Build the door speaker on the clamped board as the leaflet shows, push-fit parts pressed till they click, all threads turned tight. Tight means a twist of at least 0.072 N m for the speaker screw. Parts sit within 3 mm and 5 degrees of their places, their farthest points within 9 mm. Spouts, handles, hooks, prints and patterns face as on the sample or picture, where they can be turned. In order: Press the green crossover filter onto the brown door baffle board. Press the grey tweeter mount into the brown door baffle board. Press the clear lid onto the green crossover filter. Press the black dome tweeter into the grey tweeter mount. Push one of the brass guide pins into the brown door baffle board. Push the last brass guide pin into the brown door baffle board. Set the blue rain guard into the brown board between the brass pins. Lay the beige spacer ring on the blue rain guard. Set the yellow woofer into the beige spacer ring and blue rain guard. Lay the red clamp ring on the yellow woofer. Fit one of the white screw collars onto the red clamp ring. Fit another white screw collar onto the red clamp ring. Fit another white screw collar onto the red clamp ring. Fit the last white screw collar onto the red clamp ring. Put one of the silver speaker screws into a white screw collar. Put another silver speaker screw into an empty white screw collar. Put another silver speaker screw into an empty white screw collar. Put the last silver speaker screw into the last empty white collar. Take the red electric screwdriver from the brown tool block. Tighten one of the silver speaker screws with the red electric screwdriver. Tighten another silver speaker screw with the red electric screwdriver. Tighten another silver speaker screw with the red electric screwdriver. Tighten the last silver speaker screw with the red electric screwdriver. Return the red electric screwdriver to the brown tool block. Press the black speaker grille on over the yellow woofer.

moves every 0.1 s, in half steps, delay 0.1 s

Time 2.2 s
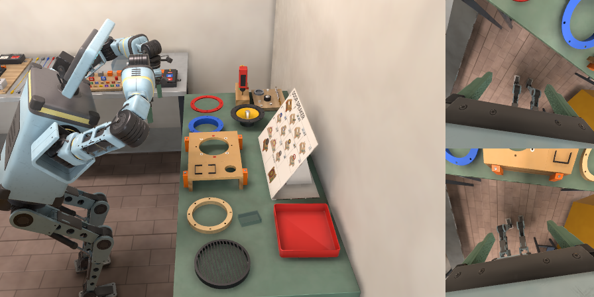C537 R420713589501600500538499407110e422680515 L416738679500600500537500407110e354699722

hold
B501500497
B505501490
B511502480
B516503469
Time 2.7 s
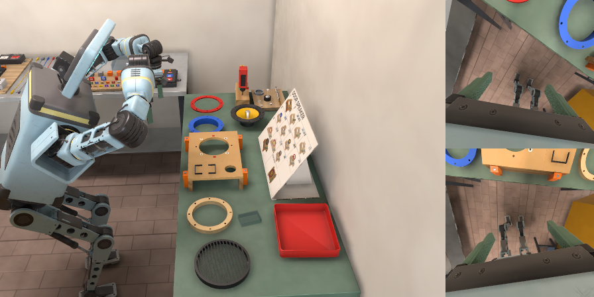C537 R422713586501600500535499406110e422680513 L420738677500600500534500406110e360699722

B521503459
B525504451
B529504443
B533504436
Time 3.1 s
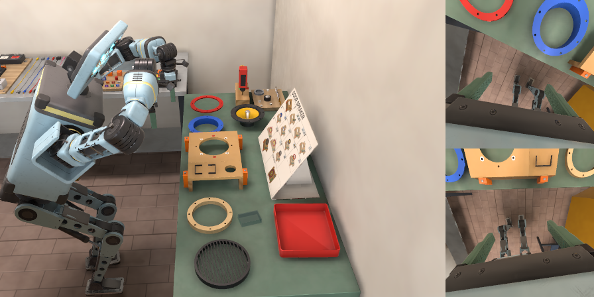C537 R429713576501600500521499402110e419680503 L441738665500600500520500402110e387699719

B536504430
B539505426
B540505423
B541505421
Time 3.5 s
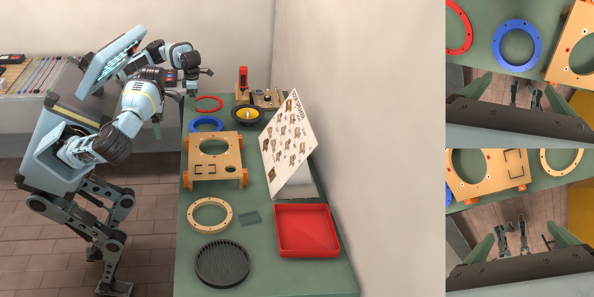C537 R439713558500600499499499400110e412680489 L470738643500600500498500400110e429699707

B541505420
B540504421
B539504423
B537504427
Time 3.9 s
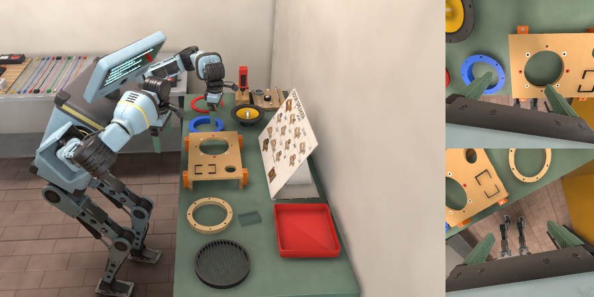C537 R443713539500600499478499402110e403680479 L491738616500600500477500403110e460699690

B535505432
B532504439
B528504445
B523503454
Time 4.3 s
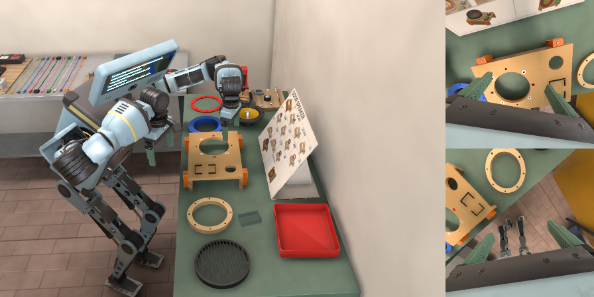C537 R443713521500600499459499409110e392680469 L506738586500600500458500409110e491699664

B519503463
B514503472
B509502482
B504501492
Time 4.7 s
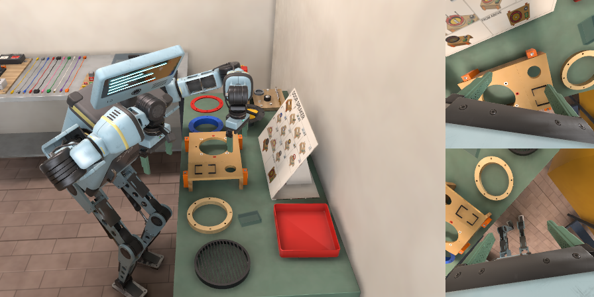C537 R442713511500600499449499414110e384680465 L511738569500600500448500414110e507699645

hold
hold
hold
hold
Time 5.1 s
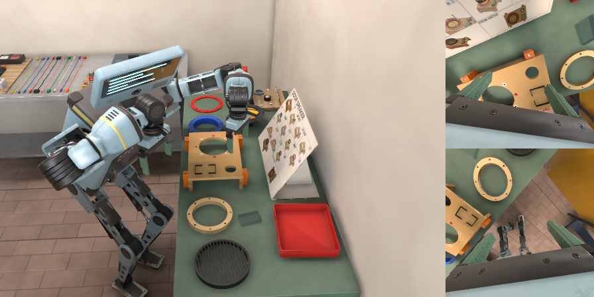C537 R442713511500600499449499414110e384680465 L511738569500600500448500415110e508699645

hold
hold
hold
L503500510
L507500524500496500500
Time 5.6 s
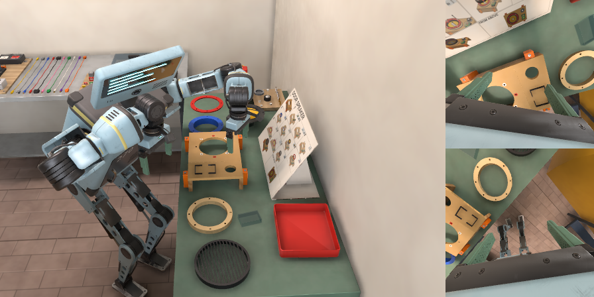C537 R442713511500600499449499414110e384680465 L511738569500600500448500415110e508699645

L513500545500486500500
L518500563500474500500
L521500573500468500500
L521500579500464500500
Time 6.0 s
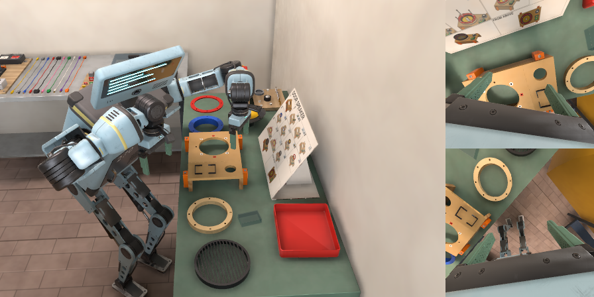C537 R442713511500600499449499414110e384680465 L514738580500600500460500408110e507701657

L523500581500464500500e485506573
L523498579500464500460e480504571
L523498579500464502460
L523502579502464502462
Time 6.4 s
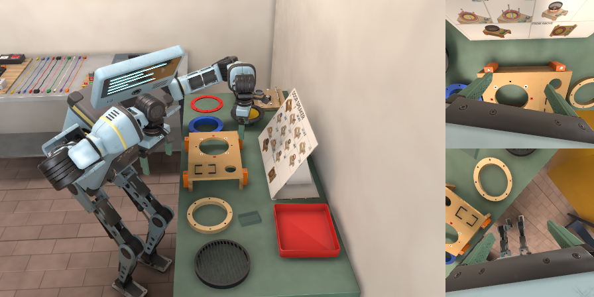C537 R442713511500600499449499414110e384680465 L519738597500600500486500401094e503703673

L525500579500464500500
L525500577500464500500
L525500577500464500500
L527502578502464500500
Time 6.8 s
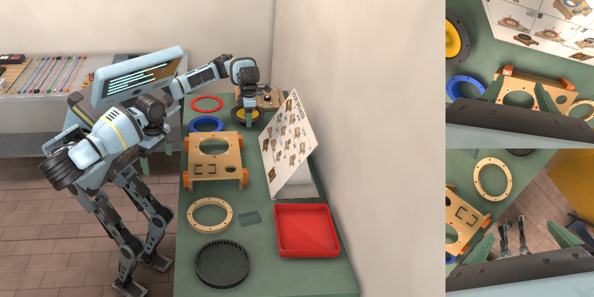C537 R442713511500600499449499414110e384680465 L524738612500600500510500401063e499705682

L527502578502464500500
L529504576500464500500e471510544
L531506574500464500500e472510540
L533506574500464500500e476514534
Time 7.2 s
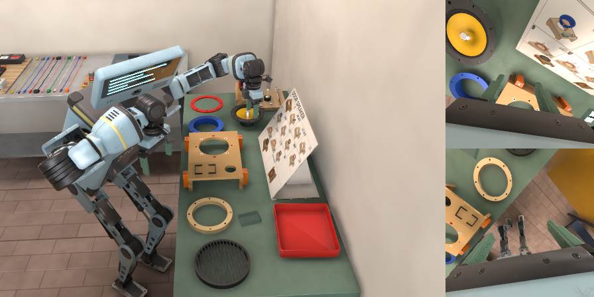C537 R442713511500600499449499414110e384680465 L529738629500600500537500407063e493709692

L537508574500464500500e480514527
L539510572500464500500e481512523
L540514568500464500500e485508517
L544518565502464500500
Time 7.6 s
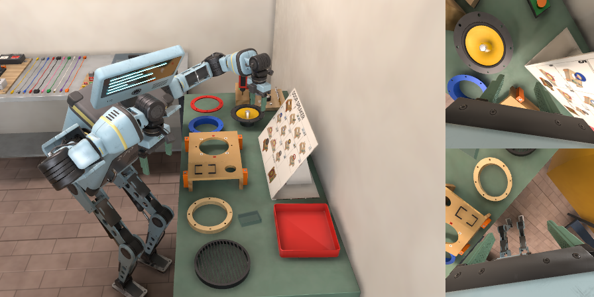C537 R442713511500600499449499414110e384680465 L538740647500600500563500423063e487712700

L550520561500464500500
L554524557500464500500
L557528549500464500500
L559532542502464500500
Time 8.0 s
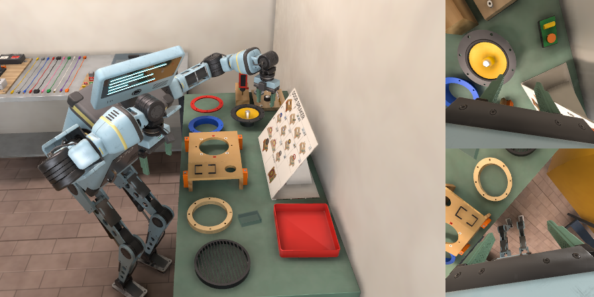C537 R442713511500600499449499414110e384680465 L548744659499600499580500440063e487713700

L562538536502464500500
L564542528500464500500
L565544520500466498500
L565544514500466498500
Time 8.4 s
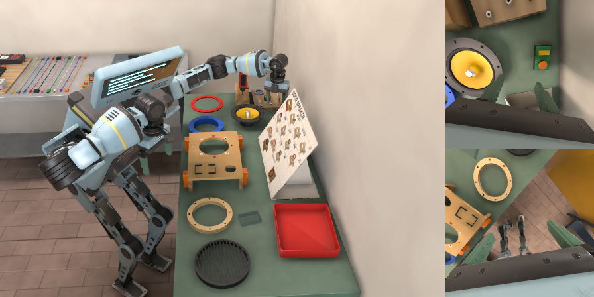C537 R442713511500600499449499414110e384680465 L563754668499600499595501467063e493713693

L561540508500470498500
L550538503500478498500
L534536500502488500500
L518532499
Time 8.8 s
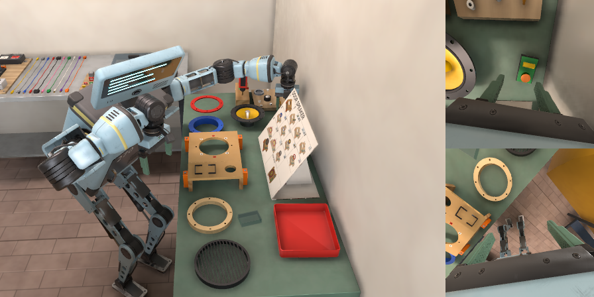C537 R442713511500600499449499414110e384680465 L574761670499600499599501486063e498714686

L506524500500500498500
L502518500
L500510500
L500506498
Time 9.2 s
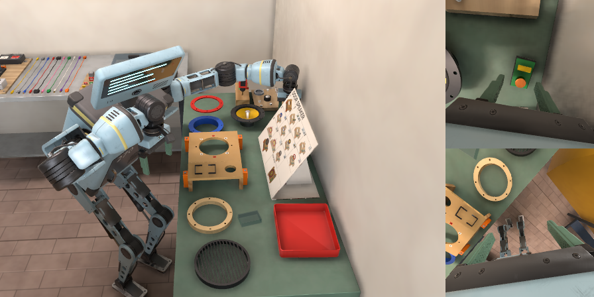C537 R442713511500600499449499414110e384680465 L576768670500600500599500487063e500716683

L500502498
hold
hold
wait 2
L502508504500496500500
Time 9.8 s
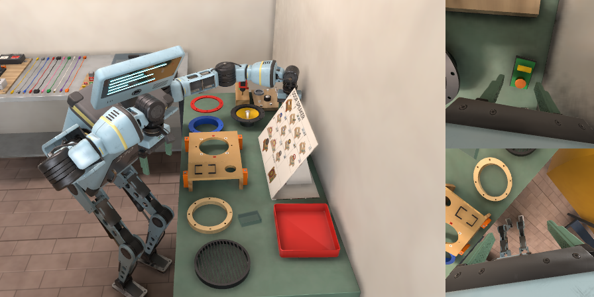C537 R442713511500600499449499414110e384680465 L576768670500600500599500487063e500716683

L506516506500492500500
L506528506
L504536504
L500536502502498500500
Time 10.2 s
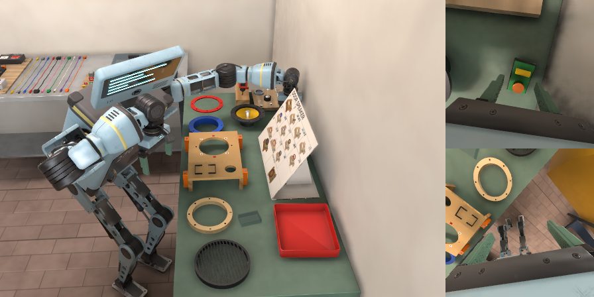C537 R442713511500600499449499414110e384680465 L577773671500600500600500491063e501718682

L500532500
L500524500500500500500
L502514500
L500506500
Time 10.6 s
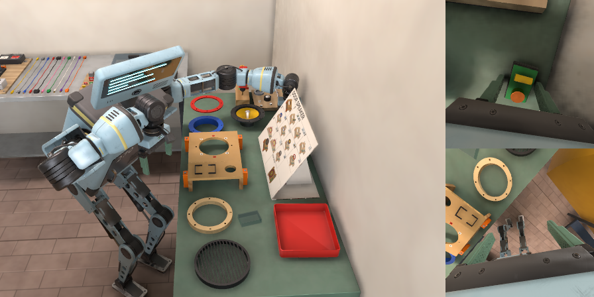C537 R442713511500600499449499414110e384680465 L577779671500600500600500491063e501720682

hold
hold
L500500500500500500468
hold
hold
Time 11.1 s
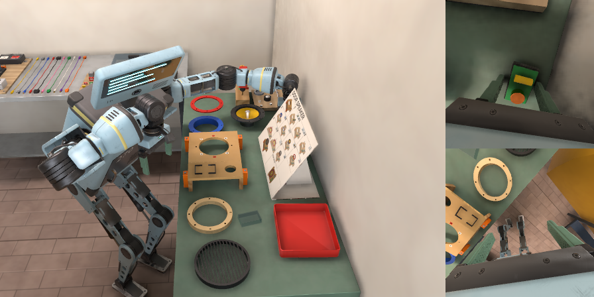C537 R442713511500600499449499414110e384680465 L577779671500600500600500491055e501721682

hold
hold
hold
L500488500e500490500
L500478500e500486500
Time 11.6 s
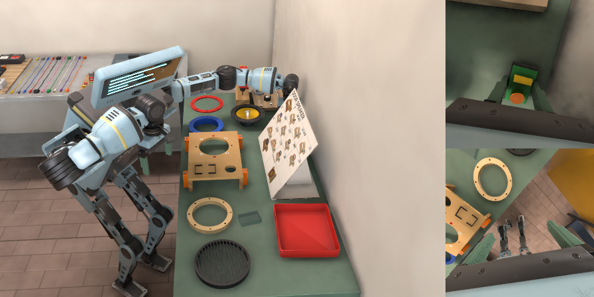C537 R442713511500600499449499414110e384680465 L577779671500600500600500491047e501720682

L494468498e495484508
L486462499500498500500
L470452498500490500500
L453444493500482502500
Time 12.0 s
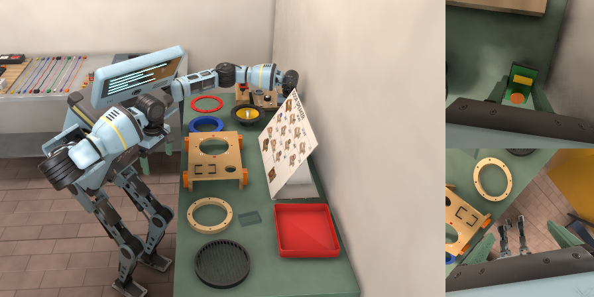C537 R442713511500600499449499414110e384680465 L575772671500600500600500493047e498717687

L439436486500476502500
L431434478500470500500
L426436469500468500500
L423442461498468502500
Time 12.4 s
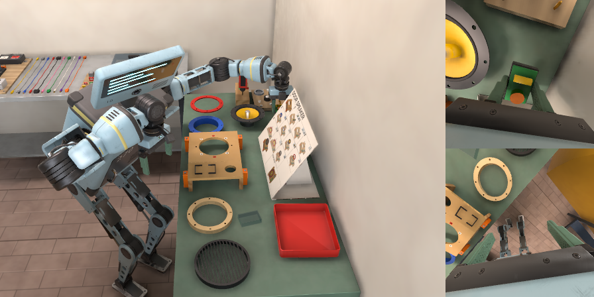C537 R442713511500600499449499414110e384680465 L561758667501600500599499512047e490715697

L423452453498468502500
L422460445500468502500
L426466437500468502500
L428474432500468502500
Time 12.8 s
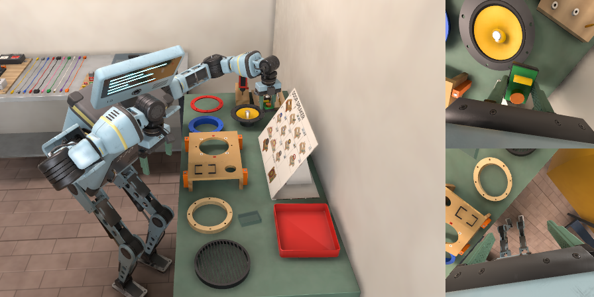C537 R442713511500600499449499414110e384680465 L545748656500600500593500536047e486714702

L429482426498468502500
L431488422498468502500e505490492
L433494420500468502500e513486485
L435498418500468500500e519482477
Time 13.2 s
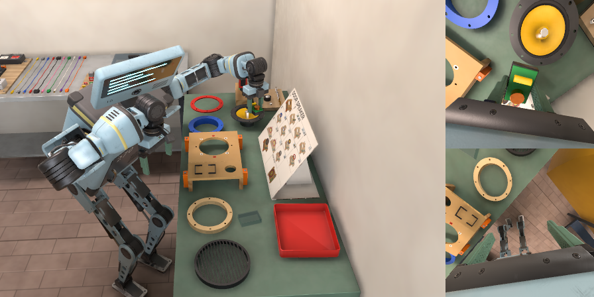C537 R442713511500600499449499414110e384680465 L531745642500600500584500554047e486713701

L437502416498468500500
L439506416498468502500
L440510414500468502500
L444512413500468500500
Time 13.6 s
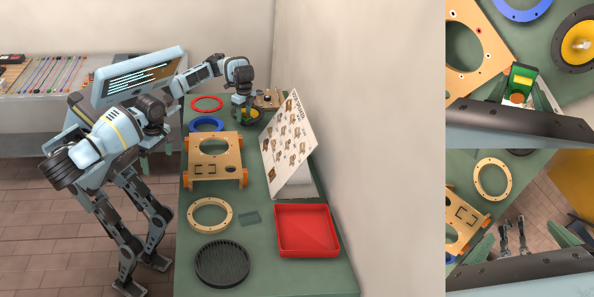C537 R442713511500600499449499414110e384680465 L516745622500600500566500575047e493709692

L444512413498468500500
L444514413498468500500e534476434
L447516415500468500500e534476428
L448516413500468500500e531474420
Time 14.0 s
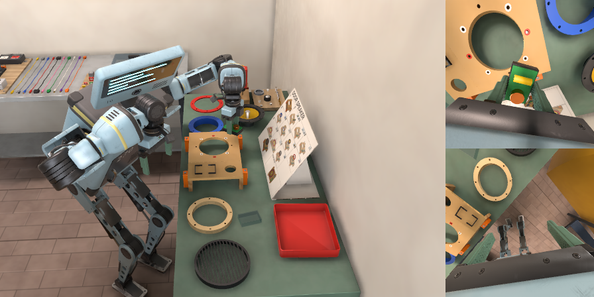C537 R442713511500600499449499414110e384680465 L504748603501600500547500588047e501704678

L448518413498468500500
L448518413498468500500
L448518413498468500500
L450518413500468500500
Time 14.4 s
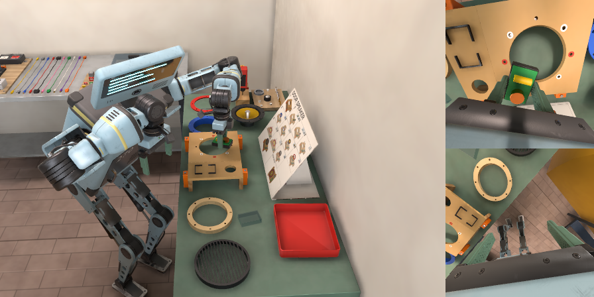C537 R442713511500600499449499414110e384680465 L492752584501600499524500597047e507701658

L453518415500468500500e506482399
L455516419498470500500
L462512430498476500500
L469512446500482500500
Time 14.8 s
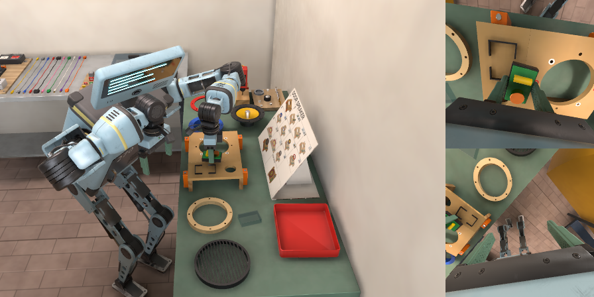C537 R442713511500600499449499414110e384680465 L482756566501600500502500600047e507698638

L480508465
L489504481498498500500
L496500492
L498500496
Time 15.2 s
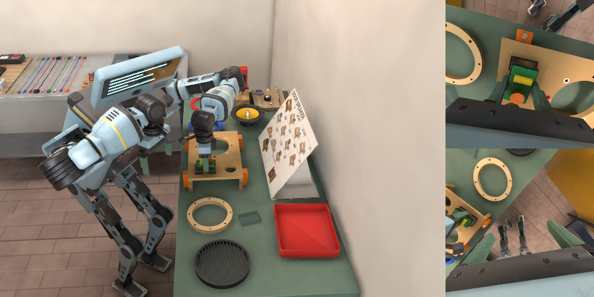C537 R442713511500600499449499414110e384680465 L478758559501600499496501600047e507698632

hold
hold
hold
hold
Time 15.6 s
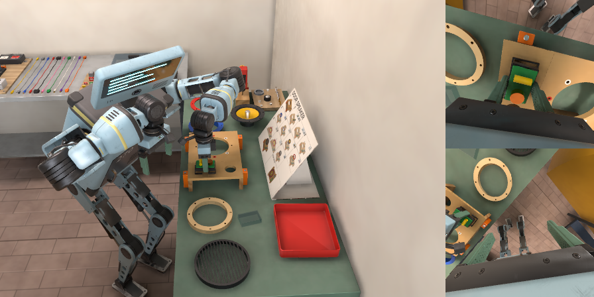C537 R442713511500600499449499414110e384680465 L478758559501600499496501600047e507698631

hold
L494502502506496506500
L490504505511494511500
L494508504509496509500
L498508502504498504500
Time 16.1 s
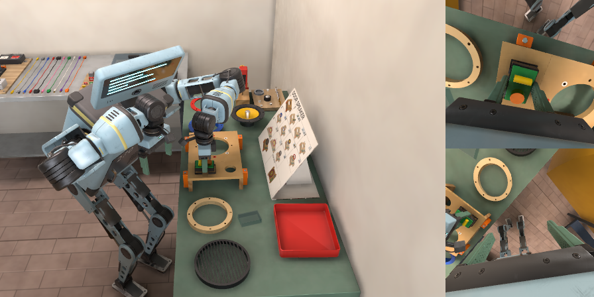C537 R442713511500600499449499414110e384680465 L477759560495600504493495600047e507699630

L504506498
L506502494
L504502496
L502502496498500498500
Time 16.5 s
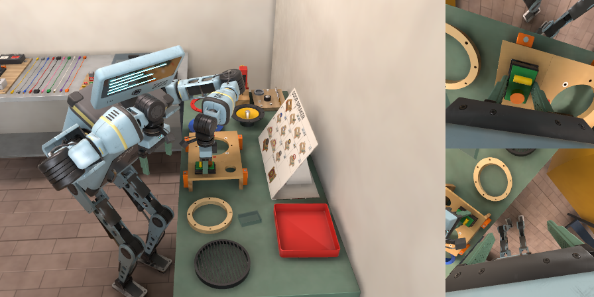C537 R442713511500600499449499414110e384680465 L477760560495600506493494600047e507700629

L502504496494500496500
L502504496492500495500
L500506498492500495500
L498504498492500497500
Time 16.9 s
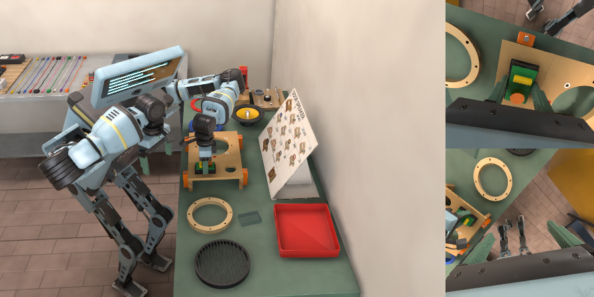C537 R442713511500600499449499414110e384680465 L478761560498600502493498600047e507700630

L498502498
L498500498
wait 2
L498506498
L498512498
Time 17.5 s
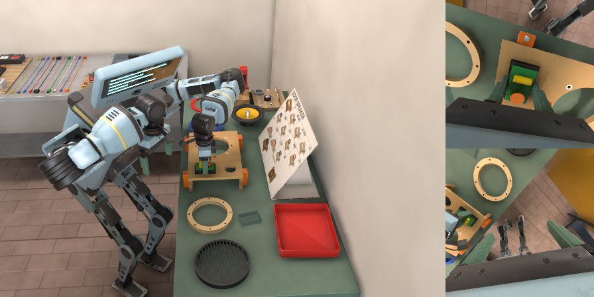C537 R442713511500600499449499414110e384680465 L477761560499600499493501600047e507700631

L498520498500500500500
L498528498
L498534498
L498538498
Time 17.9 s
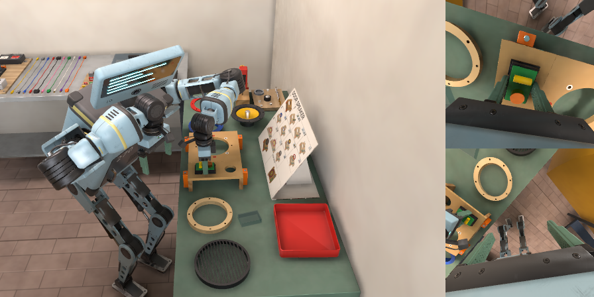C537 R441713512500600499449499414110e384680465 L478762560500600499493501600047e507700631

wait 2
L498526498
L498516498
L498506498e500498502
L498500498e498490502
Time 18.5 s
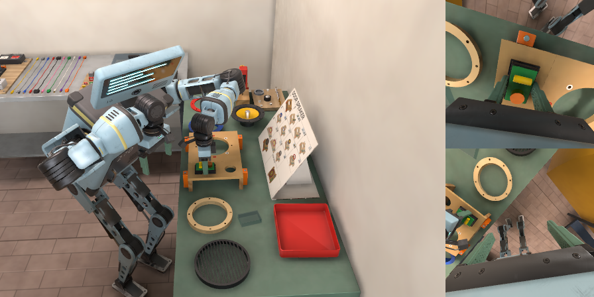C537 R442713511500600499449499414110e384680465 L478762560500600499493501600047e507700631

L498498498e500498502
hold
hold
L498498498500500502514
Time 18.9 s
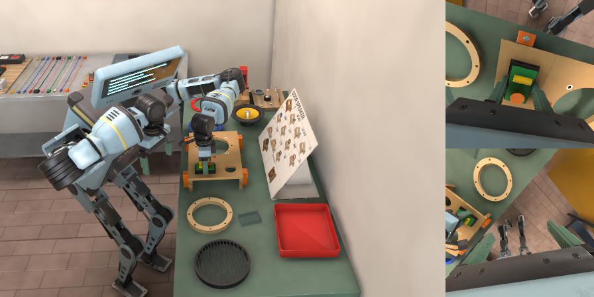C537 R442713511500600499449499414110e384680465 L478762560500600499493501600047e507700631

hold
hold
hold
hold
hold
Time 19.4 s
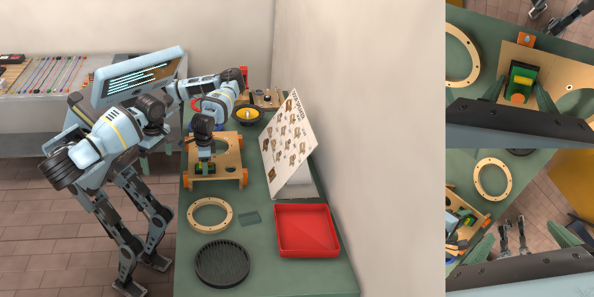C537 R442713511500600499449499414110e384680465 L477761560499600499493500600061e507700631

R500496500e508508496 L500496500
R500486500e521518491 L500484500500500498500e502502502
R498470500e529518490 L500470500e502500502
R498458500e532510494 L500458500e500490502
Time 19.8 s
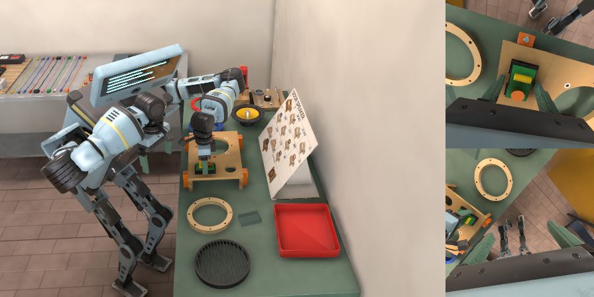C537 R442709511500600499449500414110e388683463 L477758560500600499493501600061e507700631

R500448502498500498500e532500500 L502446500498500500500e498480504
R500448502e524488504 L500448500e498478504
R498458500e510478503 L500458502e496476500
R498460500e500466504 L500460500e494472500
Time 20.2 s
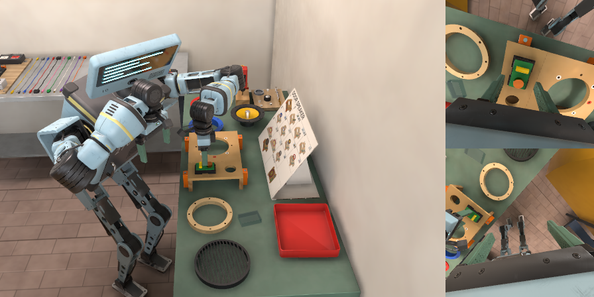C537 R441699511501600499449499414110e392682464 L477748560500600498493502600061e507696632

R500458500e496460506 L500458500500500498500e492470502
R500462500e494462504 L500462500e494470500
R500466500e494464504 L500466500e492470501
R500460500e492458506 L500460500e490468503
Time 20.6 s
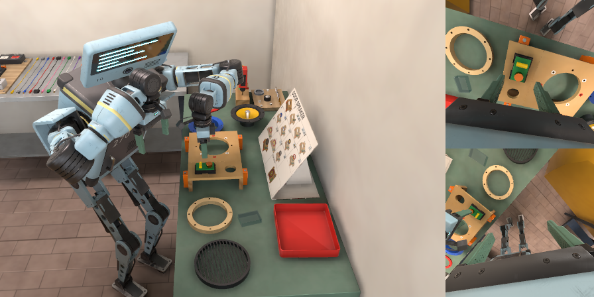C537 R441689511501600499449499414110e391672465 L477738560501600498493502600061e505688632

R500456500e493456508 L498458500e490468503
R500464500e492464506 L498466500e490474503
R502476500e492472504 L500476502502500502500e488482503
R504486498502500502500e490474505 L502484500e488486505
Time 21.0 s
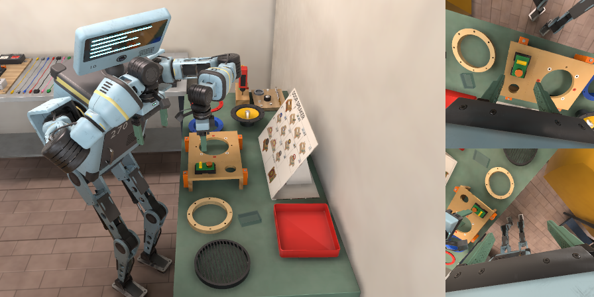C537 R441682511501600499449499414110e390665466 L477731560501600498493502600061e504683633

R504500498 L500500500500500502500e494502504
R502508498
L500502500
hold
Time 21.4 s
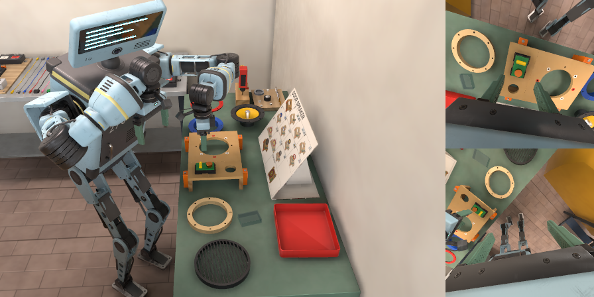C537 R442682511500600500449500414110e389662467 L477731560499600499493501600061e502683633

L500496500500500500500
B499501499
B496506492
B490514481
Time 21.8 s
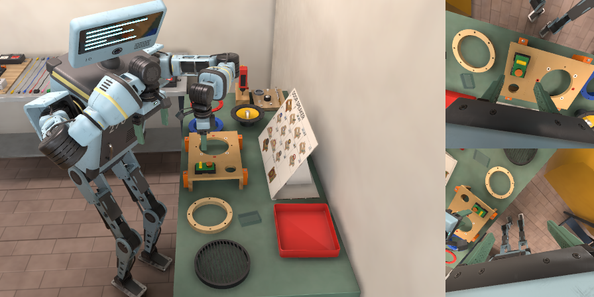C537 R441682511500600500448500414110e388662468 L477730559499600499494501600061e503682633

B485521471
B484523468
B486519474
B492511485
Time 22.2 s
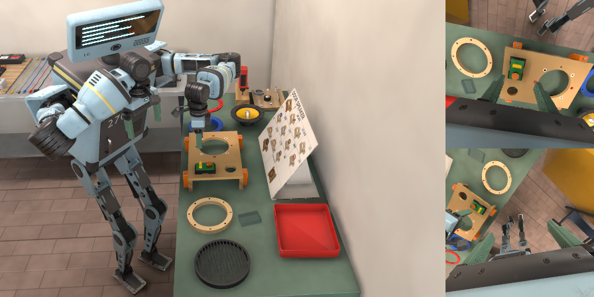C537 R433681518500600499442500419110e378662476 L473730563499600499502501600061e504682633

hold
hold
hold
hold
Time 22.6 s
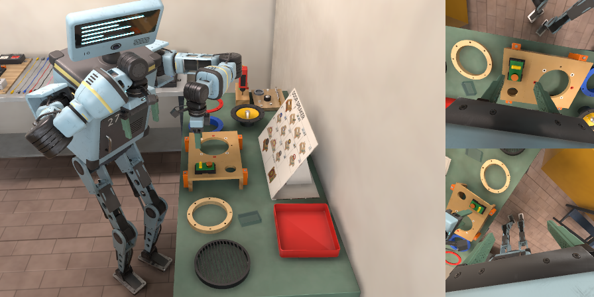C537 R432682518500600500440500420110e375662479 L472730562499600499503501600061e505682633

hold
hold
hold
hold
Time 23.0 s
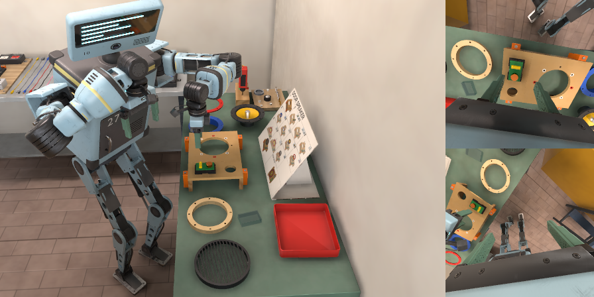C537 R432682518500600499441500420110e375662479 L472730563499600499503501600061e505682633

hold
L500500502
R500500500 L505500510
L513500521500502500500
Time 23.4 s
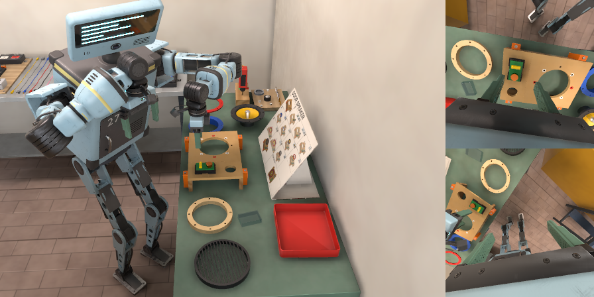C537 R432682518500600499441500420110e375662479 L473730564499600499503501600061e505682634

L525498541500508500500
L536496562500518500500
L545494577500526500500
L550496587500530500500
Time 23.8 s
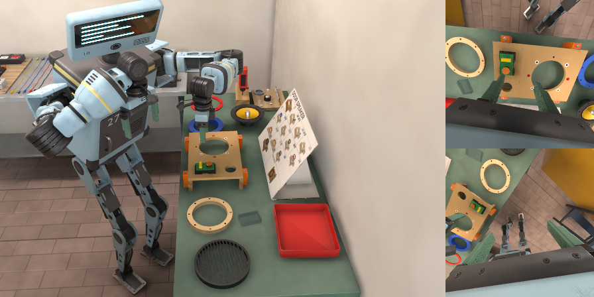C537 R432682518500600500441500420110e375662479 L479729573499600499512501599061e507683643

L550496589502532500500
L550496591502534500500
L552494589500534500500
L552496591500534500509e480502601
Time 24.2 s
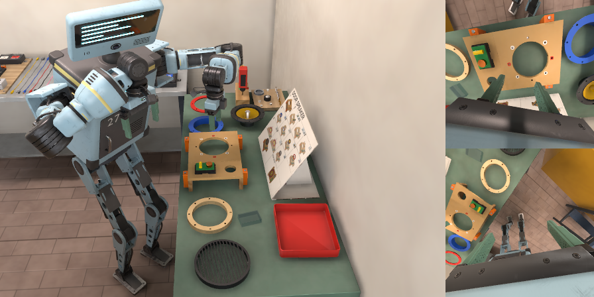C537 R432682518500600500441500420110e375662479 L489729593499600499536501593061e507685665

L550496591502534500500e474498598
L548496591502532500500e468498594
L548496591500532500500
L548498591500534500500
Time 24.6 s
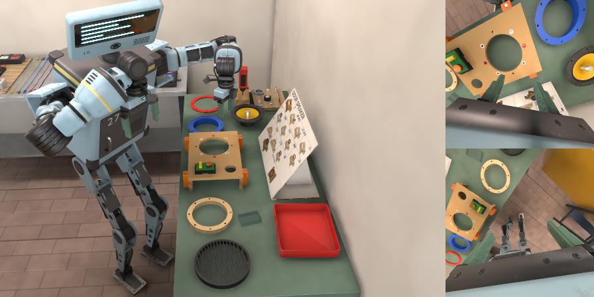C537 R432682518500600500441500420110e375662479 L500728613499600500558501581061e501685687

L548498591500534500500
L548500591502534500500
L548500593502534500500
L548498591500534500500
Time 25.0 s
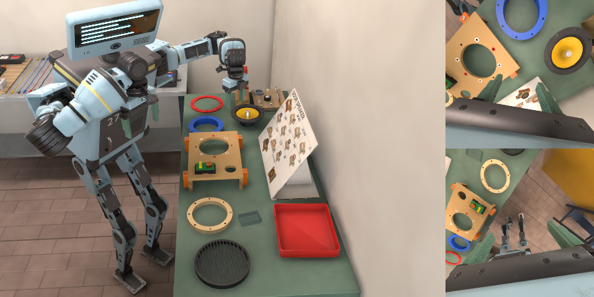C537 R432682518500600500441500420110e375662479 L511727633499600500577501564070e492686704

L546500591500534498500
L544504593500532498500
L544504593500532500500
L546504593502534500500
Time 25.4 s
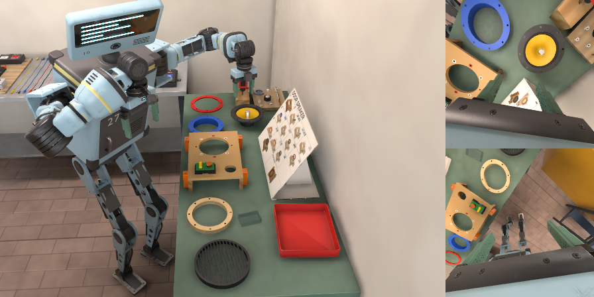C537 R432682518500600500441500420110e375662479 L521728653499600500590501544070e481686716

L544506593502534498500
L544508591500534498500e470502526
L542508592500534500500e475506520
L542510594500534500500e479506515
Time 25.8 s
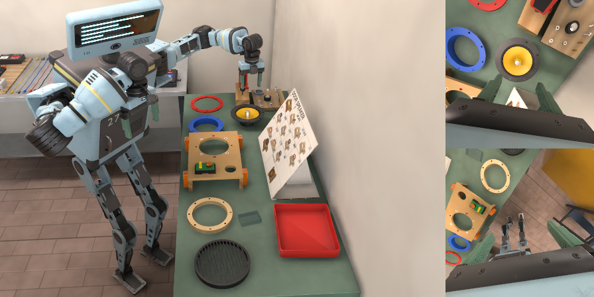C537 R432682518500600500441500420110e375662479 L531729676499600500599501517070e472686724

L540514594500534498500
L540516594500534498500
L538518594502534500500
L536522592502534500500
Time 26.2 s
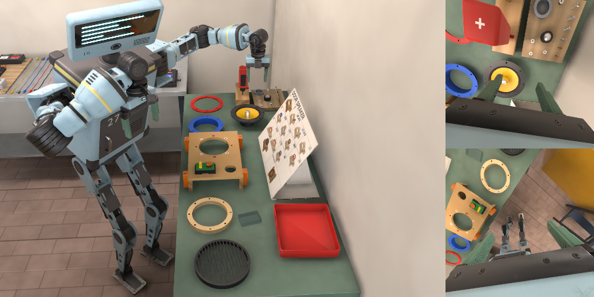C537 R432682518500600499441500420110e375662479 L540733697500600500600501491070e469686726

L534528592500534498500
L532534592500534498500
L528540590500534498500
L523546587500534498500
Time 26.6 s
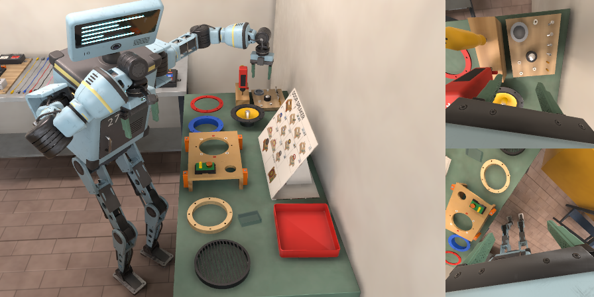C537 R432682518500600499441500420110e375662479 L546739715500600500595500470070e469686725

L517556581502534498500
L511566573502532500500
L502574560502532500500
L493578547500530498500
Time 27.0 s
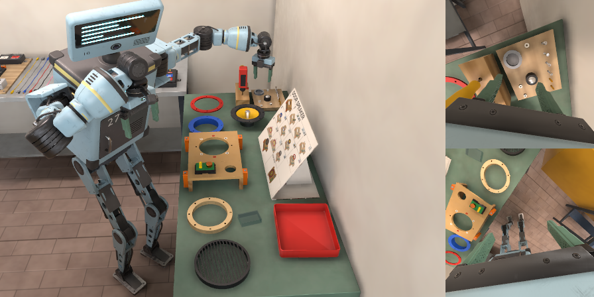C537 R432682518500600499441500420110e375662479 L549754734500600500583500445070e473688723

L488568531500520498500
L487554517500510498500
L492536506
L496522502
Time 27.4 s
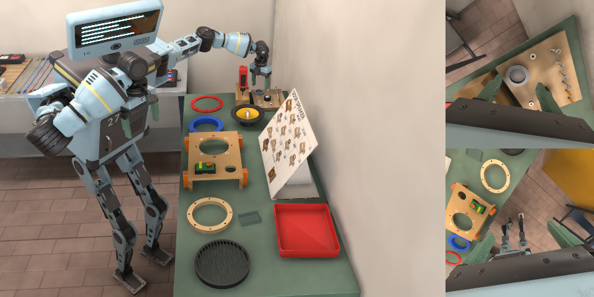C537 R432682518500600499441500420110e375662479 L546766738501600500577499437070e474689723

L500510498
L500506498
L500502500
hold
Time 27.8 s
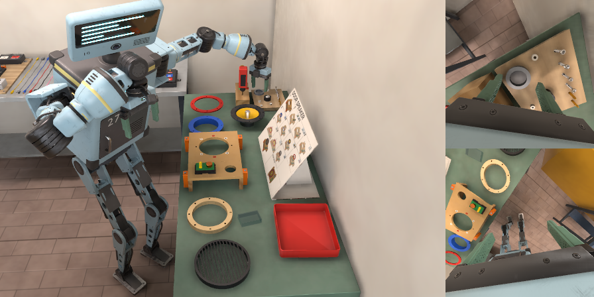C537 R432682518500600499441500420110e375662479 L546768738501600500577499437070e474689722

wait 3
L498506502502500500500
L498516502
L498522502502500500500
L500524502
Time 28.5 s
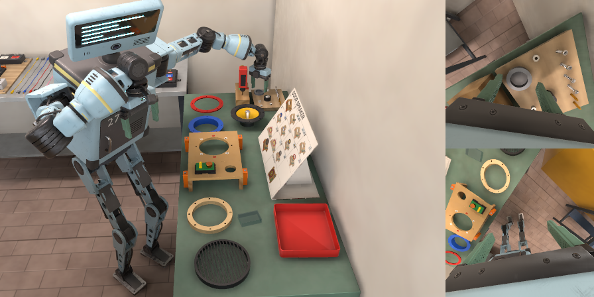C537 R432682518500600499441500420110e375662479 L546769739501600501577500437070e474689722

L498520502
L500512500
hold
L500502500
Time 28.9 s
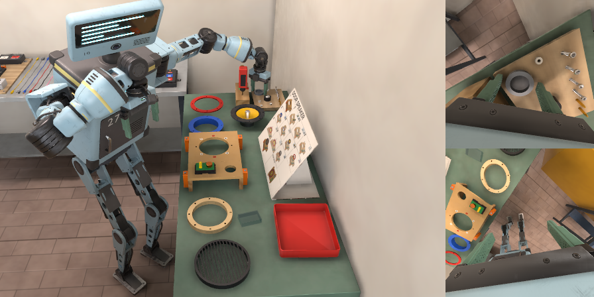C537 R432682518500600499441500420110e375662479 L546773739501600501577500437070e475690721

L500502500500500500470
hold
hold
hold
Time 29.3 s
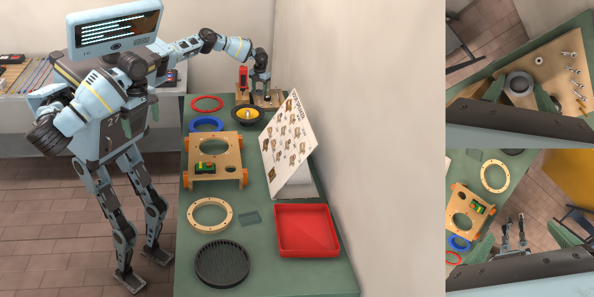C537 R432682518500600499441500420110e375662479 L546774739501600501577500437054e476690721

hold
hold
L500488500
L500474500
L498454500
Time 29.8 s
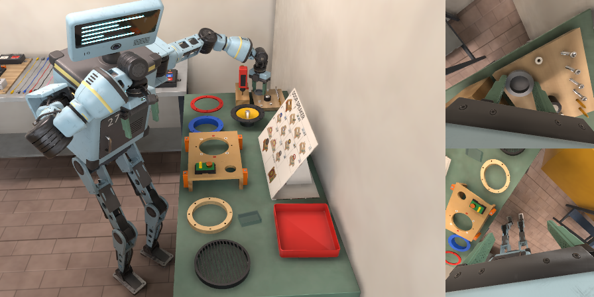C537 R432682518500600499441500420110e375662479 L546773739501600501577500437053e475690721

L498436500
L498416500
L498402500
L498396498
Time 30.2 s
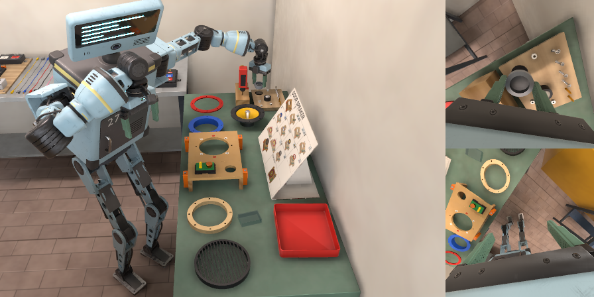C537 R432682518500600499441500420110e375662479 L546757739501600501577500437053e470686725

L498398494500502502500
L495402480500506502500
L490408465500510500500e490498507
L483418445500514500500
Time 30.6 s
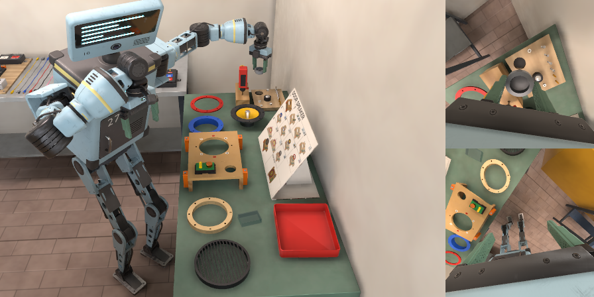C537 R432682518500600499441500420110e375662479 L545734736501600502576500435053e467684727

L480430429498514500500
L477444417498512502500
L474458409500512502500
L474468403500514502500
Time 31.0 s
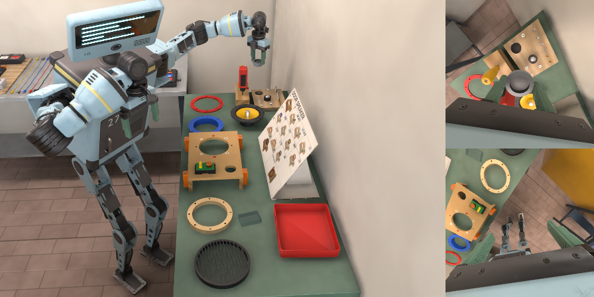C537 R432682518500600499441500420110e375662479 L541721722501600501570500428053e465683728

L474476401498514500500
L474484399498514500500e510508495
L474490399500512502500
L476496397500512502500
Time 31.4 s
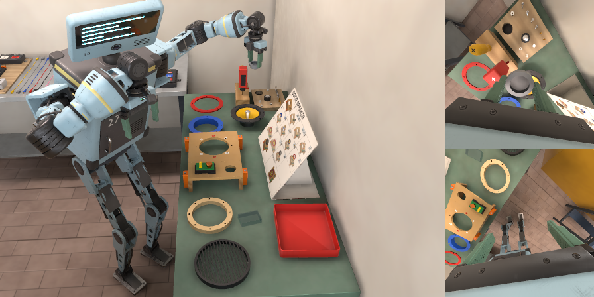C537 R432682518500600499441500420110e375662479 L535715701502600501562500422053e466683728

L474502397498514502500
L474504397498514500500
L474506399498512500500
L474510399500512502500
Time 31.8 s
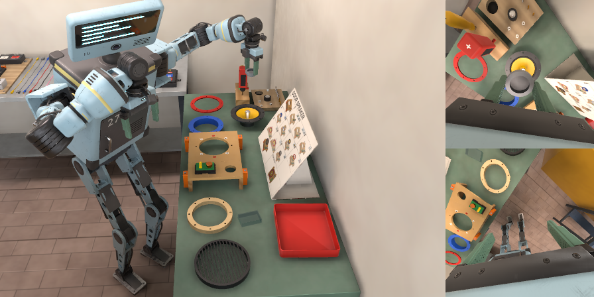C537 R432682518500600499441500420110e375662479 L530715679501600501554500416053e471684724

L476512399500512502500
L476516399500514500500
L476518399498514500500
L476520401498512500500
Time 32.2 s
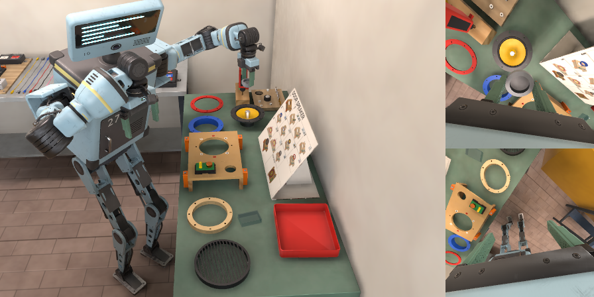C537 R432682518500600499441500420110e375662479 L524718657501600501546501411053e481686717

L476522401500512500500e549506445
L478524401500512500500
L478524403498512500500
L478530403500514502500
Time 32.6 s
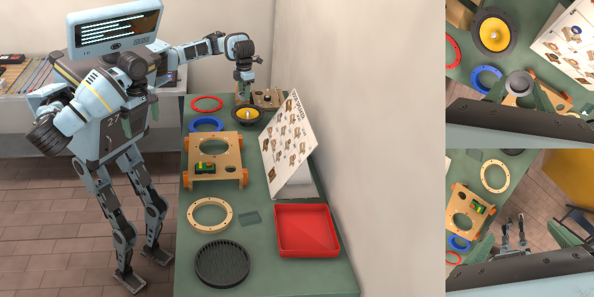C537 R432682518500600499441500420110e375662479 L518723633501600501537500407053e494689701

L478532403500514500500
L478534403500512500500
L478534405498512500500
L480536405498512500500e527514418
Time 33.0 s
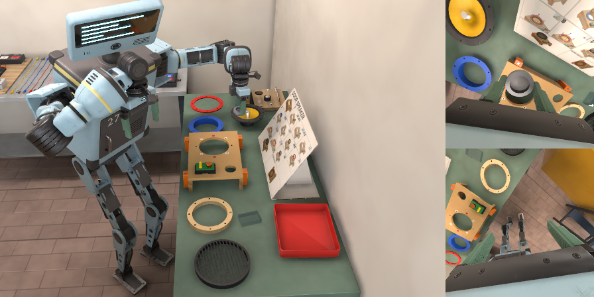C537 R432682518500600499441500420110e375662479 L513730612500600501527501404053e503694683

L480538405500514500500
L480540405500514500500
L480544407500512500500
L480546409498512498500
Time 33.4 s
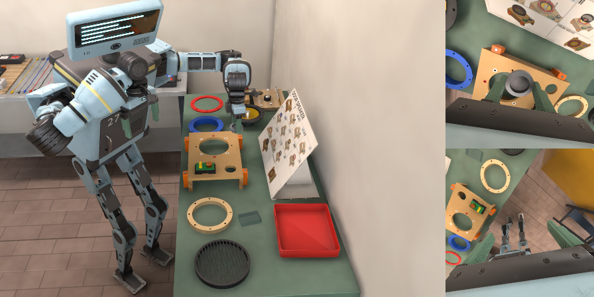C537 R432682518500600499441500420110e375662479 L509738594500600501518501402053e506696669

L482546411498512498500
L482548413500512500500
L485546417500512500500
L488540431498510500500
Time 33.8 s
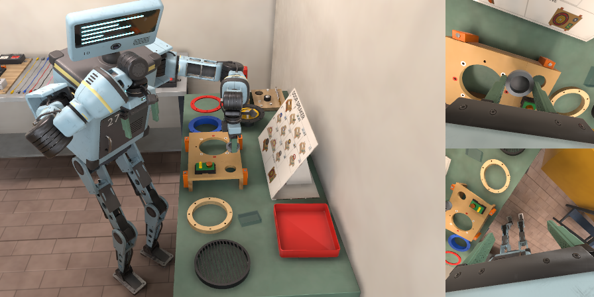C537 R432682518500600499441500420110e375662479 L505748574500600501510501400053e506701650

L491534446498506500500
L494522466
L497512480500502500500
L497506490
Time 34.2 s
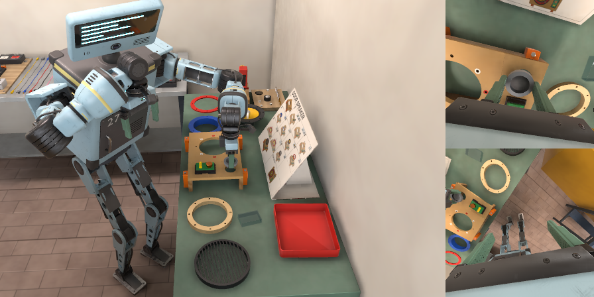C537 R432682518500600499441500420110e375662479 L503756561500600500504500400053e504705638

hold
L500500498
hold
hold
hold
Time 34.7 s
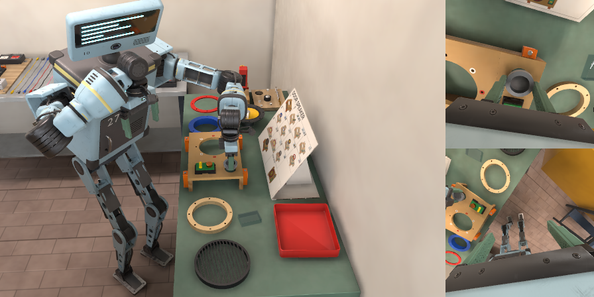C537 R432682518500600499441500420110e375662479 L503756560500600501504501400053e504705637

hold
L500506502488500499500
L500510502480500497500
L500512502484500499500
L500508500492500501500
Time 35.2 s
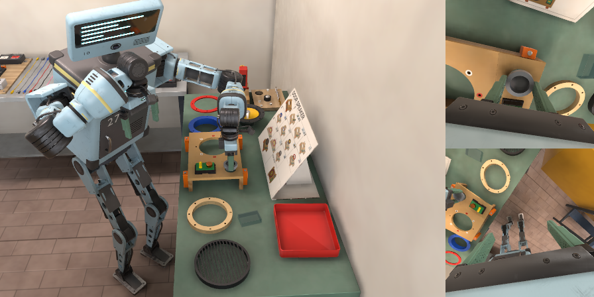C537 R432682518500600499441500420110e375662479 L503758561501600491504491401053e504707643

L500506502
L500502506
L500502504
L500502502502500500500
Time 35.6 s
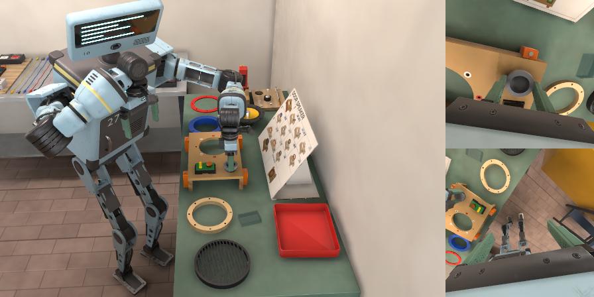C537 R432682518500600499441500420110e375662479 L503759561501599489504489401053e505708644

L500504500508500499500
L500506498514500501500
L500508498514500501500
L500506498510500501500
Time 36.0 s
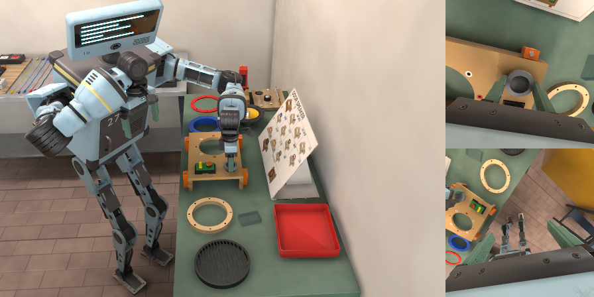C537 R432682518500600499441500420110e375662479 L503760561500600496504496400053e504707641

L500500498506500500500
hold
hold
hold
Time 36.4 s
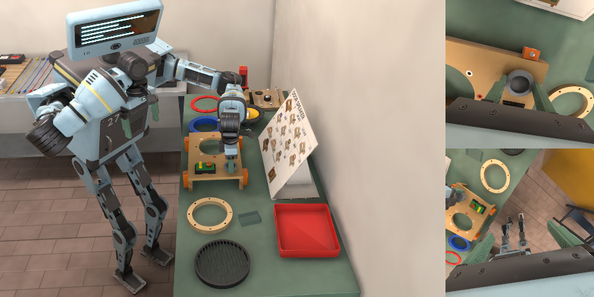C537 R432682518500600499441500420110e375662479 L503760561501600500504500400053e504707638

L500508498
L500518498
L500524500
L500526500
L500534500
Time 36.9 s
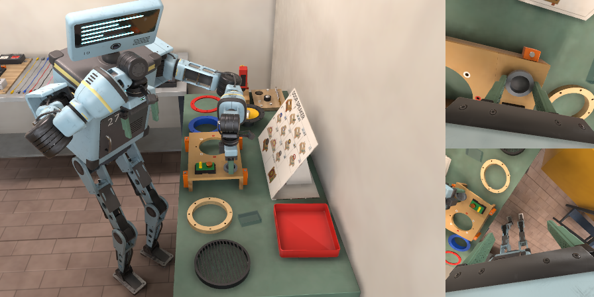C537 R432681518500600499441500420110e375662479 L503762561501600500504500400053e503708638

L500538500
L500540500
hold
hold
L500526498
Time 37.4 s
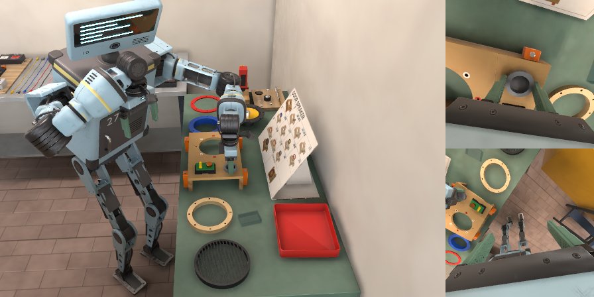C537 R431682519500600499441500420110e375662479 L503762561501600500504500400053e503708638

L500516498
L500506498
L500498498
hold
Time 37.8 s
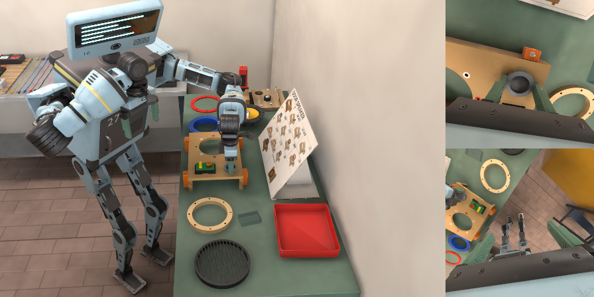C537 R432682518500600500441500420110e375662479 L503762561501600500504500400053e504708638

hold
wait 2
L500500500500500500500
hold
hold
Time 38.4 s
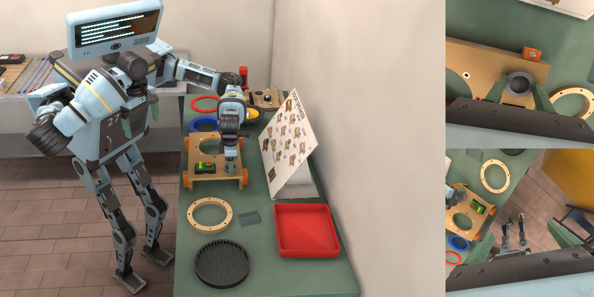C537 R432681518500600499441500420110e375662479 L503762561501600500504500400053e503708638

hold
L500500500500500500516
hold
L500498500
hold
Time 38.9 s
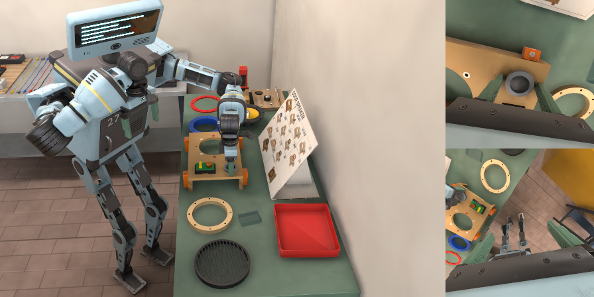C537 R432682518500600499441500420110e375662479 L503762561501600500504500400069e504708638

hold
hold
L500494500
L500488500
L500478500
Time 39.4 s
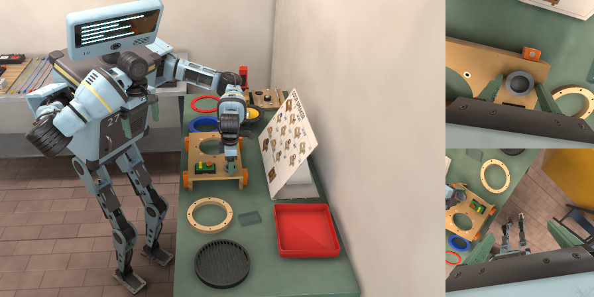C537 R432682518500600499441500420110e375662479 L503761561501600500504500400069e504707638

L500474500
L500478500500500502500
L498488500
L500494500
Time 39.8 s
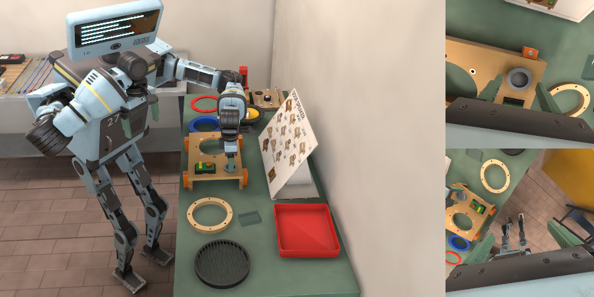C537 R432682518500600499441500420110e375662479 L503756561500600500504500400069e504705638

hold
hold
hold
B502498500
B507492499
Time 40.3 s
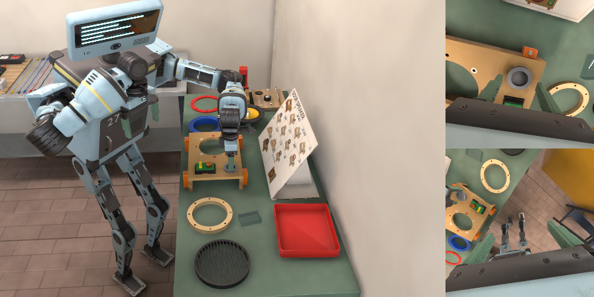C537 R432682518500600499441500420110e375662479 L503755561500600500504500400069e504705638

B514484498
B521477497
L499502492502500500500 B526472496
B528469495
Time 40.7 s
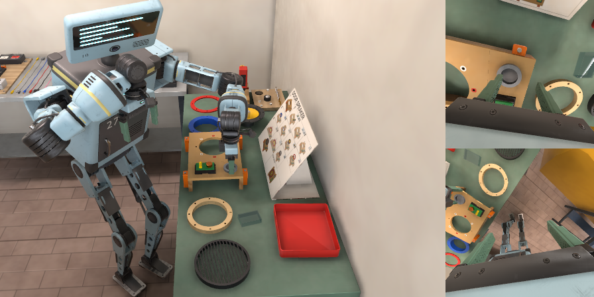C537 R432682508500600499440499420110e375662467 L503755550500600500503500400069e505705624

B527470496
B524474497
B518480497
B511488498
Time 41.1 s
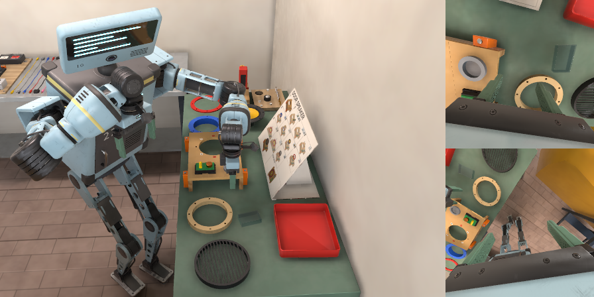C537 R433682490500600500439500421110e375662451 L504756531500600500502500400069e507705607

hold
hold
L506502496500498500500 B500500500
L513508479500494500497
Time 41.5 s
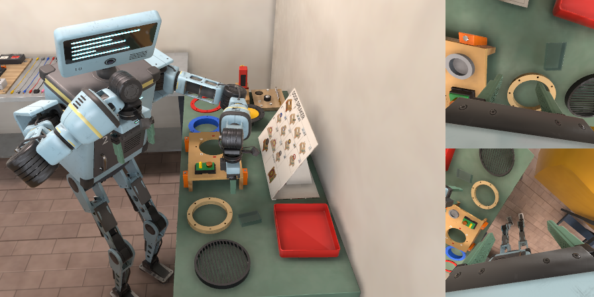C537 R433682487500600500439500421110e375662450 L504756528500600500502500400069e507705605

L523520456500490500500
L534530442500484500500
L542538435498480500500
L544544433498478500500
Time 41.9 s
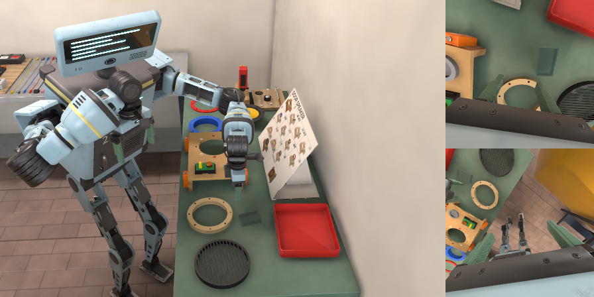C537 R433682487500600500439500421110e375662450 L509759520500600501509501400066e505706597

L538542439498480500500
L531536450500484500500
L520524467500490498500
L511514481498494498500
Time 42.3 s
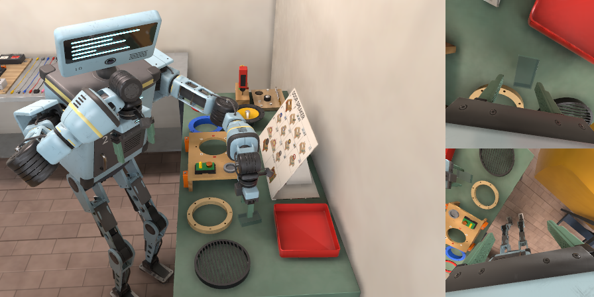C537 R433682487500600499439500421110e375662450 L518768507499600500524501403066e497707581

L505506492
L504504496
hold
hold
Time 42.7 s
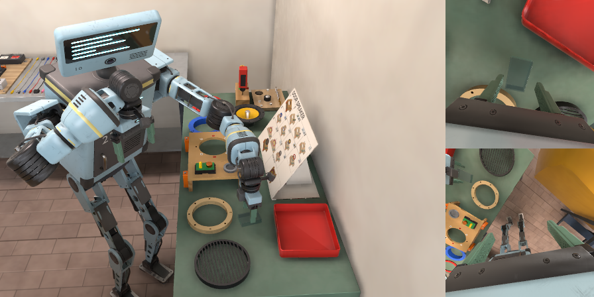C537 R433682487500600499439500421110e375662450 L519770505500600500526500403066e494707577

hold
hold
hold
L502510506
L503520510
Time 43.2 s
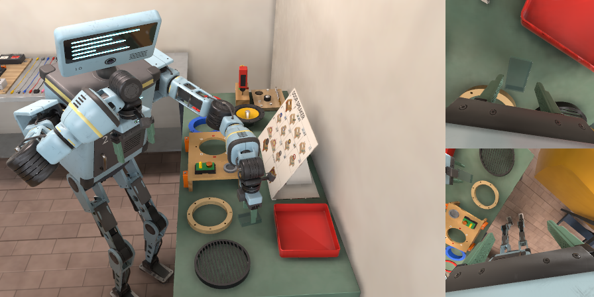C537 R433682487500600499439500421110e375662450 L519771505500600500526500403066e494707578

L503532510502498500500
L502536506
L500528502500500500500
L500516500
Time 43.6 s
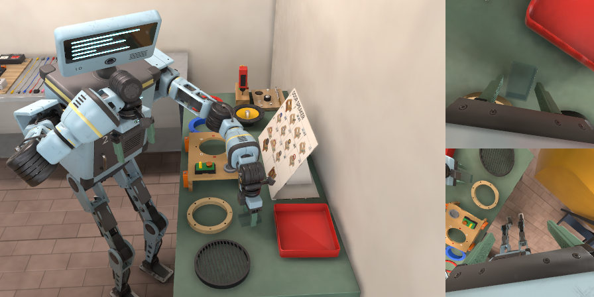C537 R433682487500600499439500421110e375662450 L520777506500600500527501404066e493710578

L500508500
hold
hold
L500500500500500500466
hold
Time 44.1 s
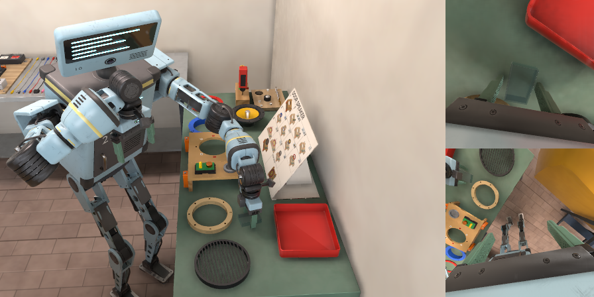C537 R433682487500600499439500421110e375662450 L520779506500600500527500404066e493711578

hold
hold
hold
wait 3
L496490504
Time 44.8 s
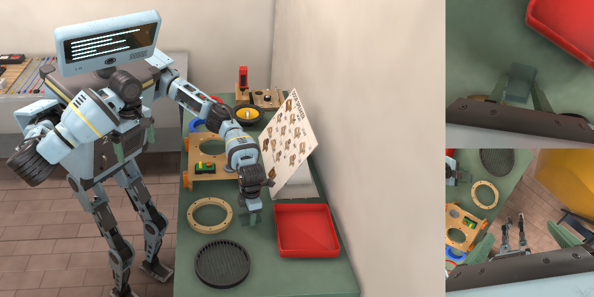C537 R433682487500600499439500421110e375662450 L520779506500600500527500404047e493711578

L491476511500502500500
L483454521500504500500
L472438534500506500500
L463428548500508500500
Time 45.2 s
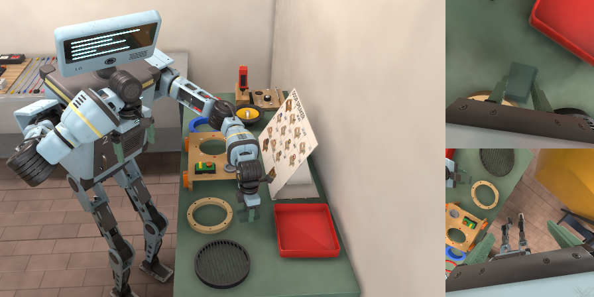C537 R433682487500600500439500421110e375662450 L518773509500600500525500403047e497710583

L454426559500510502500
L446432566502510502500
L442440570502510502500
L441450574502510502500
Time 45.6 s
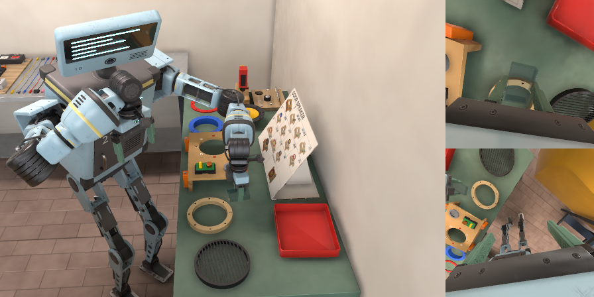C537 R433682487500600500439500421110e375662450 L508758521500600500519500402047e505705598

L437458578502508502500
L435468580500508500500
L433476582500510500500
L435486582502510502500
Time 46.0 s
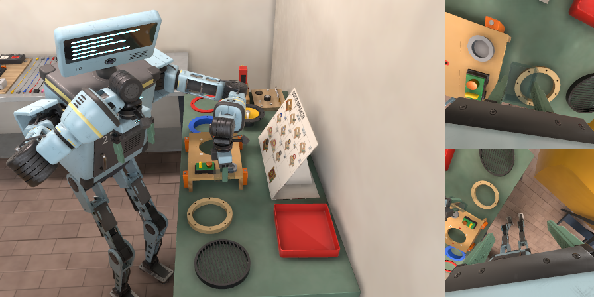C537 R433682487500600500439500421110e375662450 L493748539501600499511499401047e509703616

L437494578502510502500
L446502564502508502500
L459510549
L476520530502502502500
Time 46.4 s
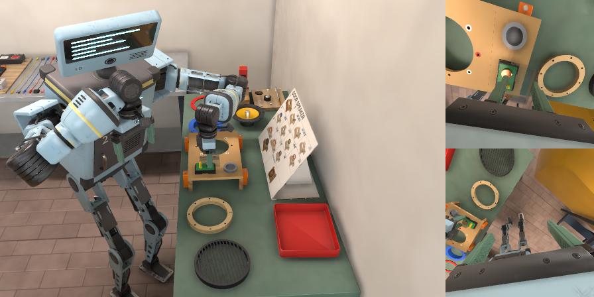C537 R433682487500600500439500421110e375662450 L481747553500600500505500400047e510703624

L489528513
L496528504
L498522502
L500512500
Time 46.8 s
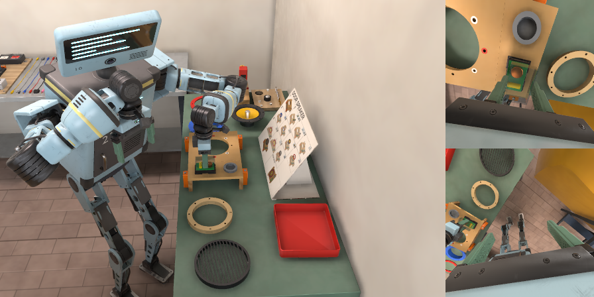C537 R433682487500600500439500421110e375662450 L478752557499600501504501400047e509707627

L500506500
hold
hold
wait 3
L497512508492500495500
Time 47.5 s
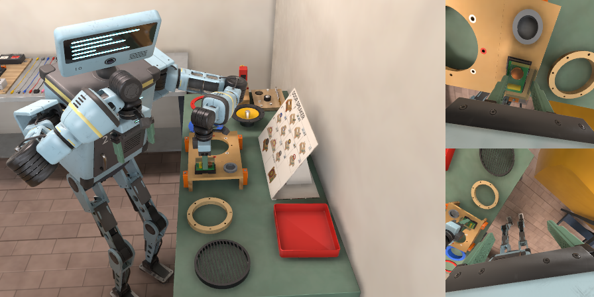C537 R433682487500600499439500421110e375662450 L478753558499600501504501400047e509707627

L493518518488500493500
L493526518492500495500
L497528512
L504506498498500498500
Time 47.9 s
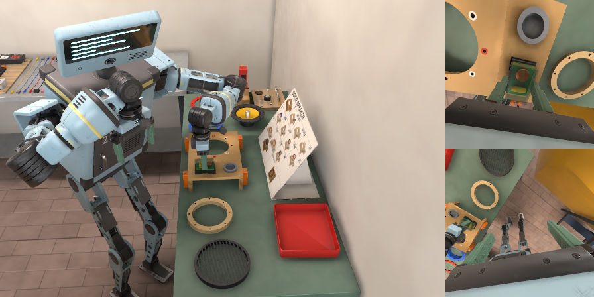C537 R433682487500600499439500421110e375662450 L477756560503600494504494400047e508708632

L508506494
hold
L508508494502500500500
L506510496504500504500
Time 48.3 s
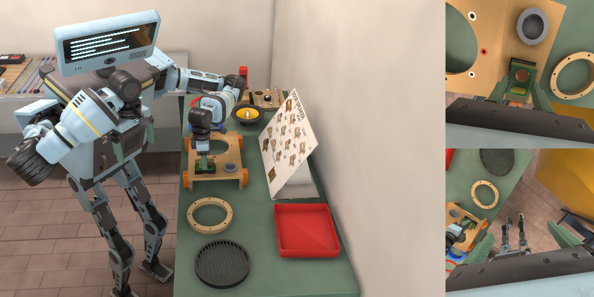C537 R432682487500600499439500421110e375662450 L477756560504600496505496400047e508708631

L506512496504500506500
L504514496502500506500
L502514498502500508500
hold
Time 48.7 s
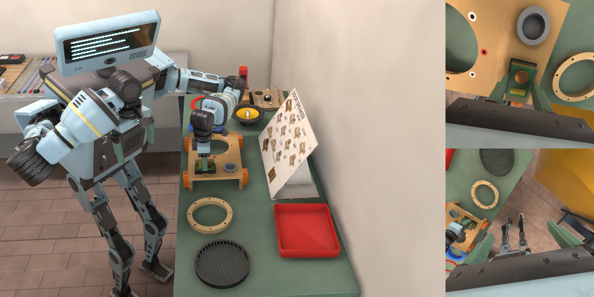C537 R433682487500600499439500421110e375662450 L477757560500600500504500400047e508709630

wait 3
L500512498
L500516498
hold
hold
L500512498
L500508500
L500506500
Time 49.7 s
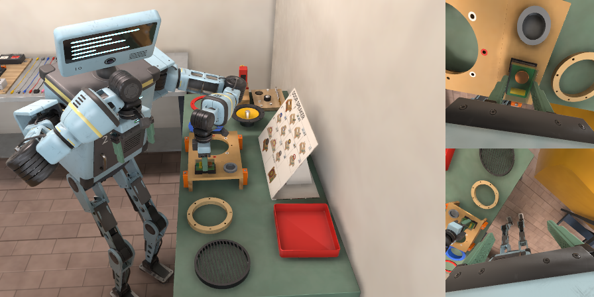C537 R433682487500600499439500421110e375662450 L477757560500600500504500400047e508709630

L500504500
hold
hold
L500500500500500500500
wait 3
L500500500500500500514
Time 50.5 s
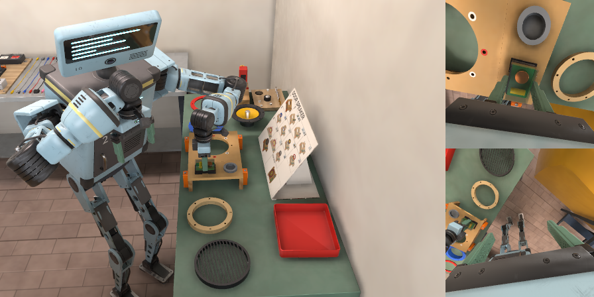C537 R433682487500600499439500421110e375662450 L477757560500600500504500400047e508709630

L500502500
L500502500500500502500
hold
hold
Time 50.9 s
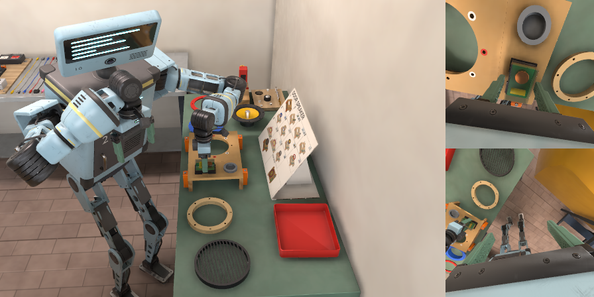C537 R433682487500600499439500421110e375662450 L477757560499600500504500400061e508709631

hold
L500492500
L500484500
L500472500
L500466500
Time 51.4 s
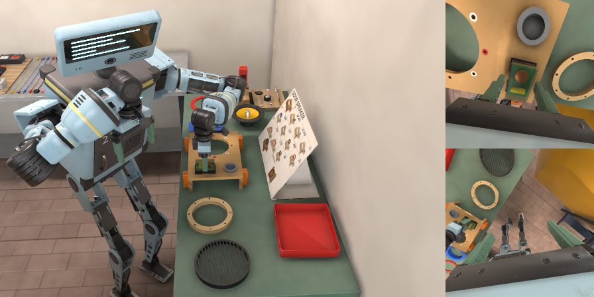C537 R433682487500600499439500421110e375662450 L477754560499600500504500400061e509707630

L498470498
L500480500
L500492500
hold
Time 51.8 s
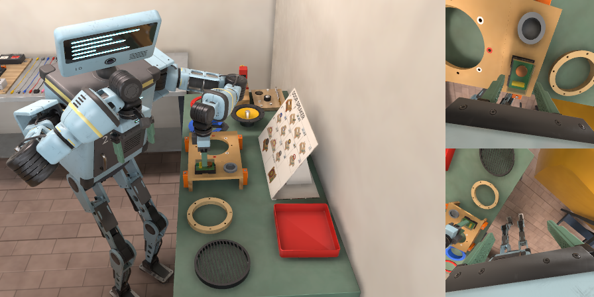C537 R433682487500600499439500421110e375662450 L477749560499600500504500400061e509705630

hold
L500500500
hold
B497503499
B492508496
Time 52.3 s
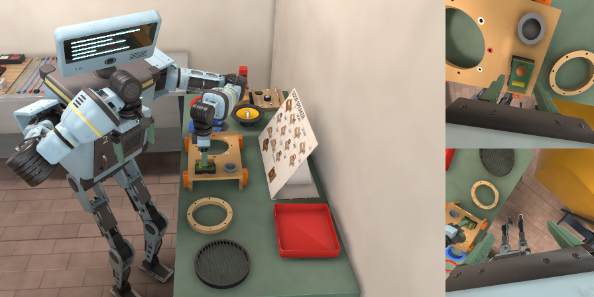C537 R433682487500600500439500421110e375662450 L477749560499600500504500400061e509705629

B487513494
B481519492
B476524490
B472528487
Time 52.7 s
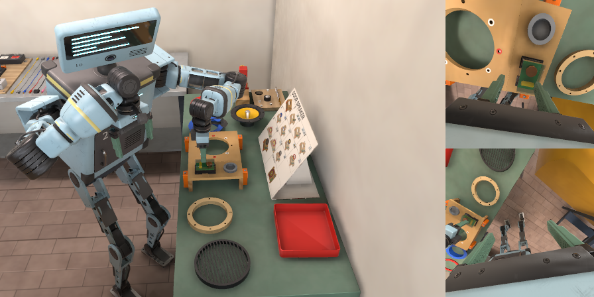C537 R430682495500600500437500422110e372662457 L476749567499600500502500400061e509705635

B469531486
B467533485
B465535484
B464537483
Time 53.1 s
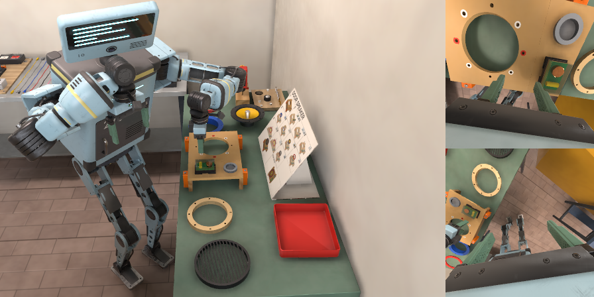C537 R424682512500600500434500425110e365662476 L473749582499600500498500400061e509705648

B464537484
B465535484
B466533485
B469531486
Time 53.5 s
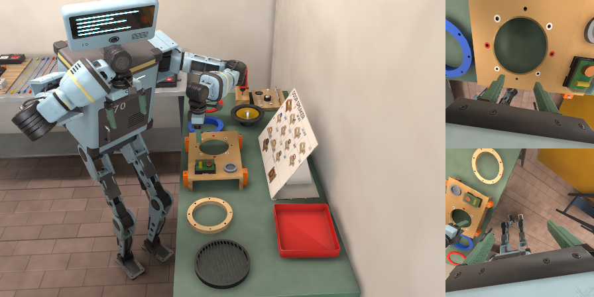C537 R417682535500600499430500429110e355662505 L470749602499600500492500400061e510705667

B472528488
B476524489
B481520491
L500500496 B486514493
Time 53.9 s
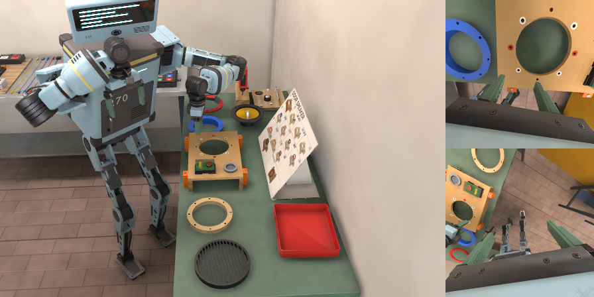C537 R414681548500600499428500431110e352662518 L469749613499600500489500401061e511705676

B491509496
hold
hold
hold
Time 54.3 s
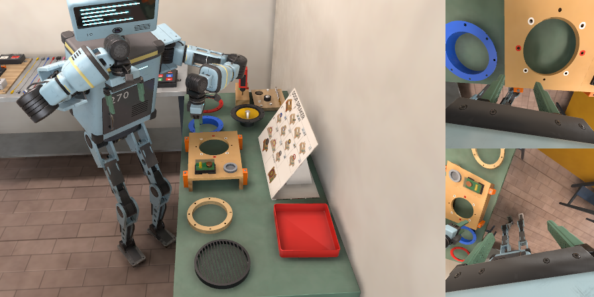C537 R413681552500600499427500432110e350662524 L469749617499600500488500401061e512705680

hold
hold
hold
hold
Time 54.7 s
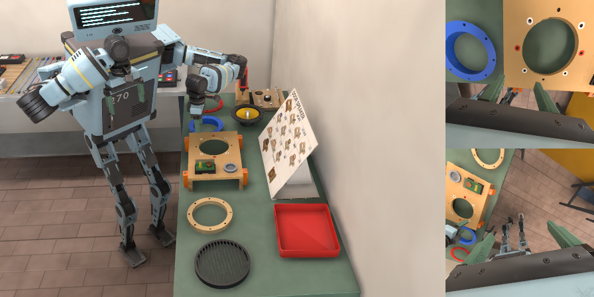C537 R413682552500600499427500432110e350662524 L469749616499600500488500401061e512705680

hold
hold
hold
hold
L507498510
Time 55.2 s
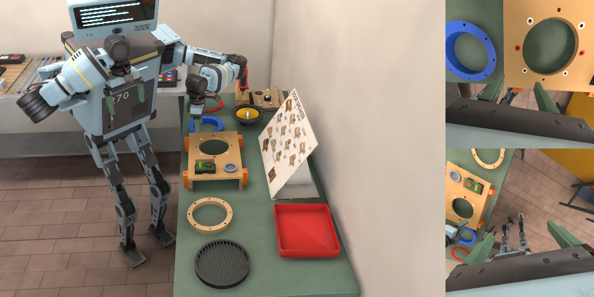C537 R413682552500600499427500432110e350662524 L469749616499600500488500401061e512705680

L517494521
L533490540500498500500
L548486557500494500500
L559484570500492500500
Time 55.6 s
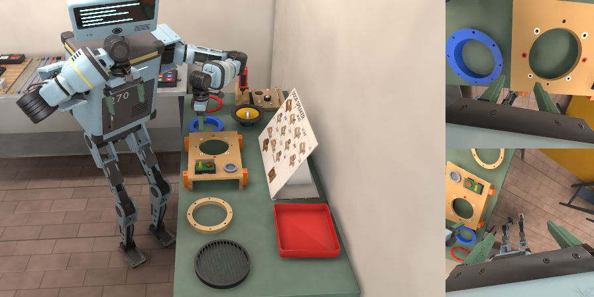C537 R413682552500600500427500432110e350662524 L474747623499600500489500401061e512704687

L565482578500492500500
L567482582500492500500
L567482582500492500493
L567484582500490500500
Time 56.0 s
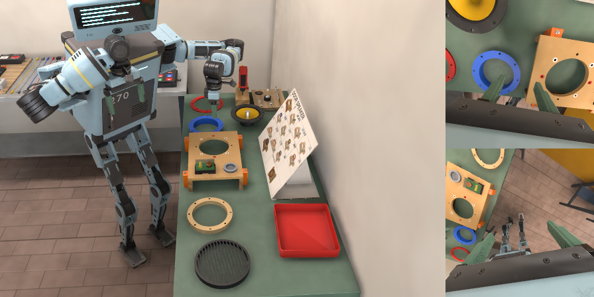C537 R413682552500600500427500432110e350662524 L490743642499600499496499400054e508696717

L567484582502490500500
L567486582502492500500
L567486582500492502500
L567488582500492500500
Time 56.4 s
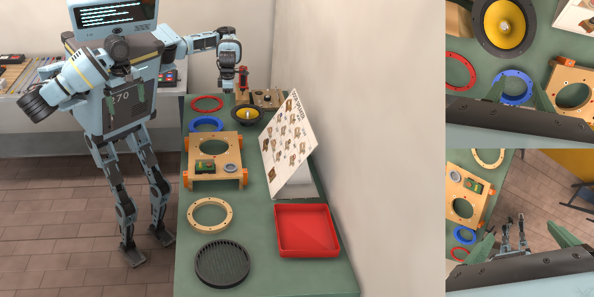C537 R413682552500600500427500432110e350662524 L503740657499600500502500400054e501690733

L567490582500492500500
L569492582500492500500
L569494582500490500500e460484541
L569496580500490500500
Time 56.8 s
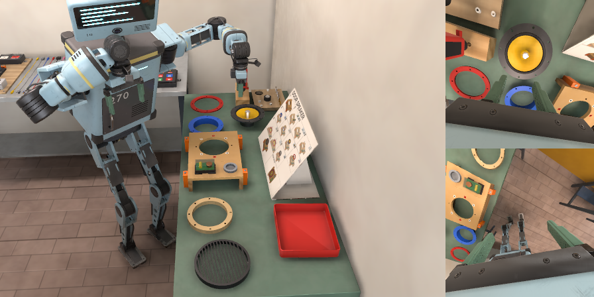C537 R413682552500600499427500432110e350662524 L520738678498600499510499400054e488683748

L569498582500492500500
L567504584502492500500
L567506580502492498500
L567510580500492498500
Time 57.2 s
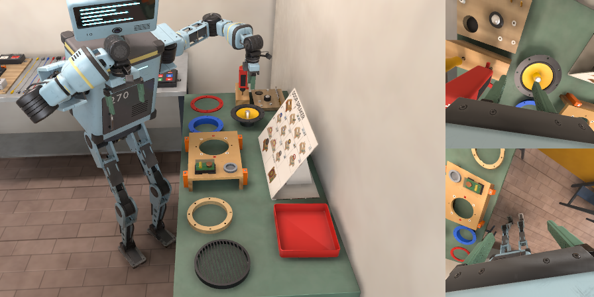C537 R413682552500600499427500432110e350662524 L533738693498600499515500401054e484681752

L567518580500490500500
L565528578500490500500e504508498
L563540572500492500500
L554556561500492498500
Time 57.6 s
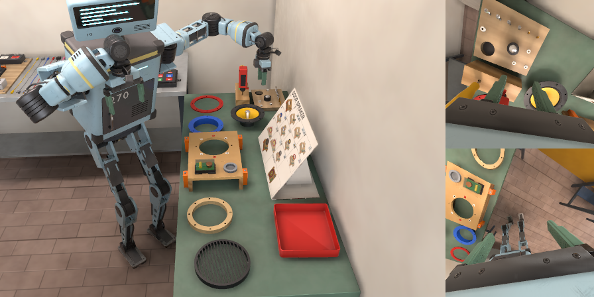C537 R413682552500600499427500432110e350662524 L549744713498600499522499403054e483681752

L541570548502492498500
L526574528
L511566509
L502544502
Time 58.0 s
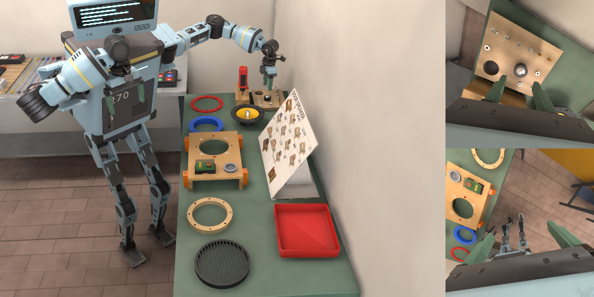C537 R413682552500600499427500432110e350662524 L555759720498600499526500403054e487683749

L500524500
L500512500500498500500
L500506498
hold
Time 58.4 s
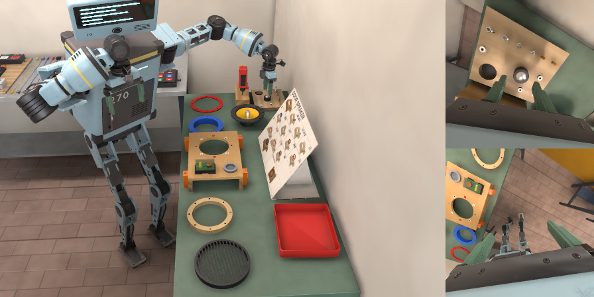C537 R413682552500600499427500432110e350662524 L555763720499600499527500404054e488684749

hold
L500500500
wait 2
L502512498500500498500
L504522498502500496500
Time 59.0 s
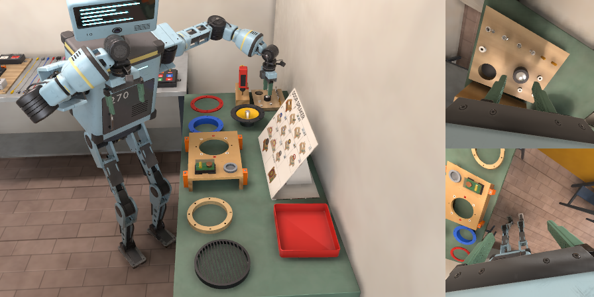C537 R413682552500600499427500432110e350662524 L555763720499600499527500404054e488684749

L504532498
L502534498
L500528498
L500516500
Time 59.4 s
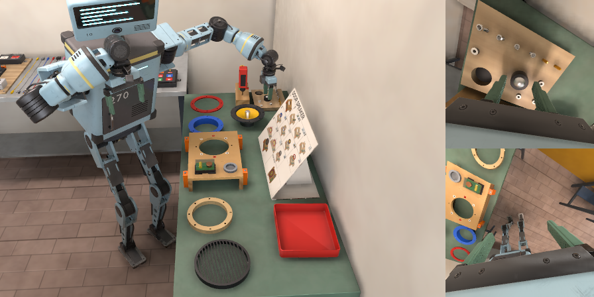C537 R413682552500600499427500432110e350662524 L555770719500600500526500404054e489685747

L500508500
hold
hold
L500500500500500500468
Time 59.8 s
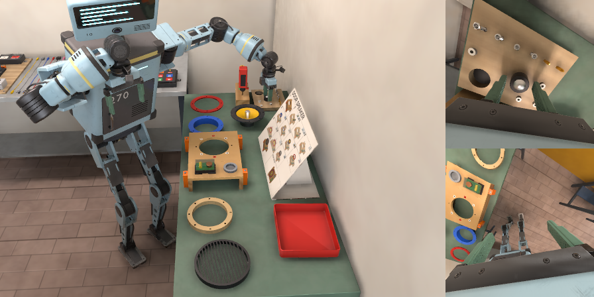C537 R413682552500600499427500432110e350662524 L555771719500600500527500404054e490686747

hold
hold
hold
hold
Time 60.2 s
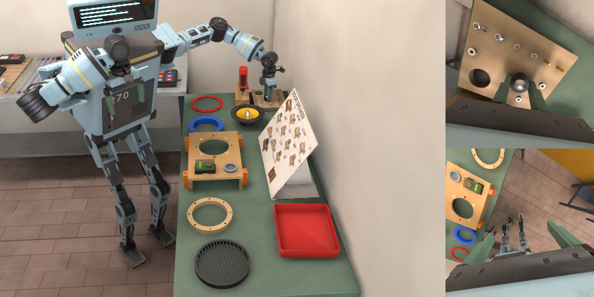C537 R413682552500600499427500432110e350662524 L555771719500600500527500404036e490686747

hold
L500488500
L500474500
L498466498
L496464492
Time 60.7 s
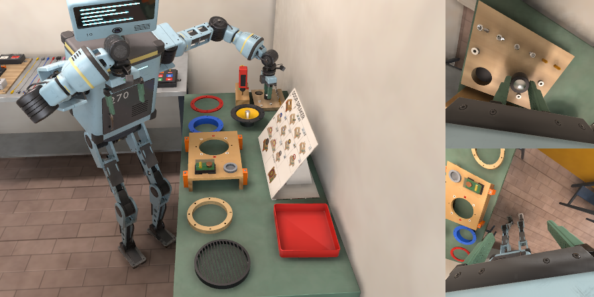C537 R413682552500600499427500432110e350662524 L555767719500600500527500404036e489684748

L488464473500502500500
L481468449
L471468426500504500500
L464468410500504502500
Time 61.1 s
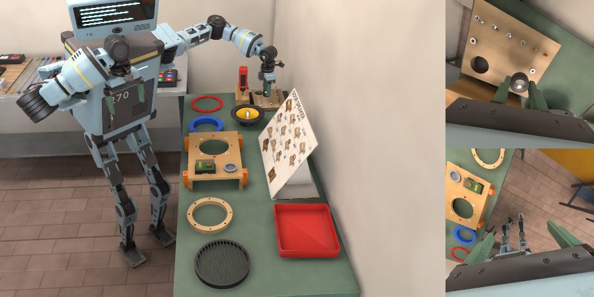C537 R413682552500600499427500432110e350662524 L552760712501600500525500403036e488683749

L462470404500504502500
L462474402500504502500
L464476402500504500500
L464478400500504500500
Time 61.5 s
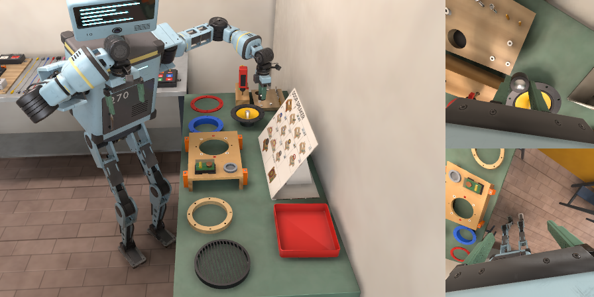C537 R413682552500600499427500432110e350662524 L544754691500600500522500403036e491685746

L462480400500504500500
L462482400498504502500
L464484400498504502500
L464486400500504500500e538518441
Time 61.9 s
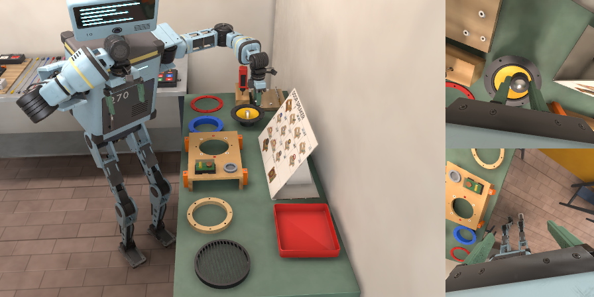C537 R413682552500600499427500432110e350662524 L536750669500600500519500402036e498689738

L464488400500506500500e538516433
L466486398
L464490398500504502500
L466492398500504500500
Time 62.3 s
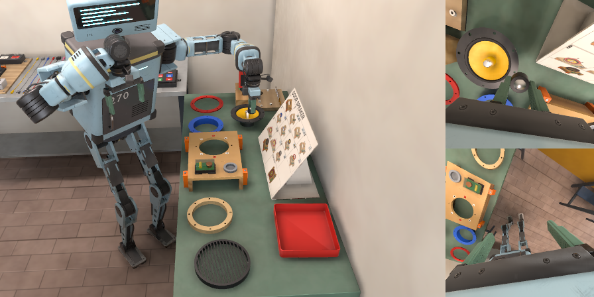C537 R413682552500600499427500432110e350662524 L527747644499600500516500401036e508695718

L466494400500504500500
L466496398498504500500
L466498398498504500500
L466500398500506500500
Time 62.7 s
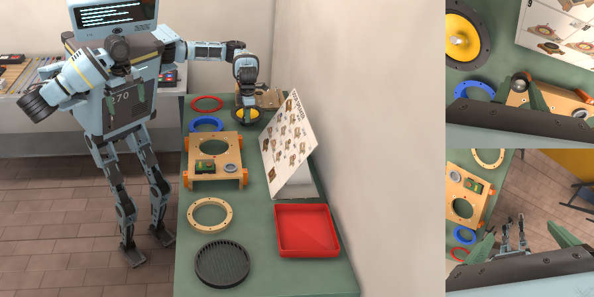C537 R413682552500600499427500432110e350662524 L521746624499600500513500401036e512697704

L468502398e504504400
L468504398500504500500
L467506396498504500500
L470508398498504500500
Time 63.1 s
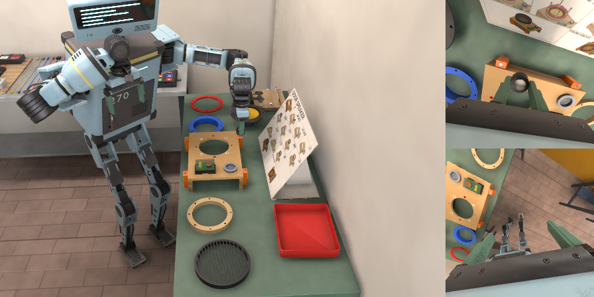C537 R413682552500600499427500432110e350662524 L513747599499600500509500400036e512700676

L472510398498504500500
L470514398500504500500
L472518402500506500500
L474520405
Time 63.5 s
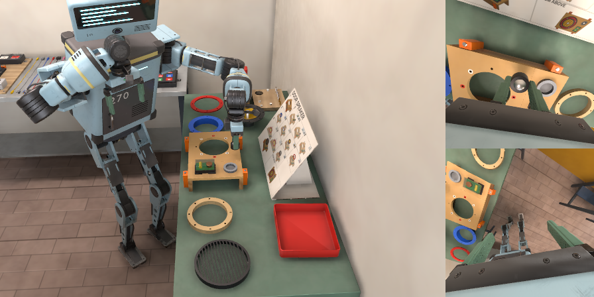C537 R413682552500600499427500432110e350662524 L506750577498600501506501400036e505700654

L479518417498504500500
L484516435
L491512458
L495508476
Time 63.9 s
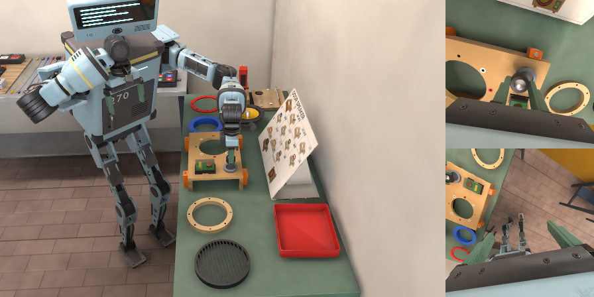C537 R413682552500600499427500432110e350662524 L503753563498600500504500400036e498700641

L497504488
hold
hold
L500500500
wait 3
L502508498488500497500
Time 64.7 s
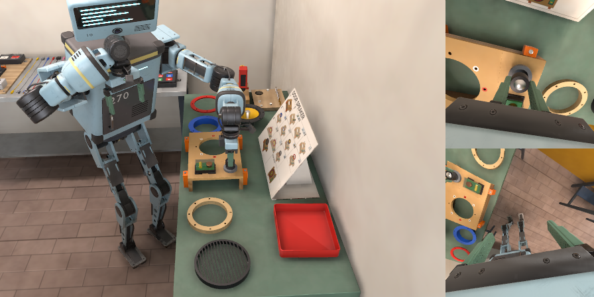C537 R413682552500600499427500432110e350662524 L502754561498600500504500400036e496700638

L504514498478500495500
L504514502482500497500
L502508502
L500504502498500500500
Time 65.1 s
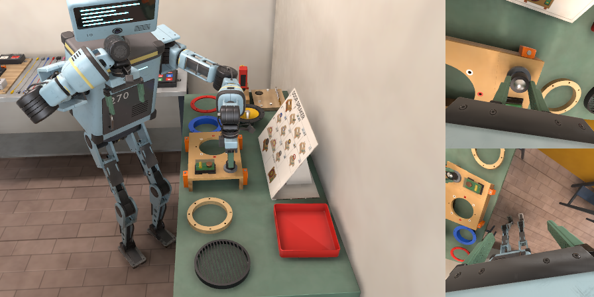C537 R413682552500600499427500432110e350662524 L503756561501599488504488401036e500704645

L498502504
hold
L500502502504500500500
L500504500510500501500
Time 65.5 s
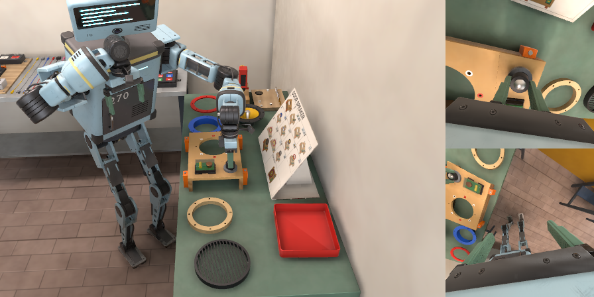C537 R413682552500600499427500432110e350662524 L503757561501599488504488401036e500704645

L500506500514500501500
L500506498516500501500
L500504498514500499500
L500502498
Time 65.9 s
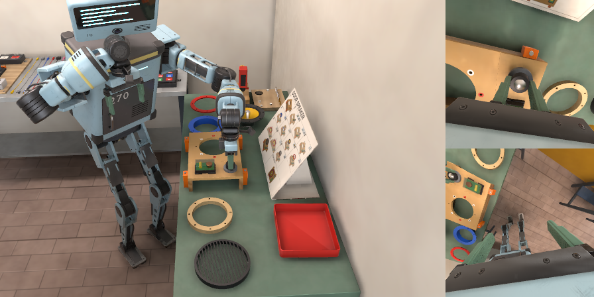C537 R413682552500600499427500432110e350662524 L503758561500600497504497400036e497703640

L500500498502500500500
L500500500
hold
hold
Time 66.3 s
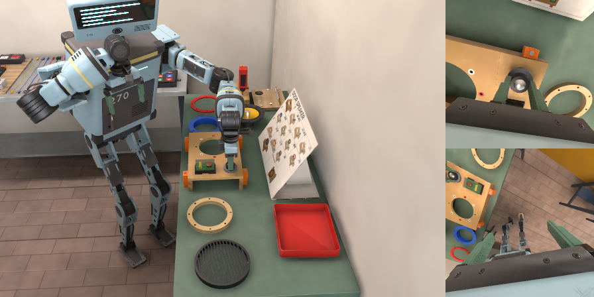C537 R413682552500600499427500432110e350662524 L503758561500600500504500400036e495702637

L500506500
L500514500
L500520498
L500528500
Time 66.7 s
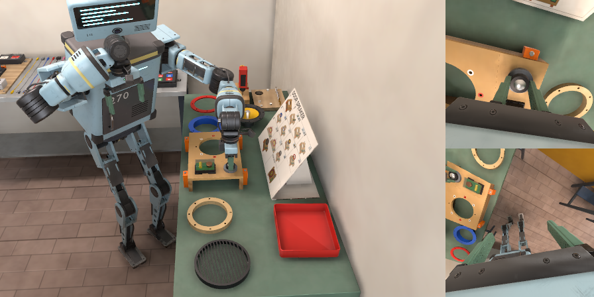C537 R413681552500600499427500432110e350662524 L503759561500600500504500400036e495702637

L500536500
L500540500
L500540500
hold
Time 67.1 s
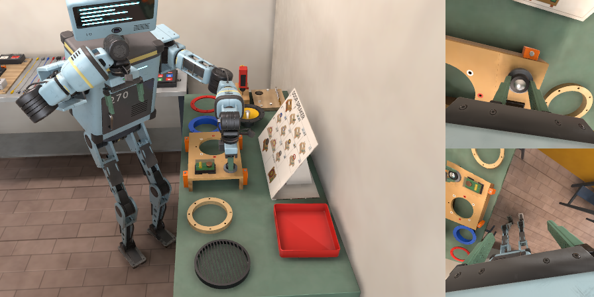C537 R413682553500600499427500432110e350662524 L503759561501600500504500400036e495703637

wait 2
L500528500
L500518500
L500508500
L500500500
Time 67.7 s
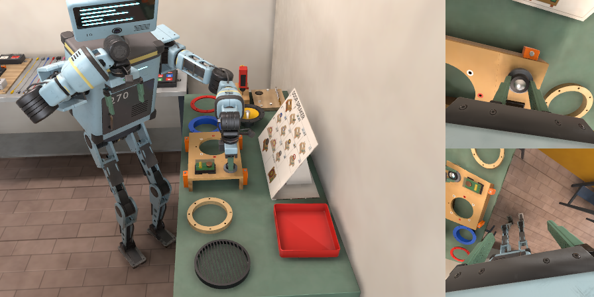C537 R413682552500600500427500432110e350662524 L503759561500600500504500400036e495703637

L500498500
hold
hold
hold
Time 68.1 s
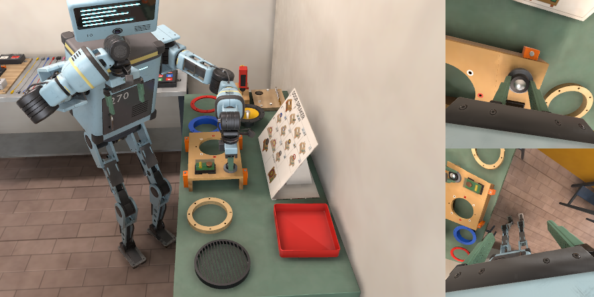C537 R413682552500600499427500432110e350662524 L503759561500600500504500400036e495703638

L500498500500500500515
hold
hold
hold
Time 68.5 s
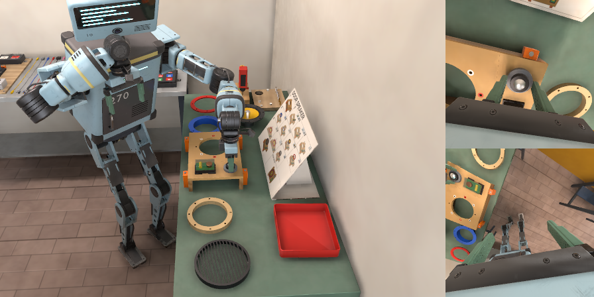C537 R413681552500600499427500432110e350662524 L503759561501600500504500400051e495702638

hold
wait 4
L500504500
hold
hold
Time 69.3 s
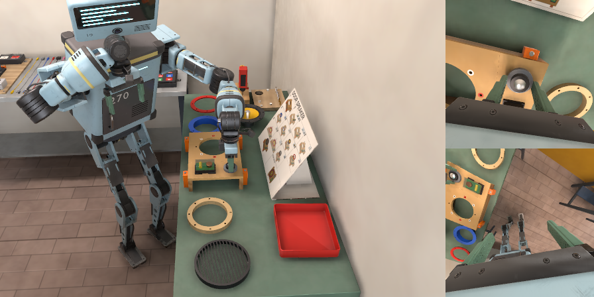C537 R413682552500600499427500432110e350662524 L503759561500600500504500400051e495702638

hold
L498490500
L498478502
L501472514
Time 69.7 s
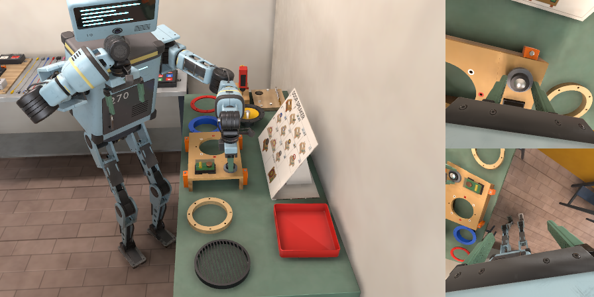C537 R413682552500600499427500432110e350662524 L503757561500600500504500400051e496701638

L506472530500498500500
L515472555500492500500
L521472577500488502500
L530476592500484502500
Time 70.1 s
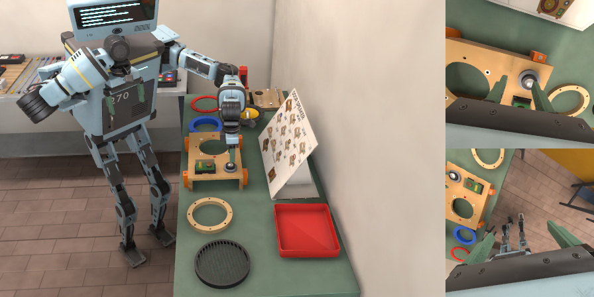C537 R413682552500600500427500432110e350662524 L505751570501600500508500400051e501700645

L536480596500484500500
L540486598502484500500
L542490598502482502467
L544494597500482502500
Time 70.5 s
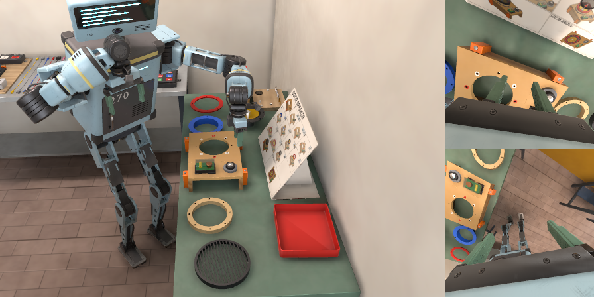C537 R413682552500600500427500432110e350662524 L513747590500600500520500402051e510699665

L544496595500484500500
L544498595502484500500
L544498595502482500500
L546500595500482500500
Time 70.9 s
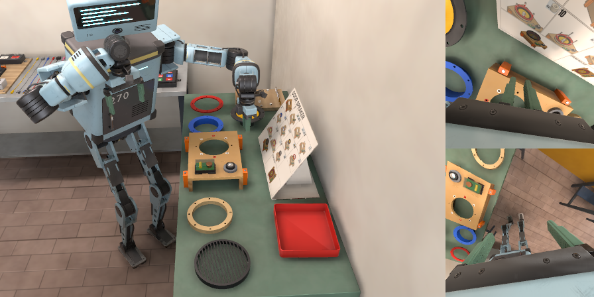C537 R413682552500600500427500432110e350662524 L523746614500600500534500406018e513699690

L548502595500484500500
L548506595500484502500
L546506595500484502500
L546508593500484500500
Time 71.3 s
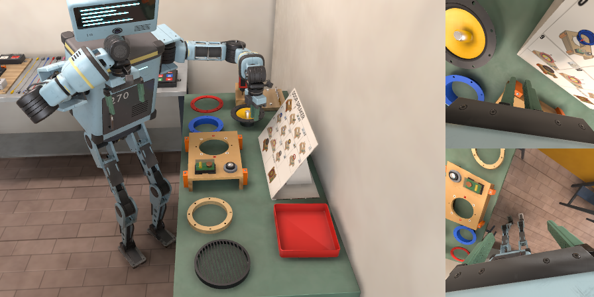C537 R413682552500600499427500432110e350662524 L532747633500600500544500410018e512697705

L548508593500482500500
L548510595502482500500
L548512595500484500500
L548514595500484500500
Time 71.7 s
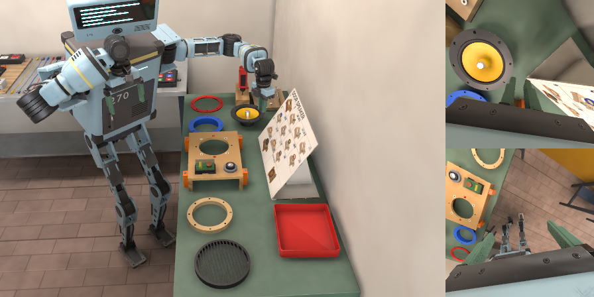C537 R413682552500600499427500432110e350662524 L543749653500600500555500417018e507695720

L546514593500482500500
L546516591500482500500
L548518593500484500500
L548520593502484500500
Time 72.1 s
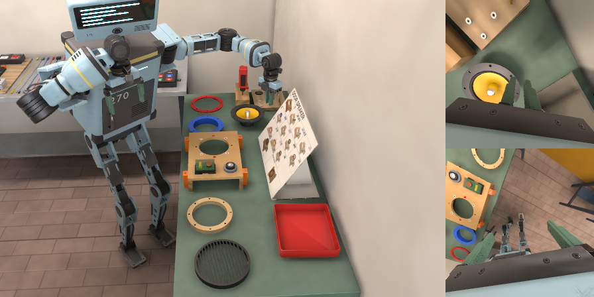C537 R413682552500600499427500432110e350662524 L554753676499600500567500426018e501692732

L546520591500484498500
L546522591500484498500
L544526593500482500500
L544528589500482500500
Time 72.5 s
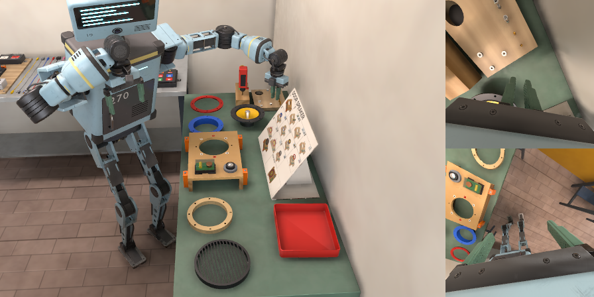C537 R413682552500600499427500432110e350662524 L563757694500600500575500433018e499691736

L541528584500484500500
L535526572500488500500
L528524556502492498500
L518516537
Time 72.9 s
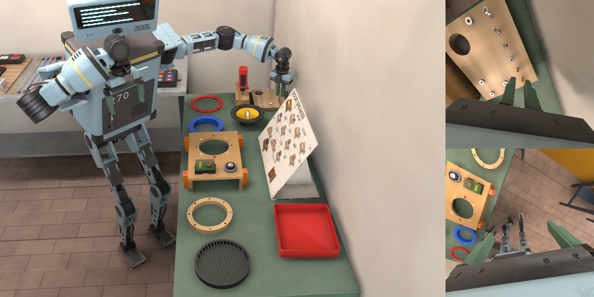C537 R413682552500600499427500432110e350662524 L571763711500600499581500442018e499692735

L509510521500498500500
L505504510
L502502504
hold
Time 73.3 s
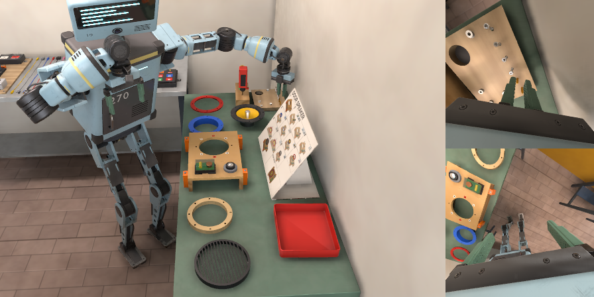C537 R413682552500600499427500432110e350662524 L573765716500600500582500443018e500694734

hold
L500500500
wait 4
L500498500
hold
hold
hold
L496508496502494500500
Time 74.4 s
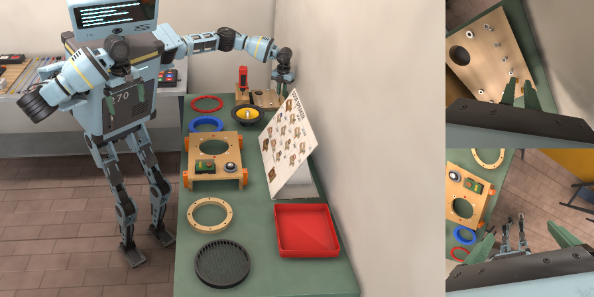C537 R413682552500600499427500432110e350662524 L573765716500600500582500443018e500693734

L490516493502490500500
L490526495
L496530498
L500526500
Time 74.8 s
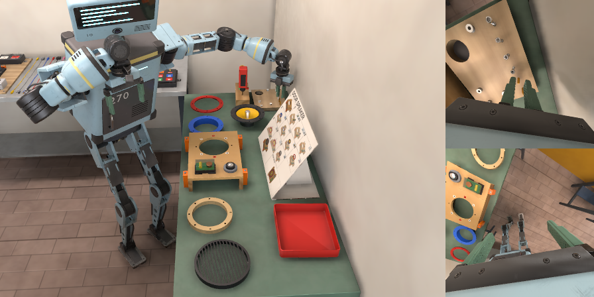C537 R413682552500600499427500432110e350662524 L572769715500600501585500447018e500694734

L500516500
L500508500500498500500
hold
hold
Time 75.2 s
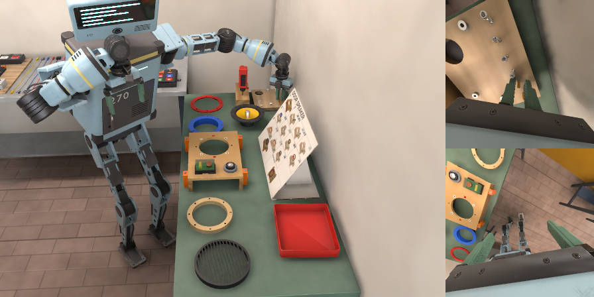C537 R413682552500600499427500432110e350662524 L572772715500600501585500447018e500695734

L500500500500500500482
hold
hold
hold
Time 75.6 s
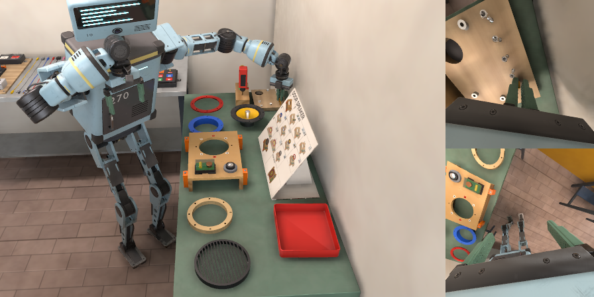C537 R413682552500600499427500432110e350662524 L572772715500600501585501447005e500695734

hold
hold
L500488500
L500476500
L500460500
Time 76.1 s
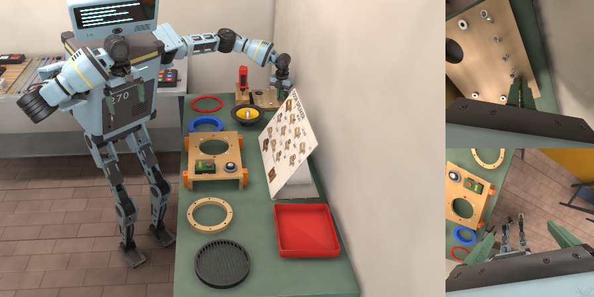C537 R413682552500600499427500432110e350662524 L572770715500600501585501447004e500694734

L498452500
L496454498
L492464493500502502500
L475472478500506502500
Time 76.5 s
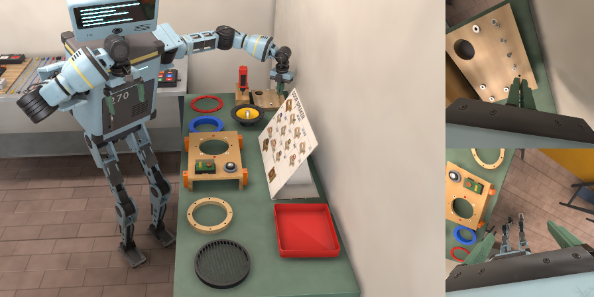C537 R413682552500600499427500432110e350662524 L571762715500600501585500447004e499692736

L458476465500510500500
L439476450500516500500
L428476438500522500500
L424478433500524500500
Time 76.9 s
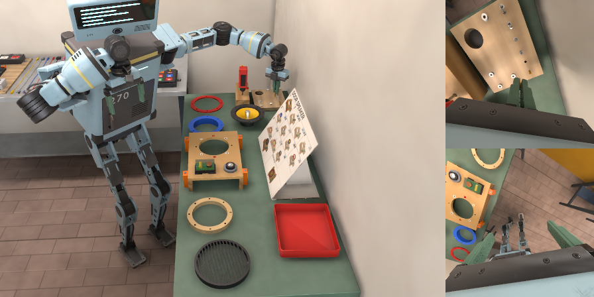C537 R413682552500600499427500432110e350662524 L561755705500600501579501439004e493686743

L426482433500522502500e487494517
L425484431500522502500e493502510
L425484429498524502500
L425484427498524500500
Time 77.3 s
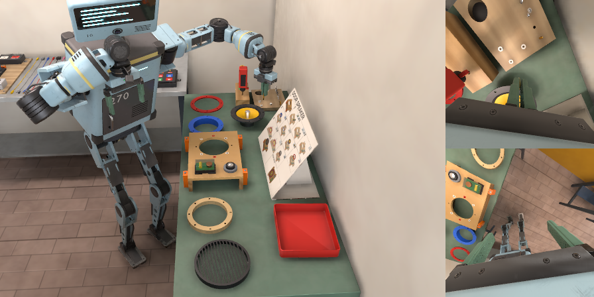C537 R413682552500600499427500432110e350662524 L544751690500600501568500426004e491685745

L425490427500524502500
L427490426500524502500
L429492424500524500500
L431494424500522500500
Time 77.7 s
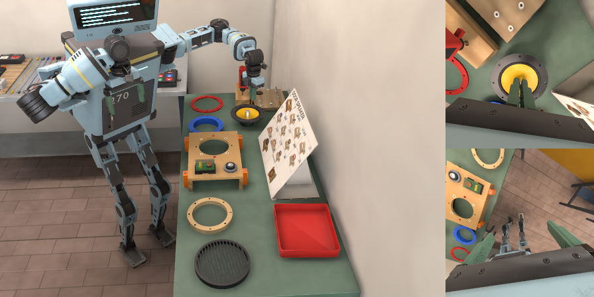C537 R413682552500600499427500432110e350662524 L530749676500600501555501416004e493686743

L431494422500522500500
L431498422500524502500
L431500422500524500500
L433502420500522500500e538522433
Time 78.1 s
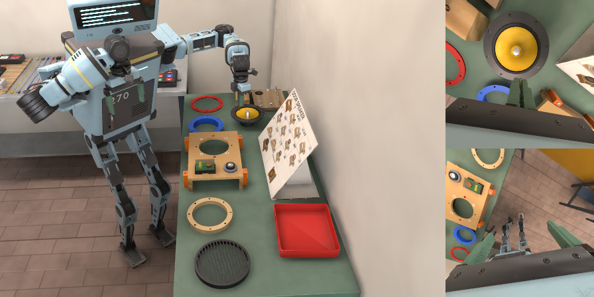C537 R413682552500600499427500432110e350662524 L513748657500600501537501407004e502692732

L435504418498522500500
L439506418500524500500
L439512418500524502500
L443514417500522502500
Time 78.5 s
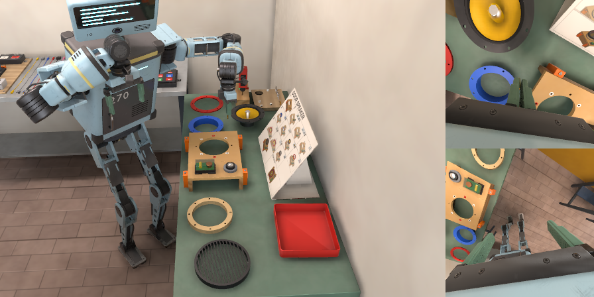C537 R413682552500600499427500432110e350662524 L499749640500600501520501402004e509698713

L447516419500520500500
L456516433498518500500
L467514446498514500500e506512437
L480510465500508500500
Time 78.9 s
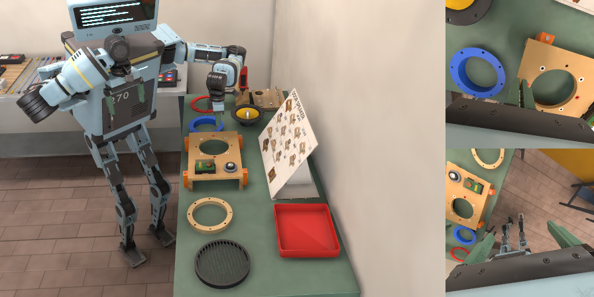C537 R413682552500600499427500432110e350662524 L488752624500600500506500400004e512703695

L489506481
L495502490
hold
L500500498
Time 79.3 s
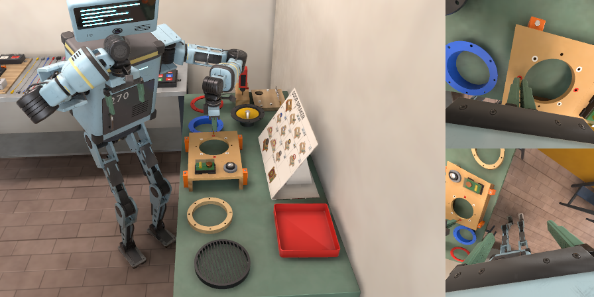C537 R413682552500600499427500432110e350662524 L486753620500600500504500400004e512704692

hold
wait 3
L500506500
L498512500498500500500
L498514500
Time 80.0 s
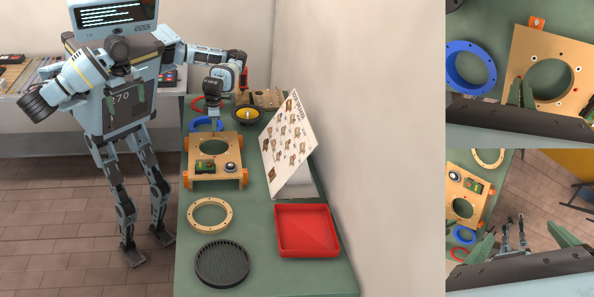C537 R413682552500600499427500432110e350662524 L486754619500600500504500400004e512704692

L500512502
L500510500
L500514500
hold
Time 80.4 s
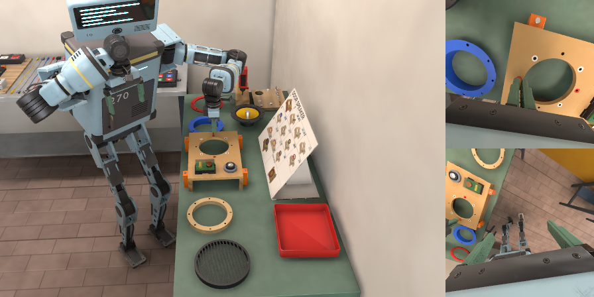C537 R413682552500600499427500432110e350662524 L485755619500600499504499400004e512705692

hold
L502512502
L502506502
L502504502
L500502502
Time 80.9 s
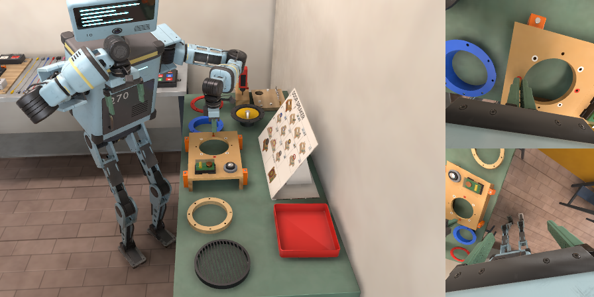C537 R413682552500600500427500432110e350662524 L486755619500600499504499400004e512705692

hold
L500502500
hold
L500500498
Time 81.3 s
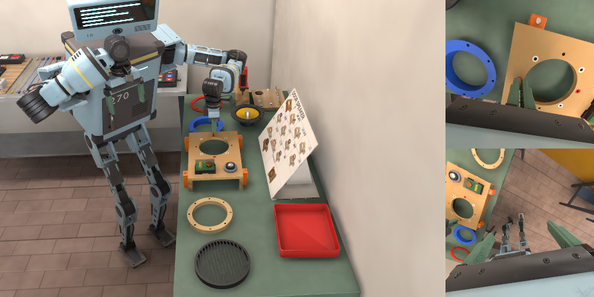C537 R413682552500600499427500432110e350662524 L486756619500600499504499400004e512705692

hold
L502500498
L502500500
L502500502
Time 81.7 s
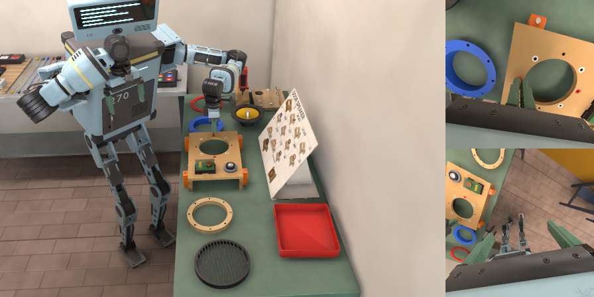C537 R413682552500600499427500432110e350662524 L486756619500600500504500400004e512705692

L500500502
L500504500
L500508498
L500512500
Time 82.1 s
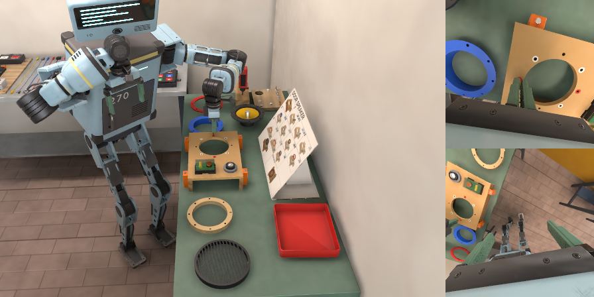C537 R413682552500600499427500432110e350662524 L486756619500600499504499400004e512705692

L500514500
L500516500
L500516500
L500500500
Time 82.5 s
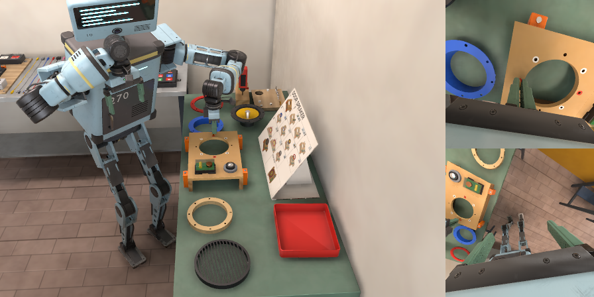C537 R413682552500600499427500432110e350662524 L486758619500600499504499400004e512706692

L500496500
hold
hold
hold
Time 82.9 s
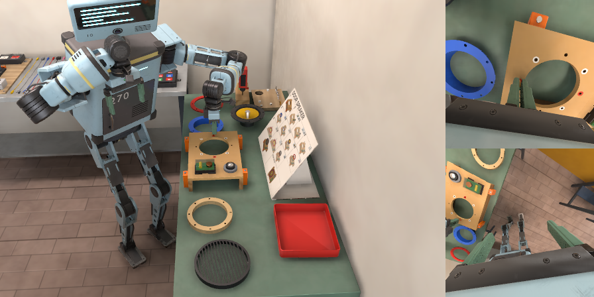C537 R413682552500600499427500432110e350662524 L486758619500600500504500400004e512706692

hold
L500504500
L500512500
L500520500
L500524500
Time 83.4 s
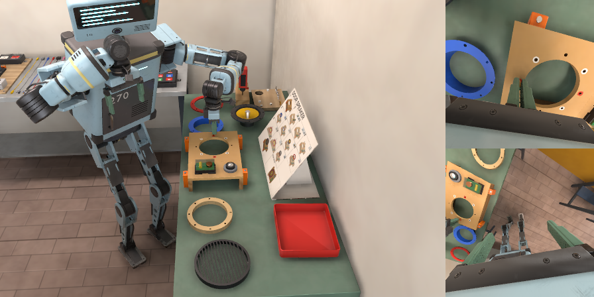C537 R413682552500600499427500432110e350662524 L486758619500600499504499400004e512706693

L500524500
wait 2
L500516500
L500508500
L500500500
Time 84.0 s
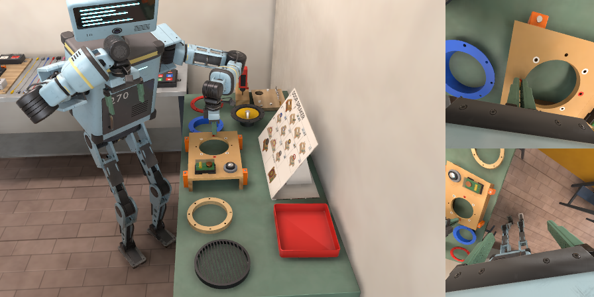C537 R413682552500600500427500432110e350662524 L486758619500600499504499400004e512707692

L500494500
hold
hold
hold
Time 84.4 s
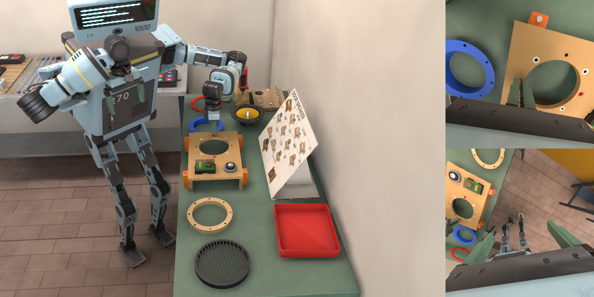C537 R413682552500600499427500432110e350662524 L486758619500600500504500400004e512707692

hold
L500500500
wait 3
L500500500500500500511
L500498500
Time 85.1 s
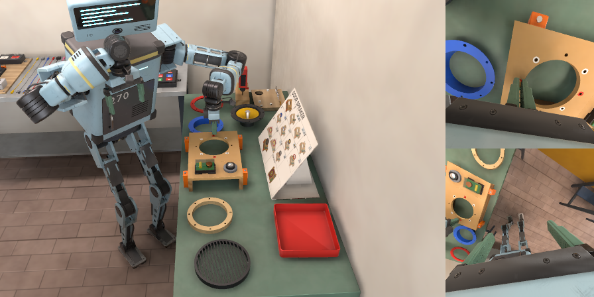C537 R413682552500600499427500432110e350662524 L486758619500600499504499400004e512707693

L500494500
hold
hold
hold
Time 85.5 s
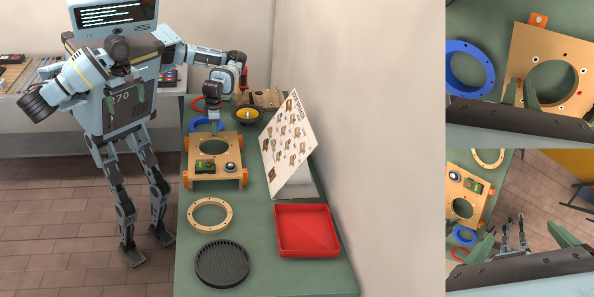C537 R413682552500600499427500432110e350662524 L486757619500600499504499400015e512706692

L500490500
L500478502
L507474510
L515476523
L533480544
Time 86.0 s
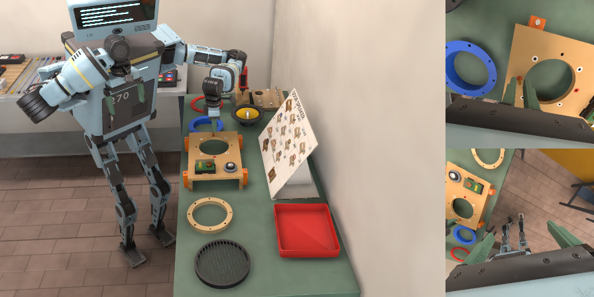C537 R413682552500600499427500432110e350662524 L487753621500600499504499400015e512704695

L550486563
L561492574
L565496580500498500503
L567498582
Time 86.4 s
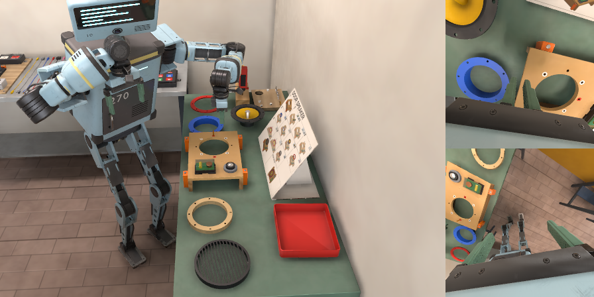C537 R413682552500600499427500432110e350662524 L498750635500600499504499400016e509699714

L569500582
L569502580
L569504578
L571506576
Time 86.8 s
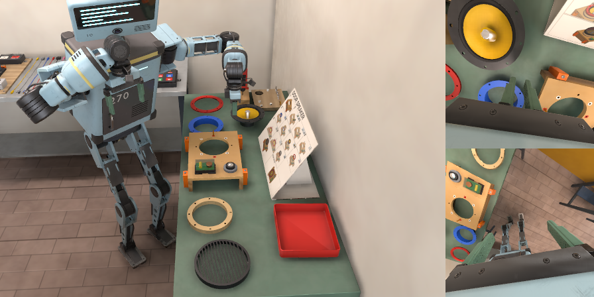C537 R413682552500600500427500432110e350662524 L513750652500600499505499400018e502693731

L573508578
L573508576
L575510575500498500500
L575512573
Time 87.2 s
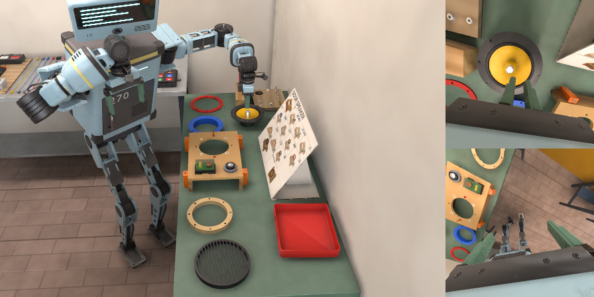C537 R413682552500600499427500432110e350662524 L527752667500600499505499400018e497689739

L575512571
L577514569
L579516569
L578518567
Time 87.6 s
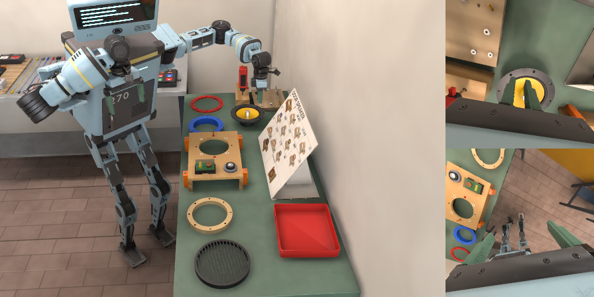C537 R413682552500600499427500432110e350662524 L545755685500600499506499400018e494687742

L580518563500498500500
L580522561
L578522555
L567520544
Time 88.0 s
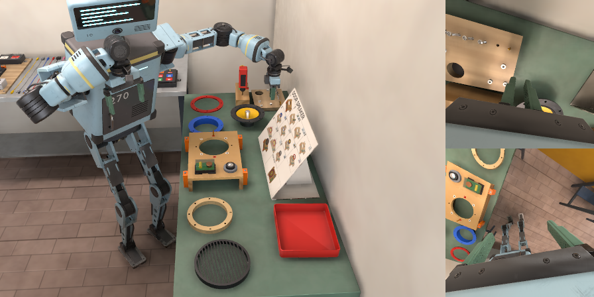C537 R413682552500600499427500432110e350662524 L561759698499600499506499400018e497690739

L554516535
L535512522
L521506511e511502483
L510502503
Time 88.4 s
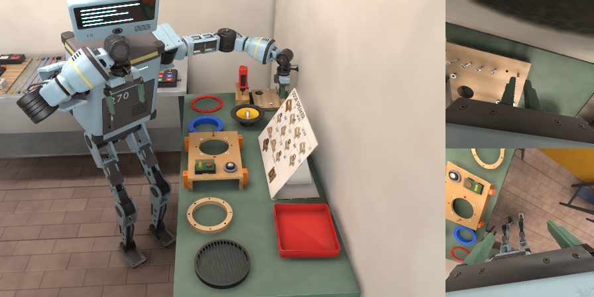C537 R413682552500600499427500432110e350662524 L573763706499600499506499400018e502694731

L506500500
hold
hold
hold
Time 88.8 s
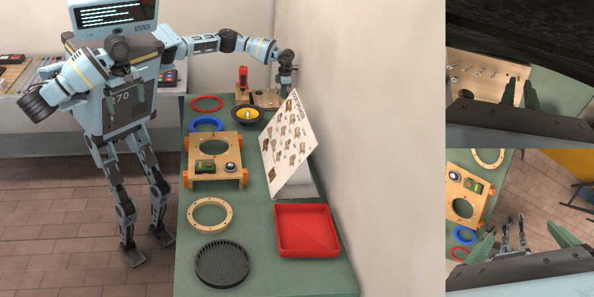C537 R413682552500600499427500432110e350662524 L574763706500600500506500400018e502694731

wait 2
L496512500
L492524501502500500500
L494534500
L498536500
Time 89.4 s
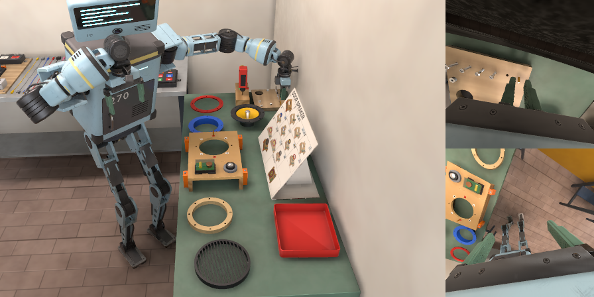C537 R413682552500600499427500432110e350662524 L573765706500600500506500400018e502694731

L498530500
L500518500
L500508500
hold
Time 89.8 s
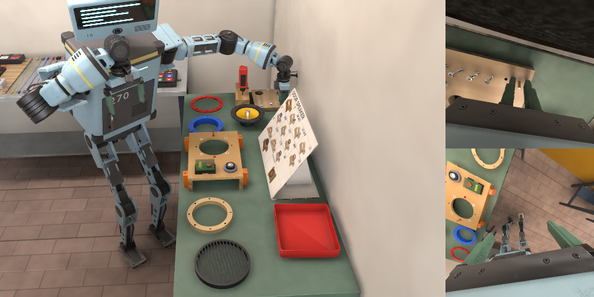C537 R413682552500600499427500432110e350662524 L573772706500600501506501400018e502696730

hold
L500500500500500500482
hold
hold
hold
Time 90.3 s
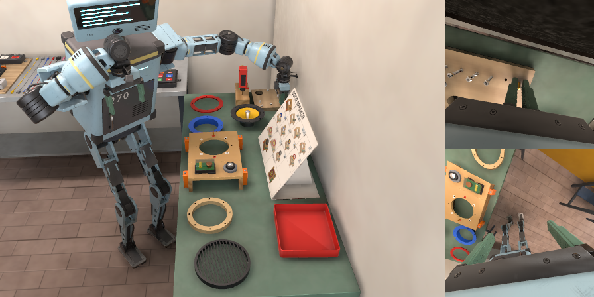C537 R413682552500600499427500432110e350662524 L573772706500600500506500400004e502696730

hold
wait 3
L500490500
L500476500
L498460500
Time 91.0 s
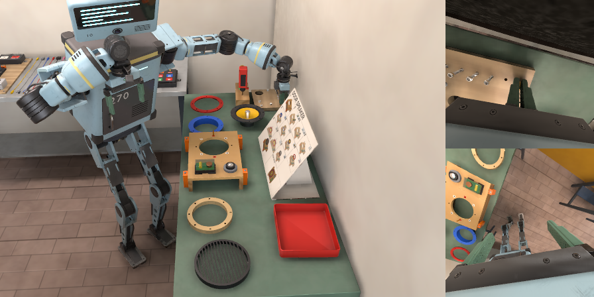C537 R413682552500600499427500432110e350662524 L573771706500600501506501400004e502696730

L498450500
L498452498
L493464490
L478472475
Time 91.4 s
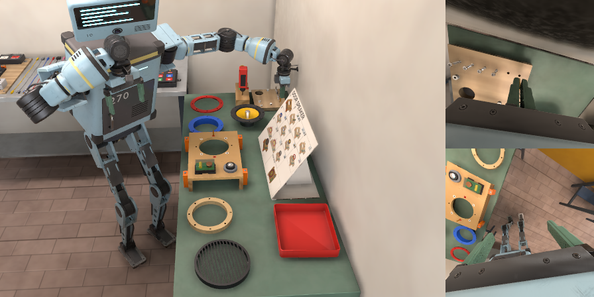C537 R413682552500600499427500432110e350662524 L572761706500600500506500400004e501693733

L463474458
L450474439
L439474428
L435476422
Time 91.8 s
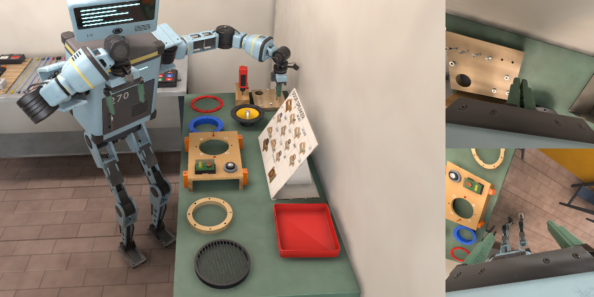C537 R413682552500600499427500432110e350662524 L565756697500600501506501400004e499691736

L435478420
L437478420
L437480418500502502500
L437482418
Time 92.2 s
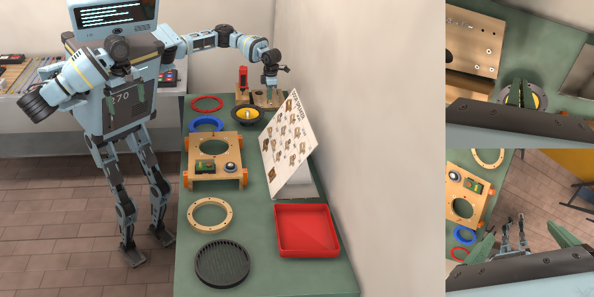C537 R413682552500600499427500432110e350662524 L551750680500600500506500400004e498690736

L437484416
L439486418
L439488416e523508458
L439490416
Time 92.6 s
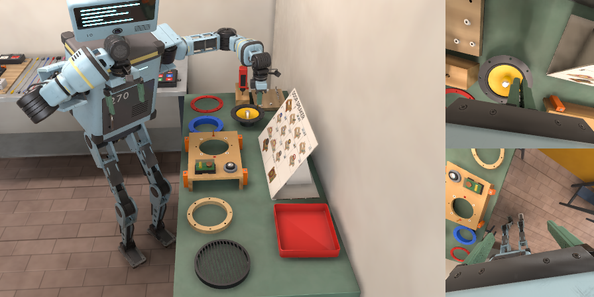C537 R413682552500600499427500432110e350662524 L537747662500600501506501400004e502693731

L438490414
L438494414
L438494414500502500500
L440496414
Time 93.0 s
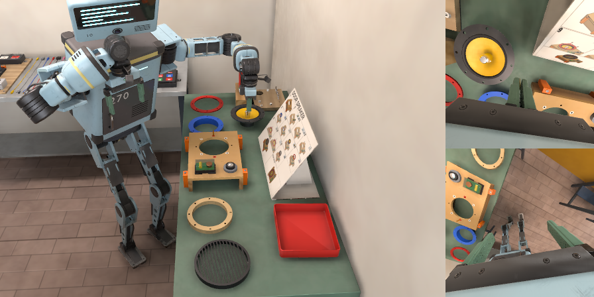C537 R413682552500600499427500432110e350662524 L522745641500600501506501400004e509696714

L442498413e519510421
L442502413498500500500
L442504411
L444508411
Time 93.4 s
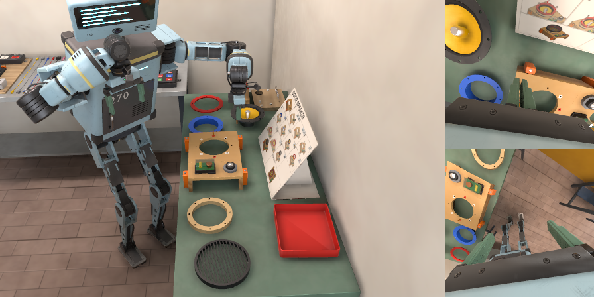C537 R413682552500600499427500432110e350662524 L510744622500600500505500400004e513699696

L446508409
L448512409
L448516409500502500500
L450518413
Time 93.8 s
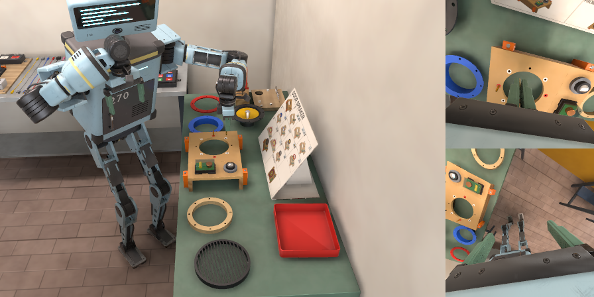C537 R413682552500600499427500432110e350662524 L498747602500600500505500400004e511703675

L455520417
L463520428
L472518444
L482512463498500500500
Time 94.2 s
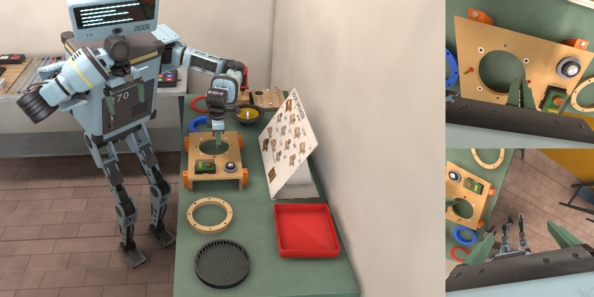C537 R413682552500600499427500432110e350662524 L489751585500600500504500400004e507705659

L491508479
L495504490
L498502496
hold
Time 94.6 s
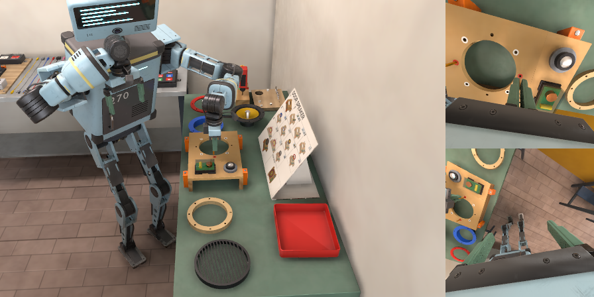C537 R413682552500600499427500432110e350662524 L487752581500600500504500400004e505706656

hold
L500500500
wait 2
L502506500
L506512500
L506516500502500500500
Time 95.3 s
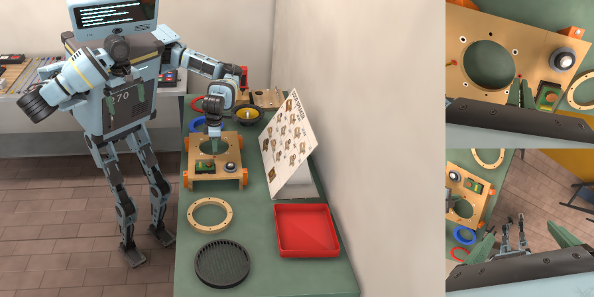C537 R413682552500600499427500432110e350662524 L487754581499600500504500400004e505706656

L502514500
L500512500
L500510500
hold
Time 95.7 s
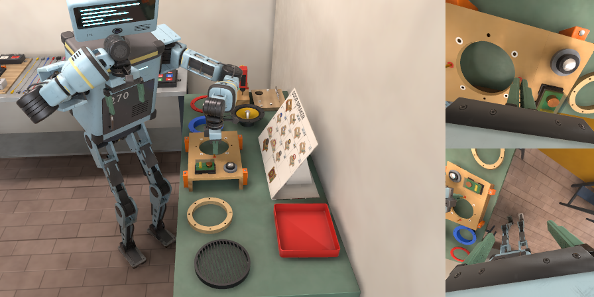C537 R413682552500600499427500432110e350662524 L488756581500600500504500400004e505707656

hold
hold
L500508500
L500514500
L500520500
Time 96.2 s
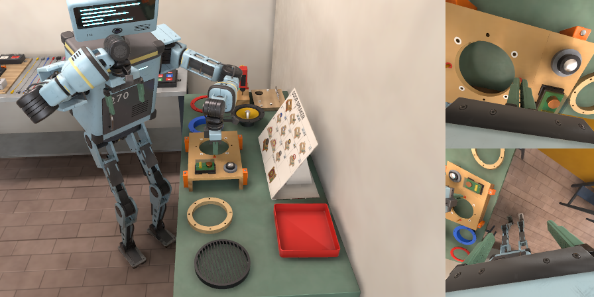C537 R413682552500600499427500432110e350662524 L488757581500600500504500400004e505707656

L500524500
L500524500
L502526500
hold
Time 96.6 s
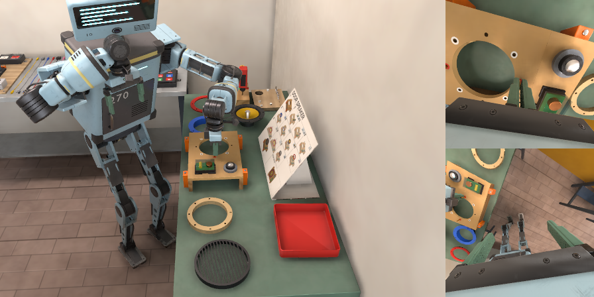C537 R413682552500600499427500432110e350662524 L488758581499600500504500400004e505708656

hold
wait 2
L500518500
L500510500
L500504500
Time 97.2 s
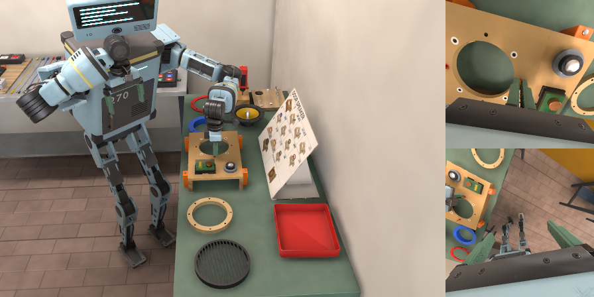C537 R413682552500600499427500432110e350662524 L488758581499600500504500400004e505708656

L500500500
L500498500
hold
hold
L500498500500500500511
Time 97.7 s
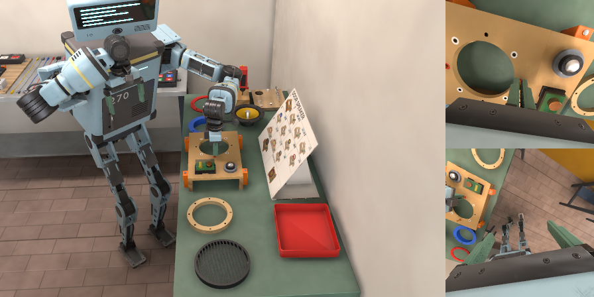C537 R413682552500600499427500432110e350662524 L488758581500600500504500400004e505708656

hold
hold
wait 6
L500502500
hold
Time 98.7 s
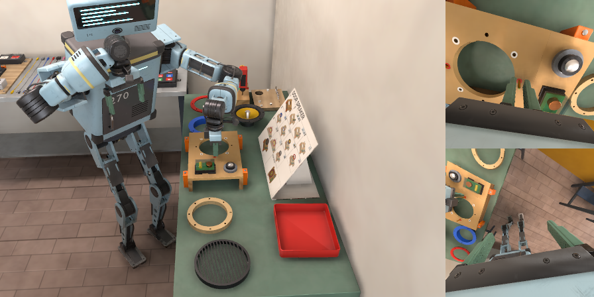C537 R413682552500600499427500432110e350662524 L488758581500600500504500400015e505708656

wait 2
L500494500
L500484500
L500472500
L500468500
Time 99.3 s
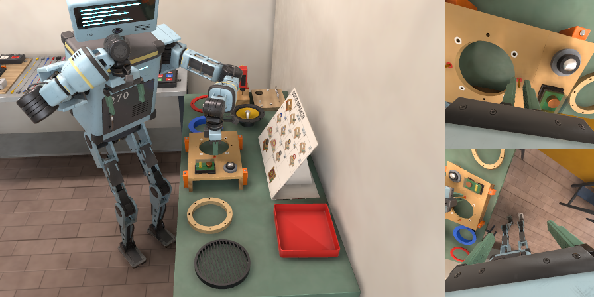C537 R413682552500600499427500432110e350662524 L487755581500600500504500400015e505707656

L500474500
L500484500
hold
L500498500
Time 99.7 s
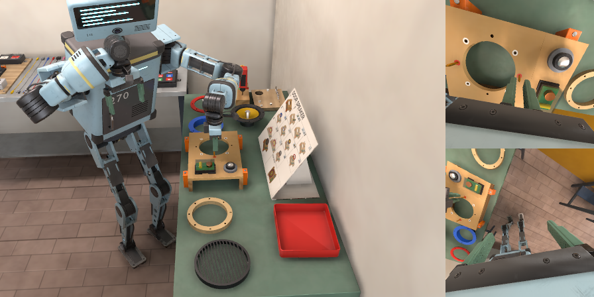C537 R413682552500600499427500432110e350662524 L488751581500600500504500400015e505705655

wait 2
B500499503
B500497514
B500494528
B501490542
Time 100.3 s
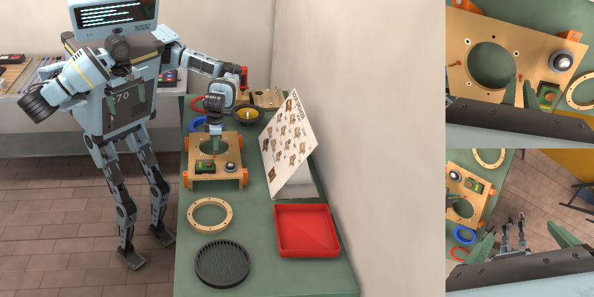C537 R415682552500600499429500430110e355662522 L489751583500600500507500400015e504705660

B501487554
B501485564
B501485569
B501484572
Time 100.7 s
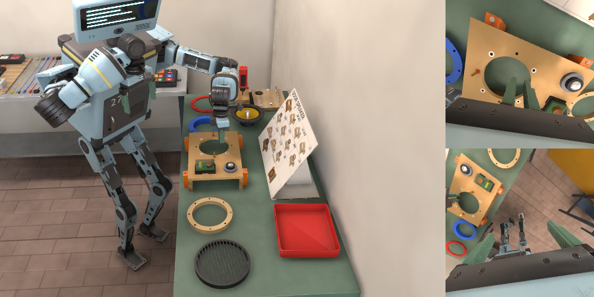C537 R428682556500600500442500419110e375662516 L495751599500600500524500403015e497705678

B501484572
B501485568
B501486560
B501488550
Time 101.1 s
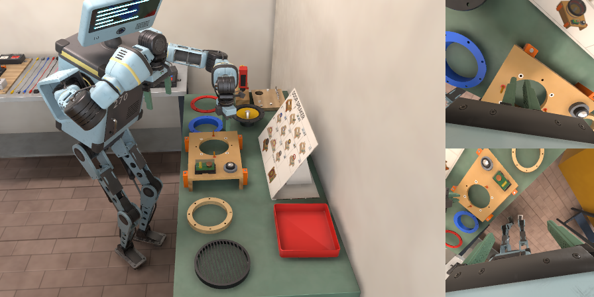C537 R443682564500600500460500408110e399662513 L500751620500600500544500410015e485705697

B501491538
B501495525
hold
hold
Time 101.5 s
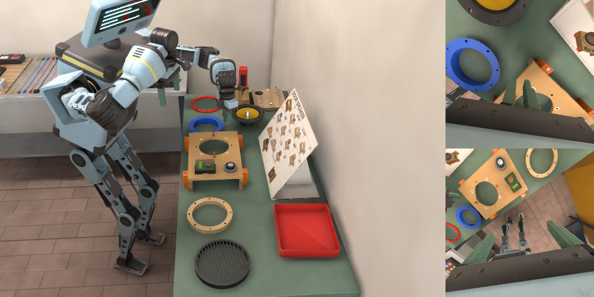C537 R450682569500600500470500405110e409662514 L500751630499600500553500415015e479705704

hold
hold
hold
hold
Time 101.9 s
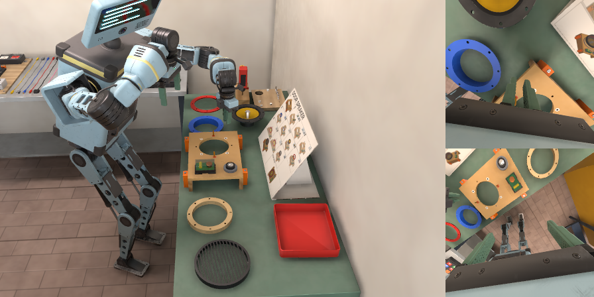C537 R450682569500600500470500405110e408662514 L500751630499600500552500415015e479705704

hold
hold
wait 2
L495502508500502500500
L487504521500506500531
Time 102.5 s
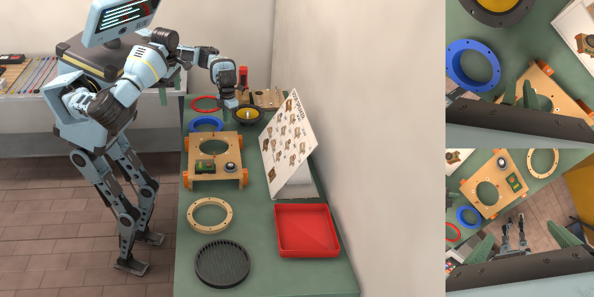C537 R450682569500600500470500405110e408662514 L500751630500600500552500415015e479705704

L477510542500512500500
L466516558500518500500
L456522573500524500500
L453526581500530500500
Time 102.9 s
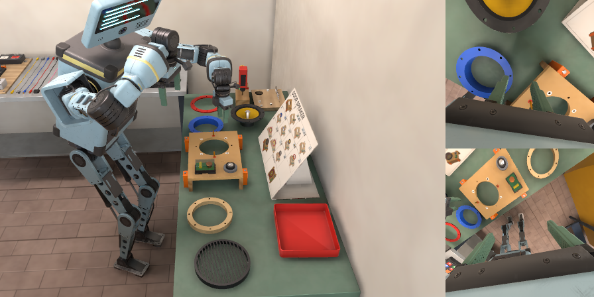C537 R450682569500600500470500405110e408662514 L494753640500600500543500410046e478706713

L451528585500530500500
L449528585500530502500
L451528581500528502500
L453526579500528500500
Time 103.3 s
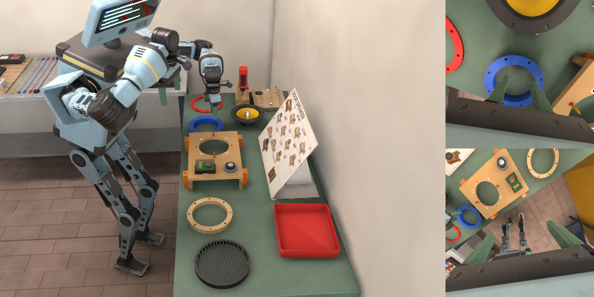C537 R450682569500600500470500405110e408662514 L483759659500600500521500402046e470708732

L460520567500524500500
L469514552500518502500
L480510533502510502500
L489506519502504500500
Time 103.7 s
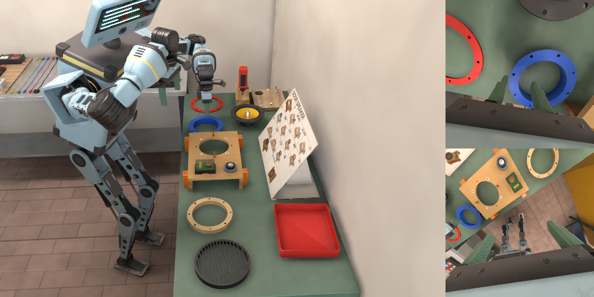C537 R450682569500600500470500405110e408662514 L475763672500600500505500400046e460706748

L497502510500502500500
L498502504
L498500502
hold
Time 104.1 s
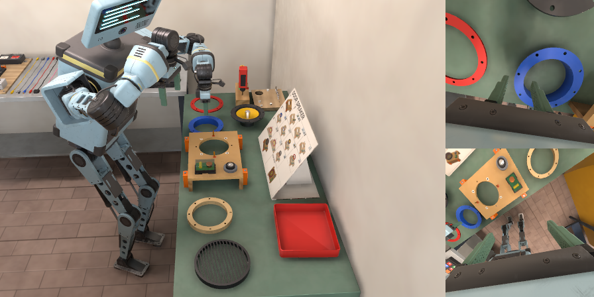C537 R450682569500600500470500405110e408662514 L474764674500600500504500400046e459706750

hold
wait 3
L504510500500506500500
L506522500500512500500
L506532500500514500500
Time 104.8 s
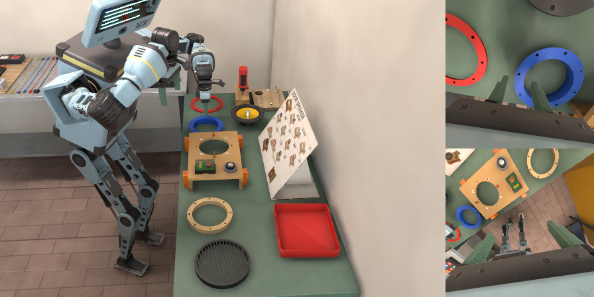C537 R450682569500600500470500405110e408662514 L475765674500600500501500400046e459707750

L506536498500514500500
L504528500
L502518500
L500508500
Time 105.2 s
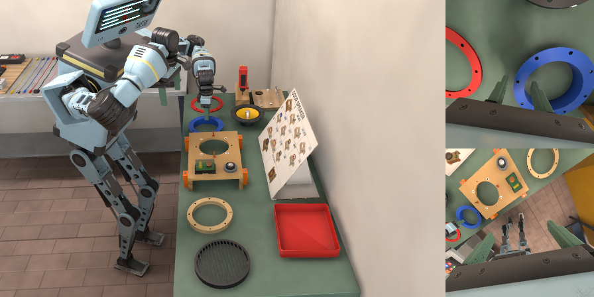C537 R450682569500600500470500405110e408662514 L475771674499600500493500400046e459709749

hold
hold
L500500500500500500467
hold
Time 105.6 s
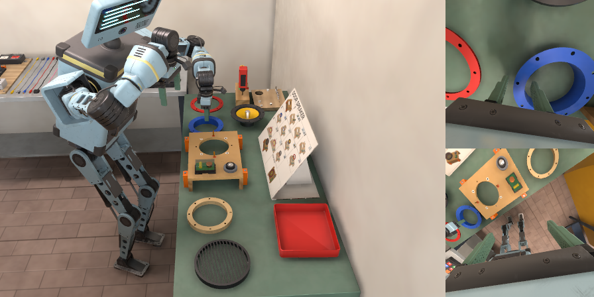C537 R450682569500600500470500405110e408662514 L475772674500600500494500400046e459709749

hold
hold
hold
hold
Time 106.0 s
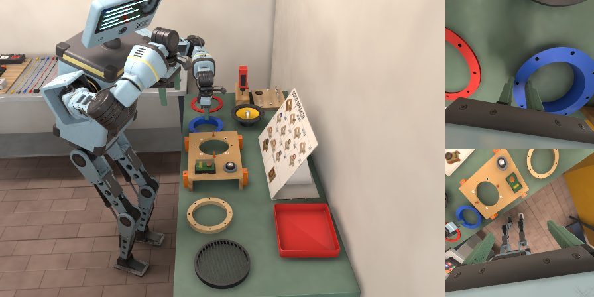C537 R450682569500600500470500405110e408662514 L475772674500600500494500400023e459709749

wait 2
L500488500
L500472498
L502448494
L501428488498498500500
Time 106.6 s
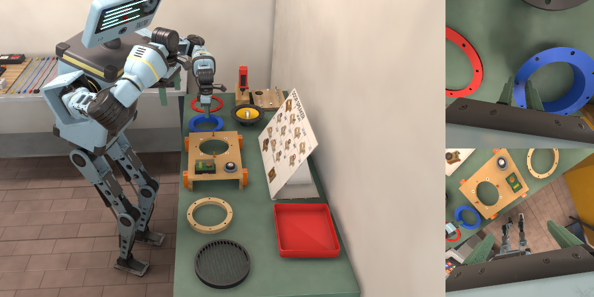C537 R450682569500600500470500405110e408662514 L476766673500600500494500400023e459707749

L502414474500496500500e525470480
L505410458500496500500e538470462
L510418439500496500500
L511432425500496502500
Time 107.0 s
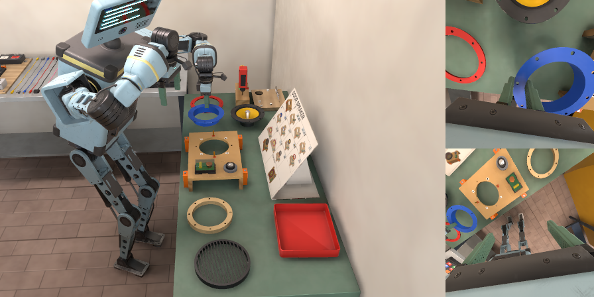C537 R450682569500600499470500405110e408662514 L477748665500600500497500400023e467701741

L514448411500496502500
L516466403500496500500
L516484397500496500500e540480401
L516496397500496500500e532472404
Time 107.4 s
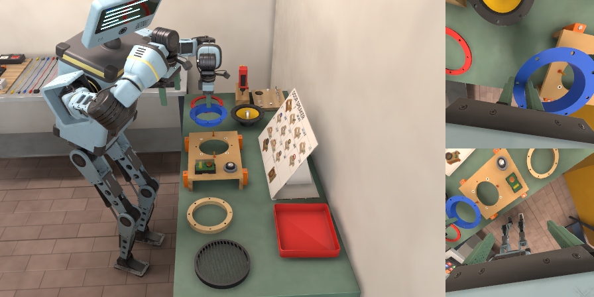C537 R450682569500600499470500405110e408662514 L480740647499600500499500400023e475700725

L516508397498496498500e522486404
L516520403498496498500
L513528417498496500500
L510532437
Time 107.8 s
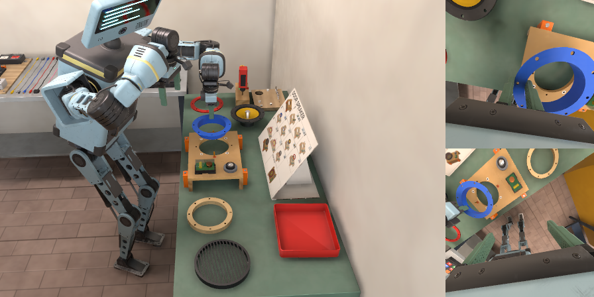C537 R450682569500600499470500405110e408662514 L484743623499600501503501400023e481697700

L508536463498498500500
L505538484
L502530496
L500522498
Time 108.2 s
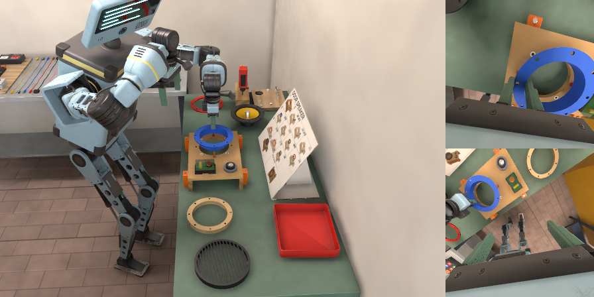C537 R450682569500600499470500405110e408662514 L485750618499600500504500400023e480700695

L500512500
L500506500
hold
hold
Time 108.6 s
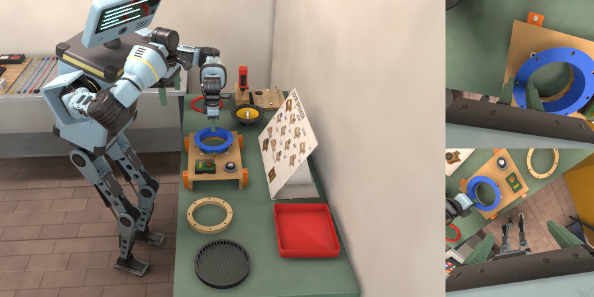C537 R450682569500600500470500405110e408662514 L485753618499600500504500400023e480702695

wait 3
L500502500
L500506500
L500508500502500500500
L500510500
L500510498
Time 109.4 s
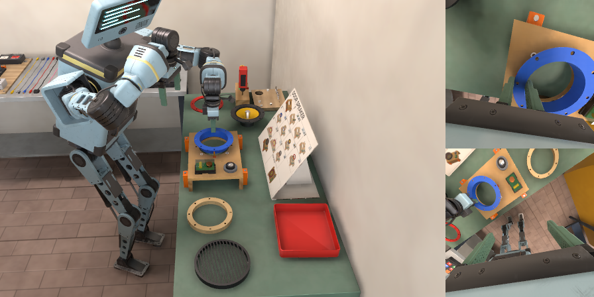C537 R450682569500600500470500405110e408662514 L485754618499600501504501400023e480703695

L500510500
L500510500
L500510500
L500510500
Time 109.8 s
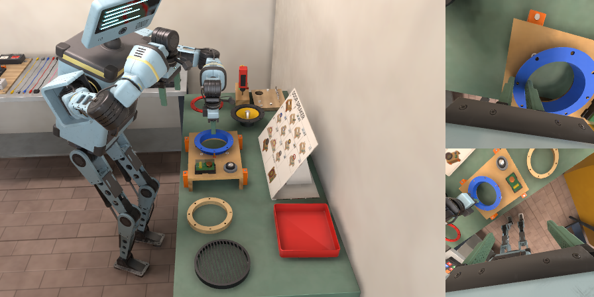C537 R450682569500600500470500405110e408662514 L485756618499600501504501400023e480704695

L500510500
L500510500
L500510500
L500510500
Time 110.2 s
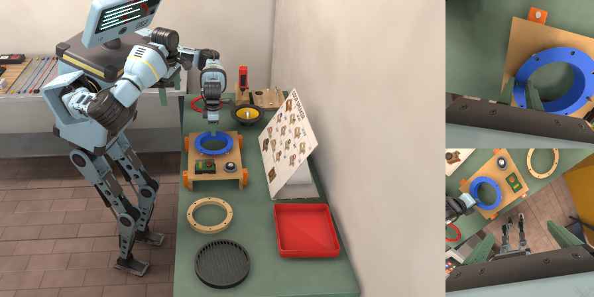C537 R450682569500600500470500405110e408662514 L485758618499600501504501400023e480705695

L500510500
L500510500
L500512500
L500510500
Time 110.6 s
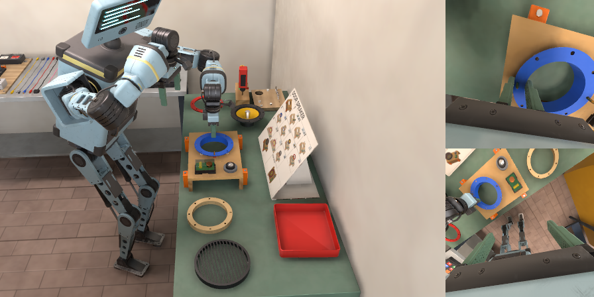C537 R450682569500600500470500405110e408662514 L485761618499600501504501400023e479706695

L500510500
hold
L500500500
hold
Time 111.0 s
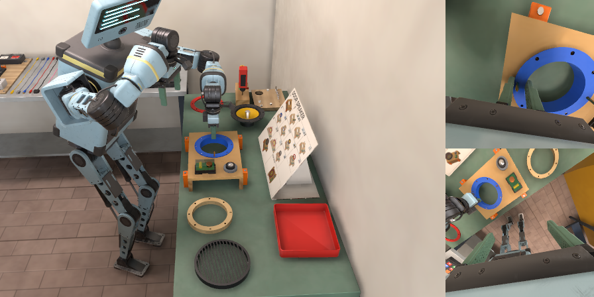C537 R450682569500600500470500405110e408662514 L485762618499600501504501400023e479707695

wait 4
L500500500500500500514
hold
hold
hold
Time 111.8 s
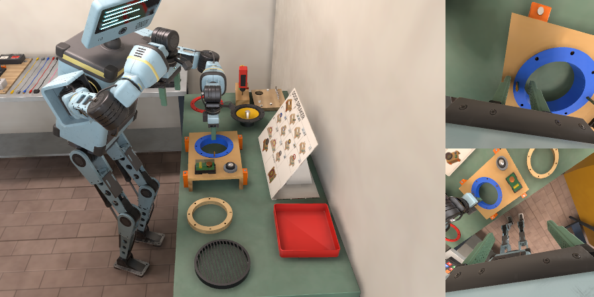C537 R450682569500600500470500405110e408662514 L485762618499600501504501400037e479707695

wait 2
R506506496 L500490500
R511516489e492498495 L500478500
R521534479500504500500e481496487 L500466500
R530550472500508500500e475494484 L500458502
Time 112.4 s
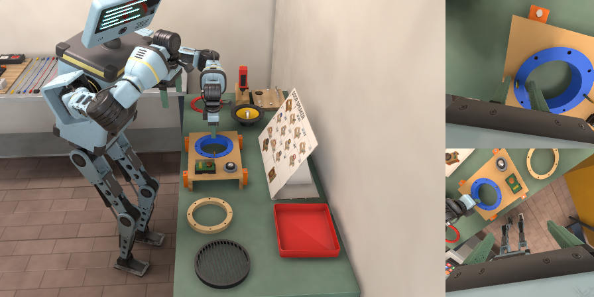C537 R451684567500600500470500405110e408662513 L485759618499600501504501400037e479705695

R538568466500510500500e479498485 L505462518
R544574459500512500460e485512485 L514466537
R546580459500512500460e497532486 L520478563
R544578459500512498460e501538488 L527478580
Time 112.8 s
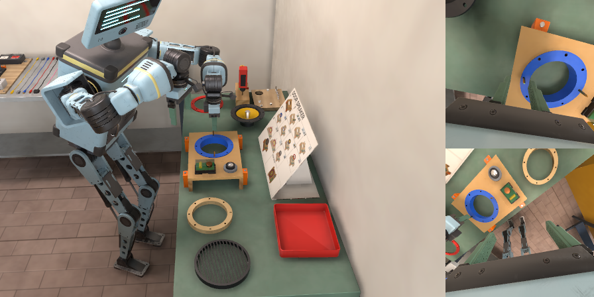C537 R460699559499600500462500408098e404663510 L486751624499600501504501400037e480702699

R544580459500512498460 L530484590
R544580459500512500466 L530488592
R544580459500512500500 L530490592498498500500
R544580461498512500500 L530492594
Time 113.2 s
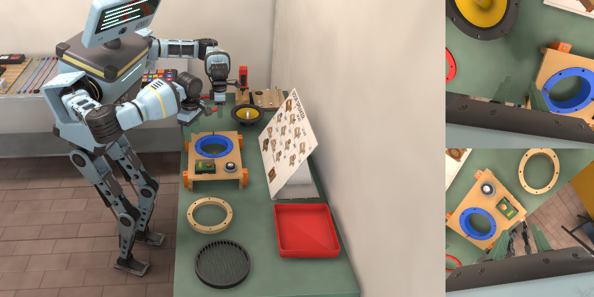C537 R471719549500600500453500412042e406674508 L494747646499600500504500400037e477699721

R542580461498512500500 L530494594
R542580459500512500500 L530494594
R542582459500512498500e519532509 L528494590
R544582459500512498500 L527496584
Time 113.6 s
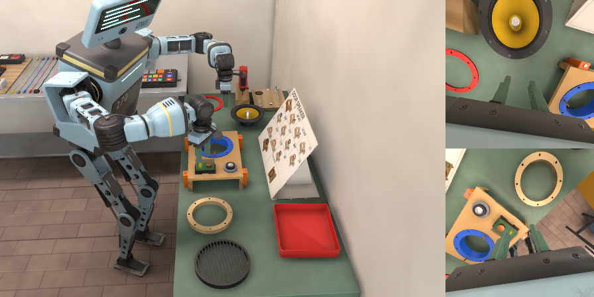C537 R480736541499600500445500417042e410682510 L500746666499600500504500400037e470697737

R544580459500512498500 L522498571
R544580459500512500500 L520500557
R542576461500512500500 L512500537
R540572463498512498500 L507500522
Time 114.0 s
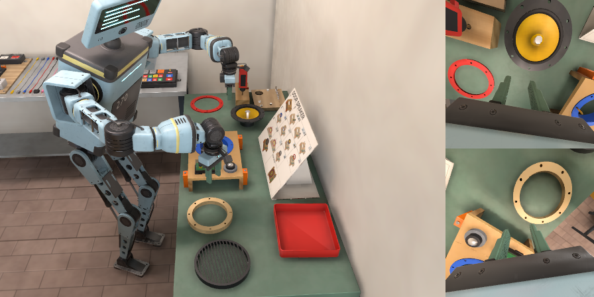C537 R489752533499600500438500421042e414688513 L504746678499600500504500400037e466696744

R532562470498510498500 L503500510
R527548476500506500500 L502500504
R517530485
R509516491500502498500 L500500500
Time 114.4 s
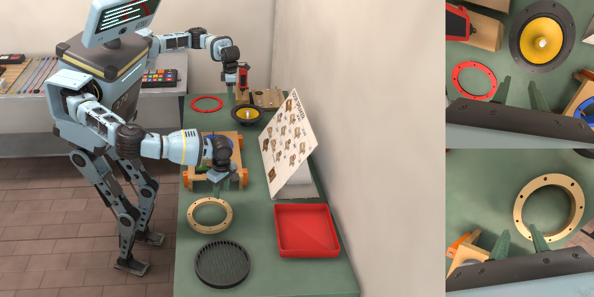C537 R495764527499600500433499425042e420695519 L505746680499600500504500400037e464696746

R506506496
R504504498
hold
hold
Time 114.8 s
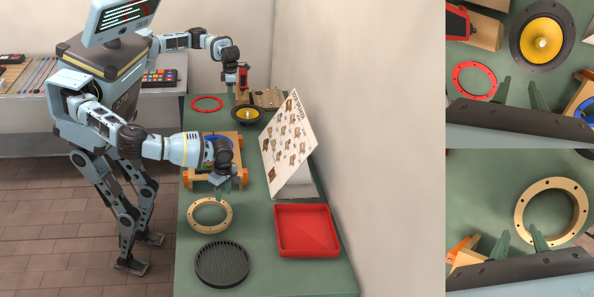C537 R497766526500600500433500426042e421697520 L504746680499600500505500400037e464696746

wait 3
R500506500
R500516500
R500530502
R500538504500498500500
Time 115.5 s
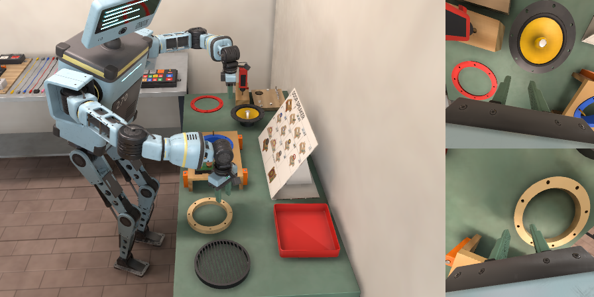C537 R497767526500600500433500426042e421698520 L505746680499600500505500400037e464696746

R500536504
R498530502
R500520500
R500512498
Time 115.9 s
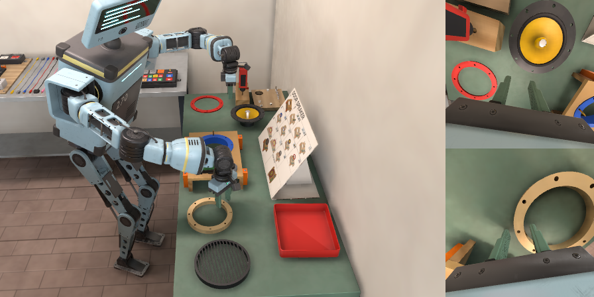C537 R496775527500600500434500425042e422702522 L505746680499600500505500400037e464696746

R500506500
hold
hold
R500500500500500500468
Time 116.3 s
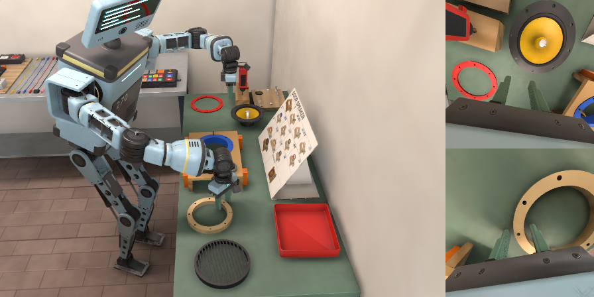C537 R497776527500600500434500425042e422702522 L505746680499600500505500400037e464696746

hold
hold
hold
hold
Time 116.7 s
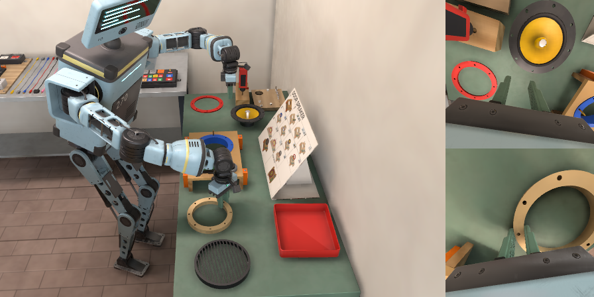C537 R497776527500600500434500425019e422702522 L505746680499600500505500400037e464696746

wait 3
R500488500
R500472500
R500446502500496500500
R499424510500492500500
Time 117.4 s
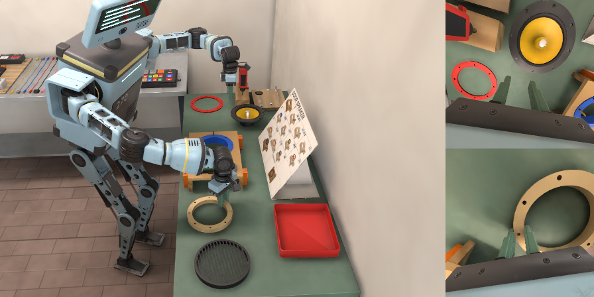C537 R496773527500600500434500425019e421699521 L505746680499600500505500400037e464696746

R498408526500486500500
R495408544500480502500
R494418563500476502500e504452502
R493430581500476502500
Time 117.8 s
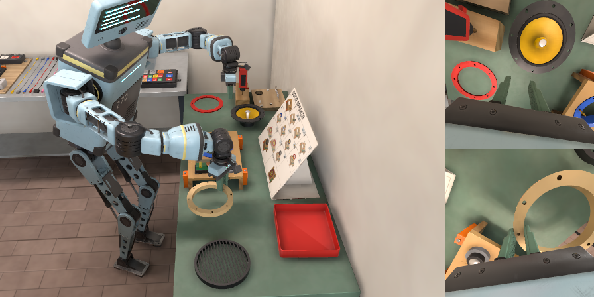C537 R496753534500600500443500418019e420689519 L504746680499600500505500400037e464696746

R490444593500478500500
R488456599500478500500
R488468601500476502500
R489478605500476502500
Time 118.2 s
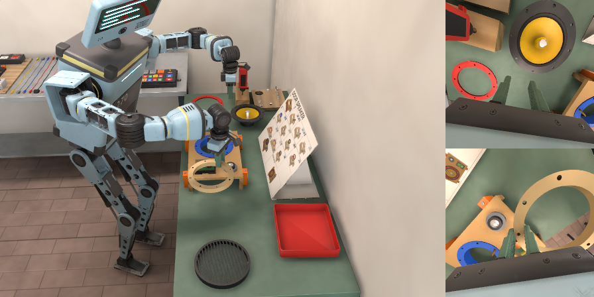C537 R493743551500600500457500410019e422685521 L505746680499600500505500400037e464696746

R489486607500478500500
R489490607500478500500
R489498607500478500500
R489504607500478500500
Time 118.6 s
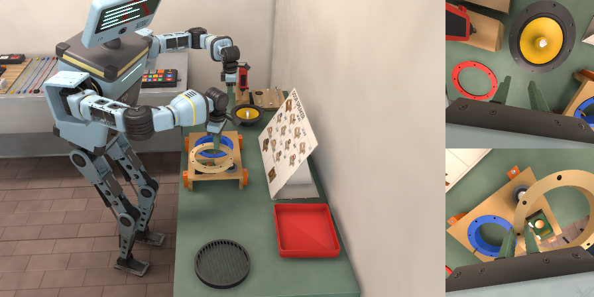C537 R491739574500600500473500404019e428683529 L505746680499600500505500400037e464696746

R489510607500476500500e532498556
R489514605500476500500
R488520603500478500500
R488526597500478500500
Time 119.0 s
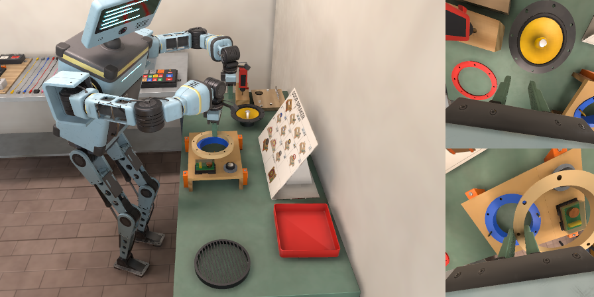C537 R487742600500600500492500400019e437684545 L505746680499600500505500400037e464696746

R491526583500482500500
R492524565500486500500
R495516540500492500500
R497510522
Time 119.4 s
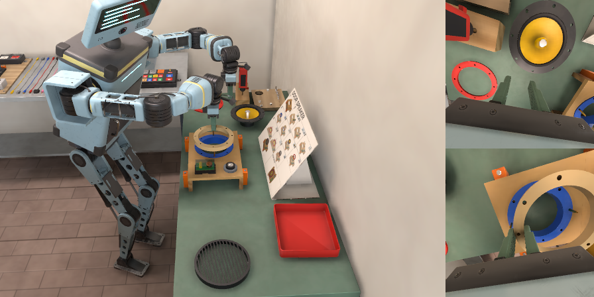C537 R485747617499600500505500400019e440687555 L505746680499600500505500400037e464696746

R499506510
R500504506
R500500502
hold
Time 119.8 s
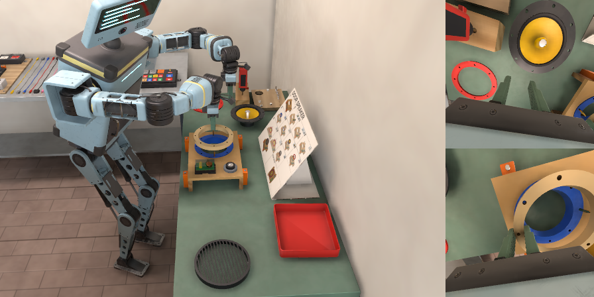C537 R485749619500600500505500400019e440688557 L505746680499600500505500400037e464696746

hold
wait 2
R500502500
R500506500
R500508502
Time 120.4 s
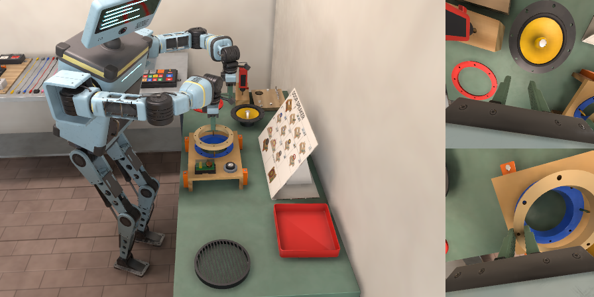C537 R485749619499600500505500400019e440688556 L505746680499600500505500400037e464696746

R500508502
R500510502
R500510500
R498510500
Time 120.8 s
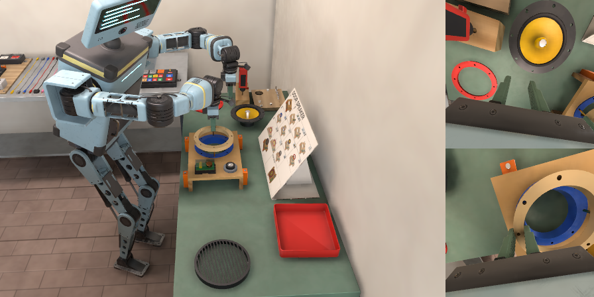C537 R485751620499600500505500400019e440689557 L505746680499600500505500400037e464696746

R498510500
R500510500
R500510500
R500510500
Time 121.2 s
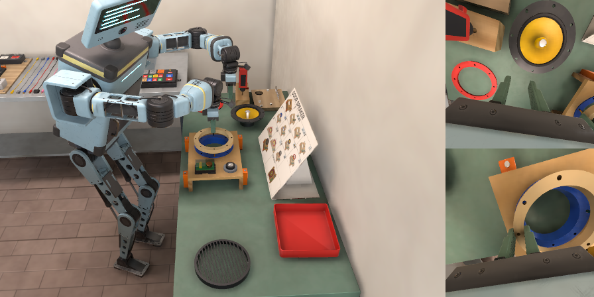C537 R485754620499600500505500400019e440690557 L505746680499600500505500400037e464696746

R500508500
R500508500
R500510500
R500510500
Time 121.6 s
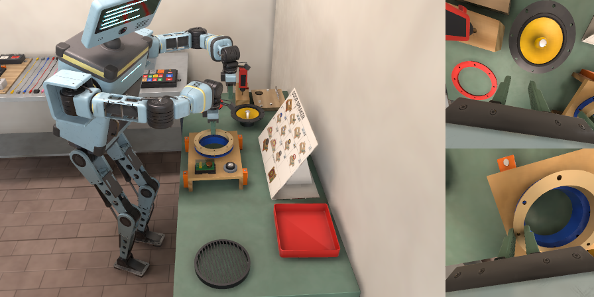C537 R485756620500600500505500400019e440692557 L505746680499600500505500400037e464696746

R500510500
R500508500
R500508500
R500506500
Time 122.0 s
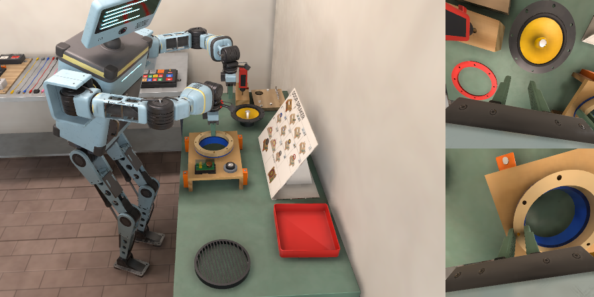C537 R485758620499600500505500400019e440693557 L505746680499600500505500400037e464696746

hold
hold
R500502500500498500514
hold
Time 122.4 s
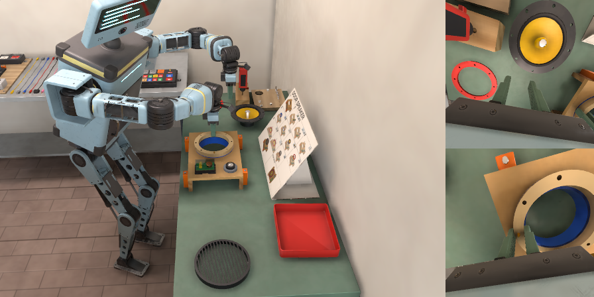C537 R485758620500600500505500400019e440693557 L505746680499600500505500400037e464696746

hold
hold
R500498500
hold
hold
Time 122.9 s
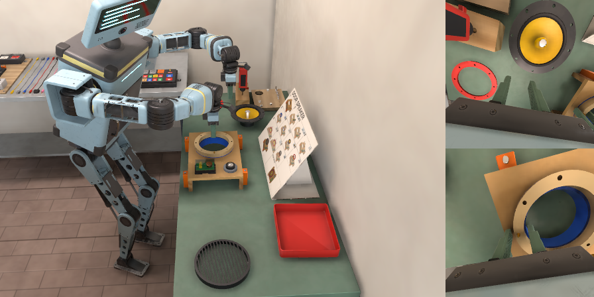C537 R485758620500600500506500400033e440693557 L505746680499600500505500400037e464696746

hold
R500490500 L508502498
R500478498 L518504493500500500511
R498470496 L535510486
R495468488500502500500 L549518479
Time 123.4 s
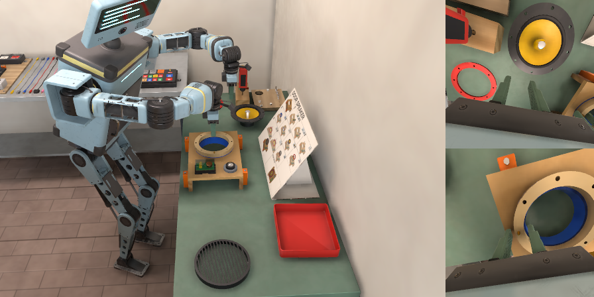C537 R485756620500600500506500400033e440692557 L506746679499600500505500400040e465696744

R490468467500506500500 L560524474
R482472443500510502500 L564526474
R475476423500512502500 L557524476
R470480410500514500500 L545518481
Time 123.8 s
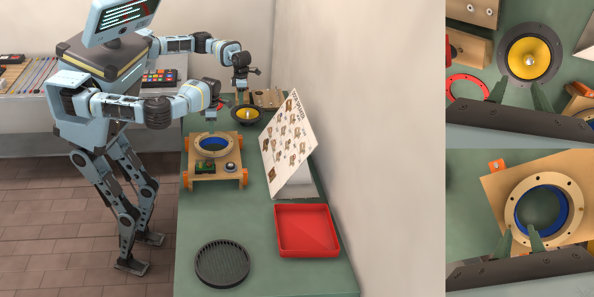C537 R483749613500600500502500400033e438688550 L519751675499600500505500400048e471699735

R468484406500514500500e456482413 L529512488
R468486406500514500500 L518506493
R468488404500514502500 L508504498
R466492404500514502500 L504502498
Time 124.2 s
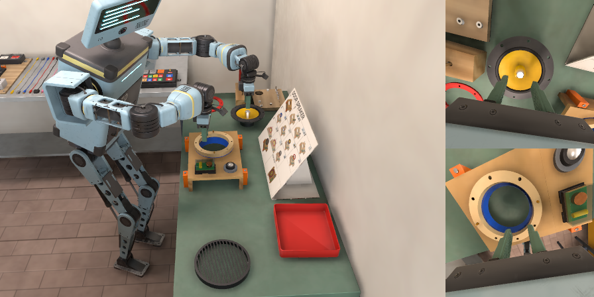C537 R476745592500600500492500400033e430684531 L526754672499600500504500400048e474700728

R468492404500514500500
R468494404500514500500
R468496404500514500500
R468498406498514502500e434494446
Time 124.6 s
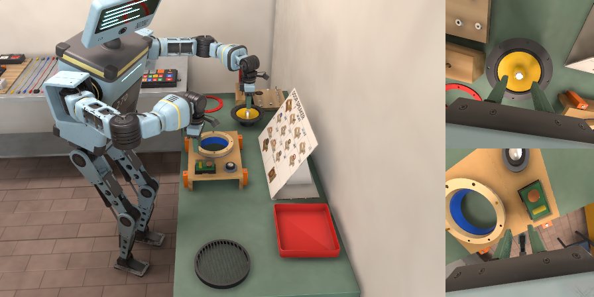C537 R469744569500600500480500402033e412684512 L526754671499600500504500400048e474700728

R468500408498514502500e435494452 Le500492502
R470500412500514500500e435500458
R475502423500512500500e444502467
R480504439500508500500
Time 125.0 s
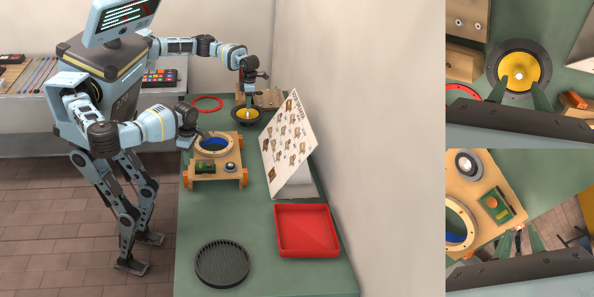C537 R463743551500600500471500404033e401684504 L526754671500600500504500400048e474699728

R488502461500504500500
R493504478
R497502490
hold
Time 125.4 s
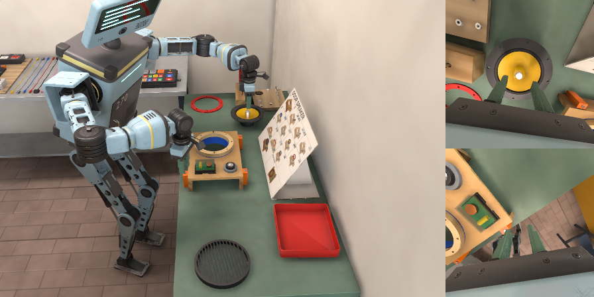C537 R460744541500600501467500406033e394684500 L526754671499600500504500400048e474699728

hold
R500500500 L500510500
L500522502
L500534502
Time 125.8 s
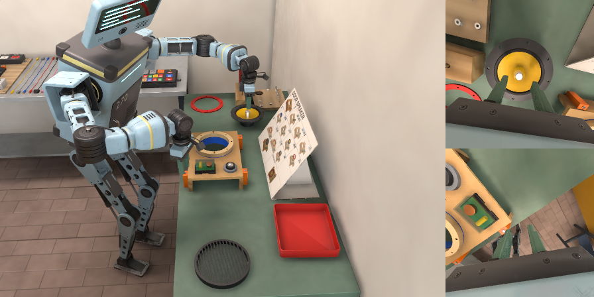C537 R460744541500600500467500406033e394684500 L526757671499600500504500400048e474700728

L500542502500502498500
L500544500
L500538500500500500500
L500524500
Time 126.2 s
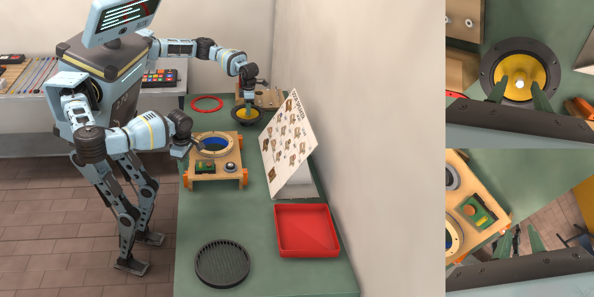C537 R460744541500600500467500406033e394684500 L526765672500600500504500400048e474704728

L500516500
hold
hold
L500498500500500500470
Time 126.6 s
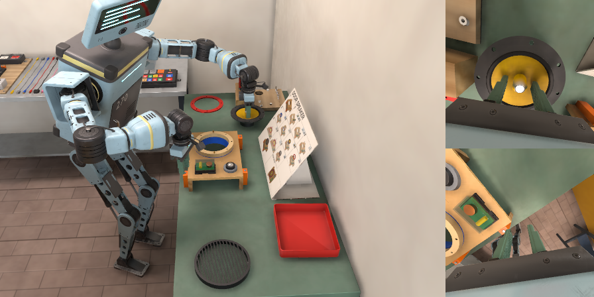C537 R460744541500600500467500406033e394684500 L526767672500600500504500400048e473704727

hold
L500500500
hold
hold
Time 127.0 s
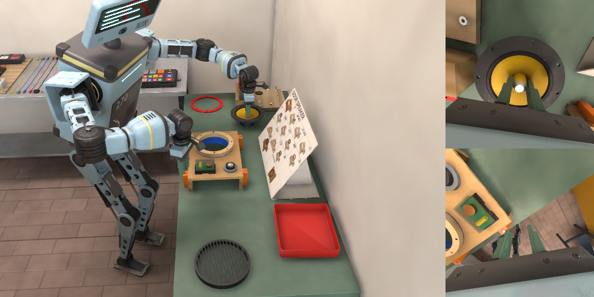C537 R460744541500600500467500406033e394684500 L526767672500600500504500400027e473704727

hold
L500488500
L500476498
L498456492
L491444483
L478436461
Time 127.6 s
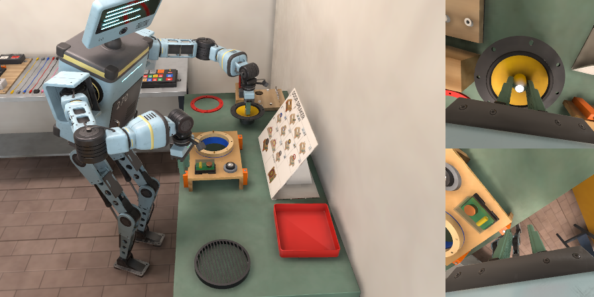C537 R460744541500600500467500406033e394684500 L526762671499600500504500400027e474703728

L466438438
L457444423
L453450417
L451452415
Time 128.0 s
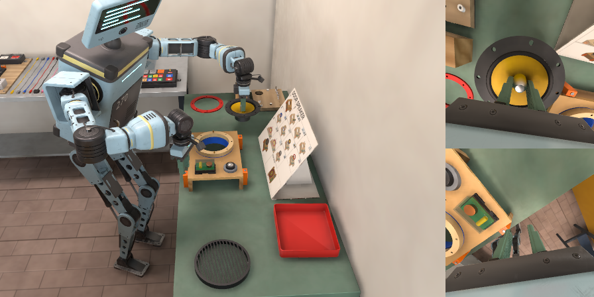C537 R460744541500600500467500406033e394684500 L517749655500600500504500400027e477698721

L448456413
L448460411
L448464409
L448468411
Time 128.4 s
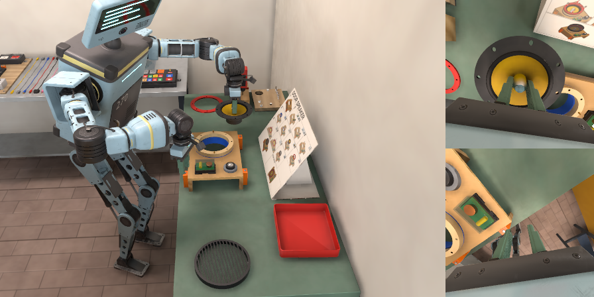C537 R460744541500600500467500406033e394684500 L507742638500600500504500400027e480696712

L448472411
L448476409
L446482407
L446492409
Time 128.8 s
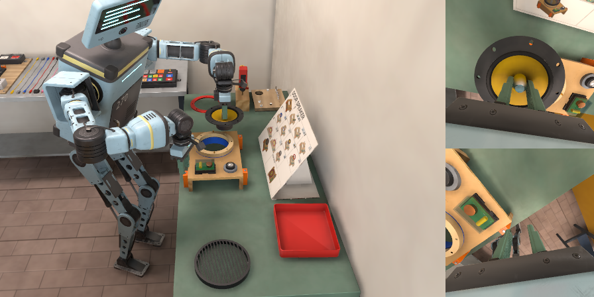C537 R460744541500600500467500406033e394684500 L496737618500600500504500400027e481694695

L450504413
L462524432
L473544454
L487556479
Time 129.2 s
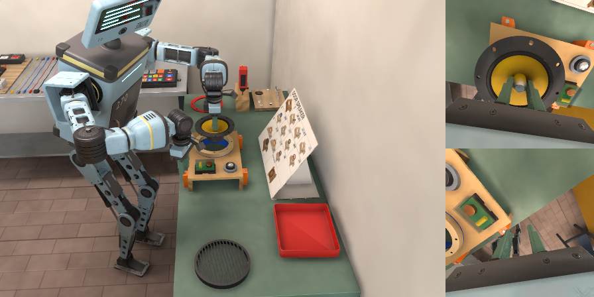C537 R460744541500600500467500406033e394684500 L487741601500600500504500400027e479695679

L496556494
L500538502
L500520502
L500506502
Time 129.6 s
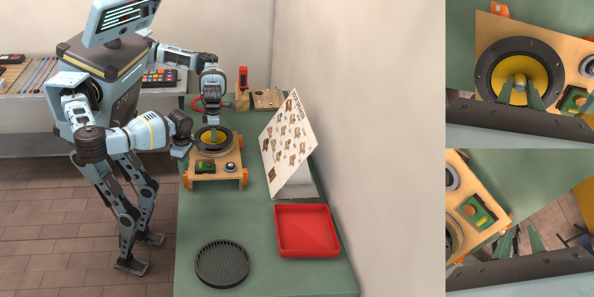C537 R460744541500600500467500406033e394684500 L485752600500600500504500400027e478701677

L500502500
L500498500
hold
hold
hold
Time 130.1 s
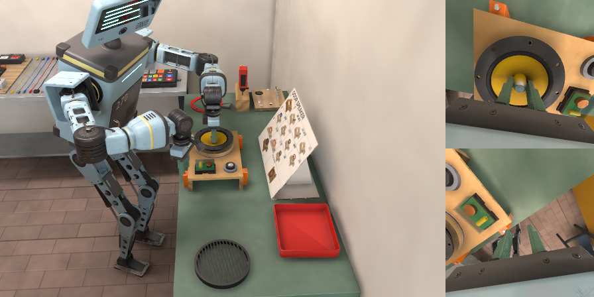C537 R460744541500600500467500406033e394684500 L486754600499600500504500400027e478702677

hold
hold
hold
L500492500
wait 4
L498498500
L498502500500500502500
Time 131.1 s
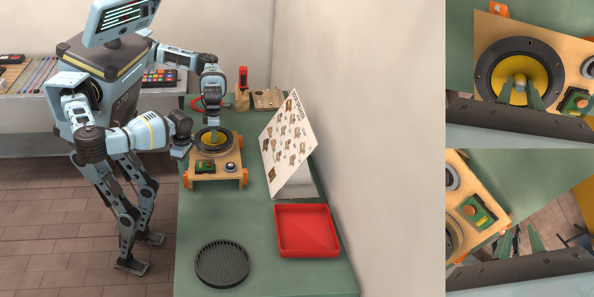C537 R460744541500600500467500406033e394684500 L486753600500600500504500400027e478702677

L500504500
L500504500
L500504500
L500504500
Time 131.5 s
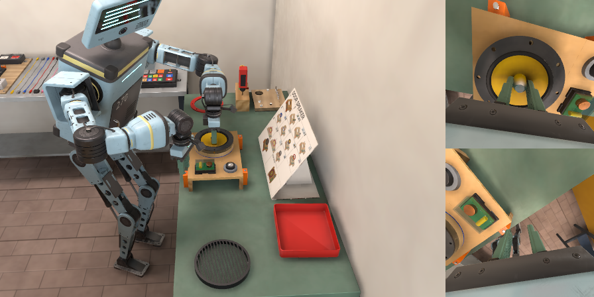C537 R460744541500600500467500406033e394684500 L486755600499600500504500400027e478703677

L500504500
L498504500
L500502500
L500502500
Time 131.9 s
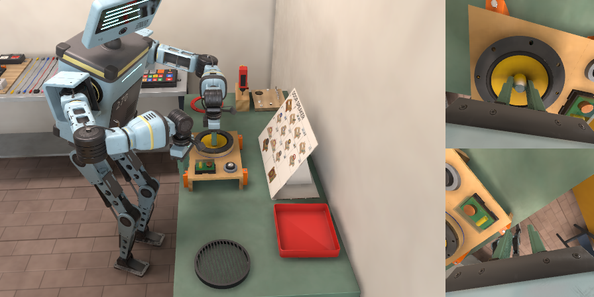C537 R460744541500600500467500406033e394684500 L486757600499600500504500400027e478704677

hold
hold
hold
L500498500500500500515
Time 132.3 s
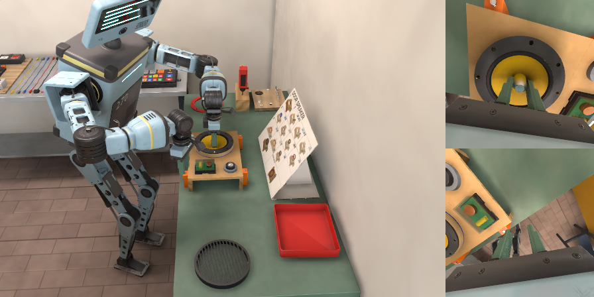C537 R460744541500600500467500406033e394684500 L486758600499600500504500400027e478704677

hold
L498500502
hold
hold
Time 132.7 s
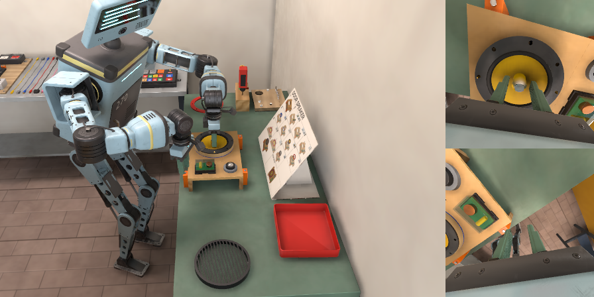C537 R460744541500600500467500406033e394684500 L486758600499600500504500400042e478704677

hold
hold
L500488500
L500474500
L500458500
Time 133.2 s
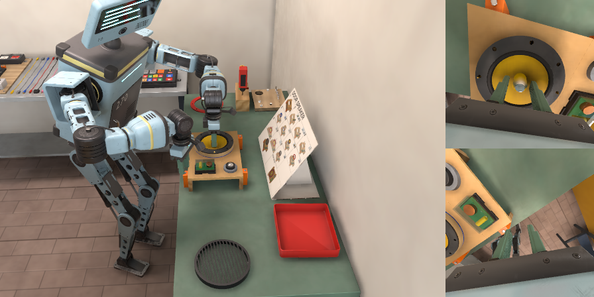C537 R460744541500600500467500406033e394684500 L485757600499600500504500400042e478704677

L500452502
L499460510
L494476526500498500500
L491492553500494500500
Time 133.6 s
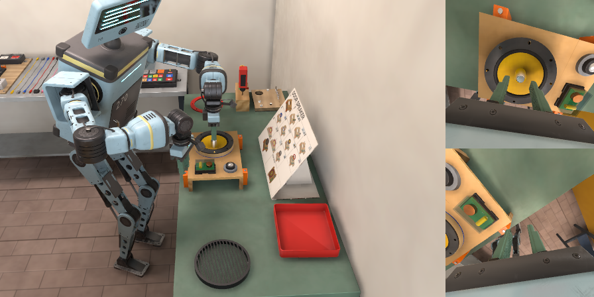C537 R460744541500600500467500406033e394684500 L485748601499600500504500400042e479699679

L487502575500488500500
L484506593500484500500
L482508601500482500500
L480512603500482500500
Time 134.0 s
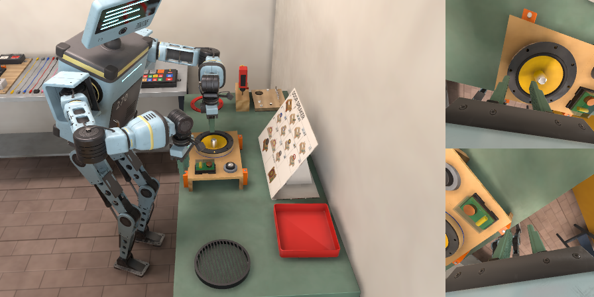C537 R460744541500600501467500406033e394684500 L483748616499600500512500401042e480700693

L480512603500482500500
L480512603500482500500
L480514603502482502500
L480516603502482502500
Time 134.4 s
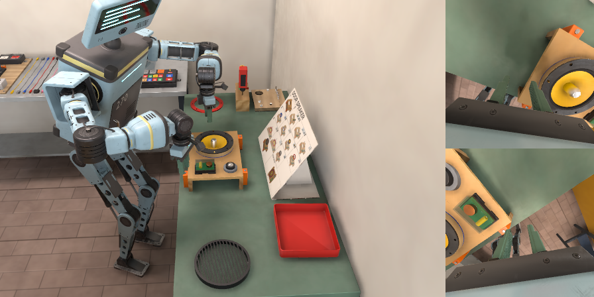C537 R460744541500600501467500406033e394684500 L478751641500600499527499404042e476703721

L480516603500480500500
L480516603500482500500e450490603
L480516603502482502500e442484600
L480518603502482500500
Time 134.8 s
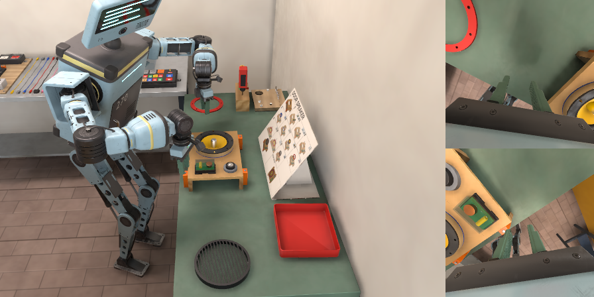C537 R460744541500600500467500406033e394684500 L473754664499600499540499408042e465701744

L480518601500482500500
L480520603500482500500
L482520601500482500500
L480522601500482500500
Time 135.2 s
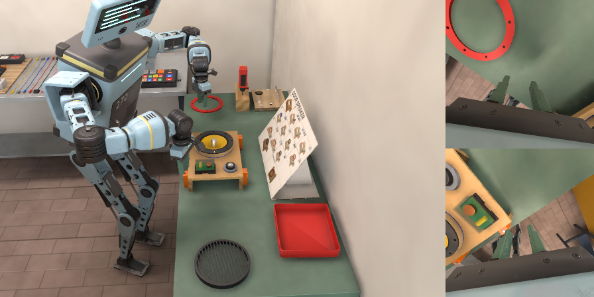C537 R460744541500600500467500406033e394684500 L469758686500600499552499415042e446697763

L480522601502482500500
L480522603502482500500
L482524601500482500500
L482526599500482500500
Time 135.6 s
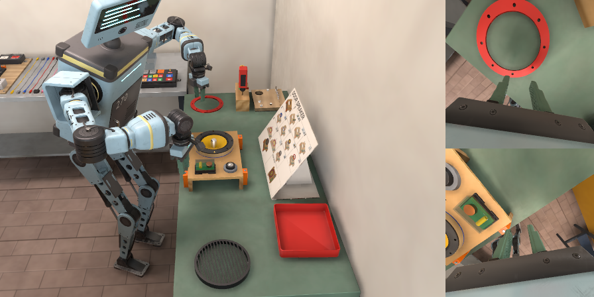C537 R460744541500600500467500406033e394684500 L465762705500600499562500422042e430690773

L482526595500482500500e419464521
L485524579500486500500
L490520563500490500500
L493514541
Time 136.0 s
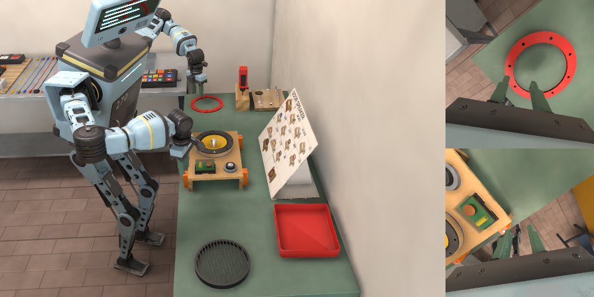C537 R460744541500600500467500406033e394684500 L461768727500600499572499431042e411681778

L495508522
L497504512
L500502506500498500500
L500500502
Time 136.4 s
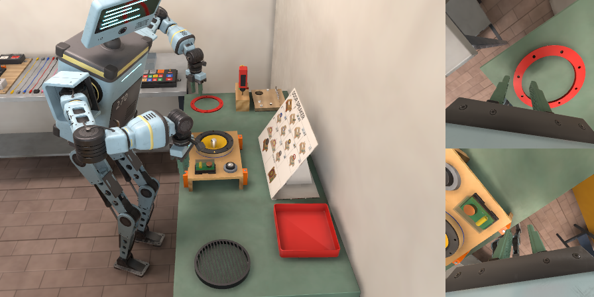C537 R460744541500600500467500406033e394684500 L460770732500600499573499432042e409679778

hold
hold
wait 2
L498512498
L496524498
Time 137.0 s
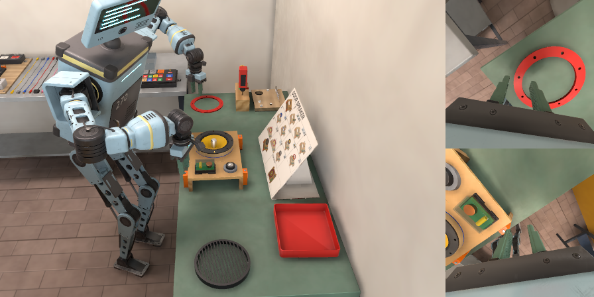C537 R460744541500600500467500406033e394684500 L460770732500600499574499432042e409679778

L496532500
L498536500
L498530500
L500518498
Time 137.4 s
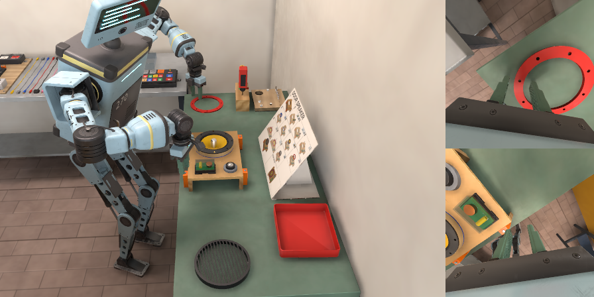C537 R460744541500600500467500406033e394684500 L459777732500600499574499432042e412681778

L500508500502502500500
hold
L500500500500500500500
L500500500500500500468
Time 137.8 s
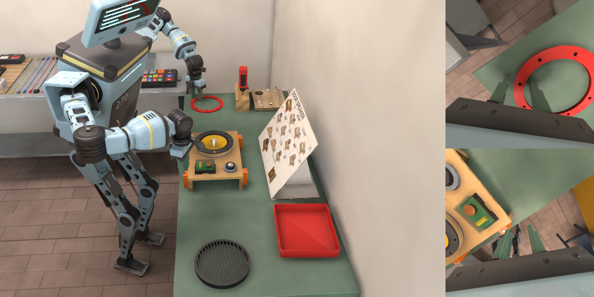C537 R460744541500600500467500406033e394684500 L459779732500600500573500432042e413682778

hold
hold
hold
hold
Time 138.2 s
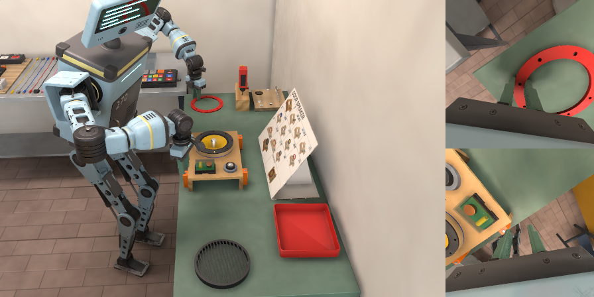C537 R460744541500600500467500406033e394684500 L459779732500600500573500432021e413682778

hold
L501494490
L502488476
L505476452
L508464431
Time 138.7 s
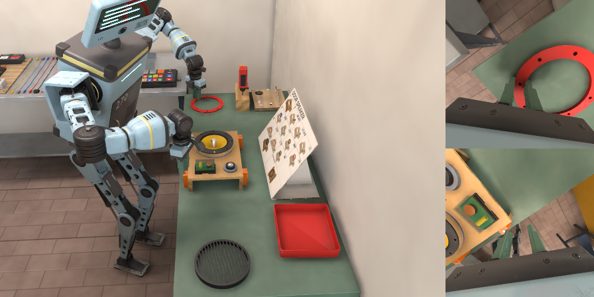C537 R460744541500600500467500406033e394684500 L459777728500600500573500432020e416683777

L509456417
L508454407
L510454403
L510454403
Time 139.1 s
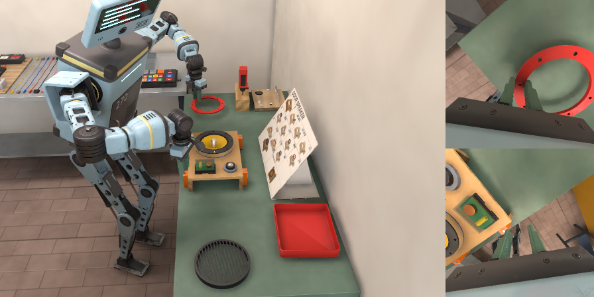C537 R460744541500600500467500406033e394684500 L461769712500600500573500432020e424688775

L510454401
L510456401e593530444
L510458399
L510460399
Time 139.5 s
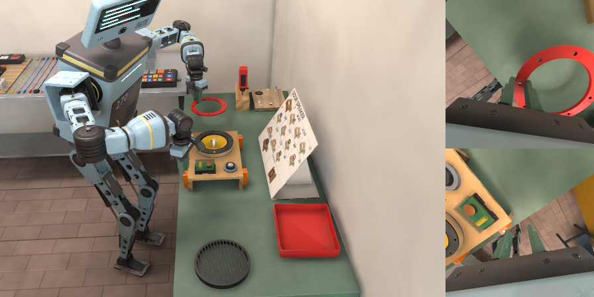C537 R460744541500600500467500406033e394684500 L463759691500600500573500432020e443696765

L510464399
L510466397
L509470395e576504399
L511474395
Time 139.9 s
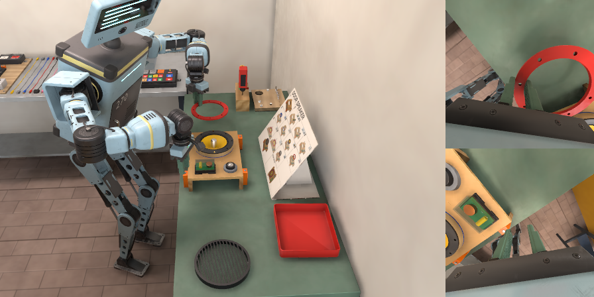C537 R460744541500600500467500406033e394684500 L465751669499600500573501432020e463700746

L511478395
L509482395
L509490393
L511496393
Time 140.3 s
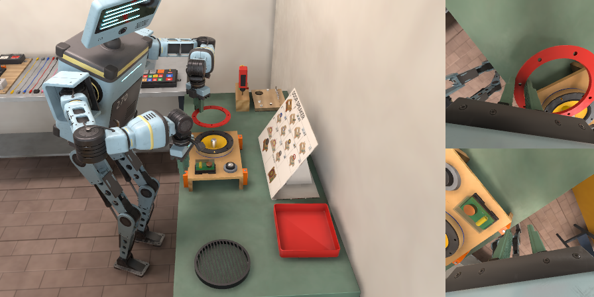C537 R460744541500600500467500406033e394684500 L468746643499600500573501432020e478701716

L510506397
L510514401
L509520417
L506522435
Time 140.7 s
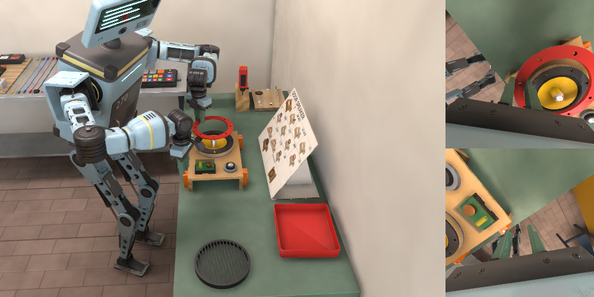C537 R460744541500600500467500406033e394684500 L470748621499600501573501432020e480702695

L505520460
L503512478
L501506490
L502502496
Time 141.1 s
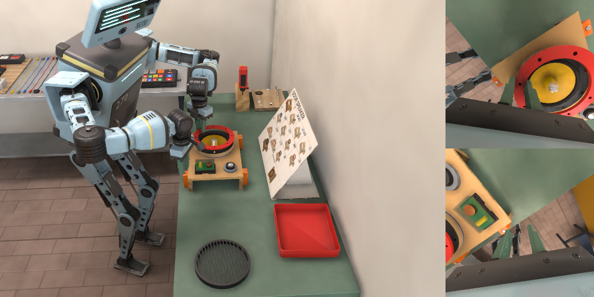C537 R460744541500600500467500406033e394684500 L471751613500600500573500432020e480703690

hold
L500500500
hold
L500500500
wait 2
L500502500
L498504500
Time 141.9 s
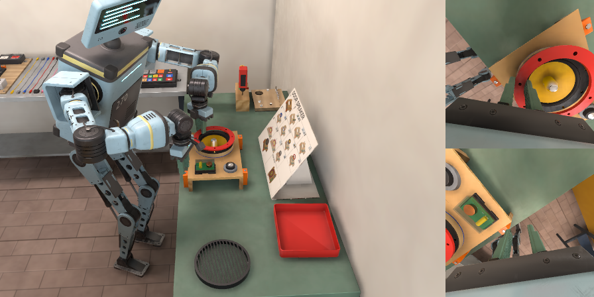C537 R460744541500600500467500406033e394684500 L471752613500600500573500432020e480704690

L498508500
L498510500500502500500
L500510500
L500510500
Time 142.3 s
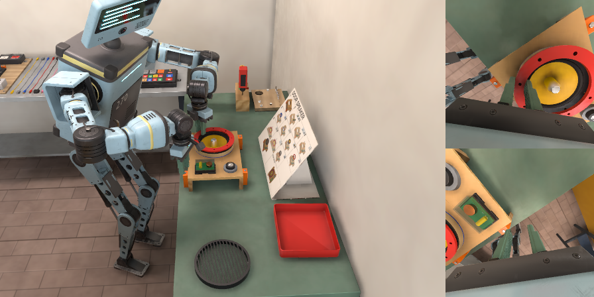C537 R460744541500600500467500406033e394684500 L471754613500600500572500431020e479704690

L500510500
L500508500
L500506500
hold
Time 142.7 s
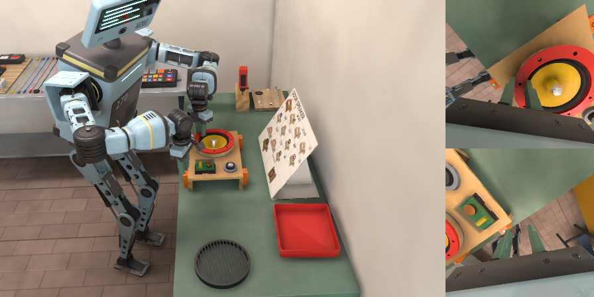C537 R460744541500600500467500406033e394684500 L471755613500600500573500431020e479706690

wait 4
L500502500
hold
hold
L500502500500500500513
hold
hold
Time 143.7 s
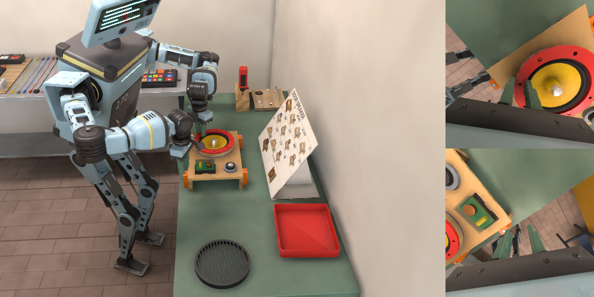C537 R460744541500600500467500406033e394684500 L471756613500600500572500431027e479706690

hold
hold
hold
R500494500 L500488500
R500488500 L500474500
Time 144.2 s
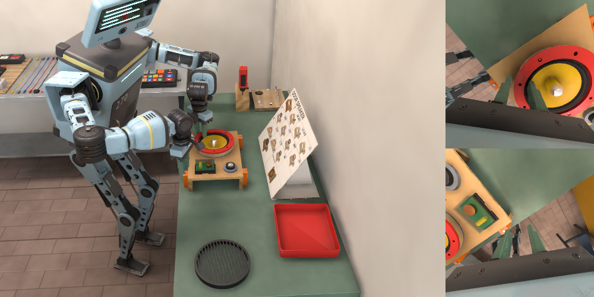C537 R460744541500600500467500406033e394684500 L471755613500600500573500431033e479705690

R500480500 L500452500
R500476500 L498434500
R500478500 L500428500
R500486500 L500438500e506448498
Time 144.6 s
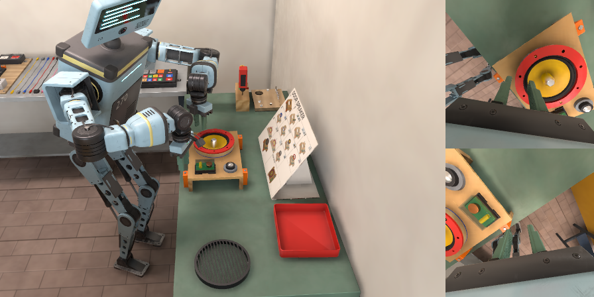C537 R460740541500600500467500406033e394683500 L471744613500600500572500431033e480701689

R500494500 L500456498e506450500
L500472500e502464500
L500488500e500484500
hold
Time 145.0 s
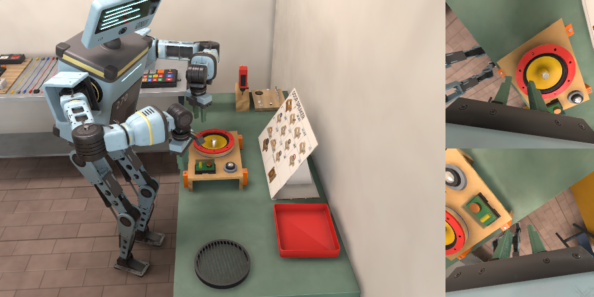C537 R460738541500600500467500406033e394682500 L471735613500600500573500431033e481691689

hold
hold
hold
B500500504
B501501512
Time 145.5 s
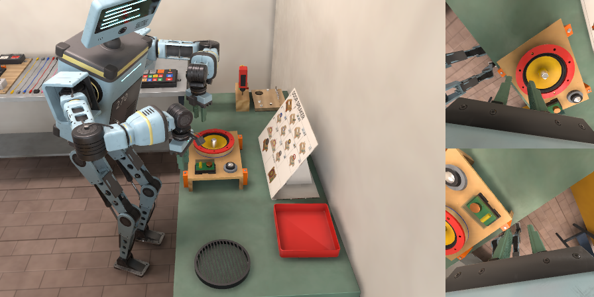C537 R460739541500600500467500406033e394682500 L471736613500600500573500431033e481691689

B502503521
B502504529
B503504536
B503505544
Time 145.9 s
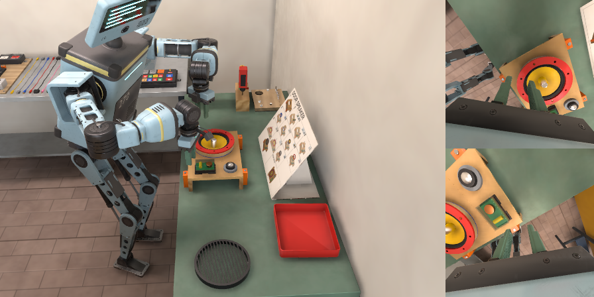C537 R468739549500600500474500403033e403682503 L474736621500600500577500437033e479691696

B504506551
B504507557
B505507563
B505508569
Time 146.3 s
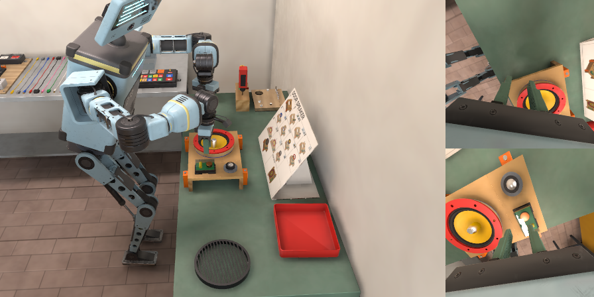C537 R485739571500600500492500400033e432682515 L478736643500600500588500452033e468691720

B505508573
B505509576
B506509579
B506510582
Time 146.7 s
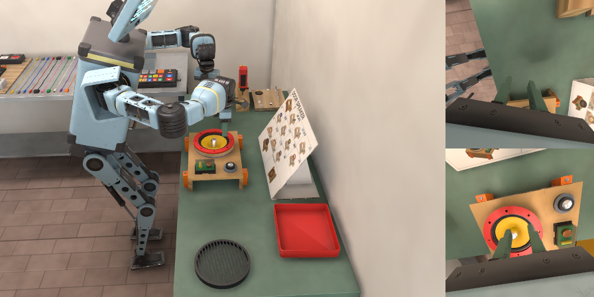C537 R501739603499600500515500401033e462682536 L477736671500600500596500473033e450691743

B506510583
B506510582
B506509581
B506509580
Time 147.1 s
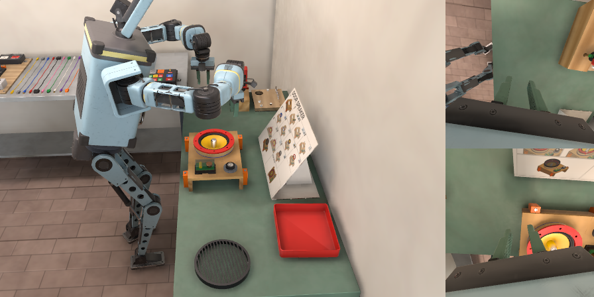C537 R509739636499600500536500407033e483682558 L471736698500600500600500495033e432691760

B505509578
B505509575
L498500500 B505508570
B505508565
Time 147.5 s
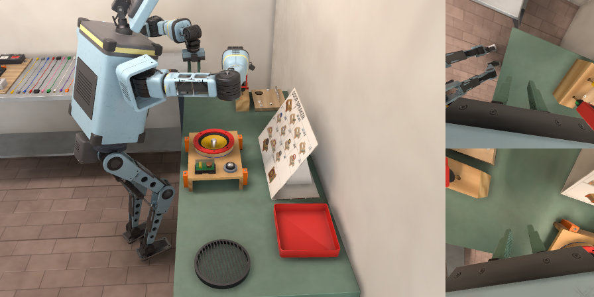C537 R509739676499600500559500419033e505682598 L456736726500600500598500521033e399691777

B505507560
B504506554
B503505547
B503505539
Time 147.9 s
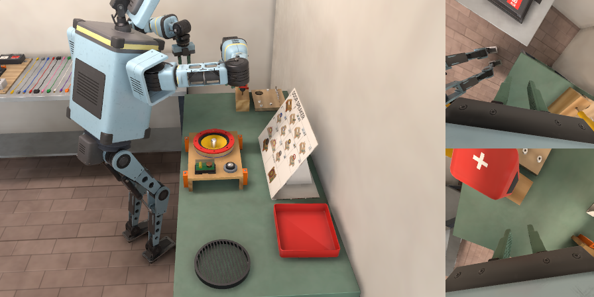C537 R503739701499600500572500430033e513682624 L443736741500600500593500537033e378691782

B503504532
B502503524
B501501515
B500500507
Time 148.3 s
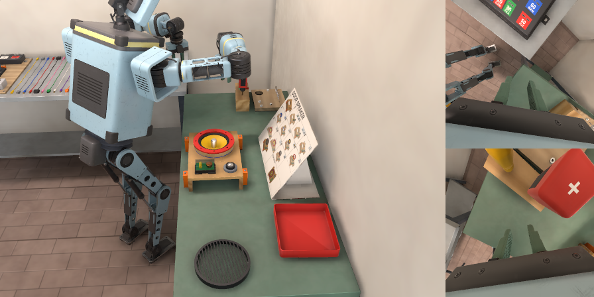C537 R500739711500600500577500436033e514682634 L436736747500600500590500543033e369691783

hold
hold
hold
hold
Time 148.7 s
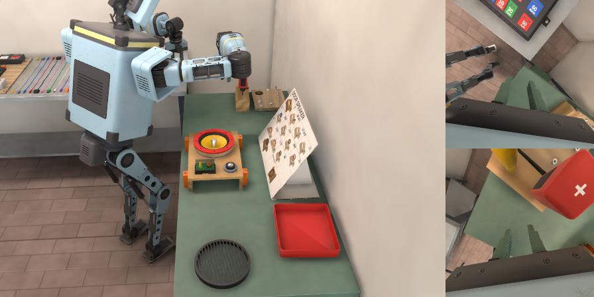C537 R499739712500600500577500436033e515682636 L436736747500600500590500544033e368691783

hold
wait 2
R504490500500504500500
R508480498500510500500
R512472497500522500500
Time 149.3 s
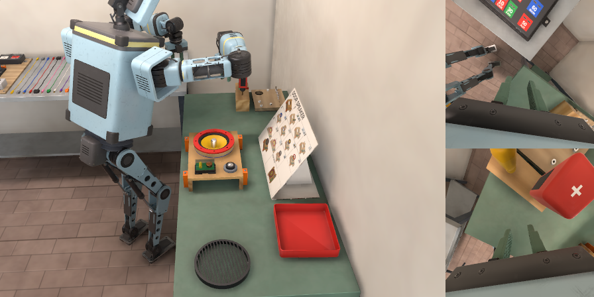C537 R500736712499600500575500434033e515681636 L436736748500600500590500544033e368691783

R514470497500532500492
R514470497500538500500
R514470497500538500500
R516470497500538500500
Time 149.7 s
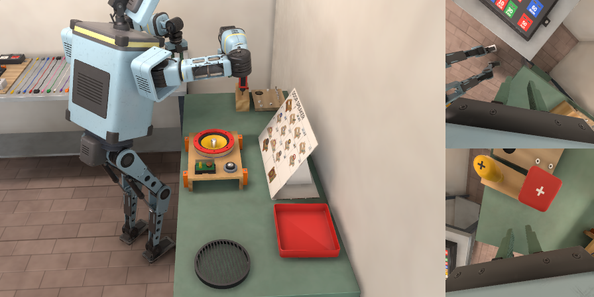C537 R503730711499600500555500416025e515679634 L436736747500600500590500544033e368691783

R516470495500538500500
R516472495500536500500
R518472495500536500500
R518472497500538500500e498482496
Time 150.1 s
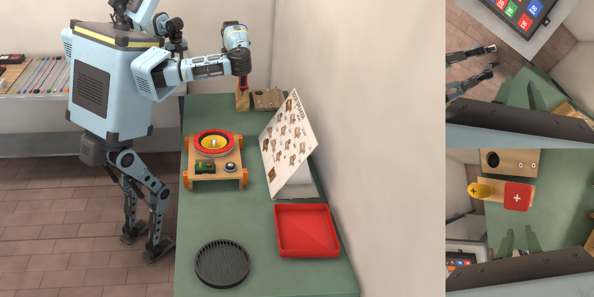C537 R507724710499600500529501404025e514677633 L436736747500600500590500544033e368691783

R518472495498538500500
R520474495498538500500
R522476493500536500500
R524478493500536500500
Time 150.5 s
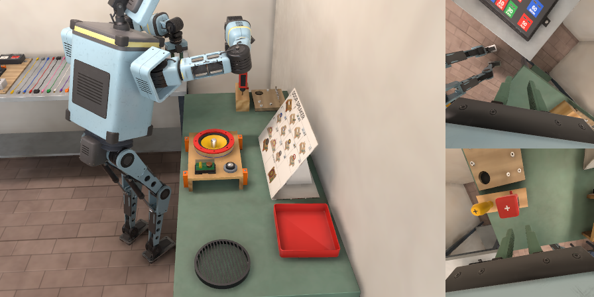C537 R511718709499600500501500400025e514674632 L436736748500600500590500544033e368691783

R524478493500538500500
R526482492500538500500
R530486492500538500500
R531490490500538500500
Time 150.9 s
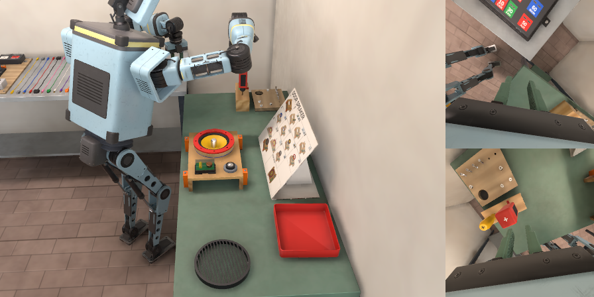C537 R516714707499600500476500403025e514673631 L436736747500600500590500544033e368691783

R531494490500536498500
R531500490500536498500
R532506492500538500500e500498494
R532512492498538500500e500500496
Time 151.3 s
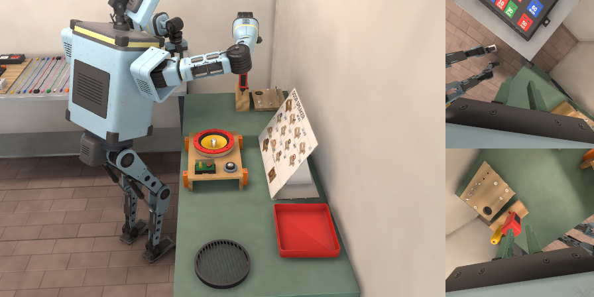C537 R524714705499600500446500416025e514673629 L436736747500600500590500544033e368691783

R530514492498536500500e500502496
R526520492500536500500e502508496
R526520492500538500500e502508496
R526528492500536500500e502508496
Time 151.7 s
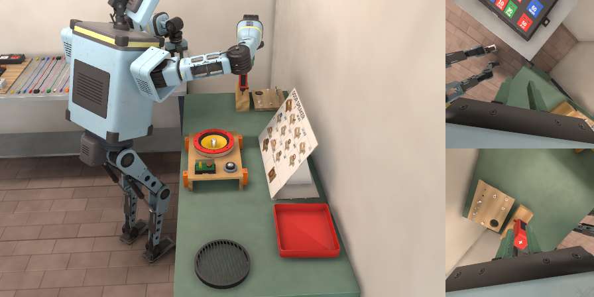C537 R530718704499600500425499434025e514674629 L436736747500600500590500544033e368691783

R528528494500530498500
R536546494500518498500
R544568493500506500500
R548586493
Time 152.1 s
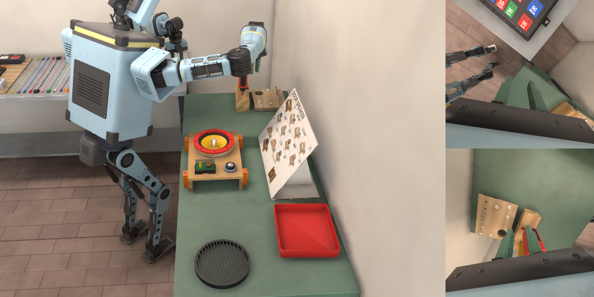C537 R536726703500600500416500446025e514676628 L436736747500600500590500544033e368691783

R546592495
R542590497
R534582498
R524570498
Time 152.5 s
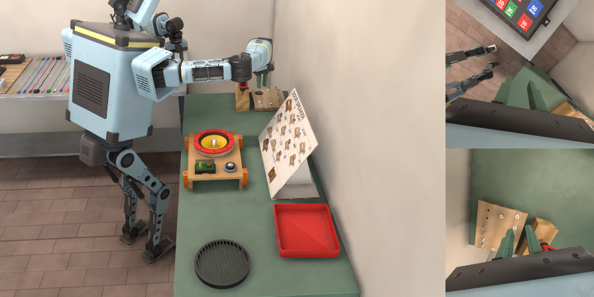C537 R546747702499600500416499446025e515686631 L436736747500600500590500544033e368691783

R514560499
R506558502
R502558500e499516508
R500544500
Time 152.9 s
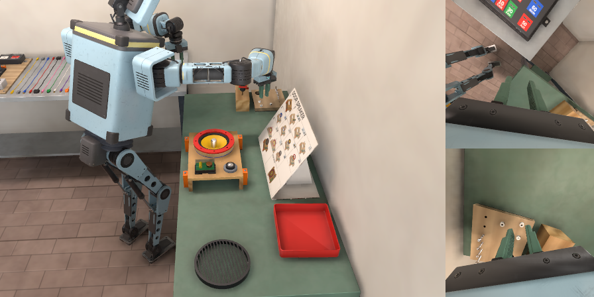C537 R548759702499600500416499446025e515690633 L436736747500600500590500544033e368691783

R500526500
R498514500
hold
R500502500
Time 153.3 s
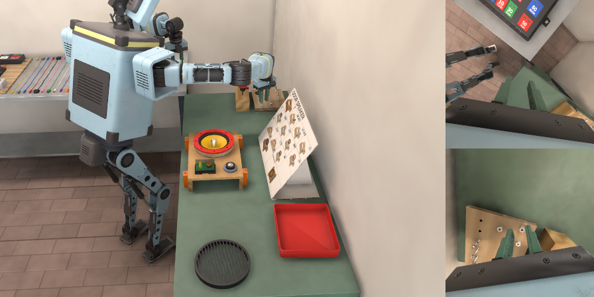C537 R548764702499600500416499445025e515692634 L436736747500600500590500544033e368691783

hold
R500500500
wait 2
R496508502
R492520506
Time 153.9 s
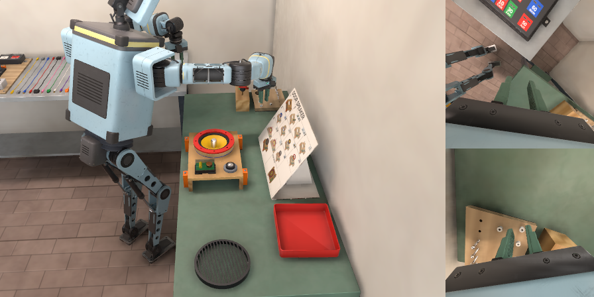C537 R548764702499600500416500446025e515692634 L436736747500600500590500544033e368691783

R492530506
R494532504
R496526502
R498516502
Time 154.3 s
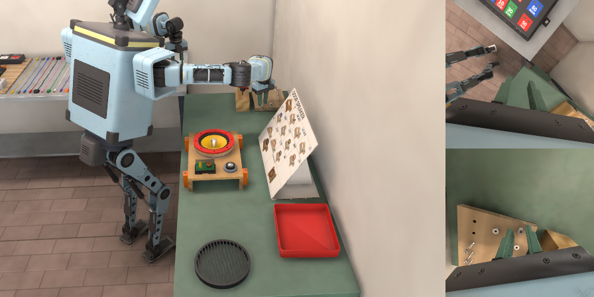C537 R547771703499600500416499446025e515695636 L436736747500600500590500544033e368691783

R500506502
R500502500
hold
R500500500500500498475
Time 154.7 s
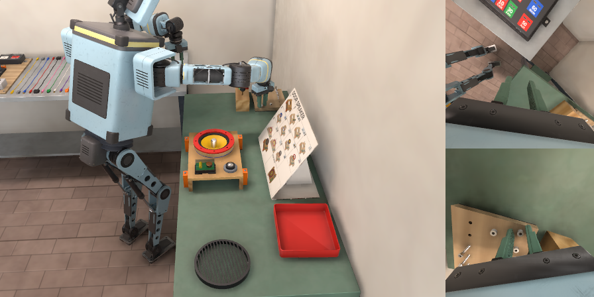C537 R547772703499600500416499446025e515695636 L436736747500600500590500544033e368691783

hold
R500500500
hold
hold
hold
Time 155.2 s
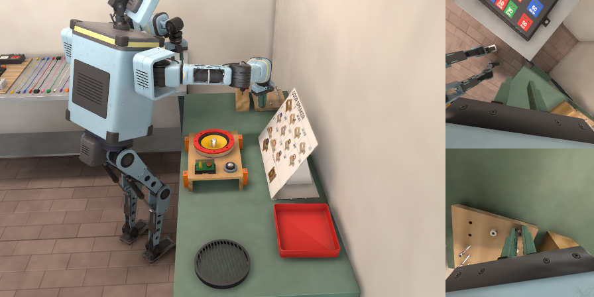C537 R547772703500600500416500446012e515695636 L436736747500600500590500544033e368691783

R500490500
R500474500
R500450500
R500432500
R500420500
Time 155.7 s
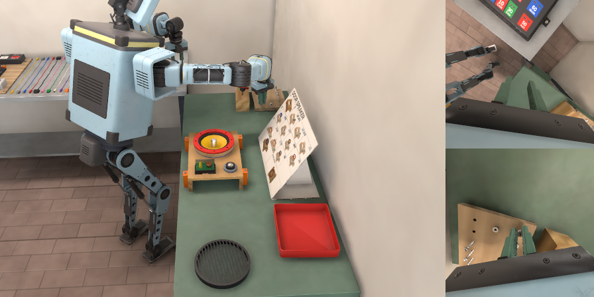C537 R547766703500600500416500445012e515693635 L436736747500600500590500544033e368691783

R498418498500500502500
R493430488
R486446475
R473462450
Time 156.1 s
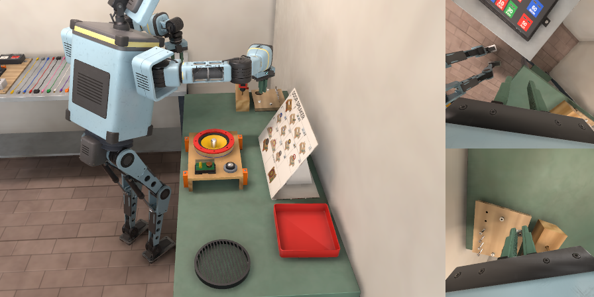C537 R546750702500600501416500445012e515687631 L436736748500600500590500544033e368691783

R461474426e493484414
R454484413
R450492409
R450498407
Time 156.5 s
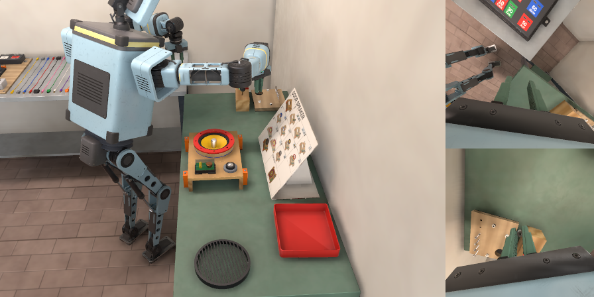C537 R539743688500600501416501446012e514684614 L436736747500600500590500544033e368691783

R450502407
R450504409
R452506409
R452506409
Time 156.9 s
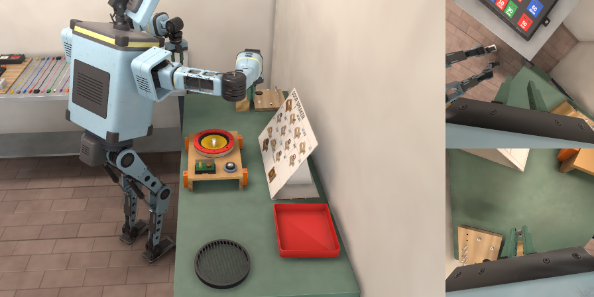C537 R528743668500600501416501446012e507686593 L436736747500600500590500544033e368691783

R450508409
R452508409e435518418
R452510409e425522421
R452512411e417524425
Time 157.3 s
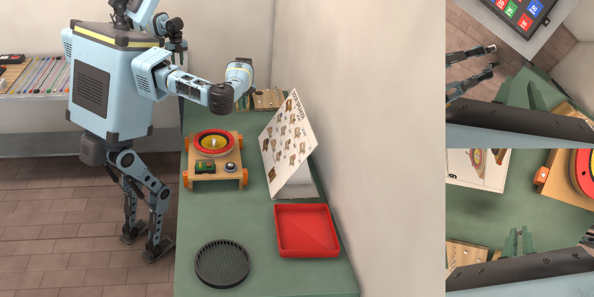C537 R517745645500600500416500446012e489691569 L436736747500600500590500544033e368691783

R452512411
R452514413
R455512417e405510448
R462512430e415512461
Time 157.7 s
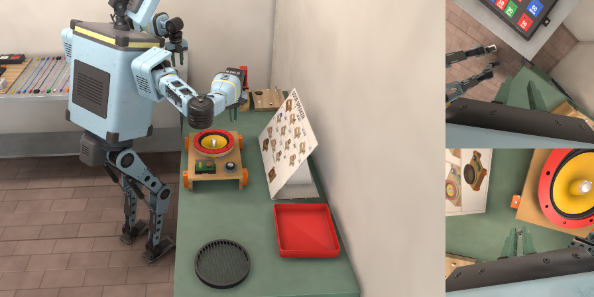C537 R508747628500600501416500446012e474693558 L436736747500600500590500544033e368691783

R470512444
R482508463
R491502481
R495502490
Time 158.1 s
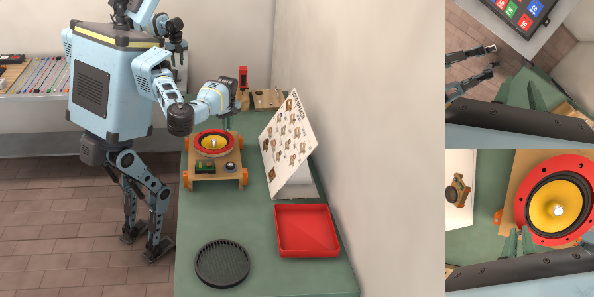C537 R501750615500600500416500446012e457695550 L436736747500600500590500544033e368691783

hold
R500502498
hold
hold
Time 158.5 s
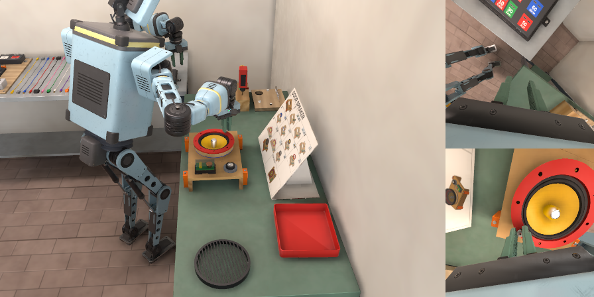C537 R500750614500600500416500446012e456695550 L436736747500600500590500544033e368691783

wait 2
R498506498
R498512498500500498500
R500512498
R500508500
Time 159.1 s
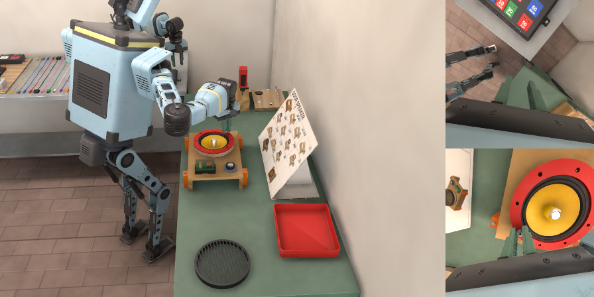C537 R500752614501600500416501446012e456695550 L436736747500600500590500544033e368691783

R500506500
R500502500
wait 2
R500500500500500500511
hold
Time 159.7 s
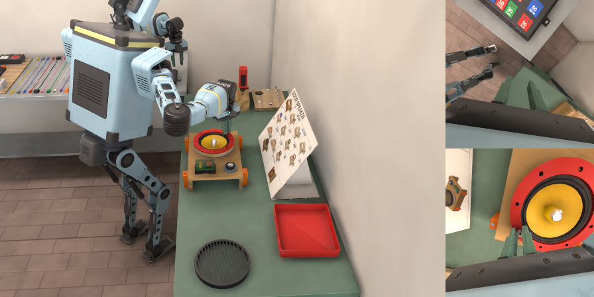C537 R500753614501600500416501446012e456694550 L436736747500600500590500544033e368691783

hold
hold
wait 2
R500492504
R501484510e510504503
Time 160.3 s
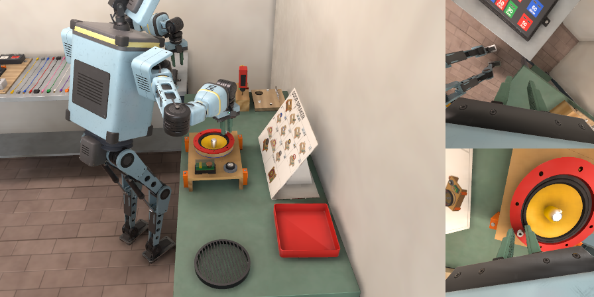C537 R500752614501600500416501446023e456694550 L436736747500600500590500544033e368691783

R504476532e535506512
R512470555500498500500e566502526
R523470577500496500500
R532472590500496502503
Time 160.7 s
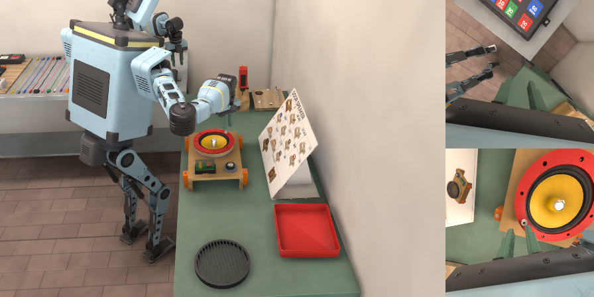C537 R502747622501600500417501445023e469694555 L436736747500600500590500544033e368691783

R538476596500496500500
R542482596500494500500
R544486595
R546488595500496500500
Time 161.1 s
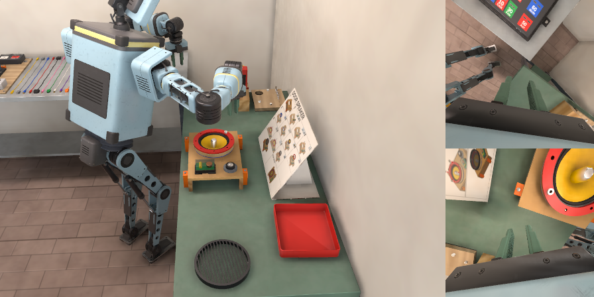C537 R509742640500600500418500442026e486691567 L436736747500600500590500544033e368691783

R546492593500494500500
R546494593502494498500
R548496593502496498500
R550498593500496500500e550482593
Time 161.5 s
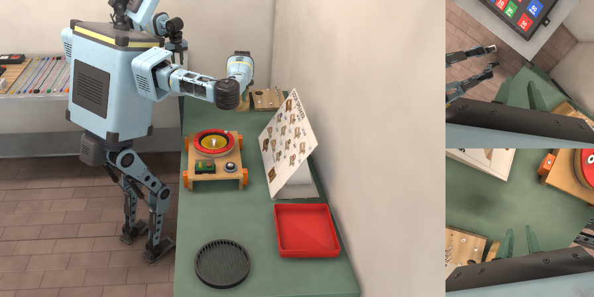C537 R520740664500600500421500439026e505687591 L436736747500600500590500544033e368691783

R550502593500494500500
R552502591502494498500
R552508589
R552510591500496498500
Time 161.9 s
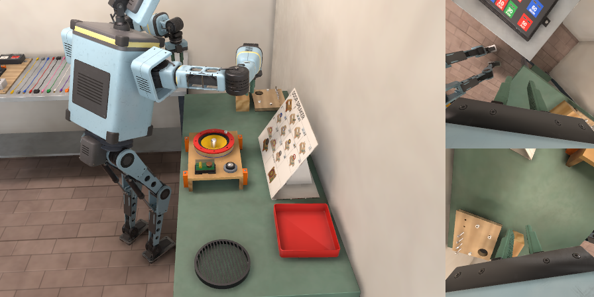C537 R531740684500600500423500436026e513684611 L436736748500600500590500544033e368691783

R552516591500494498500
R552520589502494498500e508500602
R549528581502496500500
R543536571500496500500
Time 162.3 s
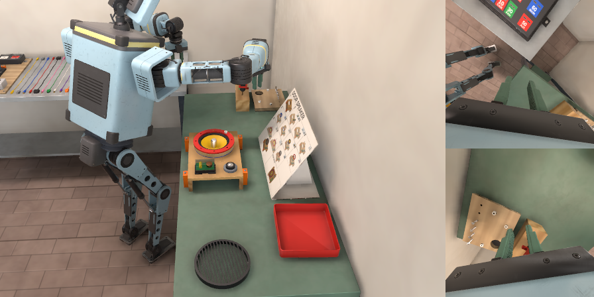C537 R540743702500600500425500434026e515684628 L436736748500600500590500544033e368691783

R529552546
R515558521502498498500
R506564504
R502562498
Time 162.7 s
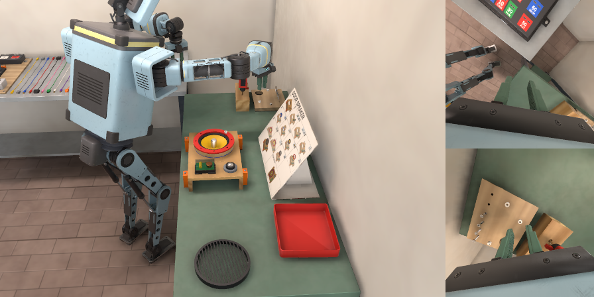C537 R546753713500600500427500432026e514688643 L436736748500600500590500544033e368691783

R500544498
R500526500
R500512500
R500506500
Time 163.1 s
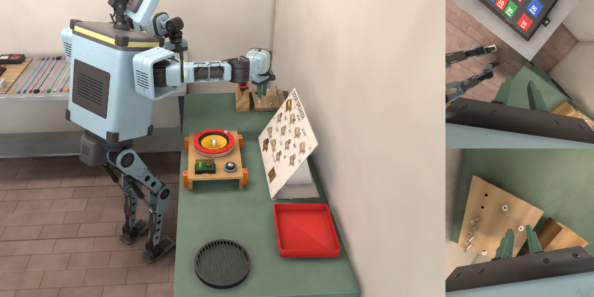C537 R547763713500600500427501432026e514693644 L436736748500600500590500544033e368691783

hold
hold
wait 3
R498510502
R494522504
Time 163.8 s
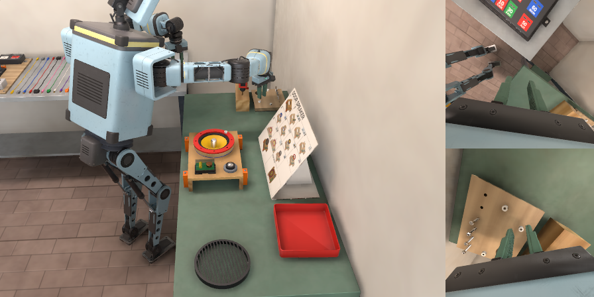C537 R547764713500600501427501432026e514693644 L436736747500600500590500544033e368691783

R494532506
R494534506
R496528504
R498518500
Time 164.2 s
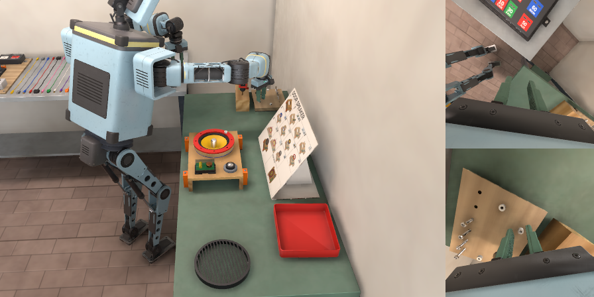C537 R546770714500600501427501432026e513696646 L436736747500600500590500544033e368691783

R500508500
hold
hold
R500500500500500500474
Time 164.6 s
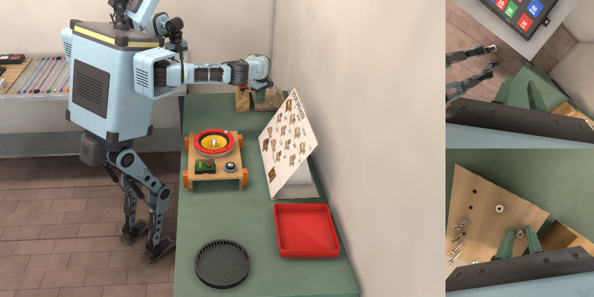C537 R545772714500600501427501432026e513697646 L436736747500600500590500544033e368691783

hold
hold
hold
hold
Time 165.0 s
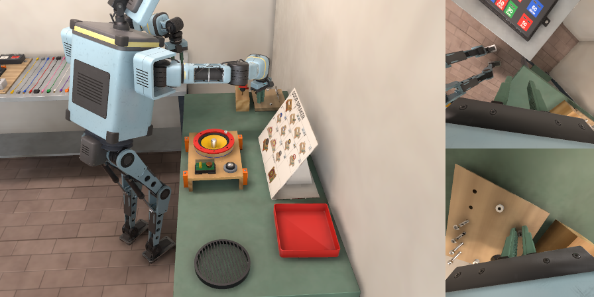C537 R545772714500600501427501432011e513697646 L436736747500600500590500544033e368691783

hold
R500488500
R500474500
R500450502
R500432500
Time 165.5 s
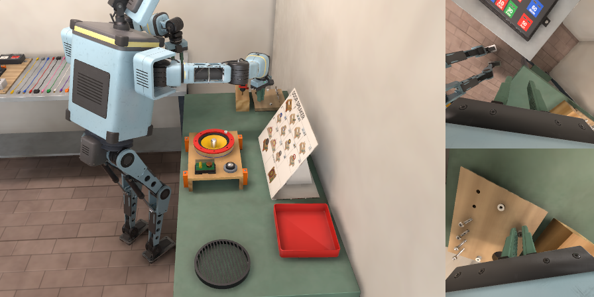C537 R545768714501600501427501432011e513696646 L436736747500600500590500544033e368691783

R500424500
R498426498e503460492
R493432480
R485442459498502502500
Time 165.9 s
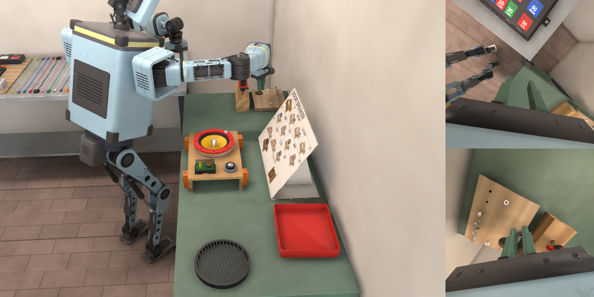C537 R545750713501600501427501432011e514687641 L436736748500600500590500544033e368691783

R478454433500504502500
R471464416500504500500
R466472406
R466478406498504502500
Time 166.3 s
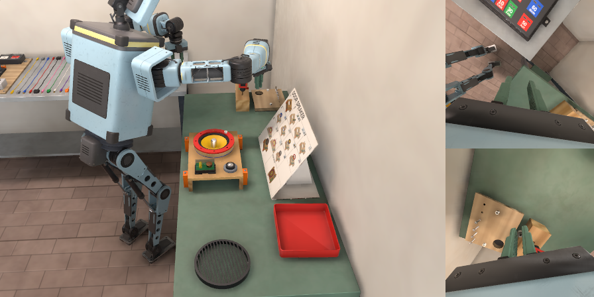C537 R540743698501600501425501434011e515684627 L436736747500600500590500544033e368691783

R466482404
R466486404500504502500
R466488402500504500500
R466492400500504500500
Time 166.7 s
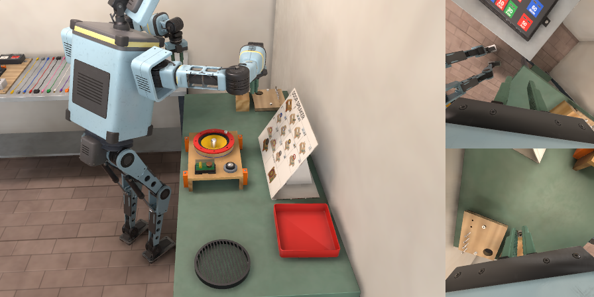C537 R532739675501600501423501436011e510685600 L436736747500600500590500544033e368691783

R464494402498504502500
R464496402498504502500
R466498402
R466500402500504500500e437520416
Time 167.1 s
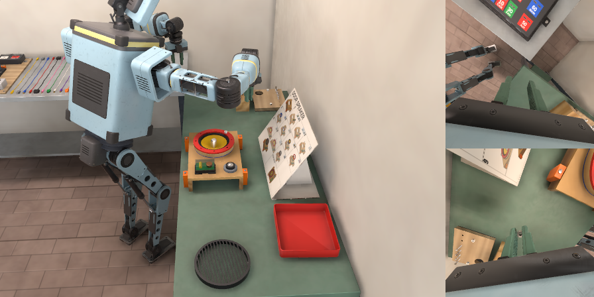C537 R525738656501600500422501438011e502687585 L436736748500600500590500544033e368691783

R466502402e431528420
R466504402500504500500
R466506404500504500500
R464512404498504502500
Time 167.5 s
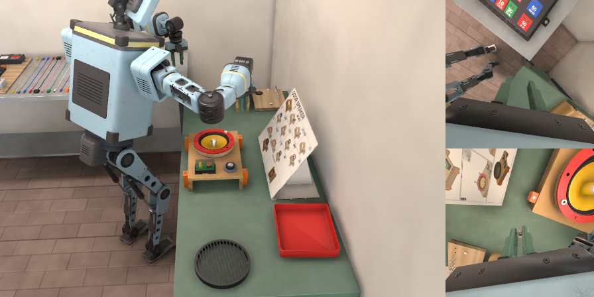C537 R518738634501600501420501440011e486692567 L436735747500600500590500544033e368691783

R466512404498504500500e406520444
R466514402498504500500e401522450
R466518404500504500500e399518460
R466522406500504500500e396500464
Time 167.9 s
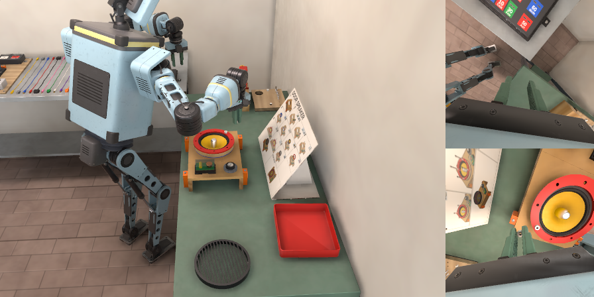C537 R510742610501600500418501443011e460697552 L436736747500600500590500544033e368691783

R468524408500504500500e400480472
R471526414498504500500e411484480
R475526427e427496489
R480524443500502500500e444502496
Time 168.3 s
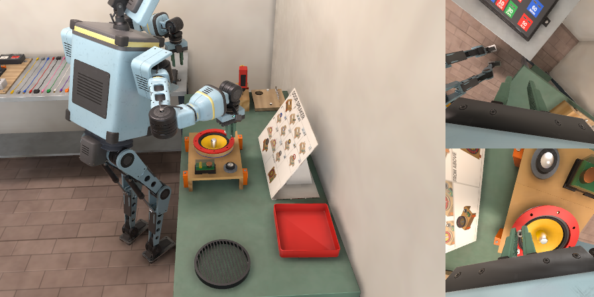C537 R504747594501600500416501445011e444695547 L436735747500600500590500544033e368691783

R488518463e464504498
R493510480
R497506490
hold
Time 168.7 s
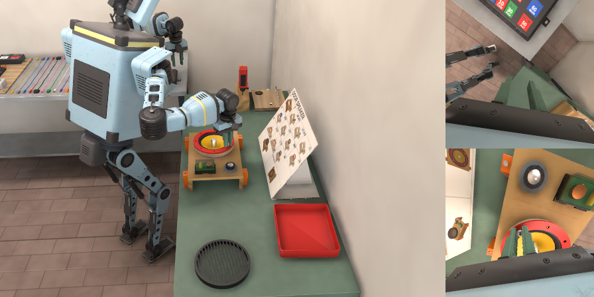C537 R502750586501600500416501445011e435696547 L436736747500600500590500544033e368691783

R500500498
hold
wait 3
R500506500
R500512502
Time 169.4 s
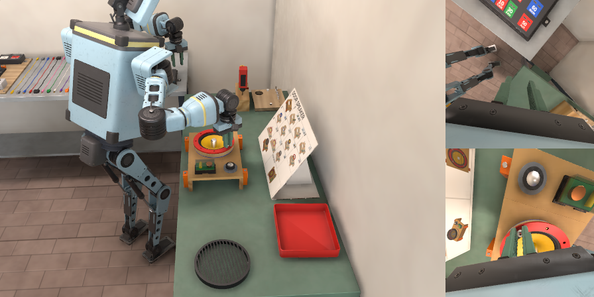C537 R502751586501600500416501445011e434696547 L436736747500600500590500544033e368691783

R500512502
R500510500
hold
hold
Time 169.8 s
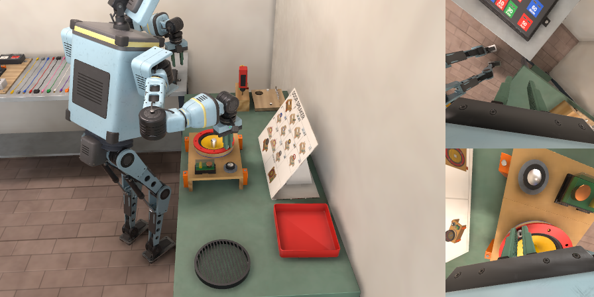C537 R502753586501600500416501445011e435696547 L436736747500600500590500544033e368691783

R500502500500500500512
hold
R500500500
hold
hold
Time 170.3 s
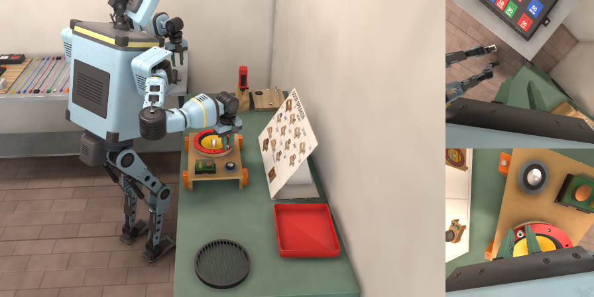C537 R502753586501600500416501445023e435696547 L436736747500600500590500544033e368691783

hold
R500492504
R501484512
R506476534e528500502
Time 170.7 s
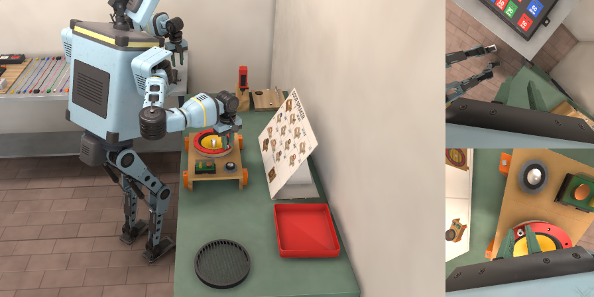C537 R502751587501600500416501446023e435695547 L436736747500600500590500544033e368691783

R512472557e550500505
R525476581e581498511
R534484594e603496520
R542492600e612494527
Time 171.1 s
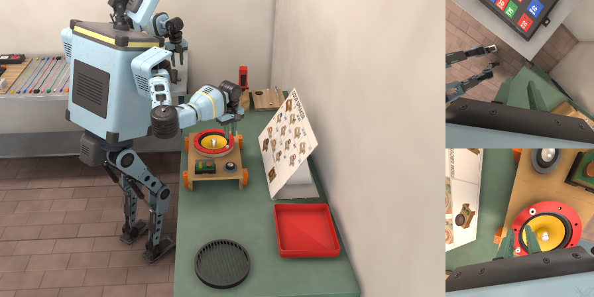C537 R505746601501600500416501445023e445695548 L436736747500600500590500544033e368691783

R544498597500500500503e613494537
R546504597e613492549
R550508597e608490555
R550510595e600488562
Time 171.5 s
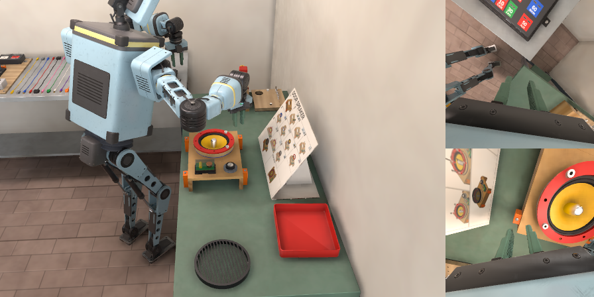C537 R515746622501600499416500445026e470694556 L436736747500600500590500544033e368691783

R552512595e592486566
R552514595
R552516593
R552516593
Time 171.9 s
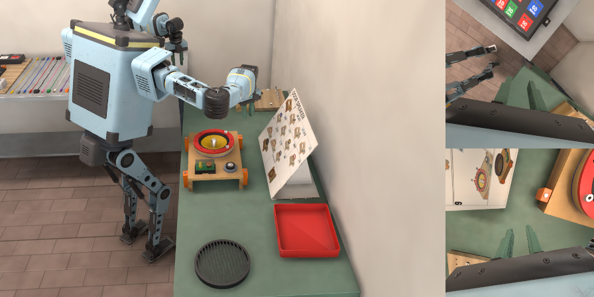C537 R526749643500600499416500445026e491690571 L436736747500600500590500544033e368691783

R552518591
R554520591
R554520591e550488593
R552520591
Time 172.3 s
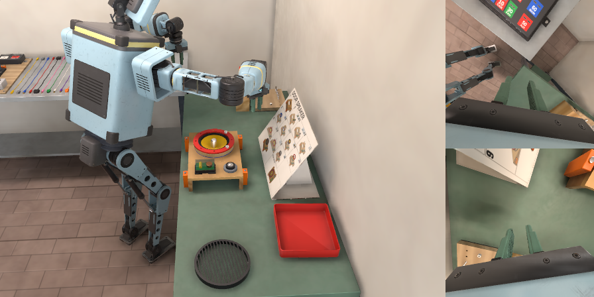C537 R537753664500600500416500446026e505688590 L436736747500600500590500544033e368691783

R554520591
R552524591
R552524591
R550524589
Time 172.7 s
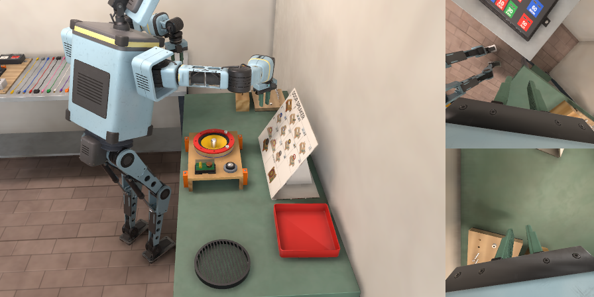C537 R548758684500600500416500446026e513688613 L436736747500600500590500544033e368691783

R549522585
R543520573
R534518558
R520510539
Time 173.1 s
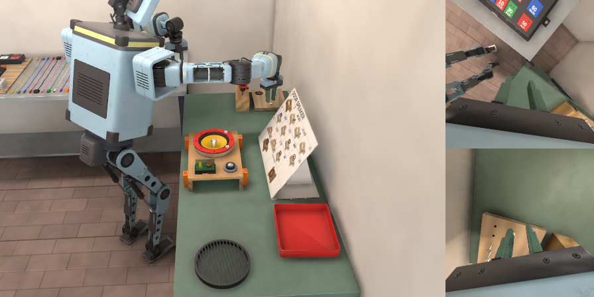C537 R558763703500600500416500446026e514692641 L436736748500600500590500544033e368691783

R511506521
R509502509
hold
R502500500
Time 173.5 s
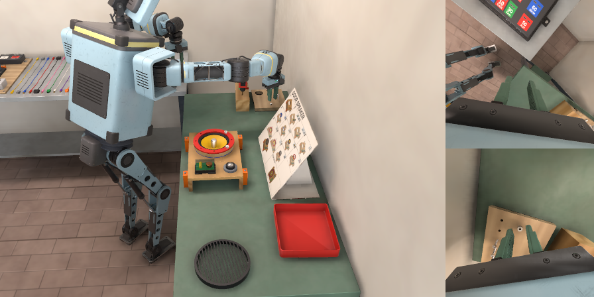C537 R560764706500600500416500445026e513693646 L436736747500600500590500544033e368691783

hold
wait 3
R498510502
R498522506
R496532506
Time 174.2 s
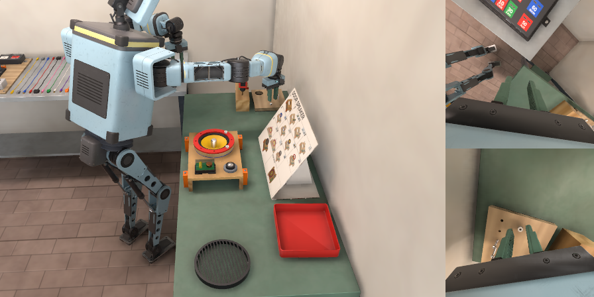C537 R560765706500600500416500446026e513694646 L436736747500600500590500544033e368691783

R496534506
R500528504
R500518502
R500508500
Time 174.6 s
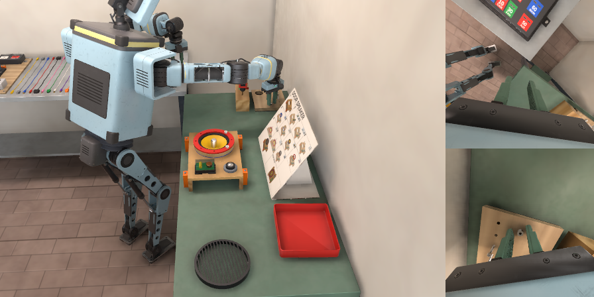C537 R560772708500600500416500446026e512698649 L436736747500600500590500544033e368691783

hold
R500500500
R500500500500500500474
hold
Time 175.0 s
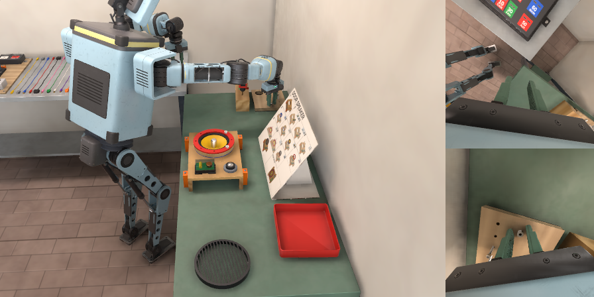C537 R559772707500600500416500445024e512698649 L436736747500600500590500544033e368691783

hold
hold
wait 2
R498490500
R494478498
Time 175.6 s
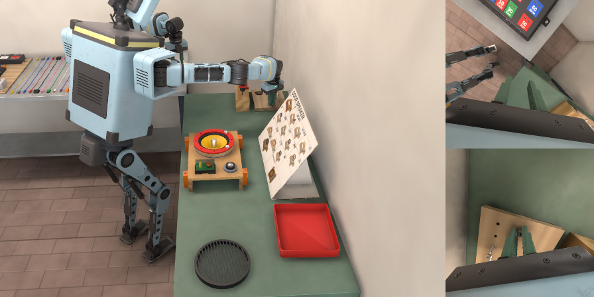C537 R559772707500600500416500445011e512697649 L436736747500600500590500544033e368691783

R484460495
R469444490500500502500e511460457
R455428485
R447420481
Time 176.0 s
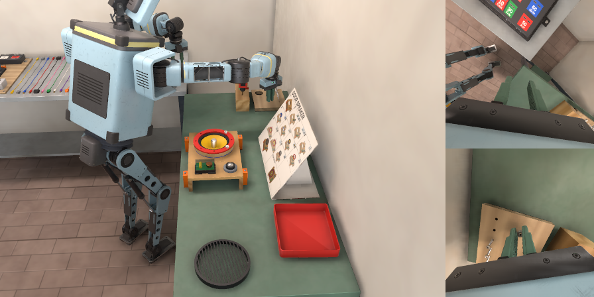C537 R555762706500600500416500445011e515690640 L436736747500600500590500544033e368691783

R445418481
R445424481
R451436485
R459452487
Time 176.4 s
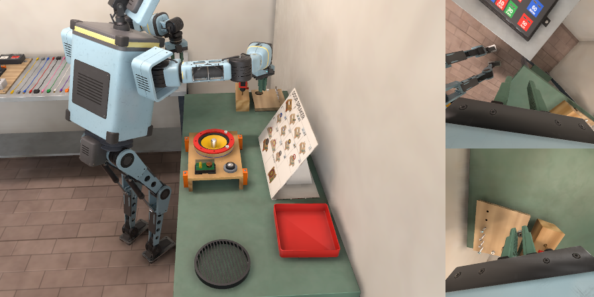C537 R544747702501600500416501445011e515684630 L436736747500600500590500544033e368691783

R471468490
R482482493
hold
hold
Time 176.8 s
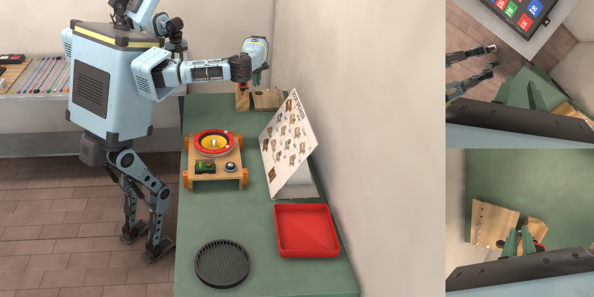C537 R537739699500600500416500445011e515681625 L436736747500600500590500544033e368691783

hold
B500500498
R498500500 B500500494
B500499488
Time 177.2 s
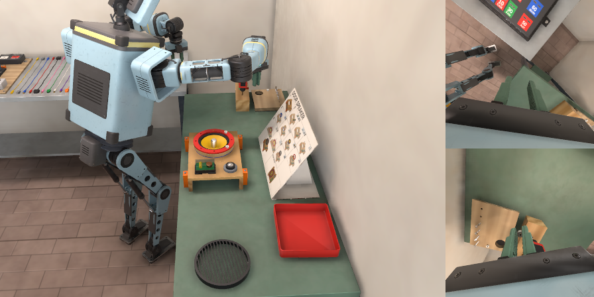C537 R537739699500600500416500446011e515681625 L436736747500600500590500544033e368691783

R500500500 B500499481
B500499474
B499499468
B499498462
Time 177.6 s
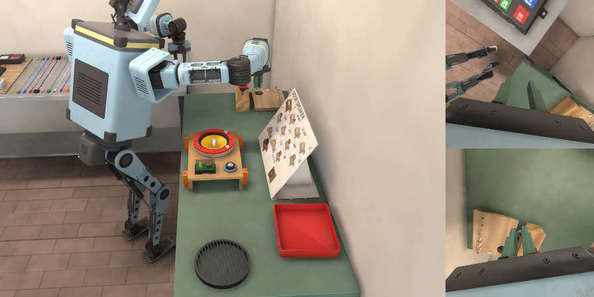C537 R539739690500600500413500450011e513681617 L441736744500600500592500539033e375691783

B500498456
B500498450
B499497444
B499497440
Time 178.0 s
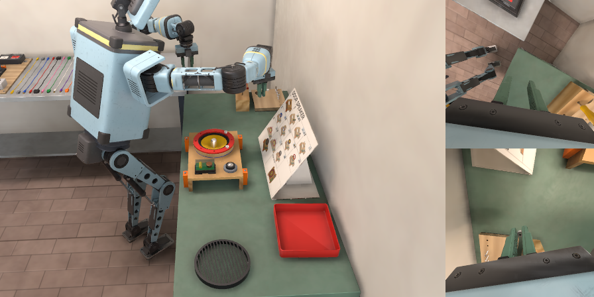C537 R542739668500600500408500462011e507681599 L452736734500600500596500527033e392691782

B499497436
B499497432
B500497427
B500497424
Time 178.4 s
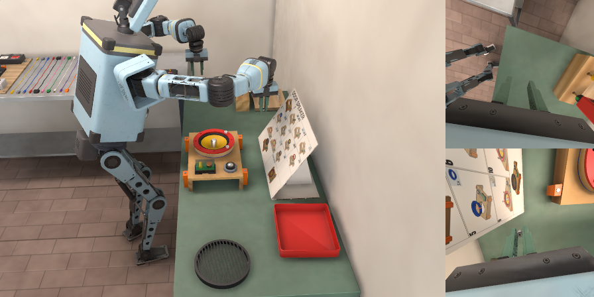C537 R541739634500600500402500480011e493681574 L465736717500600500600500508033e416691775

B499496422
B499496419
B499496418
B499496416
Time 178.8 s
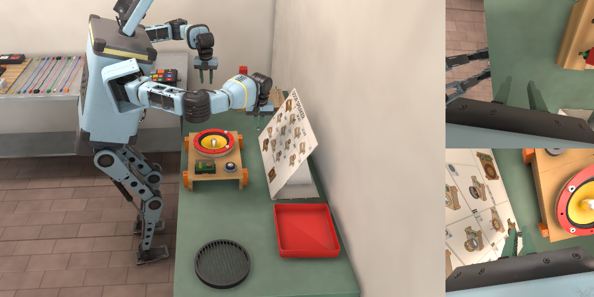C537 R530739590500600500400500507011e463681541 L478736689500600500598500481033e449691756

B499496416
B499497416
B499497415
B499496416
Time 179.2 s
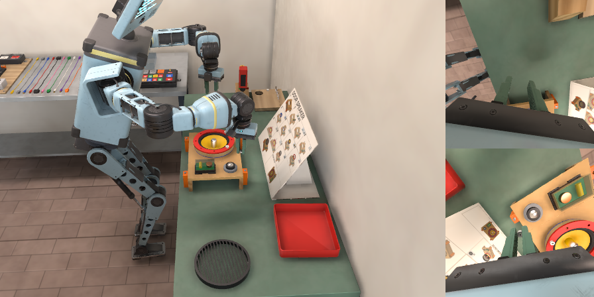C537 R511739556500600500404500529011e440681526 L483736664500600500591500459033e467691739

B499496418
B499496420
B499497423
B499497425
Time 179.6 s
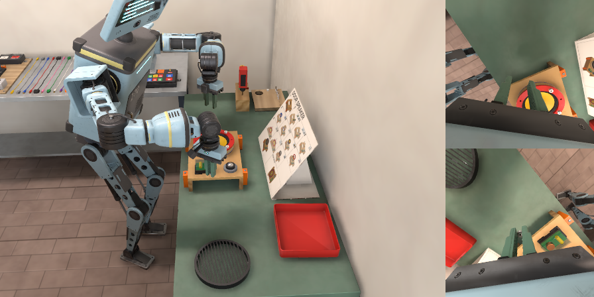C537 R478739521500600500416500555011e397681511 L481736633500600500577500436033e488691706

B499497429
B499497433
B500497437
B500497441
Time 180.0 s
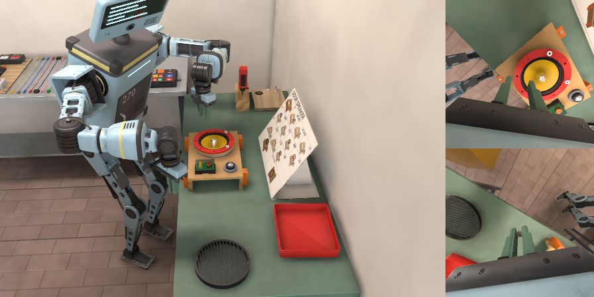C537 R447739501500600500430500571011e366681509 L473736610500600500561500421033e496691681

B500497447
B499498452
B499498457
B499498463
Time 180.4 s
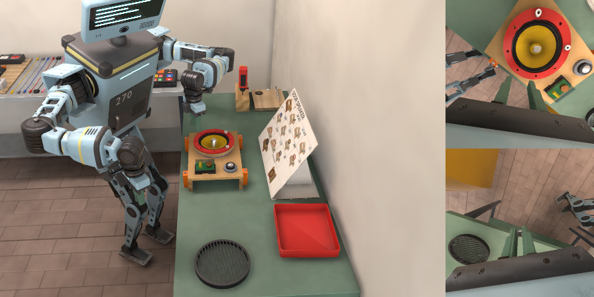C537 R424739492500600500440500580011e349681510 L466736596500600500549500413033e498691666

B500499470
B500499477
B500499483
B500500489
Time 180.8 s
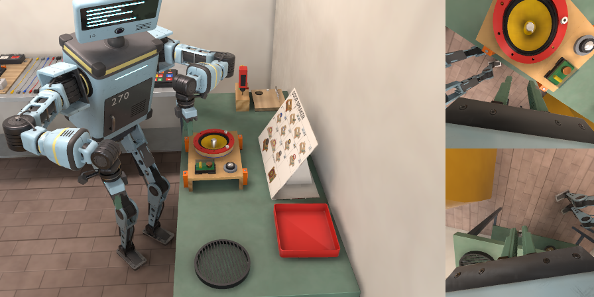C537 R407739488500600500449500586011e333681513 L459736587500600500540500408033e498691652

hold
hold
hold
hold
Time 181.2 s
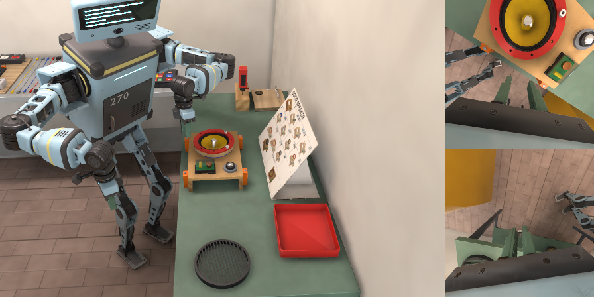C537 R405739487500600500450500587011e332681514 L458736586500600500539500408033e498691651

hold
hold
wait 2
R507500510 L506500508
R515500521500498500500 L517500519
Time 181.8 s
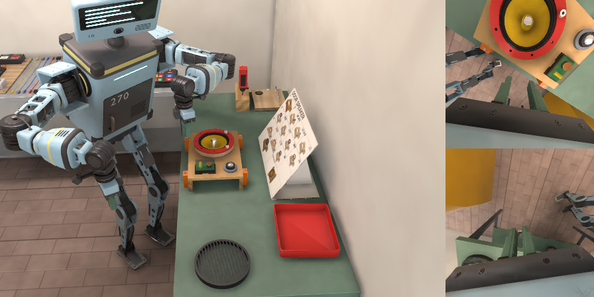C537 R405739487500600500450500587011e332681514 L459736586500600500539500408033e498691651

R529498540500492500500 L532500536500496500500
R542498555500486500500 L545500551500494500500
R553498571500480500500 L558500564500492500500
R559498580500478500500 L565500572500492500500
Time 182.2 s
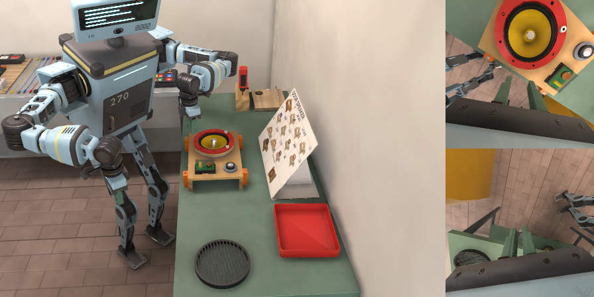C537 R411739495500600500445500584011e335681513 L465736593500600500541500409033e502691660

R559498584500476500500e550488501 L569500576500492500500
R559500584500476500500 L567500576502492500500
R559500582502478500500 L567500576502492500500
R559502582502478500500 L567502576500492502500
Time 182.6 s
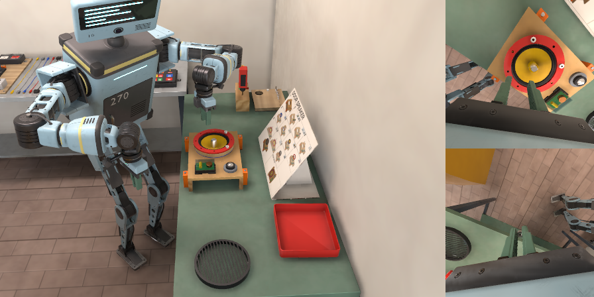C537 R423738513500600499431501573011e346679514 L479735609500600500547500412033e507692680

R561502584500476500500 L567500576500492500500
R561504584500476500500 L567500576500492500500
R559504584500476500500e571496518 L565500574500492500500
R559504582500476498500e573494521 L562498568502492500500
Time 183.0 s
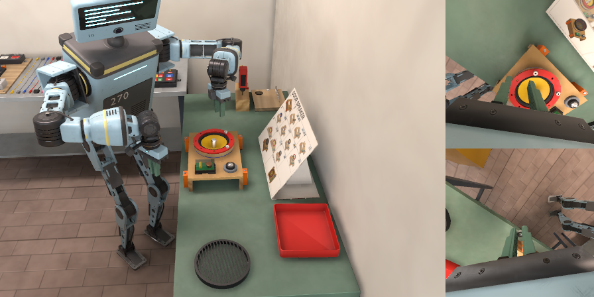C537 R438739534500600500418500558011e365679517 L496736628500600500553500415033e507692706

R559508582500478498500e574498525 L552500559502494500500e488490561
R559510582500478500500 L541500546500494500500
R561510582500476500500 L530498530
R561514582500476500500 L517500519
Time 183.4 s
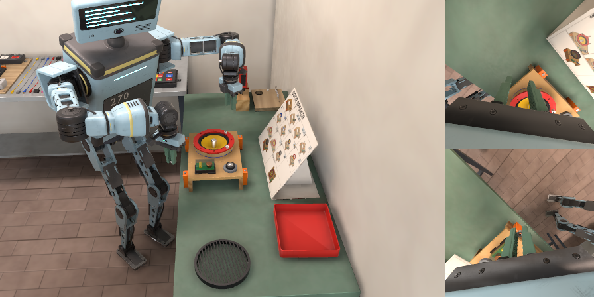C537 R449741550500600499411500545011e378679522 L505736639500600500556500417033e504691715

R559516580500478498500 L508500507
R557518581502476498500 L502500502
R557522579500476500500
R555524575500478500500
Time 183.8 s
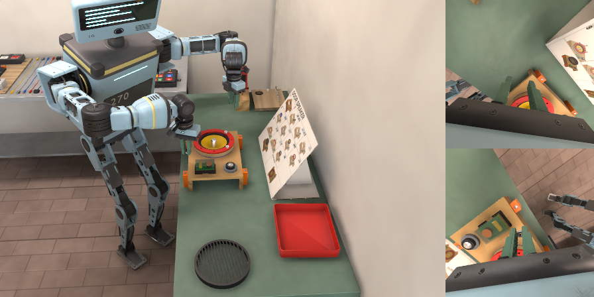C537 R462744568500600500404500528011e394682532 L508736641500600500557500418033e504691718

R546522563500482498500
R535518548500488498500
R522514531500492500500
R511510517
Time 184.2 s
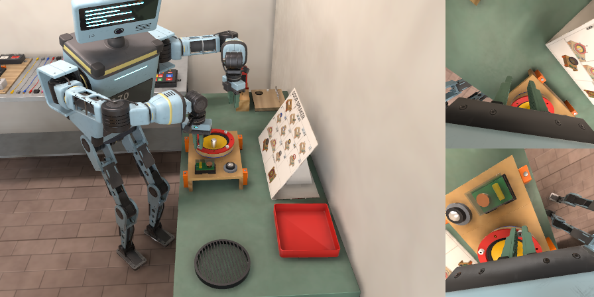C537 R472749582500600499401500515011e406686543 L508736641500600500557500418033e504691718

R506504508
R502502504
hold
R500500500
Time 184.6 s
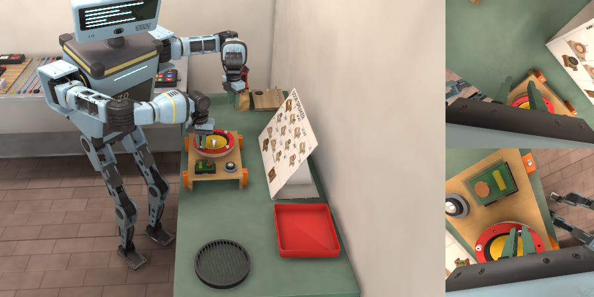C537 R474750585500600499401500513011e408687546 L508736641500600500557500418033e504691718

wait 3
R498506500
R496512500502498500500
R498512500
R500508500
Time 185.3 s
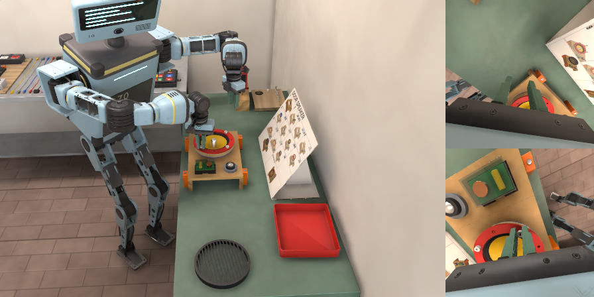C537 R473751585500600500401500513011e407687545 L508736641500600500557500418033e504691718

hold
hold
hold
R500502500500500500512
hold
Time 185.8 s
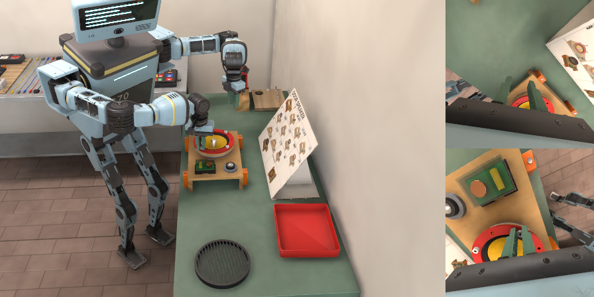C537 R473752585500600500401500512011e407688545 L508736641500600500557500418033e504691718

R500500500
hold
hold
hold
R498492498e498488498 L505500510
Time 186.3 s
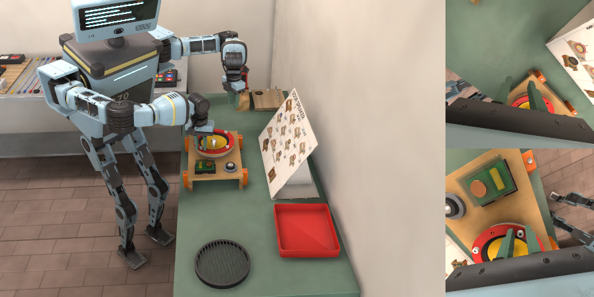C537 R473753585500600500401500512023e407688545 L508736641500600500557500418033e504691718

R496482494500502500500 L511500523
R485478483500514498500 L523500547500504500500
R472480472500526500500 L534500566500506500500
R464484462500534500500 L543496581500508500500
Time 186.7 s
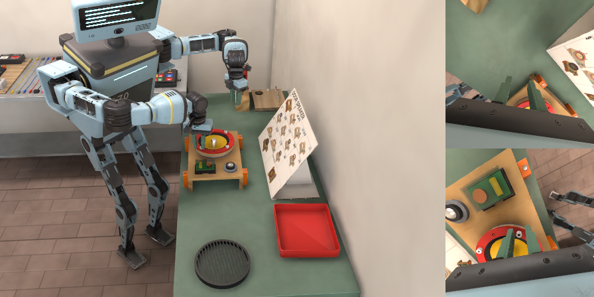C537 R470749581501600500402501522023e404684541 L513736651500600500555500416033e500690726

R461488458500536500500 L548496591500510500491
R461490456500538500500 L550498597500510500500
R463492458500538502500 L548498595502510500500
R463496458500536502500 L548500595502510500500
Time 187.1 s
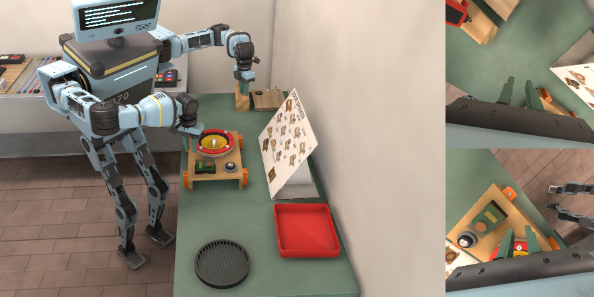C537 R463746573501600500411501545023e397683535 L522735668500600500549500413024e494689738

R461496458500536500500 L550502593500510500500
R461496458500536500500 L550506593500510500500
R461496458500536500500 L548510595500510500500
R461498458500536502500 L548514595500510500500
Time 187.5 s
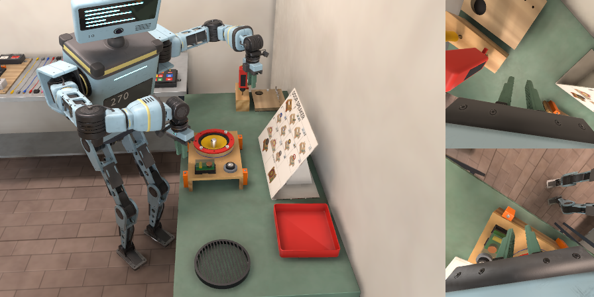C537 R453745563501600500429501570023e385682526 L534736692499600500541500409024e484687750

R461496456500536502500 L548516593502510498500
R461498456500538500500e454490477 L550522591502510498500
R461498456500538500500 L548528589500510500500
R463498458500536500500 L546534587500510500500
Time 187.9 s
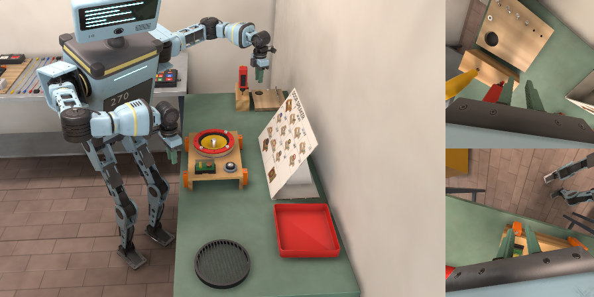C537 R445745553501600500452501588023e375680520 L544741712499600500534501406024e480686754

R463498458500536500500 L546540587500510498500
R461500458500536502500 L545546583502510498500
R461498458500536502500 L543552581502510500500
R463498458500536500500 L541558576500510500500
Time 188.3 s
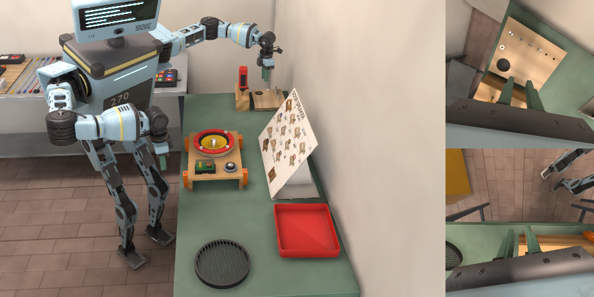C537 R437744544500600500477500597023e365680517 L554751731499600501527501404024e481687753

R465500460500532500500 L538560570500508498500
R472500470500522500500 L532554558502508498500
R483500483500510500500 L525544543502506498500
R492500493500504502500 L516530527
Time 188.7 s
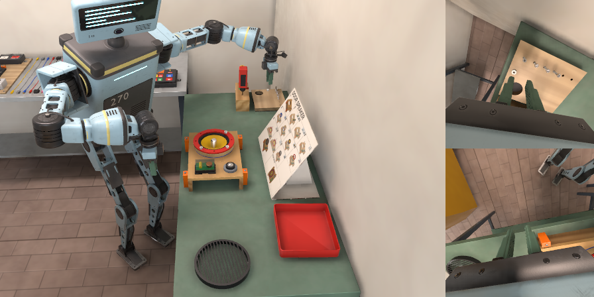C537 R431744537501600500494500600023e357681515 L561762744500600501522501402024e485690748

L509518513
L504510506500500500500
L502506502
hold
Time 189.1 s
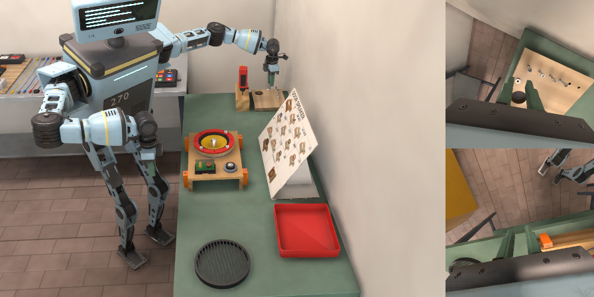C537 R431744537500600500495500600023e357681515 L562765746500600501521501402024e487692746

hold
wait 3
L496510500
L492522501
L490532499
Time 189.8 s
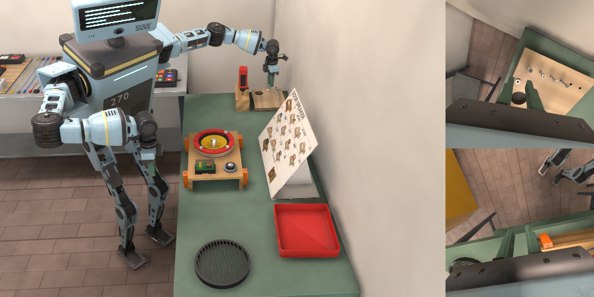C537 R431744537500600500495500600023e357681515 L561767746500600501522501402024e487692747

L492534499
L494530498
L498518500
L500508500
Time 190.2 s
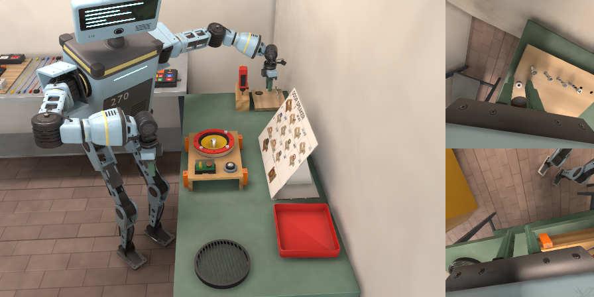C537 R431744537500600500495500600023e357681515 L560773746500600501522501402024e487693747

hold
hold
L500500500500502500475
hold
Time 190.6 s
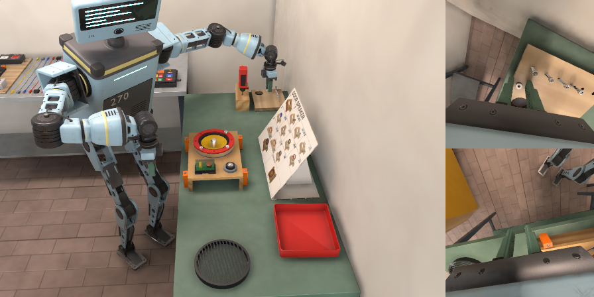C537 R431744537500600500495500600023e357681515 L560774746500600501521501402023e487693746

L500500500500500500500
hold
hold
hold
L500488500
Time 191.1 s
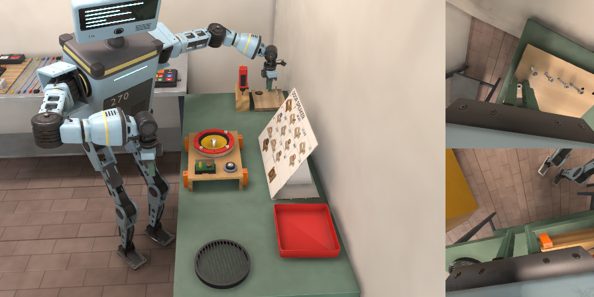C537 R431744537500600500495500600023e357681515 L560774746500600501521501402011e487693746

L500474500
L500450500
L498432500
L498422500
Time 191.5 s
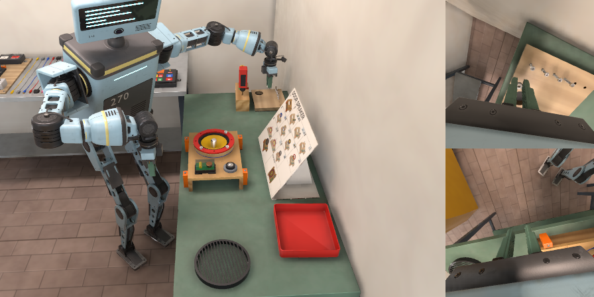C537 R431744537500600500495500600023e357681515 L560766746500600501521501402011e486691748

L498422500
L492428499
L482434495
L467426490
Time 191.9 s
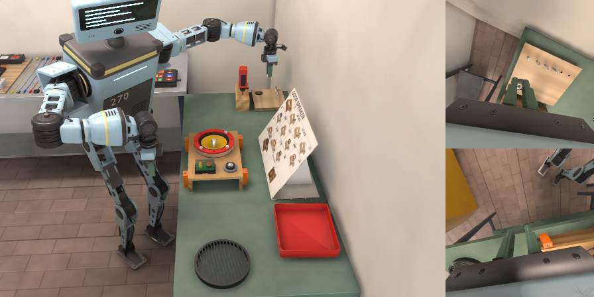C537 R431744537500600500495500600023e357680515 L559750745500600501521501402011e482687751

L455418481
L446418471e462486530
L441424462
L439436452
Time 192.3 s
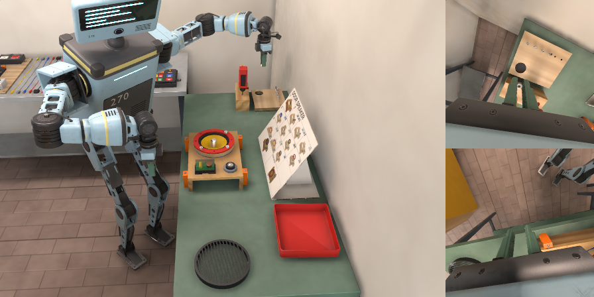C537 R431744537500600500495500600023e357681515 L547730739501600501521501402011e472683759

L436444442
L434454434
L433462428
L435472424e494504504
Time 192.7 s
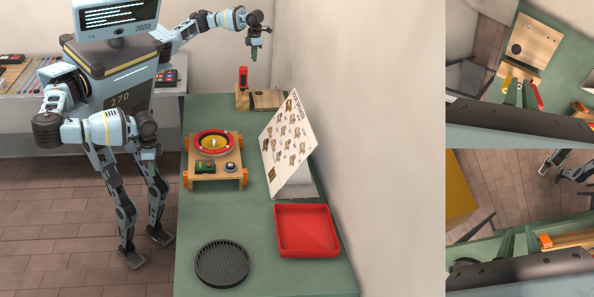C537 R431744537500600500495500600023e357681515 L533719726501600502521501402011e467680763

L437480418
L437488416
L438496414
L440500412500502502500
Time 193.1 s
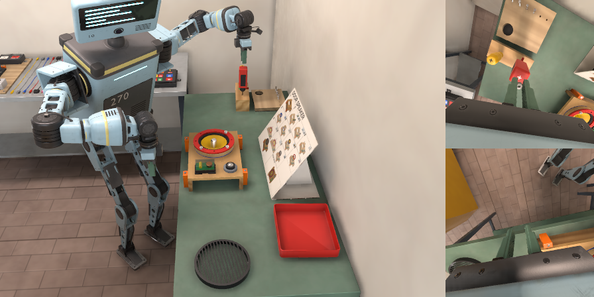C537 R431744537500600500495500600023e357680515 L519716708501600501521501402011e468681762

L442506409500504502500
L444512409498504502500
L446516411498504502500
L446518411498506502500
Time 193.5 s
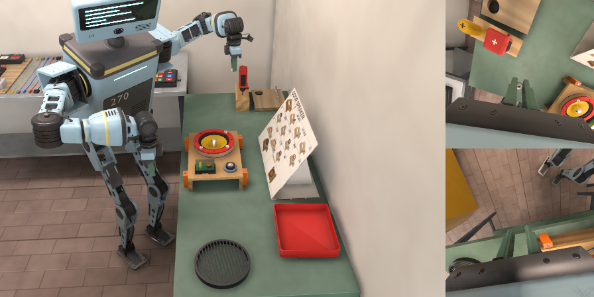C537 R431744537500600500495500600023e357680515 L507718689500600501519501402011e476683756

L448520411500506502500
L452526411500506500500
L454528411
L454530411498504500500e559524424
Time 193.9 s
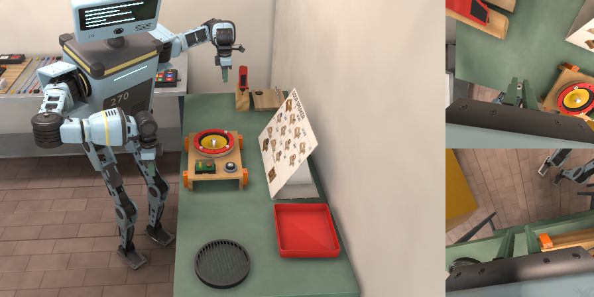C537 R431744537500600500495500600023e357680515 L497723672500600501515501401011e486686747

L456534411500506500500
L458536410500506500500
L460538412500504500500
L462540412498504500500
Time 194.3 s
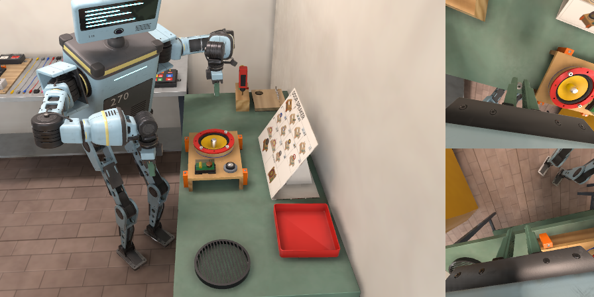C537 R431744537500600500495500600023e357681515 L488730652500600502511502401011e499692728

L462542412498506500500
L462544412500506500500e522530400
L467546414500504500500
L469546416498504500500
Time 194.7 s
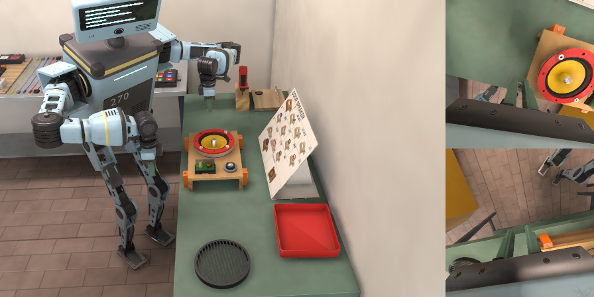C537 R431744537500600500495500600023e357681515 L480739633500600502507502400011e506700706

L469546422498506500500
L476540433
L483532447500502500500
L488520465
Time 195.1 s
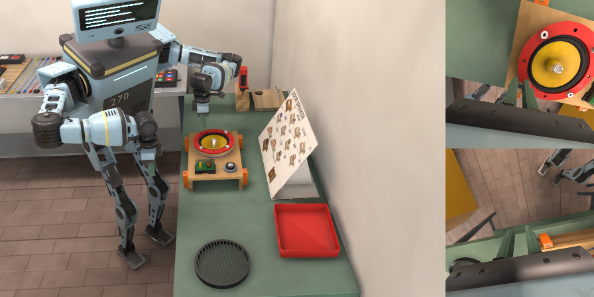C537 R431744537500600500495500600023e357681515 L473749616500600501504501400011e506707684

L493512480
R500500500 L497506490
hold
hold
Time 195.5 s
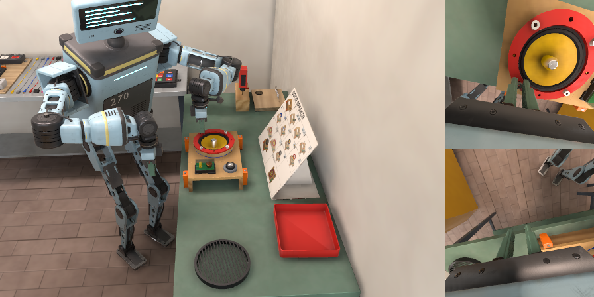C537 R431744537500600500495500600023e357681515 L472751613500600501504501400011e505709681

L500500500
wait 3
L498508500
L498514500498502500500
L500512500
L502508500
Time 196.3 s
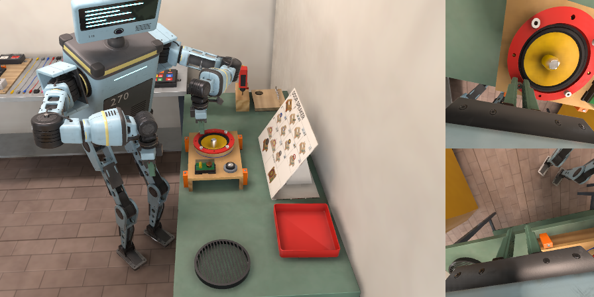C537 R431744537500600500495500600023e357681515 L472753613500600501504501400011e505709682

hold
L500502500
hold
hold
L500500500500500500512
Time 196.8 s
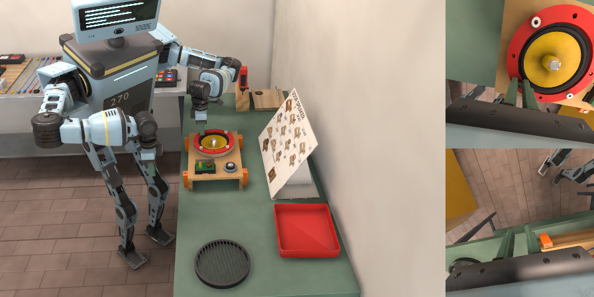C537 R431744537500600500495500600023e357681515 L472754613500600500503500400011e505710682

hold
hold
hold
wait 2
L500490502
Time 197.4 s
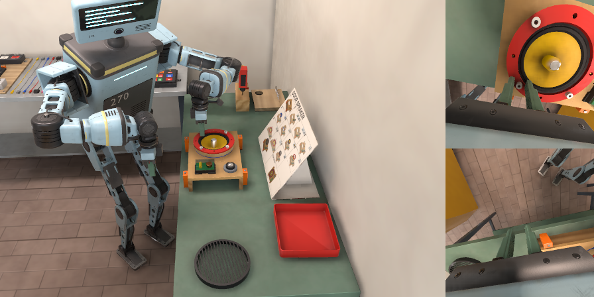C537 R431744537500600500495500600023e357681515 L472754613500600500503500400023e505710682

L504482506
L515476521500498500500
L528474538500496500500
L544470557500494500500
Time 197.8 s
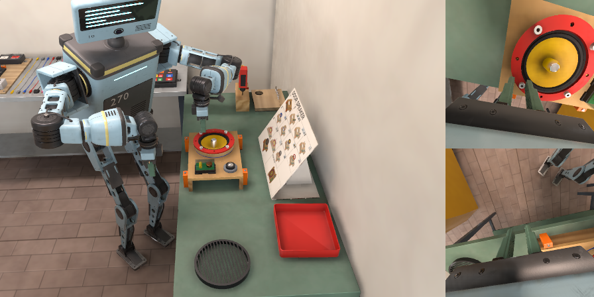C537 R431744537500600500495500600023e357681515 L474750616500600500504500400023e505708684

L553470571500492500500
L559472578500490500500
L559476580500490500500
L561478580502492500500
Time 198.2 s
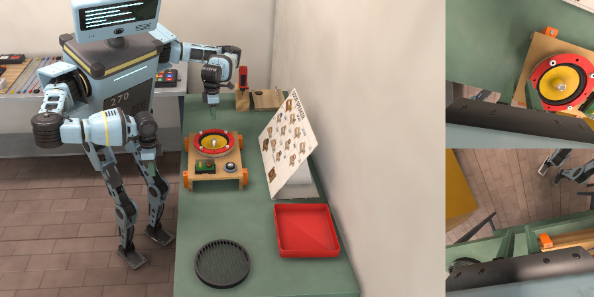C537 R431744537500600500495500600023e357681515 L488743634500600500512500401023e505702708

L561480580502492500497
L561484582500490500500
L561486582500490500500
L561486582500490500500
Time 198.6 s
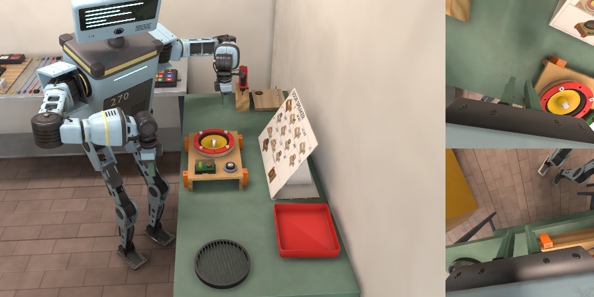C537 R431744537500600500495500600023e357681515 L500740649500600500518500402020e501698723

L561488580500490500500
L561492582502490500500
L563494582500492500500
L563496582500492500500
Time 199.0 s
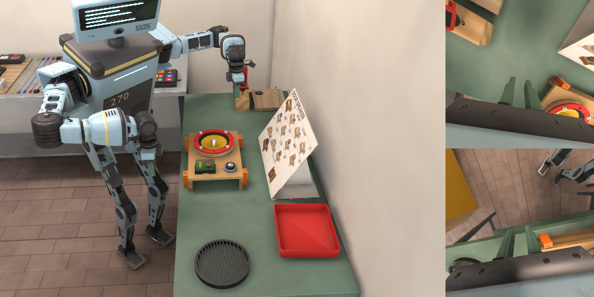C537 R431744537500600500495500600023e357681515 L513737667500600500525500403020e493692739

L561498582500490500500
L561500582500490500500
L561504582502490500500
L563508580500490500500
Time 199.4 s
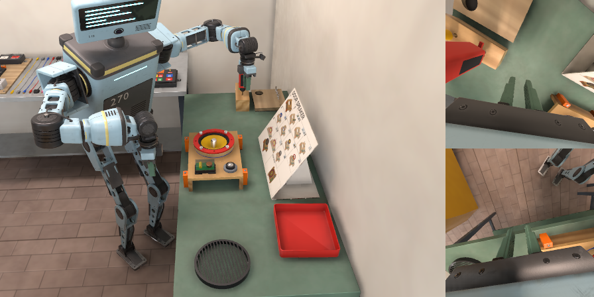C537 R431744537500600500495500600023e357681515 L527737686499600500531500405020e485687749

L563510580500492498500
L561512582500492498500
L561516582500490500500
L561520580502490500500
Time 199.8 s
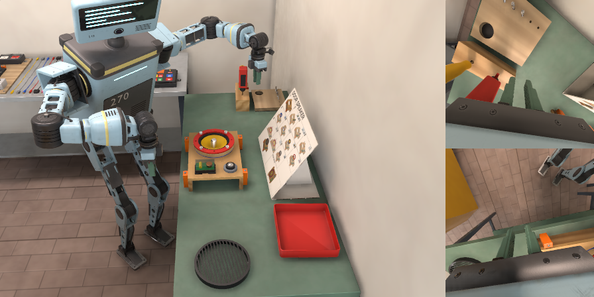C537 R431744537500600500495500600023e357681515 L542740706499600500539500408020e481685753

L561524578502490498500
L559528578500490498500
L559534576500490500500
L557540575500492500500
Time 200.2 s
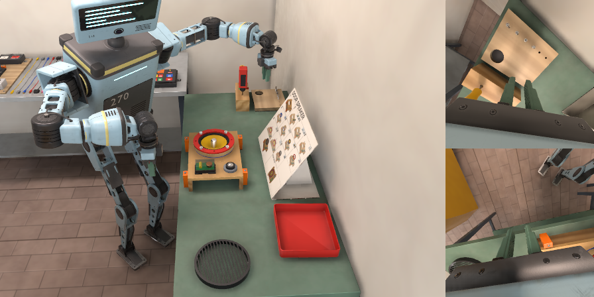C537 R431744537500600500495500600023e357681515 L555746723499600500546500411020e483687751

L557544573500492500500
L554548567502490498500
L550552561502490498500e537528456
L541548552
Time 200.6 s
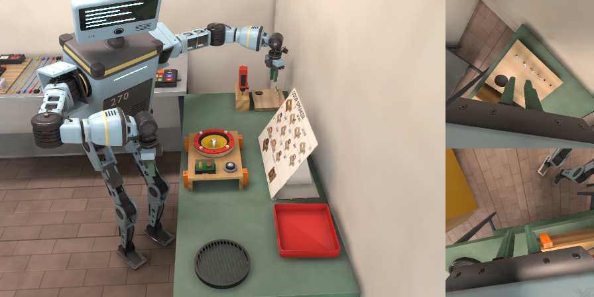C537 R431744537500600500495500600023e357681515 L566757739499600500552501414020e490693743

L534536538500496498500
L521528521
L511516509
L506508506
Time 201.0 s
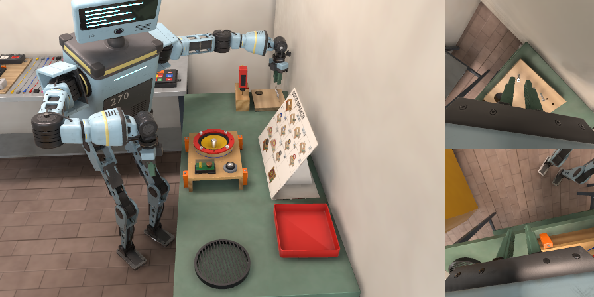C537 R431744537500600500495500600023e357681515 L571762745500600500553500415020e495697735

L504504504
L502502500
hold
hold
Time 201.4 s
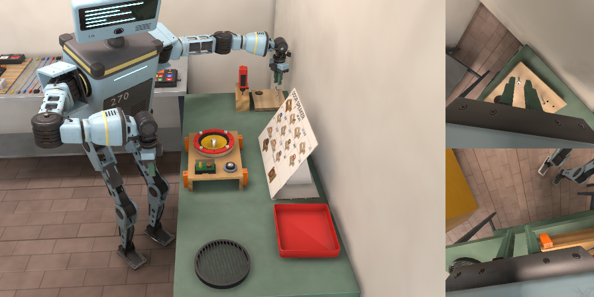C537 R431744537500600500495500600023e357680515 L572763745500600500553500415020e496697733

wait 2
L496506498
L494512496
L494518496
L496520496500498500500
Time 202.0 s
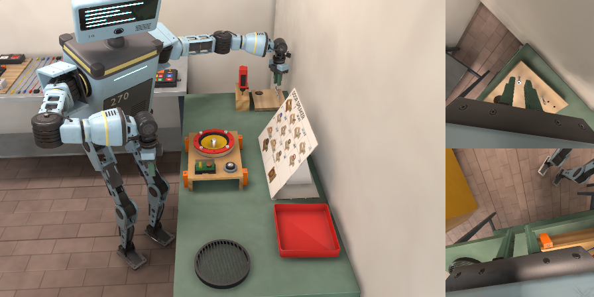C537 R431744537500600500495500600023e357680515 L571765744500600501553500415020e495698735

L496518498
L500510498
L500504500
hold
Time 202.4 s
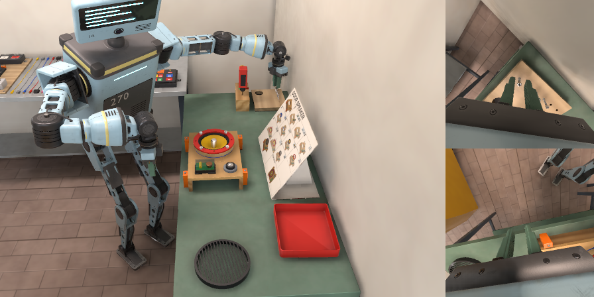C537 R431744537500600500495500600023e357680515 L570768744500600501554500416020e495699735

hold
L500500500500500500480
hold
hold
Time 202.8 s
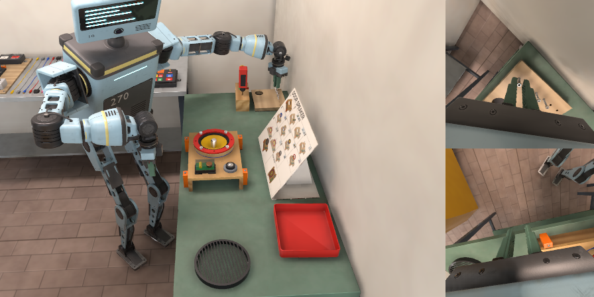C537 R431744537500600500495500600023e357680515 L570768744500600501554500416008e495699735

hold
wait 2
L500490500
L500476500
L500460502
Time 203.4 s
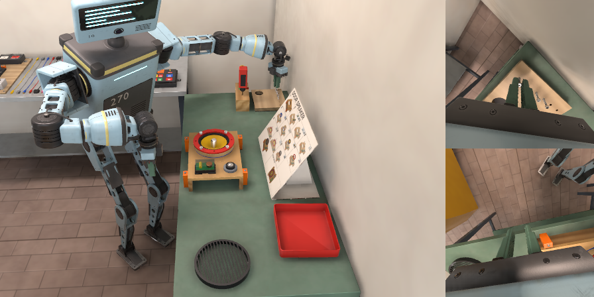C537 R431744537500600500495500600023e357681515 L570767744500600501554500416007e494698736

L498452500
L498454496
L495462490
L486470473500504502500
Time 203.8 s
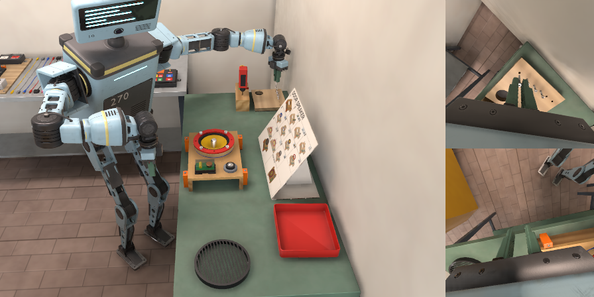C537 R431744537500600500495500600023e357680515 L570757744500600501554500416007e493694739

L475474453500506502500
L462474432500508500500
L455474419500508500500
L450476411500510500500
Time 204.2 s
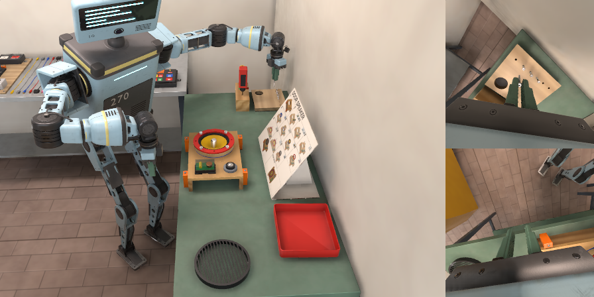C537 R431744537500600500495500600023e357681515 L565752734500600501550501414007e489691744

L450480409500512502500
L452482409498512502500
L452484409498510502500
L452484409498510500500
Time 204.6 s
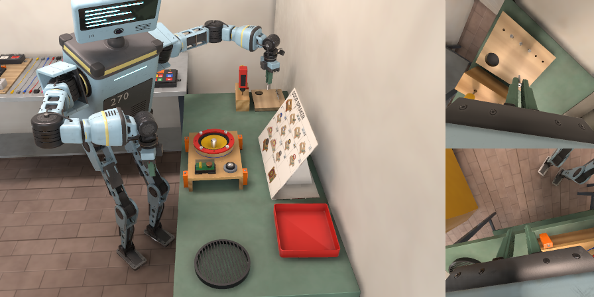C537 R431744537500600500495500600023e357681515 L555747715500600501543501410007e485688748

L452484409500510500500
L452484409500510500500
L452486409500512502500
L450488409498512502500
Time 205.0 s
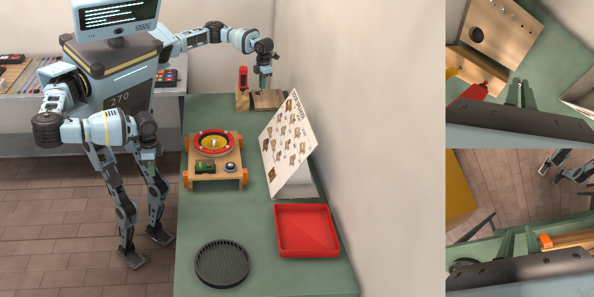C537 R431744537500600500495500600023e357680515 L543743692500600501535501406007e488690745

L450490409500510500500e524508470
L452490411500510500500
L452488409500510500500
L450492409500512502500
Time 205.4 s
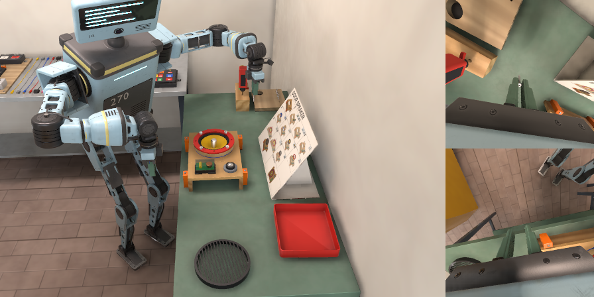C537 R431744537500600500495500600023e357680515 L533741675501600501529501404007e492691740

L452492407500512500500
L452492409500510500500
L450494409498510500500
L450496409498510502500e528510430
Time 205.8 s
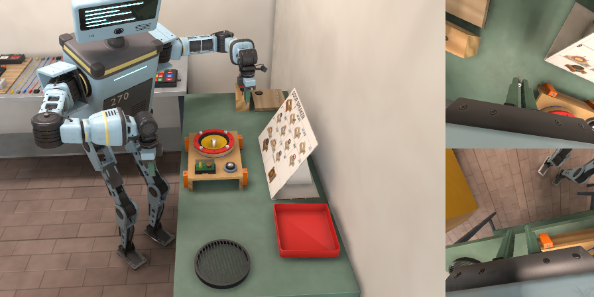C537 R431744537500600500495500600023e357680515 L521739652500600501520501402007e501696724

L452496409500510502500e527506420
L452498407500512500500
L450500409500512500500
L452500411500510500500
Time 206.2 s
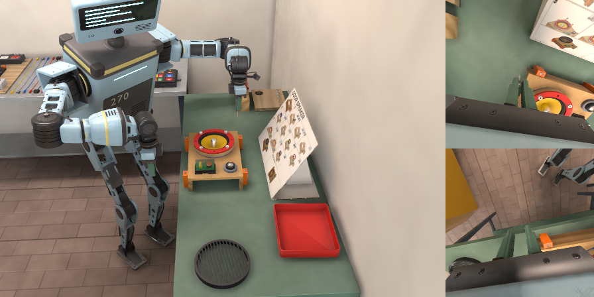C537 R431744537500600500495500600023e357680515 L512738635500600501512501401007e505697710

R500500500 L457502415498510500500
L461506428498508500500
L468506444500506500500e500494444
L480504463e502484464
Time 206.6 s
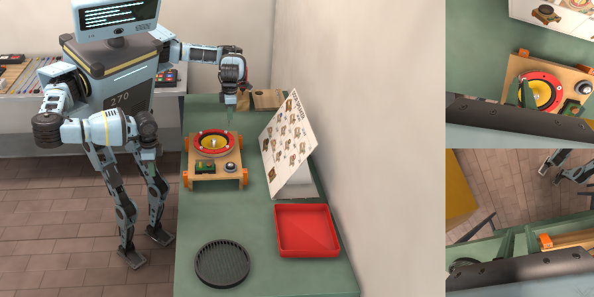C537 R431744537500600500495500600023e357680515 L502739617500600501505501400007e507700692

L489502479e501484482
L493502490
L498498494
hold
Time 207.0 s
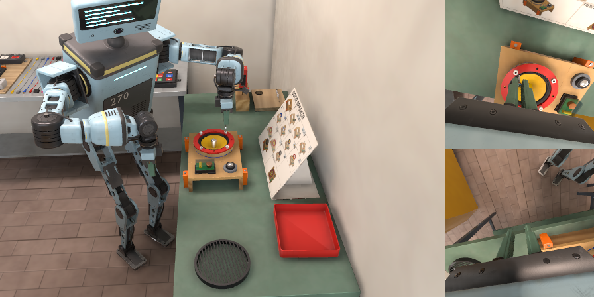C537 R431744537500600500495500600023e357680515 L499739611500600501504501400007e507697686

hold
hold
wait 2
L500502502
L500504506
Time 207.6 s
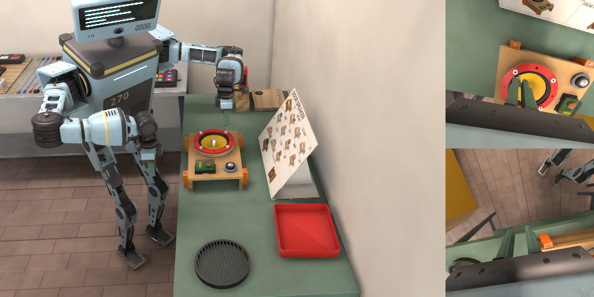C537 R431744537500600500495500600023e357680515 L499740611500600501504501400007e507697686

L503506510500500498500
L503506510
L501506508
L501506508
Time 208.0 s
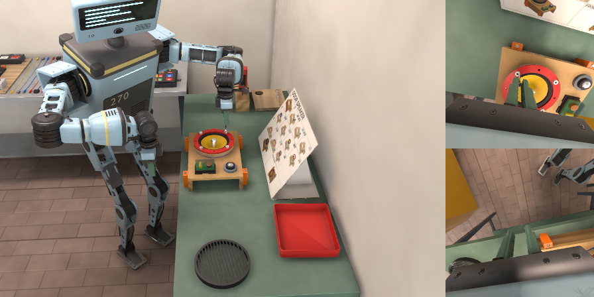C537 R431744537500600500495500600023e357680515 L499741613501600501504501400007e507698688

L501506508
L500504504
L500504500
L500506500
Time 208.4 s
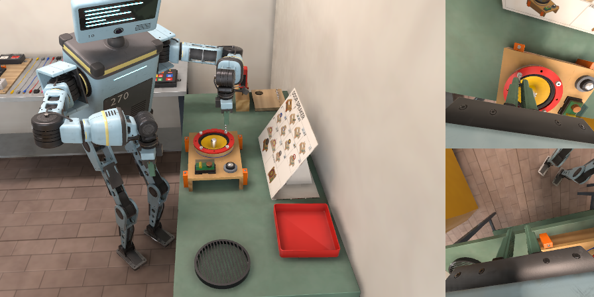C537 R431744537500600500495500600023e357680515 L499742614501600501504501400007e507698690

L500510500
L500510500
L498510500
L498510500
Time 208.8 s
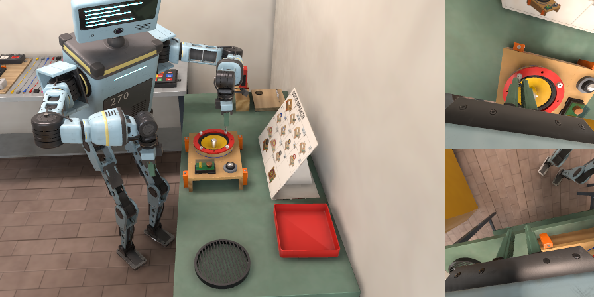C537 R431744537500600500495500600023e357680515 L499744614501600501504501400007e507699690

L500510500
L500510500
L500510500
L500512500
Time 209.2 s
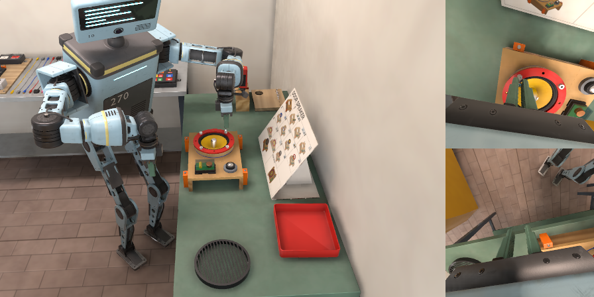C537 R431744537500600500495500600023e357680515 L499746614501600501504501400007e507700690

L500512500
L500512500
L500512500
L500512500
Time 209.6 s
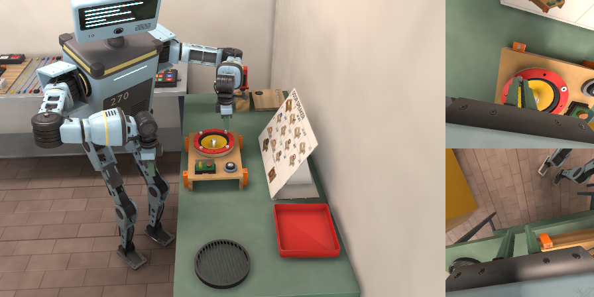C537 R431744537500600500495500600023e357680515 L499749614501600501504501400007e507701690

L500510500
L500510500
L500510500
L500508500
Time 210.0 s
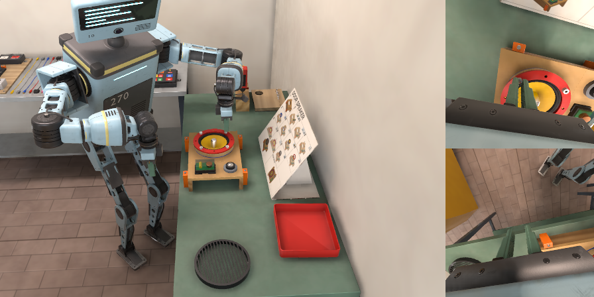C537 R431744537500600500495500600023e357680515 L499751614501600501504501400007e507702690

hold
L500500500
hold
L500500498500500500511
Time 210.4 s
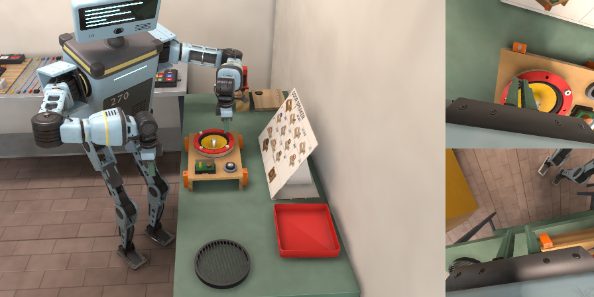C537 R431744537500600500495500600023e357680515 L499752614501600501504501400007e507702690

hold
hold
L500498500
hold
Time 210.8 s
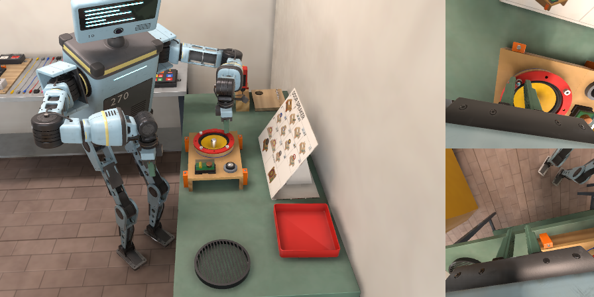C537 R431744537500600500495500600023e357680515 L499752614501600501504501400018e507702690

hold
hold
L501494508
L503484518
L511476541498496500500
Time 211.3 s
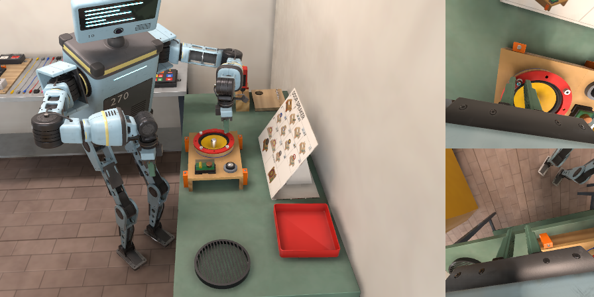C537 R431744537500600500495500600023e357680515 L499751615501600501504501400018e507702691

L520476565500492500500
L531480582500490500500
L540486592500490500500
L546492593500490502500
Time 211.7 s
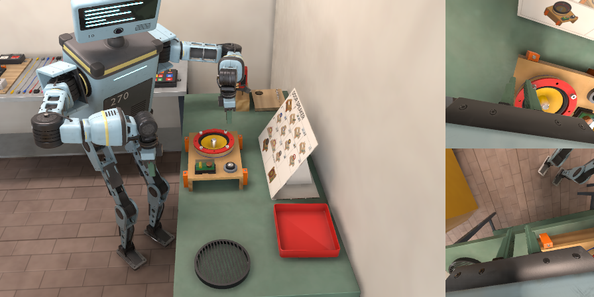C537 R431744537500600500495500600023e357680515 L503746627501600500509500400018e506699704

L550498593500488502503
L552504591500488500500
L556506589500488500500
L556508591502488500500
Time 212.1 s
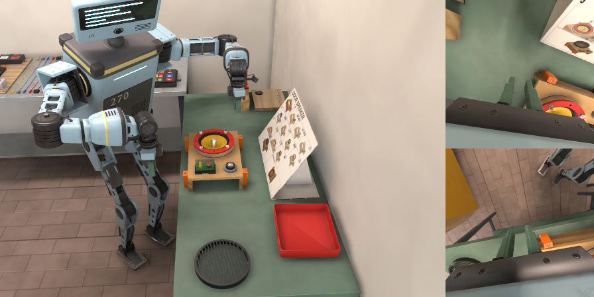C537 R431744537500600500495500600023e357680515 L515746650500600500518500402021e499695727

L556510591502490500500
L556512589500490500500
L558512587500488500500
L558514587500488500500
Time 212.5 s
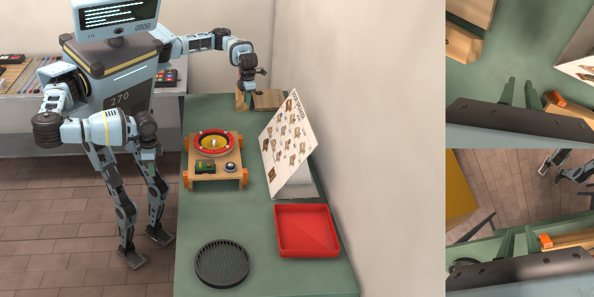C537 R431744537500600500495500600023e357680515 L528748669500600500526500404021e492692740

L558516587500488498500
L558516587500488498500
L558516587500490500500
L558518587500490500500
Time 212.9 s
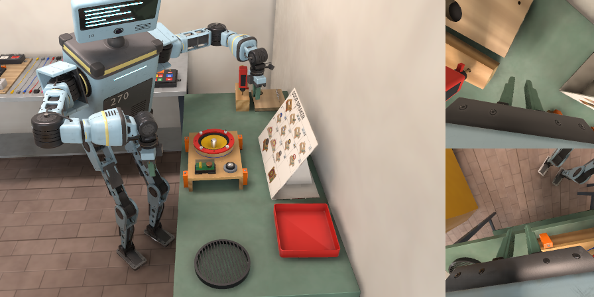C537 R431744537500600500495500600023e357680515 L540751689500600500535500406021e488690746

L558518587500488500500
L558520587500488500500
L557520585500488498500
L557520585502488498500
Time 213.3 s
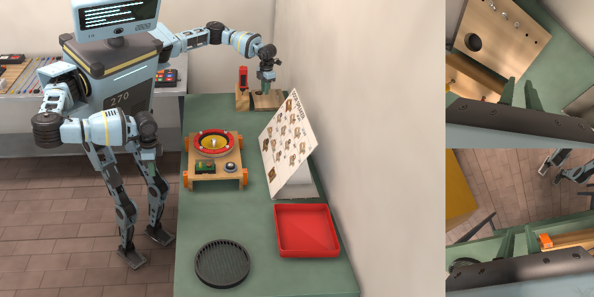C537 R431744537500600500495500600023e357680515 L551755705500600500542500409021e487690747

L555520585502490500500
L555522583500490500500
L553522579500490498500
L544520569500490498500e524512466
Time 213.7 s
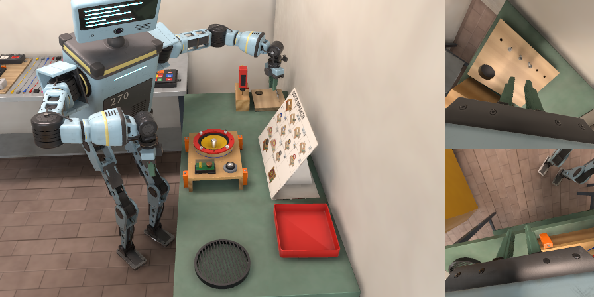C537 R431744537500600500495500600023e357680515 L565760726500600500550500413021e491694741

L536516556502492500500
L524508535
L511506517
L507502510
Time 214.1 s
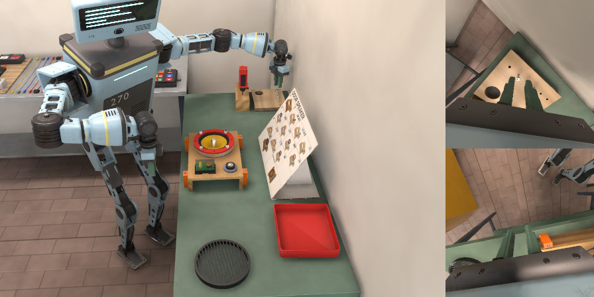C537 R431744537500600500495500600023e357681515 L571763737500600501554501416021e495696735

hold
L502500502
hold
hold
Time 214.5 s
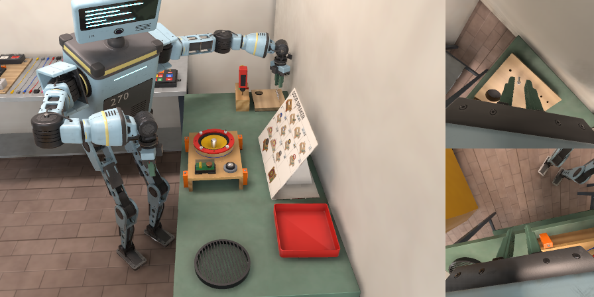C537 R431744537500600500495500600023e357681515 L572763738500600501554501416021e496696734

hold
hold
L496506498
L494512494
L494520494500500502500
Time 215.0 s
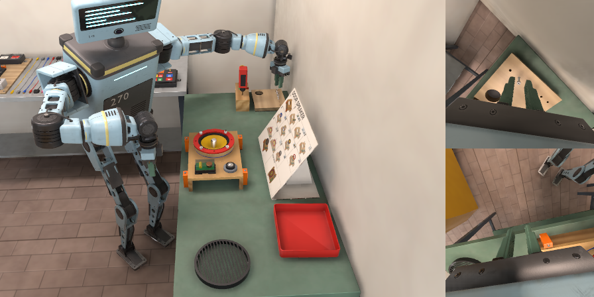C537 R431744537500600500495500600023e357681515 L572764737500600501554501416021e496696734

L496522494
L498518496
L500512500
hold
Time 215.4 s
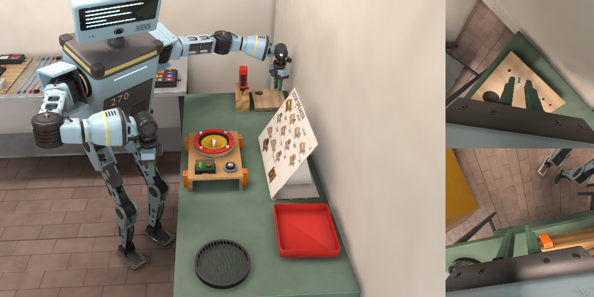C537 R431744537500600500495500600023e357681515 L571768737499600501554501416021e496698734

hold
hold
L500500500500500500478
hold
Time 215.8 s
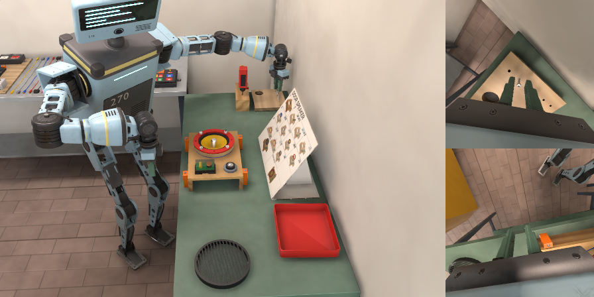C537 R431744537500600500495500600023e357681515 L571768737499600501554501416019e496698734

hold
hold
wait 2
L500488500
L500474500
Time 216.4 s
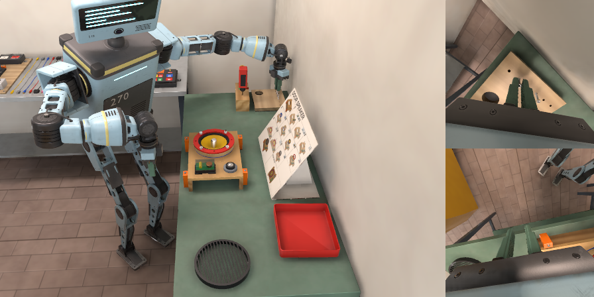C537 R431744537500600500495500600023e357681515 L571768737499600501554501416007e496698734

L500458500
L498452498
L496454496
L491460491
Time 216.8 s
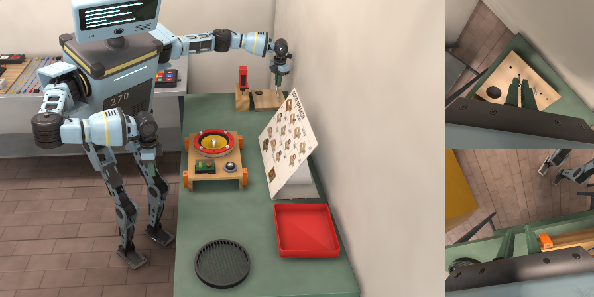C537 R431744537500600500495500600023e357681515 L571759736499600501554501416007e494694737

L478466473500502500500
L463466452500506500500
L448466437500508500500
L437466426500510502500
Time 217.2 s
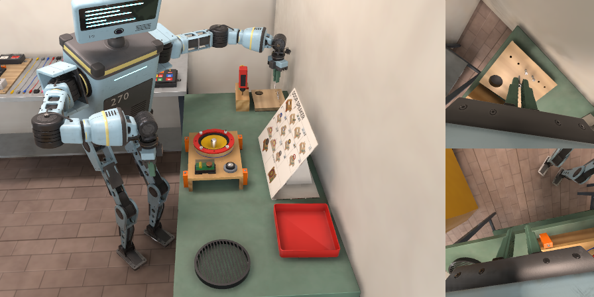C537 R431744537500600500495500600023e357681515 L566752731500600501552501415007e490691742

L435468422498510502500
L435470420498510500500
L435472420500512500500
L435474418500512502500
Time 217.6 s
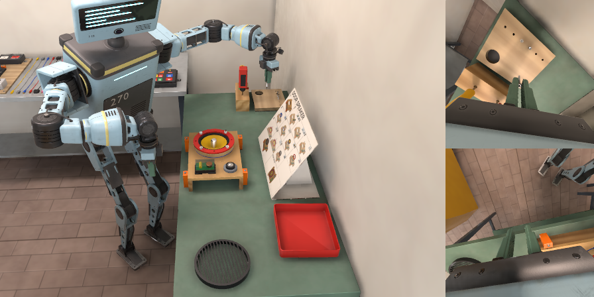C537 R431744537500600500495500600023e357681515 L553745714500600501546501411007e484688750

L433476416498510502500
L433478416498510502500
L433478418498510502500
L435480418500510500500
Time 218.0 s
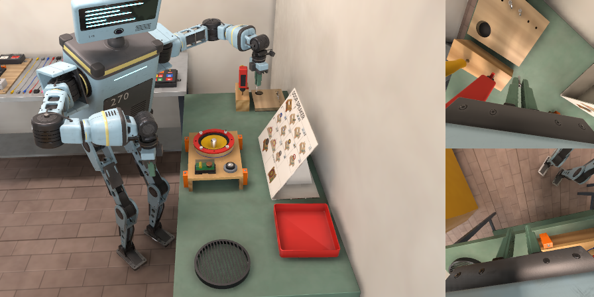C537 R431744537500600500495500600023e357681515 L536739694500600501537501407007e484687750

L435482416500512500500
L435484416500512500500
L433486418500510502500
L433488418498510500500e533506458
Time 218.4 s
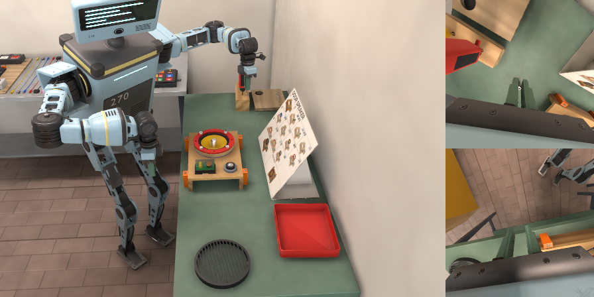C537 R431744537500600500495500600023e357681515 L524736678500600501530501405007e488689746

L433490416498510500500e535504452
L433490416500510500500e540506437
L433494416500512502500
L433498416500512502500
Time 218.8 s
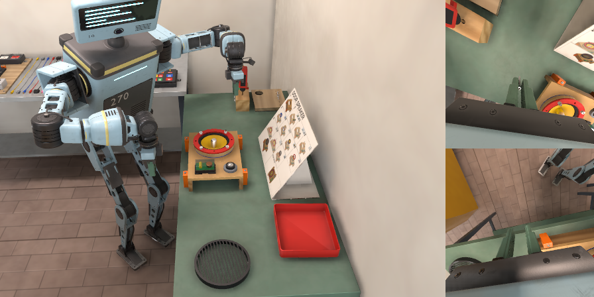C537 R431744537500600500495500600023e357680515 L507733658501600501522501402007e498691731

L433500416500510500500
L433502416498510500500
L433508416498510500500
L435512418500510500500e522508400
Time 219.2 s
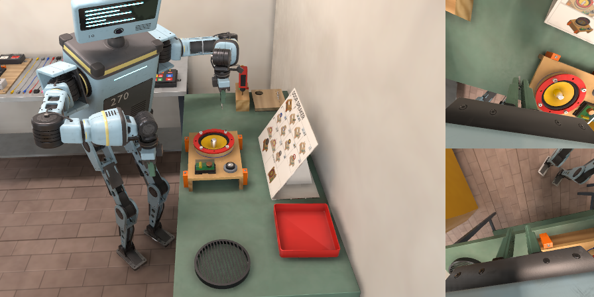C537 R431744537500600500495500600023e357680515 L494733642500600501515501401007e504693716

L435516420500510500500
L439518424498510500500
L446522435498508500500
L457520449500506500500
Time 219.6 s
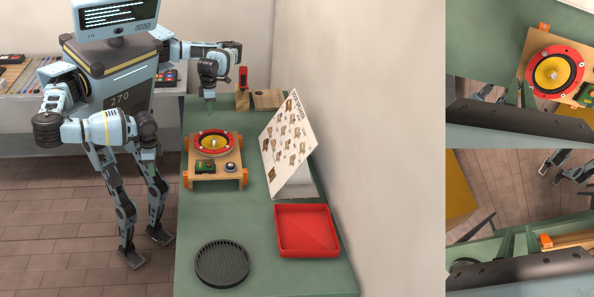C537 R431744537500600500495500600023e357680515 L478737622500600500506500400007e508697690

L474516466500504500500
L487510481
L494504492
L496502496
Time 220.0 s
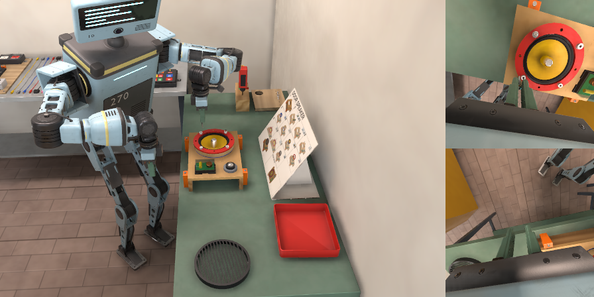C537 R431744537500600500495500600023e357680515 L473740616501600501504500400007e507699684

hold
hold
hold
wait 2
L500502498
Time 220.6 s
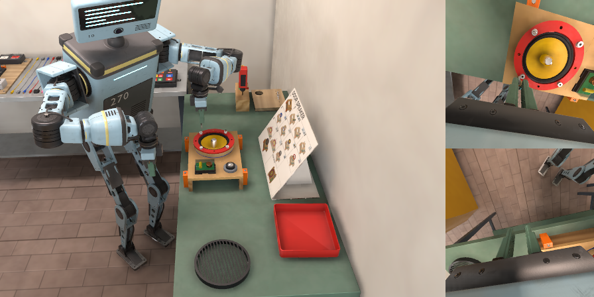C537 R431744537500600500495500600023e357680515 L473740615501600500504500400007e507699683

L498504494500500502500
L496504492
L495504490
L495506490
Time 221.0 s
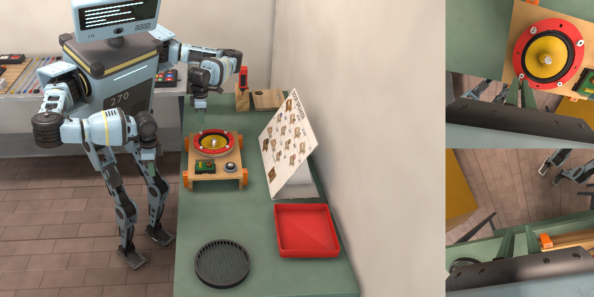C537 R431744537500600500495500600023e357680515 L472741614500600500504500400007e507699682

L496504492
L498504496
L500504498
L500506500
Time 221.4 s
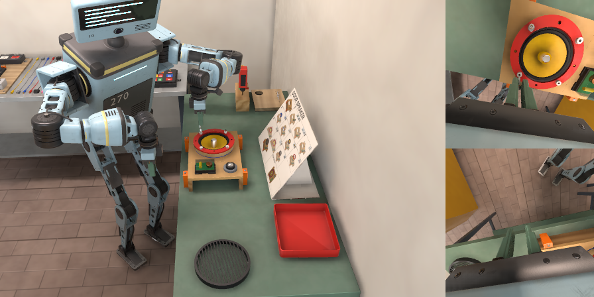C537 R431744537500600500495500600023e357680515 L472742613500600500504500400007e506700680

L500508500
L500508500
L500508502
L500510502
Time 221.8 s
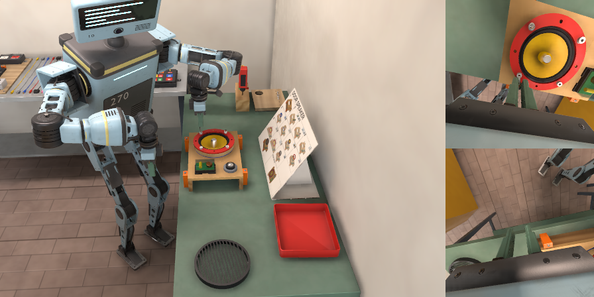C537 R431744537500600500495500600023e357680515 L472743613500600500504500400007e506701681

L500510500
L500510500
L500512500
L500512500
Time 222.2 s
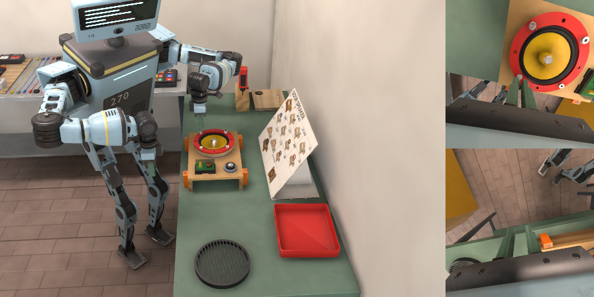C537 R431744537500600500495500600023e357680515 L471746613500600500504500400007e506702681

L500512500
L500510500
L500510500
L500512500
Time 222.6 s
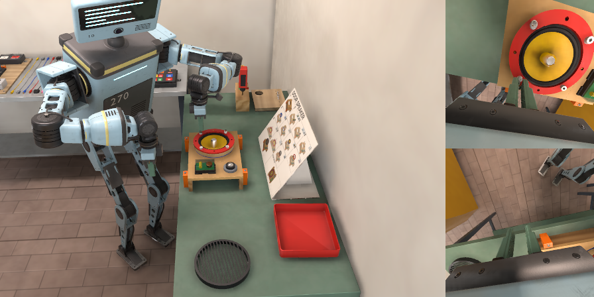C537 R431744537500600500495500600023e357680515 L471748613500600500504500400007e506703681

L500512500
L500512500
L500512500
L500510500
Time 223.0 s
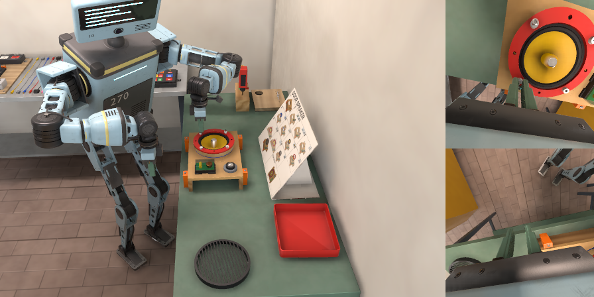C537 R431744537500600500495500600023e357680515 L472751613500600500504500400007e506705682

hold
hold
hold
L500500500500500500511
hold
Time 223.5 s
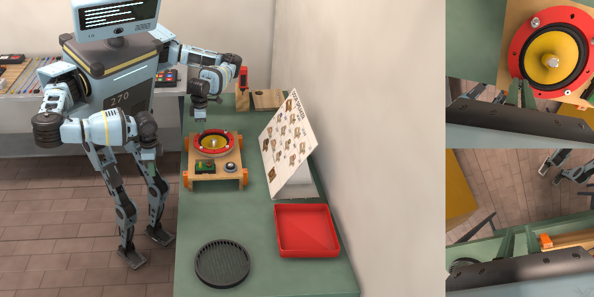C537 R431744537500600500495500600023e357680515 L472751613500600500504500400011e506705682

hold
L500498500
hold
hold
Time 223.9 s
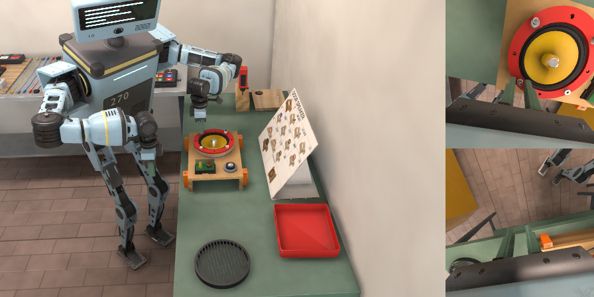C537 R431744537500600500495500600023e357680515 L472751613500600500504500400018e506705682

hold
hold
L502492504
L509484509
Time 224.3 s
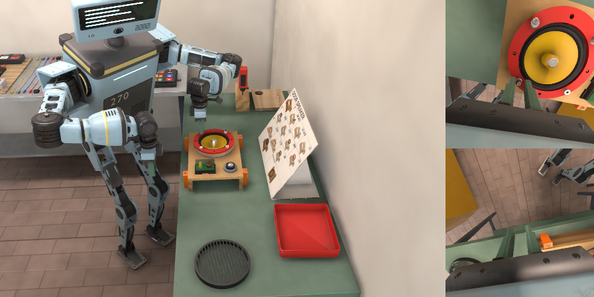C537 R431744537500600500495500600023e357680515 L472751613500600500504500400018e506705682

L524476527500498500500
L539472546500496500500
L554470563500492500500
L561472572500490500500e502472594
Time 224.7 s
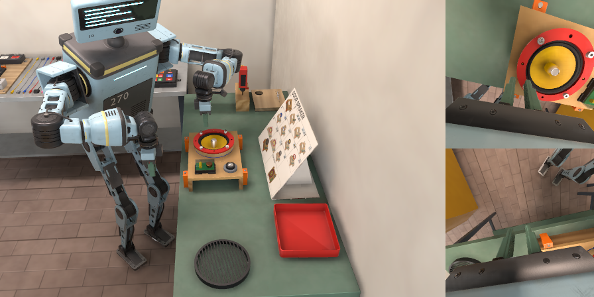C537 R431744537500600500495500600023e357680515 L478746620500600500506500400018e507702689

L565474576500490500500e494472599
L567476576500490500503e486476597
L567480576500490500500
L565484576500490502500
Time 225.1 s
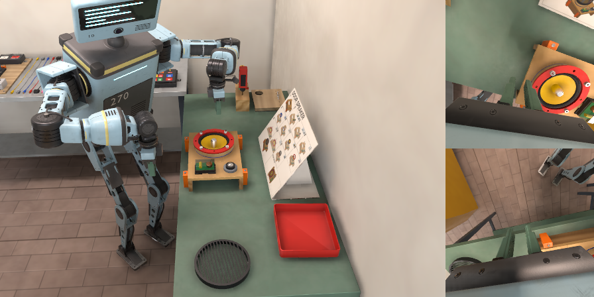C537 R431744537500600500495500600023e357680515 L494740639500600500515500401021e504695715

L565486576500490502500
L567486576500490500500
L567490578502490500500
L567492578502490500500
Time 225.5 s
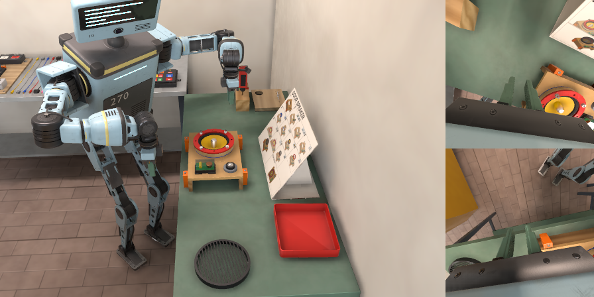C537 R431744537500600500495500600023e357680515 L507737653499600499522500402021e499693728

L567494576500490498500
L567498576500490498500
L567500578500490500500
L567502576500490500500
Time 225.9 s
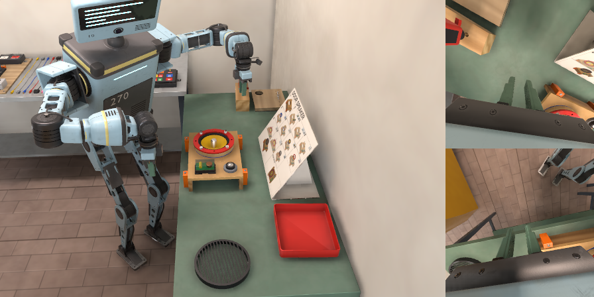C537 R431744537500600500495500600023e357680515 L523736673499600500530500405021e490689742

L567506576500490500500
L567510576502490500500
L567514576502490498500
L567516576500490498500
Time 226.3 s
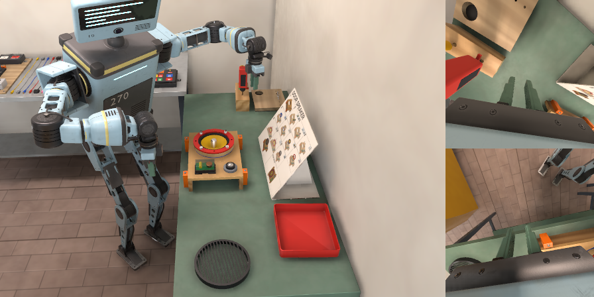C537 R431744537500600500495500600023e357680515 L538738689499600500537500407021e487688747

L565520576500492500500
L565524574500492500500
L565530572500490500500
L565534570500490498500
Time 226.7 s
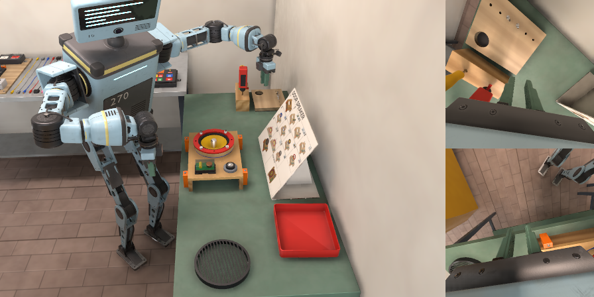C537 R431744537500600500495500600023e357680515 L550743704499600499542500409021e486688747

L563540570500490498500
L560544568500490500500
L556550563502490500500
L552554557502490498500e530516462
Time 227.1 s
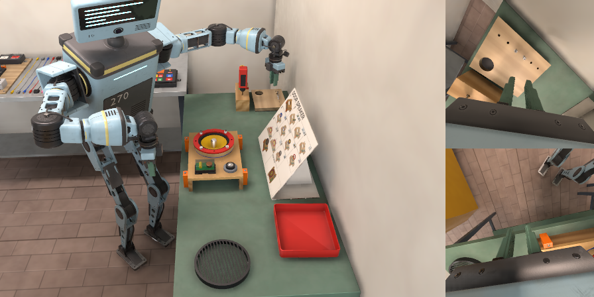C537 R431744537500600500495500600023e357680515 L564751719499600499549500413021e490691743

L543548545500492498500
L534538534
L521528521
L513516509502498498500
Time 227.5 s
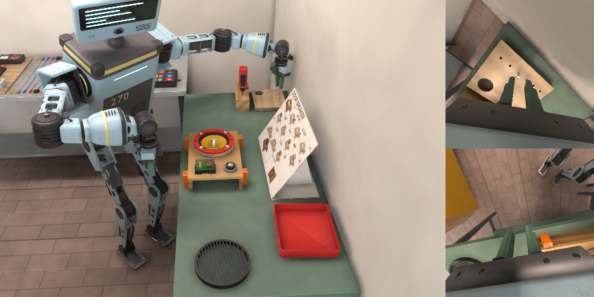C537 R431744537500600500495500600023e357681515 L572761729499600499553500415021e495695735

L506508504
L502504502500500500500
hold
L502500500
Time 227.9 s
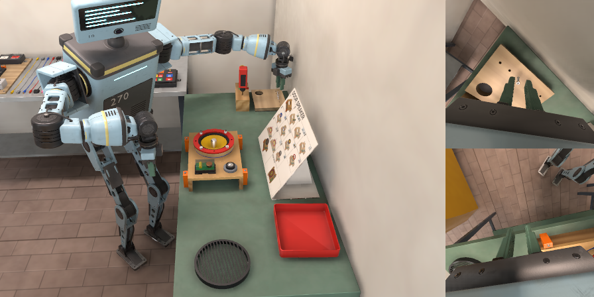C537 R431744537500600500495500600023e357681515 L573763730499600500553500415021e497696732

hold
L500500500
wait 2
L496506498
L492512495502500500500
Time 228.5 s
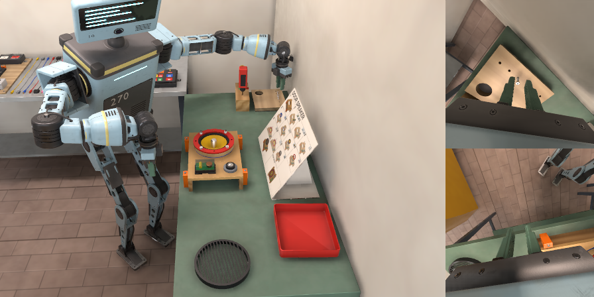C537 R431744537500600500495500600023e357681515 L573763730500600500553500415021e497696732

L490520495
L492524497
L496520498
L500512500
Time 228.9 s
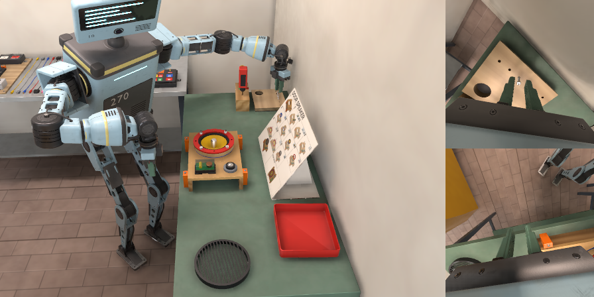C537 R431744537500600500495500600023e357681515 L571767729500600501553501415021e496697734

L500506500
hold
hold
L500500500500500500478
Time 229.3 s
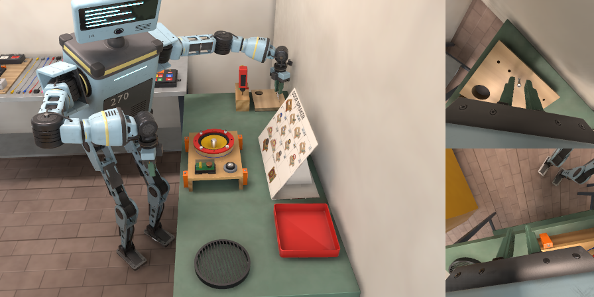C537 R431744537500600500495500600023e357681515 L571768729500600500553501415021e496698733

hold
hold
hold
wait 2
L500488500
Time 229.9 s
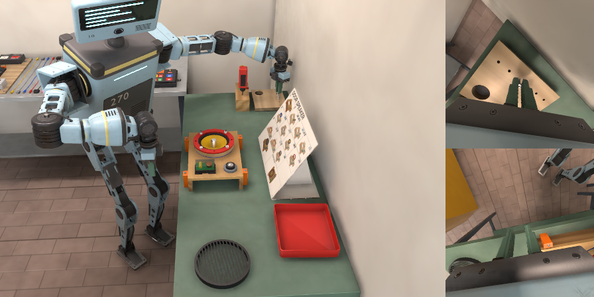C537 R431744537500600500495500600023e357681515 L571768729500600500553501415007e496698733

L500474500
L500460500
L500452500
L498454496
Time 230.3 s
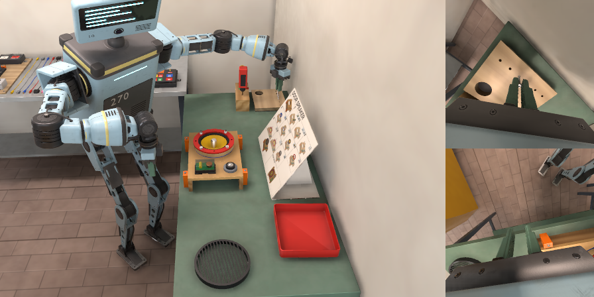C537 R431744537500600500495500600023e357681515 L571763729500600500554501416007e495696735

L493462488
L482470467500502502500
L473472446500506502500
L463472426500508500500
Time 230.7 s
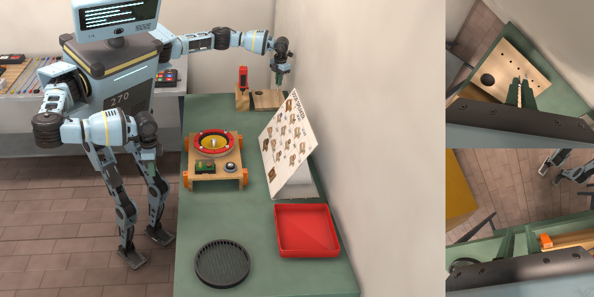C537 R431744537500600500495500600023e357681515 L569755726499600500553501415007e494693738

L456472413500510500500
L452476407500510500500
L452478407500510502500
L452478407498510502500
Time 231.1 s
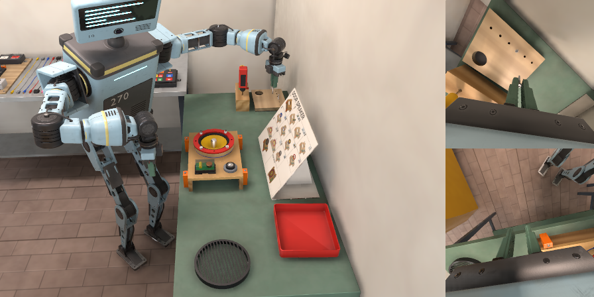C537 R431744537500600500495500600023e357681515 L559748705500600501546501411007e491691741

L452478407498512500500
L452480405500512500500
L452482405500510502500
L454482405500510502500e520500469
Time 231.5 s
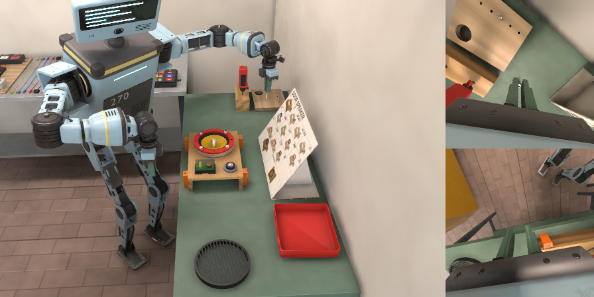C537 R431744537500600500495500600023e357681515 L549744685500600501539501408007e494692737

L452482407500510500500
L452484407500510500500
L452486405498510500500
L452486403498512500500
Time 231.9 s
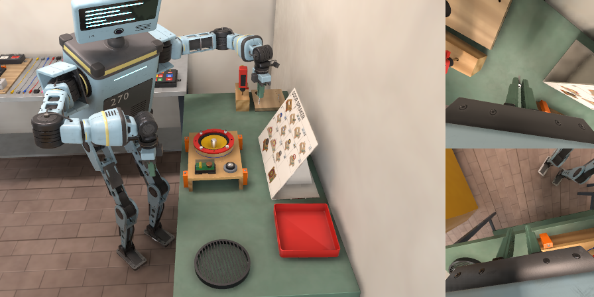C537 R431744537500600500495500600023e357681515 L540740667500600501533501405007e498692731

L452486405500512500500
L452488407500510500500
L452488405500510502500
L452490405500510502500e521498423
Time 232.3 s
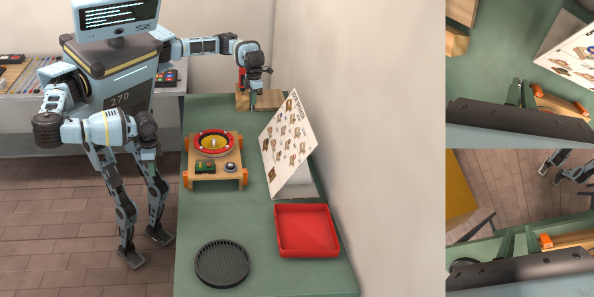C537 R431744537500600500495500600023e357681515 L529737646500600501525501403007e504694718

L452492405500510500500
L452494405498512500500
L452494405498512500500
L452498405500510500500
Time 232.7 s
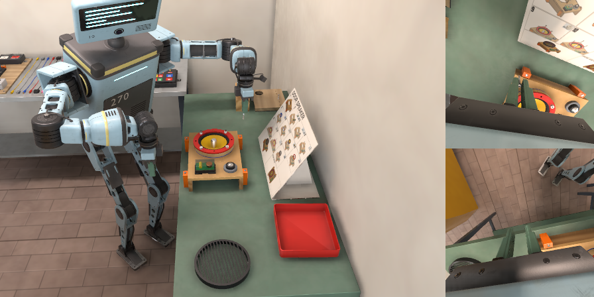C537 R431744537500600500495500600023e357681515 L518736625499600501516501401007e508694700

L452500403500510500500
L452504407500510500500
L454508411498510500500
L461514424498508500500
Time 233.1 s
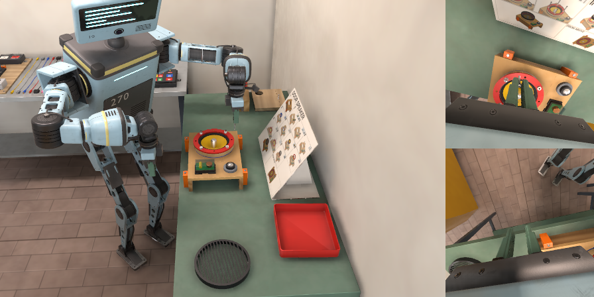C537 R431744537500600500495500600023e357681515 L508735604499600501509501400007e507695680

L470518442498506500500
L482516463
L491510481
L496506492
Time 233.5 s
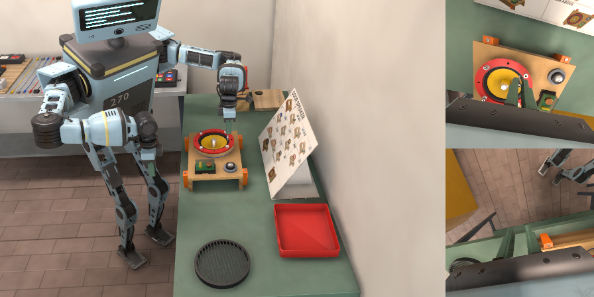C537 R431744537500600500495500600023e357681515 L501739590499600500504500400007e504696667

L498504496
hold
hold
hold
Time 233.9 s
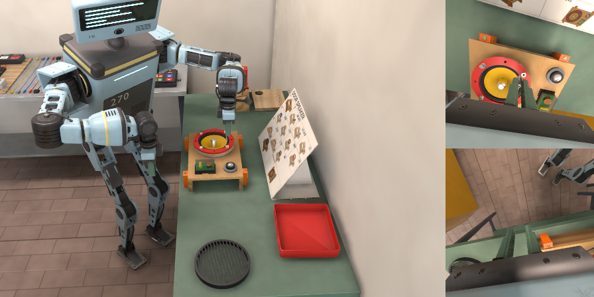C537 R431744537500600500495500600023e357681515 L501740590499600500504500400007e504696666

L500500500
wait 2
L500502498502500498500
L500504494
L499506492
L501506492500500498500
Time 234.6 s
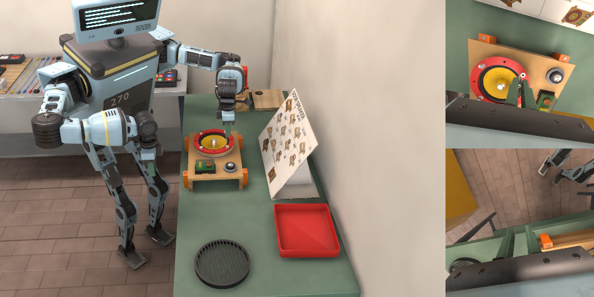C537 R431744537500600500495500600023e357681515 L501740589500600501504501400007e504696665

L501508492
L501506492
L499506492
L500504496
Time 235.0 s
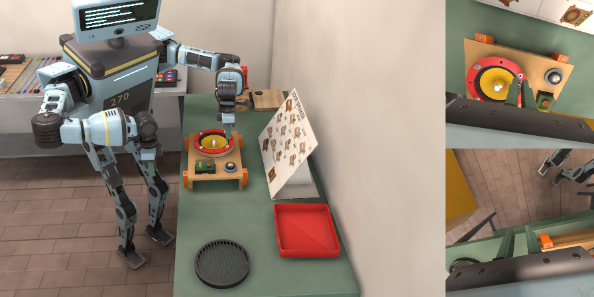C537 R431744537500600500495500600023e357681515 L501742587501600501504501400007e503697663

L500506500
L500506500
L500508500
L498510500
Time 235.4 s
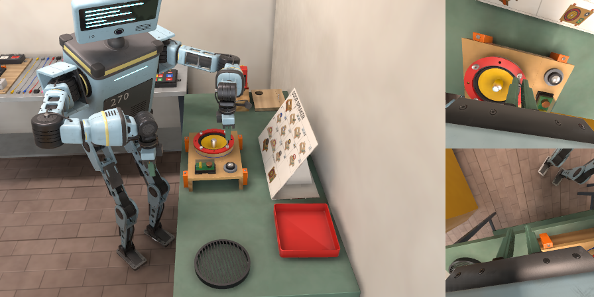C537 R431744537500600500495500600023e357681515 L501743587501600500504500400007e503697663

L498510502
L498510502
L500510500
L500512500
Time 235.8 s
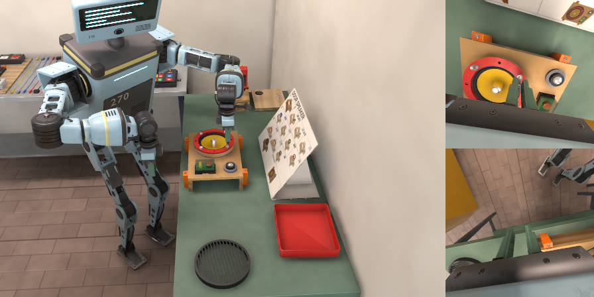C537 R431744537500600500495500600023e357681515 L500745587501600501504501400007e503698663

L500512500
L500512500
L500510500
L500512500
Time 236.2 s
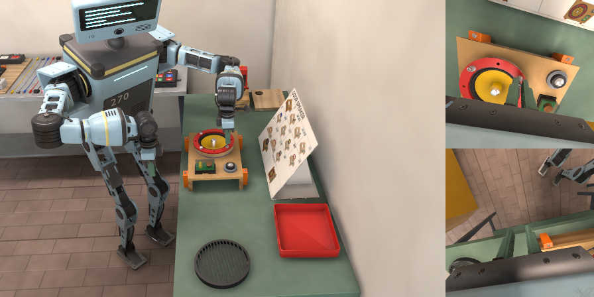C537 R431744537500600500495500600023e357681515 L500748587501600500504500400007e503700664

L500512500
L500512500
L500510500
L500512500
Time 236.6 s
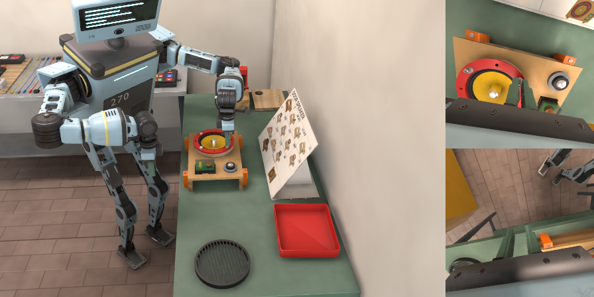C537 R431744537500600500495500600023e357681515 L500750587501600501504501400007e503701664

L500510498
hold
L500500500
hold
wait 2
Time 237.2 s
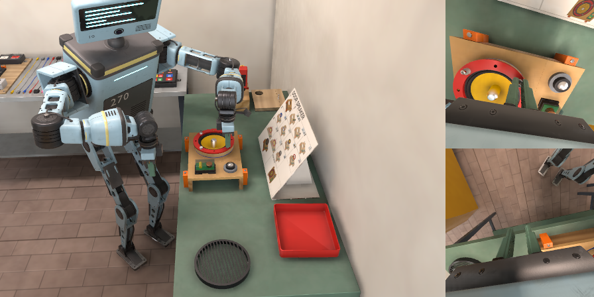C537 R431744537500600500495500600023e357681515 L500752587501600500504500400007e503702664

L500500500500500500511
hold
hold
hold
hold
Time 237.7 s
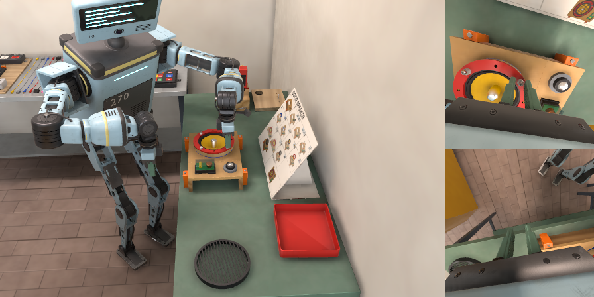C537 R431744537500600500495500600023e357681515 L500752587501600501504500400018e503702664

hold
L500488500
L500476500
L502470504
L507474512
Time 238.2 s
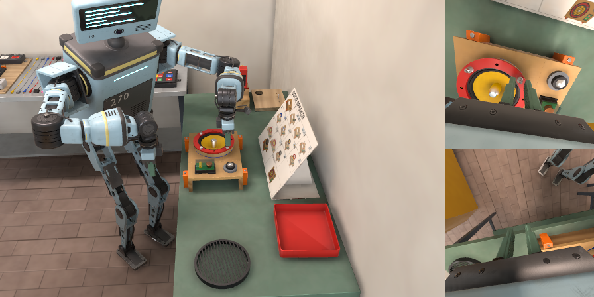C537 R431744537500600500495500600023e357681515 L500748587501600500504500400018e503700664

L518484533
L529496554
L541504574
L547506585
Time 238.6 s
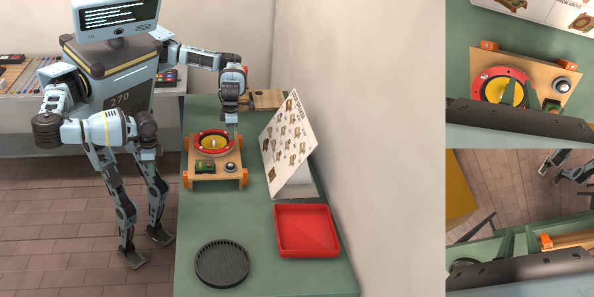C537 R431744537500600500495500600023e357681515 L506746598501600500504500400018e506699675

L550506591500498502500
L550508591500498500503
L550510591500498500500
L550510591
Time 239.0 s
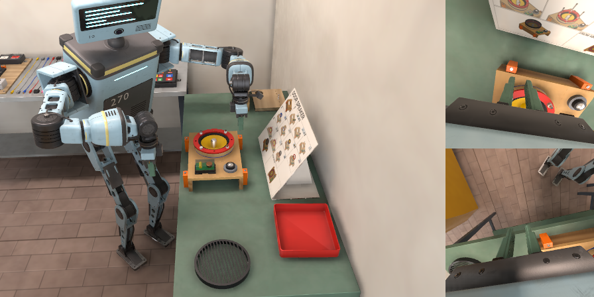C537 R431744537500600500495500600023e357681515 L517748618501600500505500400021e507699694

L550510593502498500500
L550510591e489488579
L550510591500498500500
L550510591
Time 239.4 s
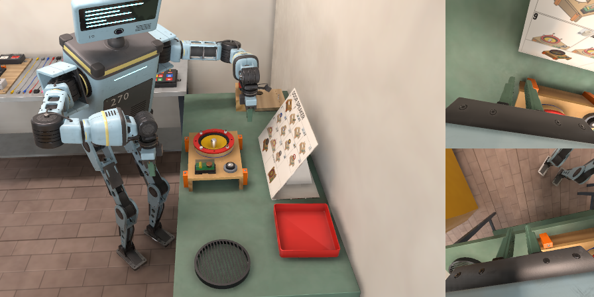C537 R431744537500600500495500600023e357681515 L527749635501600501506500400021e506698707

L550514591
L550512591500498500500
L550512591
L550512591500498500500
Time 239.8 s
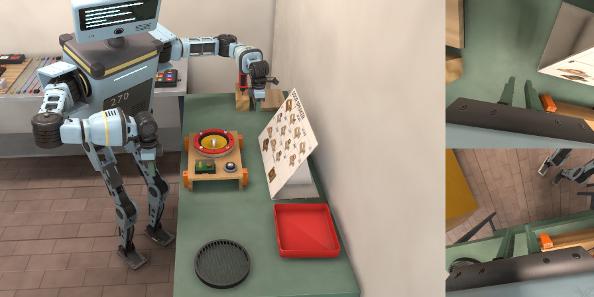C537 R431744537500600500495500600023e357681515 L539753658500600500508500400021e500696725

L550512591
L550512591500498500500
L550514589
L550514591
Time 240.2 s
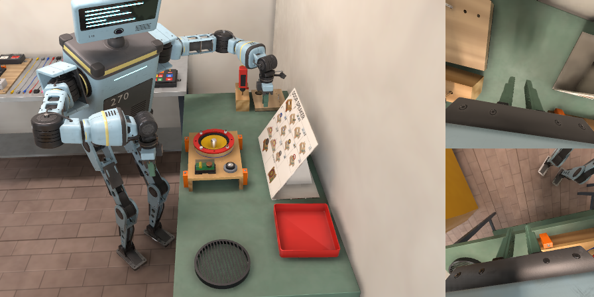C537 R431744537500600500495500600023e357681515 L549755675500600500509500400021e497695732

L550514591502498500500
L550514591
L550516589500498498500
L550516589
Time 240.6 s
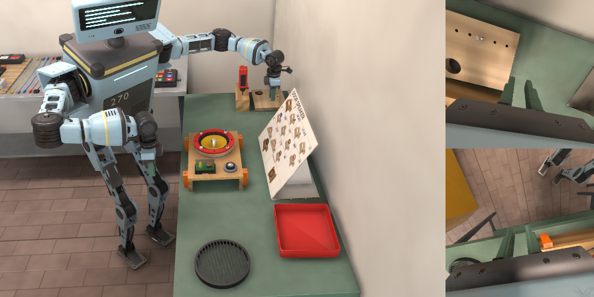C537 R431744537500600500495500600023e357681515 L559758695500600501510501400021e495695736

L548518589500498500500
L545518583500498500500
L538516570e511502481
L531512554
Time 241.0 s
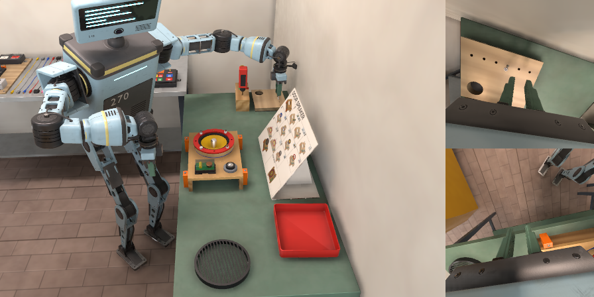C537 R431744537500600500495500600023e357680515 L570762716500600500511500401021e496696734

L522506537
L511506519
L507502510
L502502504
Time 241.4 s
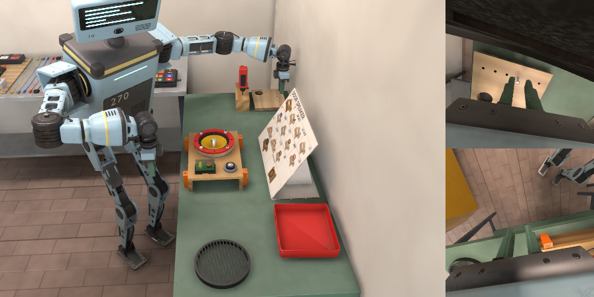C537 R431744537500600500495500600023e357680515 L573763721500600500511500401021e497697731

hold
L500500500
hold
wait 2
L494504500
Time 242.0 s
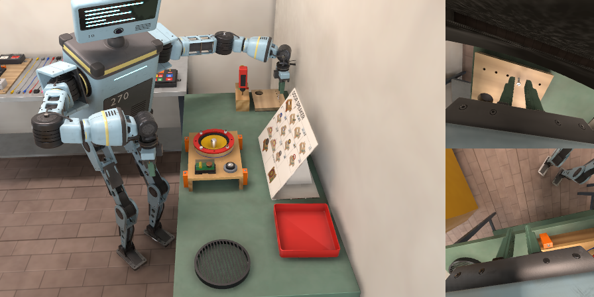C537 R431744537500600500495500600023e357680515 L574763722500600501511501401021e498697731

L490510499
L490516501500498500500
L492520501
L494518500
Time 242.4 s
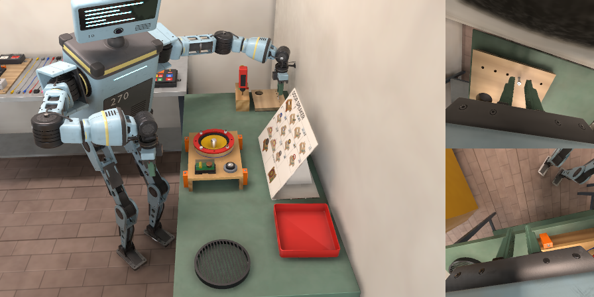C537 R431744537500600500495500600023e357680515 L572766721500600501512501401021e497697732

L498512500
hold
hold
hold
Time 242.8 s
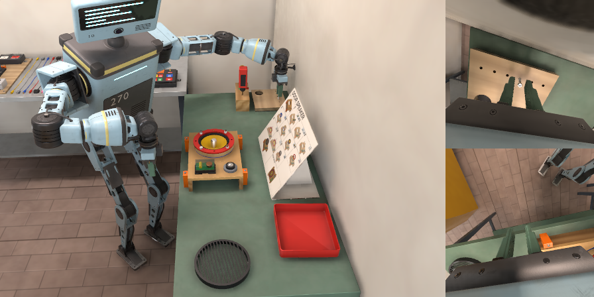C537 R431744537500600500495500600023e357680515 L571768722500600501512501401021e496698733

L500500500500500500478
hold
hold
hold
hold
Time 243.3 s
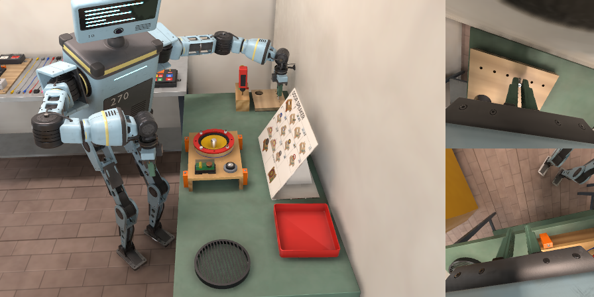C537 R431744537500600500495500600023e357680515 L571768722500600501512501401007e496698733

hold
L500488500
L500478500
L498470498
L496466494
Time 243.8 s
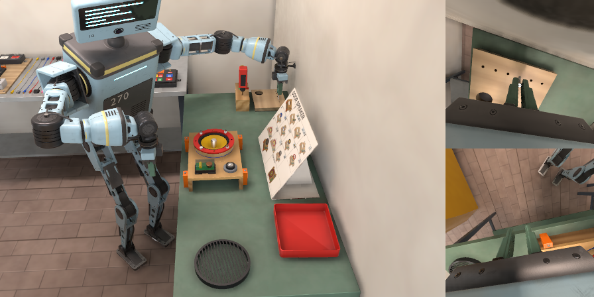C537 R431744537500600500495500600023e357680515 L571764721500600501512501401007e496696734

L487466481
L474468462
L458468443500502500500
L449468429
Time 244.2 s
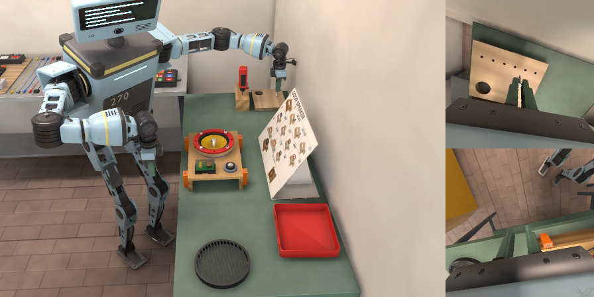C537 R431744537500600500495500600023e357680515 L567758715501600501512501401007e494694737

L443470421500502502500
L441472420
L443474417
L443476417
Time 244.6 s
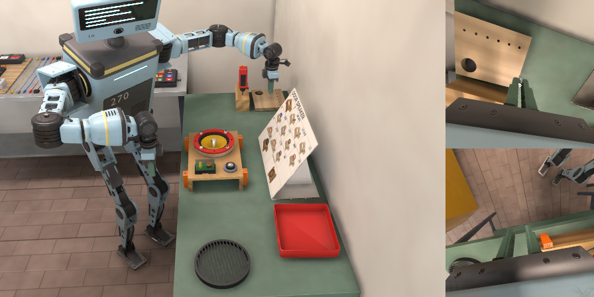C537 R431744537500600500495500600023e357680515 L553751696501600501511501401007e491691742

L443476417500502500500
L443476417
L441478418500502502500
L441480418e518502473
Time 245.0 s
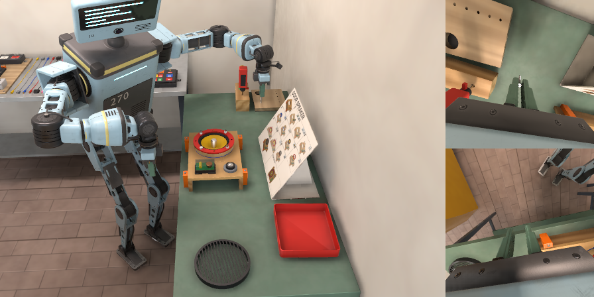C537 R431744537500600500495500600023e357680515 L541746678501600501509501400007e493692739

L443482415e522500467
L443482415500502500500
L441482418
L441482418
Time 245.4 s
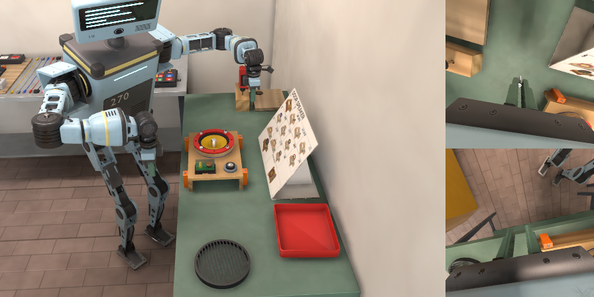C537 R431744537500600500495500600023e357681515 L530742662501600501508501400007e497692733

L441486418
L441488416498502500500
L440488414e524502432
L441488416500502500500
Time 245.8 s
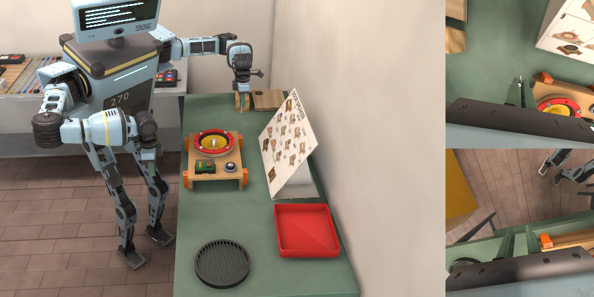C537 R431744537500600500495500600023e357681515 L516739644501600500508500400007e502694721

L443488417
L443494415500502502500
L441494416
L441496416
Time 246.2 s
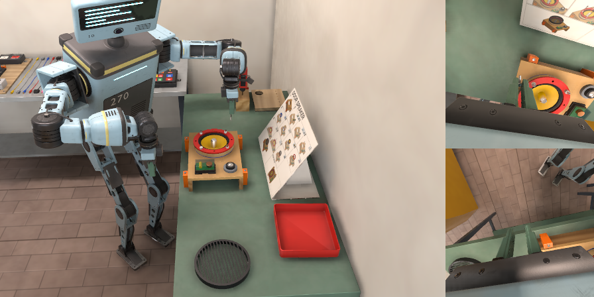C537 R431744537500600500495500600023e357680515 L502737623500600501506501400007e507696698

L441496416500502500500
L441498416e496496406
L441502416e490492408
L441506416498502500500e486480411
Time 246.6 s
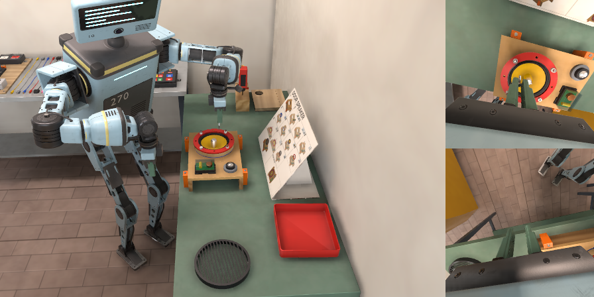C537 R431744537500600500495500600023e357680515 L491736607500600501506501400007e507696683

L441508418e481482413
L445512423e477494417
L454512435
L465514448
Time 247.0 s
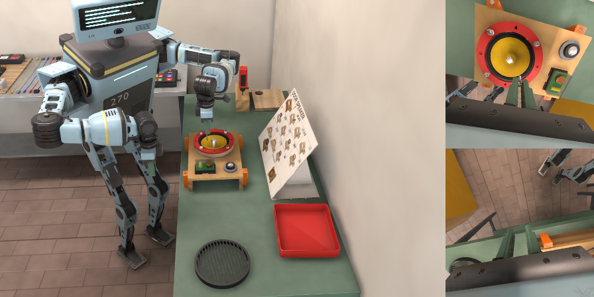C537 R431744537500600500495500600023e357680515 L478738589500600501505501400007e503693664

L478508465
L487506483500502500500
L494502492
L496502496
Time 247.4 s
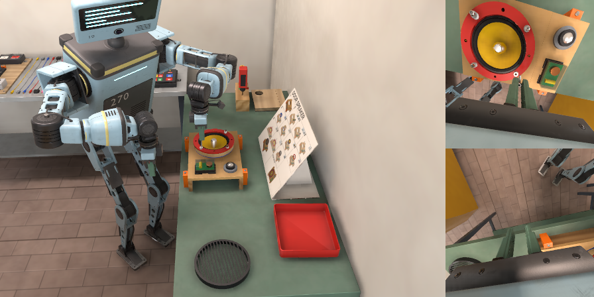C537 R431744537500600500495500600023e357681515 L474740583500600501504501400007e500694655

hold
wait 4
L500502502
L500504506
L501504510
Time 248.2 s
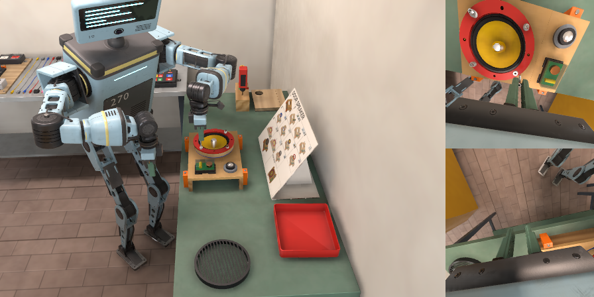C537 R431744537500600500495500600023e357681515 L473740583500600501504501400007e500694655

L501504510498500500500
L501504510
L501504510
L501504508
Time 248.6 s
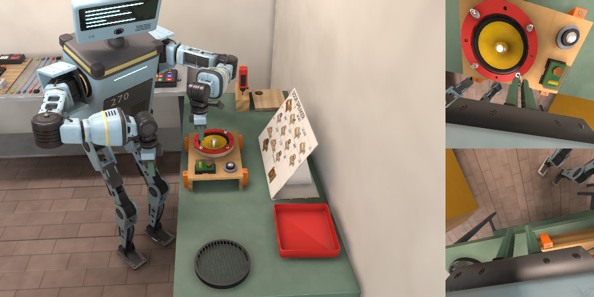C537 R431744537500600500495500600023e357681515 L474741585500600500504500400007e501695657

L500506504
hold
L500506500
L500508500
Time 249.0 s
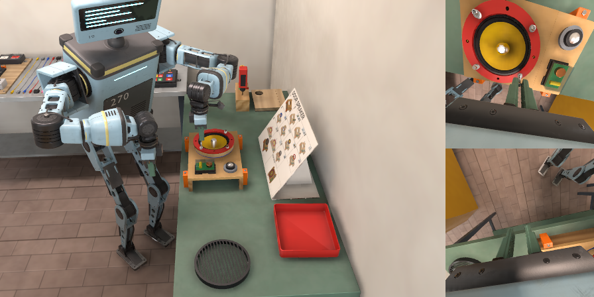C537 R431744537500600500495500600023e357681515 L474742586500600500504500400007e501695658

L500510500
L498510500
L498510502
L498510500
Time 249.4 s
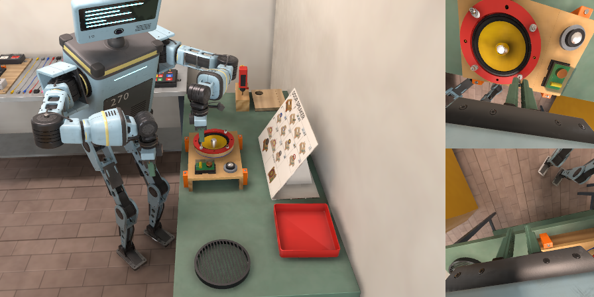C537 R431744537500600500495500600023e357681515 L473744586500600500504500400007e501696658

L500512500
L500512500
L500510500
L500510500
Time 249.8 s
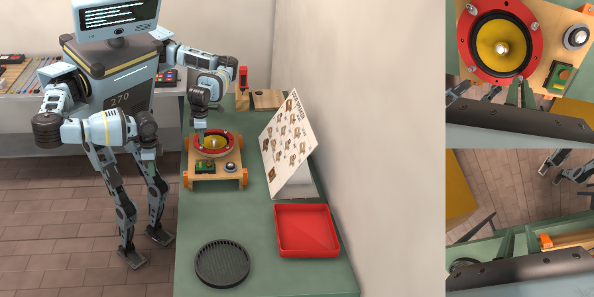C537 R431744537500600500495500600023e357681515 L473747586500600500504500400007e501697658

L500512500
L500512500
L500512500
L500512500
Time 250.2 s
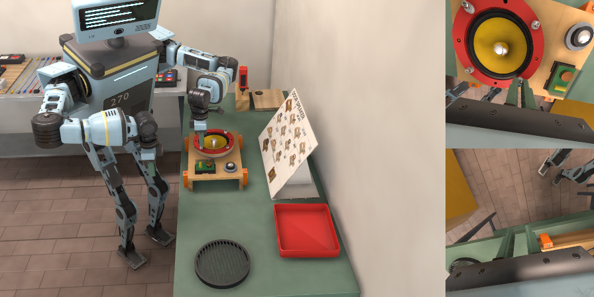C537 R431744537500600500495500600023e357681515 L473749586500600500504500400007e501699658

L500512500
L500510500
hold
L502502500
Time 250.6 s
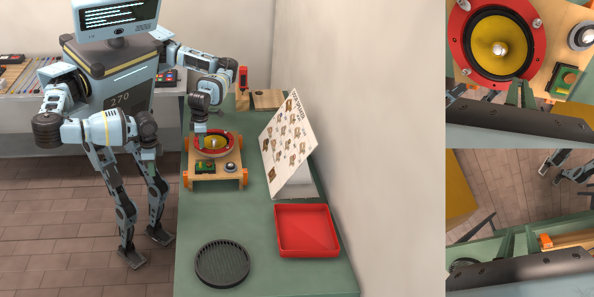C537 R431744537500600500495500600023e357681515 L473752586500600500504500400007e501700658

hold
hold
L500500500502500500511
hold
hold
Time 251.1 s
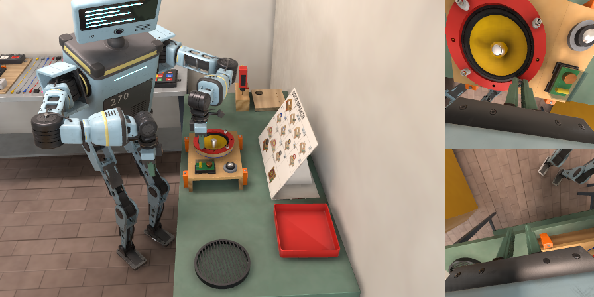C537 R431744537500600500495500600023e357681515 L473752586500600500504500400010e501700658

hold
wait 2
L502492506
L507484516498498500500
L514478535498490500500
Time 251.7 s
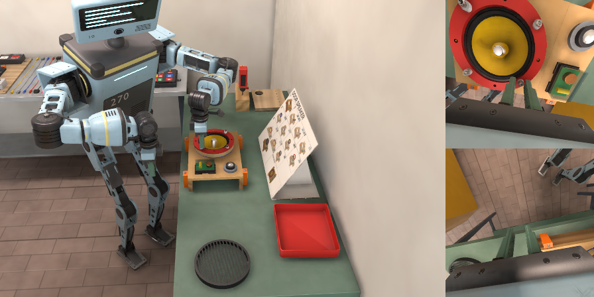C537 R431744537500600500495500600023e357681515 L474751587500600500504500400018e501700658

L522474557500482500500
L529470576502474500500
L533466586500468500500
L534466590500466500500
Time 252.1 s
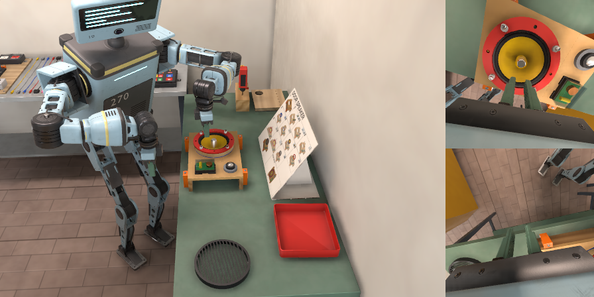C537 R431744537500600500495500600023e357681515 L480744603500600500523499403018e506697675

L534468592500468500540
L536470590502468500540
L536470590502468500540
L534472590500468502527
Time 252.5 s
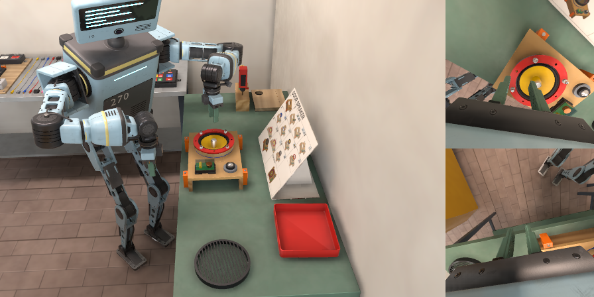C537 R431744537500600500495500600023e357681515 L486738620501600500543500410046e508694691

L536472592500466502500
L536474594502466500500e480478599
L536474592502468500500
L536474592500468500500
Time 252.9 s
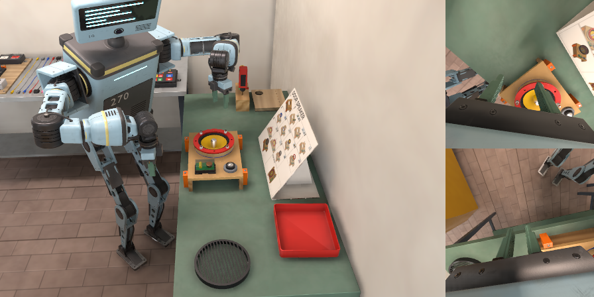C537 R431744537500600500495500600023e357681515 L494731640500600500564500423065e505691713

L536476592500468500500
L534476592500468500500
L534478592500466500500
L536478594500466500500
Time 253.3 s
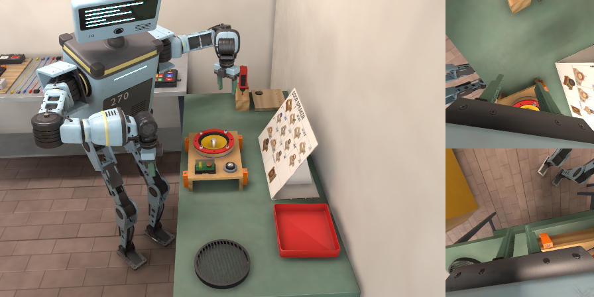C537 R431744537500600500495500600023e357680515 L502726660500600499581499441065e497688733

L536480594502468500500
L536482592502468500500
L536484592500468502500
L536484594500466502500
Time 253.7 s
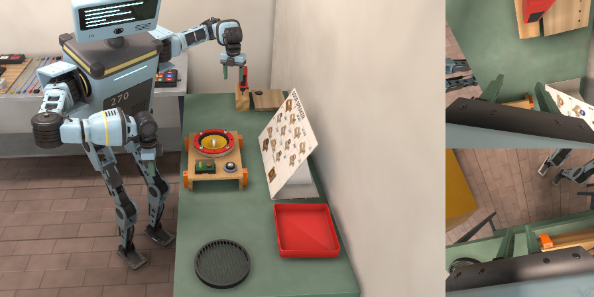C537 R431744537500600500495500600023e357680515 L511722683500600500594500466065e481685752

L536486596500466500500e449500543
L536490592502468500500e454506537
L533494586502470500500
L529496572500476500500
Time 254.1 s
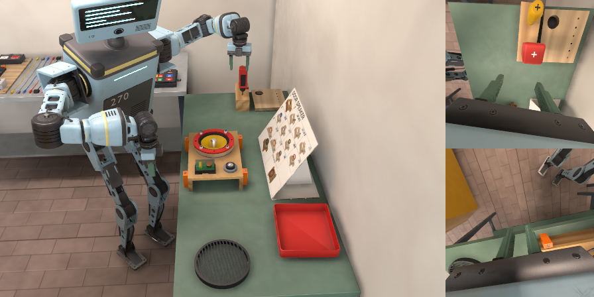C537 R431744537500600500495500600023e357680515 L518719703499600500600500490065e471685760

L524500559500482500500
L514502537
L509502521502498498500
L505500510
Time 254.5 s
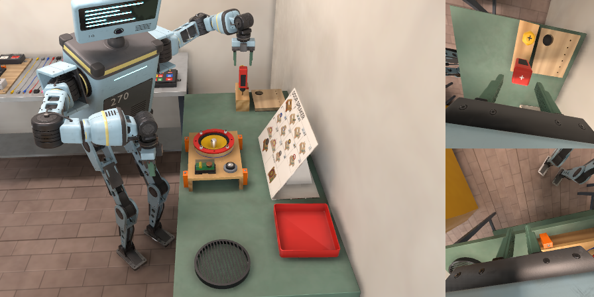C537 R431744537500600500495500600023e357681515 L522719712500600500600500498065e467685763

L502500504
L500500502500500500500
hold
hold
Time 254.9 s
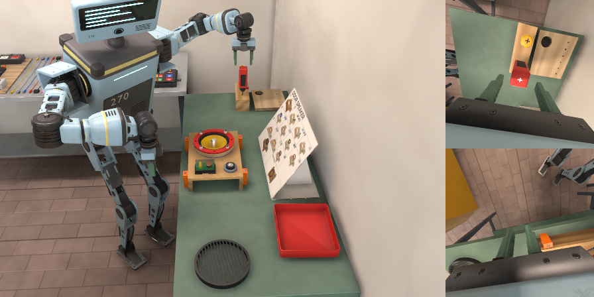C537 R431744537500600500495500600023e357681515 L522719713500600500600500499065e467685763

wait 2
L502510498
L502522498498500502500
L500538498
L500552500500500500500
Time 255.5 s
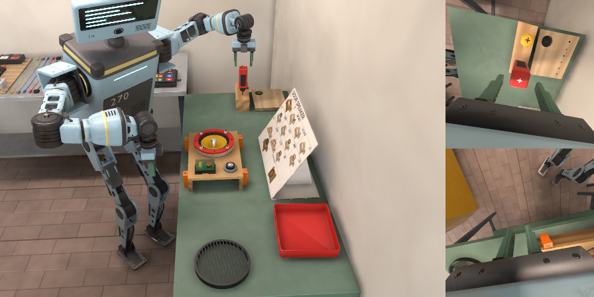C537 R431744537500600500495500600023e357681515 L522721713499600500600501498065e466685763

L500562500
L500562500
L500556500e496506502
L502544500
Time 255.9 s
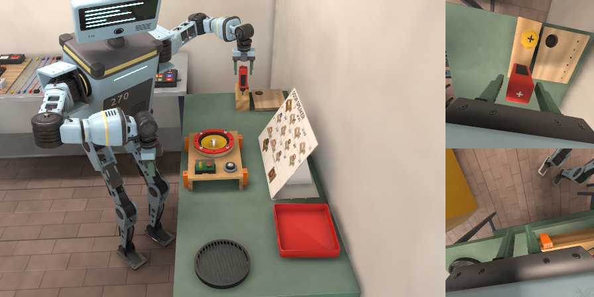C537 R431744537500600500495500600023e357681515 L522736713499600500600501498065e465685764

L500530498
L500518500
L500508500
L500502500
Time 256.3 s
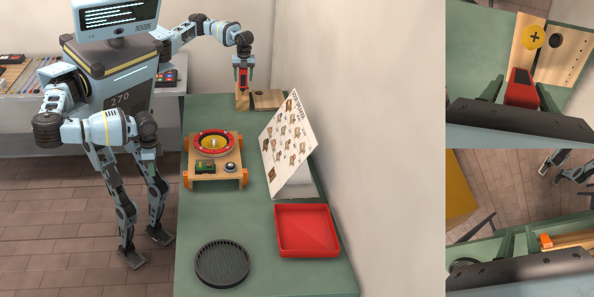C537 R431744537500600500495500600023e357681515 L522741713499600500600501498065e465685764

hold
L500500500500500500462
hold
hold
hold
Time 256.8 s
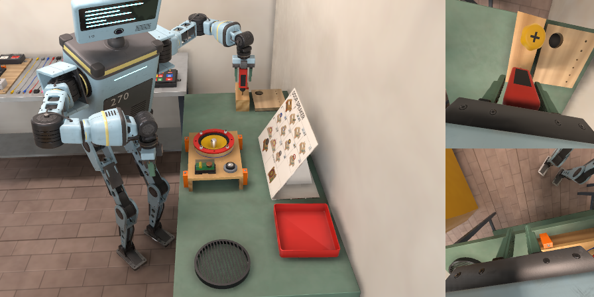C537 R431744537500600500495500600023e357681515 L522742713499600500600501498051e465685764

hold
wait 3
L500488500
L500474500
L500460500
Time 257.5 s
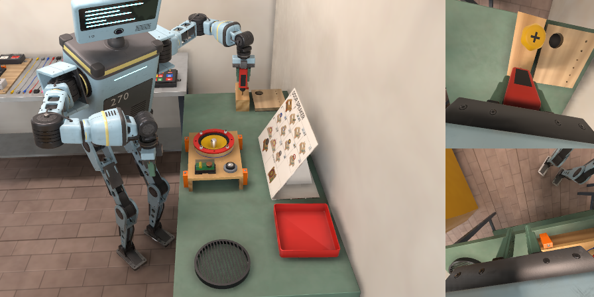C537 R431744537500600500495500600023e357681515 L522741713499600500600501498042e465685764

L500450500
L500446500
L500448500
L500452496
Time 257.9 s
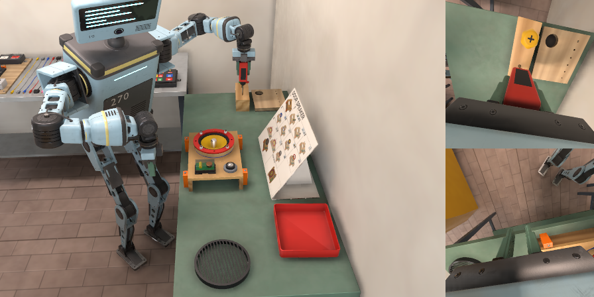C537 R431744537500600500495500600023e357681515 L522731713499600500600501498042e465684764

L497458490500502500500
L492466470500512500500
L487472447500524500500
L481478427500532500500
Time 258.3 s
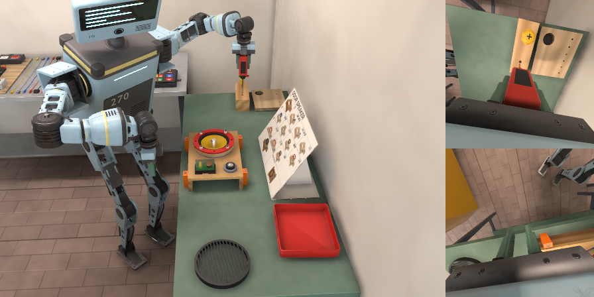C537 R431744537500600500495500600023e357681515 L521722708499600500600501492042e470684761

L481482419500536500500
L481484419500538500500
L481486419500538500500
L479486417500538500500
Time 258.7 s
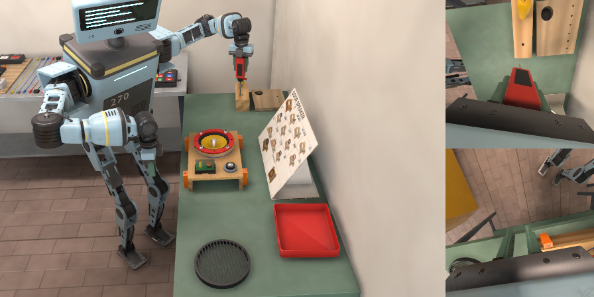C537 R431744537500600500495500600023e357681515 L517718691500600500594500466041e480685753

L479488417500538500500
L481488417500536500500
L481490417500536500500e550498439
L481490417498538500500e544494439
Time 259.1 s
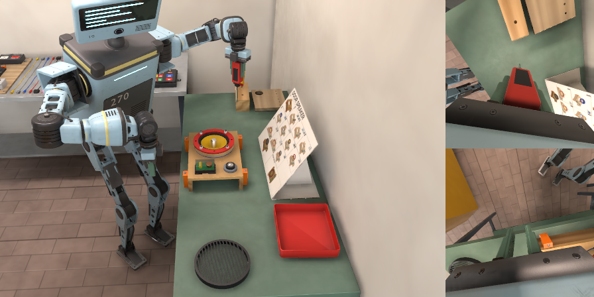C537 R431744537500600500495500600023e357681515 L513716673499600500581501441041e492686740

L479490417498538500500
L479492417500538500500
L481490415500538500500
L481492417500536500500
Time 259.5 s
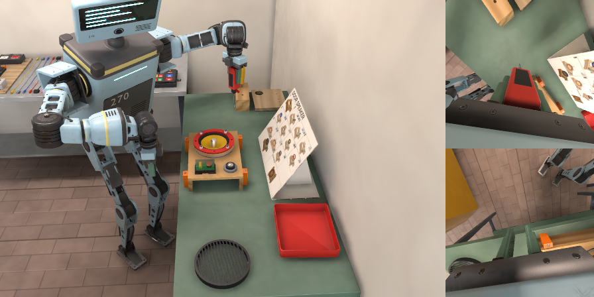C537 R431744537500600500495500600023e357681515 L508714655500600500560501420041e501685724

L479492417500536500500e527486424
L479492417498538498500e520470429
L479492417498538498500e516468429
L479494417500538500500e511468425
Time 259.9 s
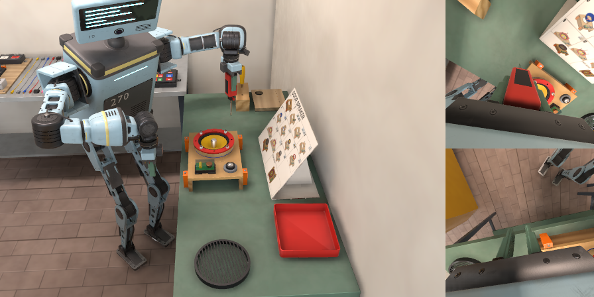C537 R431744537500600500495500600023e357681515 L504713636500600500535500406041e506681708

L481496417500536500500e507470425
L483494425500534500500e504476432
L484498437500528500500e502490440
L489496457498516500500e499494460
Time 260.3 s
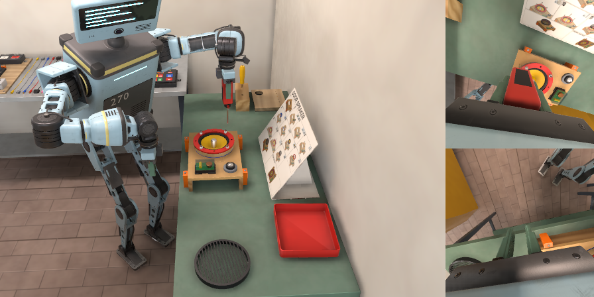C537 R431745537500600500495500600023e357681515 L500713621500600501512501401041e507676696

L495496476498506500500
L497498490500502500500
L498500494
hold
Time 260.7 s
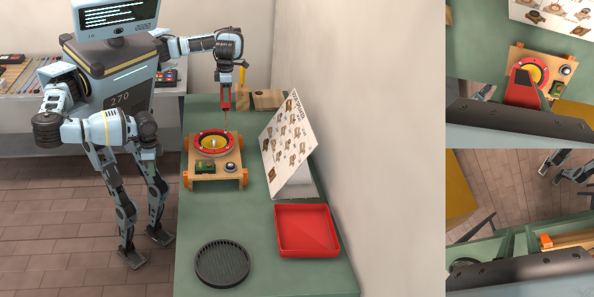C537 R431745537500600500495500600023e357680515 L499712614500600500504500400041e507675689

hold
hold
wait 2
L500504500
L500510500
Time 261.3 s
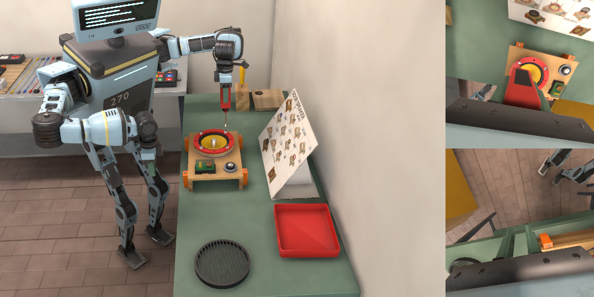C537 R431744537500600500495500600023e357680515 L499712614500600500504500400041e507676689

L500512500
L500512500
L500512500
L500514500
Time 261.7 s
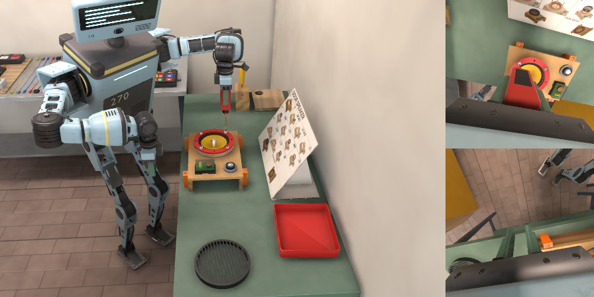C537 R431744537500600500495500600023e357680515 L499715614500600500504500400041e507677689

L502518500
L502524500
hold
hold
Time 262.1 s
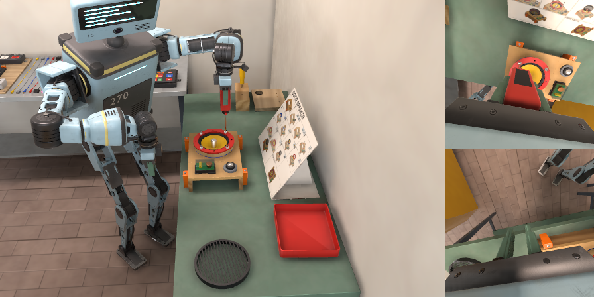C537 R430744537500600500495500600023e357680515 L498715614500600500504500400041e507677689

hold
hold
hold
hold
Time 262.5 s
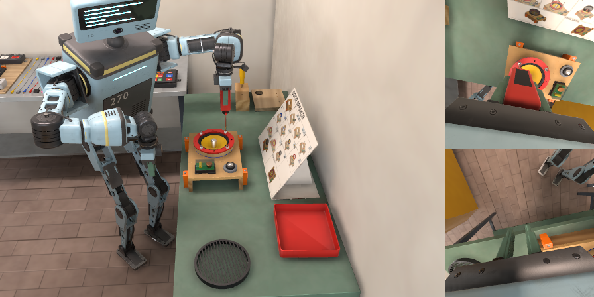C537 R430745537500600500495500600023e357681515 L498715614500600500504500400041e507677689

hold
hold
hold
hold
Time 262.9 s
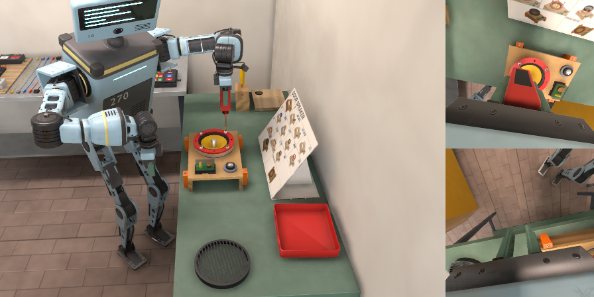C537 R430744537500600500495500600023e357681515 L499716614500600500504500400041e507677689

hold
hold
hold
L502520500
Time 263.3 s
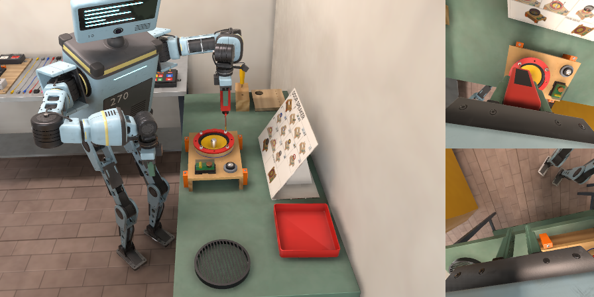C537 R430744537500600500495500600023e357680515 L499716614500600500504500400041e507677689

hold
hold
hold
hold
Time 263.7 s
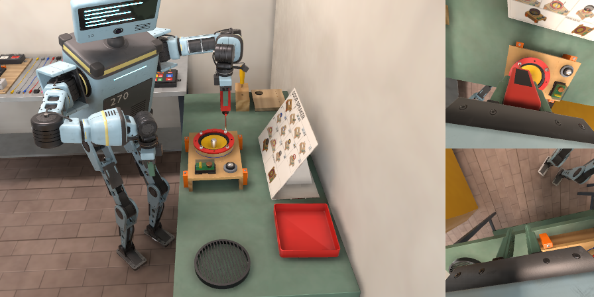C537 R431744537500600500495500600023e357680515 L499716614500600500504500400042e507677689

hold
hold
hold
hold
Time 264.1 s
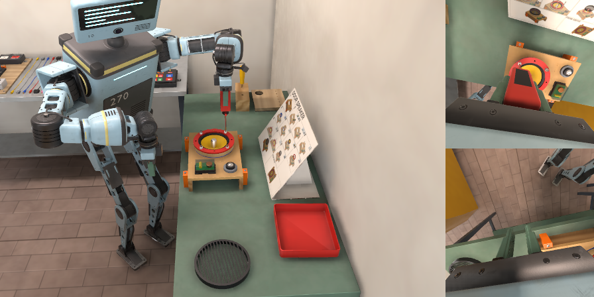C537 R431744537500600500495500600023e357680515 L499716614500600500505500400042e507677689

hold
hold
hold
hold
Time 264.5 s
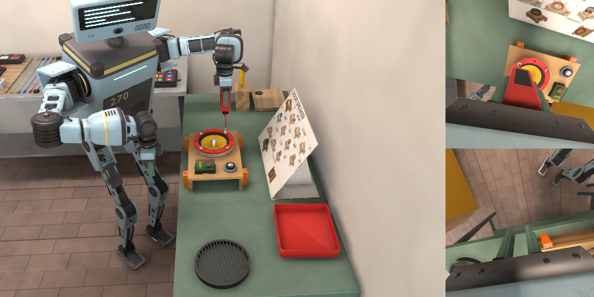C537 R431744537500600500495500600023e357680515 L499716614500600500506500400041e507677689

hold
hold
hold
hold
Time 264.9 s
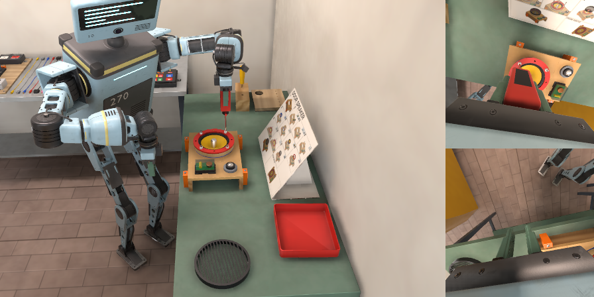C537 R431744537500600500495500600023e357680515 L499716614500600500506500400041e507677689

hold
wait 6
L502508500
L500496500
L494480498
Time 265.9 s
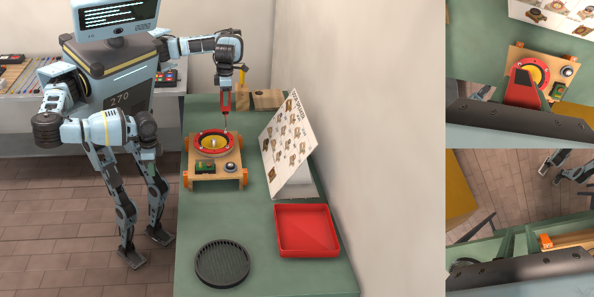C537 R431744537500600500495500600023e357680515 L499716614500600500505500400041e507677689

L480464499
L450456499
L424464499
R498506500500500500500 L418494497
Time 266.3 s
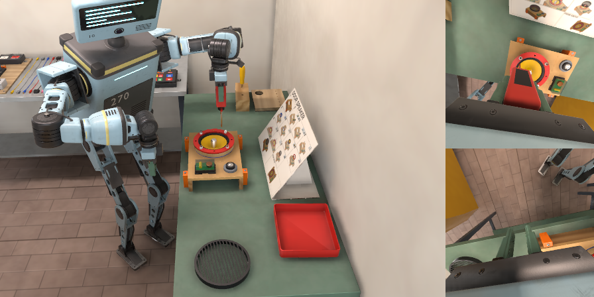C537 R431744537500600500495500600023e357680515 L489710614500600500504500400041e507674687

L422502495e496488474
L432508496e496490476
L444508498e497494480
R498498500 L464504498
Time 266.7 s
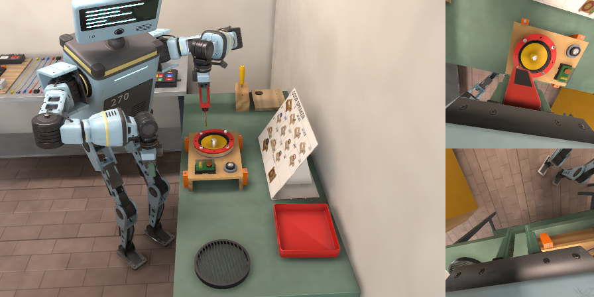C537 R431744537500600500495500600023e357681515 L476711613500600500504500400041e506673683

L480506499
L492506501
hold
L498498500
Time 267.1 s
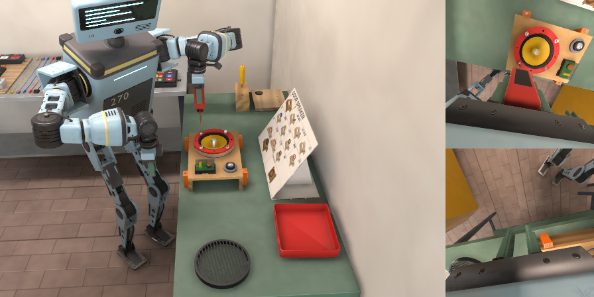C537 R431744537500600500495500600023e357680515 L472712613500600500504500400041e506672681

hold
hold
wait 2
L500506500
L500512498
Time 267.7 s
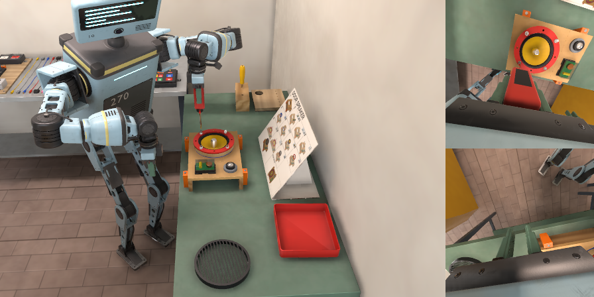C537 R431744537500600500495500600023e357680515 L471712613500600500504500400041e506673680

L500514500
L500512500
L500512500
L500514500
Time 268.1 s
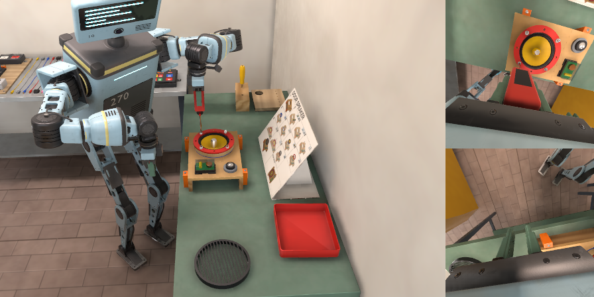C537 R431744537500600500495500600023e357680515 L471715613499600500504500400041e506674680

L502518500
L502524500
hold
hold
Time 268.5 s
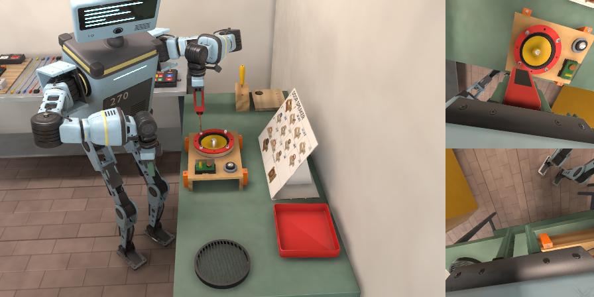C537 R430744537500600500495500600023e357680515 L471715613500600500504500400041e506674681

L502524498
hold
hold
hold
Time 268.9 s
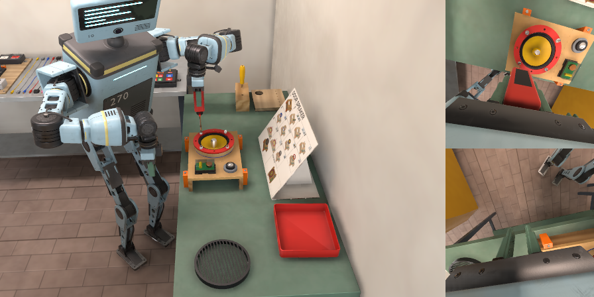C537 R430745537500600500495500600023e357681515 L471715613500600500504500400041e506674680

hold
hold
hold
hold
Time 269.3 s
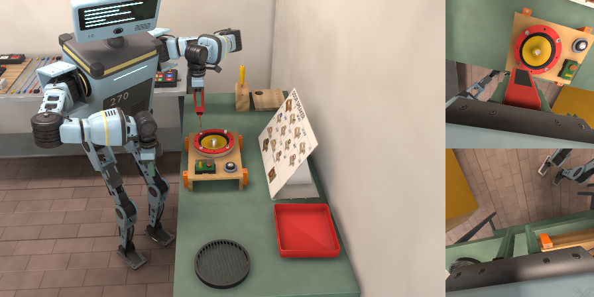C537 R430744537500600500495500600023e357681515 L471716613500600500504500400041e506674680

hold
hold
hold
L502520500
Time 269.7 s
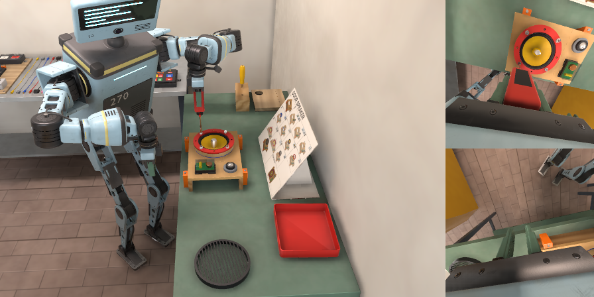C537 R430744537500600500495500600023e357681515 L471716613500600500504500400041e506675680

hold
hold
hold
hold
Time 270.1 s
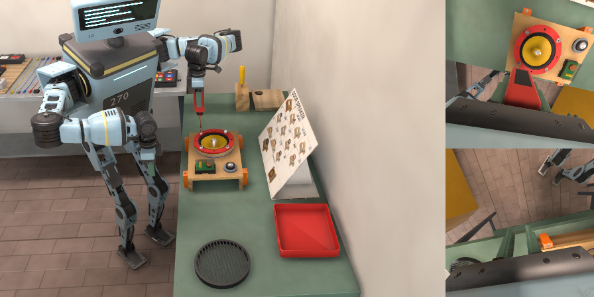C537 R431744537500600500495500600023e357680515 L471716613500600500504500400041e506675680

hold
hold
hold
hold
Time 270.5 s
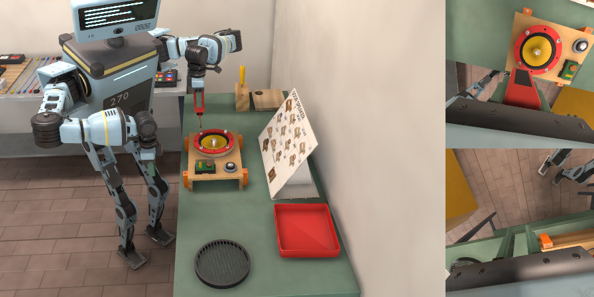C537 R431744537500600500495500600023e357680515 L471716613500600500505500400042e506675680

hold
hold
hold
hold
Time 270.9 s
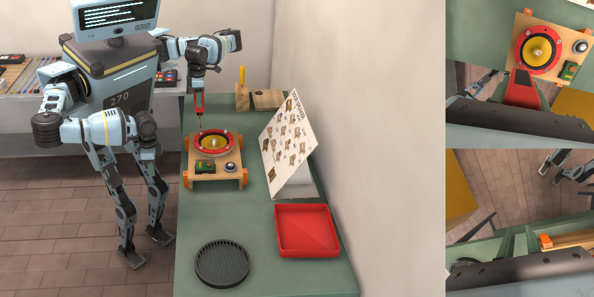C537 R431744537500600500495500600023e357680515 L471716613500600500506500400041e506675680

hold
hold
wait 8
L502508500
L502496498
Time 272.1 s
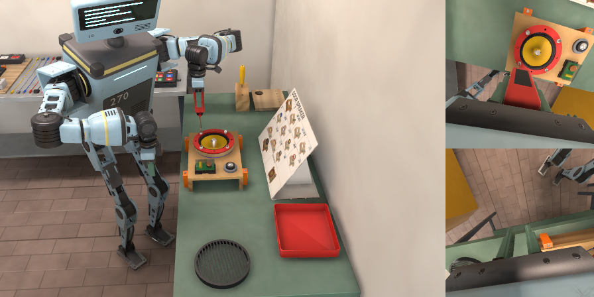C537 R431744537500600500495500600023e357680515 L471716613500600500505500400041e506675680

L501480492
L501464480
L501454452
L501452424494502498500
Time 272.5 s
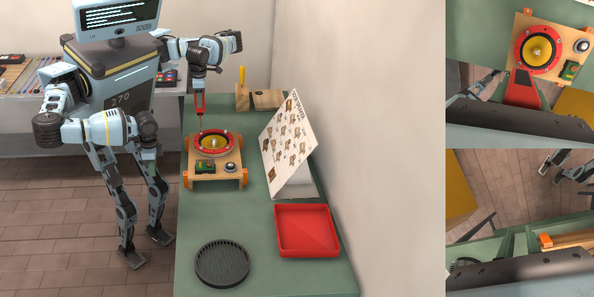C537 R431744537500600499495501600023e357681515 L472713610499600502505502400041e506675678

L501490416
L505504416e478492431
L504508430
L501508448
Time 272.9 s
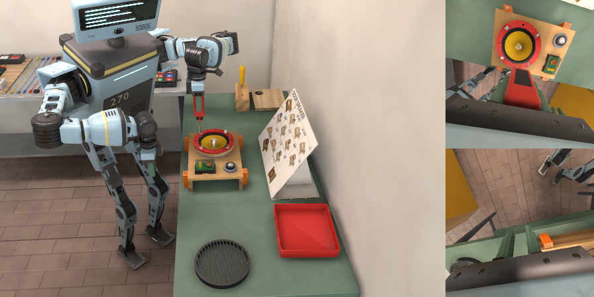C537 R431744537500600500495500600023e357681515 L472711591499600501504501400041e501670661

L500506466
L501504482
L501502492
L500502496
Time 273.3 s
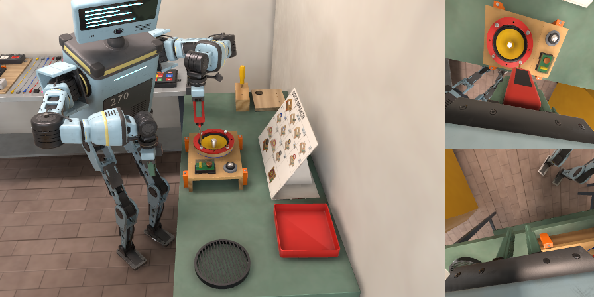C537 R431744537500600500495500600023e357680515 L473712586499600500504500400041e499671657

hold
hold
L500498500
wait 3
L500506500
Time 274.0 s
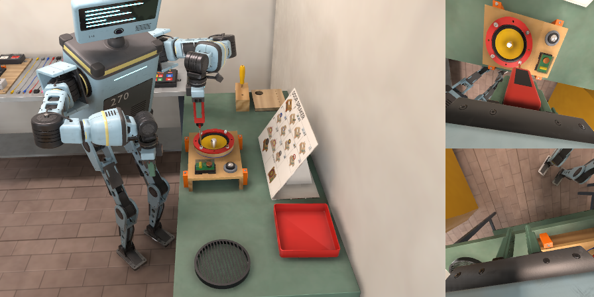C537 R431744537500600500495500600023e357681515 L473712585499600500504500400041e499671657

L502512498
L502514498
L500512500
L500514500
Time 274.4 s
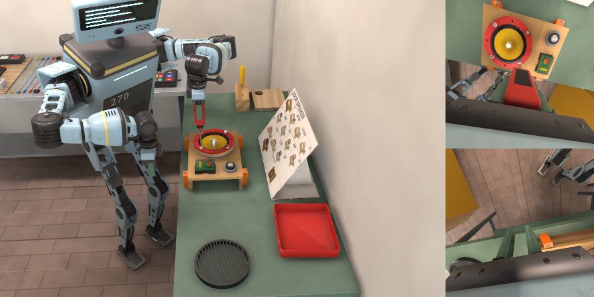C537 R431744537500600500495500600023e357681515 L473715585499600500504500400041e499673657

L500514500
L500516500
L500522500
L502524498
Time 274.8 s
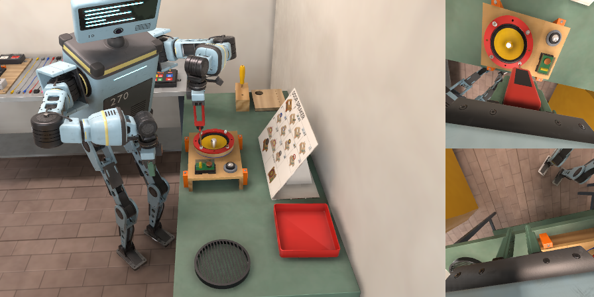C537 R430744537500600500495500600023e357680515 L473715586500600500504500400041e499673657

hold
hold
hold
hold
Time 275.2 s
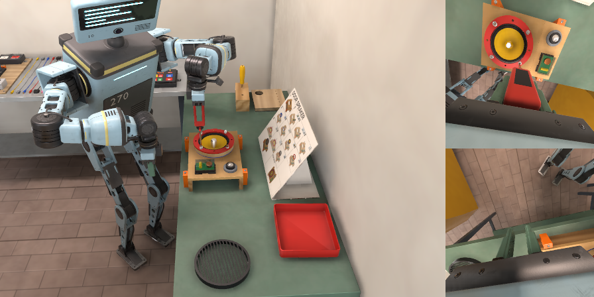C537 R430745537500600500495500600023e357681515 L473716585499600501504501400041e499673657

hold
hold
hold
hold
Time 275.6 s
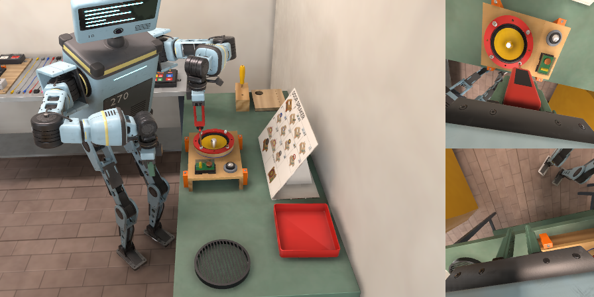C537 R431744537500600500495500600023e357681515 L473716585499600501504501400041e499673657

hold
hold
hold
hold
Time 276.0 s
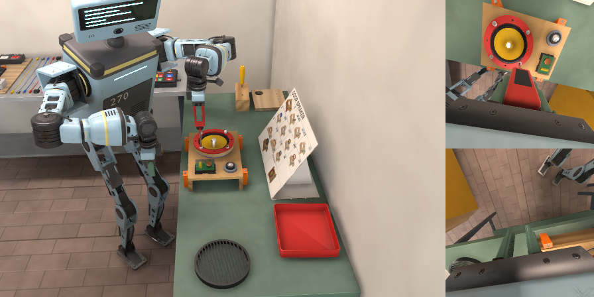C537 R431744537500600500495500600023e357681515 L473716585499600501504501400041e499673657

hold
hold
hold
hold
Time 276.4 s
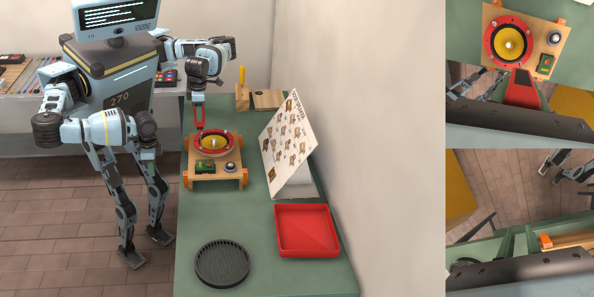C537 R431744537500600500495500600023e357681515 L473716585499600501504501400041e499673657

hold
hold
hold
hold
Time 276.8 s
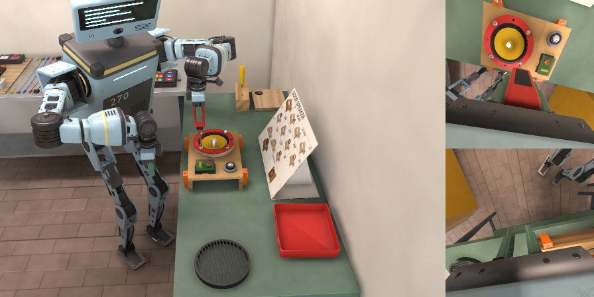C537 R430744537500600500495500600023e357681515 L472716585500600501506501400041e499673656

hold
hold
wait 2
L502508500
L502498500
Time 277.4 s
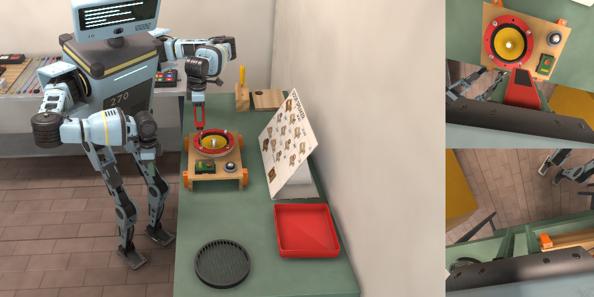C537 R431744537500600500495500600023e357681515 L473716585499600501505501400041e499673657

L510480499
L520464501
L548456503
L576450503
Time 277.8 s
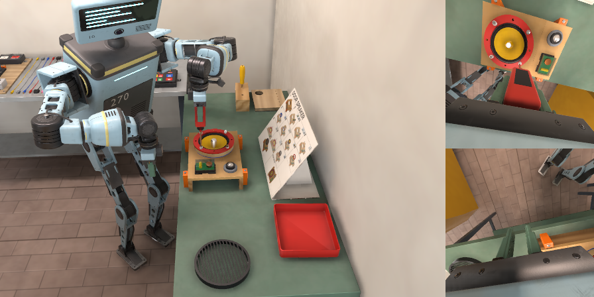C537 R431744537500600500495500600023e357681515 L474716585496600501505502400042e500674657

L582484505
L584504503
L572508501
L554508503
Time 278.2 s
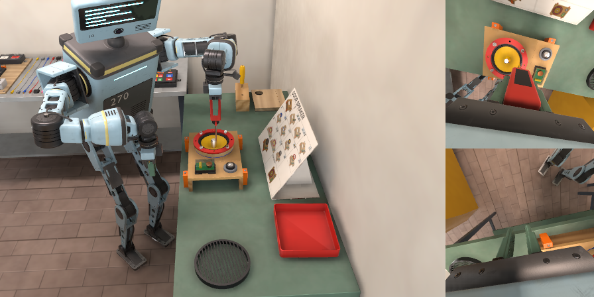C537 R431744537500600500495500600023e357681515 L493711586499600500504501400041e501672661

L532506502
L518504501
L508502499
L504500500
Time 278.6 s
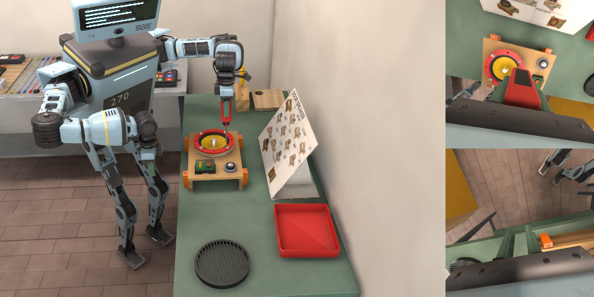C537 R431744537500600500495500600023e357680515 L500712586500600500504500400041e501673662

L502500500
hold
hold
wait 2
L498506500
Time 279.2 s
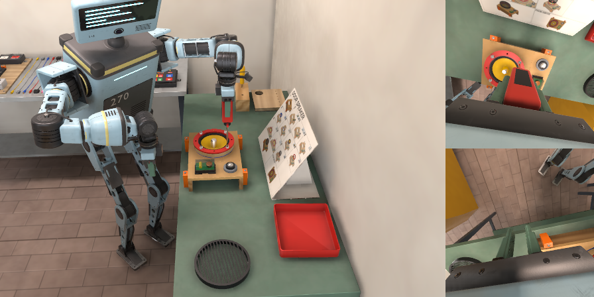C537 R431744537500600500495500600023e357681515 L500712586500600500504500400041e501673662

L498512500
L500514502
L500512500
L500514500
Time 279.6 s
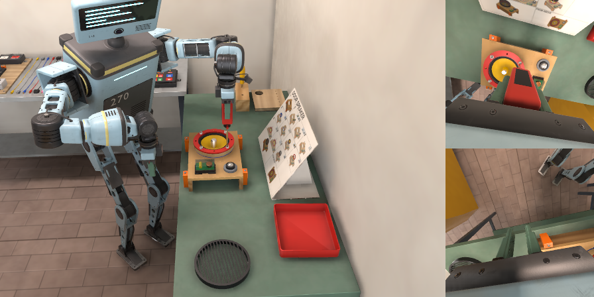C537 R431744537500600500495500600023e357681515 L500715586500600500504500400041e502674662

L500518500
L502524500
L502530498
hold
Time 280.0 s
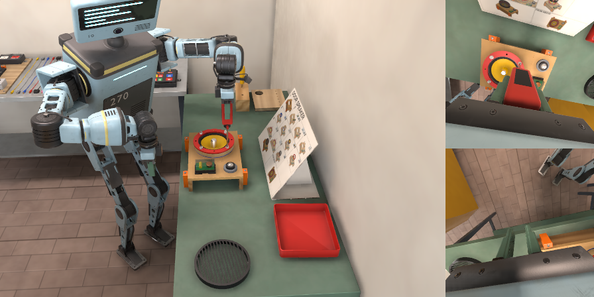C537 R430744537500600500495500600023e357681515 L500715586501600499504499400041e502675662

L500530502
L500530504
hold
hold
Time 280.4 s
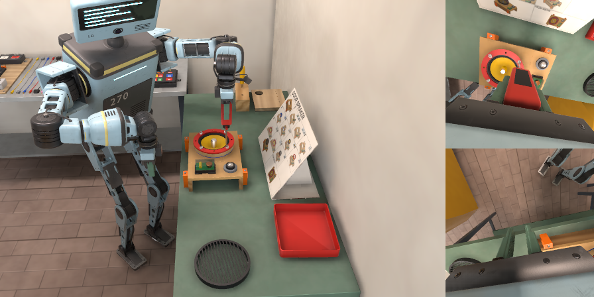C537 R430744537500600500495500600023e357681515 L499715586499600500504500400041e502675662

hold
hold
hold
hold
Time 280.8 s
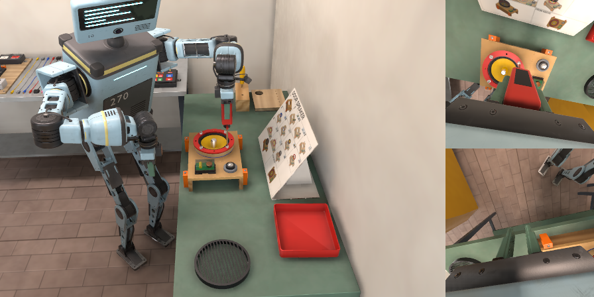C537 R430745537500600500495500600023e357681515 L500715586501600500504500400042e502675662

hold
hold
hold
hold
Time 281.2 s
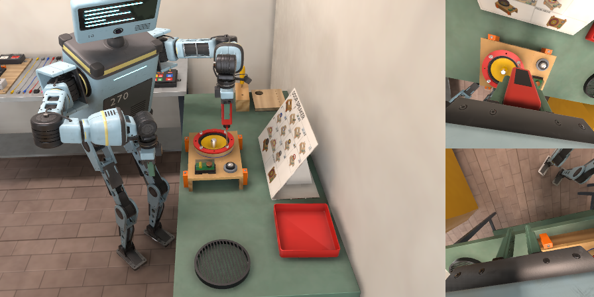C537 R430744537500600500495500600023e357681515 L500715586500600499504499400041e502675662

hold
hold
hold
hold
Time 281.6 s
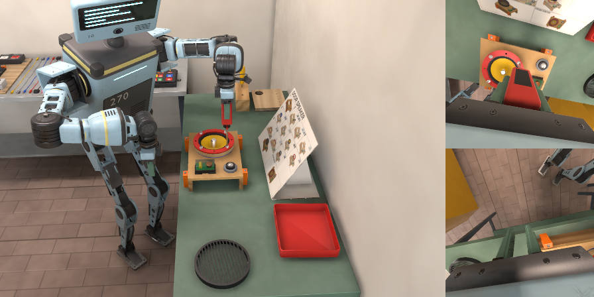C537 R430744537500600500495500600023e357681515 L500715586500600499504499400041e502675662

hold
hold
hold
hold
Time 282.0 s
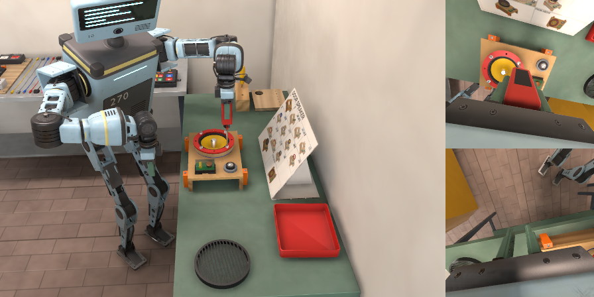C537 R430744537500600500495500600023e357681515 L500715586500600499504499400041e502675662

hold
hold
hold
hold
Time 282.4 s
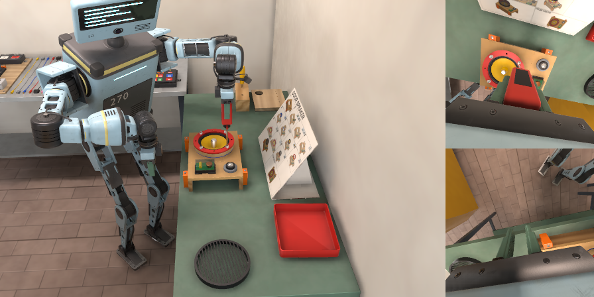C537 R430744537500600500495501600023e357681515 L500715586500600499504499400041e502675662

hold
hold
hold
hold
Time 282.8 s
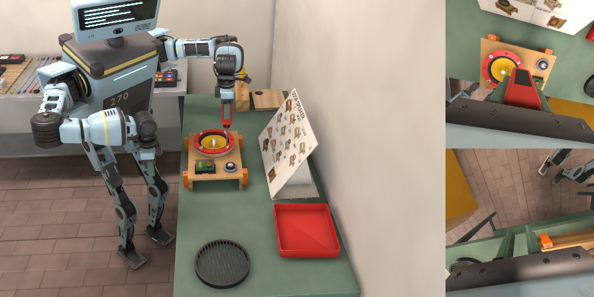C537 R430744537500600499495501600023e357681515 L500715586500600499504499400041e502675662

hold
hold
hold
hold
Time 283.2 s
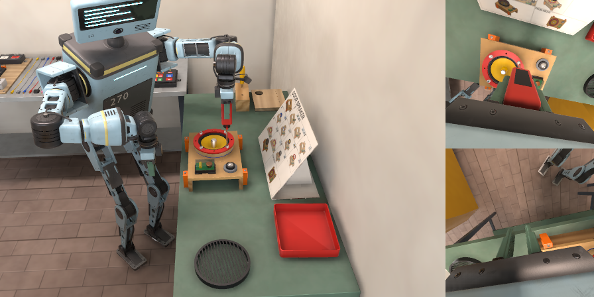C537 R430744537500600500495501600023e357681515 L500715586500600499504499400041e502675662

hold
hold
hold
hold
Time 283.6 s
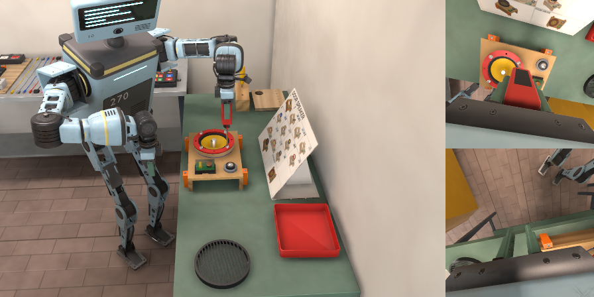C537 R430744537500600500495501600023e357681515 L500715586500600499504499400041e502675662

hold
hold
hold
hold
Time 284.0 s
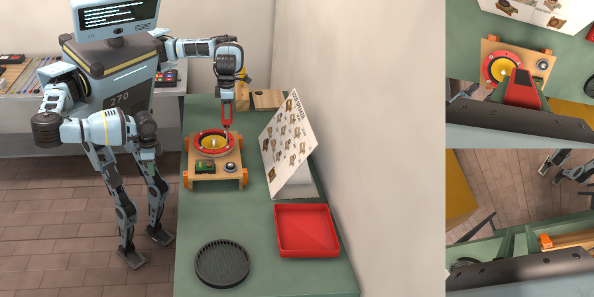C537 R430744537500600499495501600023e357681515 L500715586500600499504499400041e502675662

hold
hold
hold
hold
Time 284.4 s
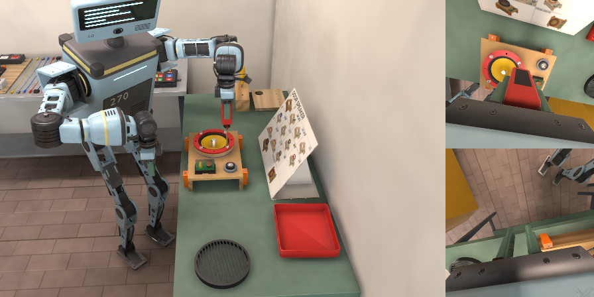C537 R430744537500600499495501600023e357681515 L500715586500600499504499400041e502675662

hold
hold
hold
hold
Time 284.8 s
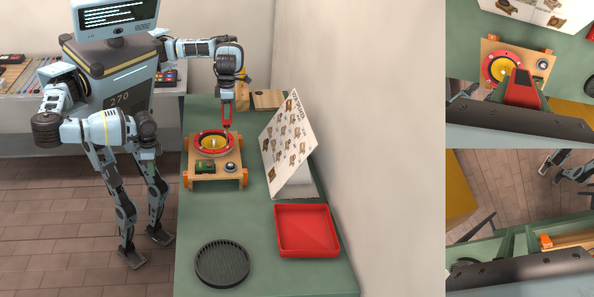C537 R430744537500600499495501600023e357681515 L500715586500600499504499400041e502675662

hold
hold
hold
hold
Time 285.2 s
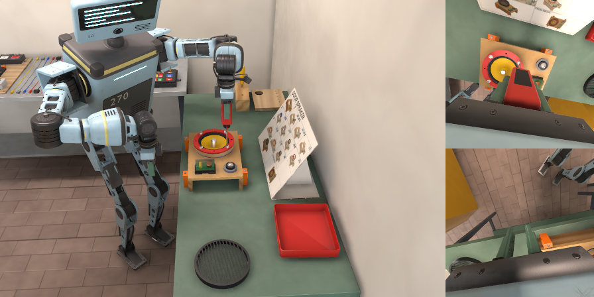C537 R430744537500600499495501600023e357681515 L500715586500600499504499400041e502675662

hold
hold
hold
hold
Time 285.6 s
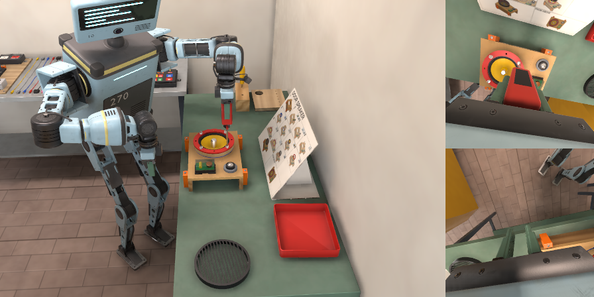C537 R430744537500600500495501600023e357681515 L500715586500600499504499400041e502675662

hold
hold
hold
hold
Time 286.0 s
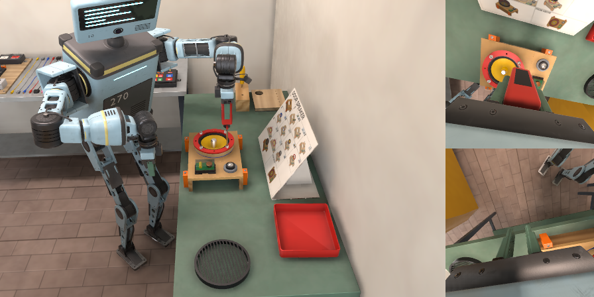C537 R430744537500600499495501600023e357681515 L500715586500600499504499400041e502675662

hold
hold
hold
hold
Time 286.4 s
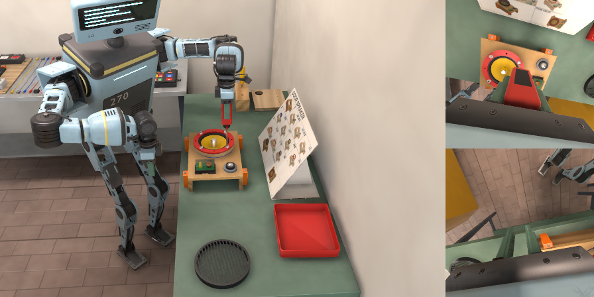C537 R430744537500600499495501600023e357681515 L500715586500600499504499400041e502675662

hold
hold
hold
hold
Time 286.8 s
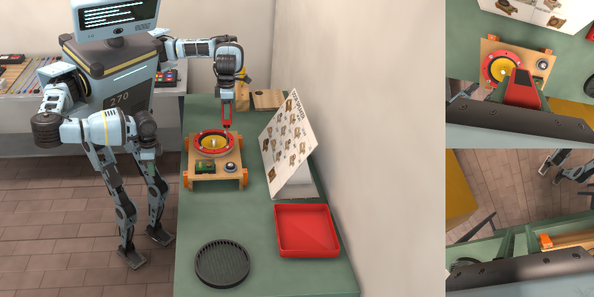C537 R430744537500600499495501600023e357681515 L500715586500600499504499400041e502675662

hold
L504524500
L502516500
L502504502
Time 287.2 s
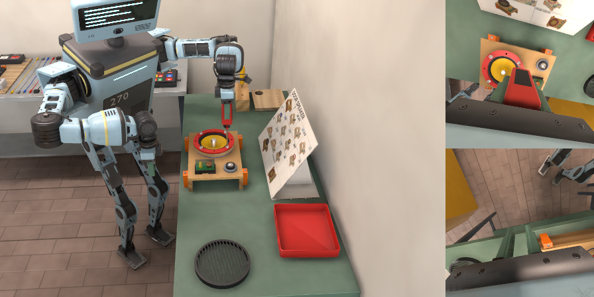C537 R431744537500600500495500600023e357681515 L500715586500600499504499400041e502675662

L502492502
L502486502
L498484500
L498492500
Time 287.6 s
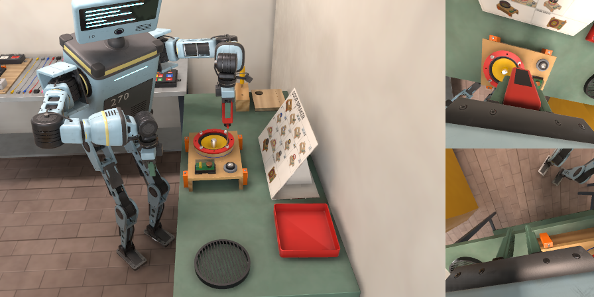C537 R431744537500600499495501600023e357681515 L500713586500600500504500400041e502674662

L500496500
hold
hold
hold
hold
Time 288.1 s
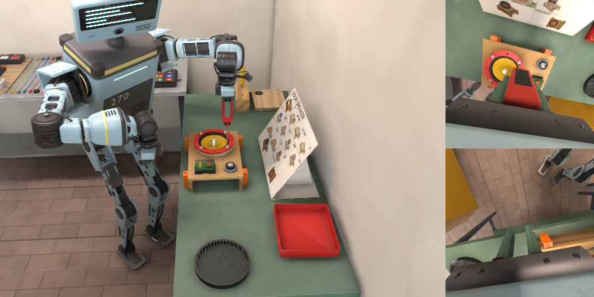C537 R431744537500600499495501600023e357680515 L500712586500600500504500400041e502673662

hold
hold
hold
L500502500
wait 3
L500506500
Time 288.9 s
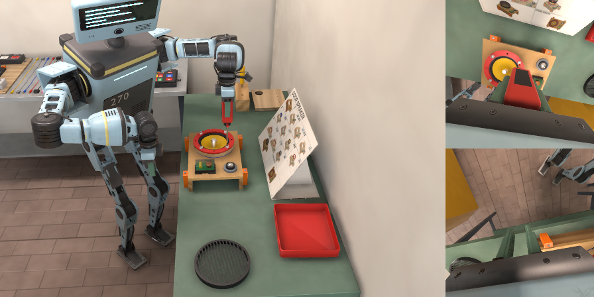C537 R431744537500600500495500600023e357680515 L500712586500600500504500400041e502674662

L500514500
L500516500
L500512500
L500512500e500498502
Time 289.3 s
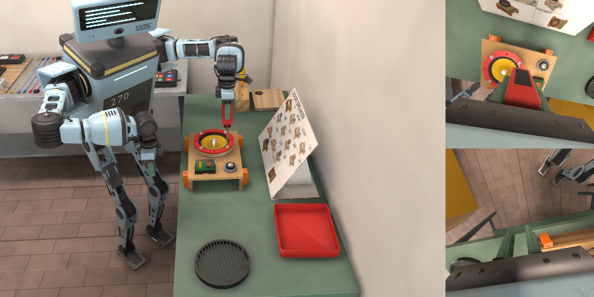C537 R431744537500600500495500600023e357681515 L500715586499600501504501400041e502675662

L500516500
L500522498
L502528498
hold
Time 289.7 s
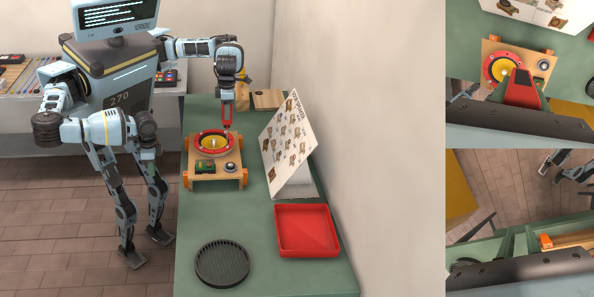C537 R430744537500600500495500600023e357680515 L500715587500600501504501400041e502674662

hold
hold
L502528498
hold
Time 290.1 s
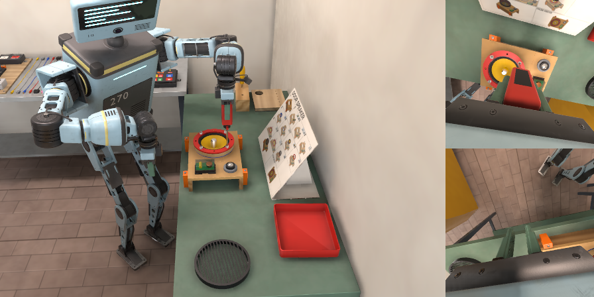C537 R430745537500600500495500600023e357680515 L500716587500600501504501400041e502674662

hold
hold
hold
hold
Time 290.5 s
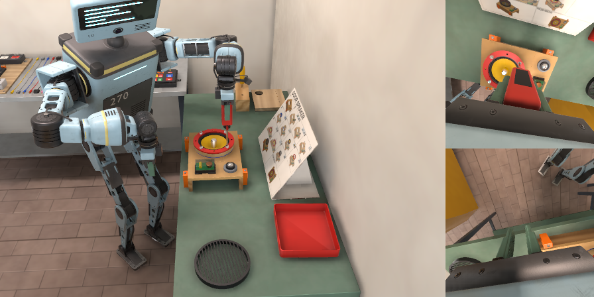C537 R430744537500600500495500600023e357680515 L500716587500600501504501400041e502674662

hold
hold
hold
hold
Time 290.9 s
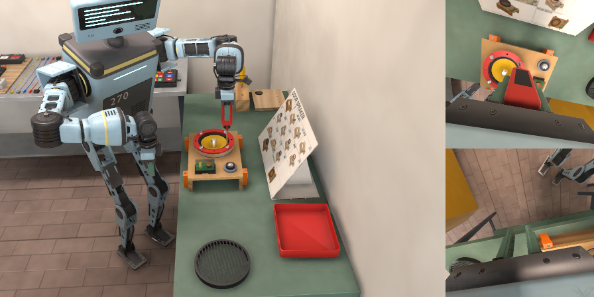C537 R430744537500600500495500600023e357680515 L500716587500600501504501400041e502674662

hold
hold
hold
hold
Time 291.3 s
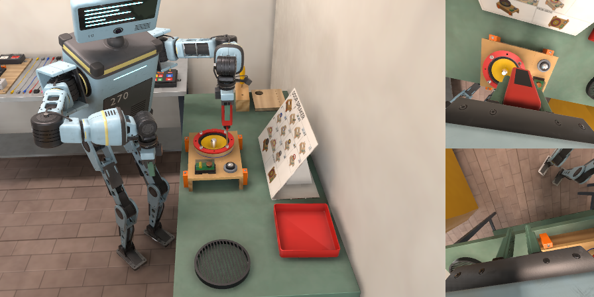C537 R430744537500600500495500600023e357680515 L500716587500600501504501400041e502675662

hold
hold
hold
hold
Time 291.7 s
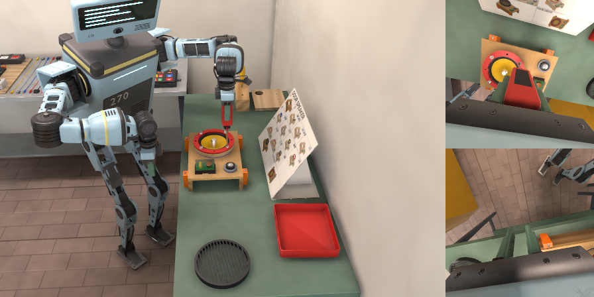C537 R431744537500600500495500600023e357680515 L500716587500600501504501400041e502675662

hold
hold
hold
hold
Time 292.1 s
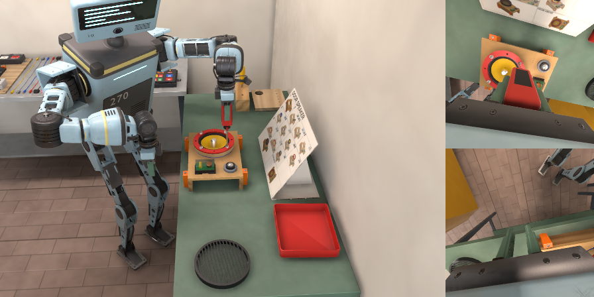C537 R430744537500600499495501600023e357680515 L500716587500600501506501400041e502675662

L502508498
L502496498
L502474500
L500456502
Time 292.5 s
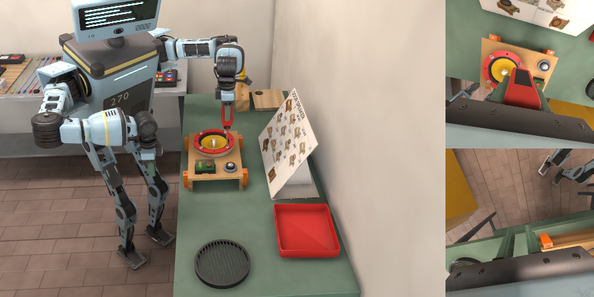C537 R431745537500600500495500600023e357681515 L500716586499600501505501400041e502675662

L501448518498500498500
L504446538498496498500
L508494568502482500500
L519510585502470502500
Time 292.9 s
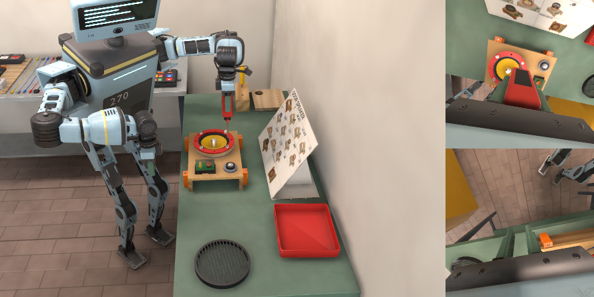C537 R430744537500600499495501600023e357680515 L501709592500600500508500400041e502671666

L522508597500464502500
L519508603500464500500
L517506605502462500500
L517508605502462502500
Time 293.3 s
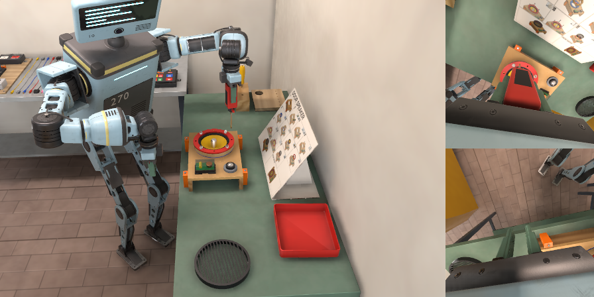C537 R431744537500600500495500600023e357680515 L505711616500600500537500407041e507675691

L519510605500462502500e494510603
L519510605500462500500e487508605
L519508605502462500500e480512601
L519508605500464500500e474518596
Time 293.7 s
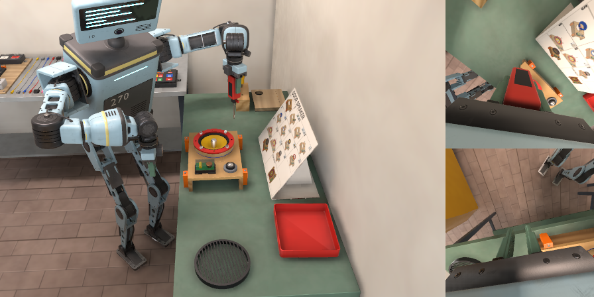C537 R431744537500600500495500600023e357681515 L509713636499600500559500420041e505677708

L519510603500464500500e468518594
L519510603502462500500e462518593
L519510603502462502500e457520587
L519510603500462502500
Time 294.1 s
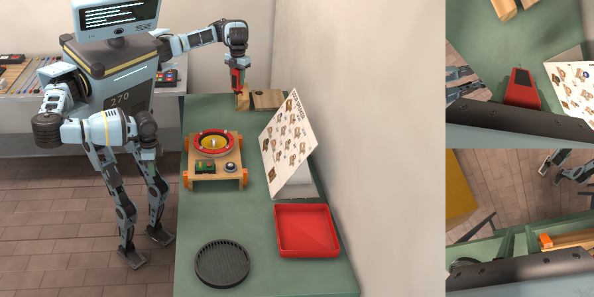C537 R431744537500600500495500600023e357681515 L513715659500600500580500439041e498680729

L519512603500462500500
L519510605500464500500
L519510605500464500500
L519512603502462500500
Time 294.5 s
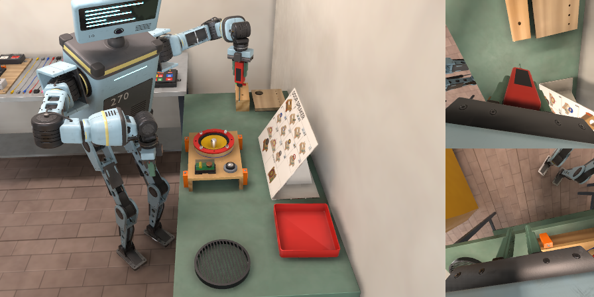C537 R431744537500600500495500600023e357681515 L517717682499600499593501464041e487685747

L516512599502464500500
L516512595500466500500e449518543
L513512583500470500500e456518533
L512508565500476500500
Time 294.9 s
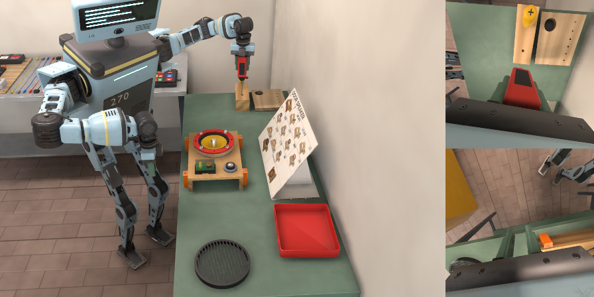C537 R431744537500600500495500600023e357681515 L521721703499600499600501490041e474689758

L509504544
L504502524500496500500
L501500510
L502500504
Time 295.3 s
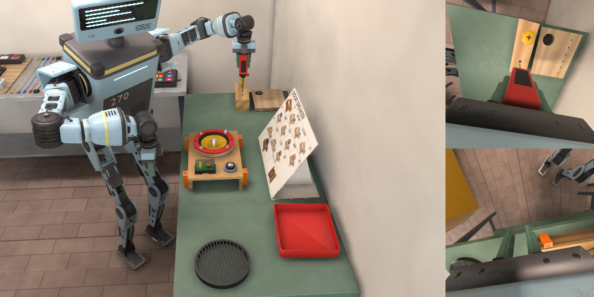C537 R431744537500600500495500600023e357681515 L522722712499600499600501499041e468691762

L502498502
hold
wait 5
L498496500
hold
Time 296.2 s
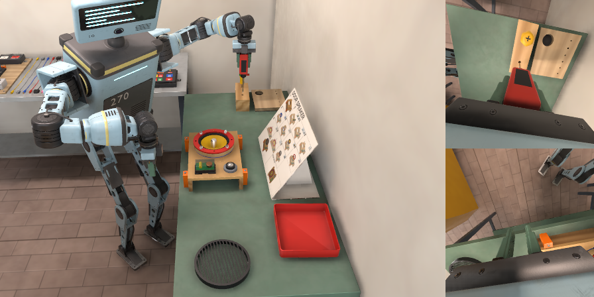C537 R431744537500600500495500600023e357680515 L522722712499600499600501499041e468691762

hold
hold
L500504502
L498512502
L498516502
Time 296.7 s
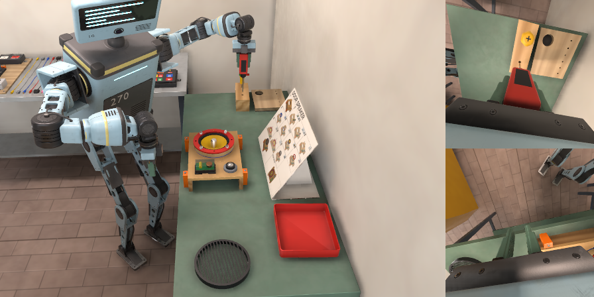C537 R431744537500600500495500600023e357680515 L522722712499600499600501499041e468691762

L498516502
L500514502
L500512500
hold
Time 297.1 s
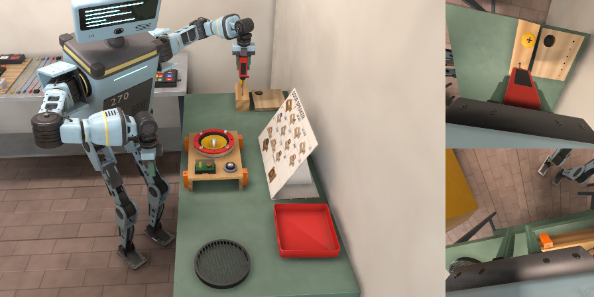C537 R431744537500600500495500600023e357681515 L522726713499600499600501499041e467691763

hold
hold
L500508500
L500520500
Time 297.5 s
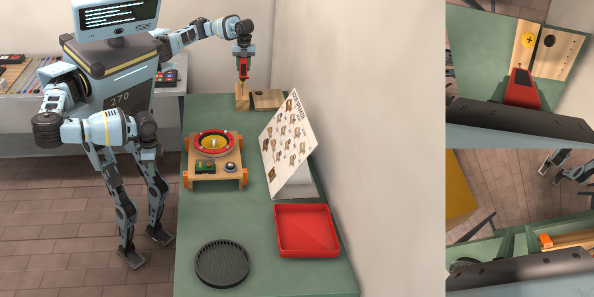C537 R431744537500600500495500600023e357680515 L522727713499600499600501499041e466691763

L500538500
L500548500
L500546500e492506504
L500534500e496508502
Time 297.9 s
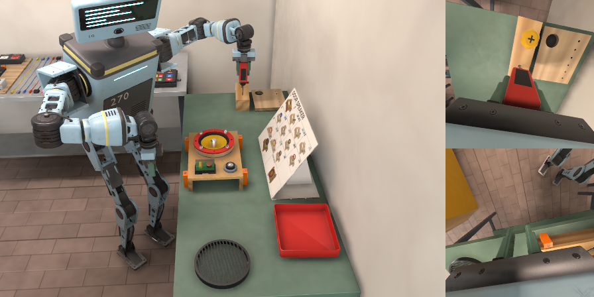C537 R431744537500600500495500600023e357681515 L522736713499600499600501498041e465691764

L500524500
L500514500
L500508500502500500500
hold
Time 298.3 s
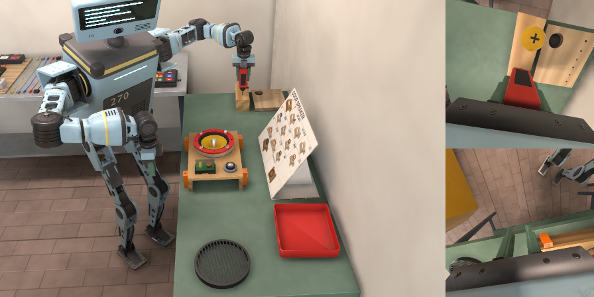C537 R431745537500600500495500600023e357680515 L522741713499600499600501498041e465692764

hold
hold
L500500500500500500520
hold
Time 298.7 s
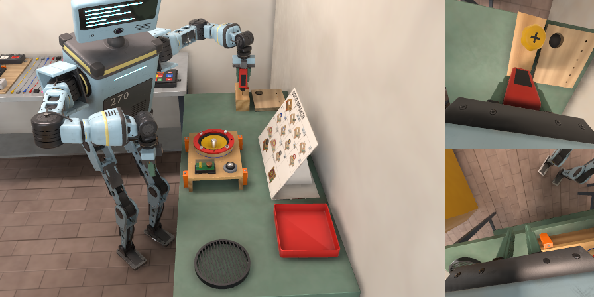C537 R431744537500600500495500600023e357680515 L522741713499600500600501498041e465691764

L500498500
hold
hold
hold
L500492500
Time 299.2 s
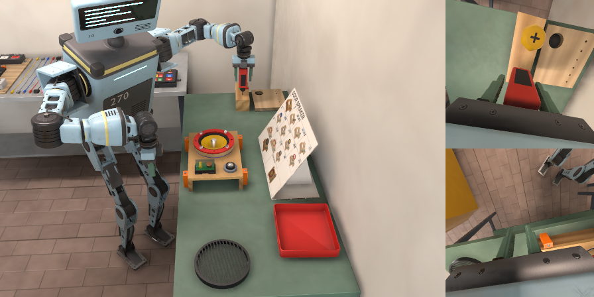C537 R431744537500600500495500600023e357680515 L522741713499600500600501498061e465691764

L500482500
L500464500
L498448500
L498438500
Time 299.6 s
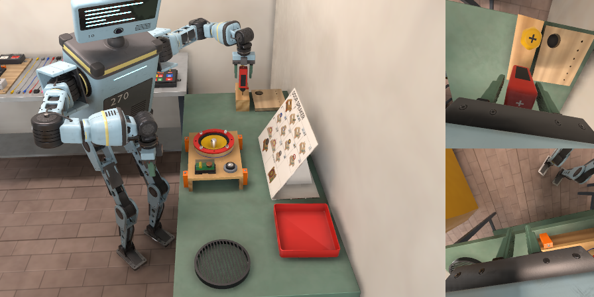C537 R431744537500600500495500600023e357680515 L522735713499600500600501498061e465691764

L500434500
L500440500
L500452500
L500468500
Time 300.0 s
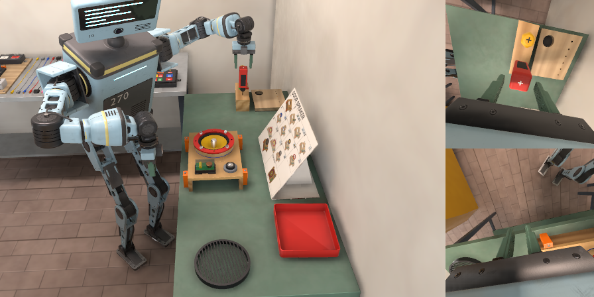C537 R431744537500600500495500600023e357680515 L522722713499600500600501499061e467690763

L500480500
hold
hold
hold
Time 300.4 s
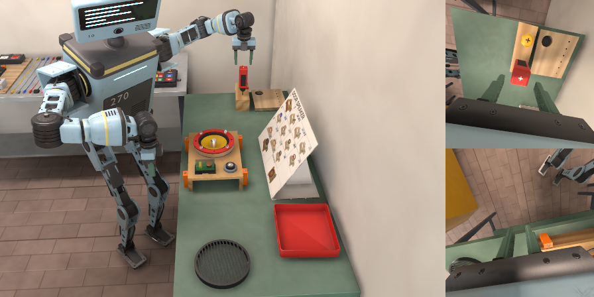C537 R431744537500600500495500600023e357680515 L522718713499600500600501499061e469689762

B501499501
B503497502
L500500500 B505493504
B508489506
B511485509
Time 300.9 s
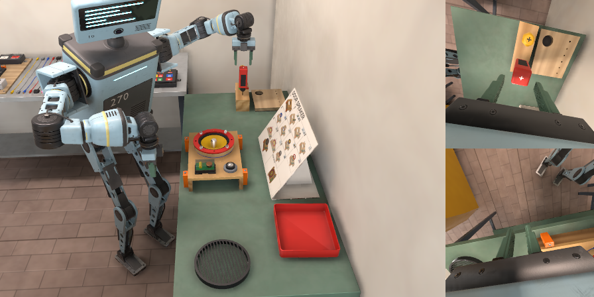C537 R432744535500600499494501600023e358680513 L522719712499600500600501499061e468689761

B514482511
B516479512
B519476514
B521473516
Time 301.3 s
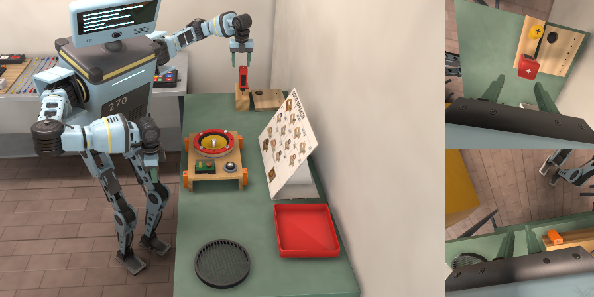C537 R435744527500600499491501600023e361680503 L519719706499600500600501503061e464689754

B523470517
B524468518
B526466520
B528465521
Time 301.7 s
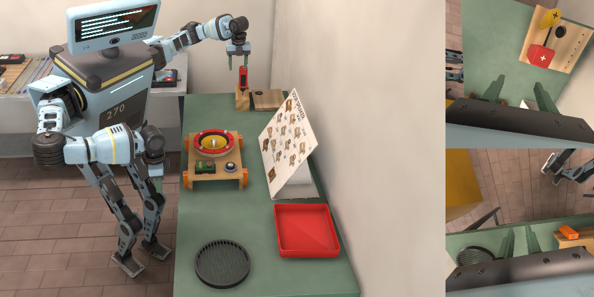C537 R440744513500600500485500599023e368680486 L514718697499600500600501508061e457689742

B529464521
B529463522
B529462522
B529462522
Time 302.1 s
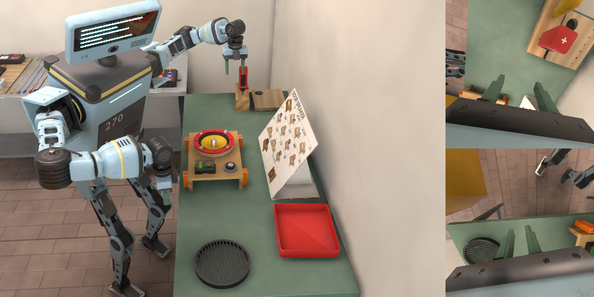C537 R450744496500600500478500598023e381680461 L510719684499600500599501516061e449689724

B529462522
B529463522
B528464521
B527465520
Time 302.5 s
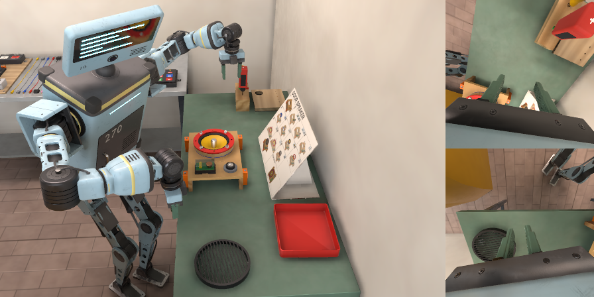C537 R458744482500600500472500596023e389680446 L507718674499600500598501521061e444689712

B526467519
B524469519
B522472517
B520474515
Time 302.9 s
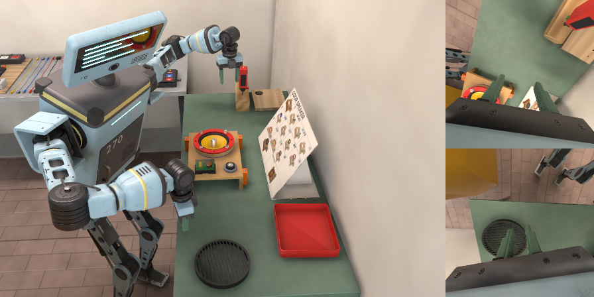C537 R467745468500600500466500594023e403680425 L504718662499600500596501528061e438689694

B518477513
B515480512
B513483510
B510486508
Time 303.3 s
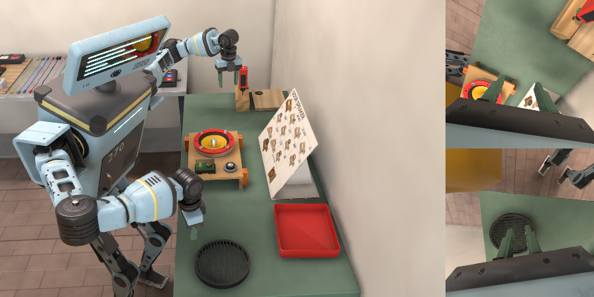C537 R473745460500600500463500593023e409680417 L503718656499600500595501531061e436689687

B507490506
B505494504
hold
hold
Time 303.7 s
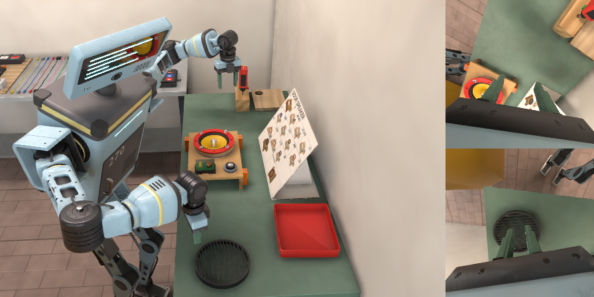C537 R475744457500600500462500592023e413680412 L502718653499600500595501532061e435689682

hold
hold
hold
hold
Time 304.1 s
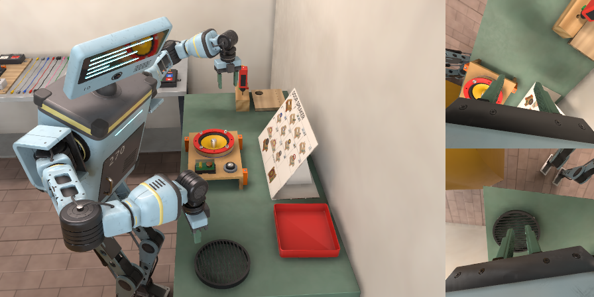C537 R475744458500600500462500592023e413680412 L502718654499600500595501532061e435689682

hold
hold
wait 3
R508502496500506500500 L499500490
R513506491500512500540 L496500476500502500500
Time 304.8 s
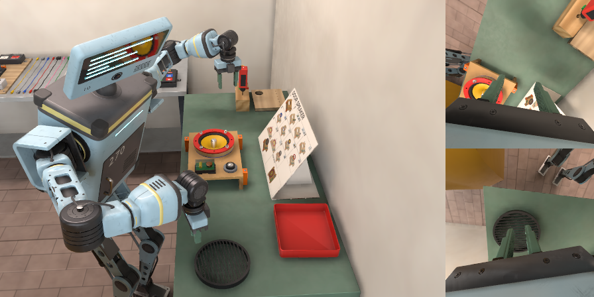C537 R475744457500600500462500593023e414680412 L502718654499600500595501532061e436689682

R521512487500522500540 L495502454500512500500
R525516482500532500540 L492504438500524500500
R525518482500536500540 L491506428500532500500
R525518484500536500531 L491508426500536500500
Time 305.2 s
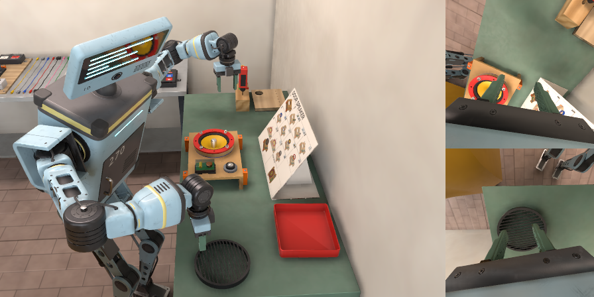C537 R480747454500600500480500598066e416682413 L501719643499600500598501520061e439688681

R525518484500536500500 L491510428500538500500
R525518482500538500500 L491512428500536500500
R525520482500536500500 L491512426500536500500
R525520484500536500500 L491514426500536500500
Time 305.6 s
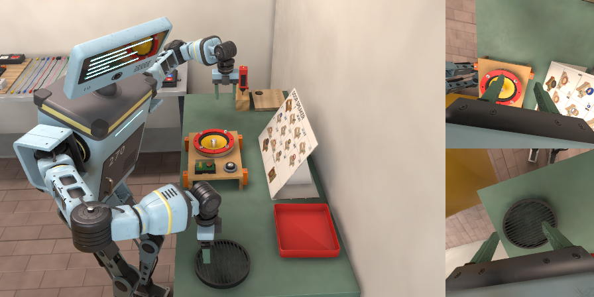C537 R486751451500600500509500600090e419685415 L499722627499600501600501493061e447687679

R525520484498536498500 L491514426500536500500
R525518484498536498500 L491516428500536500528
R523520485500536500500 L491516428498536500500
R523520485500536500500e515504511 L491518428498536500500
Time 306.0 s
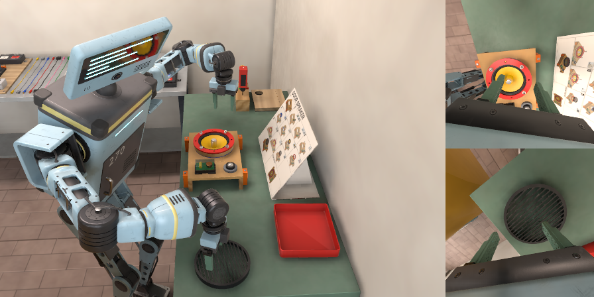C537 R491755447500600500535500594090e422687417 L497725611500600501594501466073e458686674

R523520485500536500500 L491518428500536500500
R525518482500536500500 L491518428500536500500e554490465
R525520482500536498500 L493518428500536500500
R523520485500536498500 L493520428500536500500
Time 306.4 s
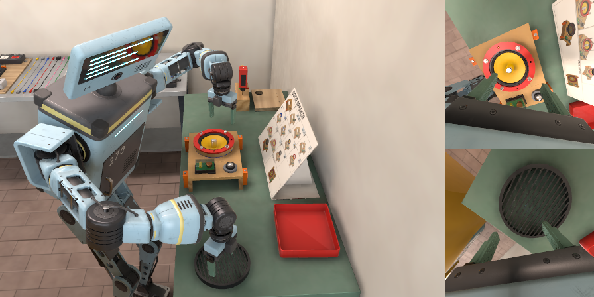C537 R497760444500600500559500580090e425689420 L495729595500600501581501441089e470684665

R523522485500536500500 L491522428500536500500
R525520484500536500500 L491522428500536500500
R523520485500536500500 L491522428498536500500
R521520487498534500500 L492522430498536500500
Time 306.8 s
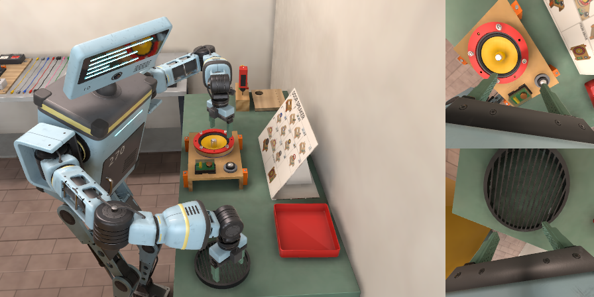C537 R502764441500600500579500561090e429692423 L493734579500600501562501421089e482685653

R517514489498524500500 L492522430500536500500e546500435
R512510493500512500500 L491522428500536500500e544500433
R506506494 L491522428500536498500e540504431
R504502498500502498500 L492524430500536500500
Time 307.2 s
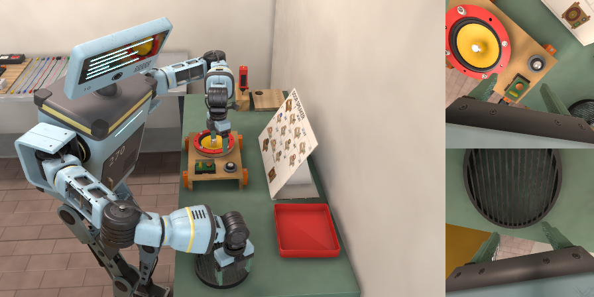C537 R505767439499600500587501548090e431694425 L492738566500600501541501409089e490685643

L492524430498536500500
R500500500 L492524430498536500500
L492524430500536500500
L492524430500536500500
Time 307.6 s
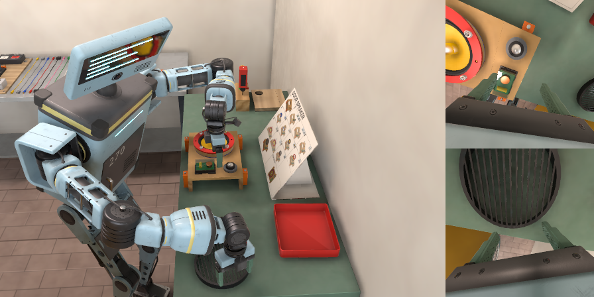C537 R505767438500600500588500548090e431694425 L490744549500600501511501401089e498688623

L491524428500536500500
L490526431500536500500e511508427
L492526430498536498500
L492524430498536498500
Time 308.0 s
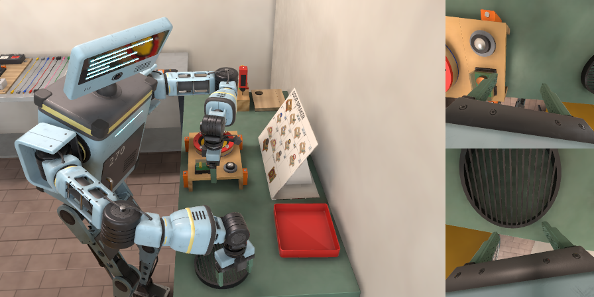C537 R505767438500600500588500548090e431694426 L488749533500600501484501401089e501691607

L490526431500536500500
L492526430500536500500
L492526430500536500500
L492526430498536500500
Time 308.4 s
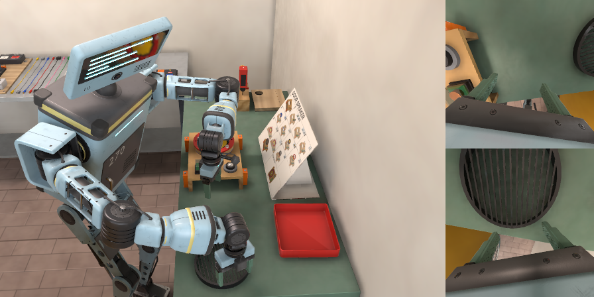C537 R505767438500600500588500548090e431694426 L486754520501600501461501408089e501693595

L492526432498536500500
L492526432500536500500
L492526430500536500500
L492526430498536500500
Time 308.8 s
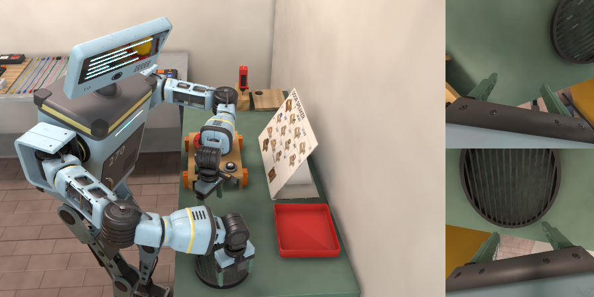C537 R505767438500600500588500548090e431694426 L484761503500600500434500425089e497697577

L490526431498536500500
L492524432500536500500
L492522436500532498500
L492520444498524498500
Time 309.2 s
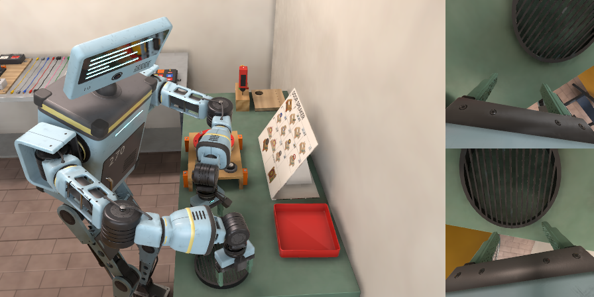C537 R505767438500600500588500548090e431694426 L482766488500600500416500445089e491700562

L493514460498512500500
L496506476500504500500
L499502488
hold
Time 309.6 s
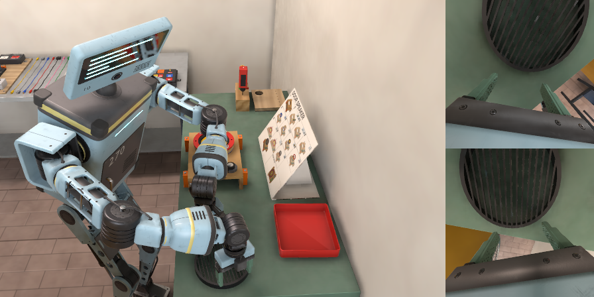C537 R505767438500600500588500548090e431694426 L481769480500600500412500452089e487701556

hold
L500500500
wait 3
R504508496 L504508496
R508516494 L505516492
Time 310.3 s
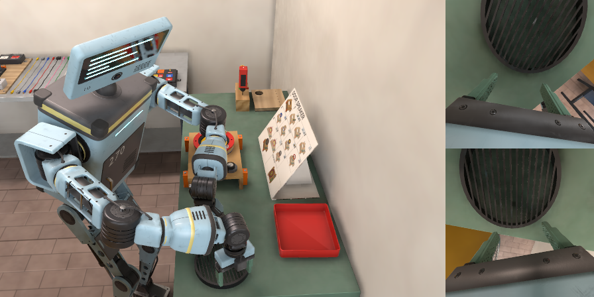C537 R506768438500600500588500548090e431695426 L481769480501600500412500452089e487702556

R508528494 L505528490500502500500
R506536494500502500500 L507536492
R502538498 L506536494
R500528504 L504528494
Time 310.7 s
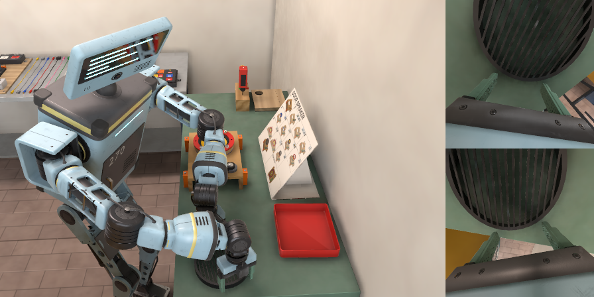C537 R507775437500600500588500547090e433699428 L483776478501600500412500453089e485705554

R495516508 L505516492
R493506512 L507506488
R493500512 L507500486
R493502518 L509500485
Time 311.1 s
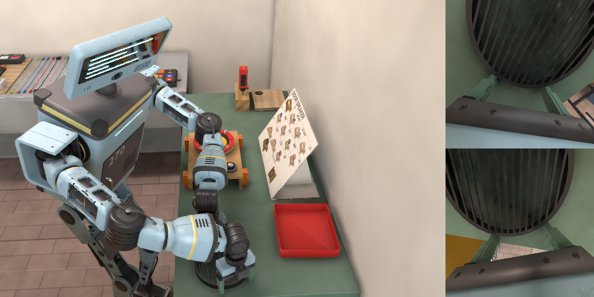C537 R506777437501600499588500547090e432699428 L483779477500600500412500453090e483707552

R493502522 L509500485
hold
L509500485496498498500
hold
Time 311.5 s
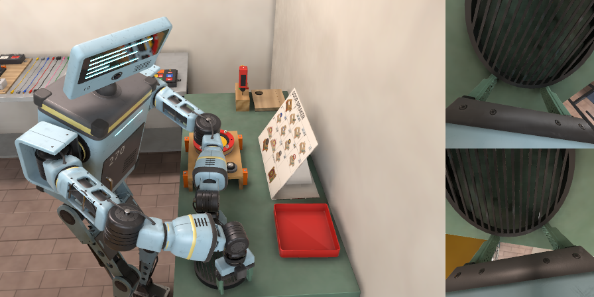C537 R506777437501600498589500546090e432699427 L483778476499600502411500454089e482707551

hold
R493492522 L509490487
R494476524 L509474487
R494454528 L507450492
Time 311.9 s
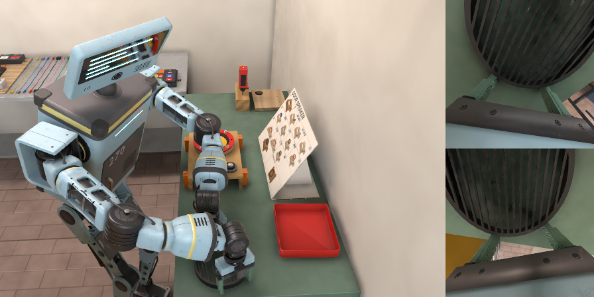C537 R506774437502600497589500546090e432698427 L483777476499600502411500454090e483706551

R494440536 L508432499
R493434549 L509426513494500498500
R490438561506502504500 L510430527494504498500
R489450573506506504500 L511442541496508498500
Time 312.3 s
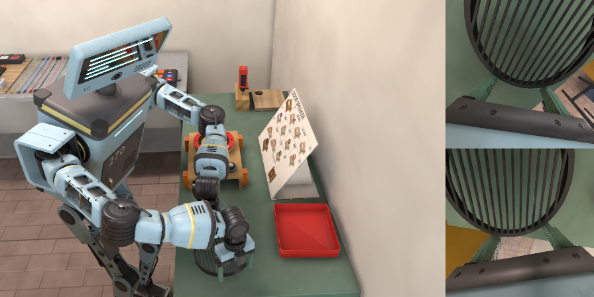C537 R505761442501600497589500545090e431691425 L483763482499600502411500455090e489698557

R485460583506508504500 L511452551496510498500
R486470589506510504500e511476511 L512462559494510498500
R486476595506510504500 L510470563494510498500
R486482597506510502500 L510476565496512498500
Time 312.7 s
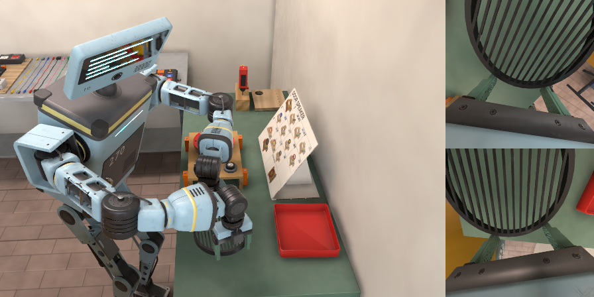C537 R503754456501600497593500538090e433686427 L485756497500600502408500461090e496694572

R486482595508510501500 L508478566496512498500
R486482595508508501500 L506478564496510498500
R486482595506508502500 L506478564494510500500
R486482597506510502500 L508478566494512500500
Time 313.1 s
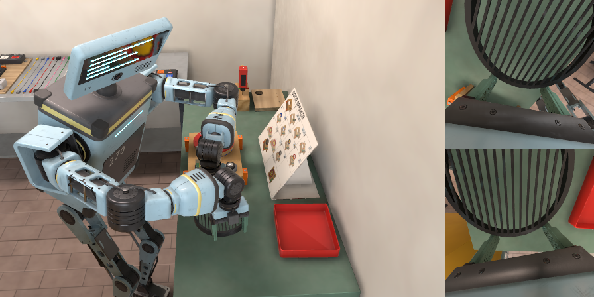C537 R501750471501600497595500531091e436683431 L486752513500600502405501468090e500692588

R488482597506510502500 L508478566496512500500e507482574
R488482595506510502500 L506478564496512500500
R488482595506510500500 L506478562494512498500
R486484595508510499500 L504480562494512500500
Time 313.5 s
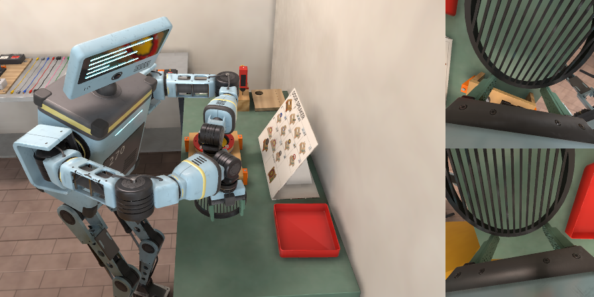C537 R499747487500600497597501523091e441681438 L487749530500600502403500476090e501689605

R488482595508510499500 L504478562494512500500
R490482589506510500500 L504480558494512500500
R489484583506510500500 L503482550494512500500
R492488565 L500486532496510500500
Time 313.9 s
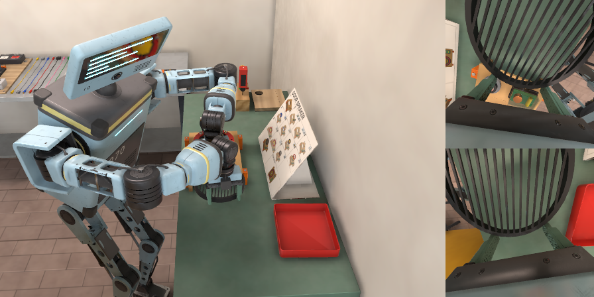C537 R497744502500600497599501516091e445679446 L488745546500600502401500483090e499687621

R495492546506504500500 L499490512
R496494532 L500494498
L499496490494504500500
hold
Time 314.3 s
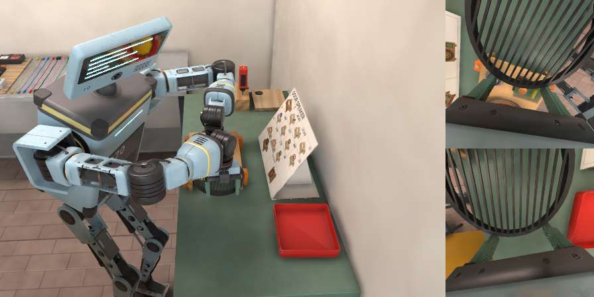C537 R496743505499600497599501515091e446679449 L488745549500600502401500484090e498687625

hold
R499498520 B499501500
B498505502
B496510504
B493516507
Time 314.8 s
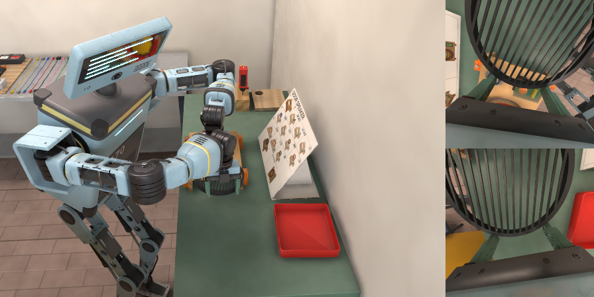C537 R496743506499600497599501515091e446679450 L488745550500600502401500484090e497687626

B491521509
B489525510
B488528511
L499496486 B486531513
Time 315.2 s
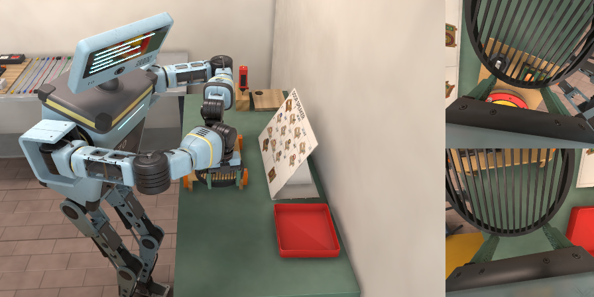C537 R497743521499600497598501518091e449679464 L488745564500600502402500481090e494687642

B485533514
B484535515
B484536515
B484537515
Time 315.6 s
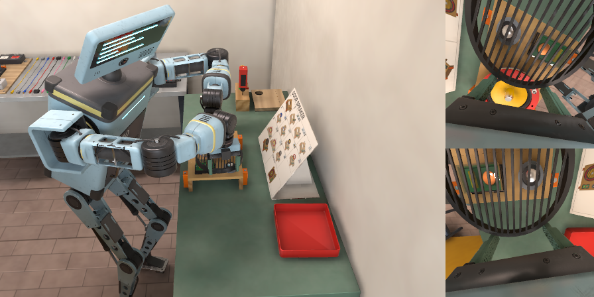C537 R497743539499600497598501522091e451679479 L486745582500600502403500477090e490687658

B485536514
B485534514
B486531513
B488528512
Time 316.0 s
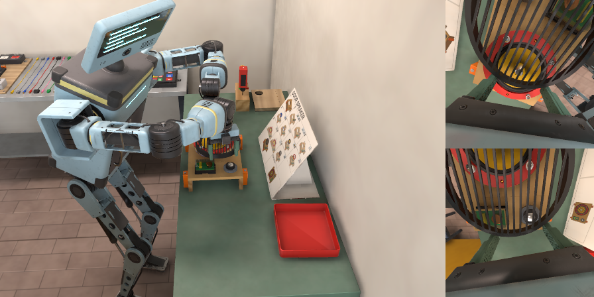C537 R497743561500600497597501526091e453679499 L484745604500600502404500473090e485687680

B489524510
R497498518 B491520508
B493516507
B495511505
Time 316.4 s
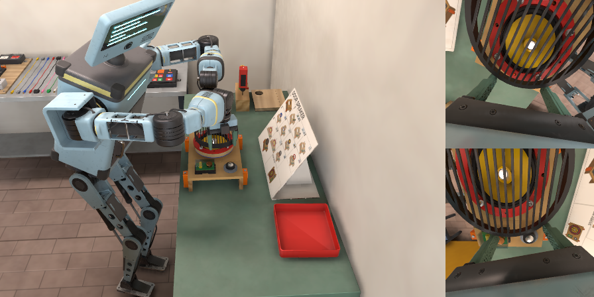C537 R495743578500600497596501529091e455679515 L481745620500600502405500470090e479687697

B498505502
hold
hold
hold
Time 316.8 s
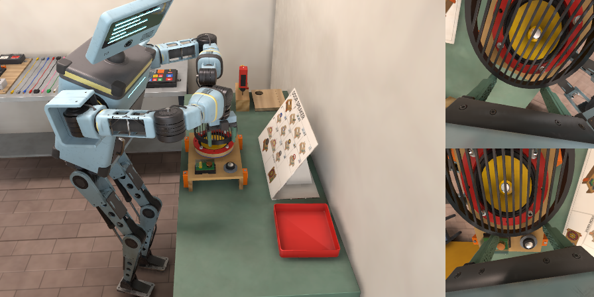C537 R495743581500600497595501530091e455679517 L481745623500600502405500469090e478687699

hold
hold
hold
hold
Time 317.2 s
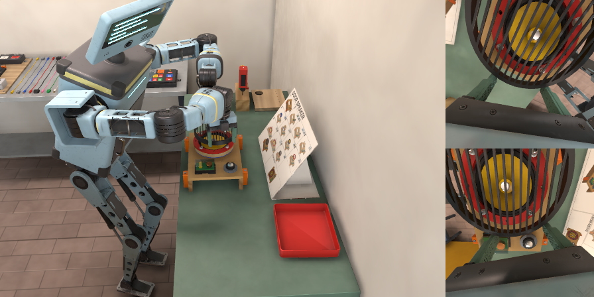C537 R495743581500600497595501530091e455679517 L481745623500600502405500469090e478687699

R495504520 L501502486
R495508520 L501508486
R495510520 L501508486
R495508520 L501506486
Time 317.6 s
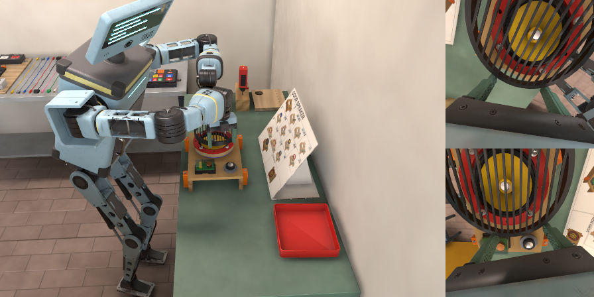C537 R495744581500600497595501530091e455679517 L481746623499600502405500469090e478688699

hold
hold
hold
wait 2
R489508515506502502500 L495506478494504500500
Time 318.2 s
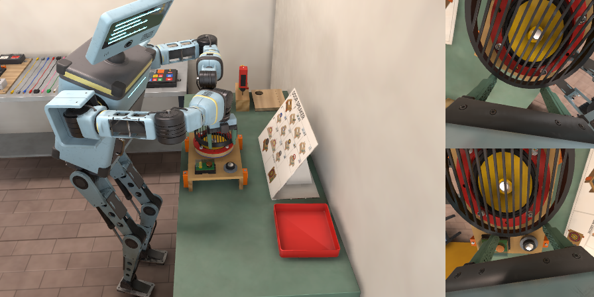C537 R495745581500600497595501530091e455680517 L481747623500600502405500469090e478689699

R483518511504502504500 L490516475492504502500
R483522513504502504500 L492522474492504502500
R487522519 L497520478
R491516523506502502500 L499514480494504500500
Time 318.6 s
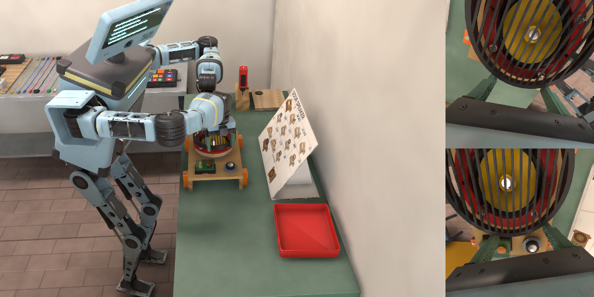C537 R493749579498600496596503529091e455682516 L479750621498600501405498470090e479691698

R492510525 L501508480
R489504523 L497502478
R485502523 L495500478
L495502478
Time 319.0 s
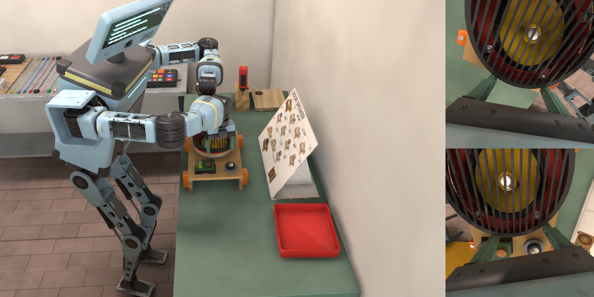C537 R493751579497600496596504529091e455683516 L479753621497600502405498470090e479692697

R489500523
R489502523508500499500 L497500478
L499502478494502496500
R491504523508500498500
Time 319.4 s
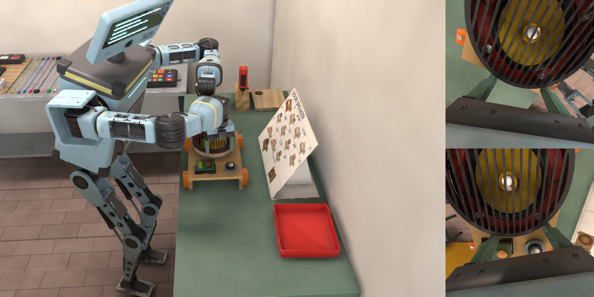C537 R492752579499600496596502529091e454683515 L478754621498600502405499470090e479692697

R491504523 L501502478494504498500
hold
hold
R492506527 L503504478
R490508529 L502508474492504499500
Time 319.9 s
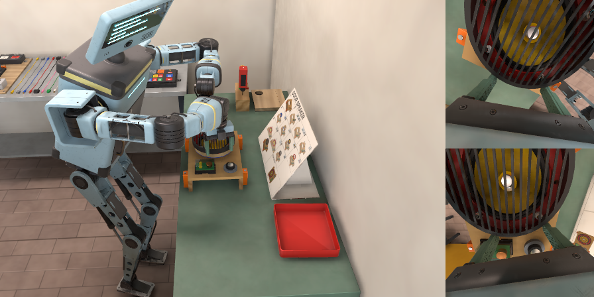C537 R492752579501600497596500529091e454683514 L478754621500600503405501470090e479692696

R490512531 L504510472
R490514531 L504512470
R488514531 L504512470
hold
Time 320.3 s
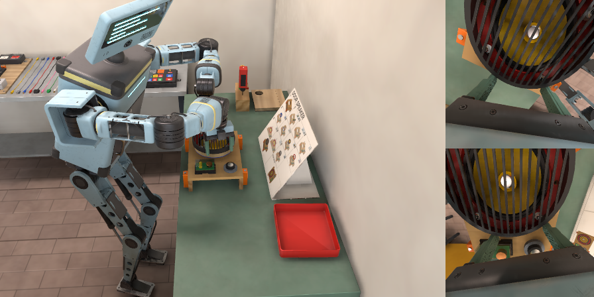C537 R492753579501600496596500529091e454684515 L478754621500600503405501470091e479693696

hold
R490508529 L502506472
R490502527 L502500474
R491498523 L501496478
R491494521 L501492480
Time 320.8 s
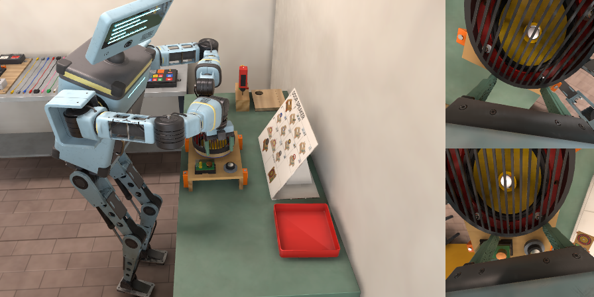C537 R492753579501600497596500529091e454684514 L478754621500600503405501470091e480693696

R491492521
L501492480492504501500
hold
hold
R497494512 L499494490
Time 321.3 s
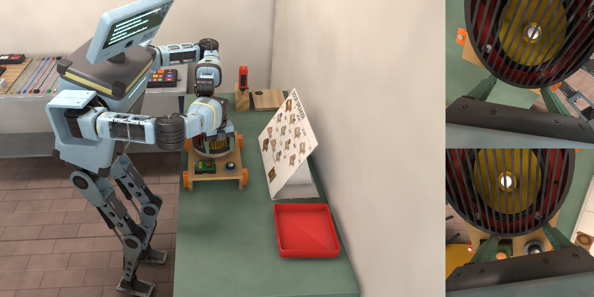C537 R492753579501600497596500529091e454684514 L478754621500600503405501470091e479693697

R502494502 L500496500
R506486496 L501488508
R509472491 L499478514
R507456488 L497462518
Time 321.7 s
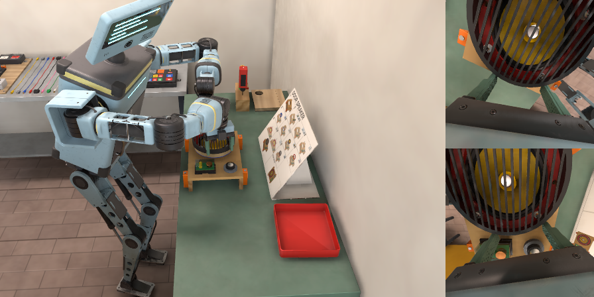C537 R493751579500600499596500529090e454683513 L478753622500600500404500471089e478692699

R507440484 L495442518
R508424475 L491424523e488458525
R510418469 L488418529e482452531
R508424471 L488426529
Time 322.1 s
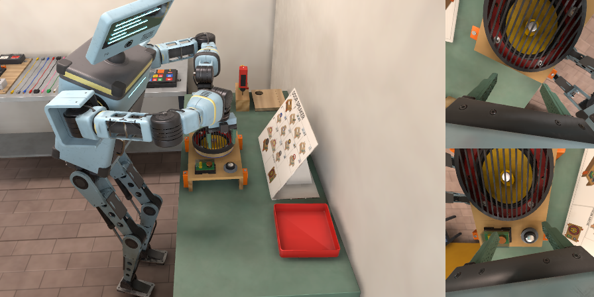C537 R495739575500600500596500529090e452677510 L477741626500600499404500471089e476686704

R508438475 L490438525
R507460484 L493458518
R505474490 L497474510
L500490504
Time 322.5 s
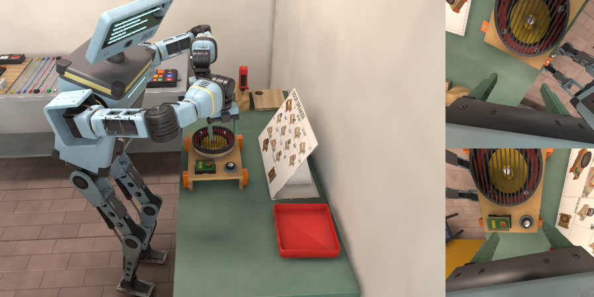C537 R497725570500600500596500529090e450671508 L475727632501600500404500471089e472679709

L500498502
R500500500
hold
hold
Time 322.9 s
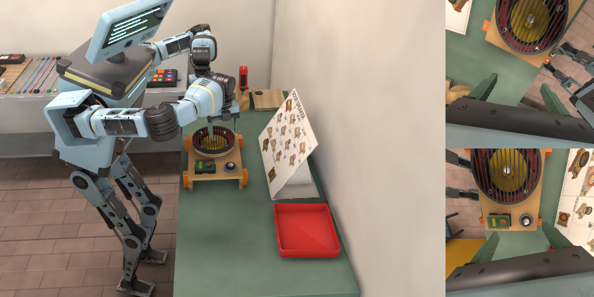C537 R497724569500600500596500529090e450670508 L475726632500600500404500471089e472679709

hold
hold
hold
hold
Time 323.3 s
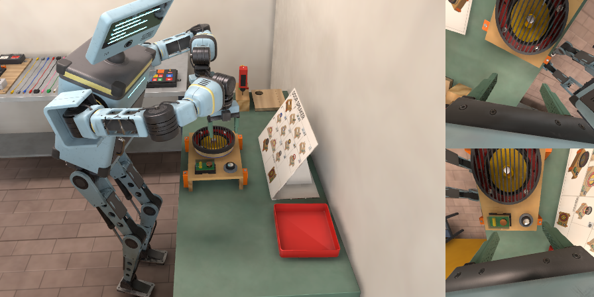C537 R497723569500600500596500529090e450670508 L475726632500600500404500471089e472679709

hold
hold
hold
hold
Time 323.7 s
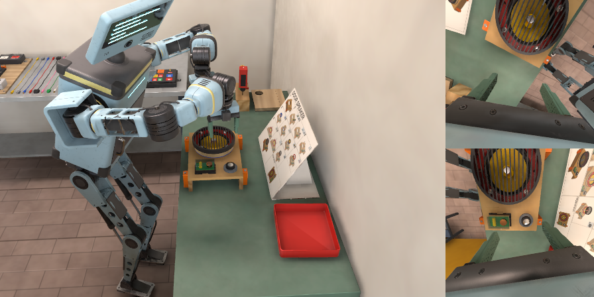C537 R497723569500600500596500529090e450670508 L475726632500600500404500471089e472679709

done
